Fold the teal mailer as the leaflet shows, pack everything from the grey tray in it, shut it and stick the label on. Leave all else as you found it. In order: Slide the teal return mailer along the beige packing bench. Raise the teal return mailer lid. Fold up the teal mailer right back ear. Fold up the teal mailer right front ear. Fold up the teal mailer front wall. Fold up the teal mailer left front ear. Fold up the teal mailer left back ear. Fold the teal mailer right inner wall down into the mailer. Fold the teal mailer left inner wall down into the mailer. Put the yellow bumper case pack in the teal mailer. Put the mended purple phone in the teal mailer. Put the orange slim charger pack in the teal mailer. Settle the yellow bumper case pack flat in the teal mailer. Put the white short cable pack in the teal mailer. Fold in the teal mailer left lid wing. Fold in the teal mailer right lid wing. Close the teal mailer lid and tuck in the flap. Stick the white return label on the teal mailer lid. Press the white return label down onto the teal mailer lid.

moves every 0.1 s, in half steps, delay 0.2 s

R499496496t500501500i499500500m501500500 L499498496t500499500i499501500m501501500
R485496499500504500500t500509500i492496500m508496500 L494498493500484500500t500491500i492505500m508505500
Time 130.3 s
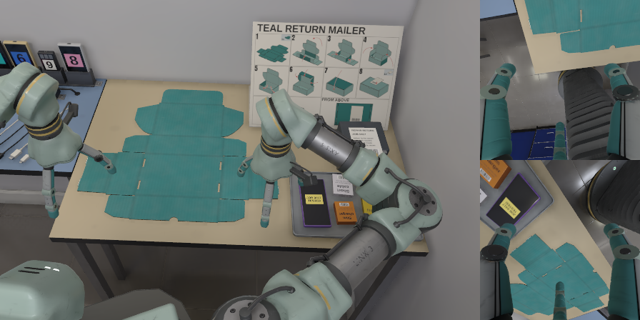C550 R522683382500600500407500464142t500418647i571541647m429541647e578645346 L417667375500600500593500537142t500582647i571459647m429459647e369607323

R463496501498510499500t500509502i496498502m504498502e471500532 L489500488500460502500t500492502i495503502m505503502
R445496503497516497500t500513503i483490504m517490504e456500546 L482502486499438504500t500486503i482510504m518510504
R435494506497518497500t500501499i498498499m502498499e447494552 L479502482499426506500t500499499i497501499m503501499
R432494507497520497500i501500498m499500498e443492553 L477502483499422506500i501499498m499499498
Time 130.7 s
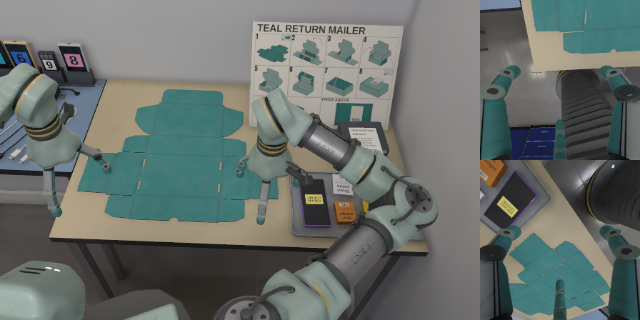C550 R518683382501600499405500468129t500428649i563537649m437537649e575645349 L416667374499600500585501552129t500572649i563464649m437464649e367608323

R432494507497520497500t500497498i504502497m496502497e443488551 L479502481499420506500t500503498i503498497m497498497
R432494507495520497500t500502499i500500498m500500498e440488550 L479502481499420506500t500498500i502499499m498499499
R431492505495520497500t500512502i485492502m515492502e443488545 L479502481499420506500t500487502i484509502m516509502
R432494507497520497500t500502500i499500500m501500500e439486544 L477502481499420506500t500497500i498501500m502501500
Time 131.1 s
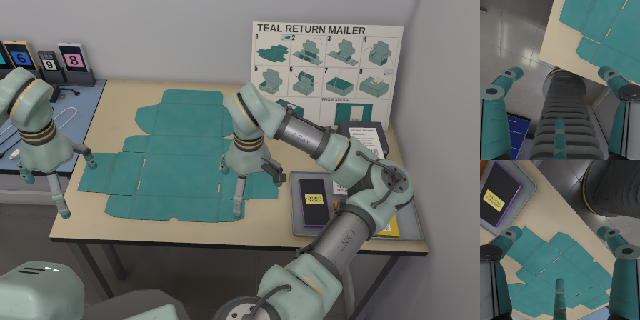C550 R507682384502600496402502479126t500428647i561535647m439535647e566644357 L412668371496600498554504584126t500572647i561465647m439465647e365608322

R431494505497520497500e438482542 L477504483501420506500t500502499i502499499m498499499
R432496507497520497500e437488538 L477504483501420504500
R431494505495520497500e437490538 L477504483499420504500i504498499m496498499
R432492507498520499500e434486535 L479500482499420504500
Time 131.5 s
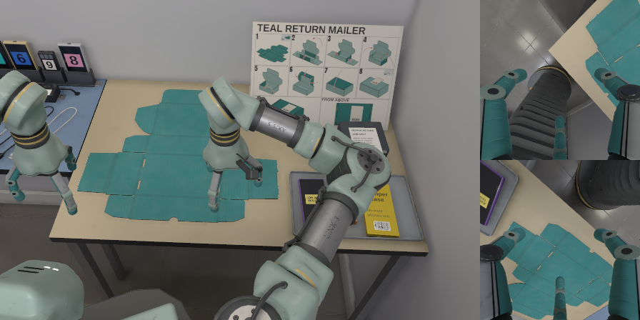C550 R496682385504600494401503490122t500431647i559535647m441535647e557641364 L409669369494600496511505599121t500570647i559466647m441466647e362610321

R431496505498520499500 L479504481499420506500
R432492507497520497500 L479500481499420506500
R434494506495520497500 L477502481499420506500
R434494506495520497500e431490527 L477504481499420506500
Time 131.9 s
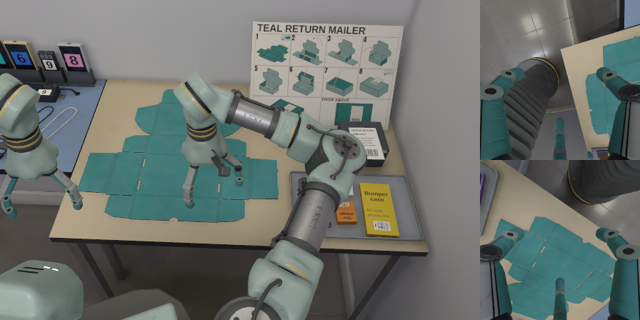C550 R484681386504600491400505501123t500431647i560535647m440535647e546639370 L405670366494600493466505594123t500570647i560465647m440465647e360611320

R431494505495520497500e434488524 L477502481499420506500
R445494503498516499500 L477502481499420506500
R465496500 L477502483499420504500
L479502482499420504500
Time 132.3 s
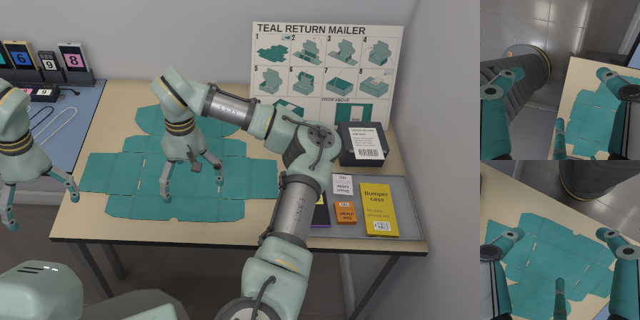C550 R474681388505599488401507512123t500431647i560535647m440535647e536638374 L401670363495599489428503569124t500570647i560465647m440465647e356614318

L479502482499420506500
L479502481499420506500
L477504481499420506500
L477504481499420504500
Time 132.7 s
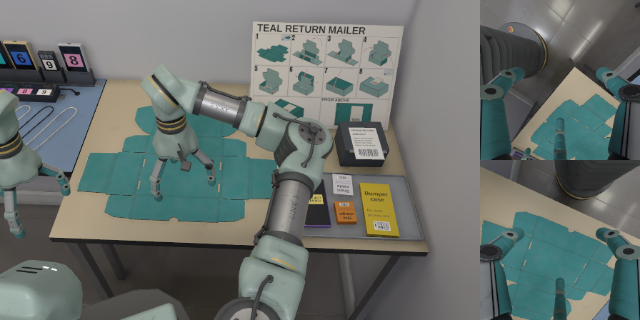C550 R472681388505599487401507514123t500431647i560535647m440535647e534638374 L398671361497599487405501531124t500570647i560465647m440465647e353617316

L477504481499420506500
L477502483499420506500
L479502482499420506500
L479502482499420504500
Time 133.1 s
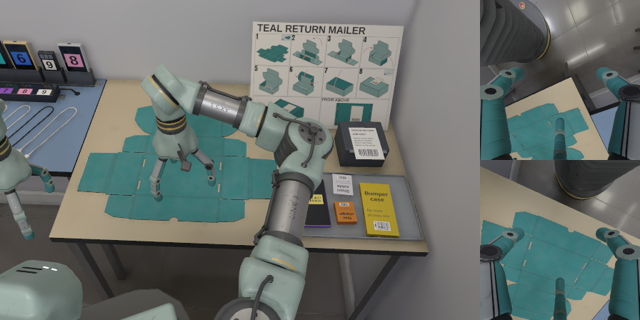C550 R472681388505599488401507514123t500431647i560535647m440535647e534638374 L394672358500599486401498485124t500570647i560465647m440465647e348620314

L479504481499420504500e475532483
L477502481499420506500e475538483
L477502481499420506500e477532483
L482502484499436504500e482524486
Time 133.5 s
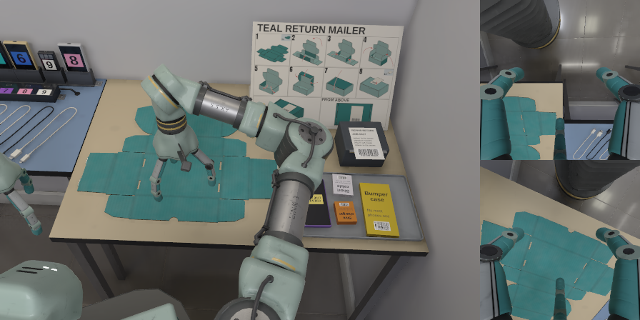C550 R472681388505599487401507514123t500431647i560535647m440535647e534638374 L391673356503599486418495443124t500570647i560465647m440465647e344625311

L489500490500460502500e490516492
hold
hold
hold
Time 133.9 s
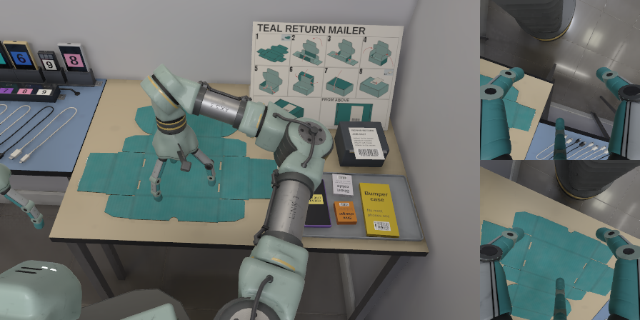C550 R472681388505599488401507514123t500431647i560535647m440535647e534638374 L388673354505599487437493422124t500570647i560465647m440465647e341628309

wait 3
R499494496 L501496496
R501494496 L501496494
hold
hold
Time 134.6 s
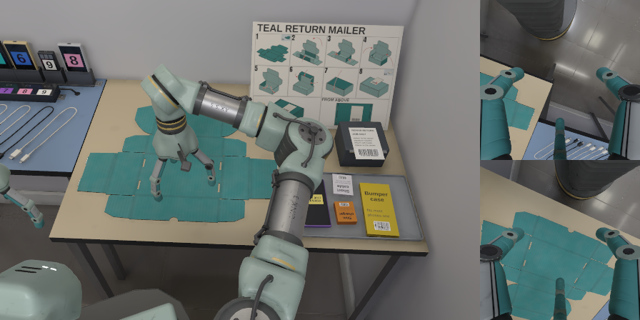C550 R472681388505599488401507514123t500431647i560535647m440535647e534638374 L389673354505599487437493422124t500570647i560465647m440465647e341628309

hold
hold
B501501495
B502503483
B504505466
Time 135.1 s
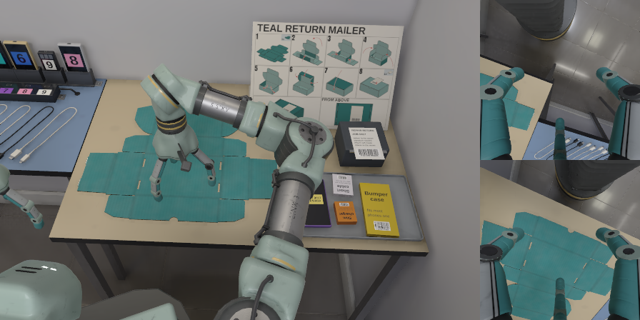C550 R472680388505599488401507514123t500431647i560535647m440535647e535637374 L389673354505599487437493422124t500570647i560465647m440465647e341628309

B506507451
B508508440
B509509434
B509509433
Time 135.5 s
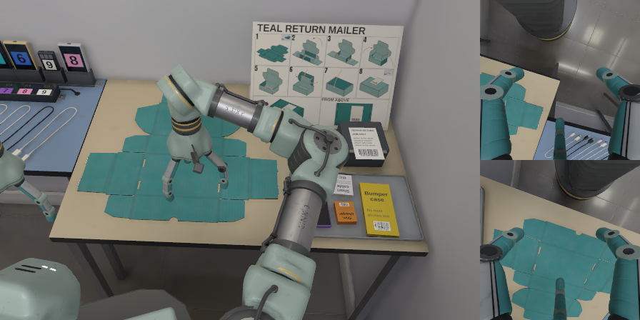C550 R484680387503599487403507525123t500431647i560535647m440535647e546637364 L397673362504599487429493430124t500570647i560465647m440465647e346628326

B509509436
R499496496 B507508443
B506507454
B504504470
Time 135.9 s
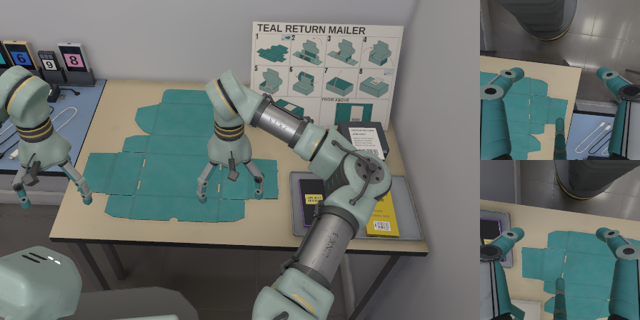C550 R504680383501599487410506544123t500431647i560535647m440535647e561637348 L414673376501599486417493445124t500570647i560465647m440465647e356628349

B502502486
hold
hold
hold
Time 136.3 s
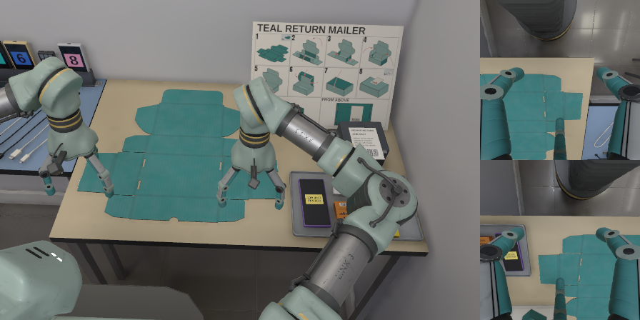C550 R512680380500599487414506550123t500431647i560535647m440535647e564637343 L422673380500599486413493452124t500570647i560465647m440465647e360628356

hold
hold
R501518539 L489524540
R503536580 L479550581
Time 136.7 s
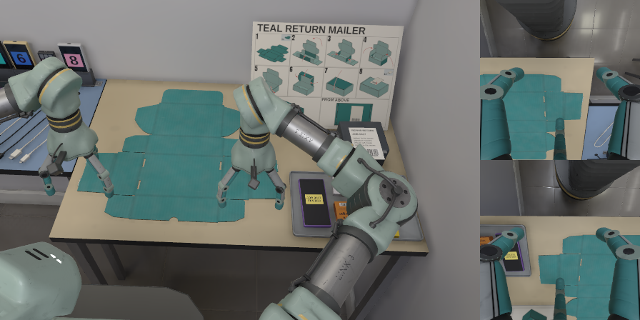C550 R511680380500599487414507550123t500431647i560535647m440535647e564637343 L421673380500599486413493452124t500570647i560465647m440465647e360628356

R505554612 L470574614
R504558625 L467580626
R504560625 L467582627
R505556622 L467580624
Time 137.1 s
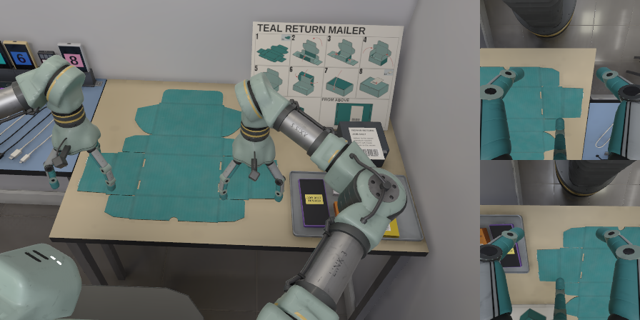C550 R512686392499599486414507550123t500431647i560535647m440535647e556639349 L418681393500599486413493452124t500570647i560465647m440465647e365632358

R506550608 L469570609
R504542592 L473560593502502500500
R503536580 L479550581
R502526557 L484536560
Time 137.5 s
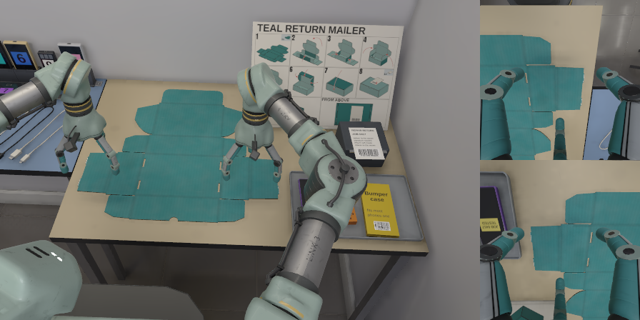C550 R513696412499599486414507550123t500431647i560535647m440535647e541641357 L413694413500599485413493452124t500570647i560465647m440465647e377637362

R502514533 L492520533
hold
L500500498502500501500
hold
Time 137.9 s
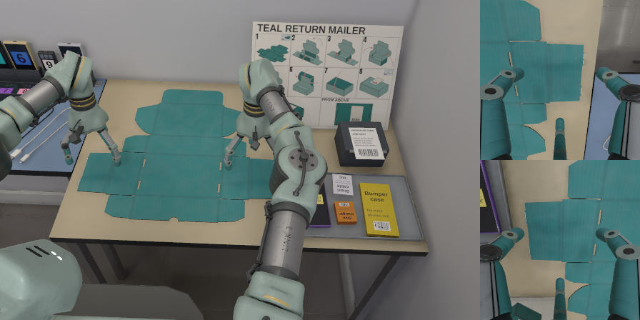C550 R514701422499599486414507550123t500431647i560535647m440535647e529641360 L411701423501599485412494453124t500570647i560465647m440465647e387639364

hold
R497524495 L497524495
R495548495 L497548495
R497562495 L497560495
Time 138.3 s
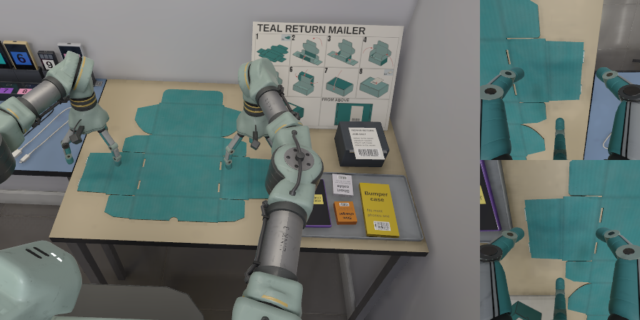C550 R514701422500599487414507550123t500431647i560535647m440535647e529642360 L411701423500599486412493452124t500570647i560465647m440465647e387639364

R497554495 L498554492
R492534485 L501534485
R486516475 L499516471
R480504451500502500500 L495504454
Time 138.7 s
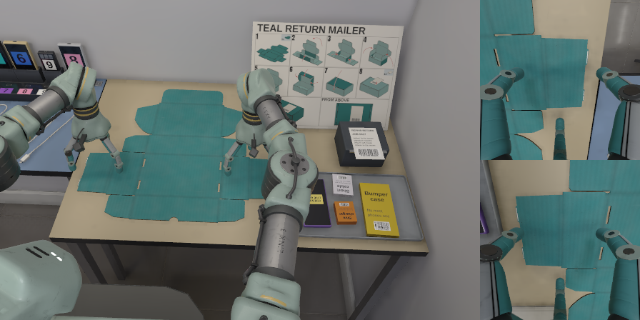C550 R513710422500599486414507550123t500431647i560535647m440535647e528647360 L411710423500599486412493452124t500570647i560465647m440465647e387645364

R479500431 L488500435500502500500
R479498415500504500500m501499500 L483498424
R479498406498504500500 L482498418498504499500
R480498402498504500500m502499500 L481498416498504499500
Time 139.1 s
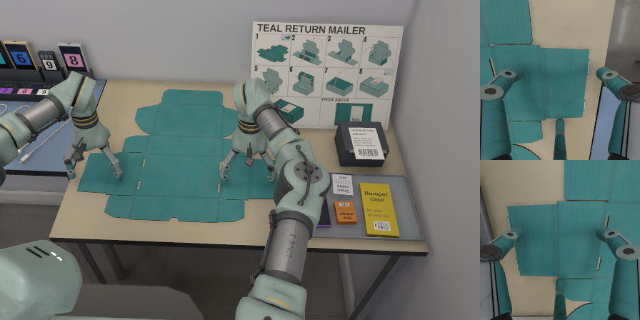C550 R510711415500599487414507551124t500430647i560535647m438536647e539650356 L410712416500599487412493453125t500570647i560465647m438465646e374646361

R480498400498504500500e558528467 L481498414498506499500
R480498400498504500500e552530467 L481498414m502501501
R478498402498504500500 L481498414500504500500
R479498404498504500500 L481498416500504500500
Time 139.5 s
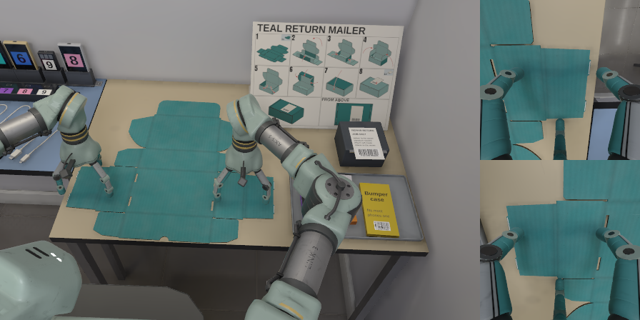C550 R507711400500599487416507553124t500430647i560535647m439535646e551654350 L407711402500599487411494455125t500570647i560465647m438465646e360647356

R479498404498504500500m502500501 L481498416498504500500
R480498410 L485498423498504500500m502501500
R485498421 L487498431
R491498445 L490500453
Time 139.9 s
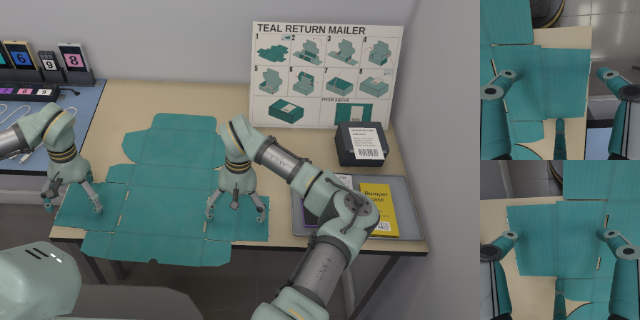C550 R503711384499599487417507555124t500430647i560535647m439535646e557658345 L404711389499599487410494457124t500570647i560465647m439465647e350648350

L493498473
R497498488
hold
Rm502499500
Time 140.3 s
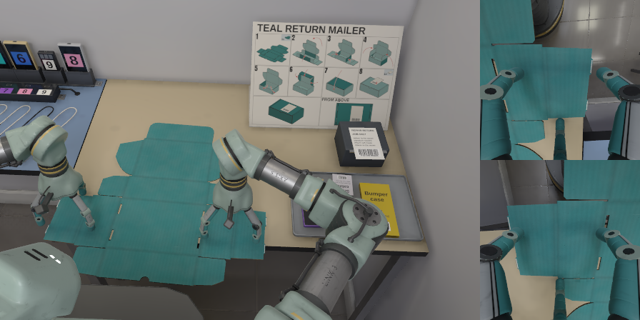C550 R501711376499599487417507555124t500430647i560535647m439535647e559659344 L402711382499599487410493458124t500570647i560465647m439465646e346649347

Lm502500501
R497492497502498501500t500506500i495497500m500501500 L498486500t500493500i494503500m501500500
R493476498505494503500t500512500i491494500m499501500 L490452509500500498500t500488500i490506500
R487462497512486505500i491494500 L488426526503504489500t500489500i490506500
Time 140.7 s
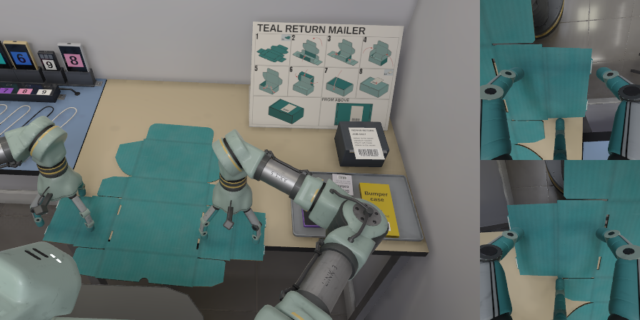C550 R501711376499599487417507555122t500432647i559535647m440535647e559659344 L402711382499599487410493458122t500569647i559466647m440465647e346649347

R479458497516478508500t500507500i491494500 L495424547511514469500t500493500i490506500m499500500
R471468493523472511500t500504500i490495500 L506438566520522448500t500496500i490506500
R465480490528466514500t500503500i490495500 L516454581525528436500t500496500i490506500
R462490487530462515500t500504500i492495500 L518462588528530431500t500495500i496502500
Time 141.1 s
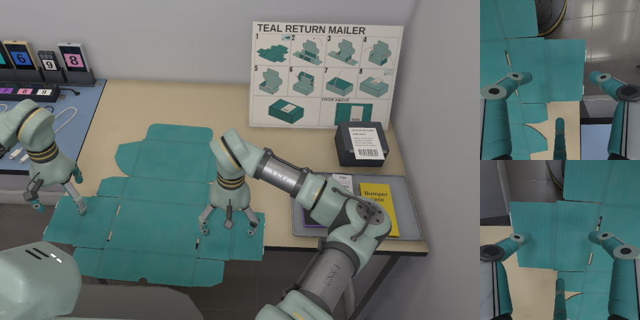C550 R498706376496600495412499547105t500443647i547527647m439536647e560657343 L402700388512599491407508463104t500557647i546473647m440465647e343645345

R459496485533458517500t500505500i496498500 L520466592528532429500t500494500i496502500
R459498485533458517500t500506500i497498500 L522470589527530427500t500494500
R459498485533456517500t500505500 L523476585529528427500t500494500
R459498485533458517500t500505500 L524488574527520427500t500495500
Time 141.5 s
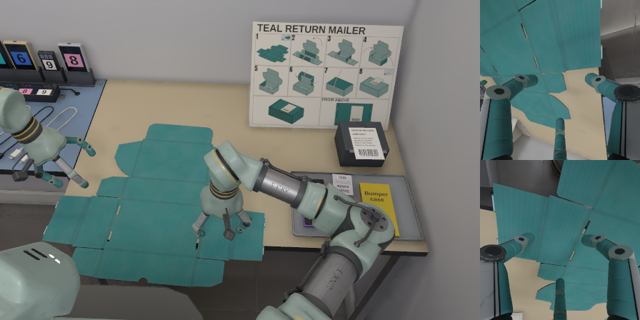C550 R491705374487599511404485524096t500449647i540523647m439536647e562660341 L406695403549587499414548484095t500550647i540477647m439465647e342652344

R460498487535458516500t500500499 L525506560525504426500t500499500i493504499m510506501
R459498485535458518500t500502499i491495498m512493501 L527524545518490423500t500499500i499500500m502501500
R459500485533456519500t500501500i500500499m501499500 L527538533514480422500t500498500i501500500m507504500
R459498485533456517500t500503501i502501500m506496500 L522538523512478431500t500498500m509505499
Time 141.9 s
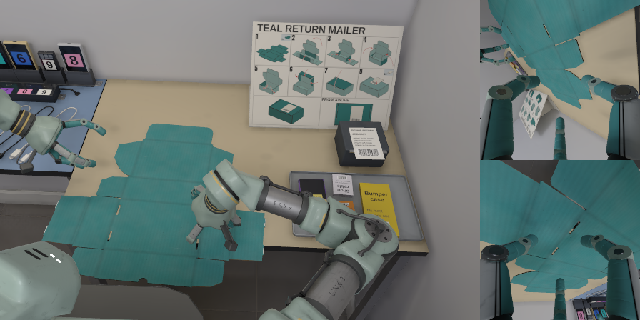C550 R484705373474593525404474496090t500452646i537521647m441534647e565665337 L411694415581559505441581497086t500547647i536479646m445468647e346663344

R460498487533458517500m508495500 L514528513507482455500
R462502487533460517500m509495499 L507512504504490476500m510506500
R466508488530464515500m509495499 Lt500497500i496502500m504502501
R471514491526468512500m510494500 Lt500487498i484509497m515509499
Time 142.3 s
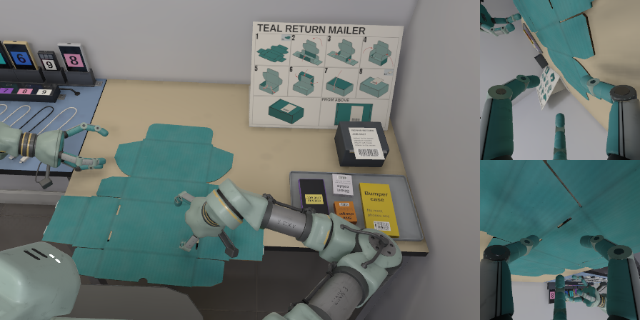C550 R477705371458585533411468468082t500455647i539522647m451528647e567671332 L414699418594532515468595497079t500545647i539478646m454473646e349677339

R478524493519476510500t500507499i491495499m508495500 Lt500501500i501499500m504502500
R484528494513484503500t500500499i501500500m501499500 Lt500504500i504497500
R488520495510492489500t500498500i502501500m502499500 Lt500507501i509495501m498499500
R490508494508498475500m502499500
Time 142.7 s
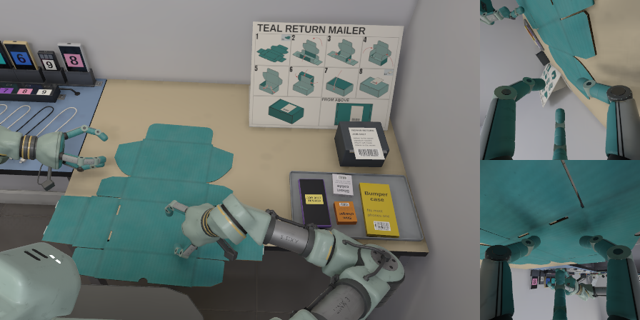C550 R472708370448578536419469451070t500459646i535520646m459523647e568676328 L415699418594530516470595497069t500542646i535480646m461478647e350678339

R490500494508500465500
R490500494509502461500e443460572
R490502494507504463500i504501501e442438576 L500498498
R493502496507504469500i506501502e451424570
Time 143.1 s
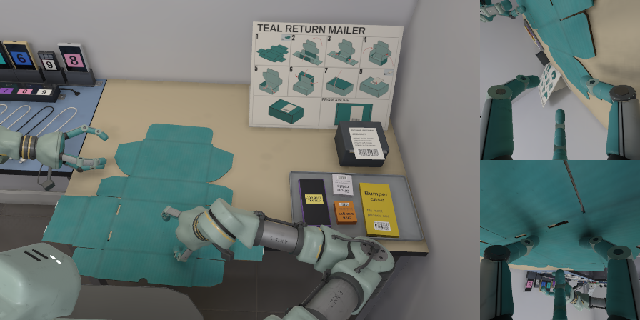C550 R471709370460583539416484449072t500455647i535522646m461523647e562673335 L415698418594531516470595497074t500545647i539478646m461478646e350678339

R497502497503504481500
Ri507502502
R503500497501502496500
R503500497i507502501
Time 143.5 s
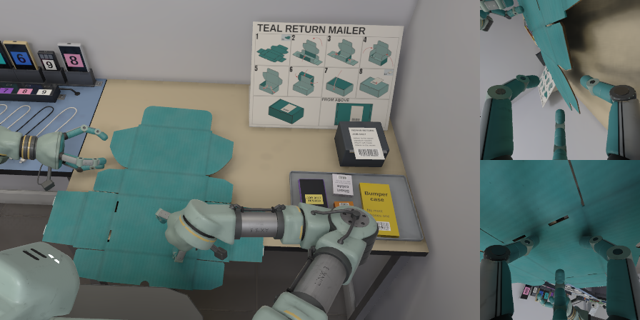C550 R470710370472586542414497450072t500455647i536522647m461522647e556664344 L414699418594531516470595497074t500545647i539478646m461478646e350678339

Ri508502501
hold
hold
Ri509502500
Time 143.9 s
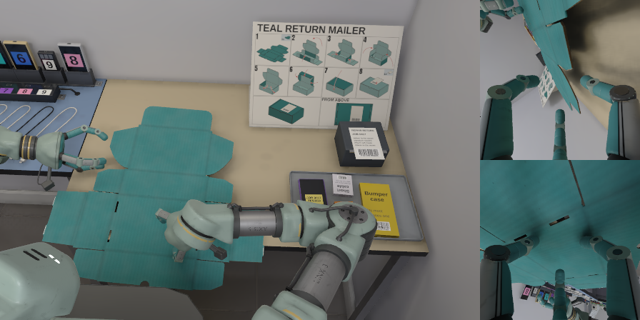C550 R470709370473586542413497450073t500455647i537523647m461522647e556663344 L414699418594531516470595497074t500545647i539478646m461478646e350678339

L503496497
Ri508501500
hold
hold
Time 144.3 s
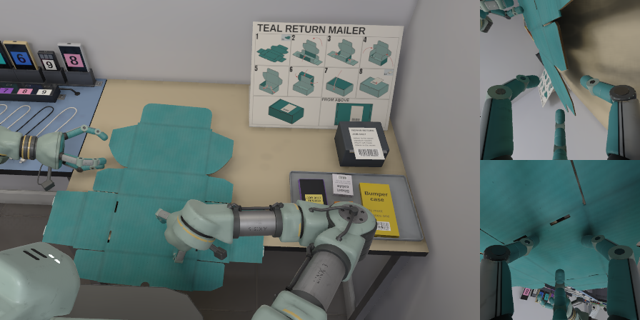C550 R470710370473586542413497450075t500455647i540524647m461522647e556663344 L415699418594531516470595497074t500545647i539478646m461478646e350678339

L544500504
R501502498499500502500i505500501 L587502510
R504502499497500511500e522510482 L623504515e570522532
R508504500495498522500i503500501 L625504515e574520533
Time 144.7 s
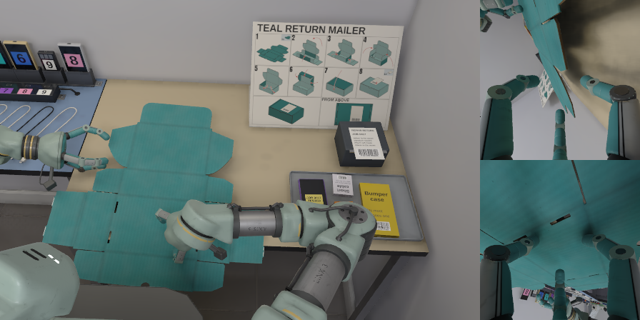C550 R470710369473586542414497450076t500455647i541523646m461522647e556663344 L420699419594531516470595497074t500545647i539478646m461478646e352679340

R513508501492498535500 L593496508505502503500e555514524
R513512503492498543500 L551488498511502503500e525506510
R513516503490500542500i502500501 L519478487518506506500
R509520504490500533500 L507470478527508508500
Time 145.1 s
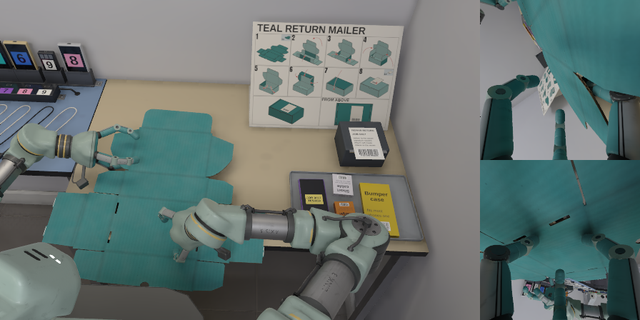C550 R471709370458582539416482449075t500455647i541523647m461522647e564667336 L436699421594531516468595499074t500545647i539478646m461478646e361681344

R504520501491500523500t500499500i501500500 L502460467538514511500
Ri500499500 L502452456549518515500
R498522499 L500448442560526516500
Rt500495502i500497501 L499446430566532519500t500496499
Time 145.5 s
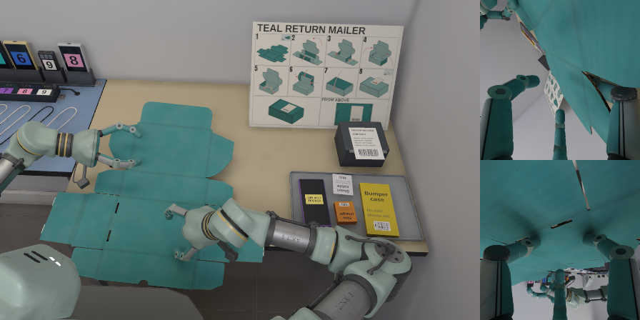C550 R473709370447577536420469449074t500458645i541525646m461522647e570670329 L437694416593534516464591520076t500547647i539478646m461478646e357680342

R495522497495502503500i500496501 L496452417570542518500
Rt500492503 L492460409574548517500
Rt500491503i501495501 L484470403576556516500t500495500
Rt500490503 L479482398580558515500
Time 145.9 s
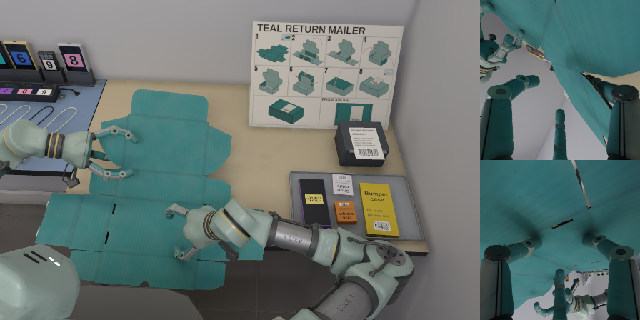C550 R473709370447576536420469449072t500460645i539525646m461522647e571670329 L436686404592538511464571560075t500547646i539478646m461478646e348678338

Rt500490503i501495501 L475496397581562513500t500495500
Rt500489502 L473506398581562511500t500495500
Rt500489502 L477516407574556509500t500495500
Rt500489501 L481524416565546507500
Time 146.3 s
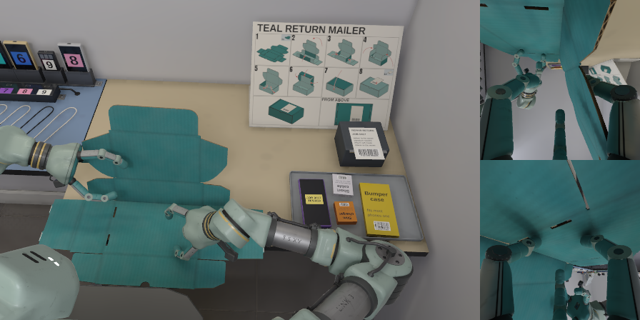C550 R472709370446576536420468449071t500458647i537522647m461522647e570671329 L432685387590543498486533593074t500545647i539478646m461478646e340676332

Rt500488501i504499501 L487528431552532504500
Ri506499501 L490526443538522503500t500495499
Rt500487501i506500501 L497518462521514503500
Ri506500501
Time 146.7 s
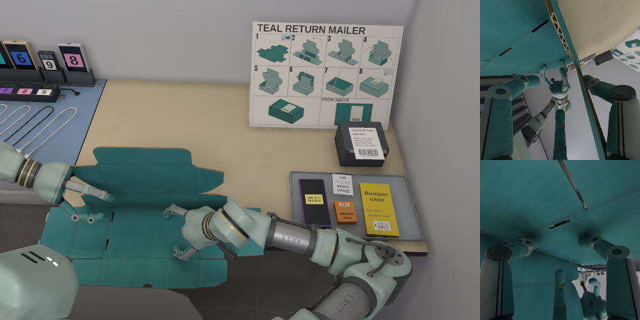C550 R472709370446576536421468449070t500458647i536521646m461522647e570671329 L429690375589546494506501600075t500546647i539478646m461478646e334677325

R504518499t500486501i507501501
Rt500485501 Lt500494499
L503500497
Rt500484500i508502501
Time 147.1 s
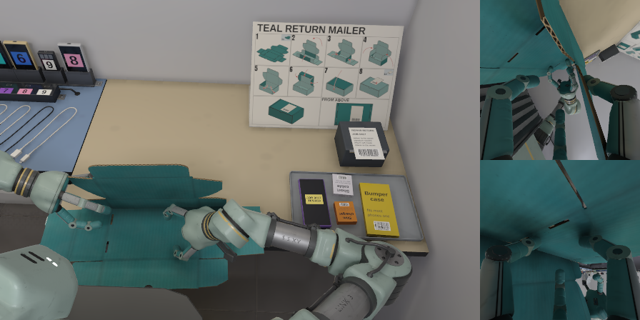C550 R472709370446576536421467449070t500458647i537521646m461522647e570671328 L429691373588547494509496600075t500546647i539478646m461478646e333677323

hold
Rt500483500i509503501
L503502479499492502500t500494499
Ri509504501 L503508444499478502500
Rt500484501i509504501 L503508427499474502500
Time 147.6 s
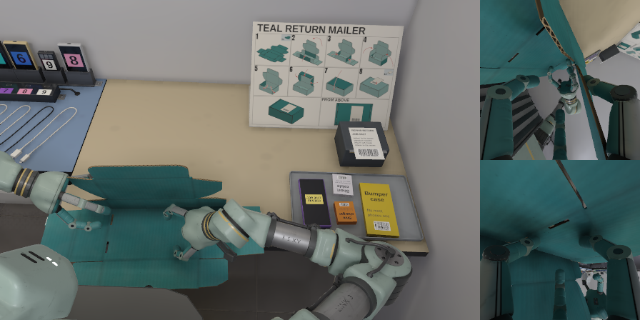C550 R471709370445576536421467449072t500457646i537521646m461522647e570671328 L428691372588547495508496600074t500546647i539478646m461478646e333677322

Ri509503502 L503504444498480500500t500493499
L502494485494488499500
L501480531487490499500t500495500
Rt500486501 L500466568468480494500t500497500
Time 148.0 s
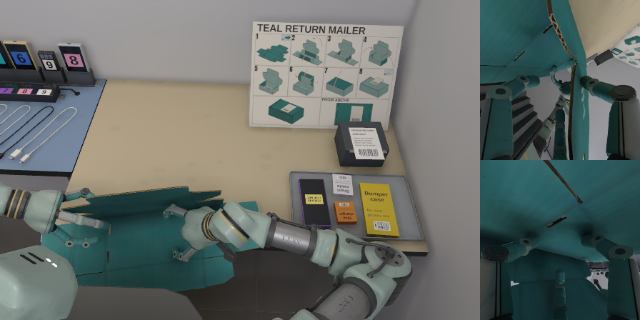C550 R471709370445576536421467448074t500455646i539523646m461522647e570671328 L429692363588547505496497600072t500542646i539478646m461478646e327677313

L498456593441462488500t500499500
Rt500486501 L490460612417446481500t500501500
Rt500487501 L478472621406434478500t500502500
L452488617407432475500t500504500
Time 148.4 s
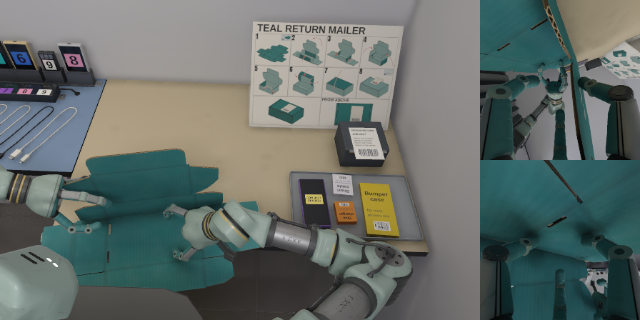C550 R472709370445576535421467448074t500455646i539523647m461522647e570671328 L428686377590544508480524595071t500540646i539478646m461478646e331677320

L420502600420438476500t500503500
Rt500487501i507501501 L390508572441454479500t500503500e485498479
L372508540464472488500e471490466
Rt500488501 L394508503477480506500
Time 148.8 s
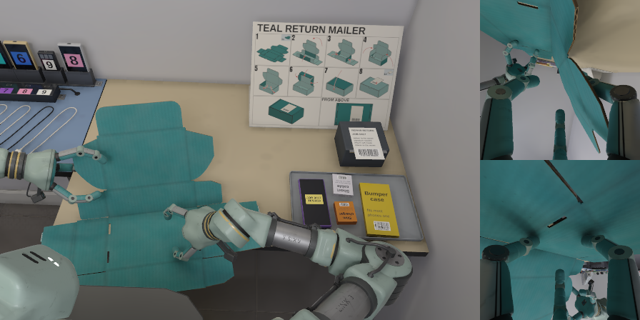C550 R472709370445576535421467448074t500455646i539523647m461522647e570671328 L417685394590539520458567562074t500545646i539478646m461478646e332676322

Ri507500501 L443510469475480533500
Rt500488502 L491516447468476555500
L517518436463472569500
Rt500489502 L525522434462470573500
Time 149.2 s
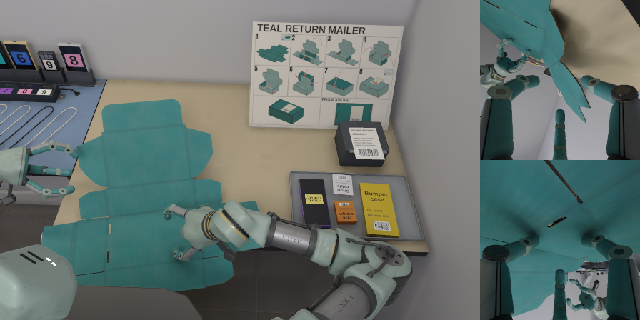C550 R472709370446576536421467448074t500455646i539523647m461522647e570671328 L404688392582552523443569545074t500545646i539478646m461478646e325670317

L525522436460470574500
L526524438460468574500
Rt500489501i507499501 L526524438461468576500
L528524438461468576500
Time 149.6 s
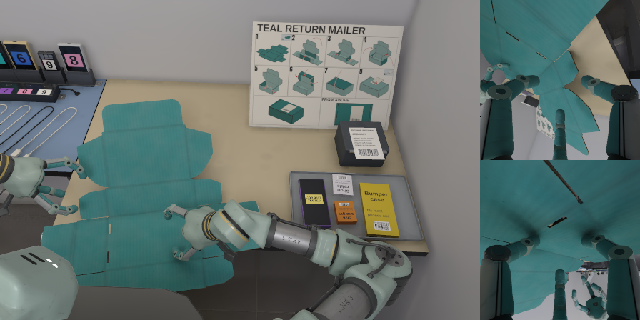C550 R472709370446576536420468449074t500456647i539524647m461522647e570671328 L408693381550585518414546520074t500545646i539478646m461478646e327659326

L528524438461470576500
Ri506498501 L522520447468474563500
Rt500489500 L512510466479484542500
hold
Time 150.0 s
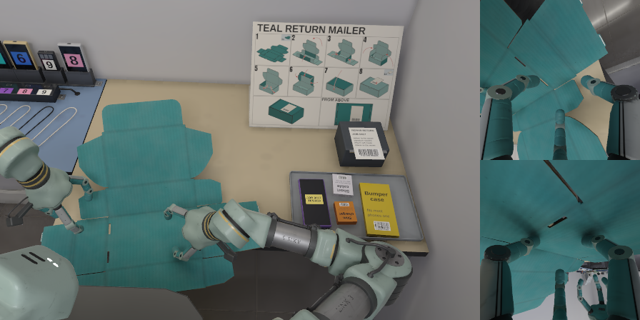C550 R472709370446576536421467449074t500456647i539524647m461522647e570671328 L411698371509600504400509498074t500545646i539478646m461478646e341650343

L501500494
Ri506497501
hold
hold
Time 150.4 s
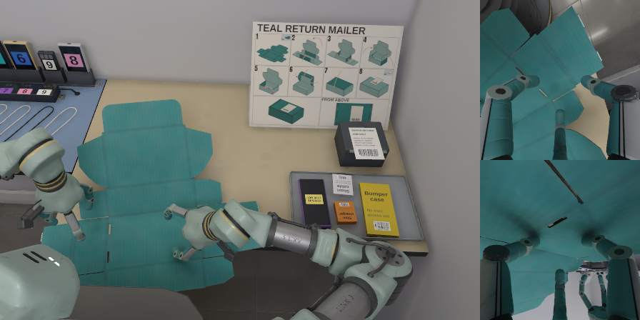C550 R472709370445576535421467448074t500456646i539523647m461522647e570671328 L411699369500600500400500495074t500545646i539478646m461478646e345648347

hold
Ri506497500
L500500502
Rt500490501
Ri506496501
L502498500
hold
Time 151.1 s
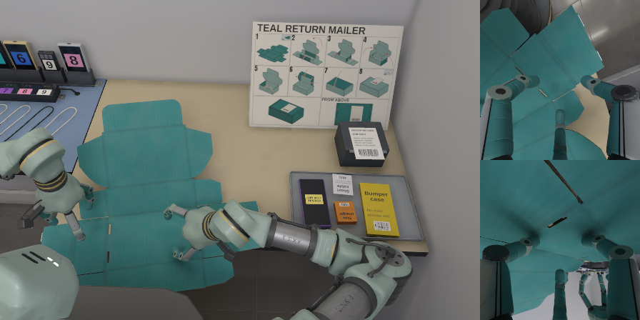C550 R472709370445576536421467449074t500456646i539523646m461522647e570671328 L411699369500600499400500495074t500545646i539478646m461478646e346648347

Rt500490502
Ri506495501 L506500499500498500500
L534516498502492500500
Ri505495501 L567536498502486500500
L590552498502482500500
R504518499 L594560497500482500500
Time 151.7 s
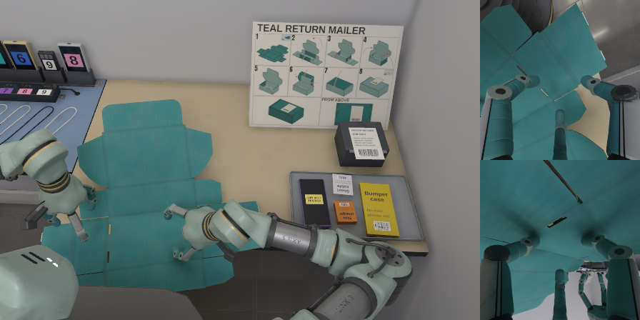C550 R472709370446576536421467449074t500456647i539523647m461522647e570671328 L415701369500600500400500491074t500545646i539478646m461478646e349650349

R504512499 L571560497
R503506497t500490501 L543554498
R502504500496504499500i505494500 L517536504
R504504501496506499500 L507518511502504500500
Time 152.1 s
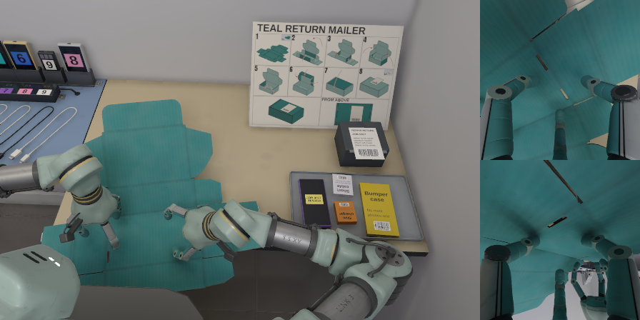C550 R472709370445576536421467449074t500456647i539523647m461522647e570671329 L428711369500600500401500483074t500545646i539478646m461478646e360658353

R505506505498512500500t500491500 L503504522502510500500
R508506508498516500500 L502504534500516500500
R507506513498522500500t500493500i503498500 L503504545500520502500m499499501
R508506515498524499500 L504504550500522502500t500500501i498499501
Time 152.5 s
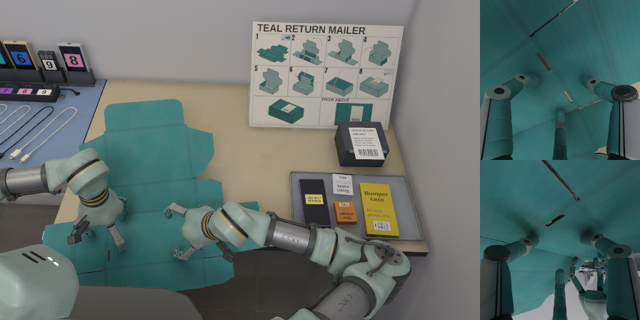C550 R472709371447576537418466453075t500454647i541520647m461522647e570672329 L429713371501600500401501488075t500545646i541478646m462478646e361659354

R506506515500524498500t500494500i502499500 L504504550500522502500i497500501
R505506513500522500500 L505504546502520501500i496500501
R505506511500518500500t500495500i501500500 L503504538502516501500i495500501m497499501
R504506507500514500500t500501501i496500500m504498500 L502506526502512500500m497500501
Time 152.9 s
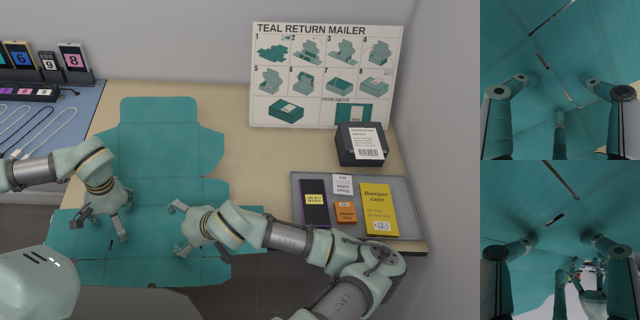C550 R473709373452576543413466463075t500454646i541520647m461522647e568673330 L430713379500600500400500500075t500545647i542477647m463477646e364657356

R501506506t500505500i490497499m508495499 L500512516i494501500m496500500
Rt500506499i490496498m509495498 L498516509i493501500
R498504500498502500500t500499500i502503500m497502500 L497518505500502502500
Rt500497501 Lt500499500i493501500
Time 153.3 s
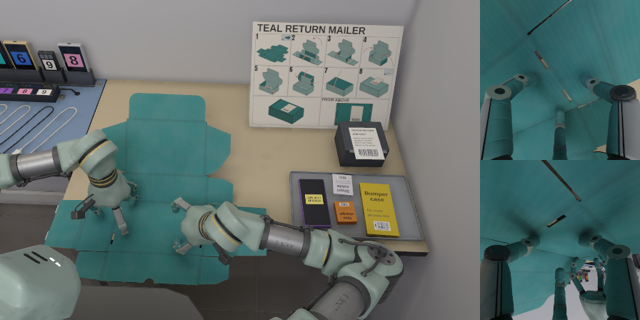C550 R474709375455576547411467468063t500457646i533518646m467519646e567674330 L431713382501600500400501505076t500546647i541477647m461478646e366656356

hold
Rt500497501 Lt500498499m497498501
hold
Rt500496500 Li493502500
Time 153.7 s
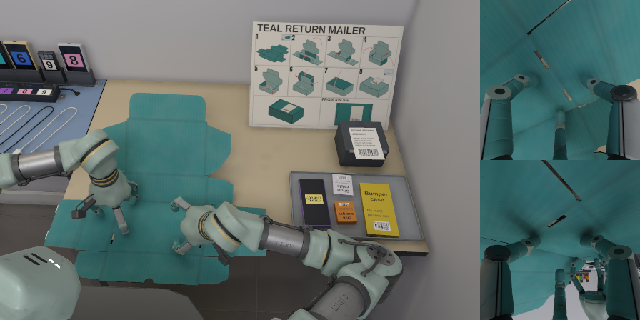C550 R474709374455576547411467468072t500456646i539522646m462522646e567674330 L431713382500600499400500505076t500546647i540477646m461478646e366656357

R509490502494502499500t500488500i507504500m493504500 L496516501502500501500t500499500
R530466503484506496500t500482500i510506500m490506500 Li492502500
R566456509469510491500t500481500e531428507 Lm497498502
R604462512453514485500t500493500 Li491502501m497497502
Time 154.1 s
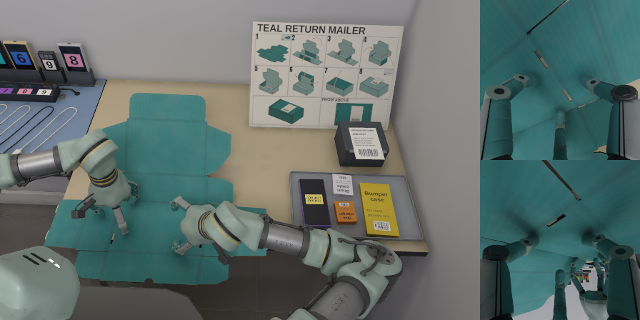C550 R475708375456578545410467470087t500447647i544526647m456525647e568672331 L431713383501600499400501506075t500545646i541477646m461478646e366656356

R633476515439518480500t500502500 Lt500499501
R648484515433520477500t500506500 Li491503501
R644494524436518481500 Li492503500m496496501
R628508543449514484500 Lm495496501
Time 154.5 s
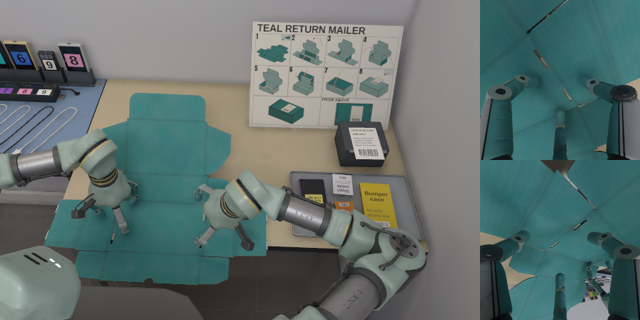C550 R495704376468592523405470488097t500442647i548528646m452528646e575658330 L431713383501600500400501506073t500544647i539477647m462479647e366656356

R592522572464510486500
R545528600480506486500
R491524597
R442514566 Lm495495501
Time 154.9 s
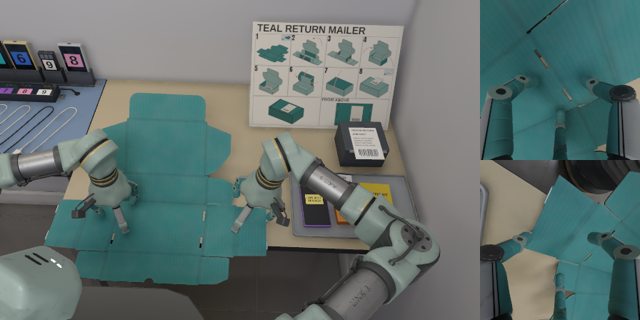C550 R513707386476597501403476502096t500444646i549528646m452528646e573653333 L431713383501600500400501506073t500545647i539477647m462479647e366656357

R427502520502500500500 Lm494495501
R442490481503500503500 Lt500501500m494495501
R465478457501500506500 Li495502500
R472466443 Lt500501500m493495501
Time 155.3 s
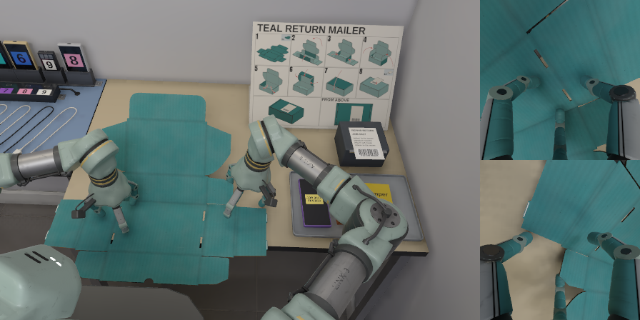C550 R504708393478598500403478502096t500444646i549528646m451528646e565654341 L431713383501600500400501505072t500544647i537477646m462478647e366656357

R460462438 Li496502500
R442468438 Lm493494501
R423484447
R409504458m502503500 Li497501501
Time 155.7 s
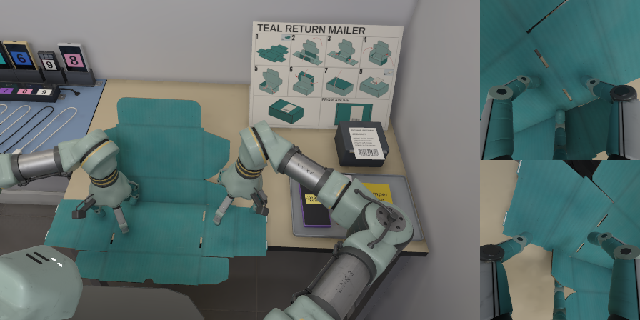C550 R498703383476597501403476503097t500444646i549528646m450526646e566653339 L431713383501600500400501506073t500545647i537478646m461478647e366656356

R407524482m502504500
R416536510m503505500
R438532525 Li498501501
R465520519 Lm494495501
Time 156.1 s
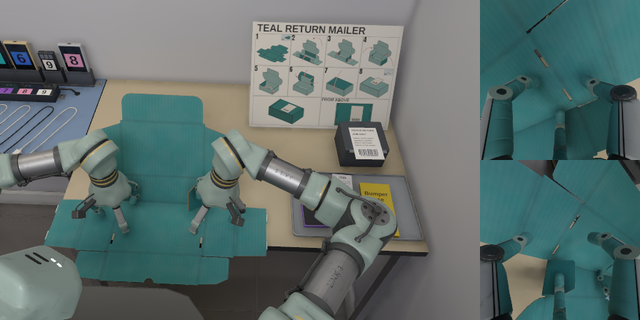C550 R484705379476597501403476502096t500444646i549528646m452528646e559657345 L431713383501600500400501505073t500545646i537478646m461477647e366656357

R498498500m500501501
R532474480m499501501 Li499501501
R577460477501500506500
R623460490500500518500m498499500
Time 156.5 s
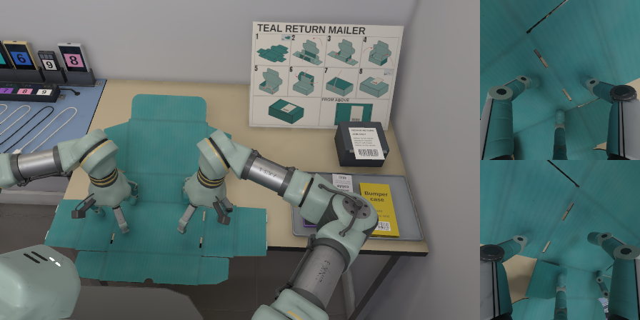C550 R481707381476597500403476502096t500444646i549528646m453530647e556657346 L431713383501600500400501505073t500544646i537478646m461477647e366656357

R628470501501500522500 Li500501501
R592482504m499498499
Lt500501500
Rm500499500 Li501501501
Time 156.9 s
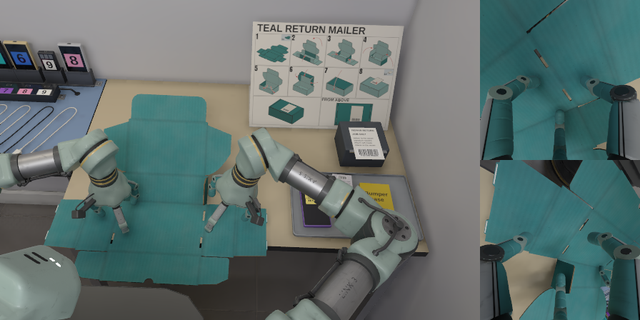C550 R500701379467594501406467502096t500444646i549528646m452529647e572656334 L431713383501600500400501505074t500545647i538478646m460476647e366656356

Li501500501
Lt500501501m497498501
hold
Lm497499501
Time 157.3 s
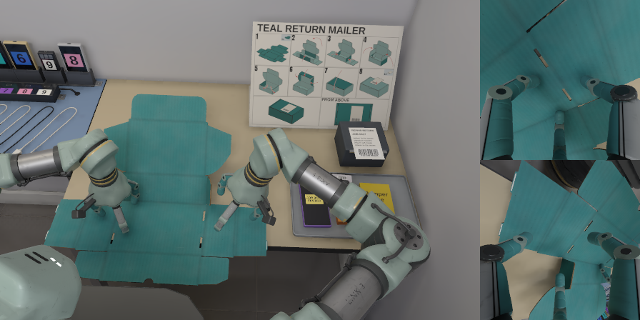C550 R501701380466594501406466502096t500444646i549528646m452528647e573655333 L431713383501600500400501505075t500545646i538478646m459475647e366656356

R498498500 Li501500502m497500501
R498500500 Lm498500500
Lt500501500
R498500500 Li502499501
Lm499501500
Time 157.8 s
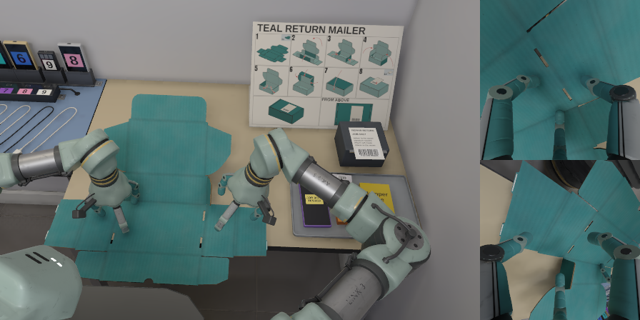C550 R501701380466594501406466502096t500444646i549528646m452528647e573655333 L431713383501600500400501505075t500545647i538478647m459476647e366656357

hold
Li503499502m500501501
R498498492499500504500 Li503498502
R496494460500500525500 Lm500502501
R497492420500500549500
R498490391500500566500e584544364 Lm500502500
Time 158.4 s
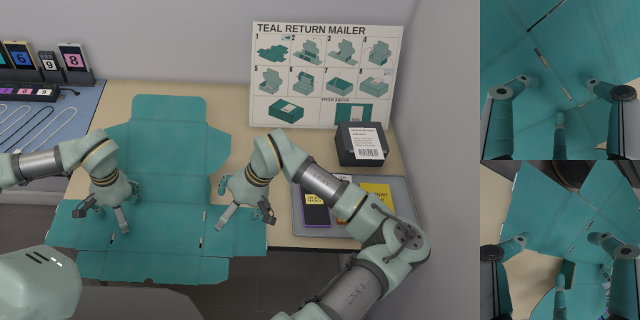C550 R501701379465594501406465502096t500444646i549528646m452528647e574657331 L431713383501600500400501505075t500545647i538478647m460476647e366656357

R497488379502500574500 Li503498501m500503500
R496486375503500578500 Lm501503500
R494494382502500574500 Li503497501
R492528418501502553500 Lt500499500
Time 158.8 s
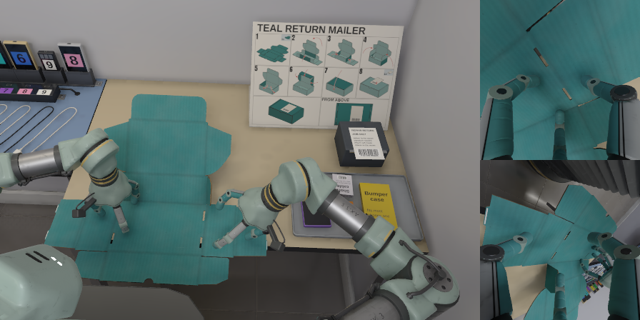C550 R500700362434575502425434501096t500444646i549528646m452528647e588663307 L431713383501600500400501506075t500546647i539479647m460476647e366656357

R486564458 Lm501503500
R462562487
R439534496 Lm502503500
R446492499 Li503497501
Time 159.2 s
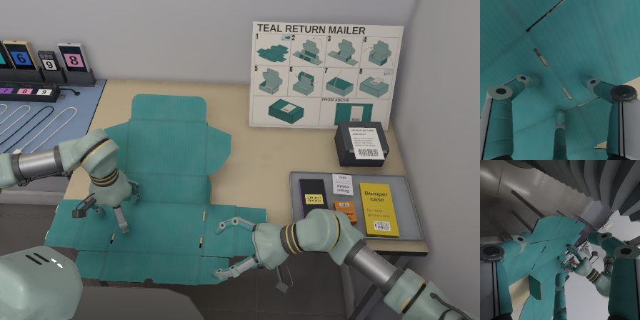C550 R498704350416554503446416501096t500444646i549528646m452528647e591667294 L431713383501600500400501506075t500545647i539478646m460477647e366656357

R463460499501500496500 Li503496502
R463444499499500480500
R448440498499498461500 Lm502503501
R426448500497498447500
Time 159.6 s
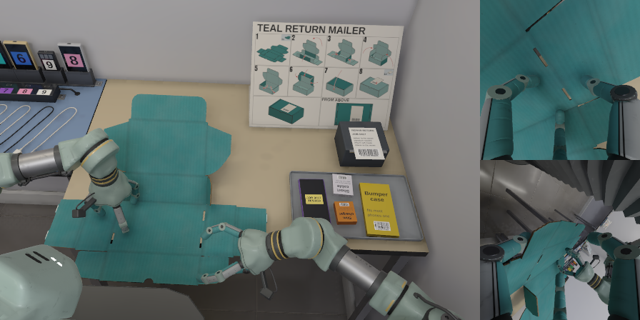C550 R490704349416554503446416501096t500443646i549528646m452528647e589669299 L431713383501600500400501506075t500545646i539478646m460477646e366656357

R414460503499500438500
R404478505501502436500 Lm502503500
R402496505501504436500t500502500
R404514505502504442500
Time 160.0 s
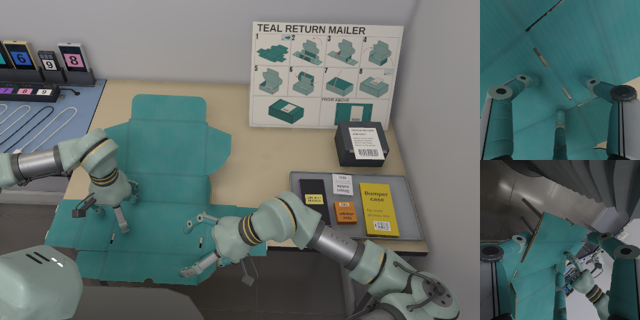C550 R479697349435576500424435501097t500443646i549528646m452528647e577666324 L431713383501600500400501506074t500545647i539478647m461478647e366656356

R412530503502502450500t500503501
R426544502500500467500 Lm502502500
R442550500500500484500 Li503496501
R465540498
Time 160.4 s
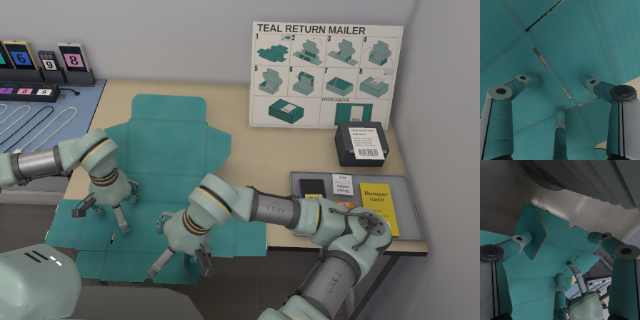C550 R465700350462592501408462502097t500443647i549528646m452528647e553662347 L431713383501600500400501506074t500545647i539478647m461478647e366656357

R485518498t500502500
R514478499500500502500
R535440500501500504500t500501499 Li503496502
R541412498501500512500e557454482
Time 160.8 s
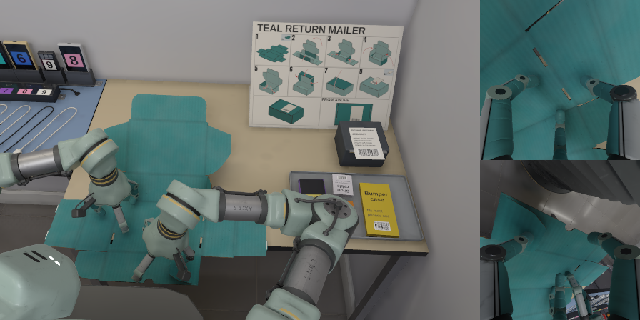C550 R459706350466594501406466502095t500445647i549528646m452528647e548664349 L431713383501600500400501506074t500545646i539477646m461478647e366656357

R533404498501500520500t500499499 Lm502501500
R518426498500500518500t500498500 Lt500500501
hold
hold
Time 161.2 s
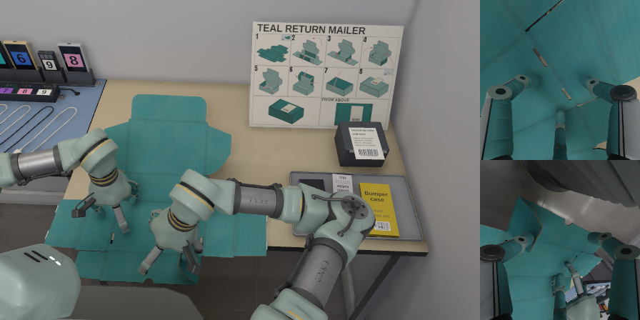C550 R465693350459591502409459502095t500445646i549528646m452528647e557657346 L431713383501600500400501506074t500545646i539477646m461478647e366656357

Lt500501500m501501500
hold
hold
hold
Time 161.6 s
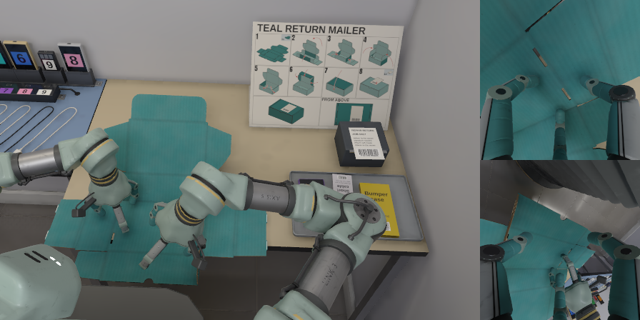C550 R465690350457590502410457502096t500444646i549528646m452528647e558657345 L431713383501600500400501506073t500544647i539477647m462478647e366656357

Lm501500500
hold
R497506497506494492500 Lt500501500
R494518493521482478500 Lt500502500
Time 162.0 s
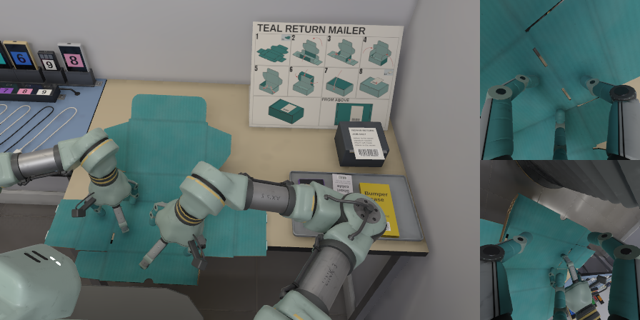C550 R465690350457590502410457502096t500444646i549528646m452528647e558657345 L431713383501600500400501506073t500544647i539477647m461478646e366656357

R489528488534472463500
R486534485542466455500 Lm500499500
R486538485546466452500
R486538485546464452500 Li503496501
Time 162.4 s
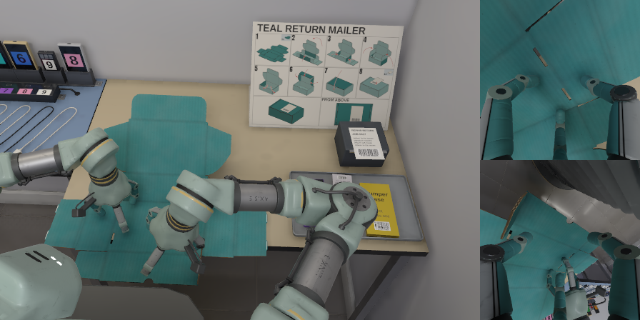C550 R465694349471595511405473485096t500444646i549528646m452528647e549651352 L431713383501600500400501506074t500545646i539477647m461478646e366656357

R488540484546464452500 Lt500502501m500499501
R488542484546464452500
R491554490539472459500
R494570499526482473500e407498515 Le501514498
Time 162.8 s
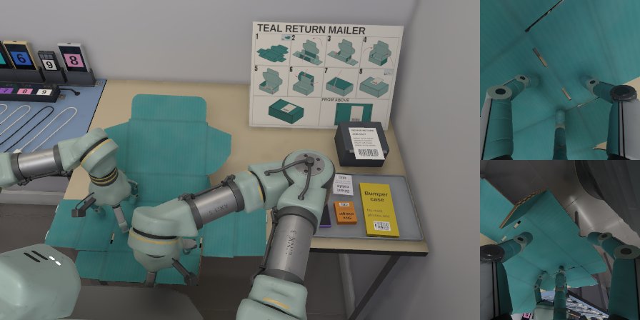C550 R463701347493594532407506462096t500444646i549528646m452528647e529640360 L431713383501600500400501506074t500544647i539477646m462478647e366656357

R499574513e462524505
R502562526e502528500
R503540530e518518498 Lt500503500i503498501m499499500
R502516524 Lt500504500
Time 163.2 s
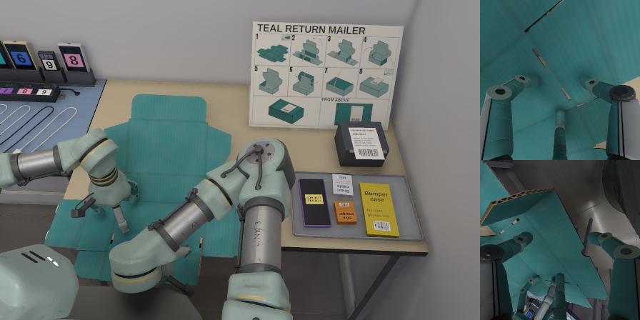C550 R463712349501590543412522457096t500444646i549528646m452528647e517641362 L431713383501600500400501506074t500544647i539477646m462478647e366656357

R499490515
R499466506 Li503497502
R499452504
R499446506
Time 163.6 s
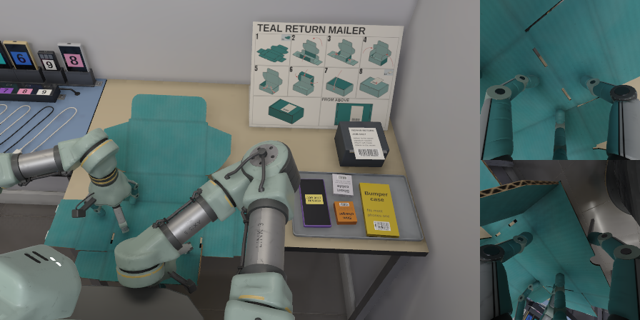C550 R463713352501590543412522457096t500444646i549528646m452528647e519640362 L431713383501600500400501506074t500545646i539477646m461478646e366656357

R500446510i499499500 Lt500503501
R501448514
R501452520494500499500i496498500 Li503498502m499498501
R501460529485500499500i495497500
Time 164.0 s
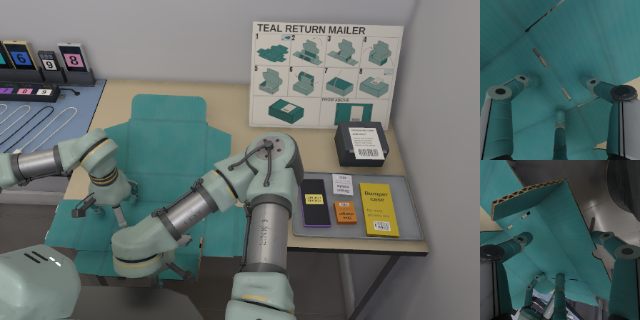C550 R463704354501590543412522457099t500444646i552530646m452528647e521634362 L431713383501600500400501506074t500545647i539477646m461478646e366656357

R500468535475500500500
R500474543467500500500i494496500
R501482547461500501500i493495500
R500490551459500502500
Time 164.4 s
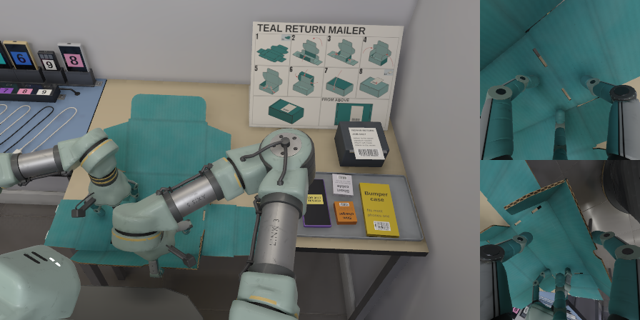C550 R463699359502594533412517455099t500444647i552530646m452528647e527632361 L431713383501600500400501505074t500545647i539477647m461478647e366656357

R501498553457500502500i492495500
R501504553457500502500i491495500
R501522547462500503500
R500546535470500503500i491495501
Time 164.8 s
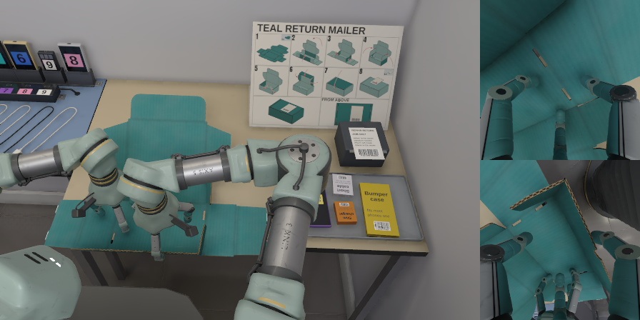C550 R463699366501600509412506452098t500444647i551529646m452528647e532634359 L431713383501600500400501505074t500545647i539477647m461478647e366656357

R501566522478500501500i491495501 Lm499497500
R501570512482500500500i491495501
R502562508484500500500i490494500 Li504499501
R501550506485500499500
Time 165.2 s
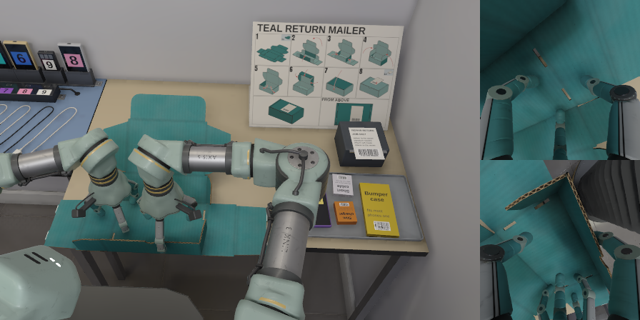C550 R463707370499600493412496452097t500444647i550529647m452528647e532641360 L431713383501600500400501505074t500545647i538477647m461477647e366656357

R501538504489500499500
hold
Ri491495501 Lt500502500
Li505499502
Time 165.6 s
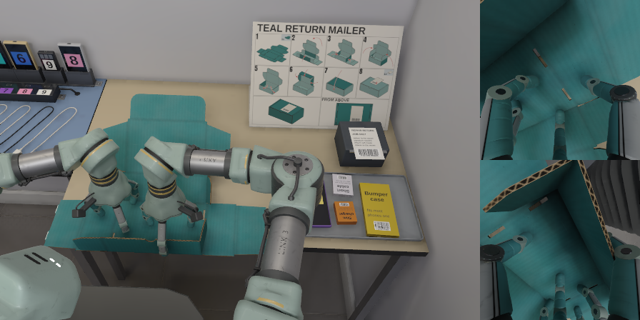C550 R463712371499599487412493453096t500444646i549528646m452528646e531645360 L431713383501600500400501505075t500545647i538477646m461477647e366656357

hold
Rm499501500 Lm500499501
Ri490496500 L493512498t500507500i510497502m496497501
Ri490496501 L485486498t500515500i517493501m489493500
L466460496500500500500t500515499i519492500m487492500
Rm498500501 L424454486501498487500t500505500i518493499
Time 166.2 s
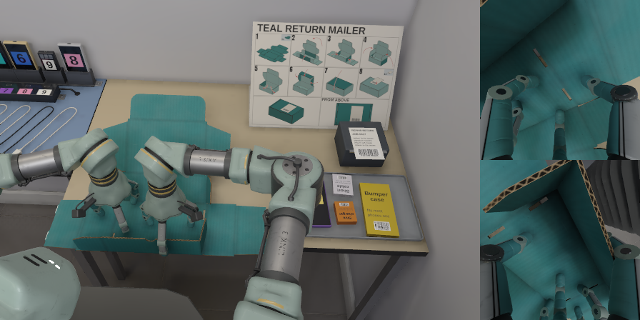C550 R463712371499599487412493453096t500444646i549528646m452528646e531645360 L431713383501600500400501505078t500550647i539476647m460476647e366656356

Rt500500501 L381462476500496473500t500498500i501499499m498500500
L348482467499494463500i494502500m502502500
Rm498500501 L342492459499494461500
L383498434499496471500t500499500i495501500m502502500
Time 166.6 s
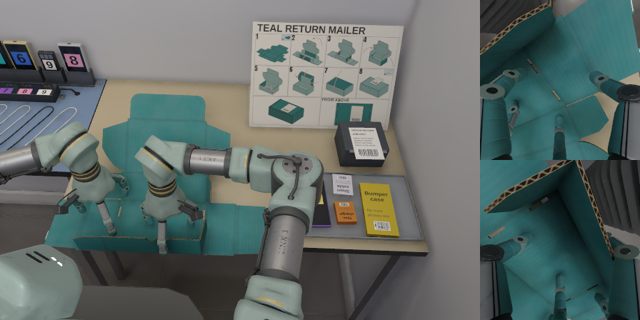C550 R463712371499599487412493452096t500444647i548528647m452528646e531645360 L418707381509600500400509504104t500558647i555470647m449470647e347656346

L439504412501498485500
Ri491497500 L509504426
Rm497502501 L550502461
Rt500501500 L556500511
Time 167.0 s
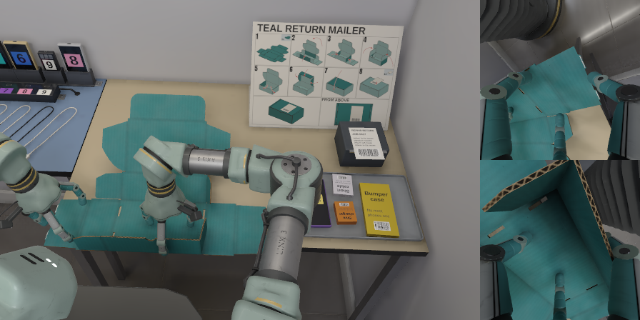C550 R463712371499599487412493452095t500443647i548527647m452527646e531645360 L401707370524597500403524502097t500556646i549472647m451472647e330658330

Ri491498500 L540498544
L529498561
L537496557
L565492538i499500500
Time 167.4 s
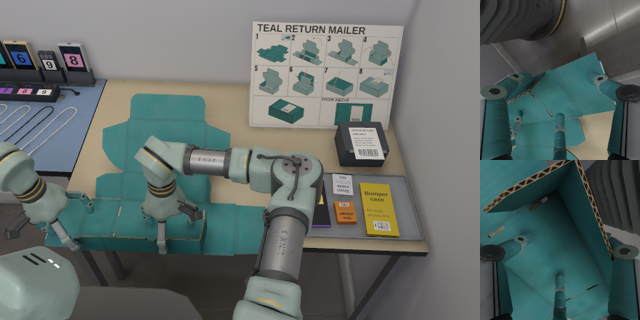C550 R463712371499599487412493452095t500444647i548528647m452528647e531645360 L408708371524597500403524502097t500556647i549472647m451472647e336660336

Ri492497500 L595490516
Rt500501500 L616492502
L613494497
Rm497502501 L543496498
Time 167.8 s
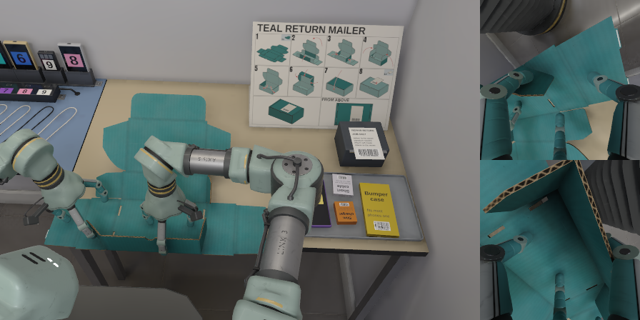C550 R463712371499599487412493452095t500444647i548528647m452527647e531645360 L419707377524597500403524502095t500556647i548476647m451472647e346660345

Ri492497500m497503501 L460498495500498500500i502493499
L384498498i503495499
Ri493496500m497502500 L351500504
L356500535i502499500
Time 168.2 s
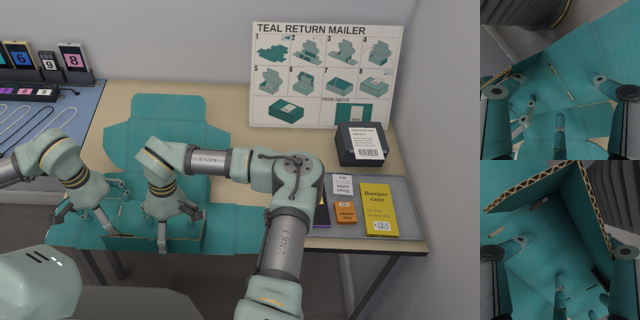C550 R463712371498599488412493452096t500444647i548529646m452528647e531645360 L424706377524597500403524502095t500556647i546471647m451472647e346660344

Ri493496500 L384502574500500502500i501501500
Rm497503500 L434512607500500510500i500502500
L483520615501500520500
Ri494497500 L537518584
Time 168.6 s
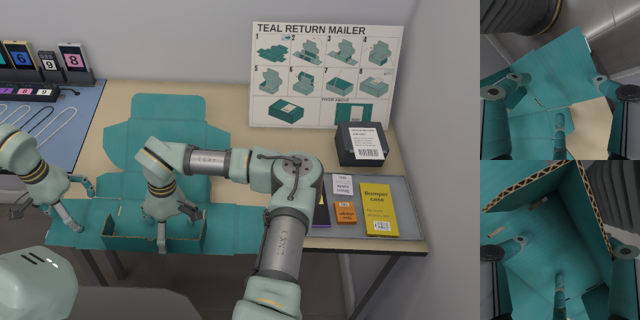C550 R463712371499599488412493452096t500444647i548528646m452527646e531645360 L402707384524597500403524501097t500556646i549470646m451472647e337657338

L572506542500500508500
Rm497503501 L569494495501500494500
Ri494496501 L545484466501500485500
L528470448501500485500
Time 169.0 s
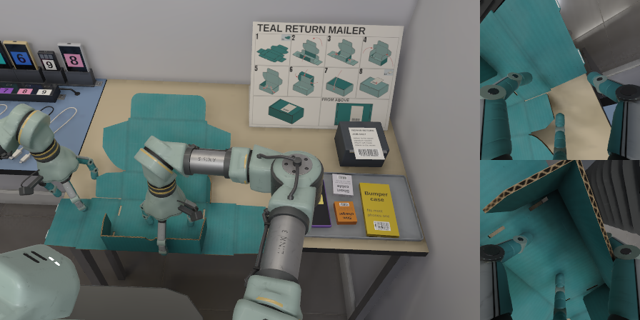C550 R463712371499599487412493453096t500444646i548528646m452528646e531645360 L406709397517599499402517502097t500556646i549472646m451472647e348656347

L529460441
Rm496503501 L547462439m501498499
L566472443500500498500
L585492450m502497499
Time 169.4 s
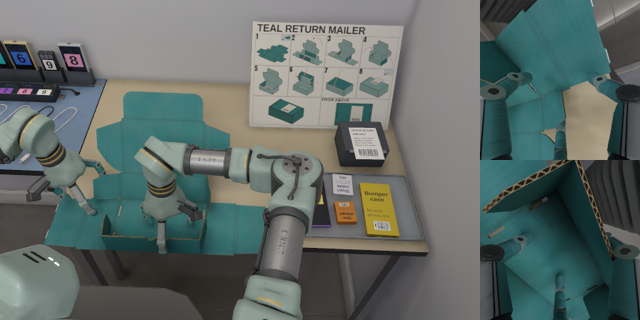C550 R463712371499599488412493453096t500444647i548528647m452527646e531645360 L412705389524597500403524501097t500556646i549472646m450473647e345657345

L592510463m502496500
L588528491
Ri494497500m496504500 L576536514i500500501m502495501
L548530521
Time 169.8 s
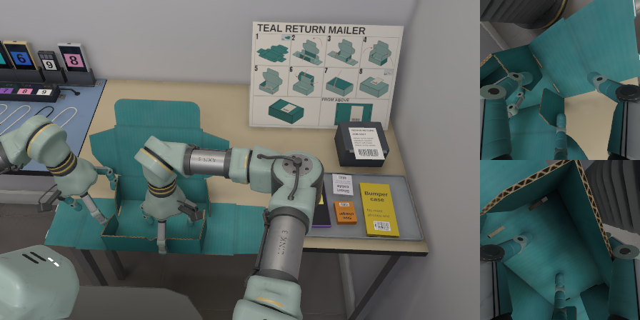C550 R463712371499599488412493453096t500444647i548528647m452527647e531645360 L425704382525597500403525501095t500556646i548472646m452473646e352660349

L519514510
L484486492m499499500
L449464477501500498500i501499500m498499500
L399456484501500489500m498500500
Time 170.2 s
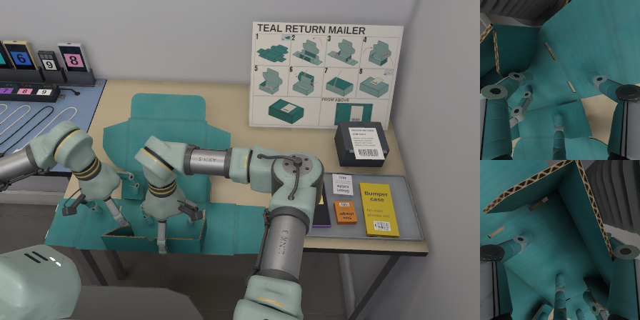C550 R463712371499599487412493453096t500444646i548528646m452528646e531645360 L432708384524597500403524501095t500556647i548472647m454470647e357662351

L361462497498502476500m498501500
Rm496504501 L358478518484510459500m499502500
L375488535472518443500
L404494544466522438500
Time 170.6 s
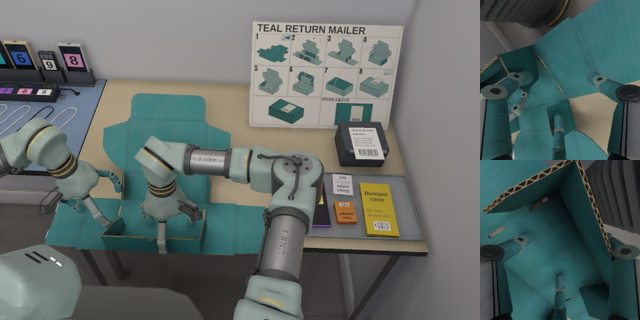C550 R463712371499599488412493453096t500444646i548528646m452528646e531645360 L416702382532595499405532502097t500556647i549472647m452471647e340660340

Rm495504501 L425496545467522440500
Ri495497501 L436498540470522446500
L452496532479516458500
L472496519489510474500
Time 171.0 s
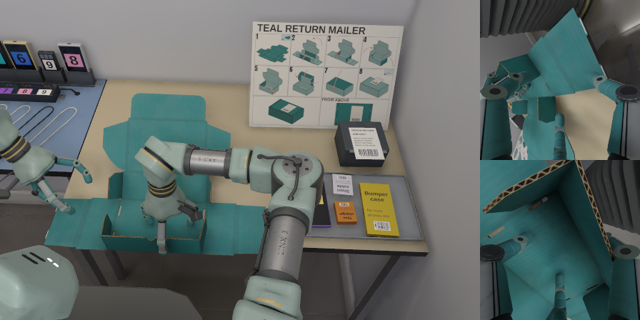C550 R463712371499599488412493453096t500444647i548528646m452528647e531645360 L401701388559577477421561503097t500556647i549472647m451472647e339660339

hold
hold
L502498500500500500500
Rm495505500 L502498500
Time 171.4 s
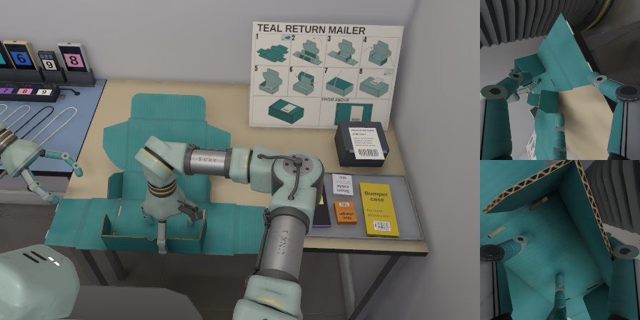C550 R463712371498599488412493453096t500444647i548528647m452528647e531645360 L396700391569565468432573502097t500556647i549472647m451472647e342660341

hold
Rm494505500 Lt500487500i510494500m490495500
Lt500481502i511494500m490494500
Lt500490505i516491497m484491497
Lt500491504i515492496m486492496
Ri495497500 Lt500487502i513493496m488493497
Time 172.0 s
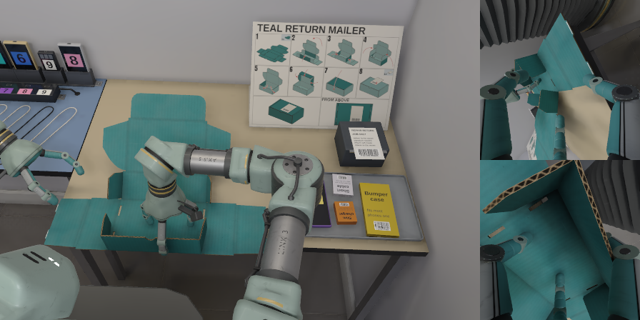C550 R463712371499599488412493453096t500444647i548528647m452528647e531645360 L396700391569565468432573502101t500542648i558466647m443467647e342660341

Lt500482499i509495497m492495498
Lt500481498i507496498m494496499
Lt500481496i506496498m494497498
Lt500484496i505497498m494497498
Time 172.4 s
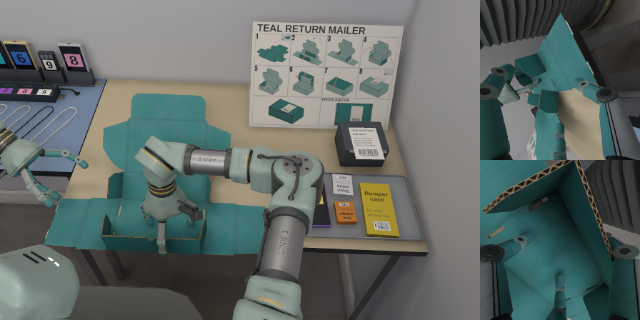C550 R463712371499599488412493453096t500444647i548528647m452528647e531645360 L396700391569565468432573502113t500527651i573458643m429459643e342660341

Li505497498m494497498
Rt500501501 Lt500496499i505497498m495497498
Rm494505499 Li504497498m495497498
Rm493505499 Li504497498m495497498
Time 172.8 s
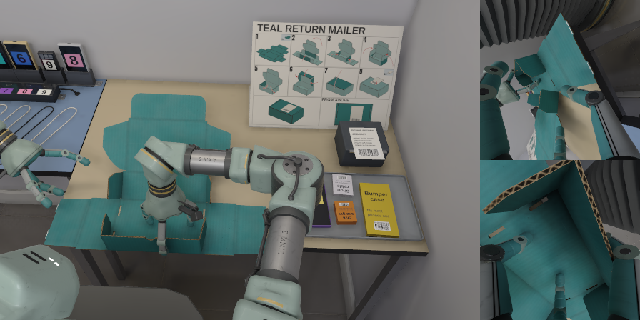C550 R463712371499599488412493453096t500444647i548528647m452528647e531645360 L396700391569565468432573502112t500508646i580454641m421455641e342660341

hold
Rt500501500m495503500 Li502499499m498499499
Rm496502500 L516508498496500501500
Rm497501501 L538526495492500502500
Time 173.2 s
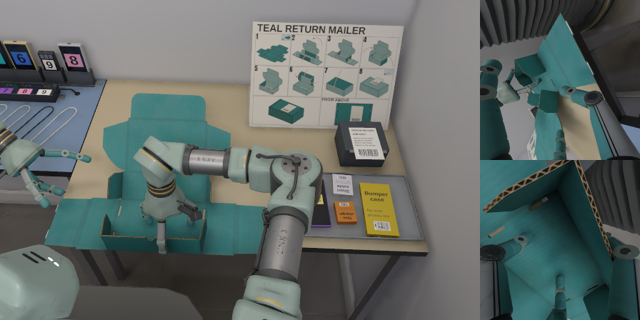C550 R463712371500599488412494452098t500444647i548528647m449530646e531645360 L396700391569565468432573502120t500508647i585451638m416451639e342660341

Rm498501501 L558544494490500502500
Ri495498500m500500501 L570552493488500503500
Rm501499501 L572548493490500502500
Rt500505500i493496500m508495501 L570536493493500504500
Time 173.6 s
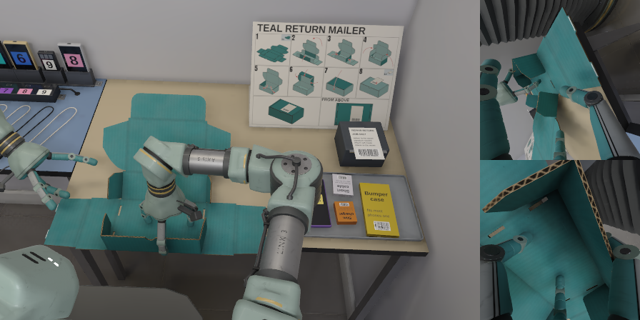C550 R463712371499599488412493453099t500444647i548528647m447531646e531645360 L402705391568565465431572499120t500508647i585451638m415451638e346663344

Rt500509500i488493500m513492501 L566524494
Rt500510499i486492499m515491500 L565512496498500500500
Ri487493499 L551506498508500498500
Rt500504500i489495500m508495500 L532502496519500495500
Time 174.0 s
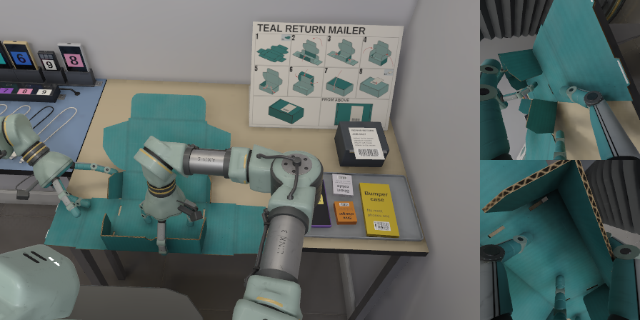C550 R463712372499599488412493452095t500447647i548527646m450529646e531645360 L413711390567564462430571496120t500508647i585451638m415451638e352668346

Rt500500501i492496500m502498501 L516498488529500493500m500499500
Rt500498501i495497500m499500501 L506496476529498493500t500498498m500498499
Rt500496501i496498500m497501501 L507496463527494493500t500495496m500497499
Ri497499501m496502501 L508494457525492494500t500497498m501496499
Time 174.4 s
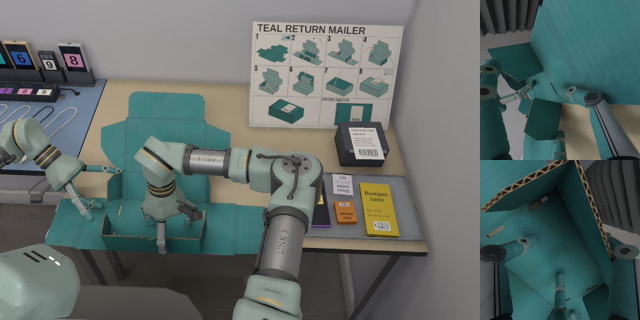C550 R463712371499599487412493452087t500450646i548527646m456526646e531645360 L418712389569566469432573504120t500508646i585451638m415452639e348671342

Rt500495501 L511494452523488494500t500501501m502496499
Rt500495500i497499500m495503500 L513494452519486495500m503497500
Ri498499500 L514496457514482497500t500503502m504499501
Rt500494500i498500500 L517498469508480498500m504501503
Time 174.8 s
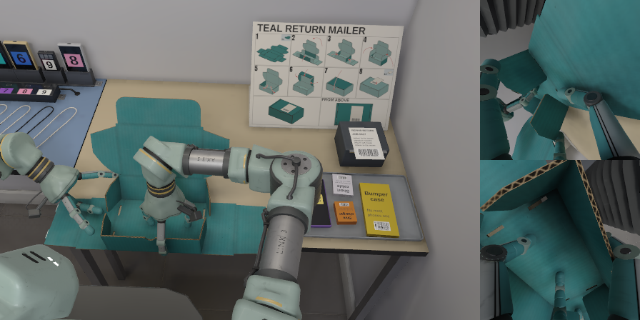C550 R463712371499599487412493452088t500450647i549527647m456525646e531645360 L419712383572567482433574510119t500505645i585451638m414449637e340676332

Rm494503501 L518500479502478500500m504502504
L519500487500478500500m503503504
L517502492500482500500m504504504
L515506494m505504504
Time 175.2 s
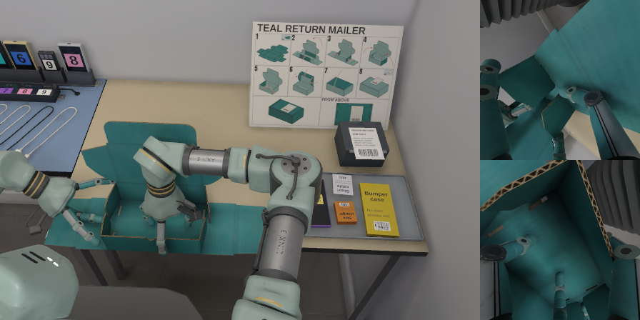C550 R463712371499599487412493452089t500450646i549528646m456526646e531645360 L421712378574567494433574505120t500507646i585451638m415450638e336679326

L512510497500496500500
L510510498m504501502
Rm494504501 L508510498t500499500m502498500
Lt500497498i499500501m501495498
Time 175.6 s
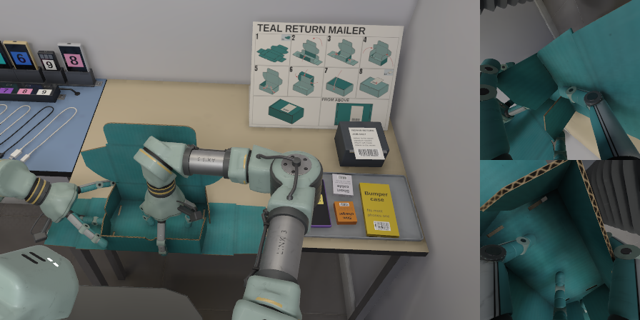C550 R463712371499599487412493452089t500449646i549528646m456525646e531645360 L423712378575567499433575501120t500507646i585451638m415453639e336680324

Lt500497497i498501502m501494498
Lt500499496i497501502m502495498
Li496502503m504498500
hold
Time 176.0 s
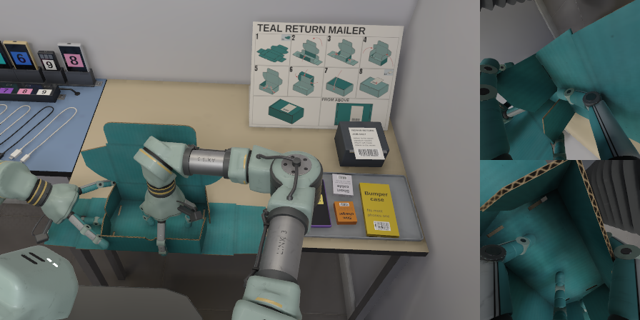C550 R463712371499599487412493452089t500449646i549528646m456526646e531645360 L424713378575567499433575501118t500502642i586451638m414449636e336681324

hold
hold
R505492486
R504466476500500498500
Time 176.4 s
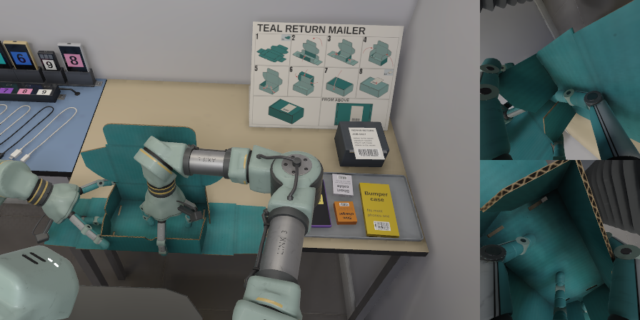C550 R463712371499599487412493452090t500449646i549528646m456526646e531645360 L424713378574567499433574501116t500500639i585452639m415449636e336680325

R502420475508502498500i499499500
R507384480520506497500i501500500m500500499 Lt500511510i499498500m503507506
R535384485522514499500m501499500 Lt500510510i498497499m502509506
R571406489520524497500i501501500m501499500 Lt500511508i499496498m502510505
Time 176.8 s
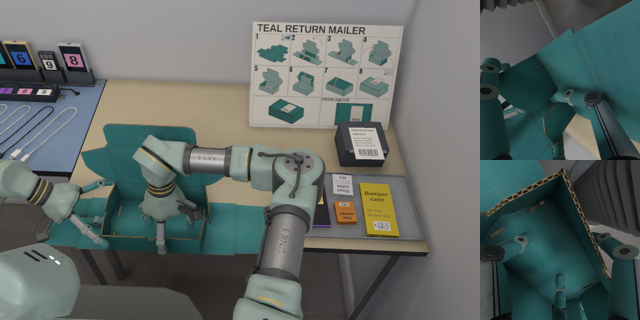C550 R463705369499599489412495453096t500444646i547527647m450529647e532638360 L424713378574567499433574501116t500501640i586452638m415448636e336680324

R611442491512536499500 Lt500511506m504507505
R636468491504542501500 Lt500512505i498497500m505502504
R647492485498542509500 Lt500511502i496499502m507495502
R645504479497538521500e657526400
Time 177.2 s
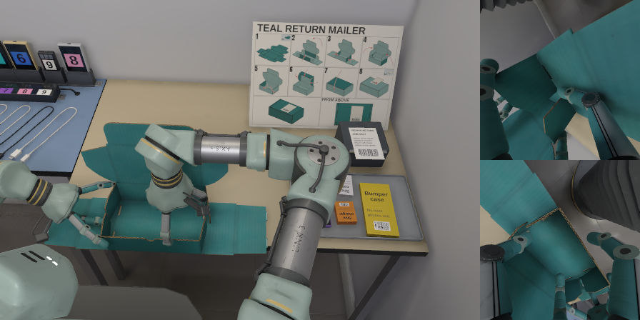C550 R475691368500600500406500466096t500444646i548528647m451528647e547631353 L424713378574567499433574502119t500505647i586449636m413457640e336680324

R637518470495530540500
R629528464493522557500 Lt500502500i497503504m499492496
R624536459492516568500 Lt500501500i496505505m497489494
R621538458493514572500 Lt500500499m496489493
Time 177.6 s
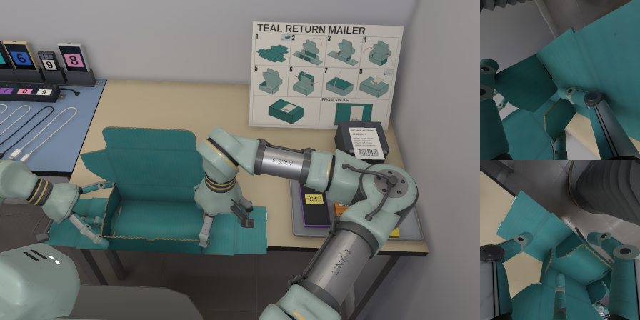C550 R498692364485599500402485486096t500444646i548528647m451528647e575638333 L424713378575567499433575501118t500506645i586449636m416454640e336680324

R621538458495516573500 Lt500501500i492506507
R617540457495516573500 Lt500502501i490504506m500499500
R608552461496516569500 Lt500503502i491500504m503504504
R591568467499514562500
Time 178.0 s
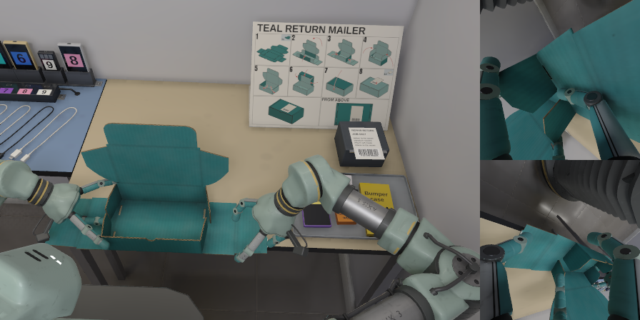C550 R516698357447585498416447495096t500444646i548528647m451528647e594646300 L424713378574567498433574501122t500503643i587453639m412444633e336680324

R566588474500510549500
R540604480500506535500
R517610484502502524500
R495604487502500518500
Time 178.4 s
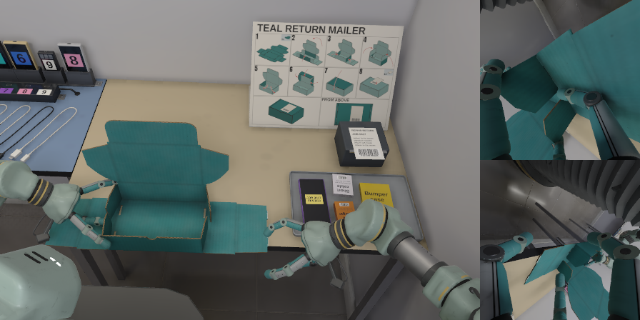C550 R530709352422562501438422501096t500444646i548528647m451528647e596649288 L424713378574567499433574502119t500503643i582453640m411447634e336680324

R465572490501500512500
R441538494
R446510497
R467502500500500500500
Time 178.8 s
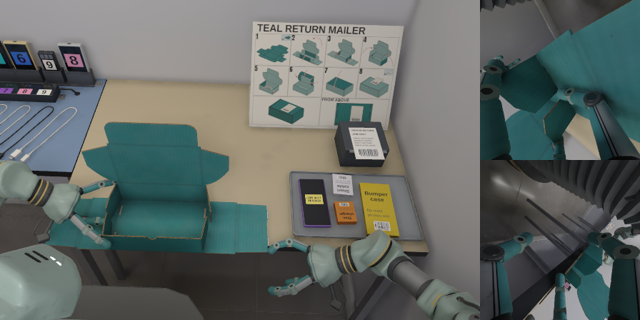C550 R528725350415553502447415501095t500444646i548528647m453529647e594656292 L424713378574567499433574501119t500503643i582453640m411447634e336680324

Rm497499500 Lt500505504i505496496
R494496501m496500499 Lt500506504i508494493
Lt500507504i509493492
Rm495500499 Lt500508503
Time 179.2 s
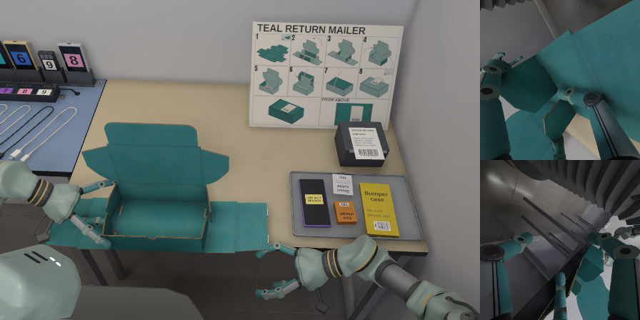C550 R523726350415553502447415501094t500444646i548528647m454528647e594657292 L424713378574567499433574501121t500504644i585452638m411447634e336680324

Lt500508502i498497500
Rm494501500 Lt500508501i493500504
Rm493502500
hold
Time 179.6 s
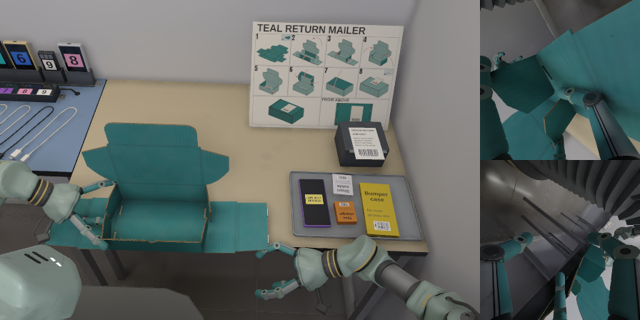C550 R523726350415553502447415501094t500444647i548528647m454527646e594657292 L424713378574567499433574502126t500504644i592448633m411448635e336680324

hold
R499474506500498498500t500502500i498499500m497500499
R499450513500496498500t500510500i491495500m507495500
R495424522504494499500t500512500i490494500m510494500
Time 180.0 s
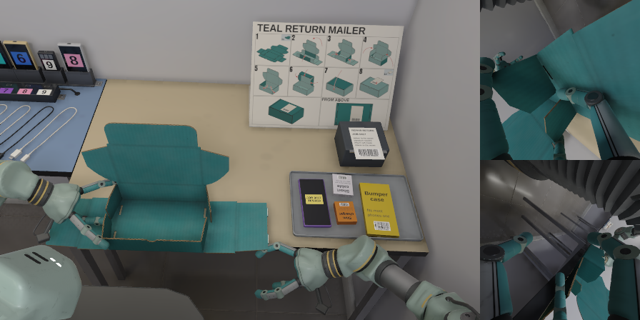C550 R523726349415553502447415501095t500444647i548528647m453527647e594657292 L424713378575567499433575502124t500504642i589448634m411448635e336680324

R490414525510492500500t500511500i490494500m511495500
R479410530514490499500t500511500i490494500m511495500
R468410537516488500500t500512500i490494500m511495500e496478528
R455414550512486499500t500511500i490494500m506497500e486490553
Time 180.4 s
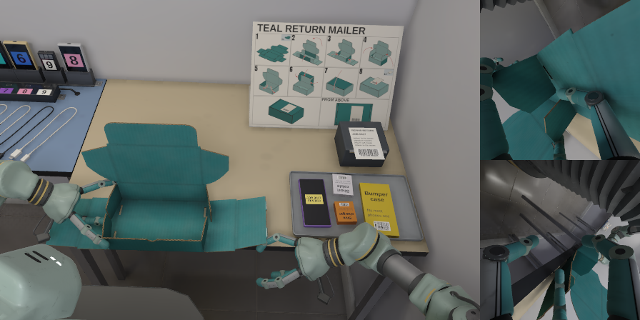C550 R522715353415553501447415496070t500457647i538522647m464520647e595653293 L424713378575567499433575501124t500504642i589448635m411448635e336680324

R444422565506486501500t500505500i496497500m505498500 Lt500501503
R432430576498488499500t500503500i496498500
R425440582494494499500t500505498i495497498m506497498 Lt500500503m507501504
R417446580489504499500t500510497i488494496m511494496 Li497500502m507501505
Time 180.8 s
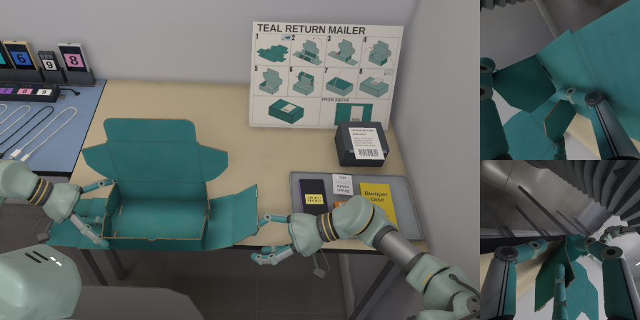C550 R515702362415553498447416487047t500468647i528516647m473515646e592652303 L424713378575567499433575501125t500503643i589448635m409448633e336680324

R409452572485514499500t500500501i499500500m499501500 Lt500503501
R387456552488518493500t500497502m494504503 Lt500505499i497501502m504501503
R374464531492518483500m491506504
R394482514495512472500t500498500i503501501m493505502
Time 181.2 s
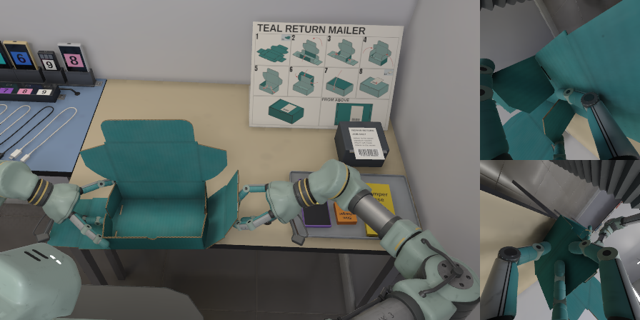C550 R502693375416554496446416494034t500473646i522513645m480511644e585653317 L424713378575567499433575501123t500502644i588447635m411447635e336680324

R431500503499508463500m494505502 Lt500504504
R467506500501504471500
Rm496504501 Lt500504504
Ri500501501 Lt500505503i497499501
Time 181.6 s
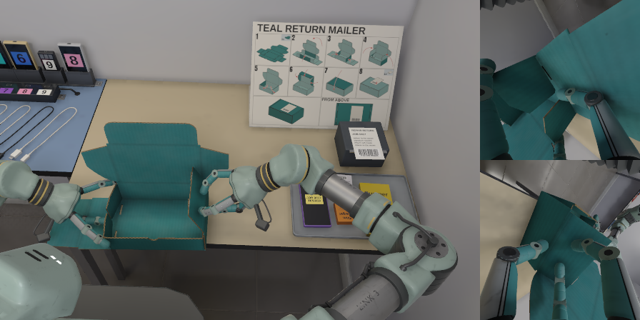C550 R486691378425566500434425500044t500470647i526514646m474515647e579648327 L424713378574567499433574501123t500503643i588448635m412448635e336680324

R500502498 Lt500506502
R500502498498500499500
Ri500502500m499500500
Rm502499500
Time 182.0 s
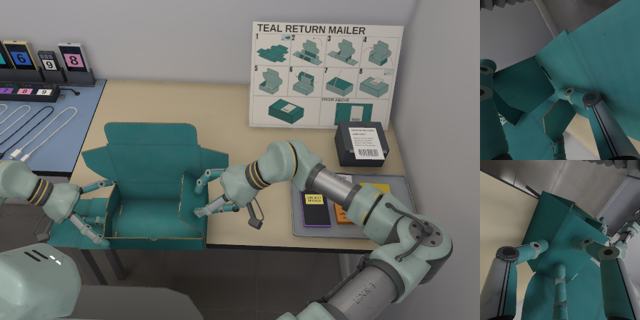C550 R486692378428569501431428500046t500470646i526514647m471518647e578648328 L424713378574567499433574501123t500503644i587448635m412448635e336680324

Rm502498499
R496506501500498492500
R487512507499496480500m503497499
R480518509500494465500m502498500
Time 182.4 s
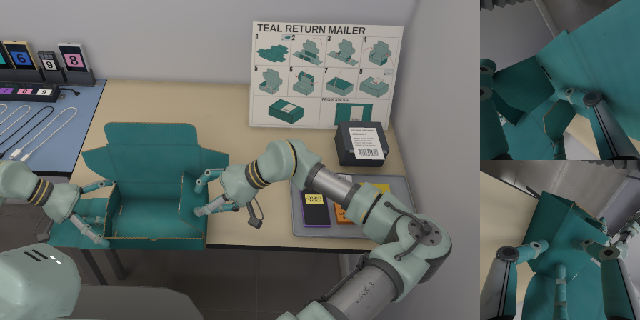C550 R485692378429570500430429501046t500470646i526516646m472517647e578647329 L424713378574567499433574501123t500503643i587448635m411448635e336680324

R475522508501496454500i500499501
R476524504502498448500i499499501e438444565
R478522501501500446500e429438565
R482520500501500446500m498499501
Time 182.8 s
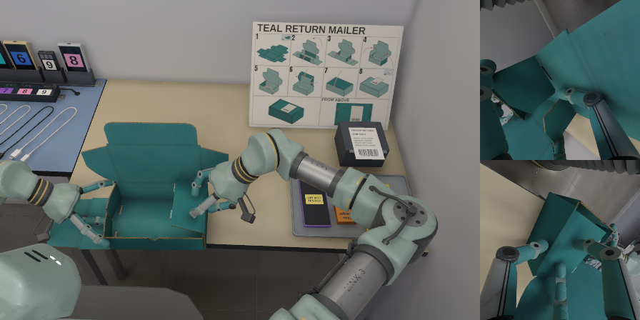C550 R482695380445584498416445498044t500470646i527516647m476515646e570641338 L424713378574567499433574501122t500503643i587447635m411448635e336680324

R485522499503502446500i499499500m497500501
R487524497501500446500i499499500
R491526496502500448500t500501500
R495520497500500459500
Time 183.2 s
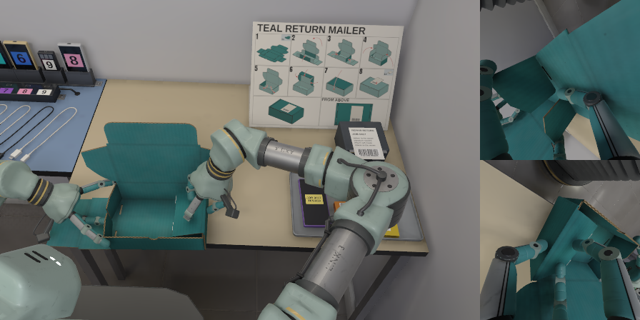C550 R481699380472596499404472498045t500469647i526516647m475515646e558631347 L424713378574567499433574501122t500503643i586447635m411448635e336681324

R500514498t500502500i500498500m498499501
Lt500504502i498499501
Rt500503500 Li497499501
Ri500498499
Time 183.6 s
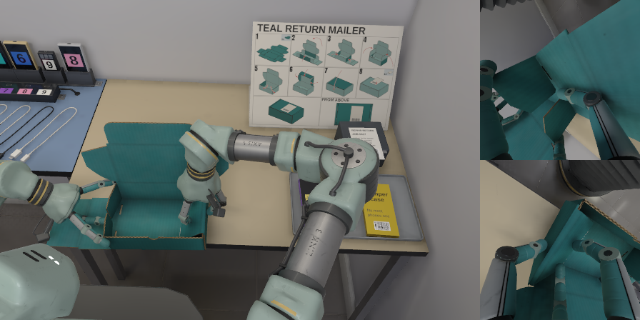C550 R480701380489599499401489498045t500469647i526516647m473516647e549627352 L424713378575567499433575501122t500503643i586447636m412448635e336681324

Rm499498500 Lt500505502i497499501
Ri496496499m504496499
R503506497499500496500i496497500m505496500 Lt500506501
R505510497501500494500t500501499
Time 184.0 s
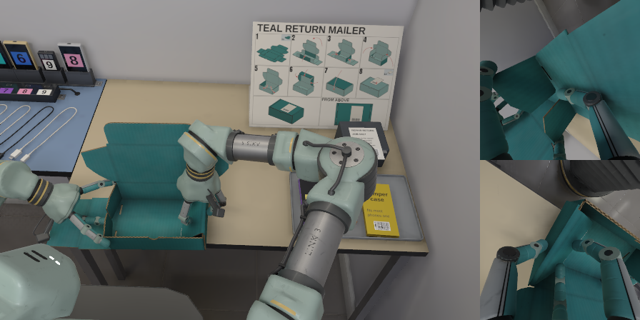C550 R480701380490599500401490498045t500469647i525515647m473515647e549627352 L424713378575567499433575501121t500503643i585447636m412448635e336681324

R508514498500500492500i496497500m506497499
R508516498500500490500i495497500m506496499
R508516498500500490500i496497500m506496499 Lt500503504
R508516498500500490500i495496499 Lt500503505
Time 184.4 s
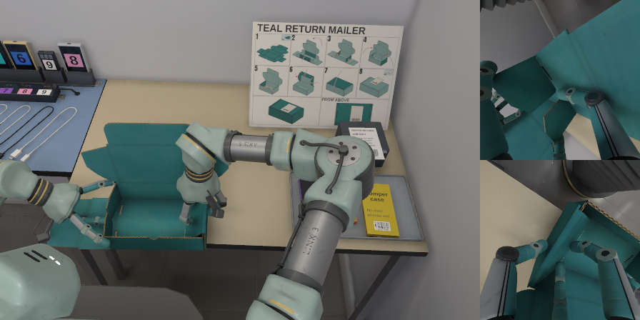C550 R481703380494600500400494498037t500470646i521513647m479513647e547627353 L424713378574567499433574501122t500504642i585447636m412448635e336680324

R508514498500500490500t500500501i495496500m505496500 Lt500503505
R510514498500500492500 Lt500505504i497500501
R508514498t500499500i496496500m504496500 Lt500506502i497500501m503502502
R505512497i495496499m505496499 Lt500507500i497499501
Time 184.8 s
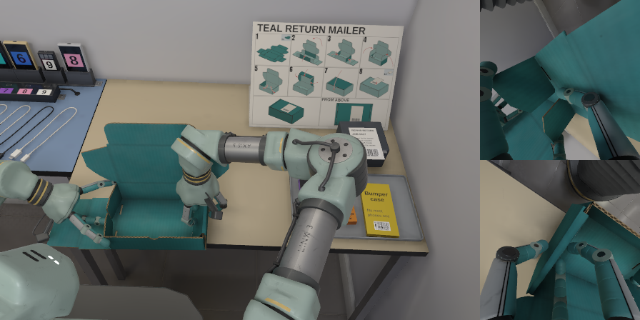C550 R482706380499600500400499498030t500470647i517511647m484511647e545627354 L424713378574567499433574501121t500503645i584446636m412448635e336680324

R503512497i495496499m505496499
R503510497i495496499m505496499
R504510499i495496500m505496500
R506510499i496496500m504496500
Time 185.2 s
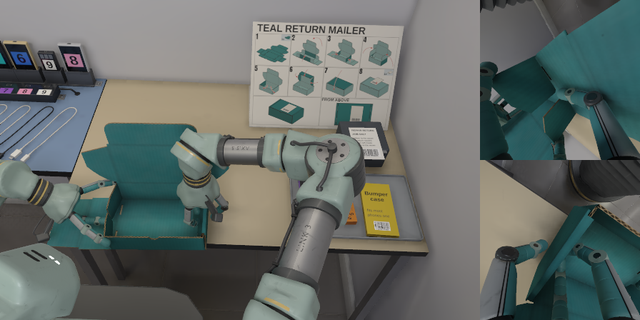C550 R482708380500600500400500498024t500469647i512508647m488508647e545628354 L424713378574567499433574502120t500504643i584446636m413449636e336680324

R506512499i495496499m505496499
R506512499i495495499m505495499
R506508499500502498500i495495499m505495499
Rt500505499i494494496m506494496
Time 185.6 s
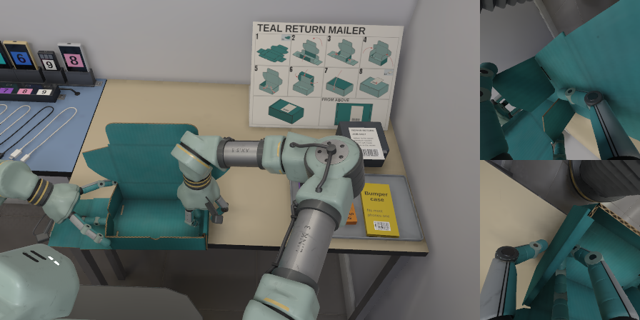C550 R482709380500600500400500498018t500469646i508506647m492506647e545629355 L424713378574567499433574502120t500504643i583445636m413449636e336680325

Rt500517494i481487485m519487485 Lt500503503i498500501
R506500499500500500500t500526488i471481473m529481473 Lt500503504i497499501m502502502
Rt500526487i469481470m531481470
Rt500523489i470485473m530485473 Lt500505503i496499501
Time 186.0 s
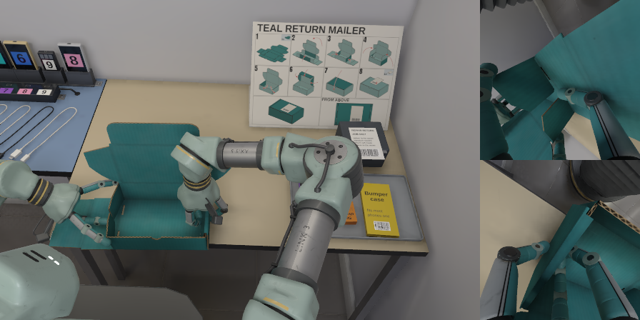C550 R483710380501600500400501499007t500476645i505501645m495501645e545629355 L424713378574567499433574501119t500503644i583445636m413449636e336680324

Rt500520490 Lt500506502i496500501m503502502
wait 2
Rt500510496i484493489m517493489
Rt500500501i499500500m501500500
Rt500499500i501501500m499501500
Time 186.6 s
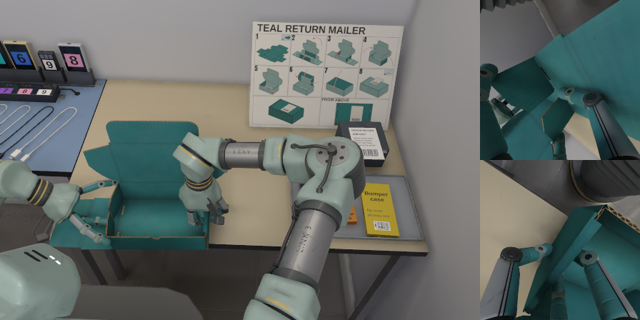C550 R483710380500600500400500498005t500479644i505498644m495499644e545629354 L424713378574567499433574502119t500504644i582445635m413451637e336680324

Rt500498499i502501499m498501499
R500498498t500498499i502501499m498501499
Rt500492500i510507500m490507500
Rt500479502i522516502m478516502
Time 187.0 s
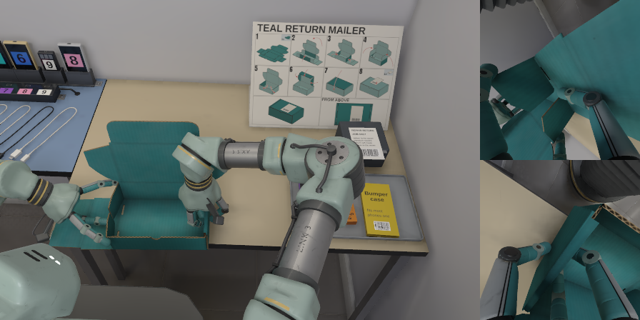C550 R483710380500600500400500498011t500475644i508500644m492500644e545629354 L424713378574567499433574502119t500504644i582445635m413451637e336680324

Rt500473502i528519502m472519502
Rt500481501i523516501m477516501
Rt500494500
Rt500502500
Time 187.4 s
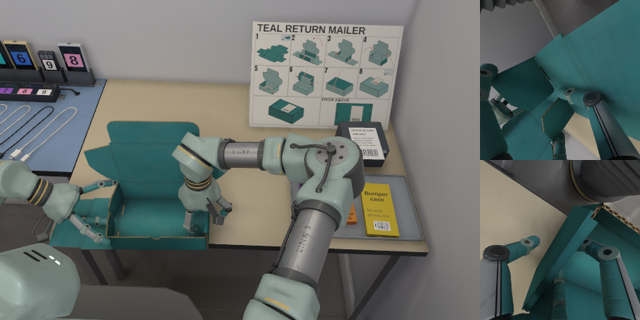C550 R483710380500600500400500498068t500449646i533518646m467518647e545629355 L424713378574567499433574502119t500504644i582445635m413451637e336680324

Rt500505500i502502500m498502500
Rt500506500
hold
R501494498
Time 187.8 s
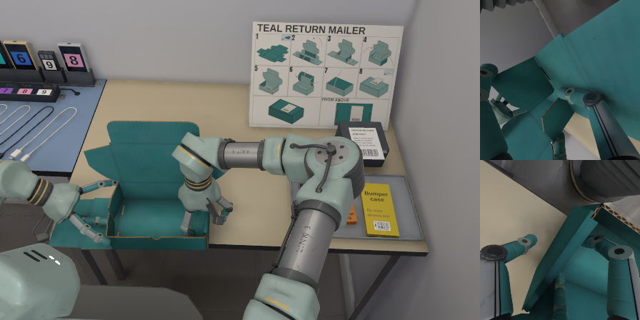C550 R483710380500600500400500498075t500453646i538522646m461522646e545629355 L424713378574567499433574502119t500504644i582445635m413451637e336680324

R501486498
R501474498
R501462498
R500452498
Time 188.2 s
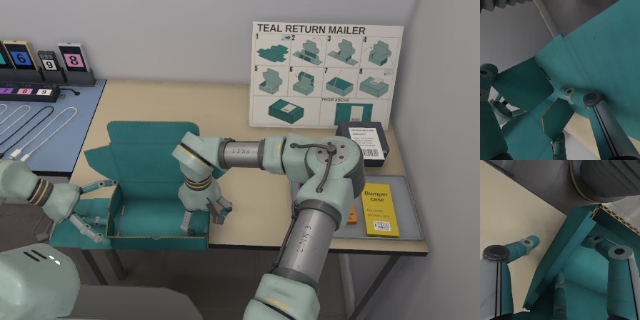C550 R483709380500600500400500498073t500455646i538522646m461522646e545628354 L424713378574567499433574502119t500504644i582445635m413451637e336680324

R500448498
R500446498
R501446498
R501446498
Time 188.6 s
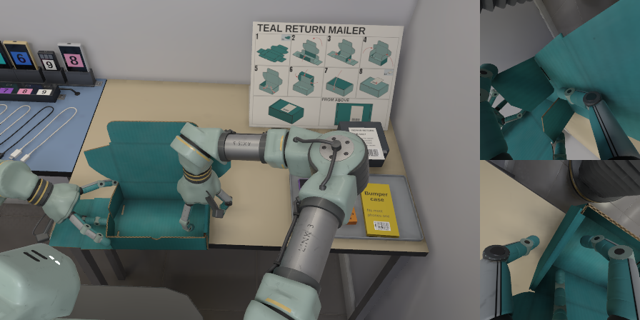C550 R483701380500600500400500498073t500455646i538522646m461522646e546624353 L424713378574567499433574502119t500504644i582445635m413451637e336680324

R501446498
R505456497
R514470499
R522486499
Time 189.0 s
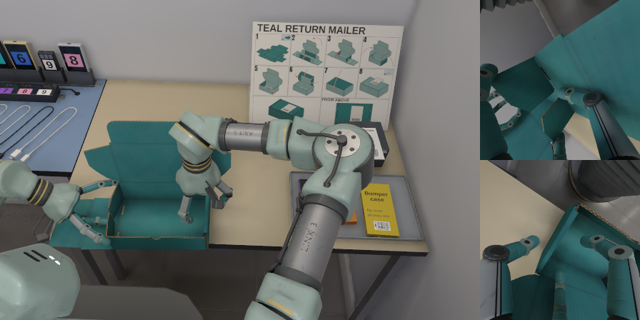C550 R483692379500600500400500498073t500455646i538522646m461522646e546619352 L424713378574567499433574502119t500504644i582445635m413451637e336680324

R527494500
R529496499
R529498499
R524498498
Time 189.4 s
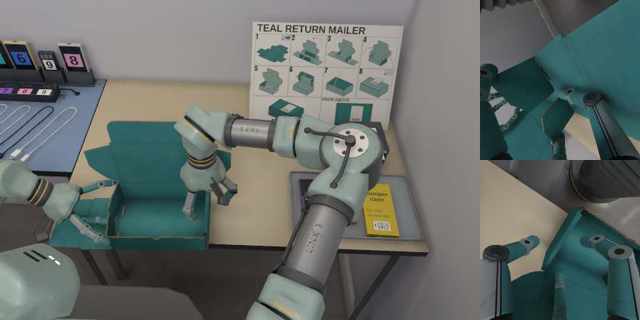C550 R487691379500600500400500498073t500455646i538522646m461522646e549618350 L424713378574567499433574502119t500504644i582445635m413451637e336680324

R516498498
hold
hold
hold
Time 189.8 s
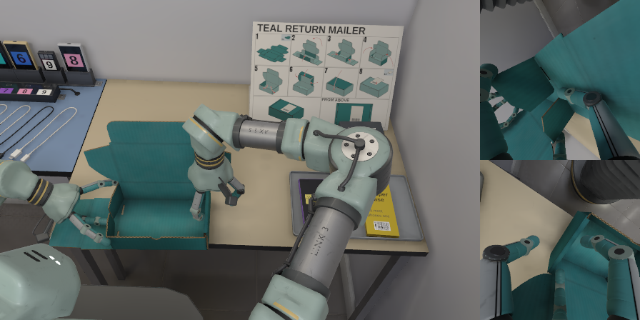C550 R490691379500600500400500498073t500455646i538522646m461522646e552618349 L424713378574567499433574502119t500504644i582445635m413451637e336680324

hold
hold
hold
R503498497
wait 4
R502508500
R504518499
R504526499
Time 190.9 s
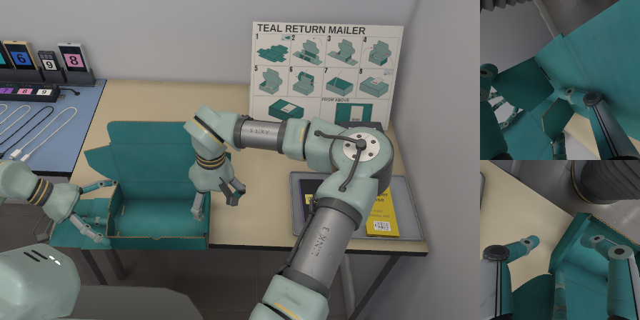C550 R490691379500600500400500498073t500455646i538522646m461522646e552618349 L424713378574567499433574502119t500504644i582445635m413451637e336680324

R503526497
R501524498
R501524498500498500500
R503528497
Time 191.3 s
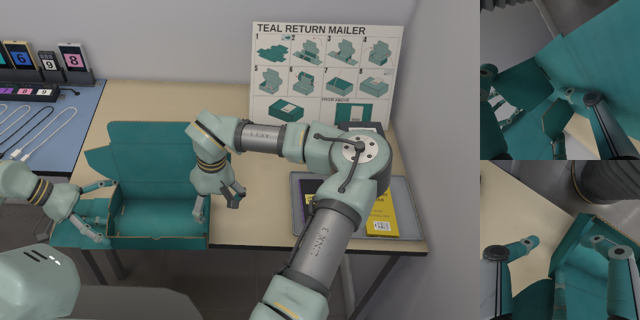C550 R490694379500600500400500498073t500455646i539522646m462522646e552620349 L424713378574567499433574502119t500504644i582445635m413451637e336680324

R503532497
R505532497i501501502
Rm499502502e493508506 Lt500503502
Ri500501503 Lm503502502
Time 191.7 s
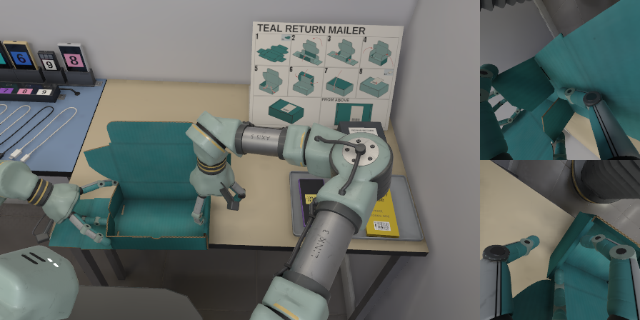C550 R490695380499600501400499497073t500455646i539522645m461521645e553621349 L424713378574567499433574502119t500504644i581445636m413451637e336680325

Ri500502504m499503503 Lt500504501
Li499500500
Lt500505500m502502502
Rm498504502
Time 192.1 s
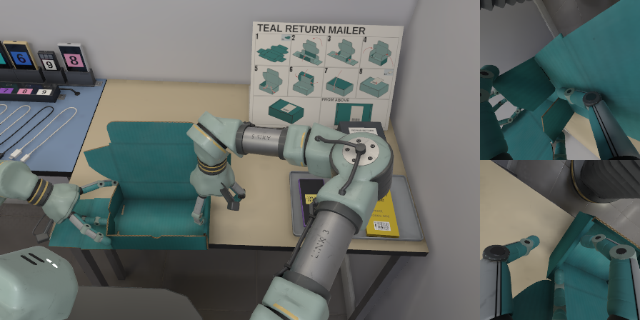C550 R490695380498600500400498497073t500455646i539522645m462521646e553620349 L424713378574567499433574502117t500504644i580445636m414452637e336680325

Ri501502503m498504502
hold
R505522497
R505506497i501502503m498504502
R503490495
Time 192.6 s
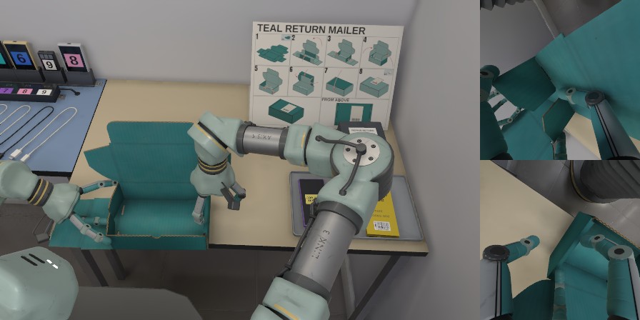C550 R490695380498600500400498497073t500455646i539522646m462522646e553620349 L424713378574567499433574502118t500505643i580445636m413453637e336680325

R501476496 Lt500503504
R476472496m497503501 Lt500502505m502502502
R439478494i501499499m500499499
R424510494i500499498m501498498 Lt500504504
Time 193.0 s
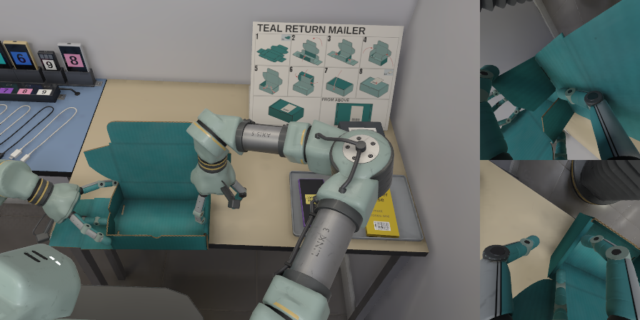C550 R490693379500600499400500497077t500455646i540524649m460525648e552618349 L424713378574567499433574501117t500504645i580445636m414453638e336680324

R439554494i499499498 Lt500506502
R467588498m501498499 Lt500507500m502501501
R487604497m500499500
R498598499
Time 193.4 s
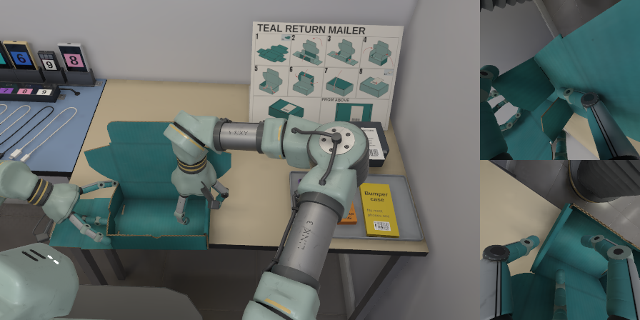C550 R480698379500600500400500497074t500455646i539523647m461523646e543622354 L424713378574567499433574501116t500504645i580444636m414455639e336680324

R501580498
R501554498 L491498498t500504503
L477488497t500504504
R501512498 L456478496500500500500
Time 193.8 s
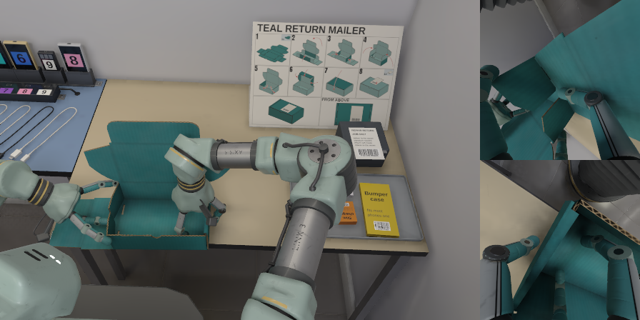C550 R479713379500600500400500497074t500455646i539523647m461522646e542632356 L424713378574567499433574501117t500505644i580445636m414455639e336680324

L436472499500496500500
L421470499
L413470499500494500500t500500499
Rm500502501 L426474500500494500500
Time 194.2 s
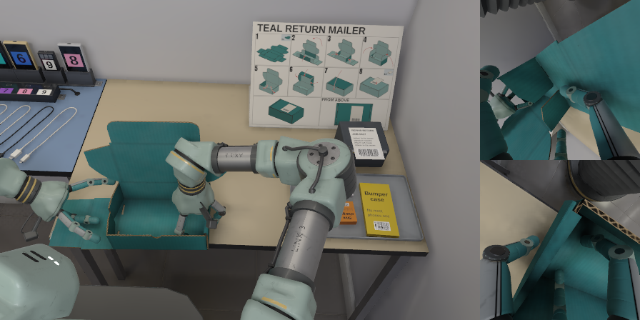C550 R479713379499600500400499497073t500455646i539522646m461521646e542632356 L415709378574567500433574500118t500509648i579444636m416455639e331676321

L454484499
Ri500502501
L496496499t500499500
Rm499503501
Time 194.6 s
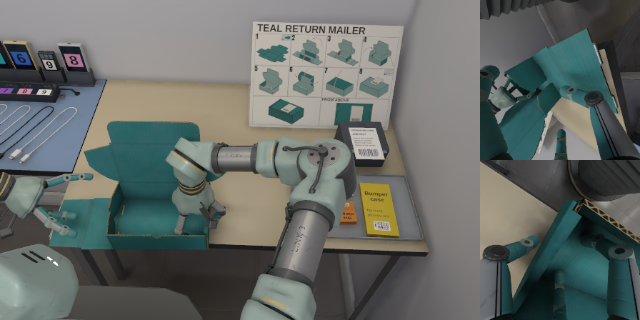C550 R479713379499600500400499497073t500455646i539521646m461521646e542632356 L406706378574567502433574498118t500509647i579444636m416455639e326673317

hold
Ri499503502m499503502 L496496493t500513502i474521511m526513509
L471492464500500498500t500543501i468528511m537517508
L440488432t500541500i474523507m530514504
L417484407501502496500m515507500
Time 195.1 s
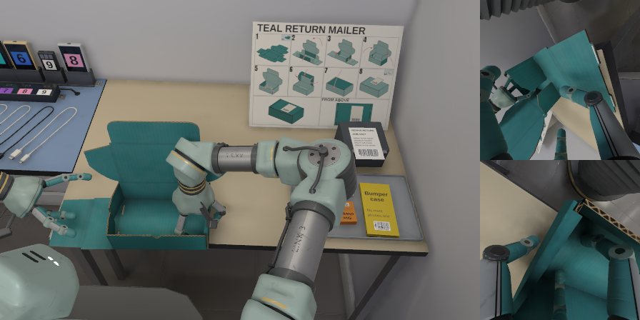C550 R479713379499600500400499497073t500455646i540522646m462522646e542632356 L405706377574567502433574498102t500516648i567455643m429462645e325672315

R501512496m498503501 L409486397501502494500t500515498
Ri499503501 L414508402500502492500t500513498
Rm498504501 L424532416499500488500t500505499
L446566439499500486500t500501500
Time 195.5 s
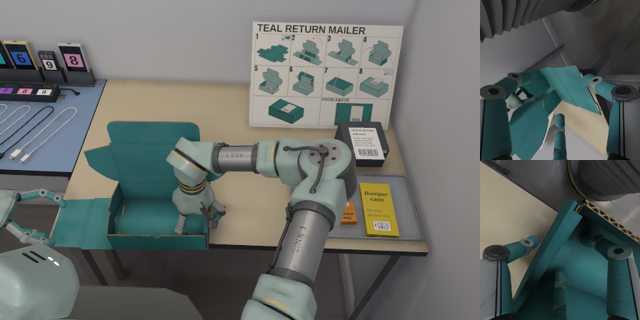C550 R479713379499600500400499497073t500455646i539522647m461522647e542632356 L392704363576565502435576499095t500554647i549471646m451472647e314663297

Ri499504501 L468590463500500484500
L490602478500500482500
L509596485500500484500
Rm498505501 L537566491
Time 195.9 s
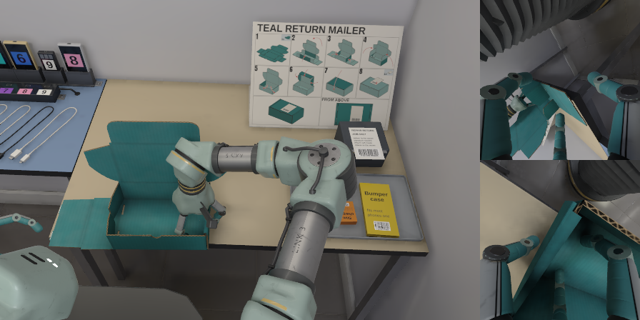C550 R479713379499600500400499497073t500455646i539522647m461522647e542632356 L383715354581558502442581499097t500557646i548471646m451472647e312663289

L557534496501500496500
Rm498505500 L551510500
Ri499505500
hold
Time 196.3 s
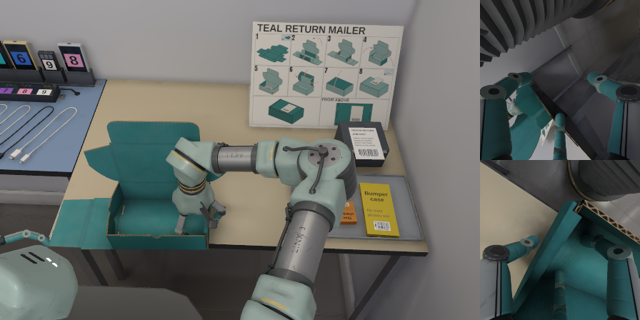C550 R479713379499600500400499497073t500455646i539522647m461522647e542632356 L388725352585553502447585499095t500557646i548471646m453473647e315670290

Ri500505501 Lm495497500
Ri500505501
Lm493497499
Ri500505501m500502501 L503484503t500491500i492505500m506504499
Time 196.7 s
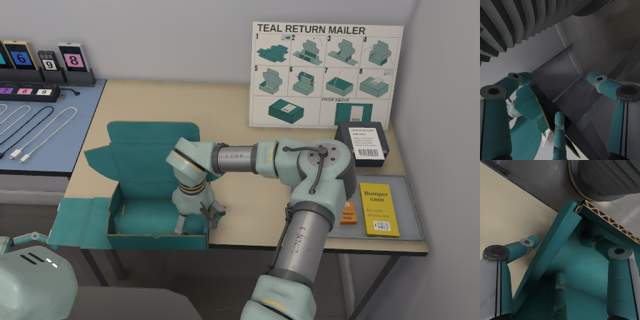C550 R479713379499600500400499497075t500455646i539522646m460525646e542632356 L391726352585553502447585499094t500557646i548471646m456473647e315671290

Rm500501501 L505464505498502500500t500488500i489507500m509506499
Rm501501501 L509440510502504500500t500489500i490507500m510506500
Rm501500501 L511424518508506500500t500488500i490506500m510506500
L519414526515508501500t500488500i490506500m510506500
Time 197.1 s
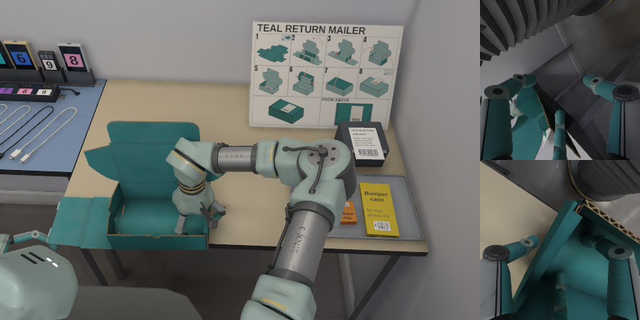C550 R479713379499600500400499497075t500455646i539522646m460525646e542632356 L391722353585553501447585499074t500546647i539477646m463479646e315669291

Ri499506502m501499502 L527410533517510502500t500488500i490506500m505503500
R503510497500502498500 L539412542515512501500t500495500i496502500m504502500
Rm501499501 L550418552508514500500t500495500i496502500m503501500
R503512497m501499501 L561426565502512500500t500497499i497502499m503501499
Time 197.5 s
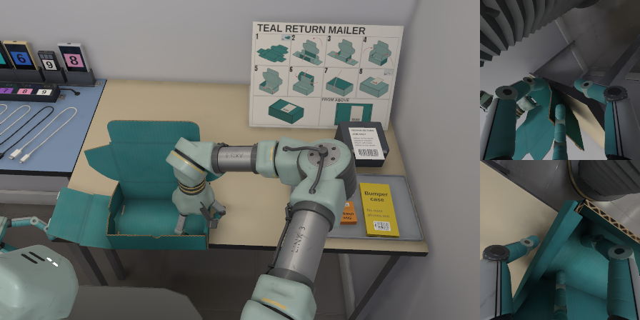C550 R479713379499600500400499497075t500455646i539523647m460524647e542632356 L395708358585553501447584509049t500533647i529483646m472485646e315666295

Rm501498501 L568436576496510501500t500491498i489506497m510505497
L577444580490502500500t500486495i482510493m516509493
Ri499502500m501498500 L585450578486492501500t500488496i485508494m513507495
Ri499501500 L603454565485484506500t500507502i507496503m490493504
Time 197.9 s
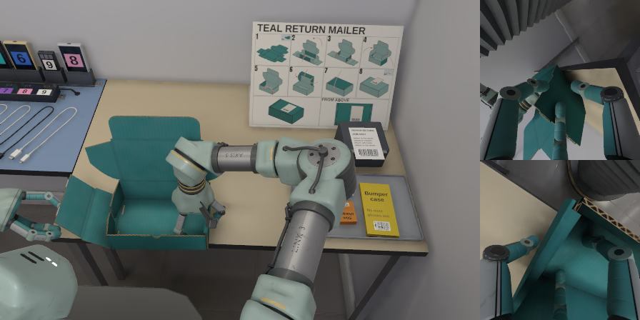C550 R479713379499600500400499498075t500455646i539526647m461523647e542632356 L405697369585553496448585511027t500523644i519489643m483491643e322671310

Ri499500500 L624458546489482513500m482489507
Ri499499500 L619472524493484522500m481487507
Ri499498501m501498500 L589492509498490533500m486491504
L550504502500494533500m491494502
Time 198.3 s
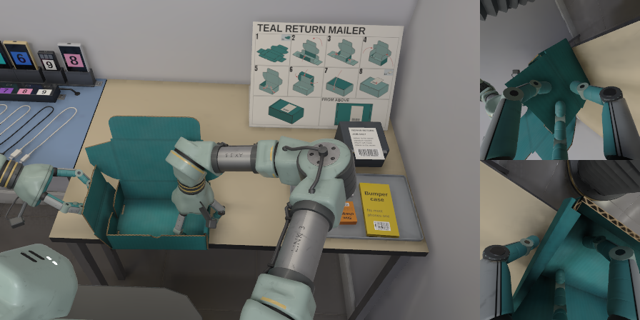C550 R479713379499600500400499498075t500455646i539526646m461523647e542632356 L423691378582558499442582500042t500529646i524486646m474485647e332672326

Ri499497501 L521506501m494496501
Ri499497501 L508504500501500512500m496497501
Ri499497501 L504502499499500504500m497498501
Ri500496501 Lm498499501
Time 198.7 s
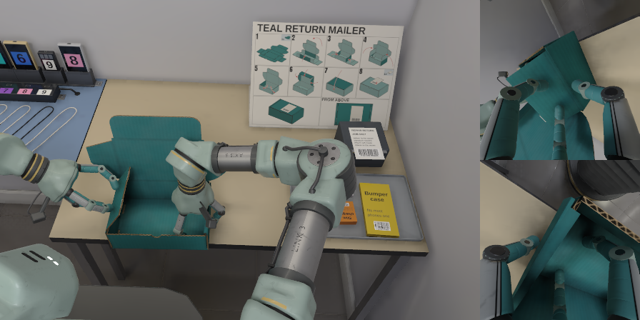C550 R479713379499600500400499498075t500455646i539525646m460522647e542632356 L429692379573569501431573499048t500530646i526485646m470481648e336669332

Lm499500500
Ri500496501 Lm500501500
Ri500495501 L504504499499500502500m500502500
Rm502500501 L513510501499502515500m501502500
Ri499494501 L523516503499504529500m502503500
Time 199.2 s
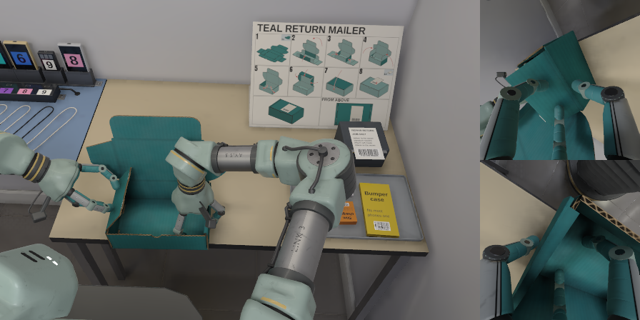C550 R478713379499600500400499498075t500455646i539525647m461522646e542632356 L429692379572569501431572499047t500530646i526485646m470481647e337668333

L527520502498504542500m502504500
Rm502501500 L527522500498502550500m502504500
Ri500494500 L524524498498500552500m502504500
Ri499493500 L522524499499500554500m502505500
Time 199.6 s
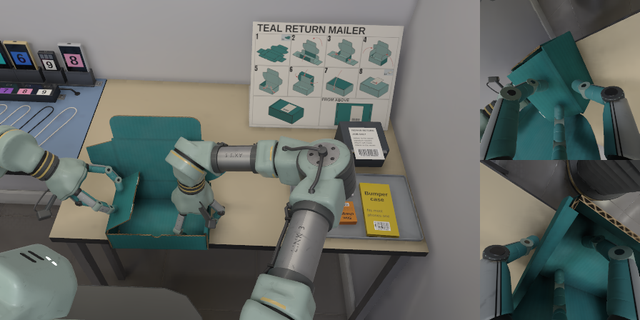C550 R478713379499600500400499498075t500455646i539524647m461522647e542632356 L432694380561579500421561500046t500530646i526485646m472482647e342663341

L518522498499500554500
L516522498499500556500m503503499
Ri499494501 L510522498498498552500
Ri499495501m502501501 L506522499499498548500
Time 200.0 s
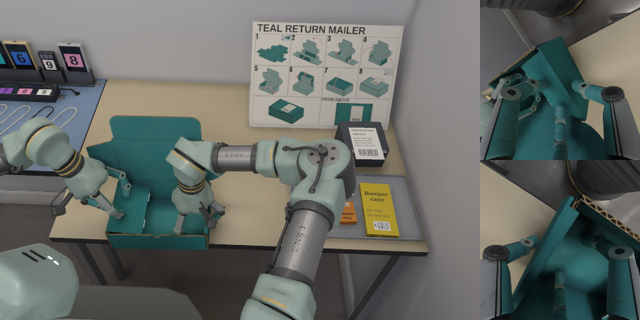C550 R479713379499600500400499498074t500455646i539522646m461522646e542632356 L434698380535594500406535500044t500530646i526485646m473485647e353654351

Ri499496501 L501518498498500533500m501502500
Ri499497501m503500501
Ri499498501
Lm499502500
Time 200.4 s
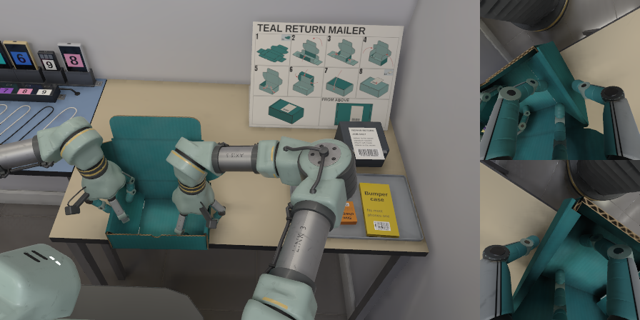C550 R479713379498600500400498498074t500455646i539520646m461523647e542632356 L435701380512599500401512500043t500530646i526485646m475485646e362648356

Ri499499501
Ri499500501
R503504495t500505500i494499500m505497500 L498504499t500496500i496503500m503503500
R505492497499502496500 L496508499499498504500
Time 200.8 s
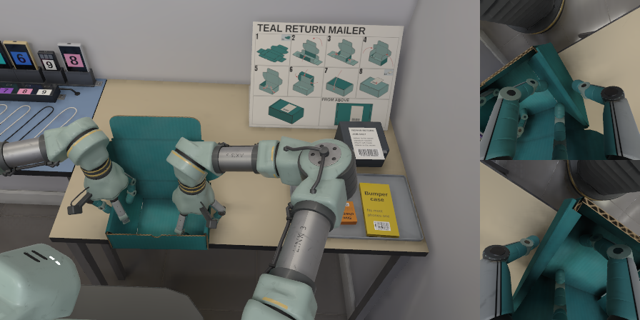C550 R479713379498600500400498498074t500455646i539520647m461523647e542632356 L435702380510599500401510500044t500530646i526484646m475485646e363648357

R507486496t500505500m504497500 L493512498499498506500t500496500
R508484498t500499500i495498500m504497500 L493514498498500509500t500496500i496503500m504503500
R506486499i495498500m505497500 L493514496500500508500t500501500i496503500
R506492499i495498500 L493514496500500508500t500501500i496503500m504503500
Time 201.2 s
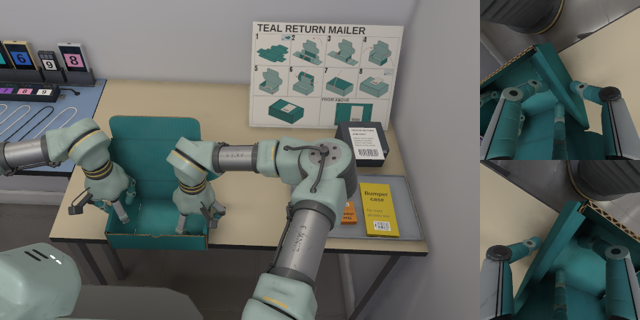C550 R480712379500600500400500499064t500460646i534519647m464521647e543631356 L434703380508600500400508499037t500526646i523486647m478486646e364647357

R506496499i495498500m505497500 L493516496500500508500i496504500m504503500
R508496500i496497500m505497500 L493514498498500509500i496504500m504503500
R508498500i496497500m505497500 L495514497498500509500i495504500m504504500
R508498500i496497500m505497500 L496514499i495504500m504504500
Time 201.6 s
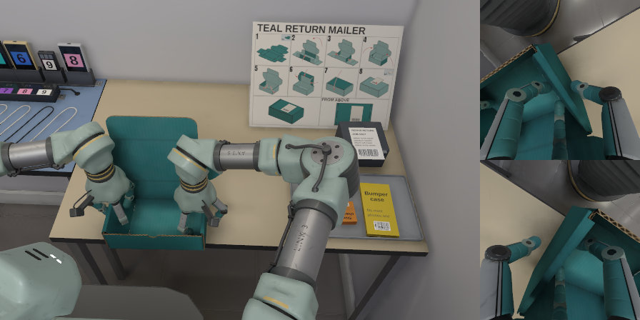C550 R481711379500600500400500499058t500457646i528517647m469518647e543631355 L433705380503600500400503499032t500528647i519488647m481488647e365647358

R508498498i496498500m505497500 L498512499i495504500m505504500
R508498498i495498500m505497500 L498512499i495504499m505504499
R506496499i495498500m505497500 L497512497t500499500i494505499m505504499
R506498501i496497500m505497500 L497514497i494505499m505505499
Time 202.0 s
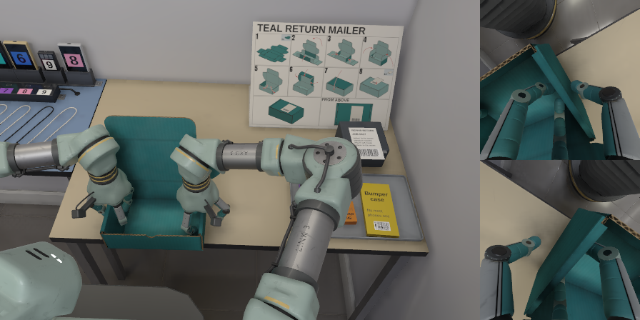C550 R482711379500600500400500499050t500457646i524514647m475514647e544630355 L433707380500600499400500499026t500528647i514490648m486490647e366648358

R506498501i496497500m505497500 L495514497i495505499
R508498500i496497500m505497500 L496514499i495506499m505505499
R508498500i495497499m501499499 Li495507499m505506499
R508498500i494496499 Li495507498
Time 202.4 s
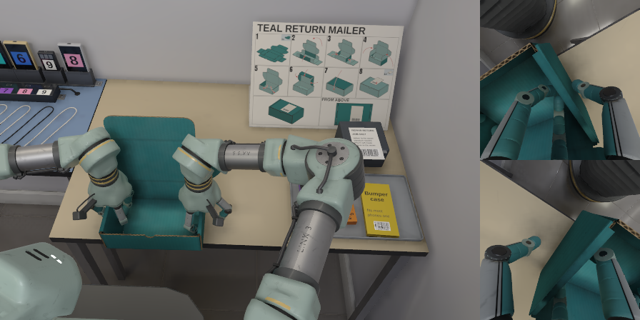C550 R483711380500600500400500499043t500457646i520512647m481511647e545630354 L433709380500600499400500499022t500530647i509491648m490491647e366649358

Lm504507499
R506498499i494494499m501498499 Lt500493498i492510495m506508496
Rm501498499 Lt500482493i480517484m519516485
Ri494493498 Lt500472487i470523472m529521473
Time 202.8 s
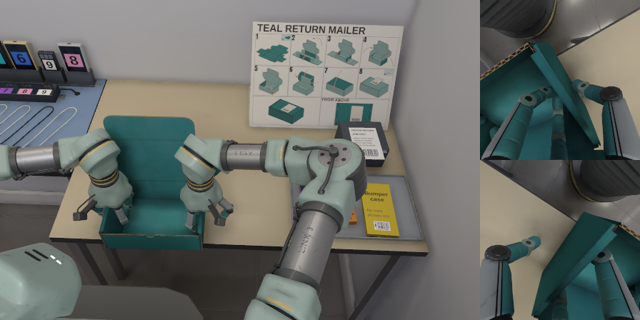C550 R484711380500600500400500499043t500457646i517514648m480514647e546630354 L433709380500600499400500499020t500530647i507491649m492491648e366649358

Ri493492498 Lt500470485i468524468m531523470
Ri498495498m501498499 Lm530521471
Rt500511498i487490492m513491494 Lt500478488i469518471m529516473
Rt500522494i477485482m525485485 Lt500481490i469516472m529514474
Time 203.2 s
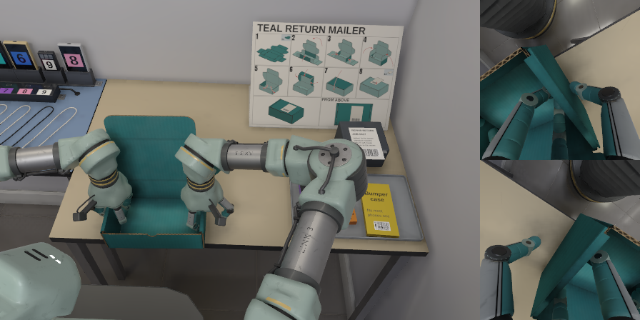C550 R484711380500600500400500499038t500457646i512509647m480512647e546630354 L432710380500600499400500499003t500519644i504500645m495500644e366650358

Rt500528490i471481474m530482478
Rt500519492i479484480m521487483 L497498497
Rt500513496i476485481m524488484 Lm530515474
hold
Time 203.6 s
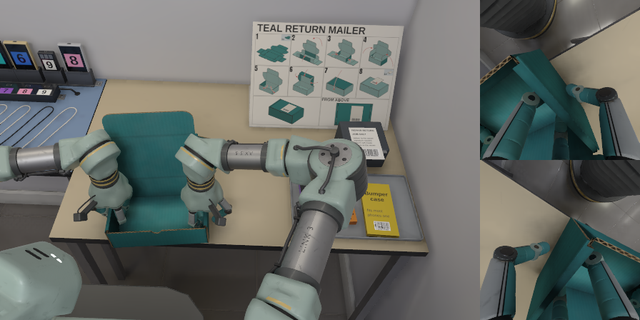C550 R484711380500600500400500499004t500480640i503501640m492502640e546630354 L433710380500600499400500499003t500518643i504498645m495499645e366650358

R506498501t500511496i475486480m524488483 Lt500481490
R511498503t500513494i473485478m526487481 L499498504
R519498510500504500500t500514493i472484476m527487479 L507498513500502502500
R531500519500506500500m528487479 L521496526500504502500
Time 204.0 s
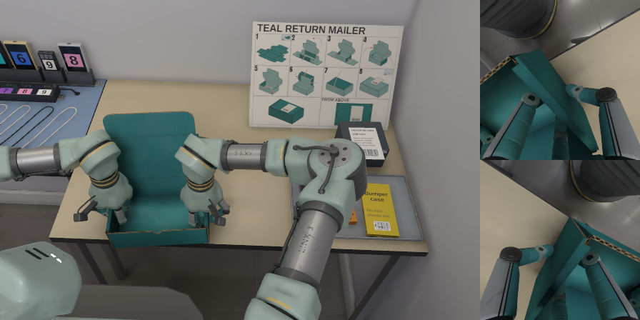C550 R484711380500600500400500498004t500481642i502501642m492502642e546630354 L433710380501600499400501499003t500518643i504498645m494499645e366650358

R544500528500508498500t500515493i471484475m529486478 L532498539500506502500i469518471
R554502536500510498500i471483474 L543498551500508500500
R561502541500510498500t500516492i470483473m529486477e522496488 L550498560500508500500
R562502542501510498500t500517491m530486476 L552496559500510502500
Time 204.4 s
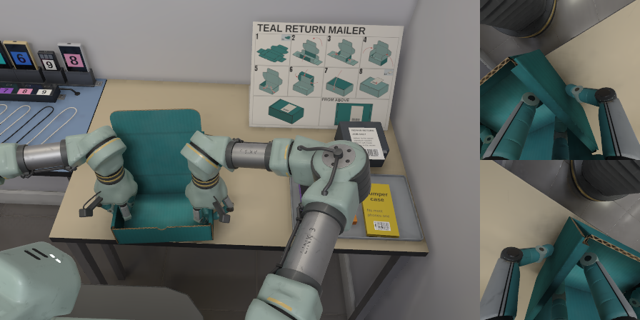C550 R488711383500600500400500501003t500481643i502501644m492502644e549631353 L437710384500600499400500502003t500518643i504498645m494498645e373649360

R557502540501510498500i469483472 L547496556500508502500
R547500532 L536496545500506502500
R534500522500506500500m531485475 L524498531502504500500
R523500511i469483471 L511496518
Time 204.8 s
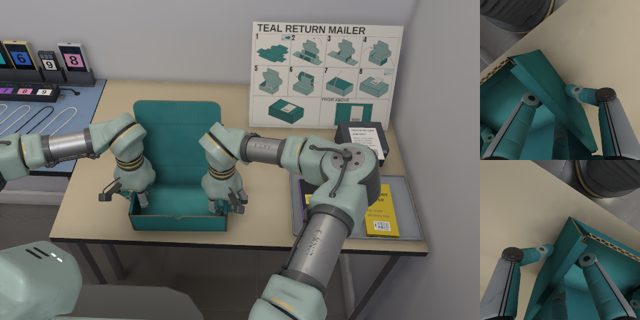C550 R497712390500600500400500506003t500481643i502500645m492501644e552630351 L446710394500600499400500507003t500518643i504498646m494498645e384647363

Rt500518491 L502496508
R508500500t500518490 L497496503
R506500499m531485474
Rt500519490i468482471
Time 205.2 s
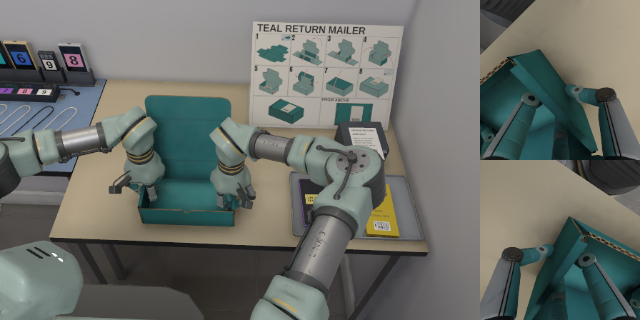C550 R500712392499600500400499507003t500481643i502500645m492501645e553630350 L449710397500600499400501508003t500518643i504498646m494498645e387647363

hold
Ri468482470 Lt500490496i482510488m517509489
Rm532485474 Lt500499500i499500500m501500500
Lt500501500i501500500m499500500
Rt500519489 Lt500503499i502500499m498500499
Ri467482469m532485473 Lt500504500i503500499m498500499
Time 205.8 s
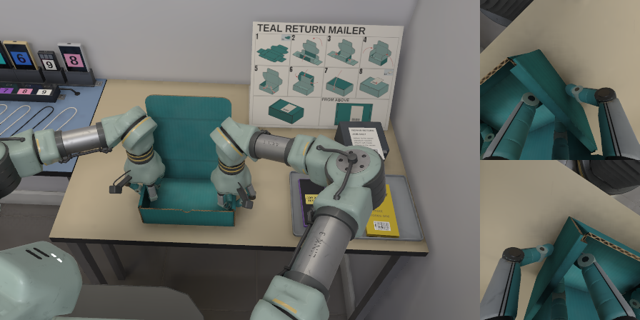C550 R500712393499600500400499508003t500481644i502500646m492501645e553630350 L449710397501600499400501508006t500518644i505496647m493496646e387647363

Lt500510501i511496499m490495499
Lt500519503i527488499m476488500
Rt500520489 Lt500526502i537483497m466482498
Lt500522502i537482496m474485500
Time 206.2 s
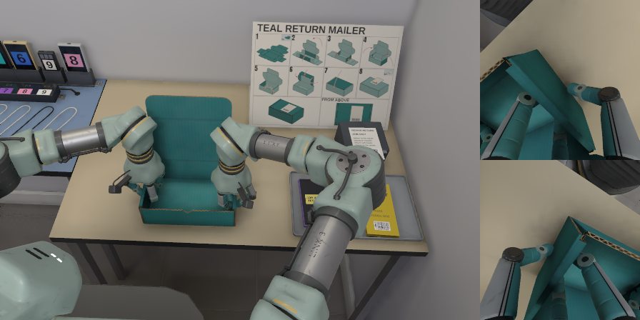C550 R500712393499600500400499508004t500480644i502499646m492501645e553630350 L448710397500600499400500508020t500526644i511491646m487493645e387647363

Lt500511500i516491499m488492500
Lt500501500i501498502m498498501
Lt500496500i494503503m502500501
Lt500496500i494503502
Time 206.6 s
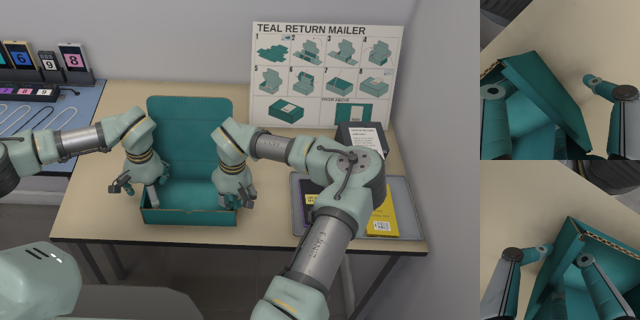C550 R501712393499600500400499508004t500480644i502499646m492500645e553630350 L448710397500600499400500508083t500550647i546475644m459477646e387647363

Lt500497500
hold
hold
L500494498
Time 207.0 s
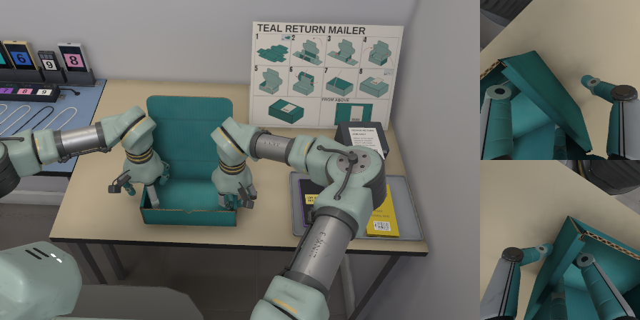C550 R501712393499600500400499508004t500480644i502499646m492500645e553630350 L448710397500600499400500508074t500545647i539478646m461477646e387647363

L500486498
L500474498
L499460496
L499452496
L499448494
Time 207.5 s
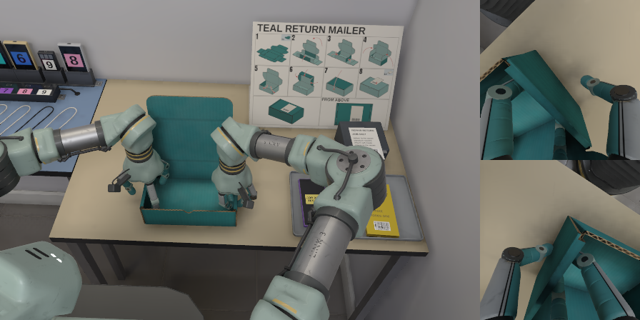C550 R501712393500600500400500508004t500480644i502499646m492500645e553630350 L448708397500600499400500508074t500545647i539478646m461477646e387645364

L499448496
L499446496
L499446496
L499446494
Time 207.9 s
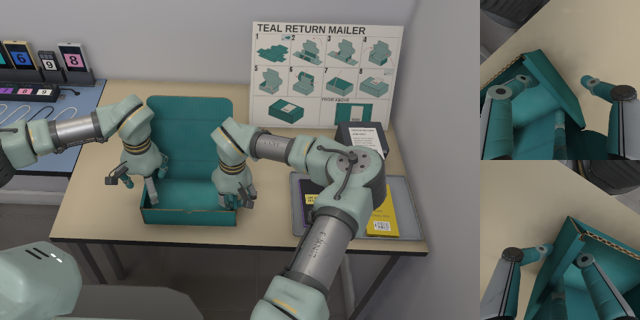C550 R501712393500600500400499508004t500480644i502499646m492500645e553630350 L448700397500600500400500508074t500545647i539478646m461477646e386640364

L495456495
L487470497500496500500
L479486497500494500500
L473494498500492500500
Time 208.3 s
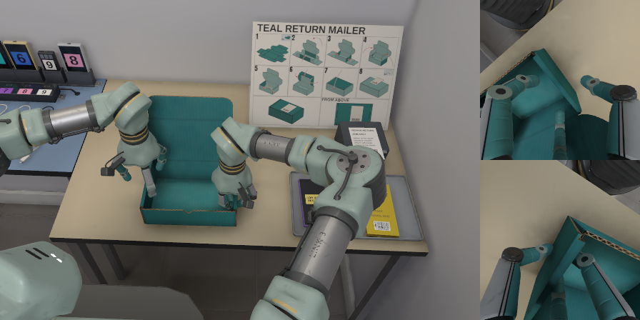C550 R501712393499600500400499508004t500480644i502499646m492500645e553630350 L448692396500600500400500508074t500545647i539478646m461477646e385635364

L473496498500492500500
L473496498500492500500
L477496497500492500500
hold
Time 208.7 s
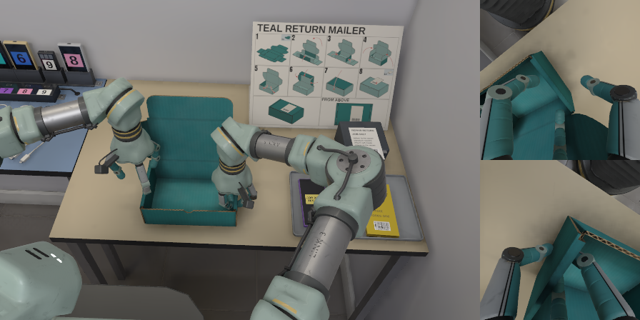C550 R501712393500600500400500508004t500480644i502499646m492500645e553630350 L444691396500600500400500504074t500545647i539478646m461477646e382635363

L493498498
hold
hold
hold
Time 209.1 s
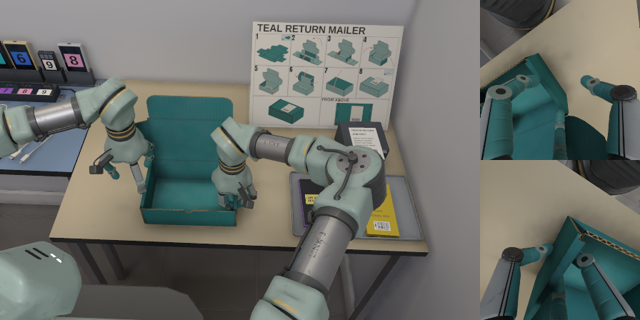C550 R501712393500600500400500508004t500480644i502499646m492500645e553630350 L442691396500600499400500501074t500545647i539478646m461477646e380635363

hold
L497498497
L497496497
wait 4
L503508495
L506518492
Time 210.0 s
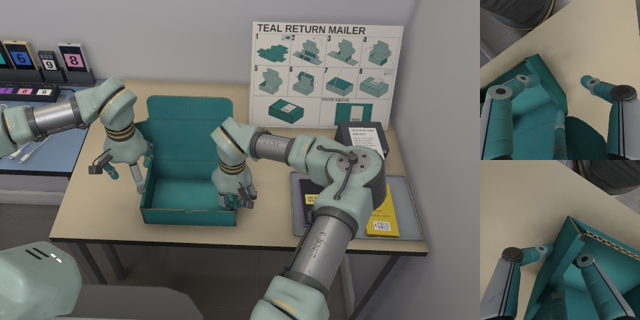C550 R501712393500600500400500508004t500480644i502499646m492500645e553630350 L442691396500600499400500501074t500545647i539478646m461477646e380635363

L506526492500500502500
L505526495
L501526498
L500524498
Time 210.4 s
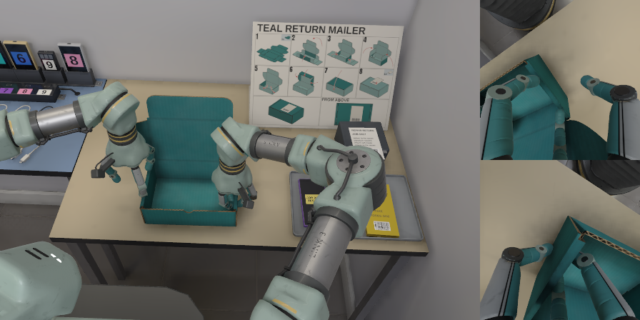C550 R501712393500600500400500508004t500480644i502499646m492500645e553630350 L443694396500600500400500501074t500545647i539478646m461477646e381637363

L498528499i500499501
L498532499m500500501
hold
hold
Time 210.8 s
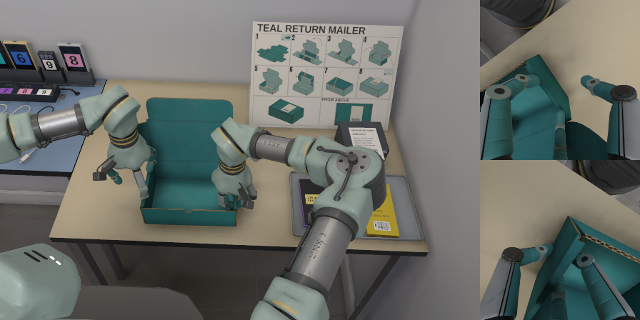C550 R501712392500600500400500508004t500480644i502499646m492500645e553630350 L443695396501600500400501501074t500545647i539479645m461478646e380638363

Li499497502m499498502
hold
Li499496503
hold
Lm499497502
Li499495503
Rt500511495i482491487m518492489 L495522497m499497503
Rt500501500i499500500m501500500 L495506497
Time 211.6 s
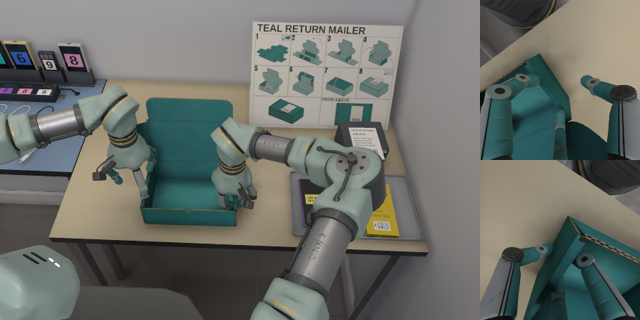C550 R501712392500600500400500508004t500480644i502499646m492500645e553631351 L443695396502600500400502501073t500545647i539479646m462479646e380638363

R500488498t500499500i501501500m499501500 L497490497i499495503m498497503
R500468498t500498500i502501500m498501500 L500476498i499495502m498497502
R500444498t500497500i503501499m498501499 L488460495
R499426496t500491500i509505499m491506499 L466444488i500501499m499500499
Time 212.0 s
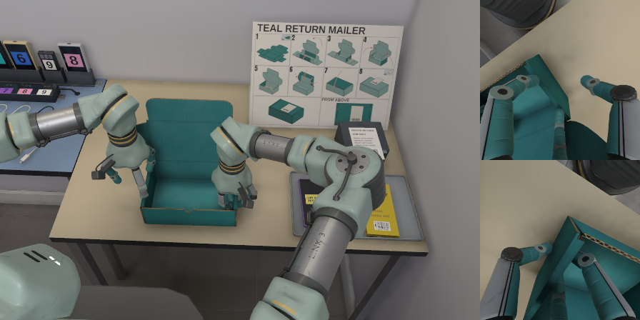C550 R501711393500600500400500508009t500477645i504501647m490502646e553630350 L443694396500600499400500501076t500545647i539475649m461476649e381637363

R499418494t500481501i523515499m481513500 L440436482i501503498m501502498
R497418495t500475502i530519501m476517501 L427436481i501504498
R514426497500502498500t500473501i532520501m474518501 L434440491503512497500
R543438498500508498500t500475500i528517500m476516500 L454448507509534494500
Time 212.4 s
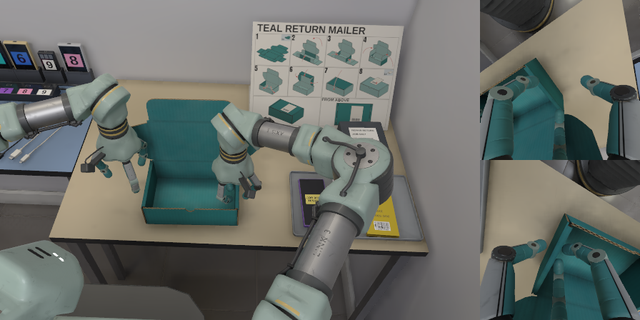C550 R501698392500600500400500508048t500458646i523512646m474513646e554622349 L435685394500600500400500501074t500545647i539477647m461477647e374630361

R582456496500514500500t500484500m483511500 L472454521512556489500
R612470495500518500500t500494500 L484458529516568488500
R633482496500520500500t500502500 L489458531518572487500
R640490501500520500500t500505500 L489460531518574487500
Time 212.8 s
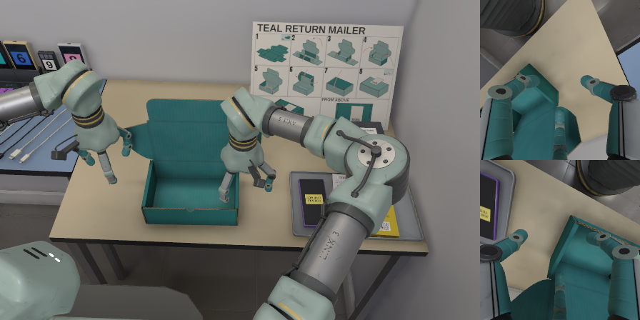C550 R511690392500600500401500514103t500435647i549528646m451528647e561618343 L429677397505600505403504526074t500545647i539478647m461477647e366626358

R641496504500522500500t500506500 L487460532517574486500
R641502511500522500500 L485460532517574486500
R642504515500522498500 L485460532517574486500
R642506517500522498500e530510470 L487460532519574485500
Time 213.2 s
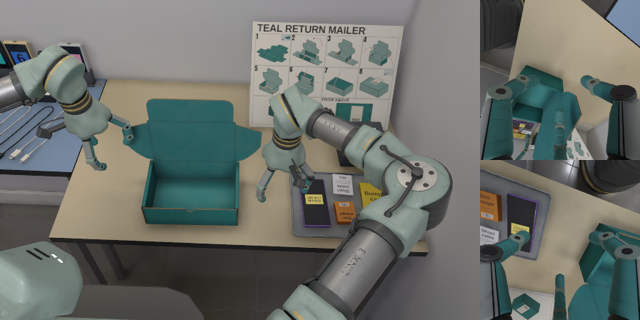C550 R534690393499600500403499526101t500441647i550529646m450529647e572619334 L428671402516598510423507563074t500545647i539478647m461477647e362624356

R642508517500522498500e521510478 L488460534519574485500
R642508517502522500500 L487460532519574485500
R640510517502522500500 L487460532517574486500
R640512517501520498500 L488460534517574486500
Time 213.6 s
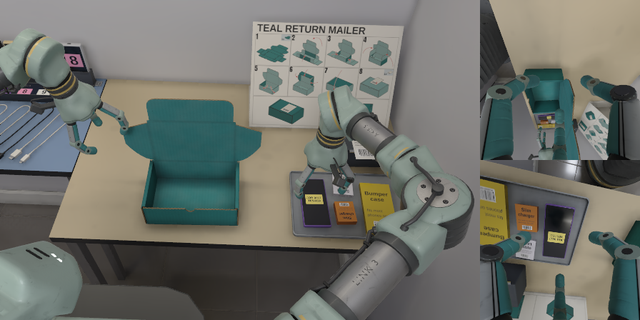C550 R558691396500600500407500538101t500441647i550529646m450529647e577621328 L427664408529595510456504590074t500545647i539478647m461477647e360622355

R632520517500520498500 L488460534519574485500
R623534515500518498500 L488460534519574485500
R609550515500516498500 L486462534519574485500
R596564512501514498500 L486462534519574487500
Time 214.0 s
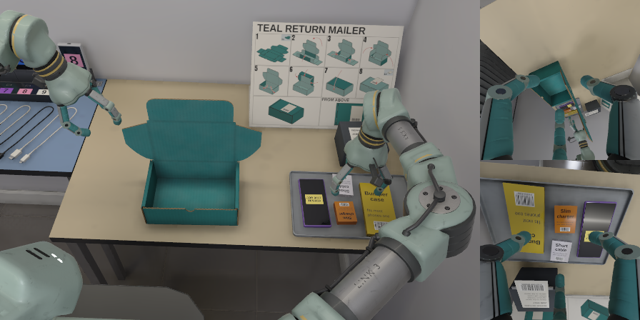C550 R580695399499600499412500548101t500441647i550529646m450529647e577625329 L425658414540592504496497600074t500545647i539478647m461477647e362620355

R572560507 L490466527516562488500
R542540502 L493476514511540493500
hold
hold
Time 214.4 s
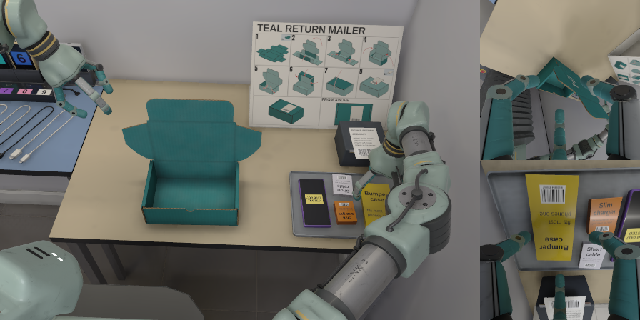C550 R594705401500600500416500554101t500441647i550529646m450529647e574633334 L424653419546588496531488594074t500545647i539478647m461477647e370617357

hold
hold
R497496497500502500500
hold
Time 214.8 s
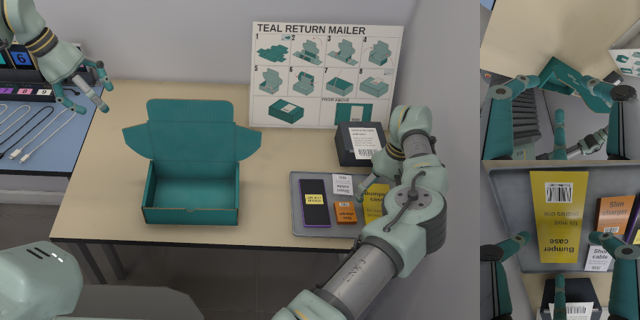C550 R595705401500600500416500554101t500441647i550529646m450529647e574634334 L424652419547588496533486593074t500545647i539478647m461477647e370617358

hold
L499500496
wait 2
R495514495
R494530493
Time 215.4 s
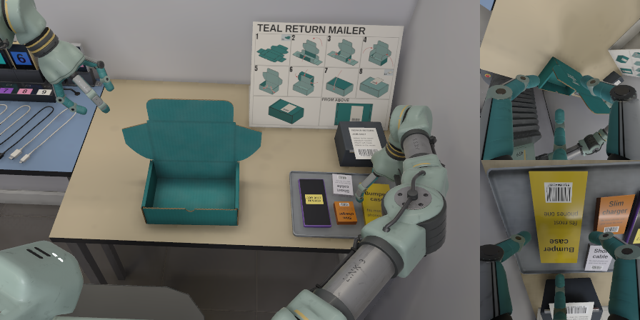C550 R595705401500600500416500554101t500441647i550529646m450529647e574634334 L424653419546588496533486593074t500545647i539478647m461477647e370617358

R494540493
R497536495
R497522495
hold
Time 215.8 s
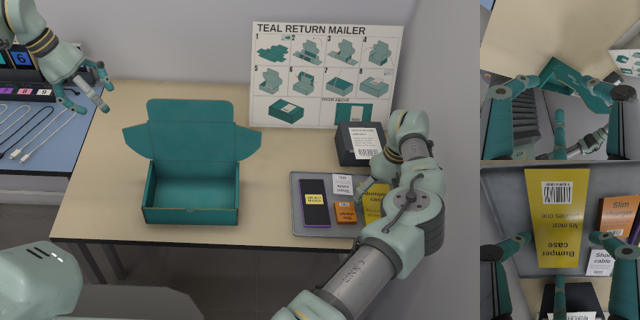C550 R594710401500600500416500554101t500441647i550529646m450529647e574637334 L424653419546588496533486593074t500545647i539478647m461477647e370617358

hold
hold
Ri500500501
hold
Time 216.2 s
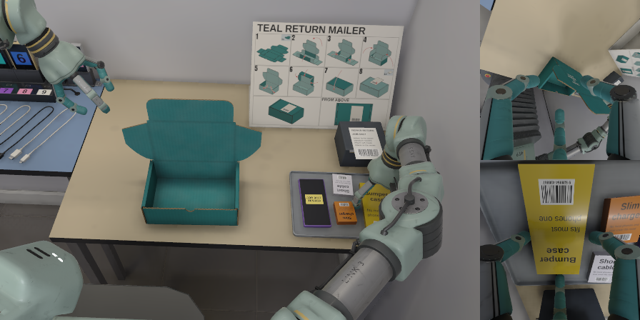C550 R594713400500600500416500554101t500441647i550529646m449529647e574637334 L424653419546588496533486593074t500545647i539478647m461477647e370617358

Rt500504500i495497500m505498500
Rt500505500i496498500
Ri496498500m505498500
R497498497t500503500i495497500m505497500
hold
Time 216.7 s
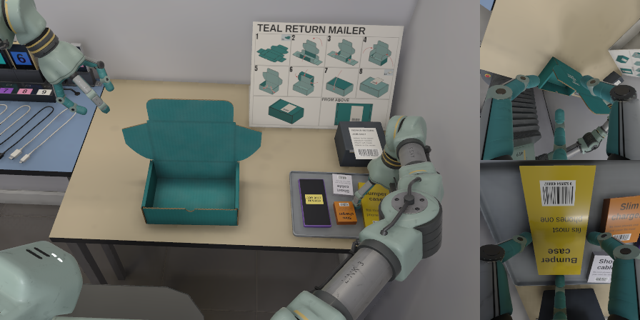C550 R594713400500600500416500554095t500445647i548528646m451528646e574637334 L424653419546588496533486593074t500545647i539478647m461477647e370617358

Rt500497500m505497500
Ri495498500
Ri499500500m505497500
hold
Rm505497500
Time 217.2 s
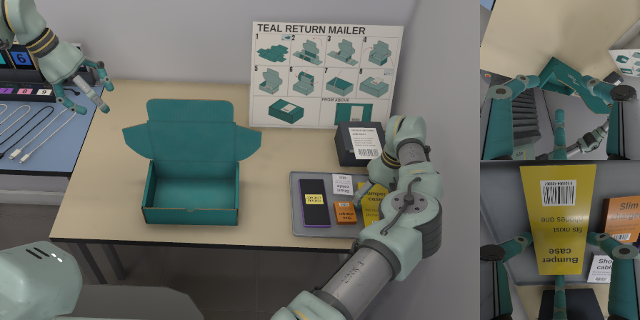C550 R594713401500600500416500554092t500444647i546526646m454526646e574638334 L424653419546588496533486593074t500545647i539478647m461477647e370617358

hold
Rm505497500
hold
hold
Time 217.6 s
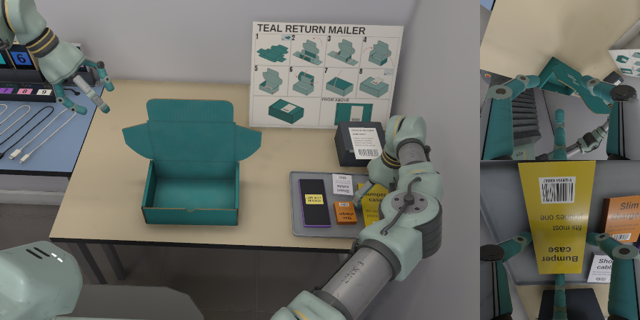C550 R594713401500600500416500554091t500443647i546526646m457525646e574637334 L424653419546588496533486593074t500545647i539478647m461477647e370617358

Rm504498500
Rm504498500
Rm504498500
Rm504498500
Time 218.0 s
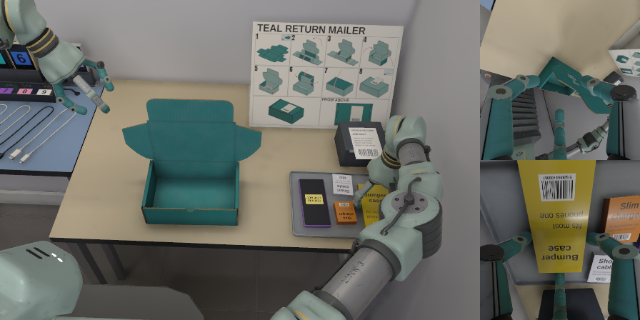C550 R594712401500600500416500554089t500444647i546526646m459524646e574637334 L424653419546588496533486593074t500545647i539478647m461477647e370617358

hold
Rt500502500i499499500m501500500
Rt500507500i493496500m506496500
Rt500511499i487493499m512493498
Rt500512499i484491498m516491497
hold
R499484496
R499460496
R490434494500496500500
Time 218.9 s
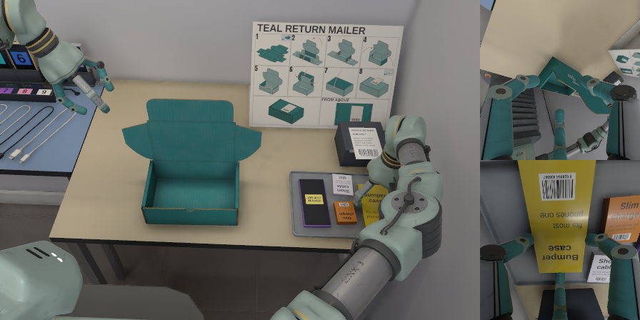C550 R594712401500600500416500554083t500448646i543525646m461523646e574637334 L424653419546588496533486593074t500545647i539478647m461477647e370617358

R478418493500488500500
R450416490500470500500i487490498m509495498
R420424485500450500500t500510499i488489498m505498499
R392434481500434500500
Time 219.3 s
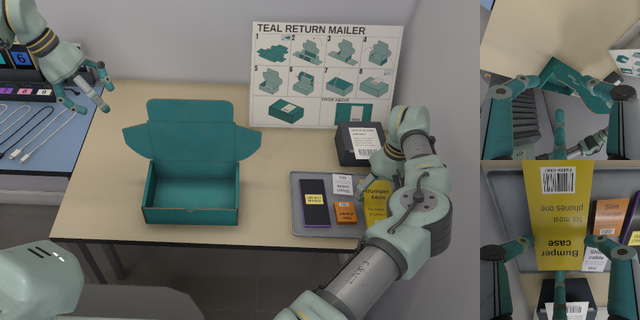C550 R591702400500600500413500549076t500448646i542526646m467518645e576630331 L424653419546588496533486593074t500545647i539478647m461477647e370617358

R377444479500424500500i489487498m504499500
R369454479500422500500
R362466476500420500500e489466505
R356476476500422500500i489486498
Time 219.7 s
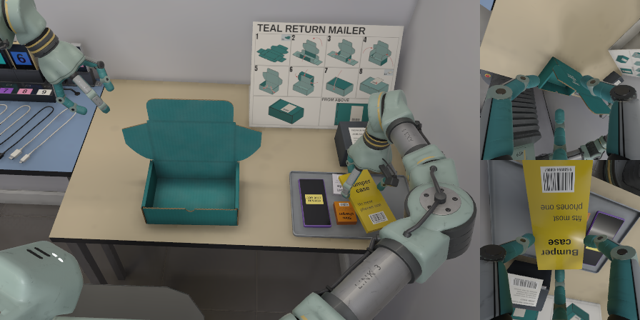C550 R573692398500600500401500511076t500448646i542526646m467519645e578623327 L424653419546588496533486593074t500545647i539478647m461477647e370617358

R354484476500422500500
R352488475500422500500
R352490477500420500500i490486498
R350492477498420500500
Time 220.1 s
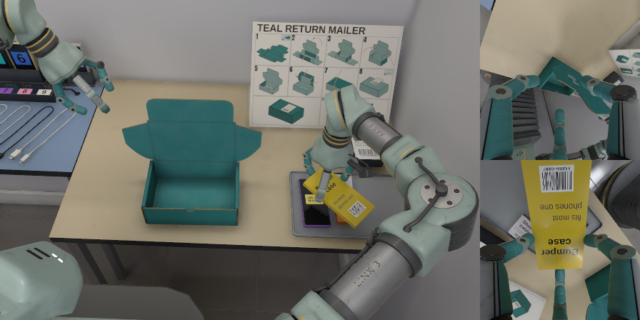C550 R550689394501600501406501467076t500448646i542525646m468518646e576618329 L424653419546588496533486593074t500545647i539478647m461477647e370617358

R351492481498422500500i490486498m502500500
R354494484499434502500
R360496491500454502500
R366498498500472502500e422494560
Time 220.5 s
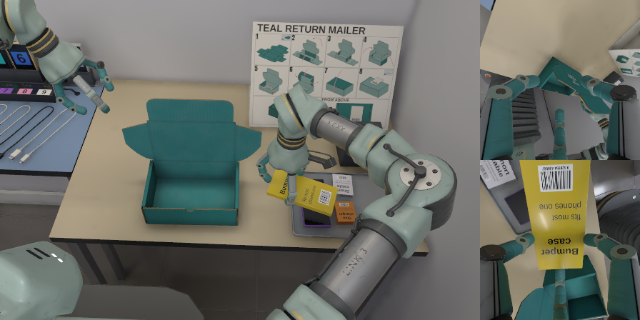C550 R525689392501600500429500430076t500448646i543524646m468519646e568616337 L424653419546588496533486593074t500545647i539478647m461477647e370617358

R371500503500482500500e414494560
R372500507500486500500
R372500509500488500500m500499500
R372502509500488500500
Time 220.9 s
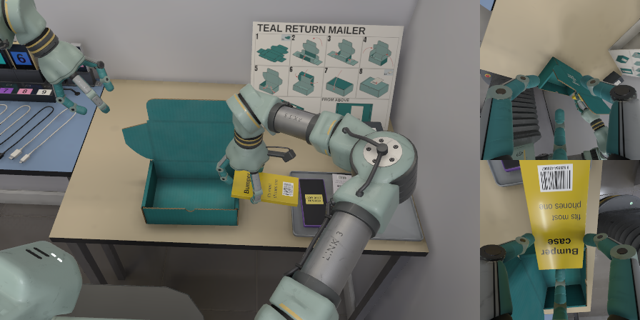C550 R504689392500600500440500420076t500448646i543524646m468519646e555614346 L424653419546588496533486593074t500545647i539478647m461477647e370617358

R372502509500488502500
R372502509500486502500
R372502509500486502500
R395500507
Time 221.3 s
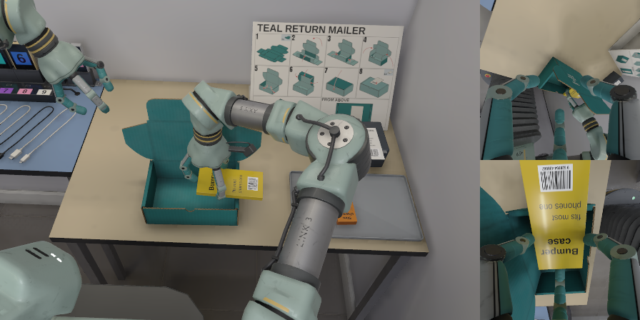C550 R483690394500600500446500416077t500448646i543524646m468519646e539615354 L424653419547588496533486593074t500545647i539478647m461477647e370617358

R435500502500494500500
hold
R493496498
hold
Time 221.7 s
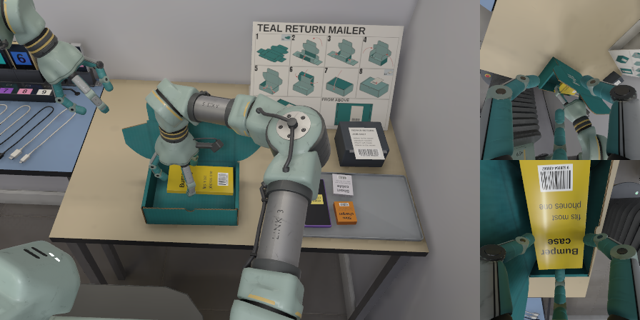C550 R469690396500600500450500414077t500448646i543524646m468519646e527616358 L423653420547588496533486593074t500545647i539478647m461477647e370617358

hold
R502532500500498500500
R504568501
R506598501500498500500 L501498496
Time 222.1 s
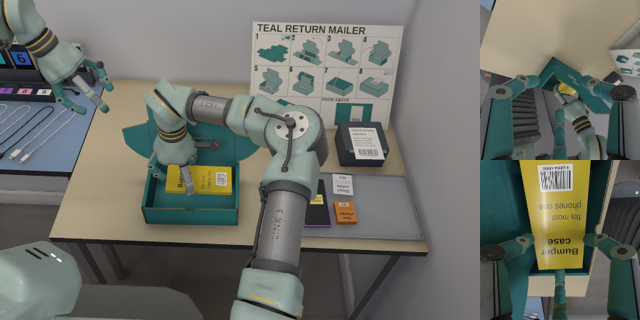C550 R469691396500600500450500413077t500448646i543524646m468519646e527617358 L423653419547588496533486593074t500545647i539478647m461477647e370617358

R506602501
R504586499
R501562498
R499534496
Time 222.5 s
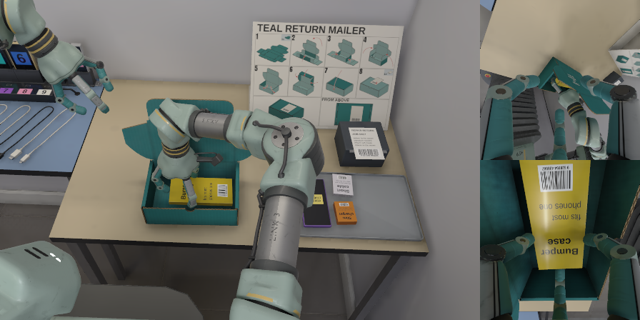C550 R470707396500600499451499413077t500448646i543524646m468519646e527627360 L424653419547588496533486593074t500545647i539478647m461477647e370617358

hold
R501504498
hold
hold
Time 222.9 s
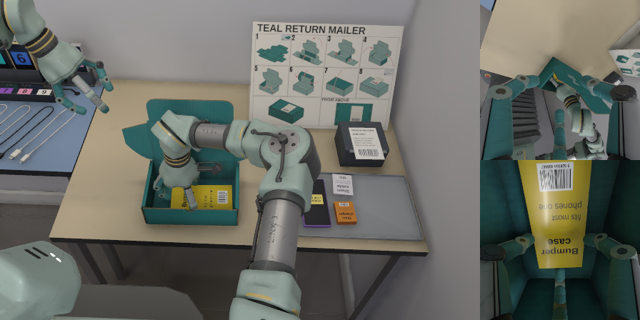C550 R469712396500600500451500413077t500448646i543524646m468518646e527630361 L423653419547588496533486593074t500545647i539478647m461477647e370617358

hold
R495494497
R491494496
R483494496
R479498497
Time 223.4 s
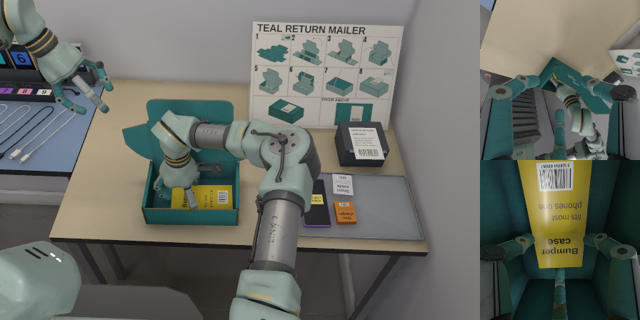C550 R469712396500600500451500413077t500448646i543524646m468518646e526630361 L423653419547588496533486593074t500545647i539478647m461477647e370617358

hold
hold
hold
R500498498
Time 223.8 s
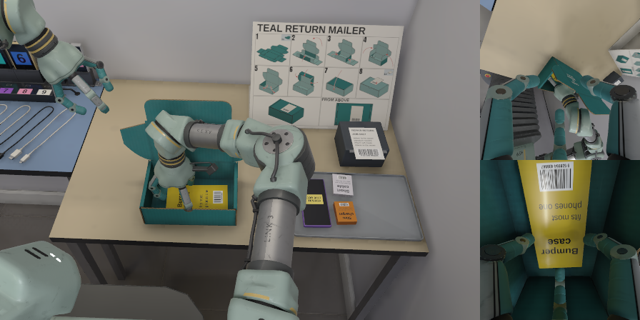C550 R466712396500600500451500413077t500448646i543524646m468518646e524630361 L423653419547588496533486593074t500545647i539478647m461477647e370617358

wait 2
R500490498
R500486498
R493486498
R487490497
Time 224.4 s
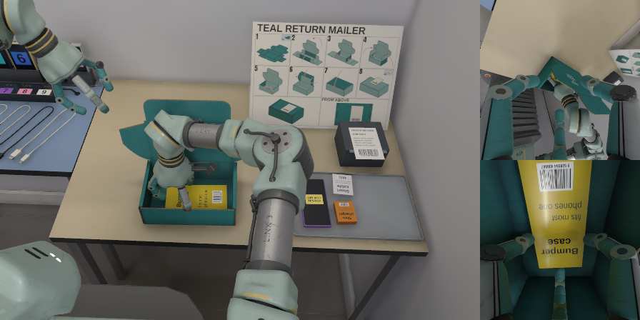C550 R466711396500600500451500413077t500448646i543524646m468518646e524630361 L423653419547588496533486593074t500545647i539478647m461477647e370617358

R487500497
R491506498t501511500i489487498m499499500
R497508497
hold
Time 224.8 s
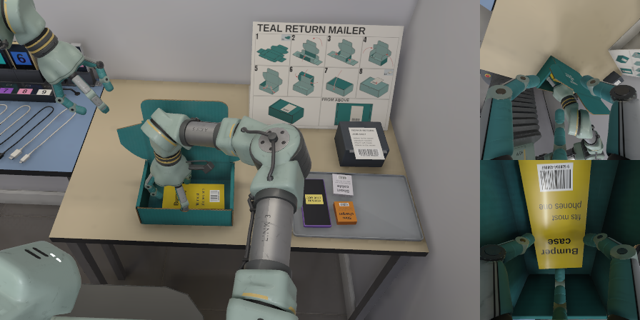C550 R464711396500600500451499413077t500448646i543524646m467518646e522630362 L423653419547588496533486593074t500545647i539478647m461477647e370617358

hold
Ri488489498m508497498
hold
Rt501511499i488487498m502500499
R501498498t500505500i494493500
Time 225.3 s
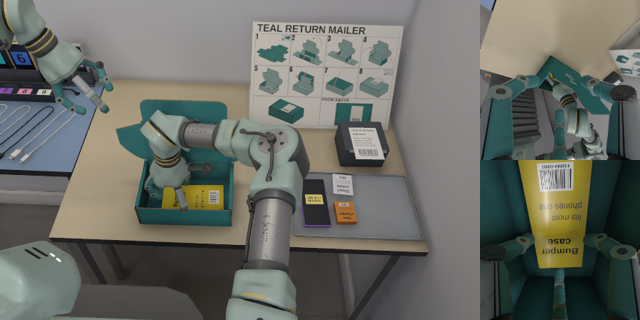C550 R464712396500600500451500413076t500448647i543524646m468518646e522630362 L423653419547588496533486593074t500545647i539478647m461477647e370617358

R506500499t500500501i499500500m499500500
R510500498t500498500i501501500m498500500
R516500498t500498500i502501500m497501501
R516498498t500497500i503501500m496502501
R514498499t500493500i507503500m489507501
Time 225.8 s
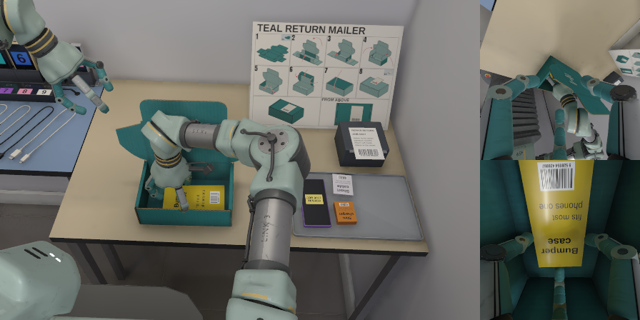C550 R465712396500600500451500413080t500445647i545526647m466518646e523631361 L423653419547588496533486593074t500545647i539478647m461477647e370617358

R510474498t500492500i507504500m485510501
R505436497t500497499i504502500
R501398498t500502500m492505500
R501376498
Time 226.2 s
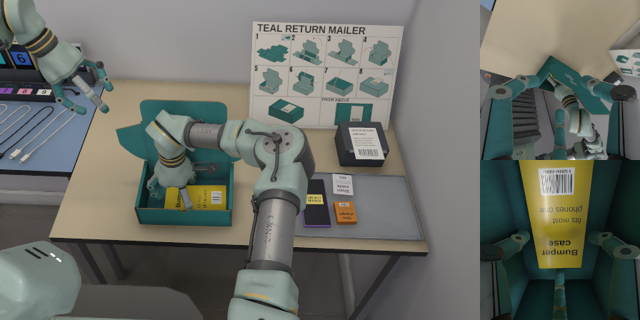C550 R467709396500600500451500413101t500438647i551529647m453527647e525628361 L423653419547588496533486593074t500545647i539478647m461477647e370617358

R530388495500504500500t500502500
R576420490500514500500
R618454485500522500500
R646478483500528500500
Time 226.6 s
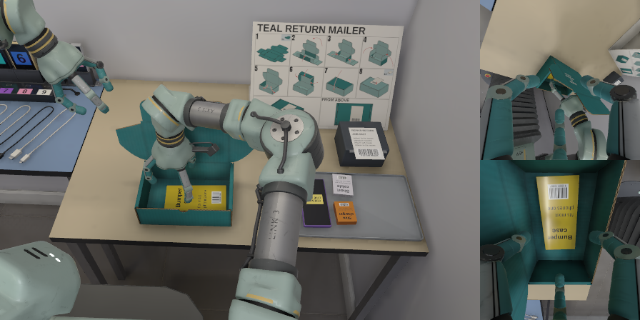C550 R471691396500600500449500414101t500441647i551529647m450529647e529617358 L423653419547588496533486593074t500545647i539478647m461477647e370617358

R656490482500530500500
R660496481500530500500
R657496484500532500500
R656498488500534500500e596500439
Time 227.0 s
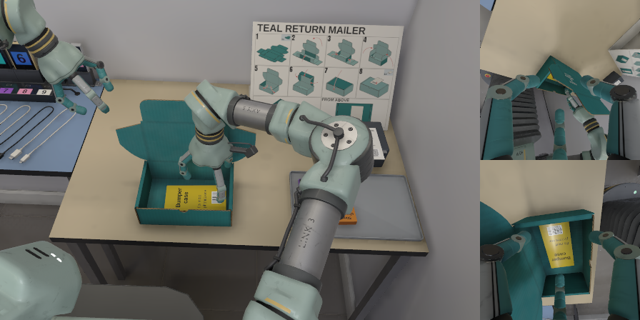C550 R495689393499600500435500424101t500441647i551529647m449529647e549615350 L424653419547588496533486593074t500545647i539478647m461477647e370617358

R647500497500544498500e579504446
R631504505500558498500
R613506515500570498500
R598510523500576500500
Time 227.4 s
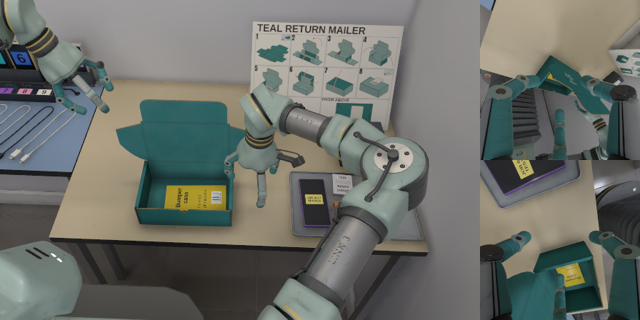C550 R520689393500600501419500441101t500441647i551529647m449529647e565616339 L424653419546588496533486593074t500545647i539478647m461477647e370617358

R591510527500580500500
R588510530500580500500
R586516530500580498500
R581526529500578498500
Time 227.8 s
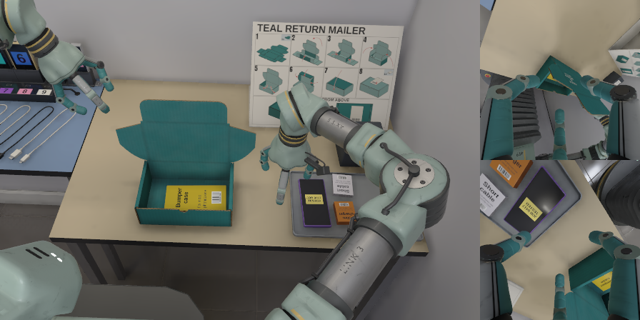C550 R536691397499600500402500482101t500441647i551529647m449529647e570619336 L424653419546588496533486593074t500545647i539478647m461477647e370617358

R575548527500570498500
R565572523502558500500
R549576515502540500500
R529552507502522500500
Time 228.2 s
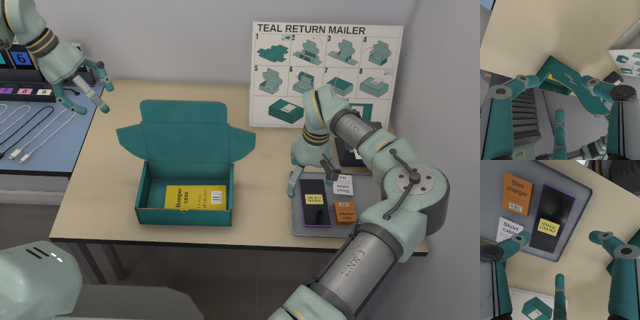C550 R549698402500600500403500523101t500441647i551529647m449529647e571625336 L424653419546588496533486593074t500545647i539478647m461477647e370617358

hold
hold
hold
hold
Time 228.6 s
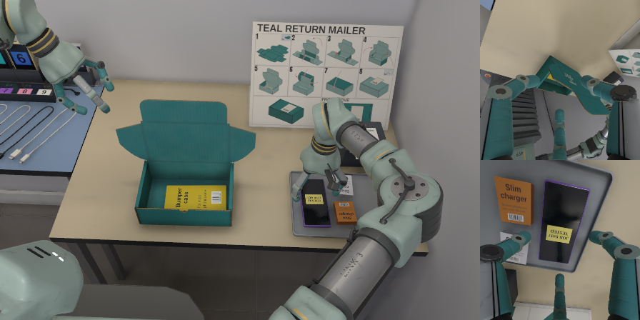C550 R553705403500600500405500532101t500441647i551529647m449529647e571629336 L424653419546588496533486593074t500545647i539478647m461477647e370617358

hold
hold
hold
R495496497
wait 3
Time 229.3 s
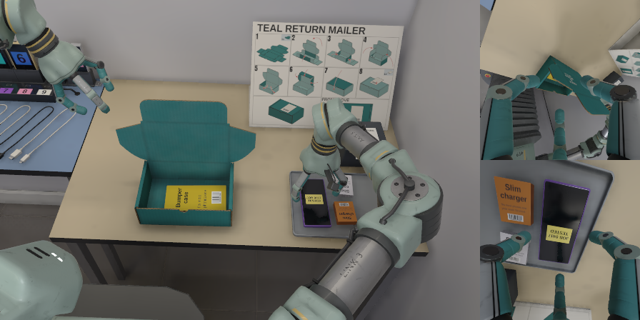C550 R552705403500600500405500532101t500441647i551529647m449529647e571629336 L424653419546588496533486593074t500545647i539478647m461477647e370617358

hold
R501506496500502500500
R505518495
R505528495498502500500
R503532497
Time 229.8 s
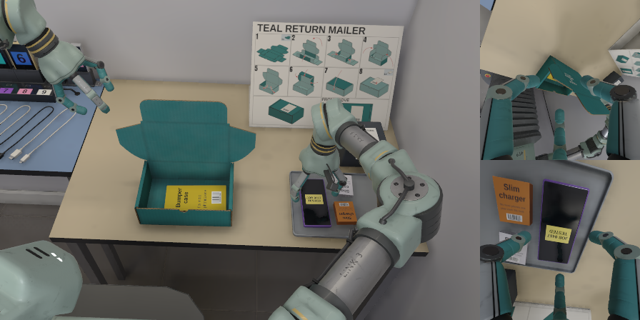C550 R552706403500600500405500532101t500441647i551529647m449529647e571630336 L424653419546588496533486593074t500545647i539478647m461477647e370617358

R500528498
R500524498
R499514496
hold
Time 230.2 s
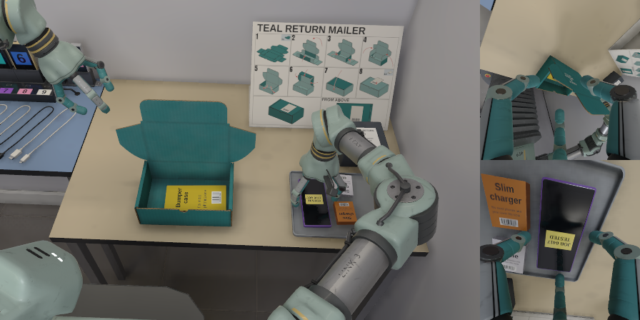C550 R553712403500600499406500533101t500441647i551529647m449529647e571633337 L424653419546588496533486593074t500545647i539478647m461477647e370617358

R497500497
hold
Ri499501500
Rm500501500
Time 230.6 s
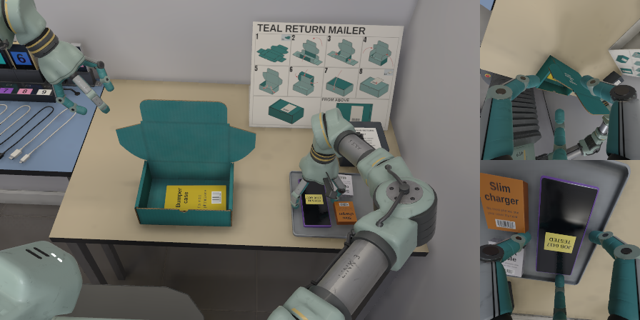C550 R553712403500600500406500533101t500441647i551529647m449529647e571633337 L424653419546588496533486593074t500545647i539478647m461477647e370617358

Rt500505500i495498500m504499500
Rm504498500
hold
Rt500502500i496498500m505498500
Ri496498500
Rt500497500i496498500m505498500
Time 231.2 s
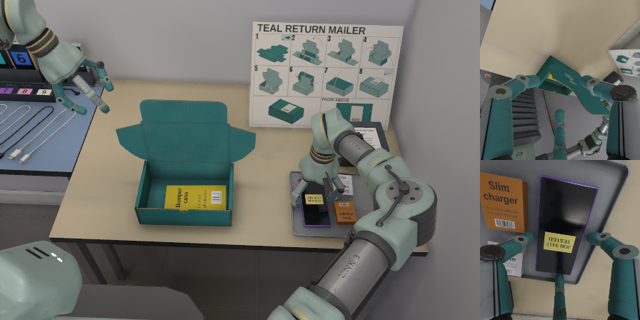C550 R553713403500600500406500533093t500446647i546527647m451528647e571633337 L424653419546588496533486593074t500545647i539478647m461477647e370617358

Ri496497500m505498500
Rt500497500i496497500
Ri496497500m505498500
Ri496498500m505498500
Ri496498500m505498500
Ri496498500m501500500
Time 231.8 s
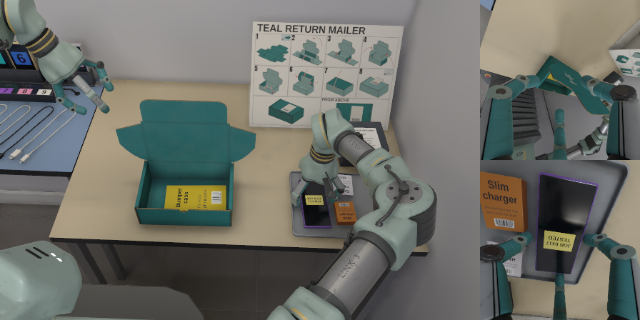C550 R553713403499600500406500533090t500443647i542524647m453527646e571633337 L424653419546588496533486593074t500545647i539478647m461477647e370617358

Ri496498500
Ri496498500
Ri496498500
Ri496497500
Rt500503500i498498500m503498501
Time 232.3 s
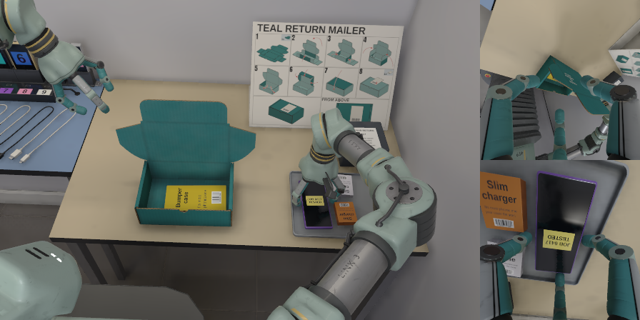C550 R553712403499600499406500533088t500443647i540523647m454526646e571633337 L424653419546588496533486593074t500545647i539478647m461477647e370617358

Rt500509500i491495499m511494500
Rt500516499i483490496m519489498
Rt500518498i479488494m524487496
Ri482488494
Ri485487495m520488496
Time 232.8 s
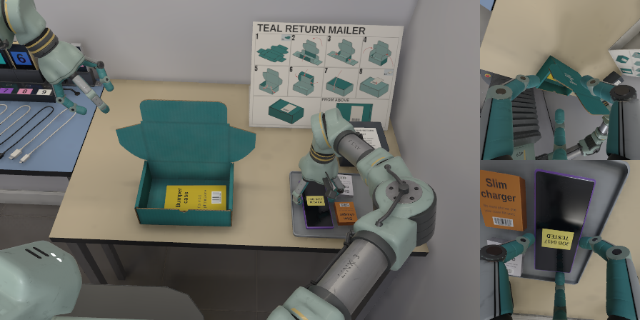C550 R553712403500600500406500533078t500448647i534522646m458524647e571633337 L424653419546588496533486593074t500545647i539478647m461477647e370617358

hold
hold
R499486496t500517498i486486495m518487496
R499462496
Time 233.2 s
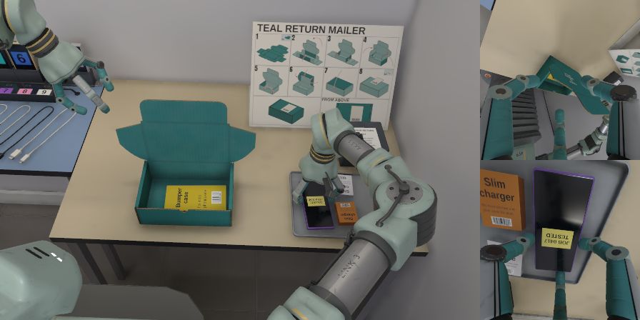C550 R553712403500600500406500533077t500448647i533521646m459524646e571633337 L424653419546588496533486593074t500545647i539478647m461477647e370617358

R497436497500496500500
R489418497502488500500
R477416489500472498500
R461420485500452498500
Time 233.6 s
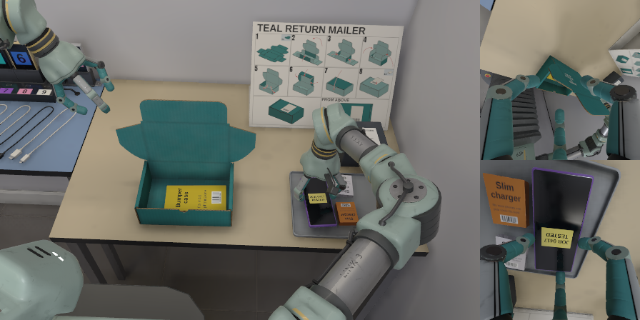C550 R553705403500600500405500531076t500448647i534521646m460524646e572629336 L424653419546588496533487593074t500545647i539478647m461477647e370617358

R448430480500436498500i486486495m516487496e486452503
R439442478500428500500
R436454475498424500500
R434466473498422500500
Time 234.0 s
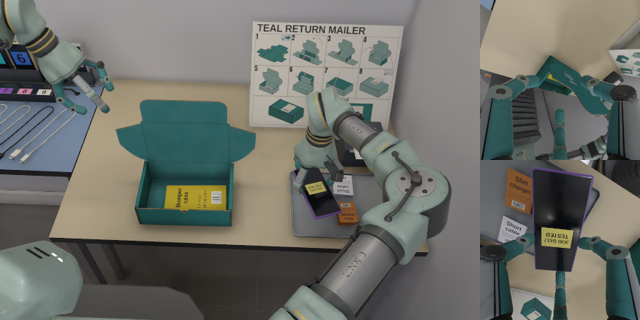C550 R545694400500600500400500500076t500448647i534520646m460524646e571622335 L424653419546588496533486593074t500545647i539478647m461477647e370617358

R431476472498422500500i486486495m515486496
R429484472500422500500
R427486473500424500500
R427488473500424500500i487485495
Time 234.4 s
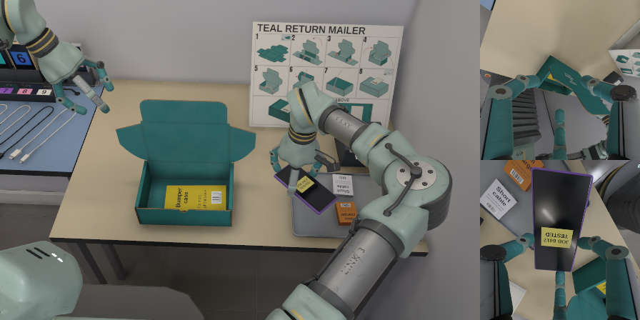C550 R535690396500600500410500457076t500447647i534520646m460523646e569618336 L424653419546588496533486593074t500545647i539478647m461477647e370617358

R423490474500426500500
R416492475500428500500
R403494483500440500500t500518498m513487497
R388496490500456500500
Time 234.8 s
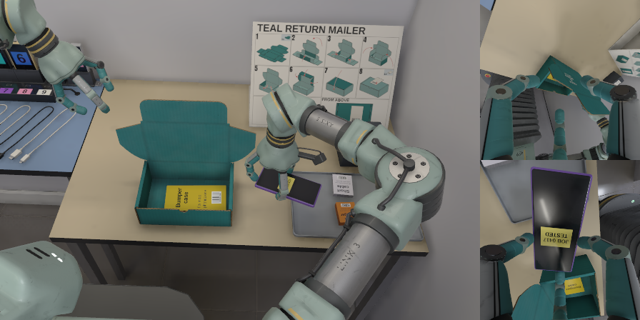C550 R522689392500600500436500423076t500447647i535519646m461523646e566616338 L424653419546588496533486593074t500545647i539478647m461477647e370617358

R380498499500472500500
R375500502500482500500e413496556
R375500504500488500500
R375500504500488500500
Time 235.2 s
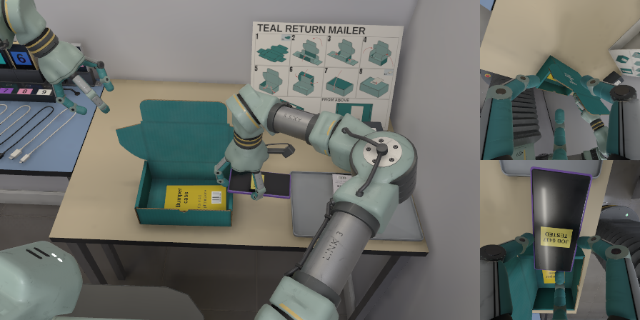C550 R504689392500600500453500412076t500446647i535519646m460522646e555615346 L424653419546588496533486593074t500545647i539478647m461477647e370617358

R376500506500490500500
R376500506500488500500
R376500506500488500500i488485495m512487497
R376500506502488501500
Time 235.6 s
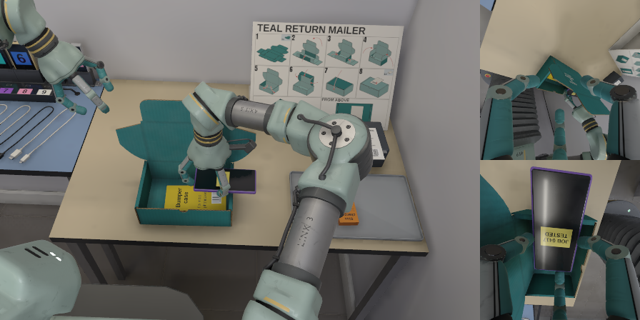C550 R483690393501600499459500409076t500446647i535519646m460522646e539615354 L424653419547588496533486593074t500545647i539478647m461477647e370617358

R396500503502490501500
R434500500
hold
hold
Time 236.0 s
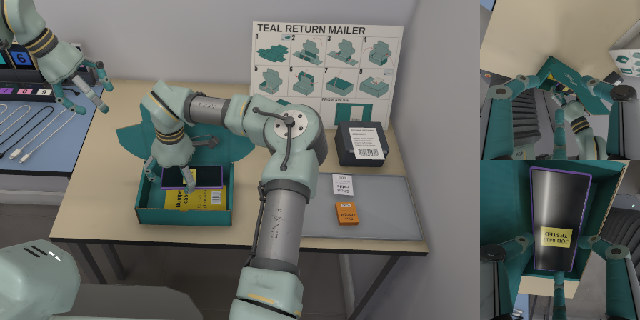C550 R465690395500600500465500406076t500446647i535518646m460521646e525616359 L423653419547588496533486593074t500545647i539478647m461477647e370617358

hold
hold
hold
hold
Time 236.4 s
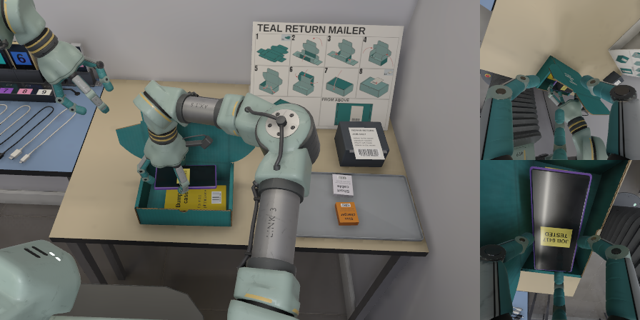C550 R464690395500600500465500406076t500446647i535518646m460521646e524616359 L423653419547588496533486593074t500545647i539478647m461477647e370617358

R504496499m512489498
hold
hold
R503496497
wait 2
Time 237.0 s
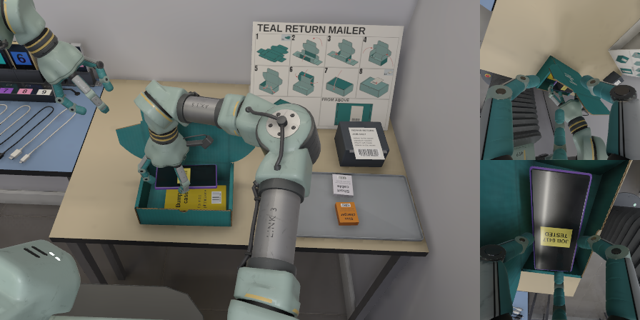C550 R465690395500600500465500406076t500446647i535518646m460521646e524616359 L423653419547588496533486593074t500545647i539478647m461477647e370617358

hold
R501528498500508500500
R502558500500514500500
R502584500500514500500
R502586500
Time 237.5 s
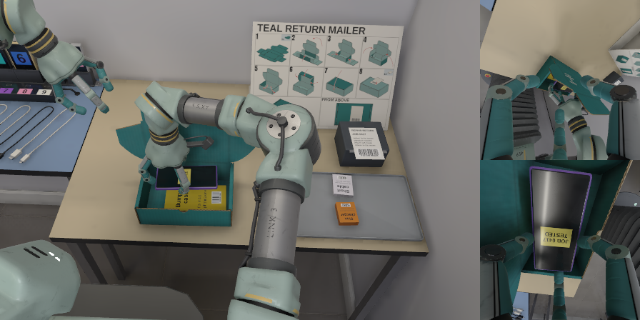C550 R465694395500600500462500408076t500446647i535518646m460521646e524619359 L423653419547588496533486593074t500545647i539478647m461477647e370617358

R501572498
R501552498i488484495m511489497
R501528496
hold
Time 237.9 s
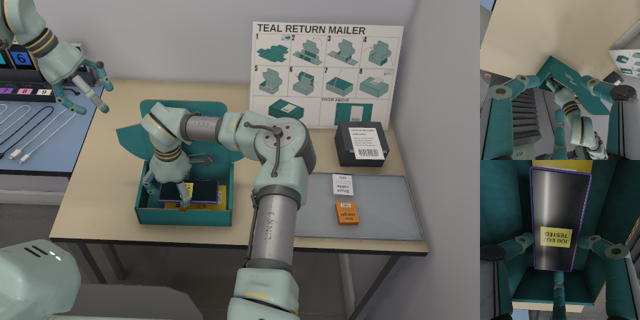C550 R465707395500600500458500409076t500446647i535518646m460521646e524627361 L423653419547588496533486593074t500545647i539478647m461477647e370617358

hold
hold
hold
R502498500t500509499i493492498m505495499
R504500501t500499500i499500500m501500500
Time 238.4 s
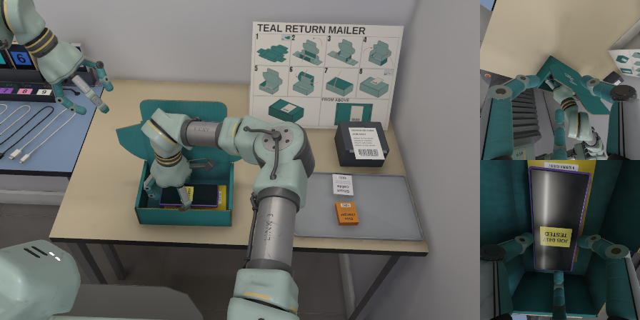C550 R465709395500600500459500409077t500446647i536518646m460520646e524628361 L423653419547588496533486593074t500545647i539478647m461477647e370617358

R507498502t500499500i501501500m499501500
R507498504t500498500i502501500m498501500
R507496502t500497500i503501500m497502500
R506490501t500494500i510505500m492505500
R504458499t500497500i514509500m493506500
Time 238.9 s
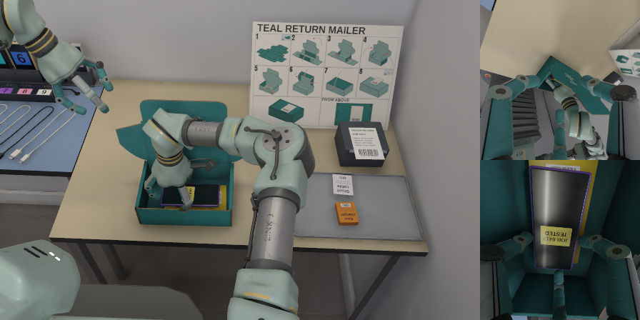C550 R466709396500600500458500409081t500443646i537520646m458521646e524628361 L423653419547588496533486593074t500545647i539478647m461477647e370617358

R504420499t500498500i510508500
R510392498i504504500
R526388496
R566416490500496498500t500501500m500501500
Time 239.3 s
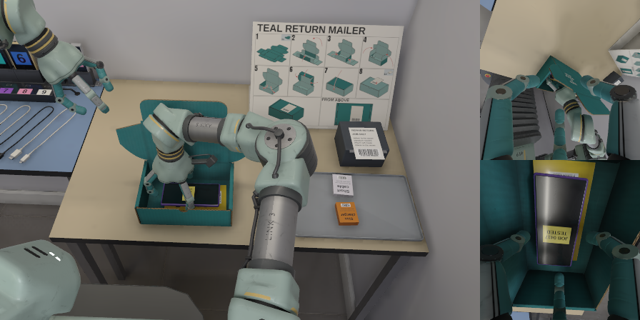C550 R466702396500600500458500409099t500440647i549528647m451527646e525622360 L423653419547588496533486593074t500545647i539478647m461477647e370617358

R606450488500494498500t500503500
R638480485500490500500t500504500
R650492484500490500500
R654496483498490500500
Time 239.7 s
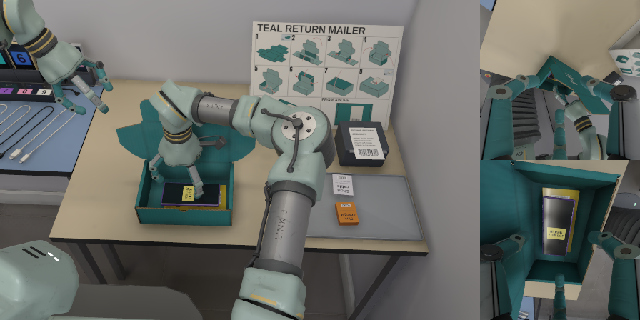C550 R477689395501600501460501408099t500441647i549528647m451528646e537615355 L423653419547588496533486593074t500545647i539478647m461477647e370617358

R652494481500490500500
R652496481500490500500
R652498483500490500500
R653502485500486498500
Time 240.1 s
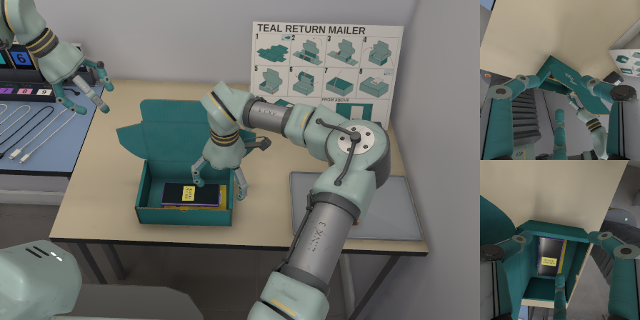C550 R503689393500600500466500406097t500443647i549528647m451528646e557614345 L424653419547588496533486593074t500545647i539478647m461477647e370617358

R653506485500480498500e575506436
R651510486500474498500e567508438
R651510488500472500500e561512440
R651512488500470500500
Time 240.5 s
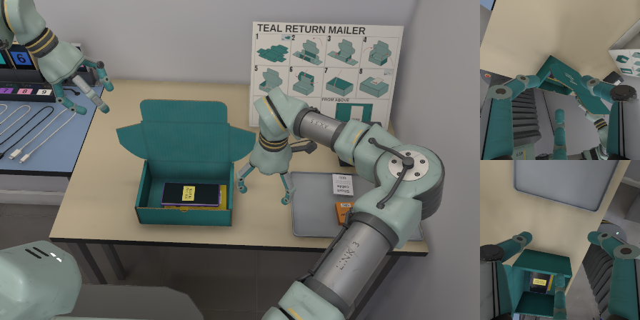C550 R528689390500600500474500403097t500443647i549528647m451528646e571615333 L424653419547588496533486593074t500545647i539478647m461477647e370617358

R649514488500470498500
R643526487500472498500
R631540488500474498500
R611562489500480498500e525550477
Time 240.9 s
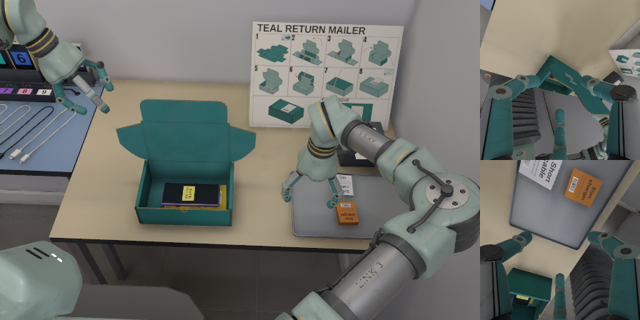C550 R553692388500600500491500400097t500443647i549528647m451528646e580618323 L424653419546588496533486593074t500545647i539478647m461477647e370617358

R586576491500484498500
R554560495
R526532496502494500500
R508508498502498500500
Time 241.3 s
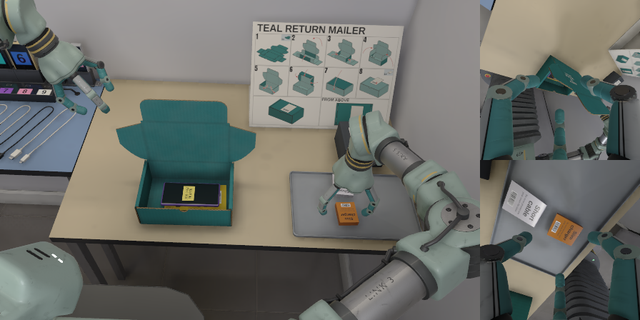C550 R571703387500600499502499400097t500443647i549528647m451528646e584626320 L424653419546588496533486593074t500545647i539478647m461477647e370617358

hold
hold
hold
hold
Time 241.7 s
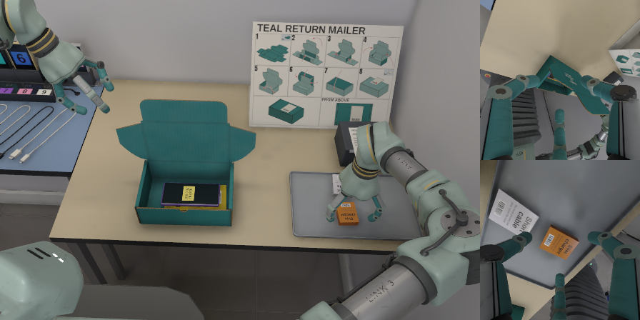C550 R573705387500600500504500400097t500443647i549528647m451528646e585627319 L424653419546588496533486593074t500545647i539478647m461477647e370617358

hold
R495496497
R493496498
hold
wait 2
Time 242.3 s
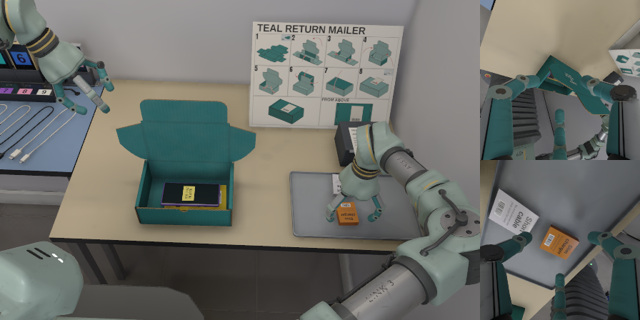C550 R573705387500600500503500400097t500443647i549528647m451528646e584627319 L424653419546588496533486593074t500545647i539478647m461477647e370617358

R500498498t500503500i496498500m504498500
R500502498t500511500i489494500m511494500
R500504500500498500500
R500506500t500508500i495498500m504497500
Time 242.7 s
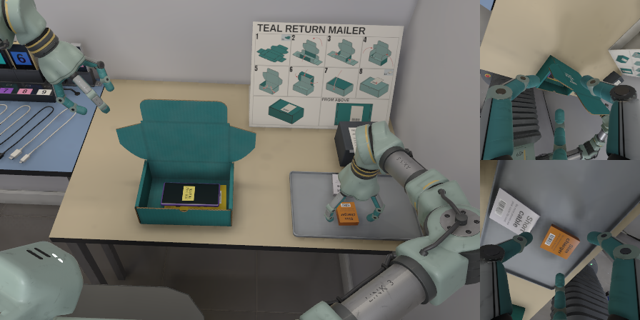C550 R573706387500600500504500400088t500447647i546526647m455526646e584627320 L424653419546588496533486593074t500545647i539478647m461477647e370617358

R500506500t500504500i497499500m503498500
R500508498t500504499i493496499m507496499
R500516498t500501500i498499500m501499500
R498522499
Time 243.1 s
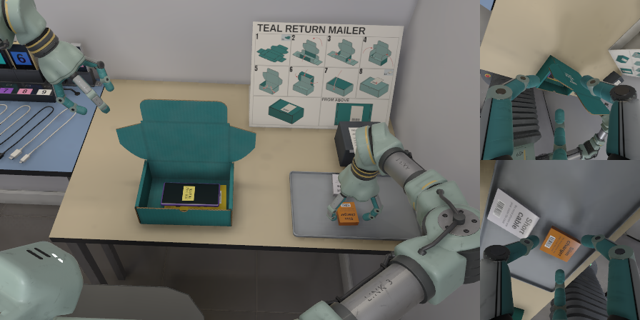C550 R573707387500600500504500400071t500456646i538522646m463521646e584628320 L424653419546588496533486593074t500545647i539478647m461477647e370617358

R498526499
R498524499
R500516498
hold
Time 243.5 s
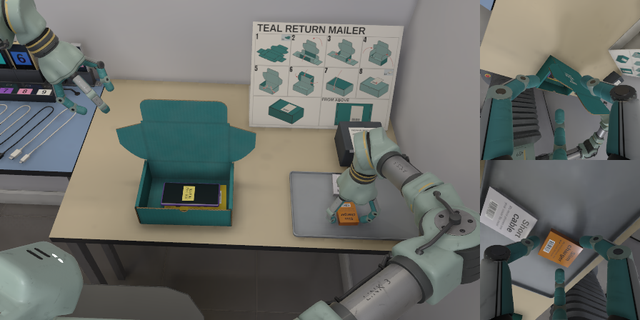C550 R573712388500600500504500400071t500456647i538522647m462521646e584630321 L424653419546588496533486593074t500545647i539478647m461477647e370617358

hold
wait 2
Rt500505500i496497500m504498500
hold
Rt500505500
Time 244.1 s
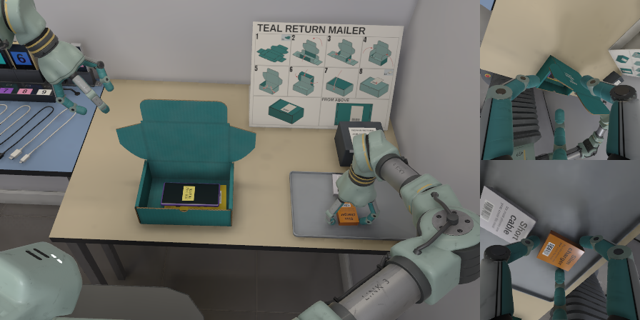C550 R573713388500600500504500400071t500456647i538522646m462522646e584630321 L424653419546588496533486593074t500545647i539478647m461477647e370617358

Rt500505500i496498500m504498500
Rt500505500i496498500m504498500
Rt500505500i496498500m504498500
Rt500505500i496498500m504498500
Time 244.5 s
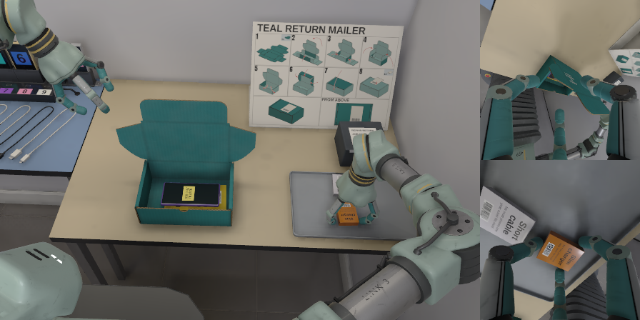C550 R573712388500600500504500400064t500463647i536521646m464520646e584630321 L424653419546588496533486593074t500545647i539478647m461477647e370617358

Rt500505500m504498500
Rt500506500i496497500m504498500
Rt500506500i500499500m504498500
Rt500506500i501500500m504498500
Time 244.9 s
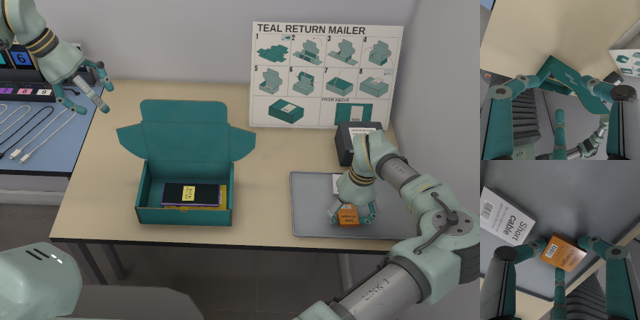C550 R573712388500600500504500400057t500468647i534520647m467519646e584630321 L424653419546588496533486593074t500545647i539478647m461477647e370617358

Rt500507499m504498500
Rt500507499m504498500
Rt500504499m504498500
Rt500499500m504498500
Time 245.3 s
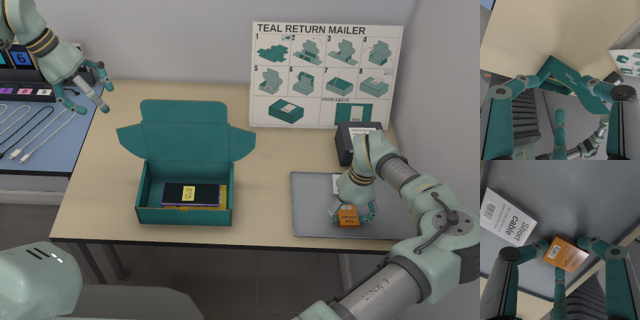C550 R573712388500600501504501400051t500473647i534520647m471517646e584630321 L424653419546588496533486593074t500545647i539478647m461477647e370617358

Rm504498500
Rt500501500i498500500m502500500
Rt500507498i493497499m507497498
Rt500511496i487494497m512494496
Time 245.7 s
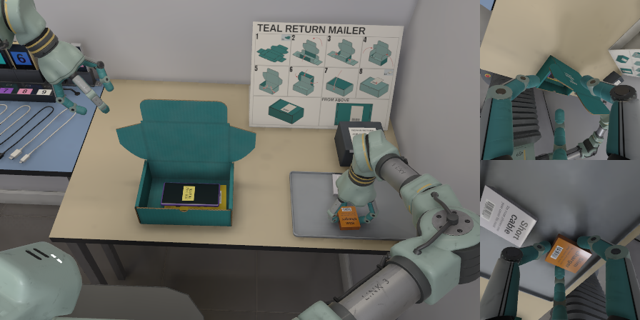C550 R573712388500600500504500400049t500474647i535519646m472515647e584630321 L424653419546588496533486593074t500545647i539478647m461477647e370617358

Rt500511496i485492496m515492495
R499484496i485492496m514493495
R497458497t500507497
R489430499
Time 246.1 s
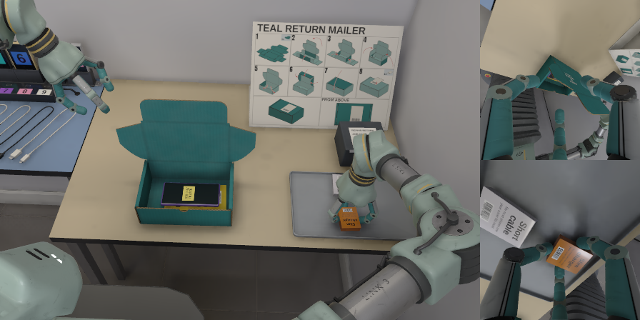C550 R573713388500600500504500400043t500479645i533518646m474514646e584630321 L424653419546588496533486593074t500545647i539478647m461477647e370617358

R471412499
R440408500i486494496
R404410503500502500500
R373424504
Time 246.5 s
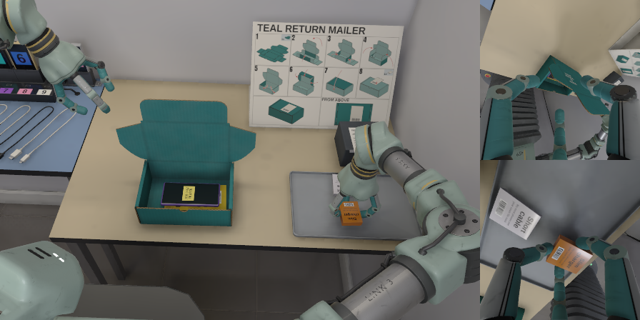C550 R571702388500600500504500400042t500479645i533518646m474514646e584625320 L424653419546588496533486593074t500545647i539478647m461477647e370617358

R353442507500504500500
R343462506
R338476505500504500500
R338486505498504500500e427482573
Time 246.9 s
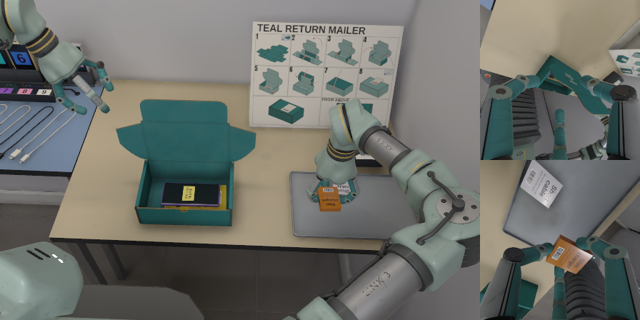C550 R551691389500600500503500400042t500479645i533518646m474514646e578619326 L424653419546588496533486593074t500545647i539478647m461477647e370617358

R338490505m514495495e416482578
R345492505500504500500e415488574
R353494503e414496570
R361498503e411502567
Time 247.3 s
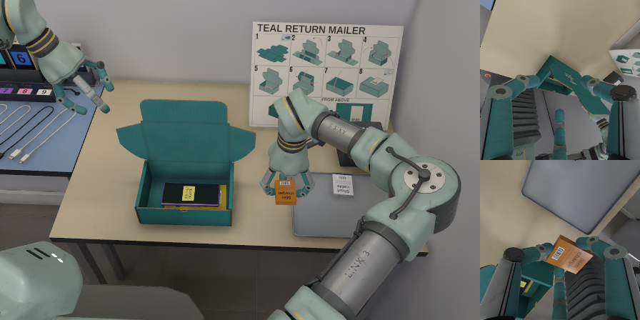C550 R525689391500600500501500400042t500479645i533518646m474514646e566616338 L424653419546588496533486593074t500545647i539478647m461477647e370617358

R365500502500500502500e410502561
R367500504e407506558
R367500504e402508555
R367502504e395510552
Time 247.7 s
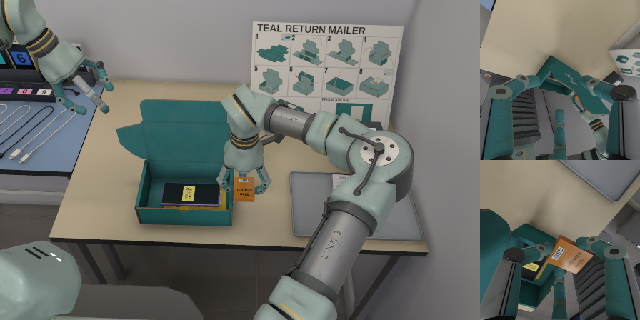C550 R502689392501600500500500400042t500479645i533518646m474514646e552615348 L424653419546588496533486593074t500545647i539478647m461477647e370617358

R367502504i485495496
R367502504
R369502503
R391500502
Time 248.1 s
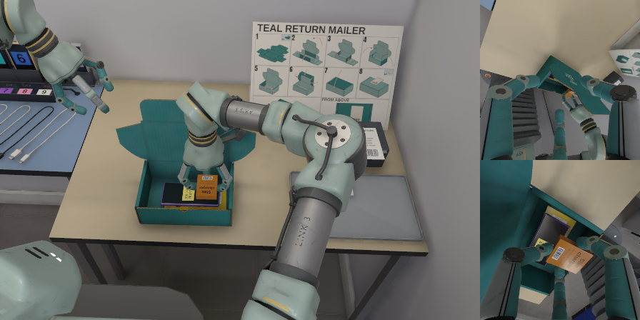C550 R480690393500600500500500400042t500479645i533518646m474514646e535616356 L424653419546588496533486593074t500545647i539478647m461477647e370617358

R432500500
Ri485494496m515495495
hold
R501496498
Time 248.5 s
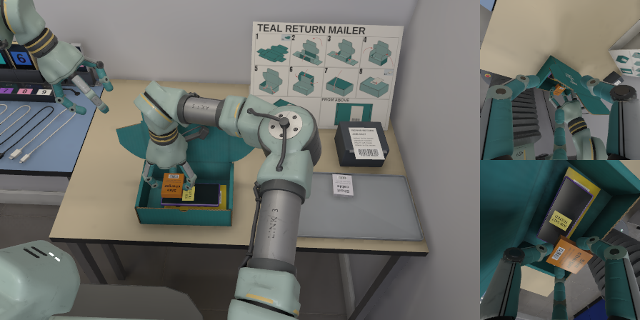C550 R463690394501600500500500400042t500479645i533518646m474514646e523617359 L423653419547588496533486593074t500545647i539478647m461477647e370617358

hold
hold
hold
hold
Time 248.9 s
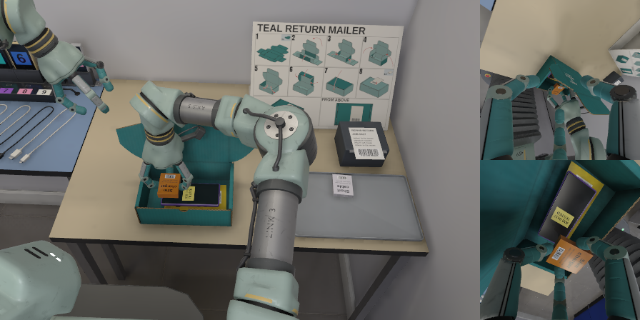C550 R463690394500600500500500400042t500479645i533518646m474514646e523617359 L423653419547588496533486593074t500545647i539478647m461477647e370617358

R503496497t500506498m516496494
R505498497500502500500
hold
hold
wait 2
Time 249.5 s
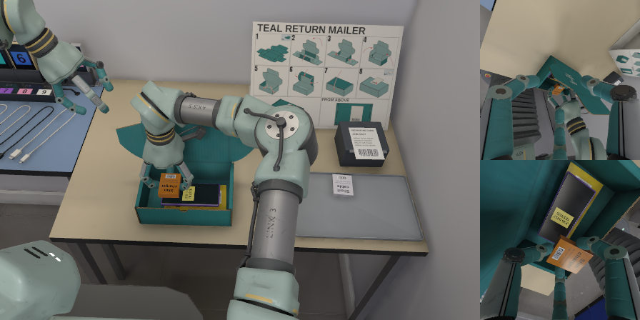C550 R463690394500600500499500400042t500479646i533518646m475514646e524617359 L423653419547588496533486593074t500545647i539478647m461477647e370617358

R504498499500524500500 L499522471500504500500
R506498501500548500500 L495546446500506500500
R511500501500568500500 L492566424500508500500
R511500501500576500500 L490570416500510500500
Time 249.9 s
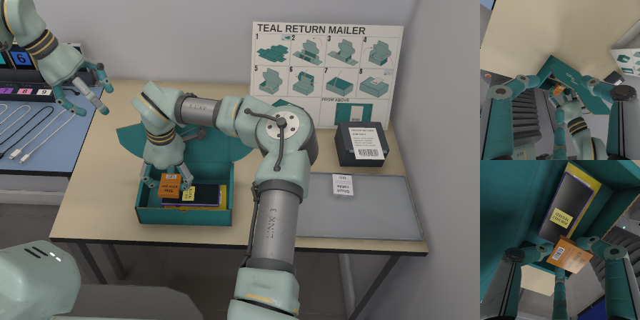C550 R464690394500600500489500401042t500479646i533518646m475514646e524618359 L423656416546588495535486593074t500545647i539478647m461477647e366619357

R511502501500578500500 L492572418500510500500
R513502501500578500500 L495576421500510500500
R513502501500578500500 L501578428500510500500
R513502501500578500500 L505580435500510498500e462566480
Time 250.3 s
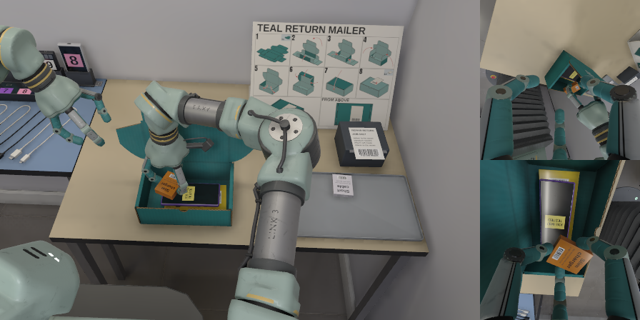C550 R465691395500600500448500415042t500479646i533518646m475514646e525619359 L421668403546589493540486591074t500545647i539478647m461477647e353628352

R513502501500578500500t500505498i484495495 L510582450
R513502501500578500500 L518582465
R513502501500578500500 L524582480
R513502503500578500500 L530580488
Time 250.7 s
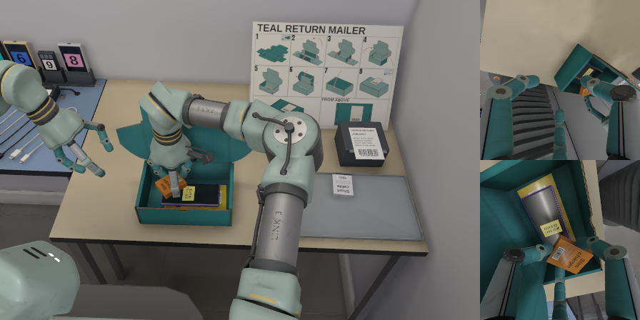C550 R467692395500600500416500445042t500479646i533518646m475514646e527621359 L422682395546588491543486589074t500545647i539478647m461477647e347638349

R511504503500578500500 L533580494
R511512501500574500500 L534576496
R506540501500554500500 L536568497
R504568501 L536558497
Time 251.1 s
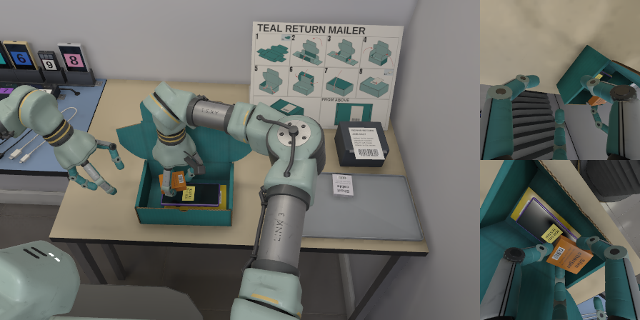C550 R469693396500600500401500486042t500479646i533518646m475514646e528623359 L427695393546588491544486589074t500545647i539478647m461477647e350646350

R502576500 L539540499
R502562500 L537524499
R501536498 L528510497
R501516498
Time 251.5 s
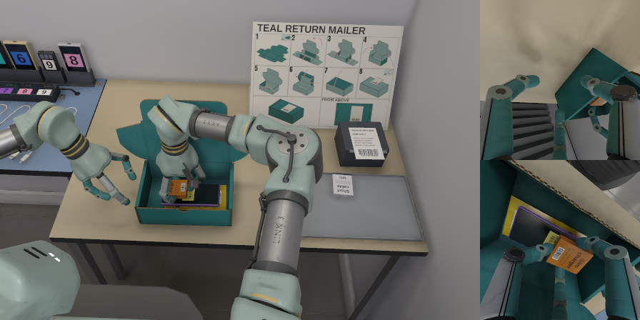C550 R469704397500600499400500499042t500479646i533518646m475514646e528631360 L433704393546588491544487589074t500545647i539478647m461477647e354651352

hold
hold
hold
hold
L501496498
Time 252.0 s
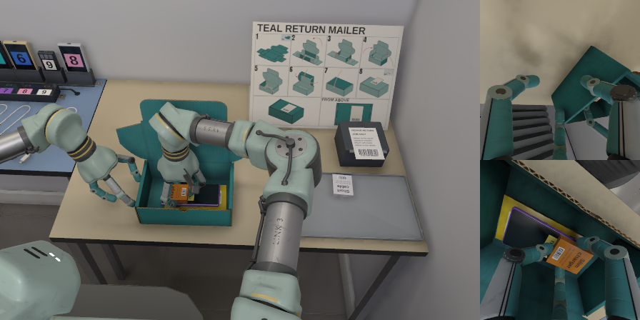C550 R469706397500600500400500499042t500479646i533518646m475514646e528633360 L435704393546588491543486589074t500545647i539478647m461477647e355652352

L502494500
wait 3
L501498498
hold
hold
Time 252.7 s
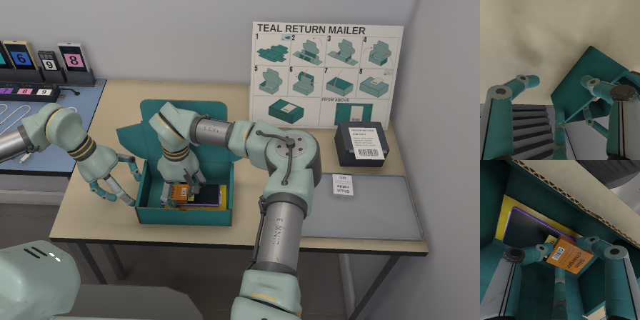C550 R469706397500600500400500499042t500479646i533518646m475514646e528633360 L435704394546588491543486589074t500545647i539478647m461477647e355651352

R501498496t500502499i491498498m508498497
R501500496t500499500i499500500m501500500
R501500494t500498500i501501500m499501500
R501500494t500497500i502501500m498501500
R501498494t500496500i503502500m497502500
R501490496t500488501i507504500m494504500
R501458496t500483501i509505500m491506500
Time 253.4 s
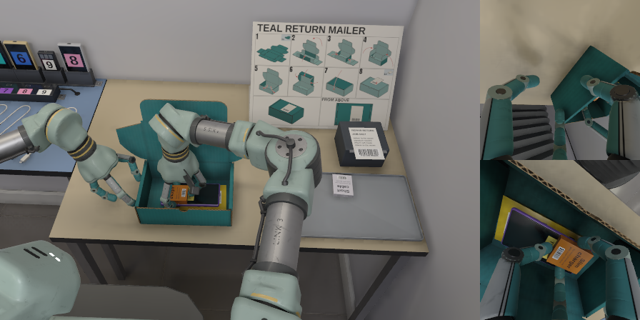C550 R469707396500600500400500499048t500476646i535520646m472516646e528633360 L435704394546588491543486589074t500545647i539478647m461477647e355652352

R505424497500498500500i505503500m494504500
R526414498502480500500i500501500
R549426496500460500500t500497500i496498500
R573450496500438500500i495497500
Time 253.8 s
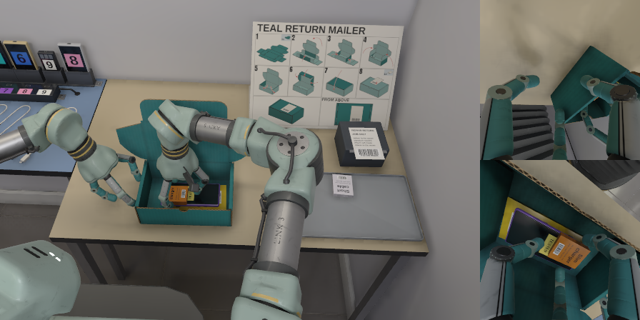C550 R470700396500600500400500498070t500460647i542524646m464521647e530627360 L435704394546588491543486589074t500545647i539478647m461477647e355652352

R588468497500426500500i495497500
R597478499500420500500
R600486498500418500500
R601492502500418500500 L503496497
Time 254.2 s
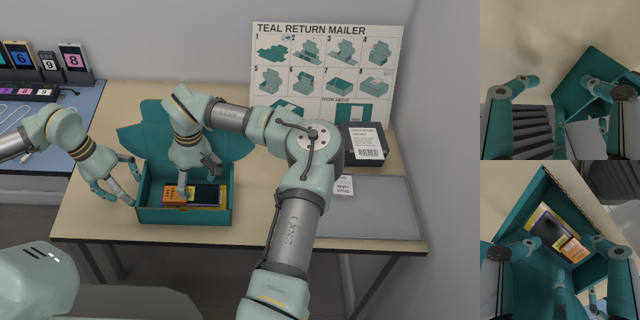C550 R481692396500600500406500465068t500458647i537521646m464521647e540621355 L435704394546588491543486589074t500545647i539478647m461477647e355652352

R599502502500418500500
R590520505500426500500
R575542504500438500500
R550572502500460498500
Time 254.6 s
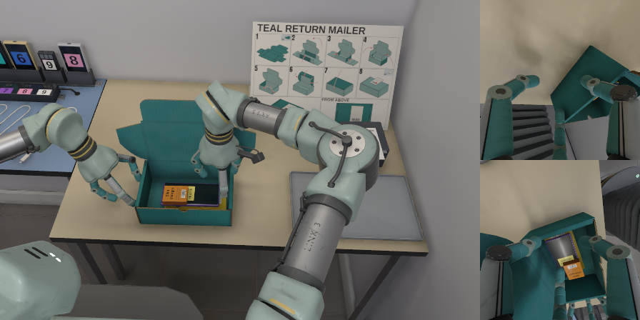C550 R497691396500600500432500427067t500458647i536521646m464521647e551620350 L436704393546588491543486589074t500545647i539478647m461477647e355651353

R527590500
R510582498
R503558497
R500536498
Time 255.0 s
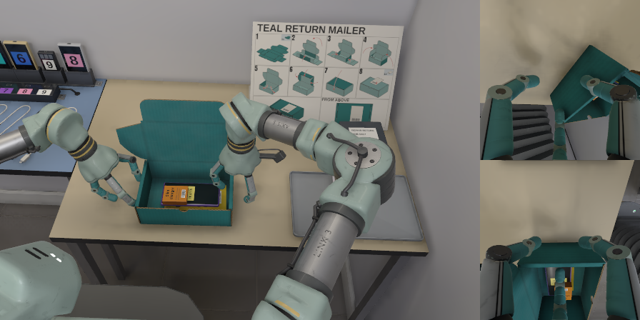C550 R506703397500600500450500414067t500458647i536521646m464521647e554627349 L436704393546588491543486589074t500545647i539478647m461477647e355651353

R499524496
R495512497
R491506498
R487502497
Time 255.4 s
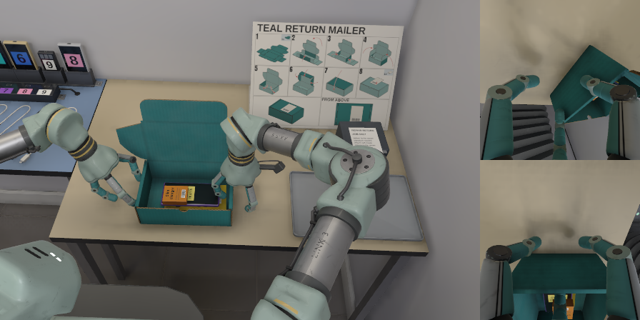C550 R506710397500600500450500413067t500458647i536521646m464521646e554630350 L436704393546588491543486589074t500545647i539478647m461477647e355651353

R483502498500500500500m498501501
R481502497m496502501
R481500497
Rm494503501
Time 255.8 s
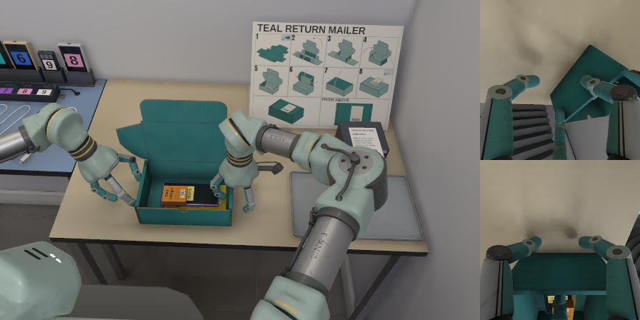C550 R504710397500600500450500413065t500458647i536521646m467519646e553630350 L436704393546588491543486589074t500545647i539478647m461477647e355651353

R491500496m493504501
Rm493504502
Rm493504502
hold
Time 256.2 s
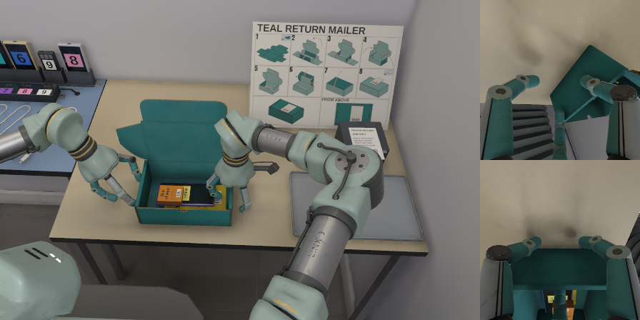C550 R502710397500600500450500414066t500458647i536521646m466520646e552630351 L436704393546588491543486589074t500545647i539478647m461477647e355651353

Rm494503501
Rm494503501
Lt500501500
hold
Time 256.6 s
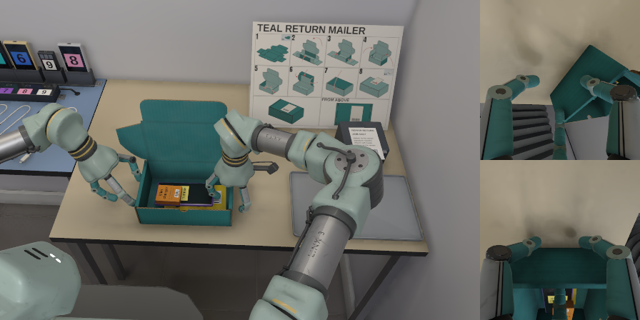C550 R502710397500600500450500413068t500458647i536521646m464521647e552630351 L436704393546588491543486589074t500545647i539478647m461477647e355651353

hold
hold
hold
hold
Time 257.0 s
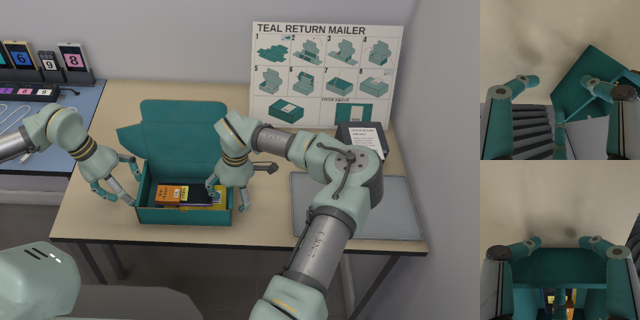C550 R502710397500600500450500413068t500458647i536521646m463521647e552630351 L436704393546588491543486589074t500545646i539478647m461477647e355651353

hold
Rm496502501
hold
hold
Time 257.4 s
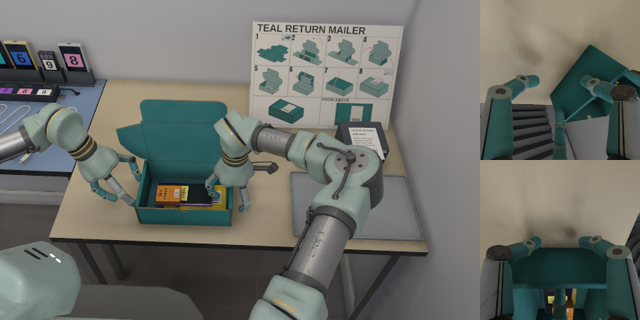C550 R502710397499600500450500413068t500458647i536521646m463521647e552630351 L436704393546588491543486589074t500545646i539478647m461477647e355651353

hold
hold
hold
Rm497502501
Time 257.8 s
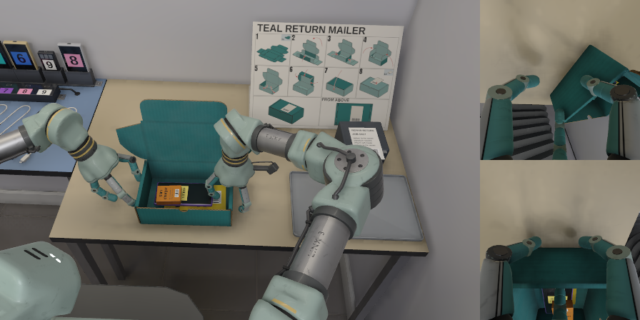C550 R502710397499600500450500413068t500458647i536521646m463521647e552630351 L436704393546588491543486589074t500545646i539478647m461477647e355651353

Lt500500501
hold
hold
Lt500501500
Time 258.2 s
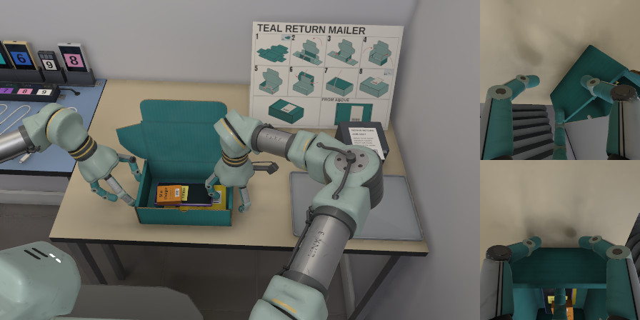C550 R502710397499600500450500413068t500458647i536521646m463521647e552630351 L436704393546588491543486589074t500545647i539478647m461477647e355651353

hold
hold
hold
Rm498501501
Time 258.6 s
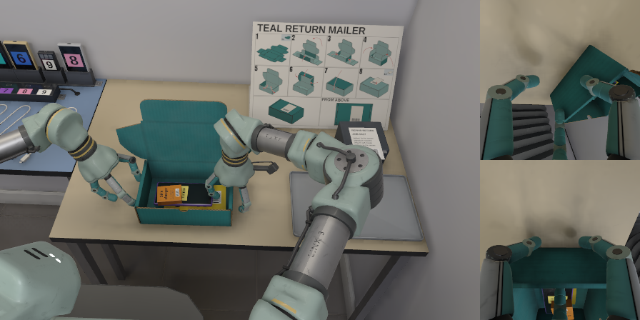C550 R502710397499600500450500413068t500458647i536521646m463521647e552630351 L436704393546588491543486589074t500545647i539478647m461477647e355651353

hold
hold
Lt500501499
hold
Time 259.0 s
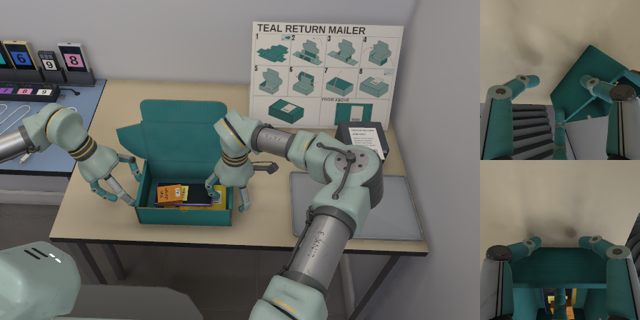C550 R502710397499600500450500413068t500458647i536521646m463521647e552630351 L436704393546588491543486589074t500545647i539478647m461477647e355651353

hold
hold
hold
Rm498501501
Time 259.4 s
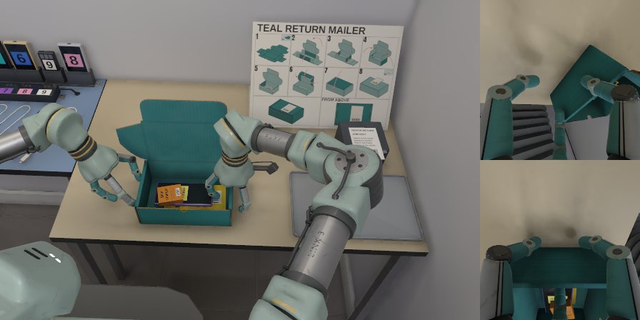C550 R502710397499600500450500413068t500458647i536521646m463521647e552630351 L436704393546588491543486589074t500545646i539478647m461477647e355651353

hold
hold
Lt500500501
hold
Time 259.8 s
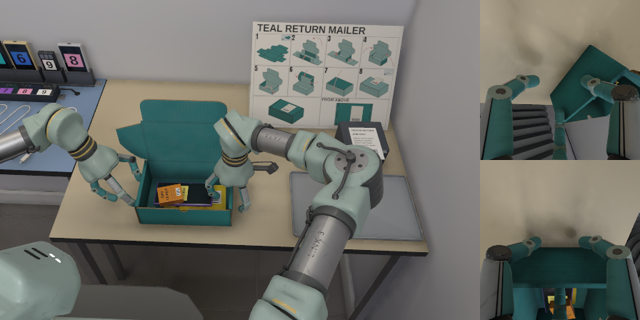C550 R502710397499600500450500413068t500458647i536521646m463521647e552630351 L436704393546588491543486589074t500545646i539478647m461477647e355651353

hold
Rm499501500
hold
hold
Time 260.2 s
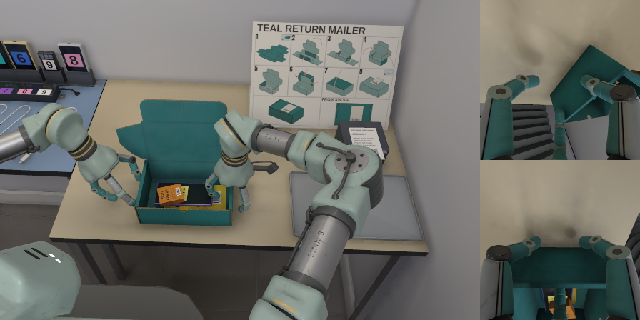C550 R502710397499600500450500413068t500458647i536521646m463521647e552630351 L436704393546588491543486589074t500545647i539478647m461477647e355651353

R505466497
R509432496m499501501
R509400496500504500500 L501498498
R505396495500512500500m501499500
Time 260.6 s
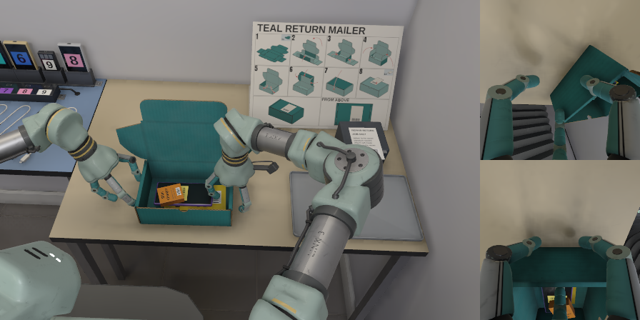C550 R502706397500600500450500413069t500458647i536521646m462522647e553628350 L436704394546588491543486589074t500545647i539478647m461477647e355651352

R499422494500530500500
R495456495500550500500
R493482498500566500500 Lt500501499
R491492498500572500500
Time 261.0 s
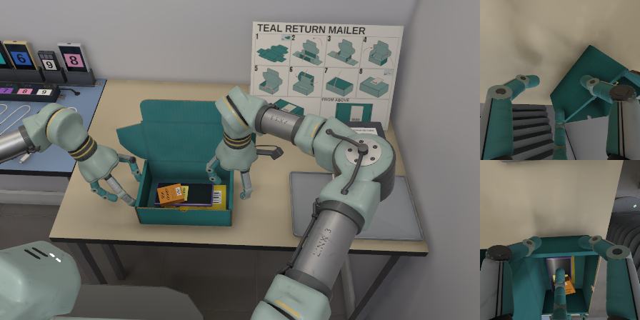C550 R503693396500600500438500421068t500458647i536521646m463521647e554621348 L436704393546588491543486589074t500545647i539478647m461477647e356651353

R491496498500574500500e489504507
R491498496500574500500
R493496496500574500500
R493496498500570500500 Lm499501500
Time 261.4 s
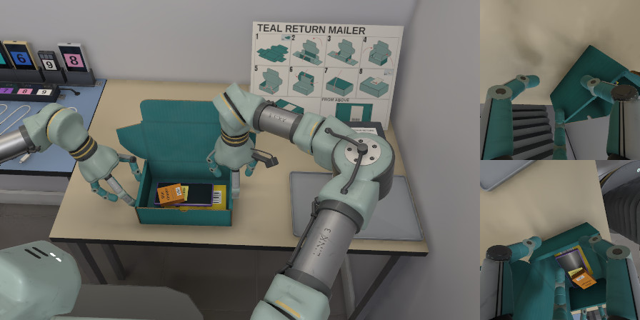C550 R501692396500600500412500453068t500458647i536521646m463521647e553621349 L436704393546588491543486589074t500545646i539478647m462477647e356652353

R495496497500550500500 Lt500500501
R498498499500528500500
hold
hold
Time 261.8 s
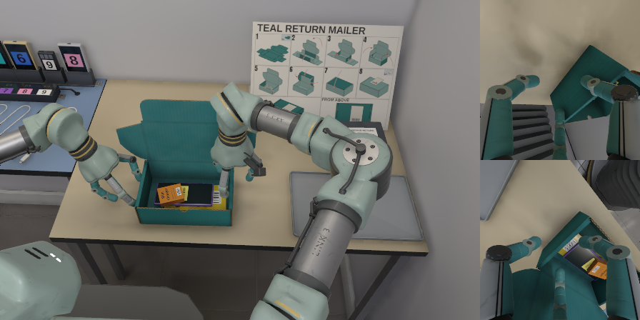C550 R501692396500600500402500483068t500458647i536521646m463521647e553622349 L436704393546588491543486589074t500545647i539478647m461477647e356652353

hold
hold
R496524499500516500500t500491500i507504500m493504500
R492552500500528500500t500483500i515509500m486508500
R492582500500528500500t500484500i515509500m486508500
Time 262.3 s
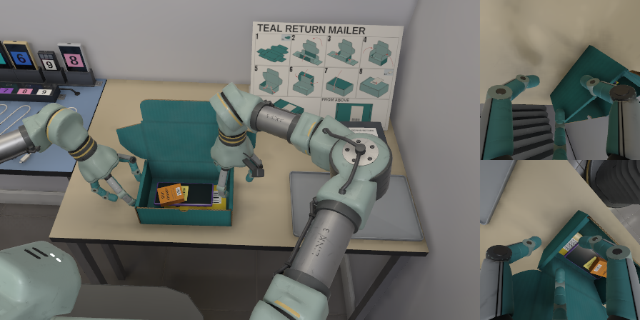C550 R500693396500600500401500486071t500456647i537521646m462522647e553622350 L436704393546588491543486589074t500545647i539478647m461478647e355652353

R494594499
R498586499
R500566498
R500538498 Lm499500499
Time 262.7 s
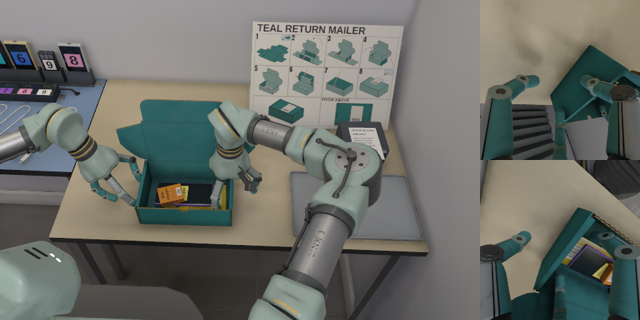C550 R499707397500600500400500498103t500441647i552530646m449529647e551632352 L436704393546588491543486589074t500545647i539478647m461478647e356652353

hold
hold
Lt500500499
Lm500500501
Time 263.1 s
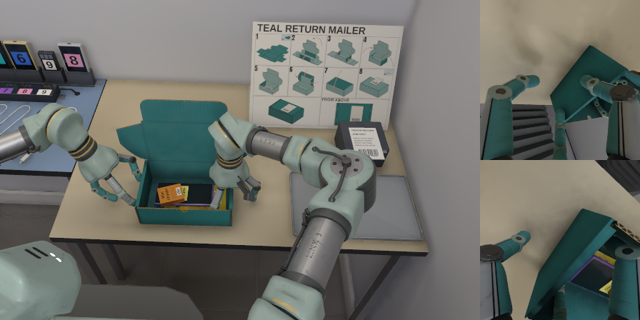C550 R499712397500600500400500498103t500440647i552530646m448530647e551635352 L436704393546588491543486589074t500545646i539478647m461478646e355652353

hold
Rt500508500i492495500m506496500
Ri490494500m509495500
Rt500505500i495497500m509495500 Lt500500501
Rt500504500i495497500m497502500
Rt500497500m502499500
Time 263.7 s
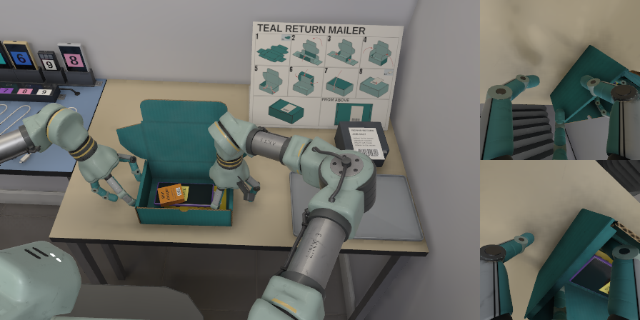C550 R499712397500600500400500498089t500447647i545526646m454526647e551635352 L436704393546588491544486589074t500545646i539478647m461477647e356652353

Rt500501500i491495500m508496499
R501498498t500505500i487493499m515492499
Rt500508499i485492498m516492498
hold
Ri486495498m514495498
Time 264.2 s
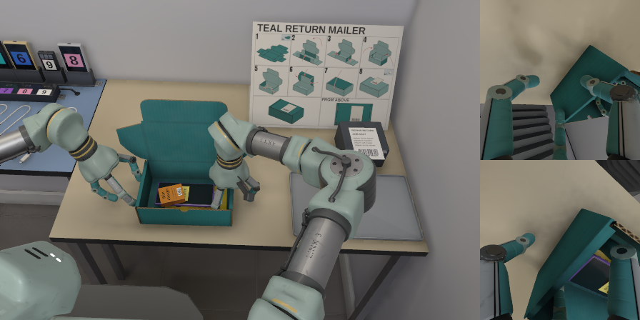C550 R499712397500600500400500498084t500451647i543522647m454524647e551635352 L436704393546588491543486589074t500545647i539478647m461477647e356652353

R500496498t500498501i499504500m504502500
R495496497m505502500
R491496498i498505500m506503500
R487498497i496504500
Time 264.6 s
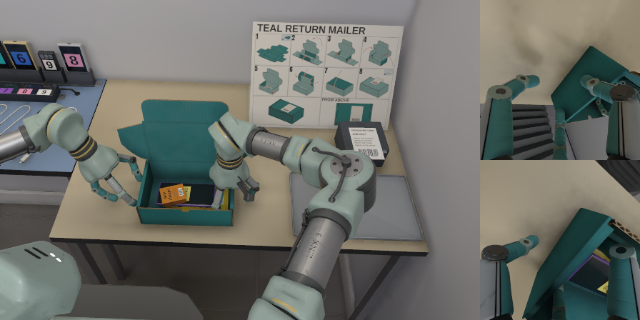C550 R499712397500600500400500498083t500453647i545523646m455523647e551635352 L436704393546588491543486589074t500545647i539478647m461477647e356652353

R487498497i494503500m507501500
hold
Ri493501500m507500499
Ri492501500m508500499
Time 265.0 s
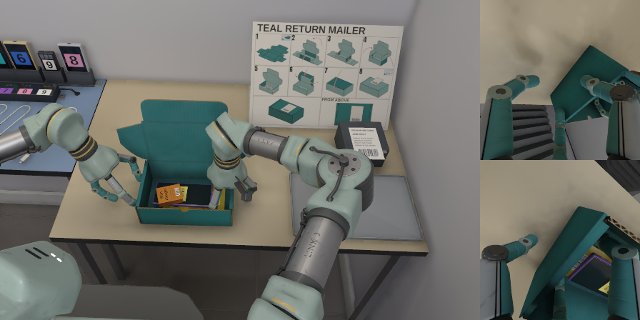C550 R497712397500600500400500498085t500452647i545525646m456525647e550635352 L436704393546588491543486589074t500545647i539478647m461477647e356652353

hold
Ri491500500m509499500
Rt500494500i496503500m504502500
Rt500490499i501506500m499505500
Ri502507500m498506500
Rt500495500i502505500m497505500
Ri502503500m497503500
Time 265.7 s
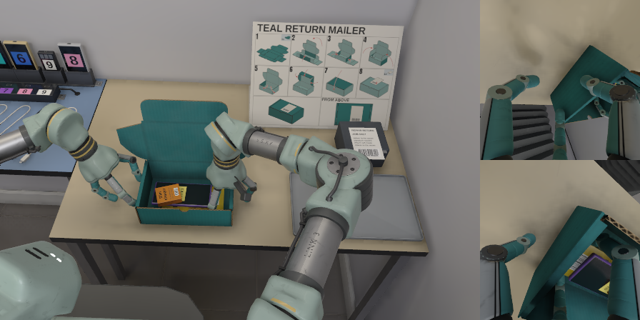C550 R497712397500600500400500498093t500445647i546529647m455528647e550635353 L436704393546588491543486589074t500545647i539478647m461477647e356652353

R500496498i503499500m496500500
Ri503498500m497499500
Ri502497500m498498500
R500494498
R500476498
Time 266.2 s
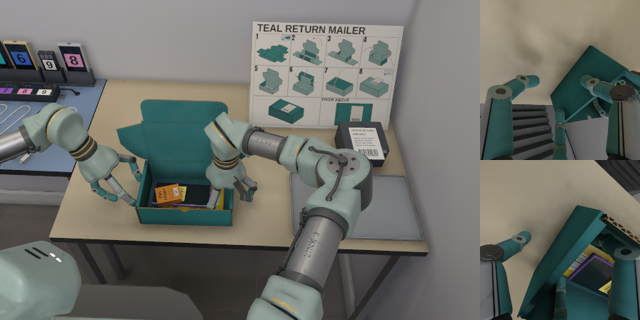C550 R497712397500600500400500498100t500442647i550530647m450530647e550635353 L436704393546588491543486589074t500545647i539478647m461477647e356652353

R500452498
R500422498
R503400497
R517392494500508500500
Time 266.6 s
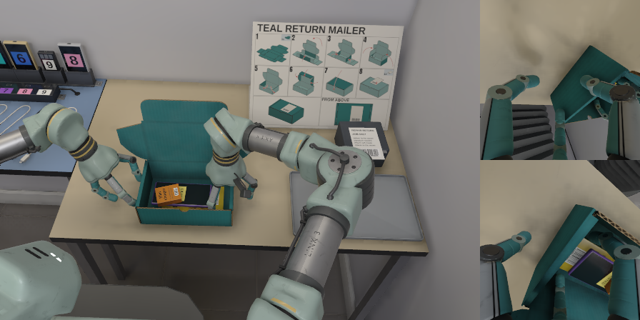C550 R497706397500600500400500498100t500442647i550529647m450529647e550631352 L436704394546588491543486589074t500545647i539478647m461477647e356652353

R536400489500520500500
R573430480498538500500
R607462474498556500500
R628486477500568500500
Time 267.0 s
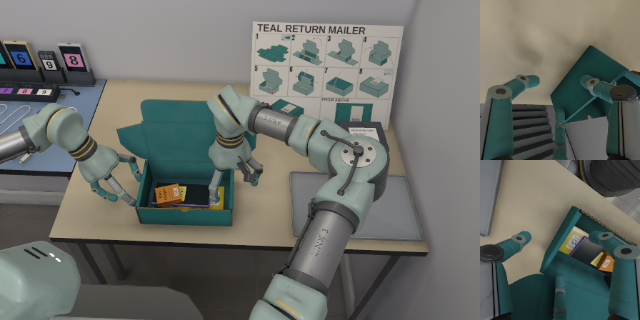C550 R502690395500600500400500507100t500442647i550529647m450529647e555622348 L436704393546588491543486589074t500545647i539478647m461477647e356652353

R632496486500574500500e573504445
R626502500500576500500
R616504513500576500500
R611506522500576498500
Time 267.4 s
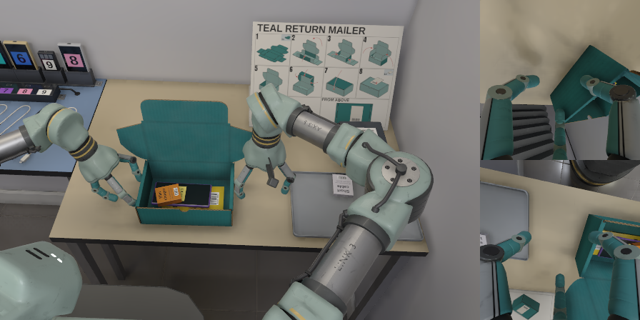C550 R523689393500600500411500546100t500442647i550529647m450529647e568622338 L436704393546588491543486589074t500545647i539478647m461477647e356652353

R610508529500576498500
R610508531500576498500
R611508532500576500500
R610508531500576500500
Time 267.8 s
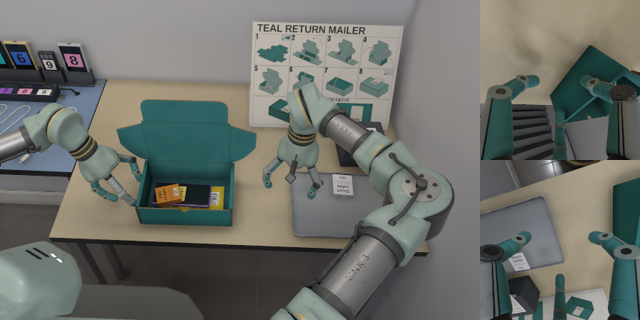C550 R542691397500600500439500579100t500442647i550529647m450529647e573625334 L436704393546588491543486589074t500545647i539478647m461477647e356652353

R609512531500576500500
R602522529501572498500
R595538528501566498500
R584560525501556498500
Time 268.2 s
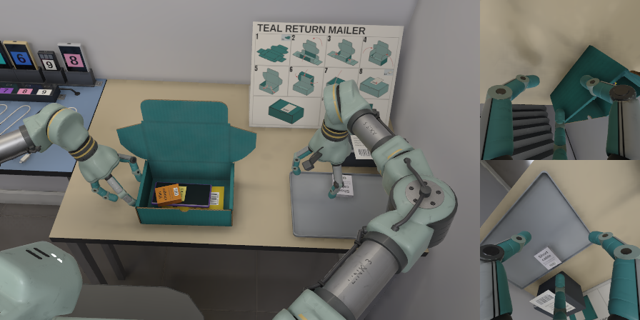C550 R560693403499600499477500597100t500442647i550529647m450529647e574628334 L436704393546588491543486589074t500545647i539478647m461477647e356652353

R573574521502546500500
R548558513500530500500
R526532504
hold
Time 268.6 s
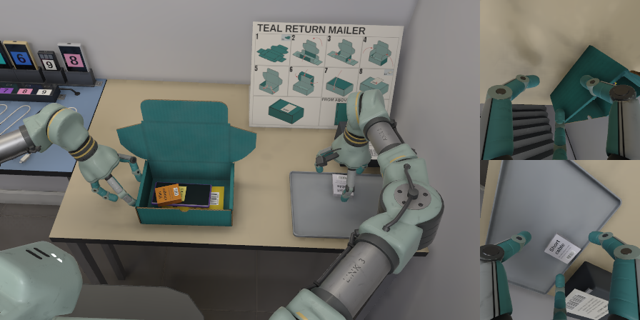C550 R573704407499600500506501600100t500442647i550529647m450529647e572635336 L436704394546588491543486589074t500545647i539478647m461477647e356652353

Lm499500499
R499496496501500498500
hold
Lm500500501
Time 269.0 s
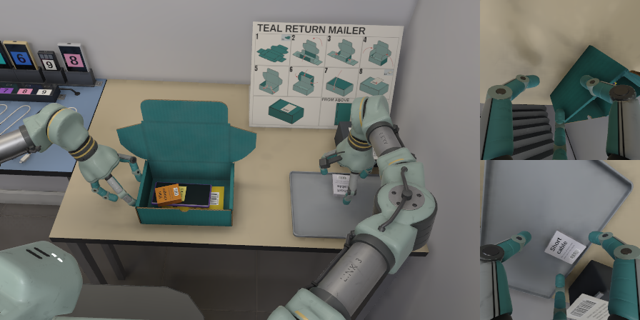C550 R574705407499600500508500600100t500442647i550529647m450529647e571636337 L436704393546588491543486589074t500545647i539478647m461477646e356652353

Lm500500501
R496502499t500509500i493496500m507496500
R496510499t500503500i496498500m504498500
R496520499t500512499i485491499m515491499
R496526499t500503500i496497500m504498500
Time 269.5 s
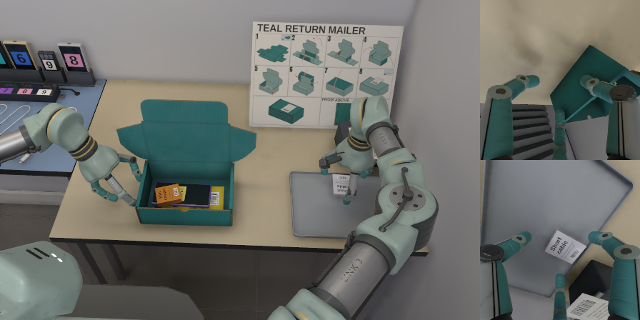C550 R574706407500600500508500600093t500446647i547527647m453527647e571637337 L436704393546588491543486589074t500545647i539478647m461477647e356652353

R497530497t500501500i499499500
R497526497t500501500i501501500m499500500 Lm500501500
R499520496
hold
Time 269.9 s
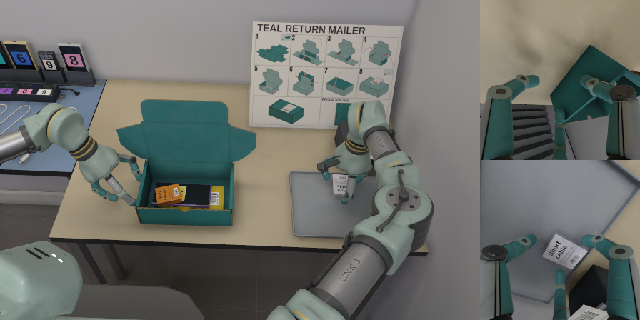C550 R573710407500600500508500600081t500450647i541524647m459524647e571639337 L436704393546588491543486589074t500545647i539478647m461477647e356652353

hold
hold
Rt500504500i496498500m504498500
Rt500505500
Rt500505500m505498500
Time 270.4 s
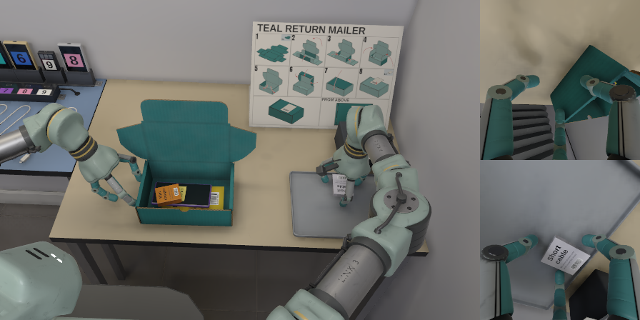C550 R573712407500600500508500600078t500453646i541524646m459523646e571640337 L436704393546588491543486589074t500545647i539478647m461478647e356652353

Rt500505500i496498500
Rt500505500i496498500m505498500
Rt500505500i496498500
R499500496t500505500i496498500m504498500 Lm499500499
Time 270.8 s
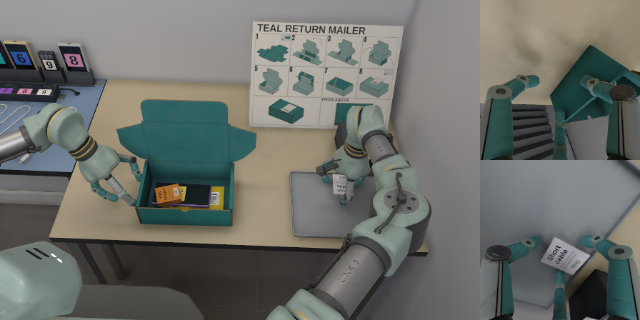C550 R573712407500600500508500600070t500459647i539522646m462522647e571640337 L436704393546588491544486589074t500545647i539478647m461478647e356652353

Rt500505500i496498500m504497500
Rt500505500i496498500m504497500
Rt500505500i496498500m505498500
Rt500505500i496498500m505498500 Lm500500501
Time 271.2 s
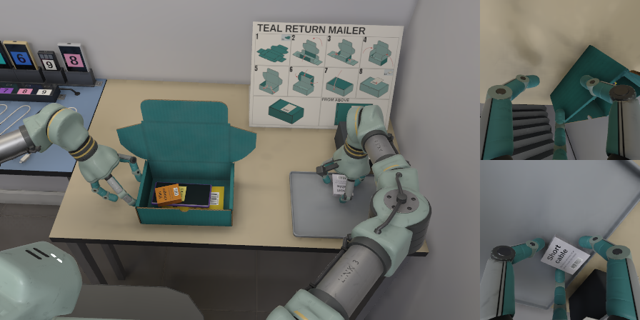C550 R574712407500600500508500600062t500466647i536521647m464520647e571640337 L436704393546588491543486589074t500545647i539478647m461478646e356652353

Rt500505500i496498500m505498500
Rt500505500i495498500m505498500
R497500497t500505500i495498500m505497500
Rt500501500i499500500m502499500
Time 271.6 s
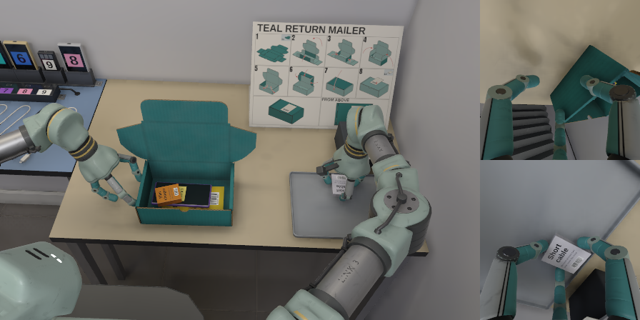C550 R574712407500600500508500600054t500472647i534519647m467519647e571640337 L436704393546588491544486589074t500545647i539478647m461477647e356652353

Rt500504498i493497498m507496498
Rt500508497i488494496m513493496
Rt500510496i485492495m516492495
hold
hold
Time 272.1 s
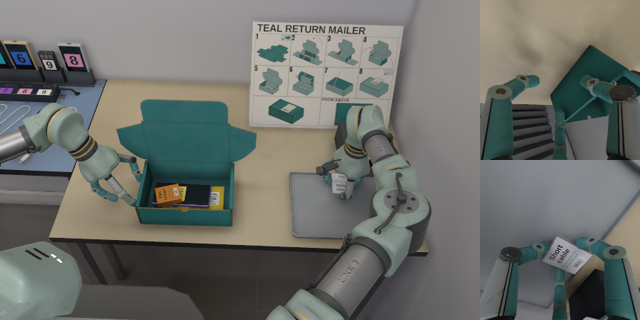C550 R574713407500600500508500600049t500475646i531518646m468518646e571640337 L436704393546588491544486589074t500545647i539478647m461477647e356652353

R497494495
R498474490
R496450484500498500500
R491428480500494500500
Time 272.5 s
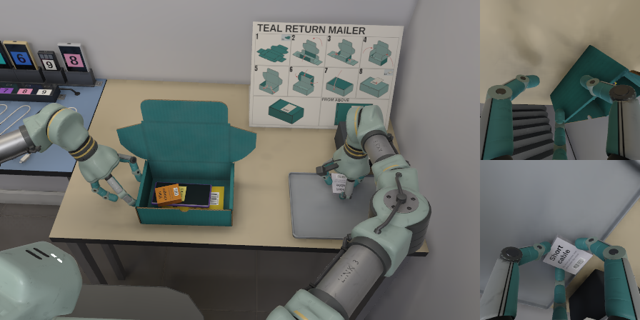C550 R573712407500600500508500600048t500476646i531517646m469518646e571640337 L436704393546588491543486589074t500545647i539478647m461477647e356652353

R479420474500484500500
R456422474500464500500
R434430475500444500500
R416440475500430500500
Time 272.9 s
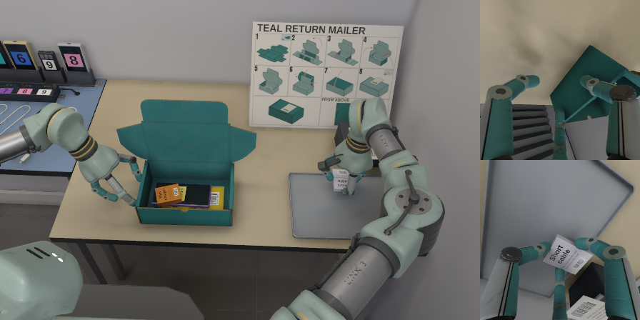C550 R572702404500600500503500600048t500476646i531517646m469518646e575633333 L436704393546588491543486589074t500545647i539478647m461477647e356652353

R409448473500424500500i486494496
R403458472500422500500
R398470471498422500500e486474510
R394480470498422500500e480476517
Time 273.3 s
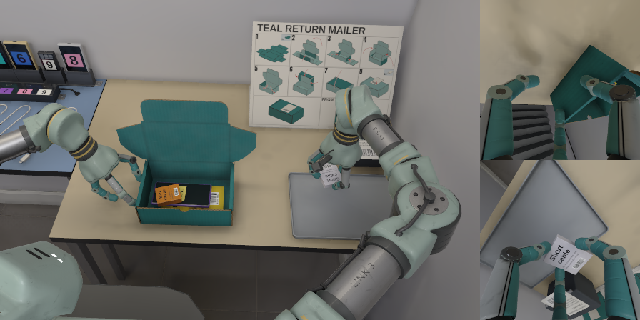C550 R559693401500600501465500594048t500476646i531517646m469518646e576627331 L436704393546588491543486589074t500545647i539478647m461477647e356652353

R394486470498422500500
R394490470500422500500
R392490471500422502500
R388490472500422502500i485495496
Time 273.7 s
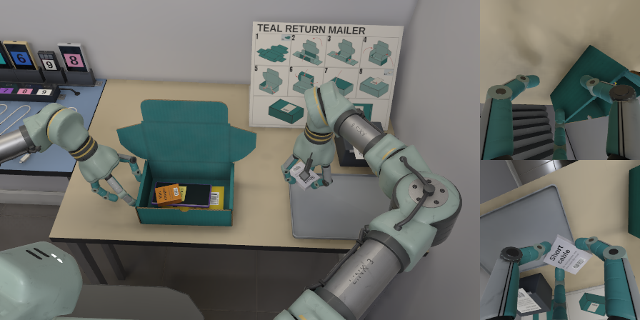C550 R542690396500600500428500569048t500476646i531517646m469518646e573624334 L436704393546588491543486589074t500545647i539478647m461477647e356652353

R387492476500426500500
R383494484500438500500
R379498493500452500500
R375500502498466500500m516494495
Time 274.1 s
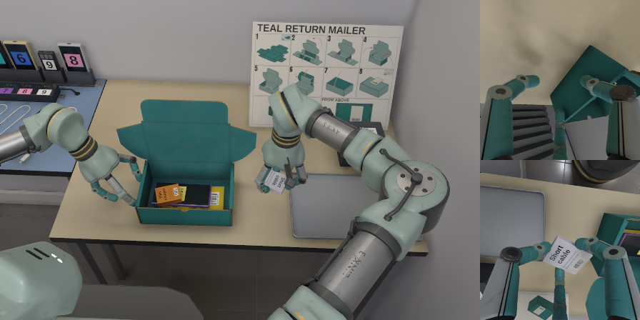C550 R524689393500600500405500532048t500476646i531518646m469517646e567622339 L436704393546588491543486589074t500545647i539478647m461477647e356652353

R374502508500474500500
R373502513500480502500
R376502514500482502500
R376502516500482502500
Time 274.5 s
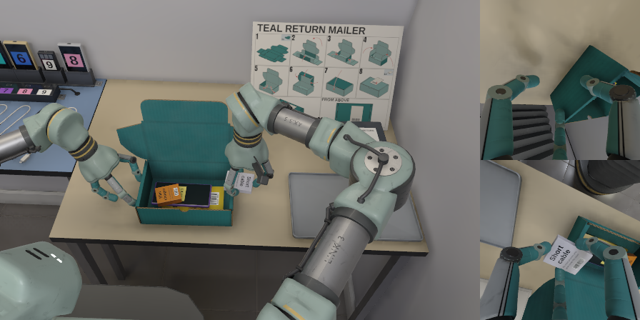C550 R503689393500600500401500512048t500476646i531518646m469518646e554622348 L436704394546588491543486589074t500545647i539478647m461478647e356652353

R382502515500484500500
R416500510500488500500
R453500503
hold
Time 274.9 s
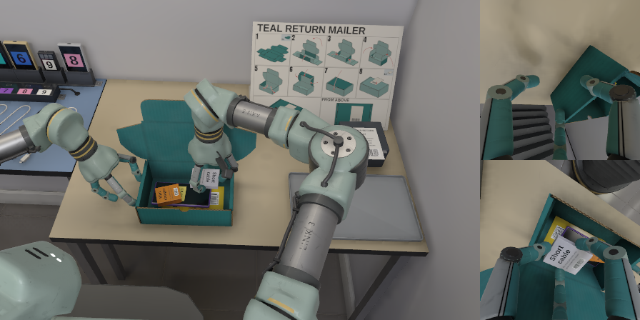C550 R483690397500600500400500502048t500476645i531518646m469518646e539622356 L436704393546588491543486589074t500545647i539478647m461478647e356652353

hold
hold
hold
R508518500500490500500
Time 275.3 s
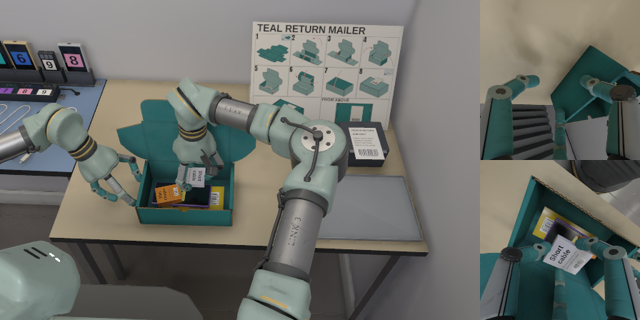C550 R480690397500600500400500500048t500476645i531518646m469518646e537622357 L436704393546588491543486589074t500545647i539478647m461478647e356652353

R513540501500482500500
R515566501500482500500
R510576500t500507497m516495495
R506570499
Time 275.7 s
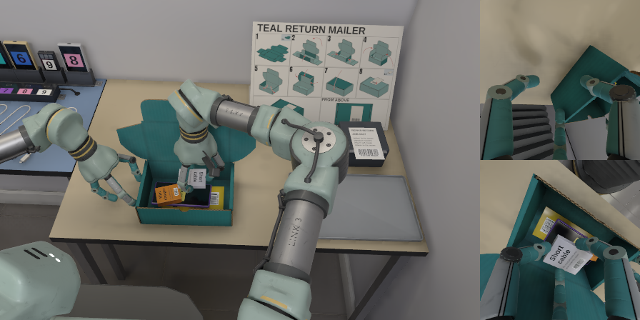C550 R481694397500600499400500495048t500476645i531518646m469518646e538626357 L436704393546588491543486589074t500545647i539478647m461478647e356652353

R501552498
R500528498
R499512496
hold
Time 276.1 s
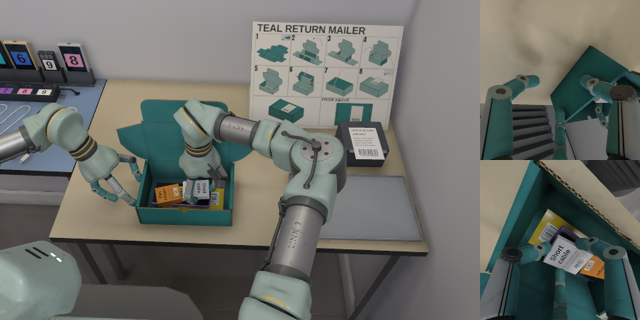C550 R482705398500600499400500491048t500476645i531518646m469518646e538632357 L436704394546588491543486589074t500545647i539478647m461478647e356652353

hold
hold
R500498498t500505499i488496497m512495497 L477482499
R500500498t500502499i496499499m504498499 L454464499
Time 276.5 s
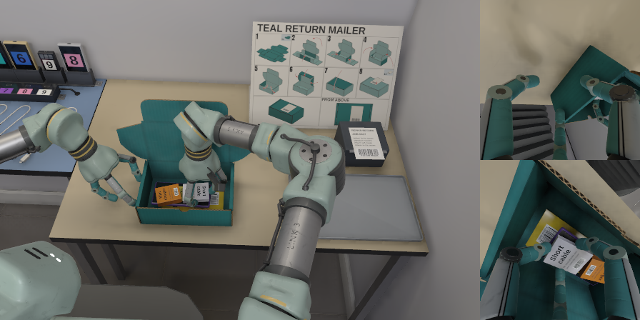C550 R482706397500600500400500491048t500476645i531518646m469518646e538632357 L436704393546588491543486589074t500545647i539478647m461478647e356652353

Rt500499500i501500500m499500500 L439428503
R498498499t500498500i502501500m499501500 L437400505
R495498497t500497500i502501500m498502500 L443376510
R495494497t500496500i503502500m497502500 L448370515
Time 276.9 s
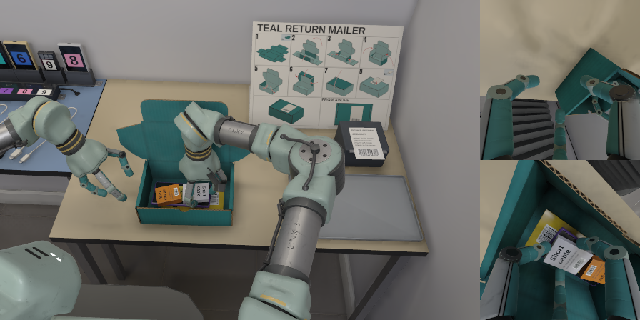C550 R481707397500600500400500491052t500475646i533519646m467519646e538633358 L428695394546588491543486589074t500545647i539478647m461478647e350646350

R495476497t500485501i508505500m492505500 L458370529500498502500
R497454497t500486501i506504500m494503500 L470374546500494502500
R498436492t500489500i502502500m498501500 L486382567500490500500
R496426484t500495500i498499500m502499500e501450494 L500388582500488500500
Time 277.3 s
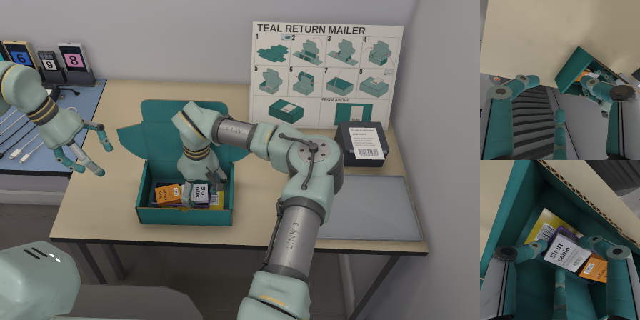C550 R481704397500600500400500491069t500462646i539523646m461523646e537631358 L420674399546588492542486590074t500545647i539478647m461478647e349633350

R494420477 L508394593502486500500
R493420471 L512402590502486500500
R494442477 L508430564
R498466484 L504460534
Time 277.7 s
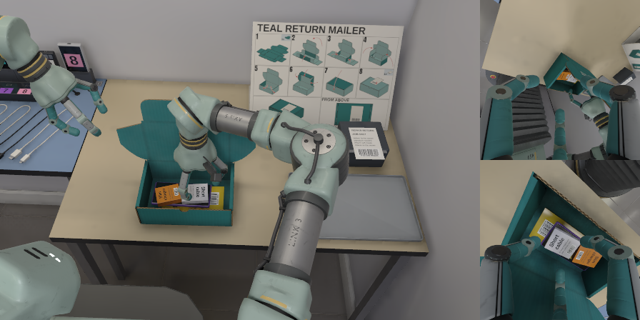C550 R480692395500600500400500491070t500457646i538522646m463522646e538622356 L420657414547588495536486592074t500545647i539478647m461478647e361621355

L500484510
hold
hold
R500498498
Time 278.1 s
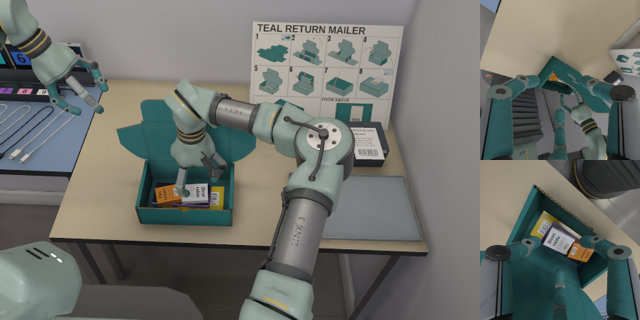C550 R479688393500600500400500491070t500457646i537522646m463522646e539620356 L421652419547588497534486593074t500545647i539478647m461478647e367617357

hold
hold
L501500496
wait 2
L501498496
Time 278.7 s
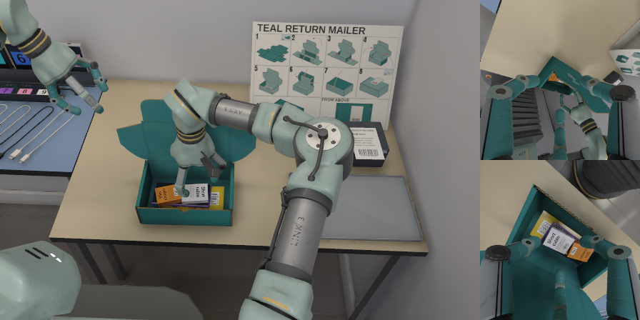C550 R479688393500600500400500491070t500457646i537522646m463522646e538620356 L421652419547588497534485593074t500545647i539478647m461478647e367617357

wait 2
R526474498500462500500t500491500i507504500m492504500 L510500498t500508500i507496500m493496500
R552452495500426500500t500487500i511506500m489506500 L518502498t500511500i509494500m490494500
R575432496500398500500 L527504500i508495500
R583426496502388500500i506503500 L531504499
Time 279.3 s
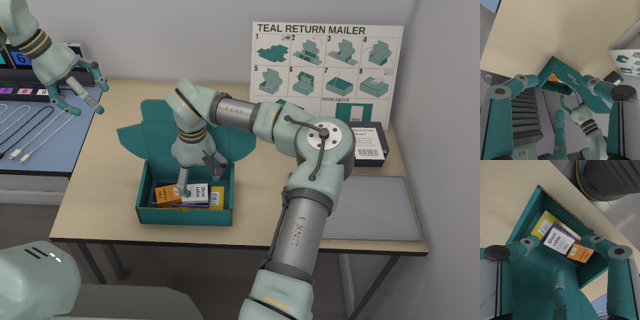C550 R482685393500600499403500475084t500450647i543525646m457525647e541617354 L422653419547588497534485593086t500551647i544475647m456475647e368618357

R584422500500384500500 L531506499
R586418508500382500500 L527506500
R586414516500382500500 L527506500
R588412524500382500500 L527506500
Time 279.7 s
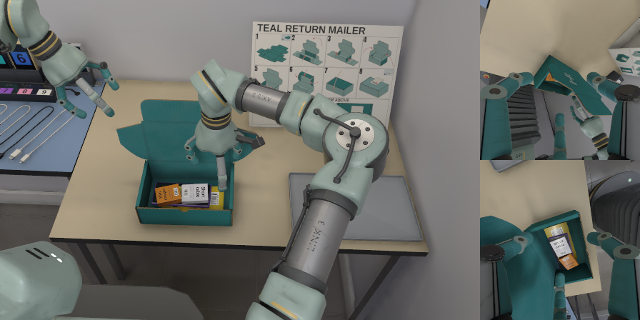C550 R496673393500600500437500422095t500444646i548528646m452528647e549608347 L426654419547588497534486593095t500555647i548472647m452472647e370619358

R590410529500384500500 L527506500
R585412535500388502500 L527504500500498502500
R558432550505412519500 L527504500
R521460569506438540500 L527506500
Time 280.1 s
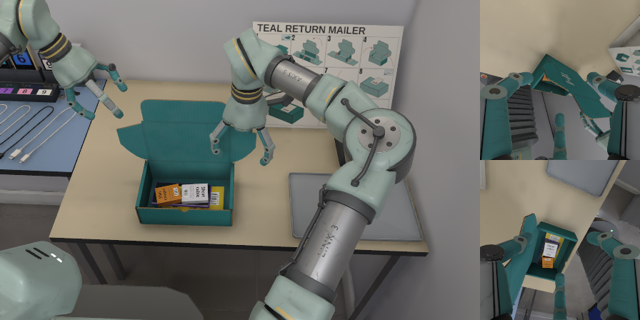C550 R511659398499600500497500400095t500444646i548528646m452528646e553600341 L431655420547588497533486593095t500555647i548472647m451472647e373619359

R494482584505460554500 L525506502
R479496590505472563500 L525508502
R471512583504478557500 L527506502
R466528572504484549500 L525506500
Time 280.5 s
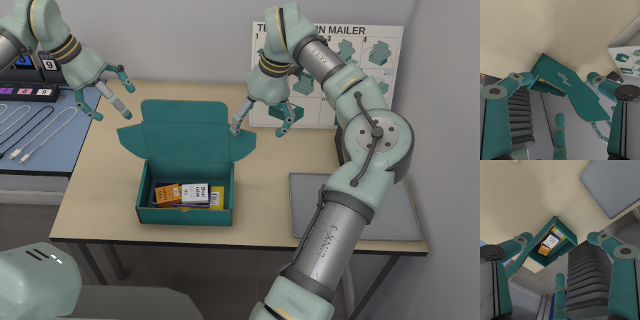C550 R512654411474596499526506404095t500444646i548528646m452528646e551605345 L435657420546589497533486593095t500555647i548472647m451472647e377620360

R473528548504488532500 L518502498
hold
hold
R495498497
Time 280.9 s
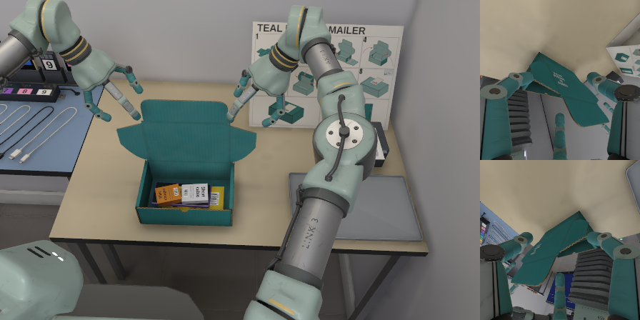C550 R507658421453588497532513406095t500444646i548528646m452528646e544614352 L439658421546589497533486593095t500555647i548472647m451472647e379620361

hold
hold
hold
hold
R497498495 L497498497
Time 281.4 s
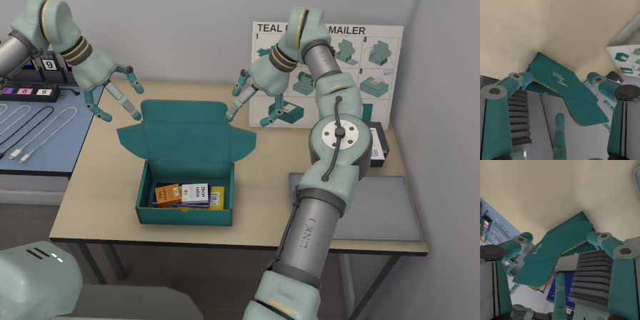C550 R507658421453588497532514406095t500444646i548528646m452528646e543615352 L439658421546589497533486593095t500555647i548472647m451472647e379620361

R496498493 L497498495
hold
hold
L499498496
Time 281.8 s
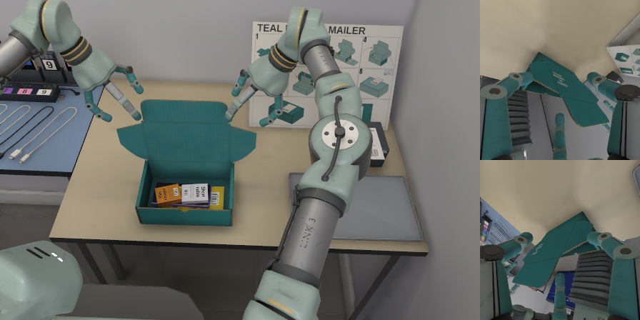C550 R506658421453588497532514406095t500444646i548528646m452528646e544615352 L439658421546589497533486593095t500555647i548472647m451472647e379620361

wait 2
R486524493t500508500i493496500m507496500 L513524495500498500500t500492500i494504500m506503500
R471548493t500513500i489494500m511494500 L525548494t500488500i490506500m510506500
R463566491t500512500i489494500m510494500 L533566494t500489500i490506500m510506500
R463566493498502500500t500511500i490494500m510494500 L534564496498496499500t500489500i490506500m510506500
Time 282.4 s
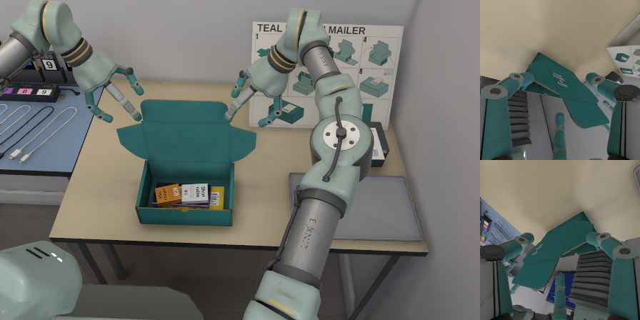C550 R505661421453588497532514406082t500451647i543525647m457525647e544616352 L440661421546589497532486594084t500549647i543475647m456474647e379622361

R476546496492516500500t500511500i490494500m510494500 L524546496492484500500t500488500i489506500m510506500
R489524497485530499500t500512500i490494500m510494500 L509524496485472499500t500487500i489506500m511506500
R500508492482536500500t500512500i490494500m510494500 L496508491484466500500t500487500i489506500m511506500
R507502486480538501500t500512500i489494500m498500500 L488502484481464498500t500487500i489506500m511507500
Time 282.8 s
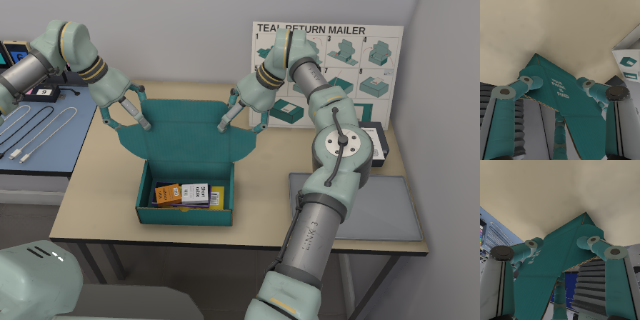C550 R500670421453588497525510404055t500466647i531517647m469519647e546621353 L445670421546589497526490596055t500534647i531482647m468482647e381628362

R510502483480538501500t500512500i489495500 L485502481481462498500t500487500i489506500m499500500
R512502481480538501500t500512500i488495500 L487502481479462497500t500487500i488506500m497499499
R509502477478540501500t500510500i488495500 L489502480477458497500t500494499i487505499
R504502476478540501500t500505500i494499500 L490502478477456497500t500495499i493501499
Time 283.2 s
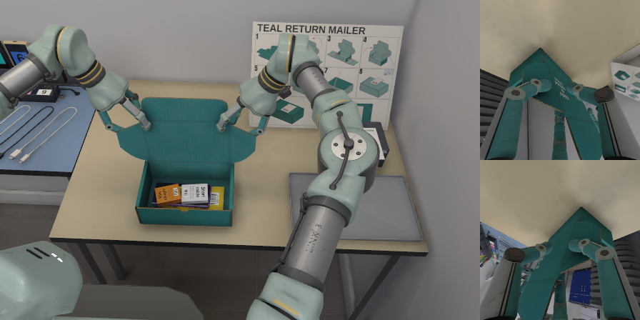C550 R502671419452588497504499400037t500481647i520510647m467520647e549622351 L443671419547588497505500600033t500517647i520491647m471482648e376629362

R503502477476544502500t500503500i493499500m501498500 L494502477477456497500t500499499i495500499m502503499
R501502477476546502500t500503498i494500497m506495498 L496504476475456498500t500496499i495500498m507506498
R501504477473548500500t500508496i488497494m512491496 L498504476473454498500t500492497i490503495m513509496
R499504478471548501500t500512494i484494491m518488494 L499504478471450499500t500488494i485506491m517512493
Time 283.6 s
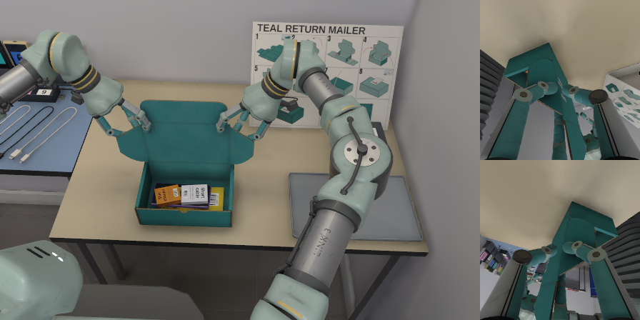C550 R503672415450587497481486403029t500488646i514504647m466521647e554622349 L442672415549587497481514597025t500513646i513495646m471481647e372632360

R497504478469550501500t500510495i486495492m516489495 L503504479469448499500t500489495i486505492m515510494
R492504477469552501500t500505498i491498496m507494498 L505506478469446499500t500494497i491502496m507506497
R490506478467556500500t500499501i499502501m494501502 L505506480467442498500t500502502i500497502m496499502
R491508480465560500500t500498501i501503502m492502503 L505508480465440498500t500503501i502496502m494499502
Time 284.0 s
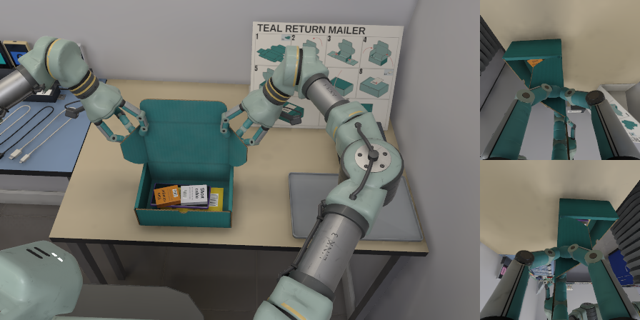C550 R502673412449586497456471415008t500493644i507502643m482513643e557623347 L442673412550586497455529585008t500506644i507498643m483488643e369634360

R485508481467552500500t500498501 L512508481468450497500t500501501i501496502m496500502
R479506482476536502500t500499500i500504501m497499501 L518506481477464497500t500501500
R481502482490512502500 L516502482491488498500i500496501
R487498482505492503500 L512498483505508497500m500501500
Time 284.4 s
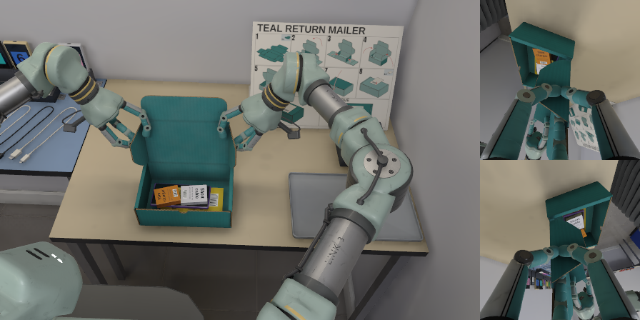C550 R501674410448585498434458438016t500490645i508501644m475516645e559624345 L444674410552585497434542562013t500509645i509499644m478486645e367636359

R492496483513478503500i499504501e502502500 L506494482516524496500t500495498i494500498m506504498
R494494485517470504500t500505498i493501498m505496499e500500500 L504494483519530495500t500490495i488503494m511507495
R492494485520468505500t500510495i487497494m511493496 L502492483519532495500t500490494i486504493m511507494
R494494485522466505500t500510495i486496492m512493495 L502494485519532495500t500498499i494500499m501500500
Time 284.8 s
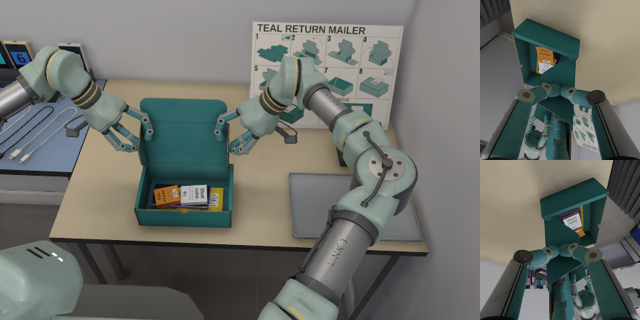C550 R500674408446584498440460431015t500491645i509501644m476514645e561624344 L445674407553585497439540569007t500507644i508499643m483490644e366637359

R494494485522466505500t500502499i494500498m501500500 L502494485521532495500t500498500i497499500m496497502
R496492484519468503500t500500501i500502501m491505503 L504494484521532495500t500493497i491502496m502501499
R495492489515478502500t500504499i494499498m497502502 L503494489516524496500t500491495i487505492m508504496
R494494491509486502500t500508495i489495493m506496497 Lt500489494i487506492m508505496
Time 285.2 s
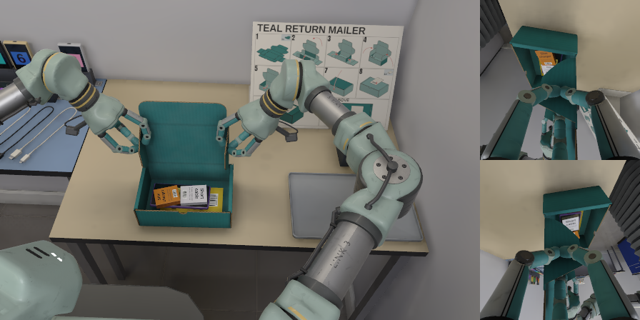C550 R500674406445583497454467418009t500492645i507503644m481511644e563624343 L445673406555584498453533582007t500508645i507497644m483490644e364638358

Rt500509495i488494492m510494496 Lt500489495
hold
Rt500511495i489493493
Lt500489494m508505496
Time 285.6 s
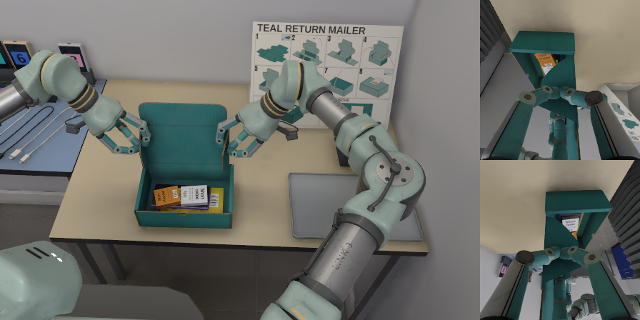C550 R500673405445583497458470414005t500493645i504504643m482510643e563624343 L445673405555584497458530586005t500506645i505496644m484490643e364638358

hold
Rt500511495i489492493
R492498494504498501500t500513494i488491491m508495496 L502498493504502499500t500489494
R493498487511498501500t500513493i487490491 L503500487510502498500
R493502479517498504500t500513493m509495496 L503502481517502496500
R495504472526498504500t500512494i488490492m508495497 L504504472526502496500i489508493e470532485
R494506467532498504500i489491492m507496496 L504506466532504494500
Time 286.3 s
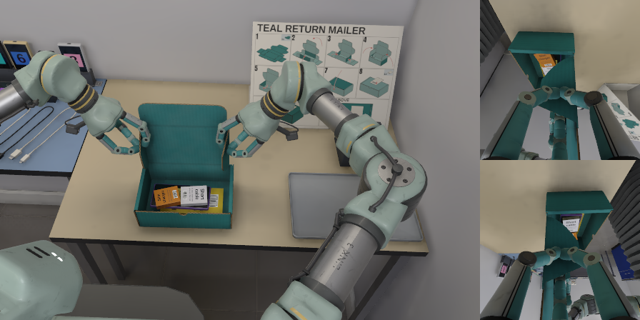C550 R500674404445583500458472413005t500494645i503505644m482510643e566625341 L445674404555584499458528586005t500506645i505496644m484490643e362638357

R495510464536498505500t500511495i490491493m506496497 L504510464538504495500
R495512462539498507500t500510496i491492495m504497498 L504512464540504494500
R495514462541498506500t500508496i493493495m503498498 L504514464540504494500i489507493
R493516463541496506500t500507497i494493496m502500499 L504516464540504494500
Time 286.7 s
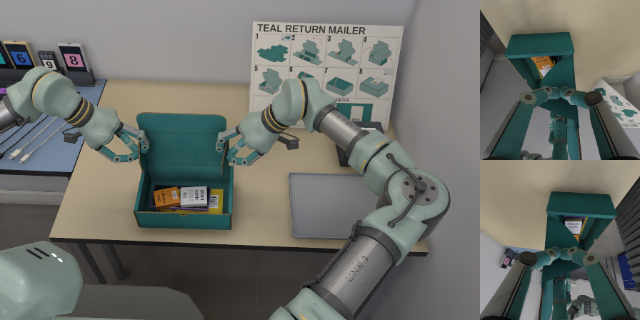C550 R500675400443581514459487410006t500495646i503505645m481510644e575628332 L445675400556582514459513590005t500506645i505496644m483491644e354644353

R493520463540496505500t500505497i496495497m501501500 L504518464542506494500
R493522465540496505500t500504498i497495498m500502500 L504522466542506494500t500490495i490507494m508503497
R494524467540496505500t500503499i498496499m499502501 L504524468542506494500
R494526468540496505500i499496499m498502501 L505526470540506494500
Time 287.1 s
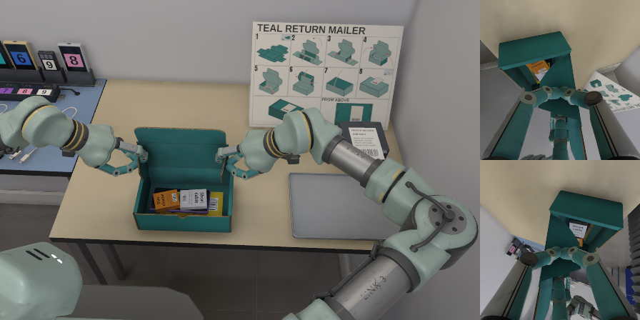C550 R500678395441575531459506409007t500494646i504505646m480510645e583633323 L445678395558575530460494592005t500506645i504496644m482491644e348649348

R495528470540496503500e527528460 L505528470540506494500i491507494
R495528472540496503500t500503499i499497499m499501500 L504530474538506495500t500491496m508503497
R494528475538496503500t500496499i503500499m499501500 L504530476536506495500t500492496i492506495m507503497
R493522481530496503500i504500499 L504524483528504497500i493506495
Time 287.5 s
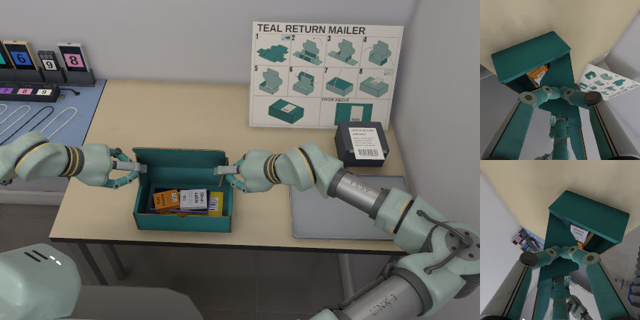C550 R500682391440565546460526412010t500494647i505505646m477512646e587638315 L445682391561565545461475589006t500506645i505496644m482491645e343657343

L505516488518504500500t500493497i494505496m506502498
Rt500501499i498498498m503499499 Lt500494497m505502498
Rt500506497i491494495m510495497 Li495505497
Rt500512493i485491490m516491493 Lm504501498
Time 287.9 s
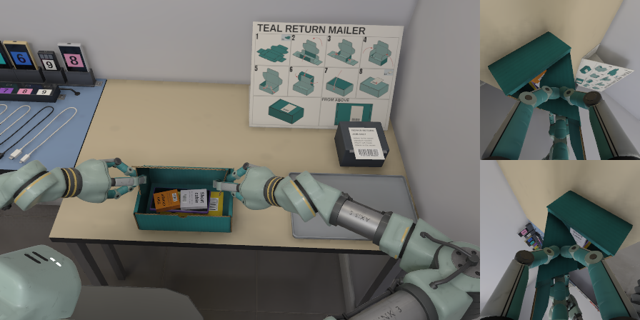C550 R499685388438557555460538416015t500491645i508505645m477513646e589641312 L445685389563557553462462585006t500506646i505496645m481490645e341662340

Rt500519493i482489490m515491493 Lt500495498i496504497
R495496497t500518493 Li496504497
hold
Rt500515492i489490491m511492494
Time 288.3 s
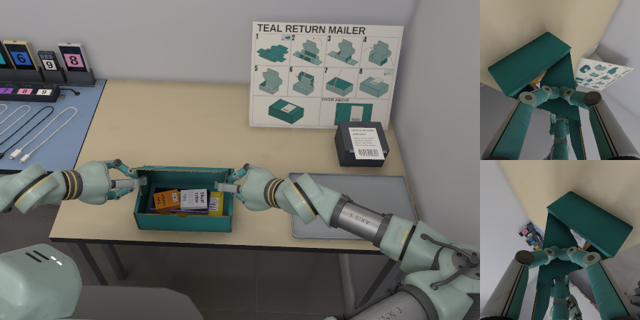C550 R500686389438556555460538417006t500493646i501504643m481512645e589641311 L445685389563556553463462584007t500506645i505495645m480490645e341662340

Rt500511494i493493494m507495496
Rt500509496i496494497m503497498
R493498498t500506497i499496498m502498498
R497498497t500489501i513504502m495502500
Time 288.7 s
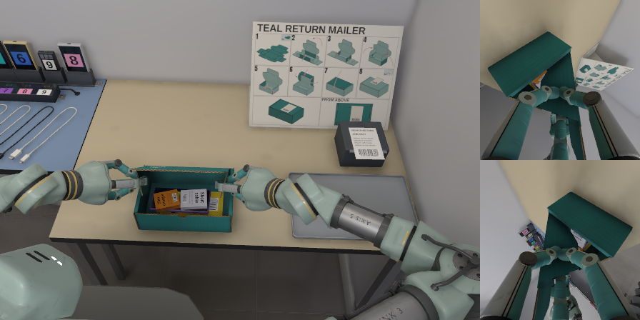C550 R500685388439556555460538417007t500494647i501504644m480512645e589642311 L445685389563556553463462584008t500506646i505495645m480490645e341662340

R499500496t500472501i527512502m485508501
R503500497t500469500i531515502m482510501
R506500499t500468499i527515501m486508501 Lm504500499
R508500498t500482498i517510499 Li496504498
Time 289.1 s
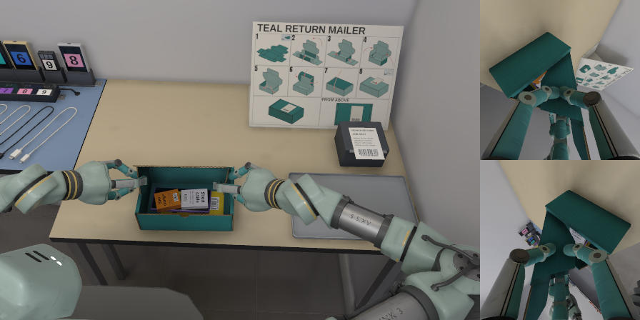C550 R500686388438556555460538416046t500470647i523513647m468518646e590642311 L445685389563556553463462585007t500506646i506495645m480491645e341663340

R507498496t500493499i509505499
Ri503502500
R504492493t500502501 Lt500496498m503500499
R508482482t500501501
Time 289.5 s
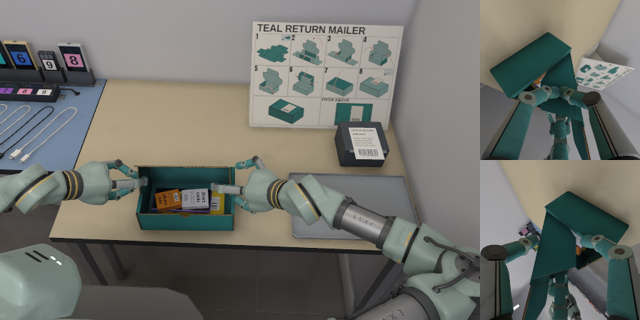C550 R501686388438556555461538416075t500454646i540523646m461522647e590641310 L445685389563556553463462585008t500506646i506496645m480490645e341663340

R515466468 Li497503498m502500499
R521448452
R543442450
R583450461500500498500
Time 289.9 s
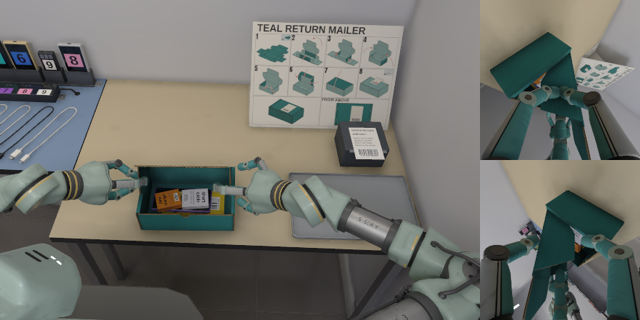C550 R503682384438556555461538416074t500455647i540523647m461522647e592640305 L445685389563556553463462585008t500506646i506496645m480490645e341663340

R597458482495498487500 Li496503498m503501499
R571452505484492469500e498462500
R530440523472488451500e473438575
R498428535464484437500e445410629
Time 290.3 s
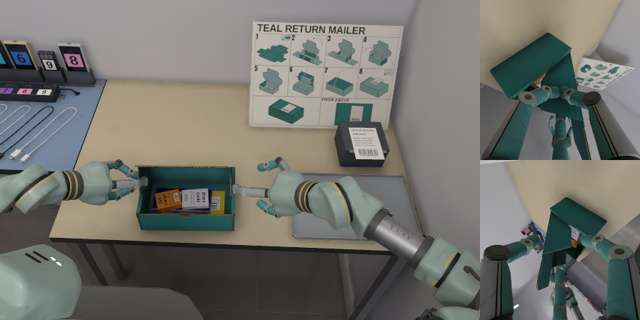C550 R517674380441562553464538415074t500455647i540523647m461522647e596636294 L446685389563557553463462585008t500506646i506496645m480490645e341663340

R483424541462486431500e419392650
R479420542461486427500e397374649
R477420541461486427500e373360638 Lt500506501i505498502m511505502
R479422540460486428500 Lm513505502
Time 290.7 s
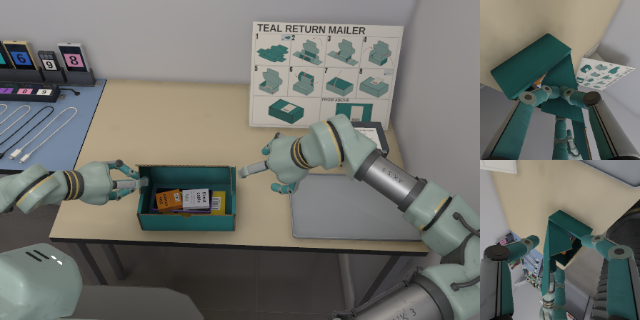C550 R517664386464588533484529406074t500455647i540523647m461522647e586621316 L446686389563557553463462585008t500506646i506496645m480490645e341662340

R479430534466488436500 Lm513506500
R487450522477492456500 Lm511505498
Li502497501m511505497
R498490500 Li501496501m511505496
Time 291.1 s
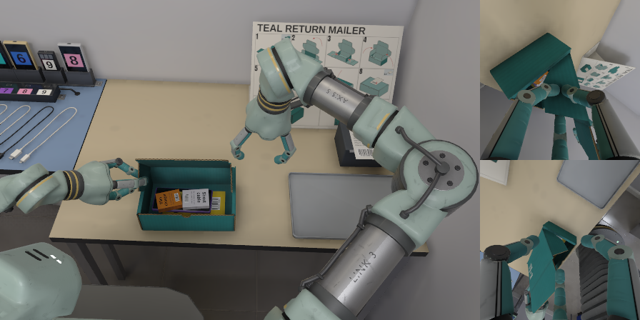C550 R514653391497599512499512401074t500455647i540523647m461522647e564600332 L446685389563556553463462585009t500512647i510497646m487493649e342662340

Li501495501
Li500495501m510505495
Lt500499499i500495501m511505494
L500498498i499494501
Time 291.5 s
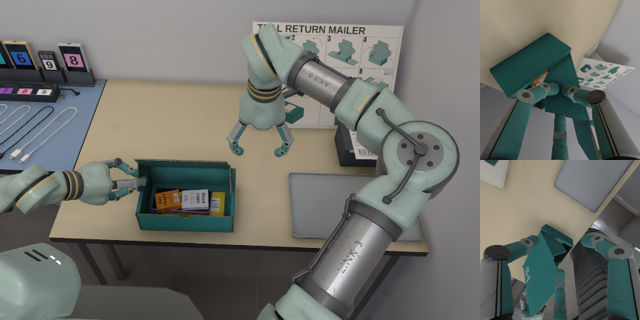C550 R514652392500599510500510401074t500455647i540523647m461522647e562598334 L446685389563557553463461585010t500512647i512496646m488493649e342662340

Lm511505493
hold
Li498494501m511506493
Li498493501m511506493
R479496499 Lm511506492
R435496502 Li497493501
R392494504 Li497492501m512506492
R363494505 Lm512507492
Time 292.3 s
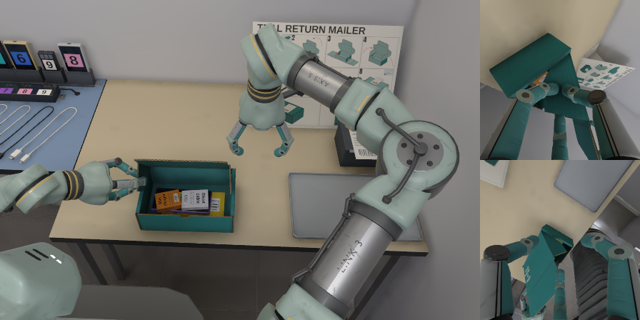C550 R513652392500599510500510401074t500455647i540523647m461522647e560598335 L446685389563557553463461585010t500512646i512496646m488493648e342662340

R353494505 Li497492501
R353494503 Li497492501m513507491
R365500496502500501500 Lm514508491
R392512479506500501500 Li497491501
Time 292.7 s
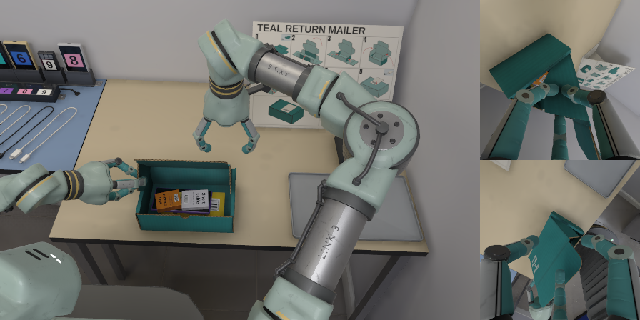C550 R492652393500599510500510401074t500455647i540523647m461522647e544596344 L445685389563557553463461585010t500512646i511495646m487492648e342662340

R426518469508500500500
R460516471 Lm515509490
R485508479
Li497490502m516509490
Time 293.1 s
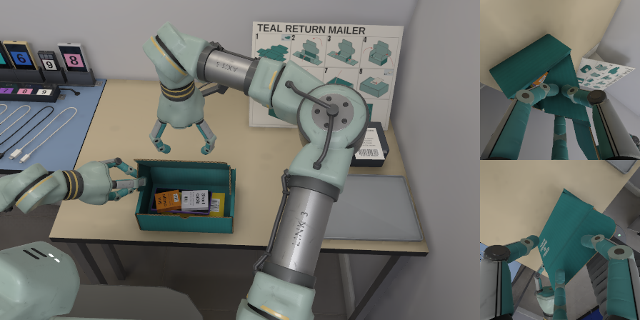C550 R474654391501599513500513401074t500455647i540523647m461522647e535596348 L445685389563557553463461585010t500512646i511495646m487492647e342662340

R501500494 Lm516510490
Lm517510489
hold
Li497490501
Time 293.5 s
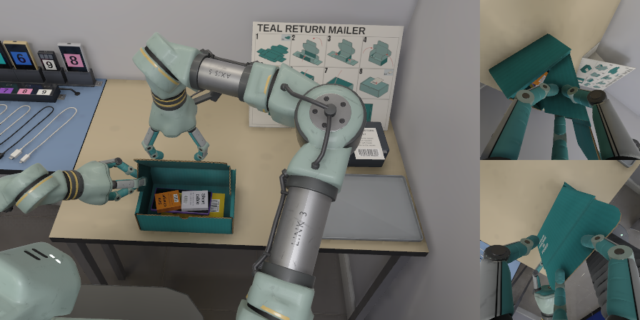C550 R473655389500599514500514401074t500455647i540523647m461522647e535596348 L445685389563557553463461585010t500512646i511495646m487492647e342662340

Lm518511488
Li497489501
Lm519511488
R504498499
Lm520512487
hold
Li496488502
hold
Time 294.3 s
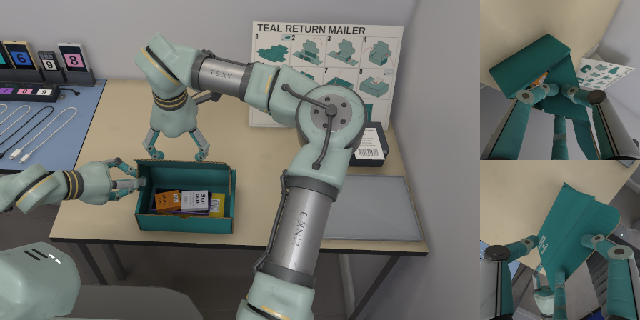C550 R474655389500599514500514401074t500455647i540523647m461522647e536596348 L445685389563557553463461585010t500512646i511495646m488493647e342662340

Lm520513486
Li496488501m521513486
hold
Lt500504500i499485501m519511486
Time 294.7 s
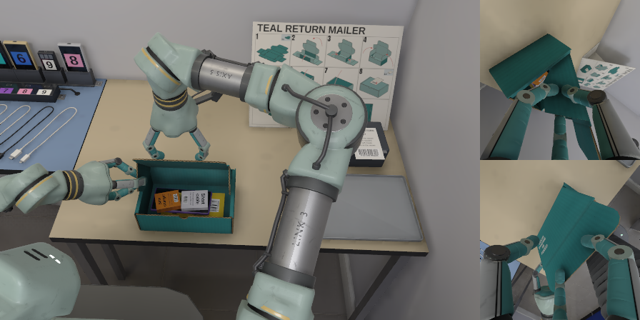C550 R474655389500599514500514401074t500455647i540523647m461522647e536596348 L445685389563557553463461585009t500512646i510495647m488493647e342662340

R500502490 L498498499t500514501i508480501m511507488
R499508480 L495500497t500521501i518475500m501501490
R499512471500502502500 L493500496t500524500i528470498m490496492
R499514469 L492498494t500520499i530472495m483493495
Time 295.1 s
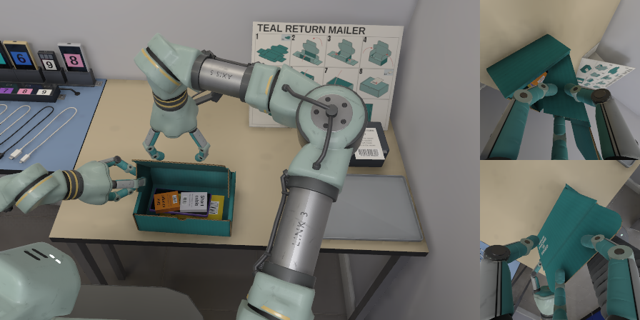C550 R473656389500599514500514401074t500455647i540523647m461522647e536597348 L445685389563557553463461585026t500525647i518486647m487491644e341662340

R500510475 L493496496i523480494m480490500
L493498496t500506500i506504501m482490506
Ri499500500m500502500 Li496512503m488492506
L497496497i492515504m493495505
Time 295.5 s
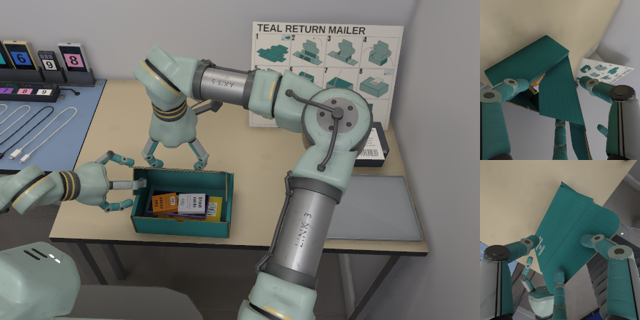C550 R473658385500599514499514401074t500455647i540523647m461521646e538598348 L444686389563557553463462585078t500544646i546461643m468482642e340662339

L495486489i495510501
L488470478i498506501
Rm499503501 L481450464
L472438453
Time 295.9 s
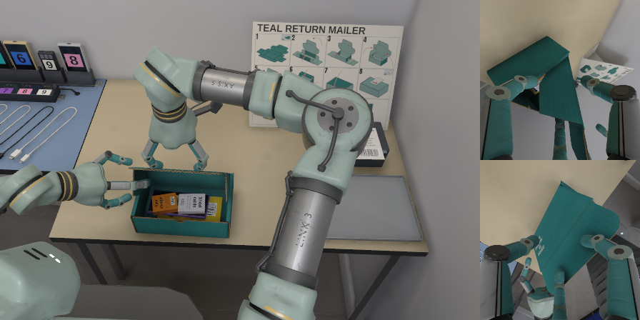C550 R473658385500599514499514401074t500455647i539522647m461521646e538598348 L443684388563556553463462585075t500545647i539477646m461477646e339661338

Rm499503500 L452448454495498497500
Rm499503500 L431474463485494491500e438472439
Rm499504500 L438500480471488482500
L460516497456480474500
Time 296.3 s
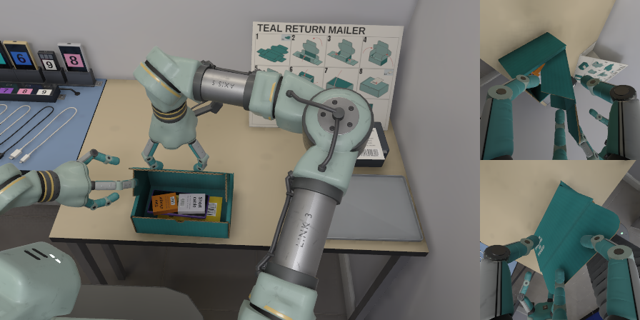C550 R473658385500599514499514401074t500455647i539523647m461522647e538598348 L435676381563557552462464585074t500545647i539478647m461477647e332656333

L486522510446476466500
L498526515442474465500
L502526516440474463500
L501526514440474463500
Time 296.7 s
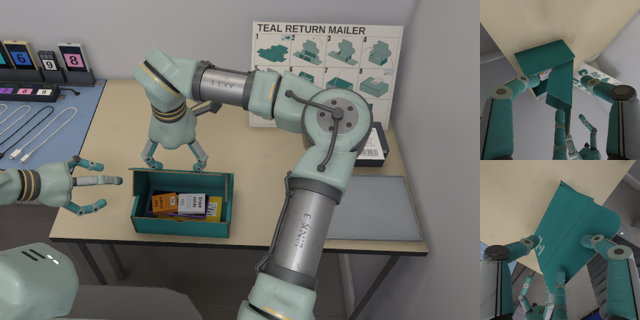C550 R473658385500599514499514401074t500455647i539523647m462523647e538598348 L430680381567559544448496585074t500545647i539478647m461477647e328658327

R501498496m498502500 L501526514440474463500e505528497
L501526514440474463500
L501528514440474463500
L501528514441474463500
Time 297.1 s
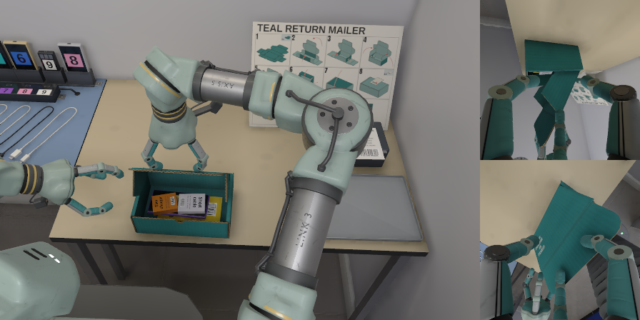C550 R473658385500599514499514401074t500455647i539523647m461523647e538598348 L431685384574558534439535571074t500545647i539478647m461477647e329663327

L501528514441474463500
L499528515441474463500
L499528515440474463500
L499528515440472463500
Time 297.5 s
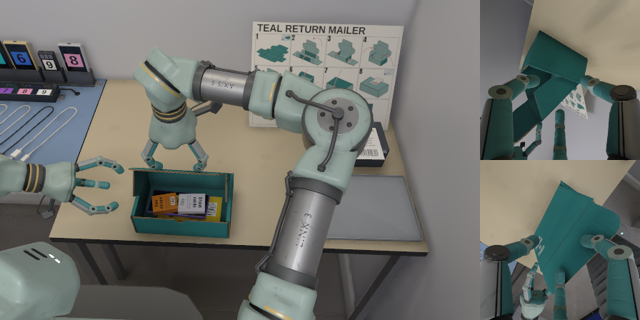C550 R473658385500599514499514401074t500455647i539523647m461523647e538598348 L431689386581552527442568544074t500545647i539478647m461477647e331669325

L501528514440472463500
L505528513442474465500
L525528510454480470500
L549526507466486479500
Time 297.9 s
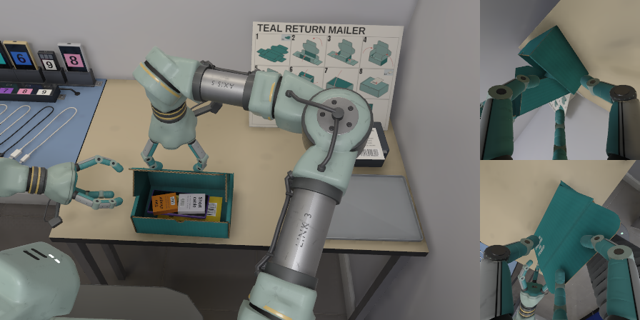C550 R473658385500599514499514401074t500455647i539523647m461523647e538598348 L431694389587543523454588508074t500545647i539478647m461477647e333676323

L550518502481492488500
hold
L514502499
hold
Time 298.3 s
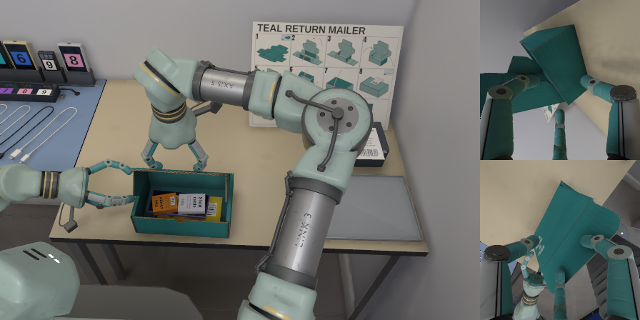C550 R473658385500599514499514401075t500455647i539523647m461523647e538598348 L437698390590539522462592491074t500545647i539478647m461477647e338682325

Rm499502500
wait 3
L504496499
Rm500502500
hold
L501496498
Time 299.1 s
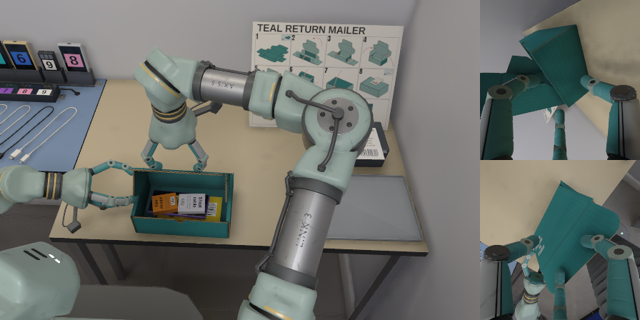C550 R473658385500599514499514401075t500455647i539523647m461523646e538598348 L438698390590538522463592491074t500545647i539478647m461477647e338682325

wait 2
L512500491498502500500
R501498494m500501500 L523506486496506501500
R495504481502504500500 L527516485492506500500
R489510466504506499500 L522520488490504500500
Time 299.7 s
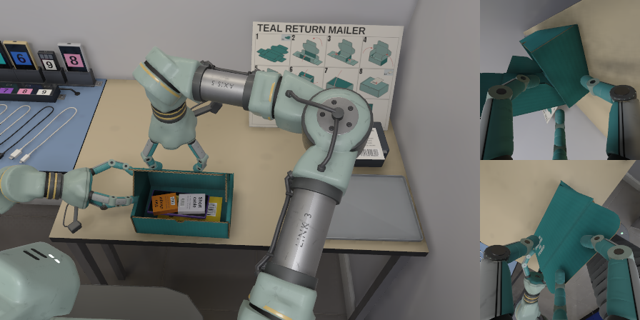C550 R473658385500599514499514401074t500455647i539523647m461523646e538598348 L439698389590539521462592491074t500545647i539478647m461477647e339682326

R489520453506506499500 L513516493490502500500
R492528450 L505508495494500499500
R498532457504500501500m499502501
R500532467 Lm500503500
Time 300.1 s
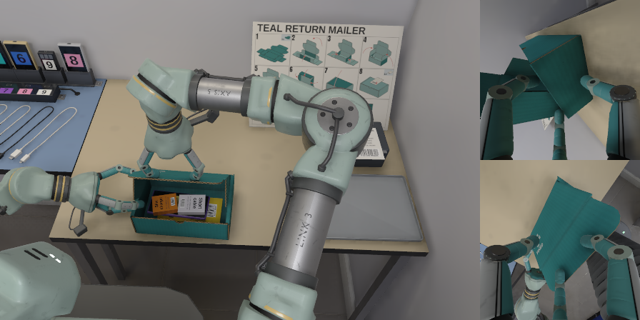C550 R471661379501599517496517401073t500455647i539523647m462522646e538598348 L442701388590540517462592487075t500545647i539478647m461475647e341683327

R500532475502500501500m498504501
R501534479504500499500 L502498500i499497500m501506500
R502536483504500499500 Lm501507500
R501540489506500499500 Li499495500
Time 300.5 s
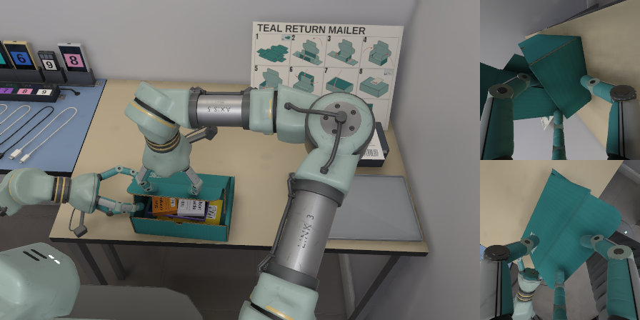C550 R471666374500598518496518402073t500455647i539522647m462521647e539601349 L442702388590539518462592487075t500545647i540483647m460473647e341684327

R501540496506500499500m497505501 Li499494500m501508500
R503538503506500499500i501501500 Li499493500m501509500
R502536510 Lm501510500
R504532516 Li499492499
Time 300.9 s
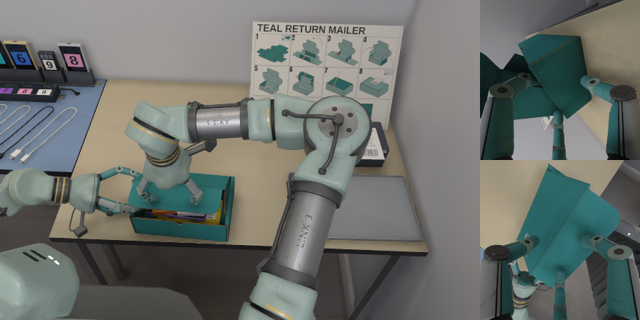C550 R471671373501598521496521402074t500455647i539523647m462523647e539604350 L442702388590539518462592488075t500545647i540483647m460474647e341684327

R503528522 Li499491499m502511499
R503522530m498501500 Li499490499
R504516534500500502500m501498500 Li499490500m502511499
R504510534499500502500i501499501m501497499 Lm502511499
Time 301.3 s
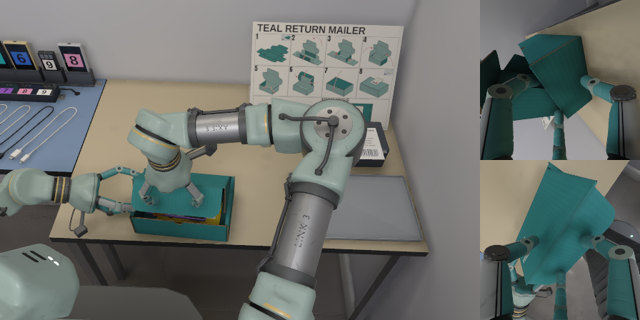C550 R471676376502598522496522402076t500455647i539523646m459526647e538607352 L442701388590539518463592488075t500545647i539479646m460475647e341684327

R504506526m502497499 Li500493500m502512499
Li500496500
Ri500497501
Li499498500m502512499
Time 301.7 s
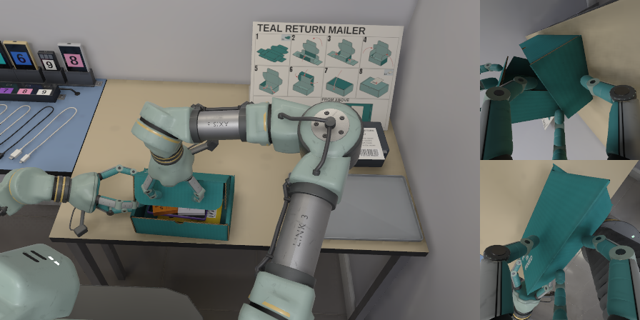C550 R471677380501598520495520402076t500455647i540525647m461523647e538608352 L442701388590539518463592488077t500545647i538472646m460476647e341684327

R501500504i499496500 Li499499500
Li499500500m503512498
R502500501i499495500 L500502498492502500500i499501500
R502500500500502500500 L498498499482506500500
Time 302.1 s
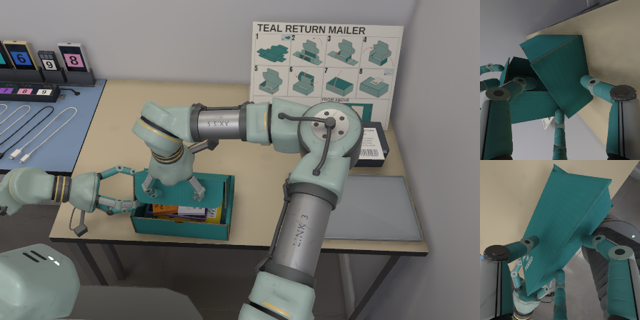C550 R471677380501598520495520402076t500455647i540524647m461523646e538608352 L442701388590539518463592488076t500545647i538472646m460477647e341684327

R501500498500504500500 L494498499477516499500i500502501
Ri499496500 L489500505481532497500i500503501
R501502498502502501500 L485502508488542495500i500503501m503513499
R501506498504500501500i498497500 L483504508494546493500i499503500
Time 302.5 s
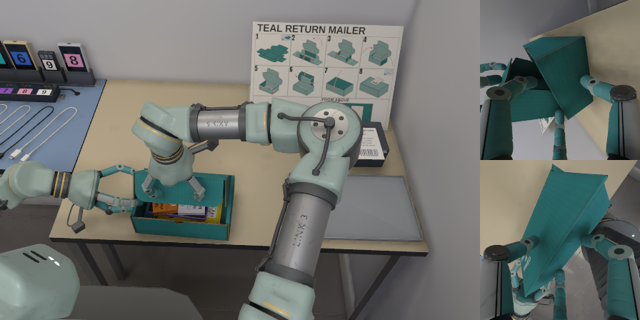C550 R471677380502598520494520402075t500455647i540522647m461523646e538608353 L441700388592539507462591483076t500545647i539475647m461476646e343682330

R502512493506500501500 L487504505499540494500m503514499
R501520489510500500500
R501528485515500501500i498498500
R500534484518500500500
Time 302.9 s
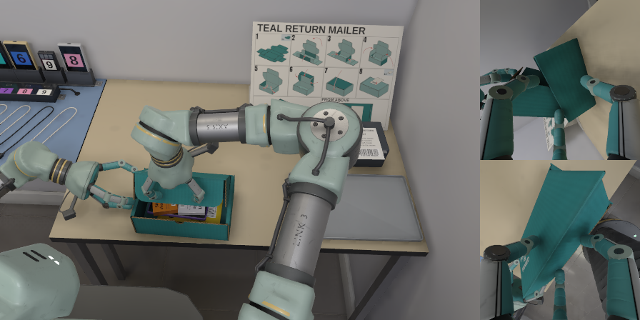C550 R471679379502597523493523403074t500455647i539521647m461522646e538609353 L439700389593535486463593491074t500545647i539478647m461477647e348680337

R500540482522500499500i499499500 Lm503514499
R500544482527498500500
R500546482529498499500 L501508498505498503500m504513498
R500544484529500499500i499499500 L504510499517492504500
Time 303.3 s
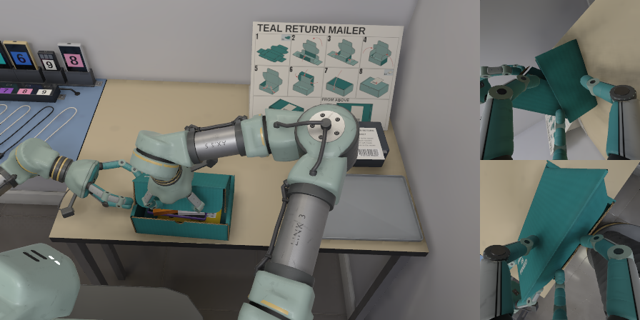C550 R471685376503594534493534406074t500454647i539522647m461523646e537611354 L439700389592535485463593491075t500545647i539478647m460478647e349680337

R499536488513500501500e486518510 L504512499523490503500m505513498
R501526496488500501500t500502499e501516504 L501510498
R500516502466500502500e516520500
R501510504453500503500
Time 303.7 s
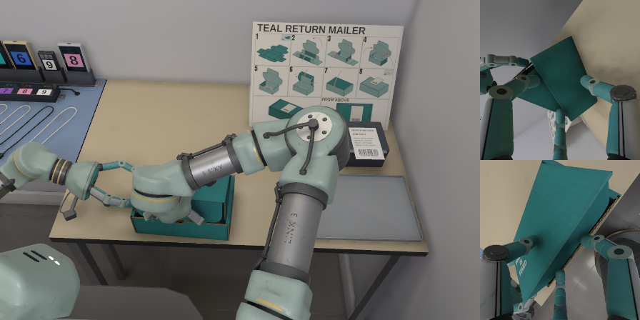C550 R471691374503591542494542409075t500454647i538523647m461523646e535613355 L439701389593536493463593500074t500545647i539478647m461479647e347681335

R502508501450500504500 Lm504511499
R501508498450500504500t500501501i501500500
R501506498450500504500i501501500
R500506500451500504500 Lm503510498
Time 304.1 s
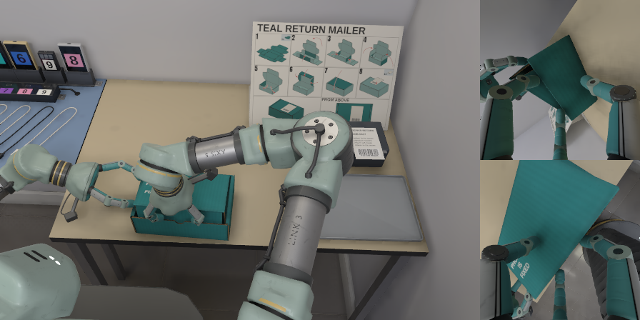C550 R471692374502598517493517402072t500456646i538521647m461522646e538617355 L439701390593537493463593501073t500545647i539478647m461479647e347681334

R500506502456500505500t500500501
R500506502460500504500
R500504500470500503500 Lm503510498
hold
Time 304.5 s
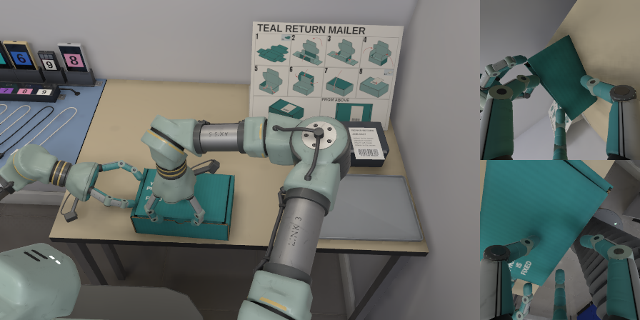C550 R471693374499600493493493401074t500455647i539522647m461522646e537620356 L440701390593537493463593501073t500545647i539478647m461479647e347681334

Lm503509499
hold
hold
R518468498t500505499i496498500m504498500 L500504498m503509499
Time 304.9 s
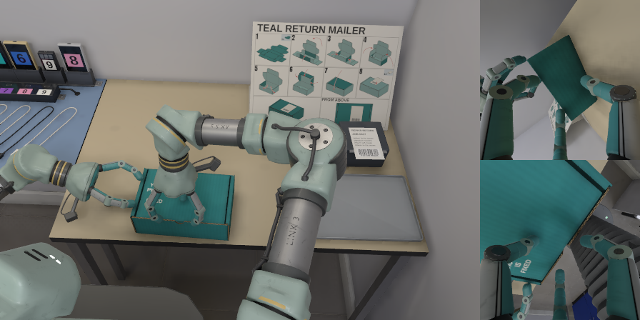C550 R471693373499599486493486401074t500455647i539522647m461522646e536621357 L440701389593537493463593501074t500545647i539478647m461478647e347681334

R537436499498496499500t500513499i489494500m510494500 L501506498500500502500
R568424508502482493500t500513500m510494500 L503506497502500501500
R594438514507464486500t500512500i489494500m510494500 Lm502509499
R619466522513446478500m507496500 L503506497
R635486529516436473500t500507498i490495497m510495497
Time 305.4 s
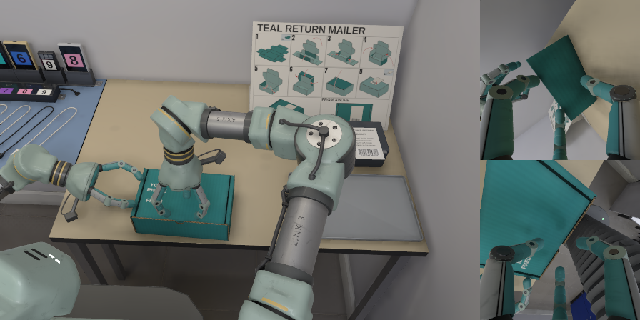C550 R478685374501599486498486401052t500467647i530517647m470517647e541613353 L440701390593537494463593502073t500545647i539478647m462478647e347681334

R645500530517430469500t500503500i497499500m502499500
R650504533519426469500t500504499i494497498m505497498
R650506533519424469500t500513495i485491493m515491493 Li500500499m501508499
R650506531519424469500t500501500i498499500m501499500
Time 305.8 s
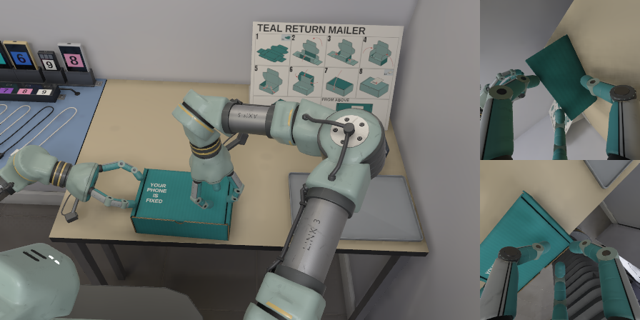C550 R500683379519598498531492405035t500474646i522513646m477513646e550606346 L440701390593536494464593502073t500545647i539478647m462478646e347682334

R650508531519426469500t500506498i492495497m508495497
R650508531519426469500t500493503i509505504m493504504e590512432
R650508531519426469500e602530421
R650508531519426469500e610554411
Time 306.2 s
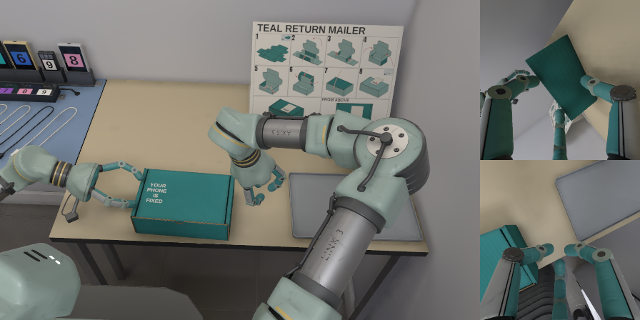C550 R525684385532593520567493426018t500481644i513508643m485508643e563604336 L440701390593536494464593502073t500545647i539478646m462478646e347682334

R650508531519426469500t500498501m497502502e616576395
R652508531519426467500e615594381 Lm500508500
R652508531519426467500e604608371
R654508530521426466500
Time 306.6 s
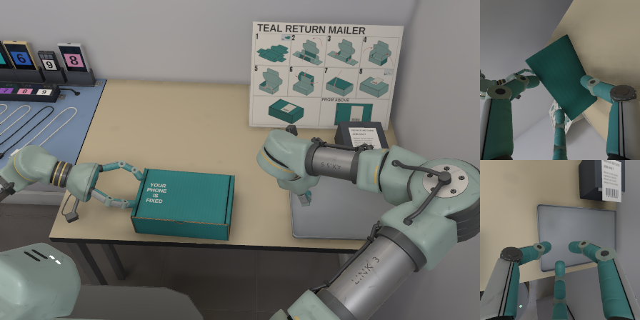C550 R550686391533584543590486458034t500475646i521512646m479512646e582615319 L440701390593536494464593502073t500545647i539478646m462478646e347682334

R650512533521424468500 Lm500507500
R642516535521426468500
R620536543520434474500
R593552553520446483500e510544481
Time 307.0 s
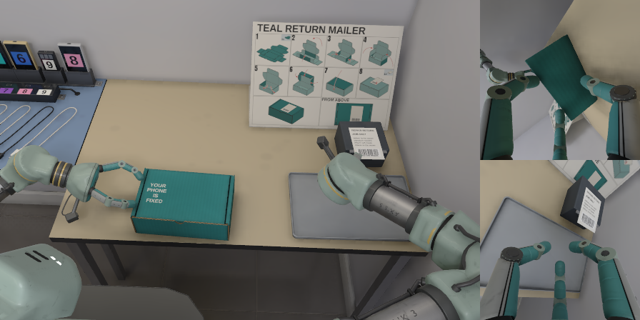C550 R574688398524573564596472497034t500475647i522513646m478513647e595630298 L440701390593537494463593502074t500545647i539478646m461478646e347682334

R560554570518460491500e494530526
R533542576514472497500e485522555
R512522559510484498500e484510551
R502508533
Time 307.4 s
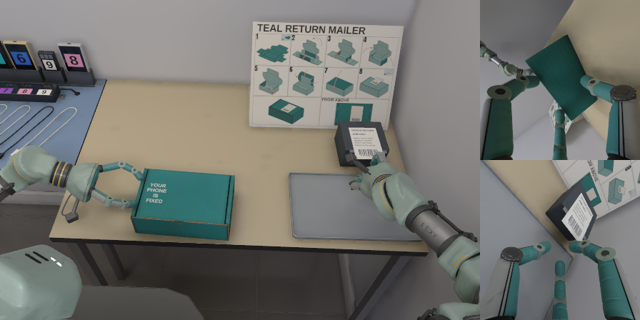C550 R589696407509564576590462521034t500475647i522513646m478513647e595635298 L440701390593537494463593502074t500545647i539478646m462478646e347682334

Lm499507501
Li500500501
hold
Lm499507500
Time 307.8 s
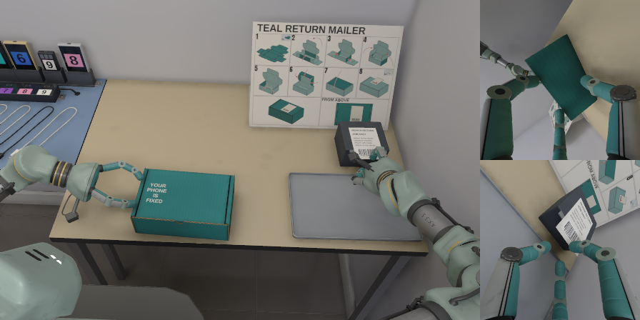C550 R590698413506561579589460524034t500475647i522513646m478513647e594636301 L440701390593537494463593502074t500545647i539477646m462478647e347682334

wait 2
R496498499
R494498499 Li500501499m499508499
R494498499500498500500
hold
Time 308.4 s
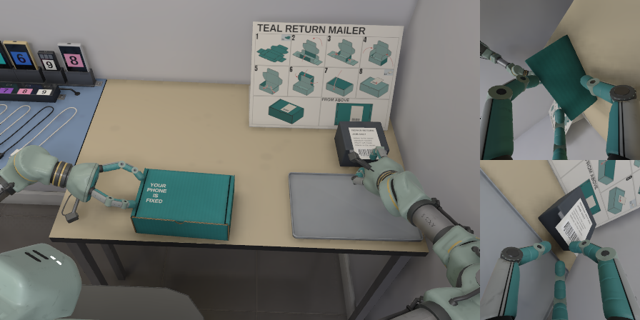C550 R590698413506561579589460524034t500475647i522513646m478513647e594636301 L440701390593537494463593502074t500545647i539477647m461477647e347682334

hold
hold
hold
R501494514
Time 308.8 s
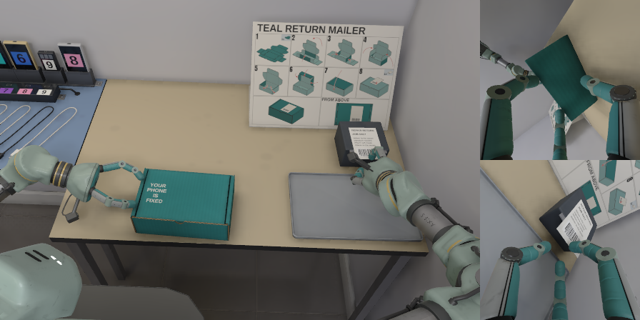C550 R590698413505561579588460525034t500475647i522513646m478513647e594636301 L440701390593537494463593502074t500545647i539477646m461477647e347682334

R503494530
R503494545498500500500 Li500501501
R500494549 Li500500501
R497494538500500500500
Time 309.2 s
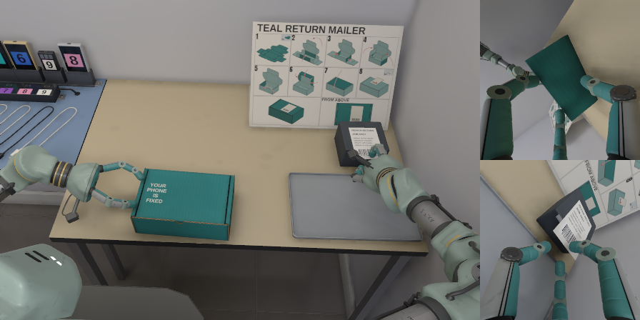C550 R590698417505562579588461525034t500475647i522513646m478513647e592635305 L440701390593537494463593502074t500545647i539477646m461478647e347682334

hold
Li500501500
hold
hold
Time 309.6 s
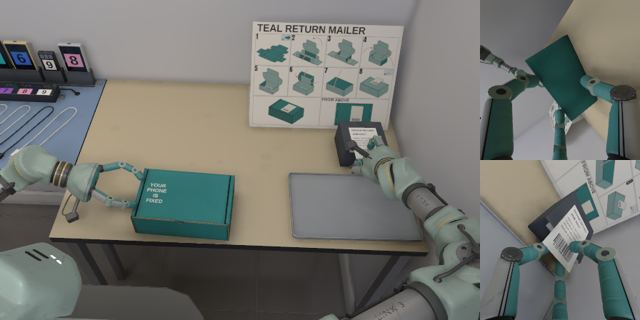C550 R590698422505562578588461525034t500475647i522513646m478513647e590635310 L440701390593537494464593502074t500545647i539477647m461478647e347682334

Rt500504500i497498500m504497499
Rt500505500m505497500
Rt500505500i497498500m505497500
Rt500505500i496498500m504498500
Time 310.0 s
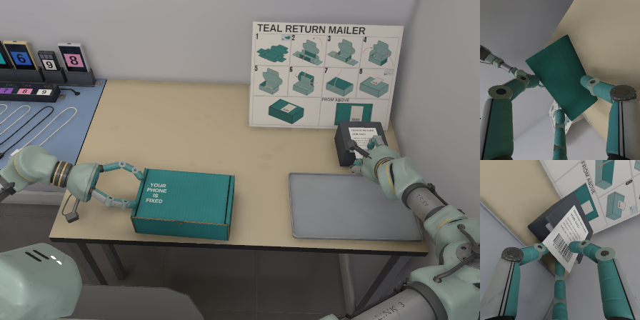C550 R590698422505562579588461525028t500478647i520511646m481511647e590635310 L440701390593537494463593502074t500545647i539477647m461478647e347682334

Rt500505500m505497500 Li500501499
Rt500505500i496498500m505497500
Rt500505500i496498500m505497500
Rt500505500i496498500m505497500
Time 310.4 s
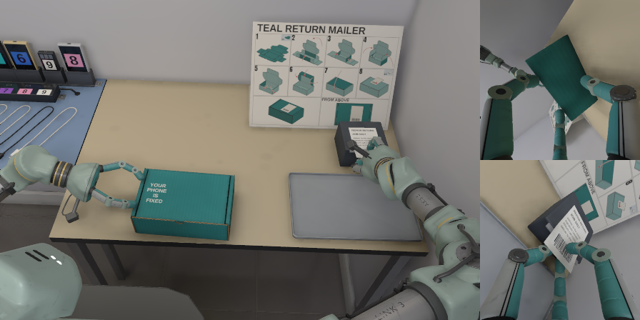C550 R590698422505562579588461525017t500484647i516509646m486508647e590635310 L440701390593537494463593502074t500545647i539477646m461478647e347682334

Rt500505500i496498500m505497500
Rt500505500i496498500m505497500 Lm500507499
Rt500505500i496498500m505497499
Rt500503500i500499500m505497499 Li500501501
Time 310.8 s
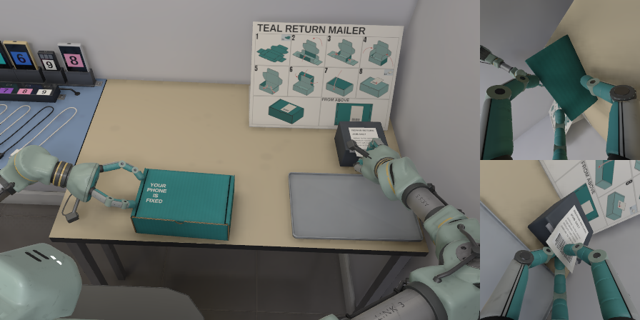C550 R590698422505562579588461525006t500490647i512507647m492505647e590635310 L440701390593537494463593502074t500545647i539478646m461478646e347682334

Rt500503498i496497497m505497497 Lm500507500
Rt500507496i491494495m509495494
Rt500510494i487492492m512493491
R499492496
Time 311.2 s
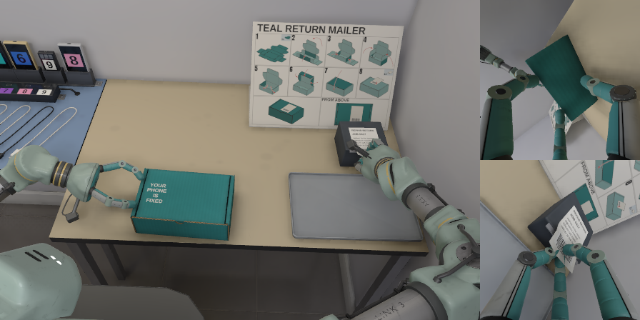C550 R590697422505562579588461525002t500492647i511506646m495503646e590635310 L440701390593537494463593502075t500545647i539477647m461477646e347682334

R498482490i489494494m511493493
R498464474t500509495i488493493m512492492
R499444455t500510495i488493493
R500428442t500508496i491495495m511493493
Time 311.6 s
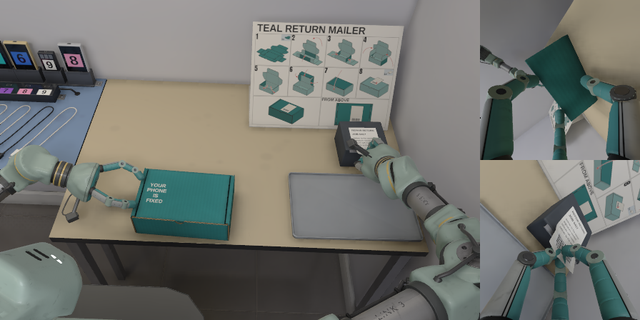C550 R590696421505562578588461525000t500493646i509505645m495503646e591634309 L440701390593537494464593502075t500545647i539477647m461477646e347681334

R499418438t500506497i493496496m509494495 Li499501499
R492410432
R478406429498500500500
R442416432494502501500i492496496m509494494
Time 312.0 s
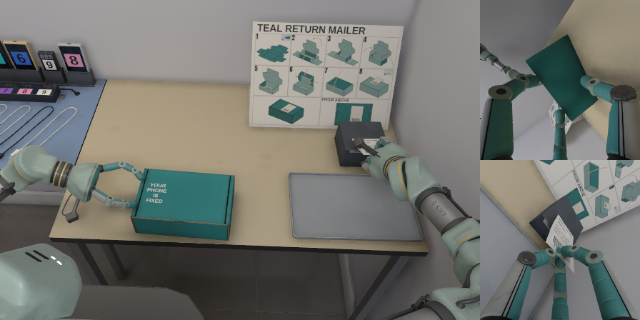C550 R591683412506562579588461525000t500493646i508505645m495503646e595632297 L440701390593537494463593502074t500545647i539477646m461478647e347682334

R403434441488504501500t500508496i491495495m511493493
R374456455484504502500t500509495i489494494m512492492 Li500501500
R357470463484504502500i489494493m513492491
R352480468484506502500
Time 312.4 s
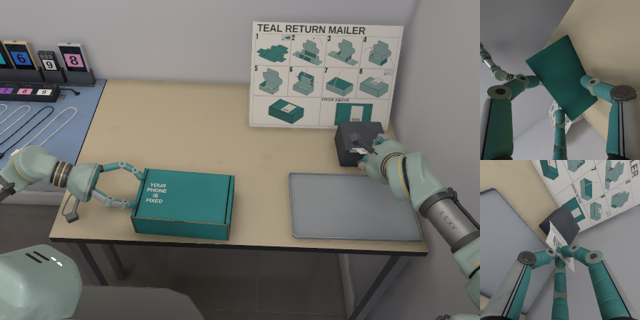C550 R578672402506566575589463525000t500493646i508505645m495503646e596630290 L440701390593537494463593502074t500545647i539478646m461478647e347682334

R350484469484506502500t500506497i493496496m509494494
R350484469482506502500
R350484469482504502500 Li500501501
R350484469482504502500e438432602
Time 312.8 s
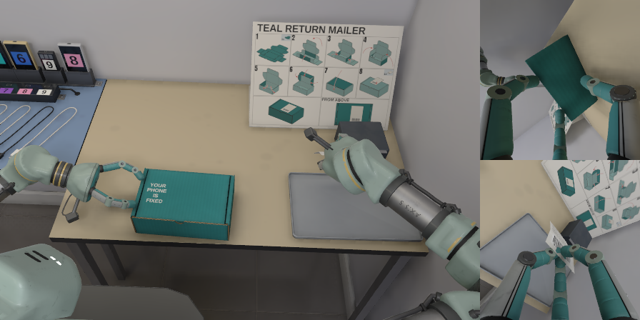C550 R554670397508572569590466526000t500493646i508505645m495503646e593624301 L440701390593537494463593502074t500545647i539477646m461477647e347682334

R350486469482504502500
R348486469482506502500e413422608
R351486471484506500500e401424607
R352490475484504500500e393432602
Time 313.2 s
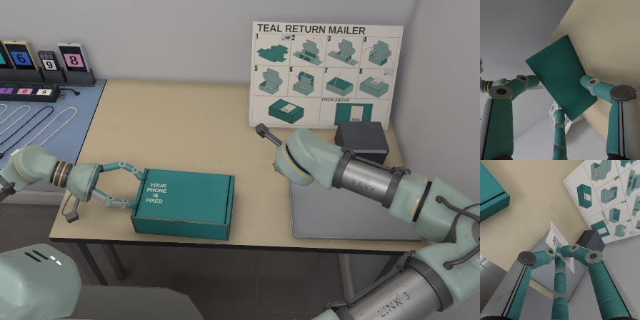C550 R529668392508579561592470527000t500493646i508505645m495503646e582613317 L440701390593537494464593502074t500545647i539477647m461477647e347682334

R357494480486504501500
R365498486 Li500502499
R376502491 Lm501507500
R384506496
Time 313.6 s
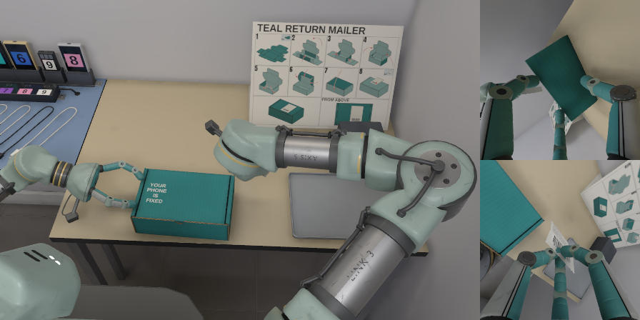C550 R505667389510584554592472527000t500493646i508505645m495503646e565603334 L440701390593536494464593502074t500545647i539477647m461477647e347682334

R386510499
R387512503
R394512503
R424508502
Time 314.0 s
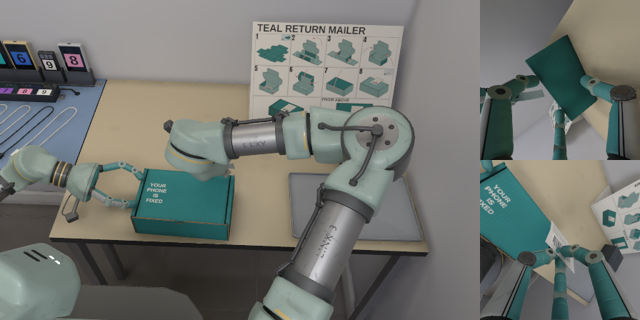C550 R486668389510584553592473526000t500493646i508505645m495503646e547600345 L440701390593537494464593502074t500545647i539478646m461477647e347682334

R459502500
hold
Lm500508500
hold
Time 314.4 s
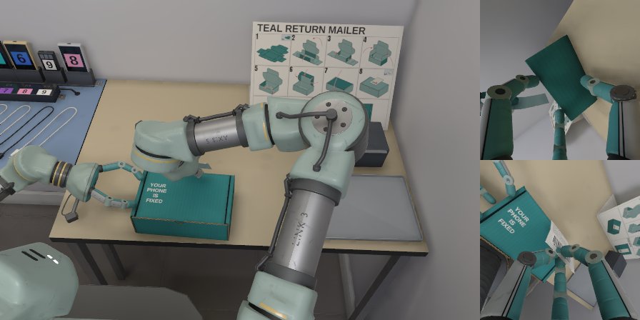C550 R476669389510584554593473526000t500493646i508505645m495503646e538600349 L440701390593536494464593502074t500545647i539477646m461477647e347682334

hold
Lm500508499
hold
R506498499 Li500501501
hold
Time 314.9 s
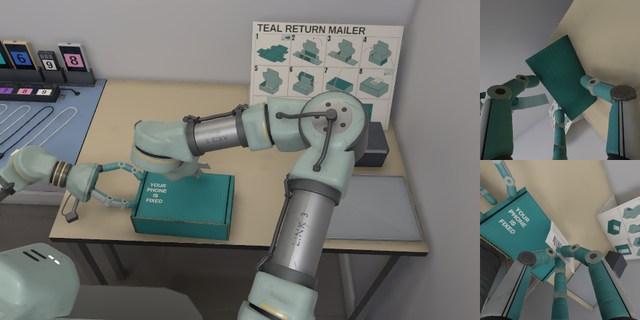C550 R476669389509584554592473527000t500493646i508505645m495503646e538600349 L440701390593536494464593502074t500545647i539478646m461477647e347682334

hold
hold
hold
R502514493500496500500m508495495 L500480500502504510500
R503530487500494500500i494497497 L501456504504510517500i499502499
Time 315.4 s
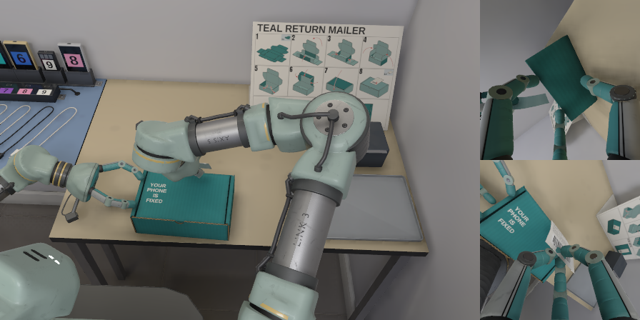C550 R477670389509584554592473527000t500493646i508505645m495503646e538601349 L440701390593536494464593502075t500545647i539477647m461477647e347682334

R503540487 L505442513509522535500i500501499m501507499
R501538489t500505497m507495495 L511442518512532549500i500499500m501498500
R501532485 L516446523516540558500m500494501
R501530477 L518450522517542562500m500494501
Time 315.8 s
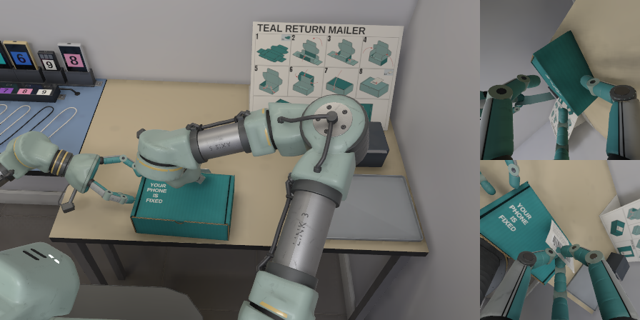C550 R477675388508584554592473529000t500493646i509505645m495503646e539604350 L440695391585551487450586510072t500545647i539479646m461484646e349671342

R501532469 L520454522519544561500
R499540463i494497497 L525460519521544561500m500498500
R500546465m507496496 L534470514526546557500
R499550471 L542480510531548552500
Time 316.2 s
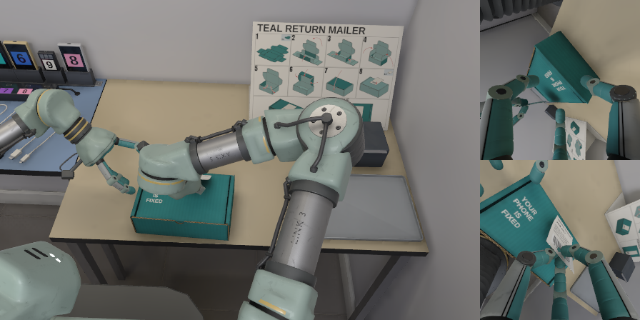C550 R477681384508584554592473529000t500493646i509505645m495503646e538607352 L443689395558577475430563533074t500545647i539477647m462478647e362650356

R499548480 L547488507532552548500
R501540485 L551492506534552547500
R500526492 L552494504534552547500
L552494502534552547500
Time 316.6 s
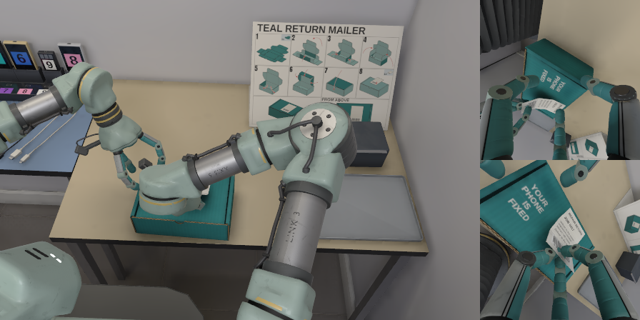C550 R477689381508584554592473529000t500493646i509505645m495503646e536611354 L449687397527594478430535562074t500545647i539477647m461478647e380634363

L552496502534554545500
L554498501531552544500
L566508500525538533500
L573518496515522521500
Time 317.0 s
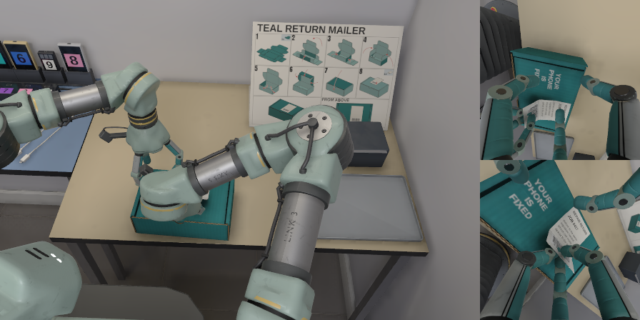C550 R477691380508584554592473529000t500492646i509505645m495503646e535613355 L457687398497600494447504585074t500545647i539477647m461478647e399624364

L557518496
L532512496
hold
hold
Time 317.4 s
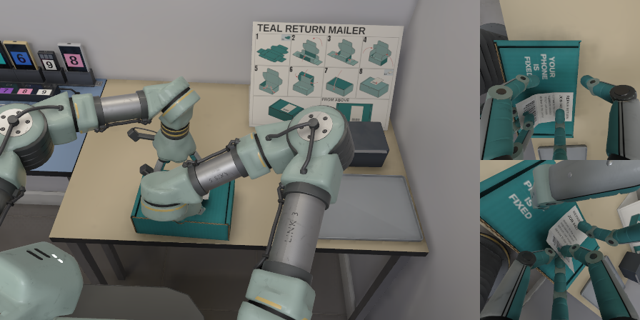C550 R477691380508584554592473529000t500492646i509505645m495503646e536613355 L466690398488599501456494590074t500545647i539477647m461478647e413624363

hold
hold
hold
hold
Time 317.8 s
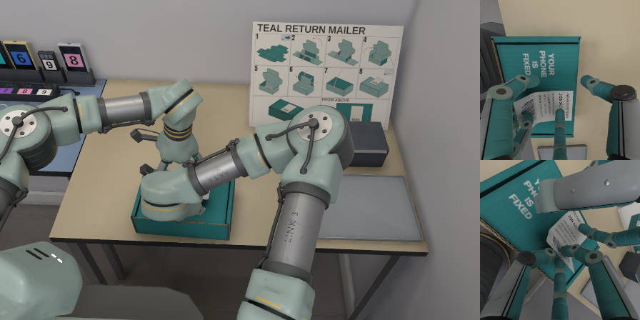C550 R477691380508584554592473529000t500493646i509505645m495503646e536613355 L467690398488599501456494590074t500545647i539477647m461478647e413624363

R495496497 L495498497
hold
hold
hold
R495498495 L497496497
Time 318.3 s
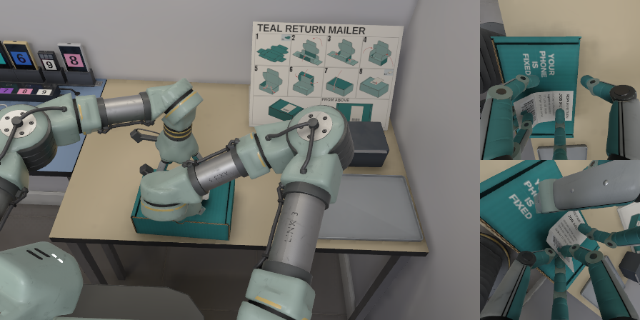C550 R477691380508584554592473529000t500493646i509505645m495503646e535612355 L466690398488599501456494590074t500545647i539477647m461478647e413624363

R496498493
R495498489
R497498488500502500500 L497498497
L499506496
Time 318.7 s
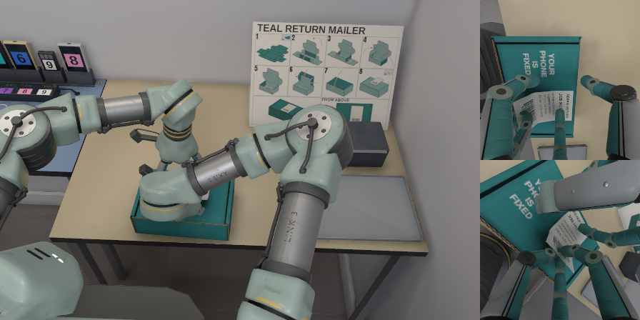C550 R477691380508584554592473529000t500493646i509505645m495503646e535612355 L466690398488599501456494590074t500545647i539477647m461478647e412624363

L499516496
L499522496
L500522498
L500514498
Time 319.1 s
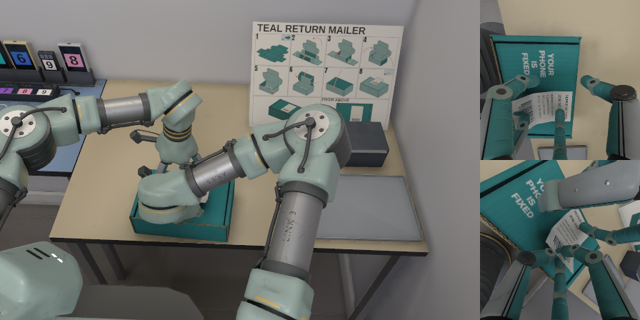C550 R476691379508584554592473528000t500493646i509505645m495503646e534612355 L466692398488599501456494589074t500545647i539477647m461478647e412625363

L498508499
hold
Lm498499501
hold
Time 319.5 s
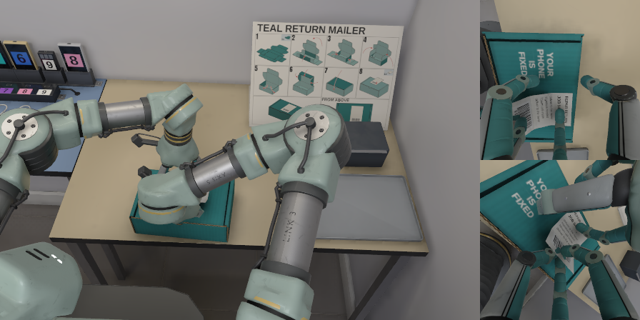C550 R476691378508584554592473528000t500493646i509505645m495503646e534612355 L467694398489599501456494590073t500545647i539477647m463478646e412626363

Lm497499501
hold
hold
Rt500504498i496498497m505496496 Lm496499501
Rt500497499i501501499m498501498
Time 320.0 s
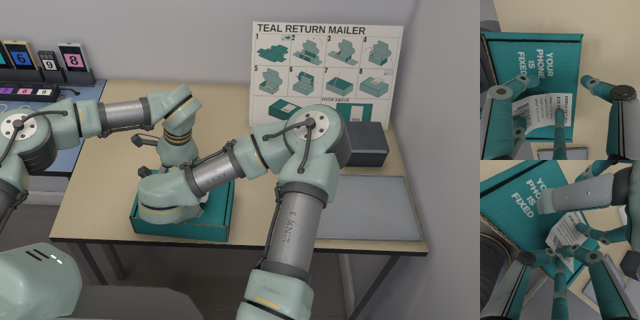C550 R476691379508584554592473528000t500493646i509505645m495503646e534612355 L467694398489599501456494590073t500545647i539477647m463478646e412626363

Rt500490500i507504501m491505500
Rt500488501i508505502m488507501 Lm495499502
Ri508505502
Rt500491503i504502501m489508504
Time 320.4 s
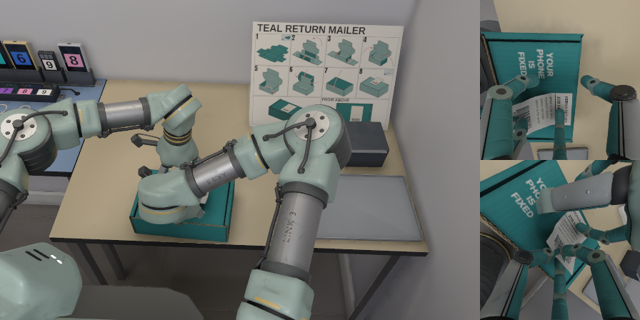C550 R476691379508584554592473528007t500489644i514508646m493502643e535613355 L467694398489599501456494590073t500545647i539477647m463478646e412626363

Rt500496501m492506502
Rm497502501 Lm495499501
R498496490
R496496476m501499500
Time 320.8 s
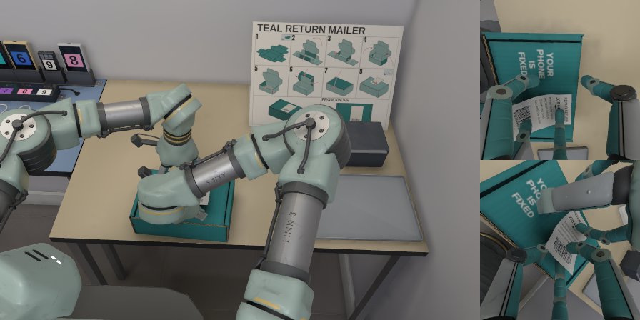C550 R476691378508584554592473528025t500480647i518510647m482511647e534612355 L467693398489599501456494590074t500545647i539477647m462478647e412626363

R496494458
R495494439
R497484447500494500500 Lm494499501
R501470477500486500500
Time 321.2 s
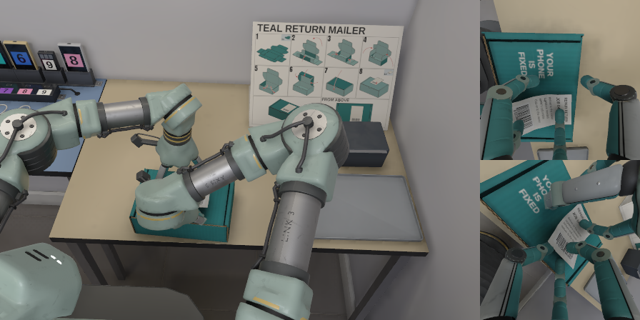C550 R476690373508584554592473528024t500480647i518510647m483510647e533611355 L467693398489599501456494590074t500545647i539477647m462478646e412626363

R502464501500482500500
R502474510
hold
hold
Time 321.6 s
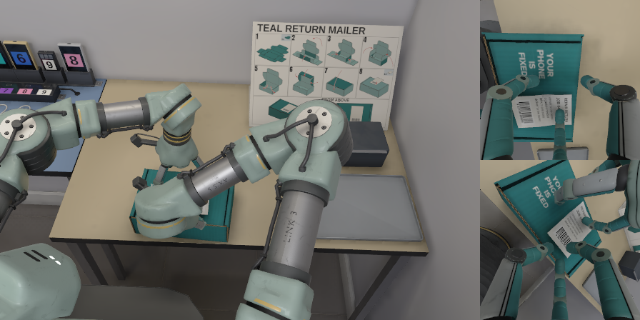C550 R476686371504584554590473535024t500480647i518510647m483510647e536608353 L467693398489599501456494590074t500545647i539477647m461478646e412626363

hold
hold
hold
hold
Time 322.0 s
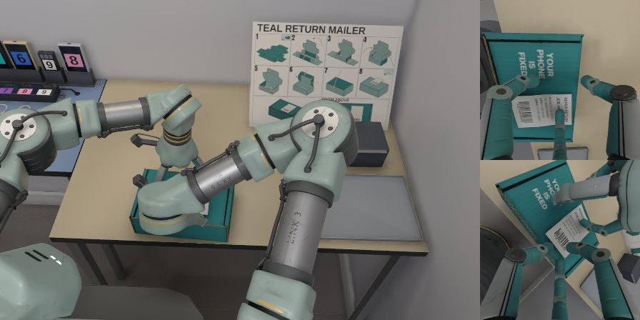C550 R476686371503584554589473536024t500480647i518510647m483510647e536608353 L467693398489599501456494590074t500545647i539477647m461477646e412626363

R500500500
hold
Lm494499502
hold
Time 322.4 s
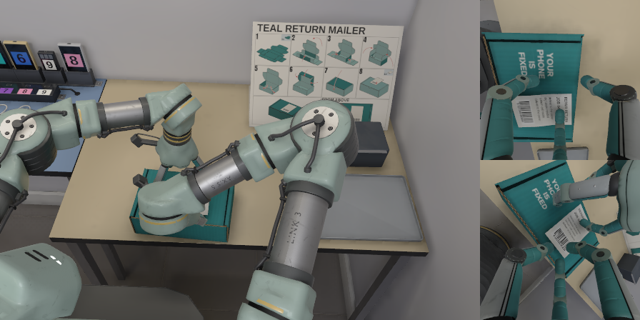C550 R476686371503584554589473536024t500480647i518510647m483510647e536608353 L467693398489599501456494590074t500545647i539477647m461478646e412626363

hold
R500498516t500494500i505503500m495503500 L484482496495496497500
R502498533 L470462495492490492500
R501498547 L453458495483476480500
R500498551 L443468493476464469500m503500499
R500498551 L434484491470454460500m505501499
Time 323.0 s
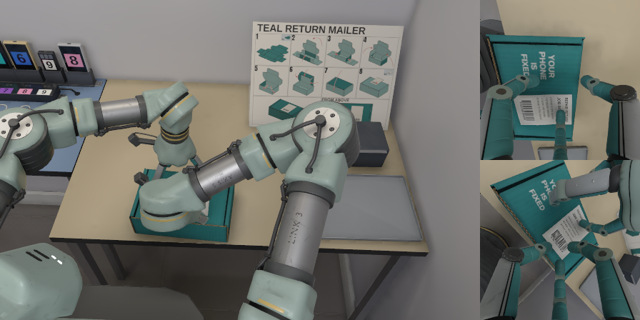C550 R476686375503584554589473536033t500475647i521512647m479512647e538609353 L464691398492600498453498588077t500545647i539477647m456477648e406625363

R500498551 L430492492469450456500m504501499
R501498553500502500500 L428496493466448455500
R503498553 L431496494466448455500m501500499
R503500553 L433498494466448455500
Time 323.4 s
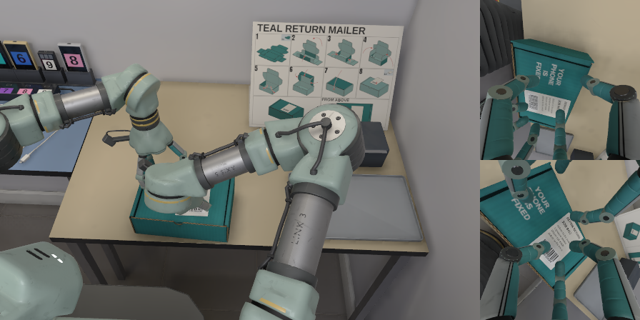C550 R477686383504584554589473536036t500474647i523513647m478513647e539610353 L455688396516597483435524572075t500545647i539477647m460477647e386632364

R502500551 L436502491466448455500
R503504545502500500500 L447510486470452452500
R501508537 L458520481475454447500
R501514531 L472532478478456444500
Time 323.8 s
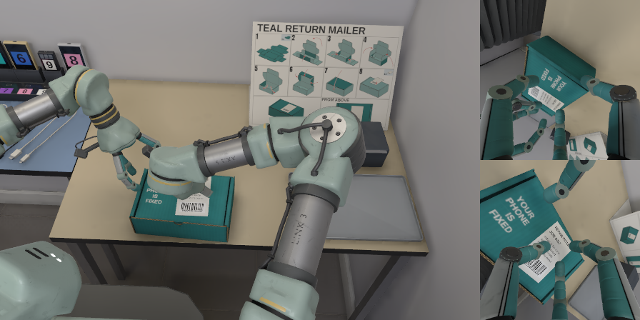C550 R477687392504584554590473535036t500474647i523513647m478513647e540612353 L445688395547585474428553544074t500545647i539477647m461478646e367645359

R502518524 L477538475481458441500
R503520522 L483542473481458439500
R502520518 L485544473483460440500e447632408
R501520512 L490550478487468454500e470612421
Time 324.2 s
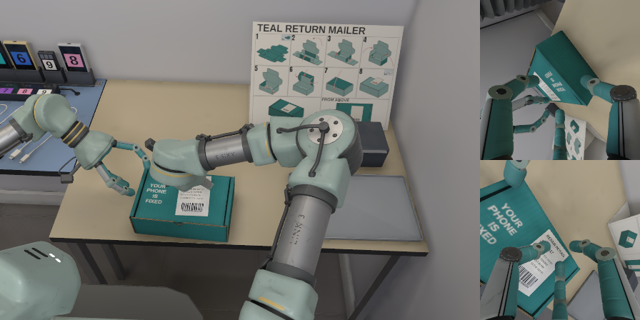C550 R477689398504584554590473535036t500474647i523513647m478513647e539615354 L441693392576562480441579519074t500545647i539477647m461477646e352665347

R501520506 L494552485492478469500
R502516500 L498538490496488483500
R502508491 L499522496
R502504473
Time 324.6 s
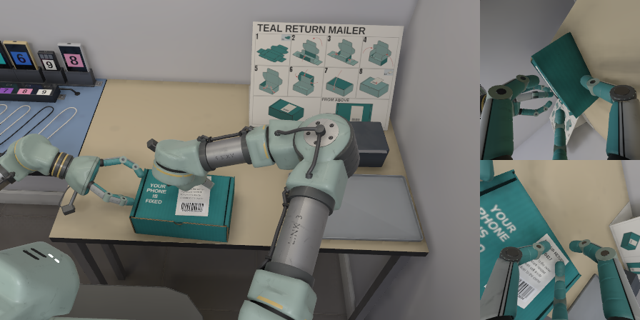C550 R477693400504584554590473535036t500474646i523513647m478513647e539617355 L439700389591540491461592504074t500545647i539477647m461477646e347680335

R499504453m499500500
R497504437 Lm500502500
R497504429t500497501m498500500 Li500503499m500503500
R496504427
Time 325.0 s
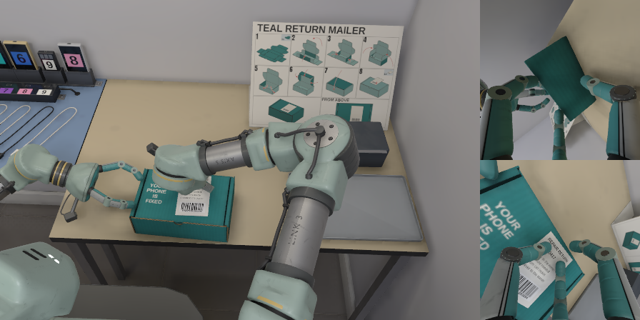C550 R477693396504584555590473535034t500476646i523513647m479513646e539617355 L439702389593537492463593503076t500545647i539475647m461475646e347681335

R496504427t500496502 Li499504499m500504500
R496504427m497500501
R497504431t500495502 Li499504500m500505501
R498504449 Li499504500
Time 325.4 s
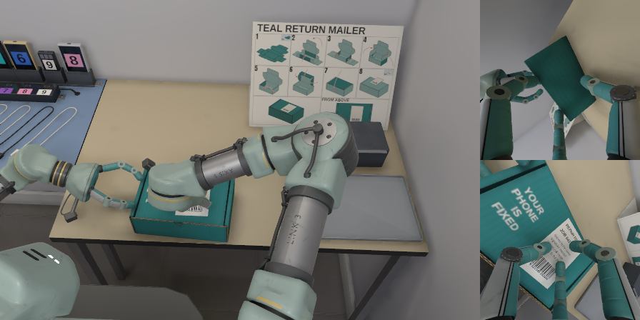C550 R476694385504584555590473535034t500476646i523513647m478513646e538616355 L439702389593537492463593503076t500545647i540476646m461476646e347682335

Rt500495502m498499501
Rt500495502 Li499504500m499505500
Rt500494502 L503502497i499505500
hold
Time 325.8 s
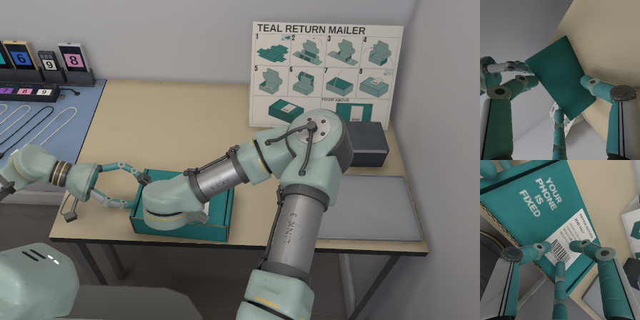C550 R475694378504584555590473535035t500476646i523513647m478513647e536615356 L439702389593537492464593503075t500545647i539476646m461476647e347682334

Li498505500m499506499
R505488495t500486501i506504500m490503500
R509462494498500499500t500474500i514508500m481508500
R535436491496500499500t500470499i515509500m477512499 L501496498
R578422489490500500500t500486499m489507500 L501482498
R616420486486500501500t500501500m498503500 L485460498
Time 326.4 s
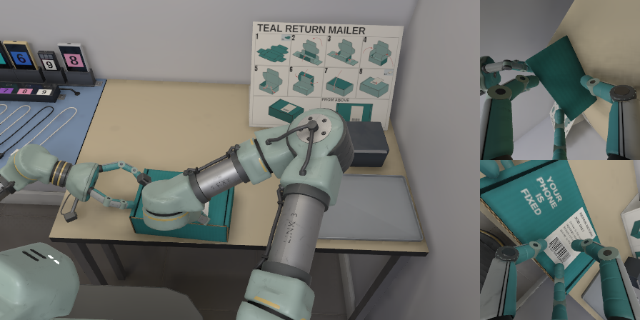C550 R476691377504584554590473535062t500457647i531518647m466518647e538612354 L439701389593536492464593503075t500545647i539477647m461477647e347681335

R640424482482500502500t500508500m503500500 L458438496m500504500
R648426480480500501500 L426422493i500498500m501498500
R647428478480500501500 L400414487i501497500m501496500
R646430481480500501500 L387412485i501497500
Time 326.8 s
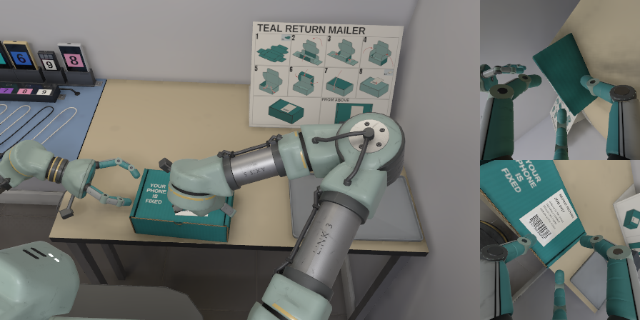C550 R494678375504588547590476537076t500453647i538522647m460523647e562605338 L436695389592537492463593503072t500545647i538481647m460482646e343677334

R646430481480500501500 L380410482
R621442483484500502500 L401424483
R577464487 L437450489
hold
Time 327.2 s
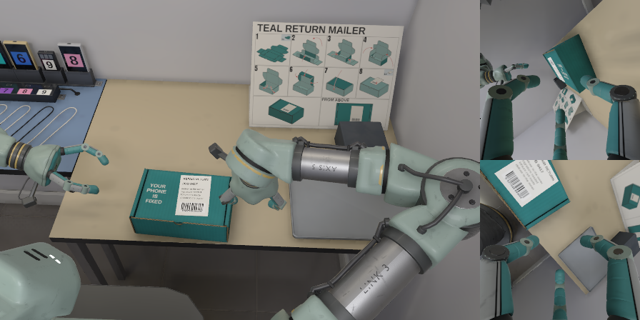C550 R519667372503593537590481539074t500455646i538522647m460523647e581606316 L417681387592538492463593503073t500545647i538478646m461478646e332667328

R510494498
hold
hold
hold
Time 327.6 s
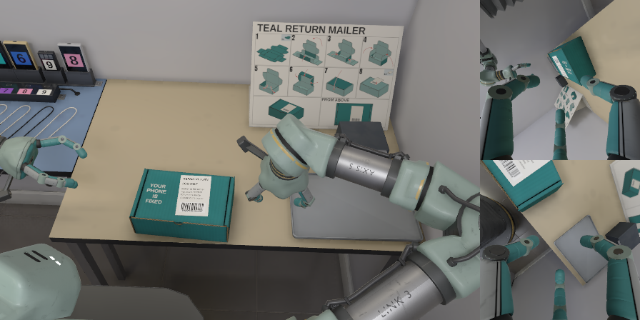C550 R525664371502594534590483540074t500455646i538522647m460523647e583607312 L412677387592537492463593503073t500545647i539478646m461478646e330665327

hold
hold
R501496498 L501498498
hold
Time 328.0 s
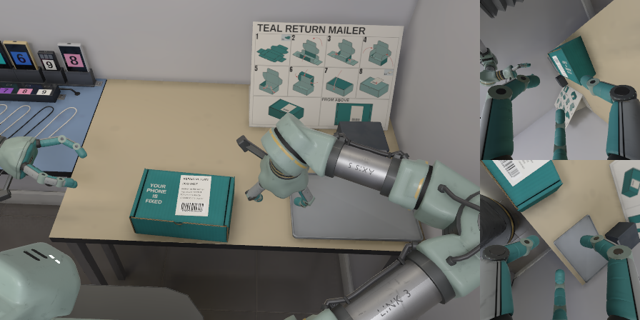C550 R525664371503594534590483540074t500455646i538522647m460523647e583606312 L412677387592537492463593503073t500545647i539478646m461478646e330665327

hold
hold
hold
R500498498
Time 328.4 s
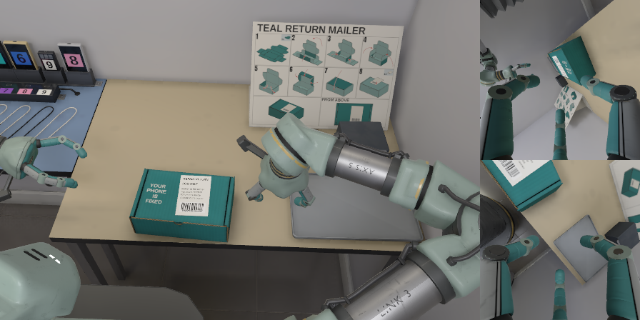C550 R525664371503594534590483540074t500455646i538522647m460523647e583606312 L412677387592537492463593503073t500545647i539478646m461478646e330665327

hold
hold
hold
hold
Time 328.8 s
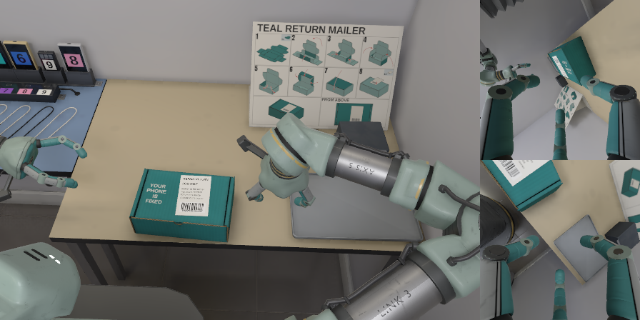C550 R525664371503594534590483540074t500455646i538522647m460523647e583606312 L412677387592537492463593503073t500545647i539478646m461478646e330665327

done
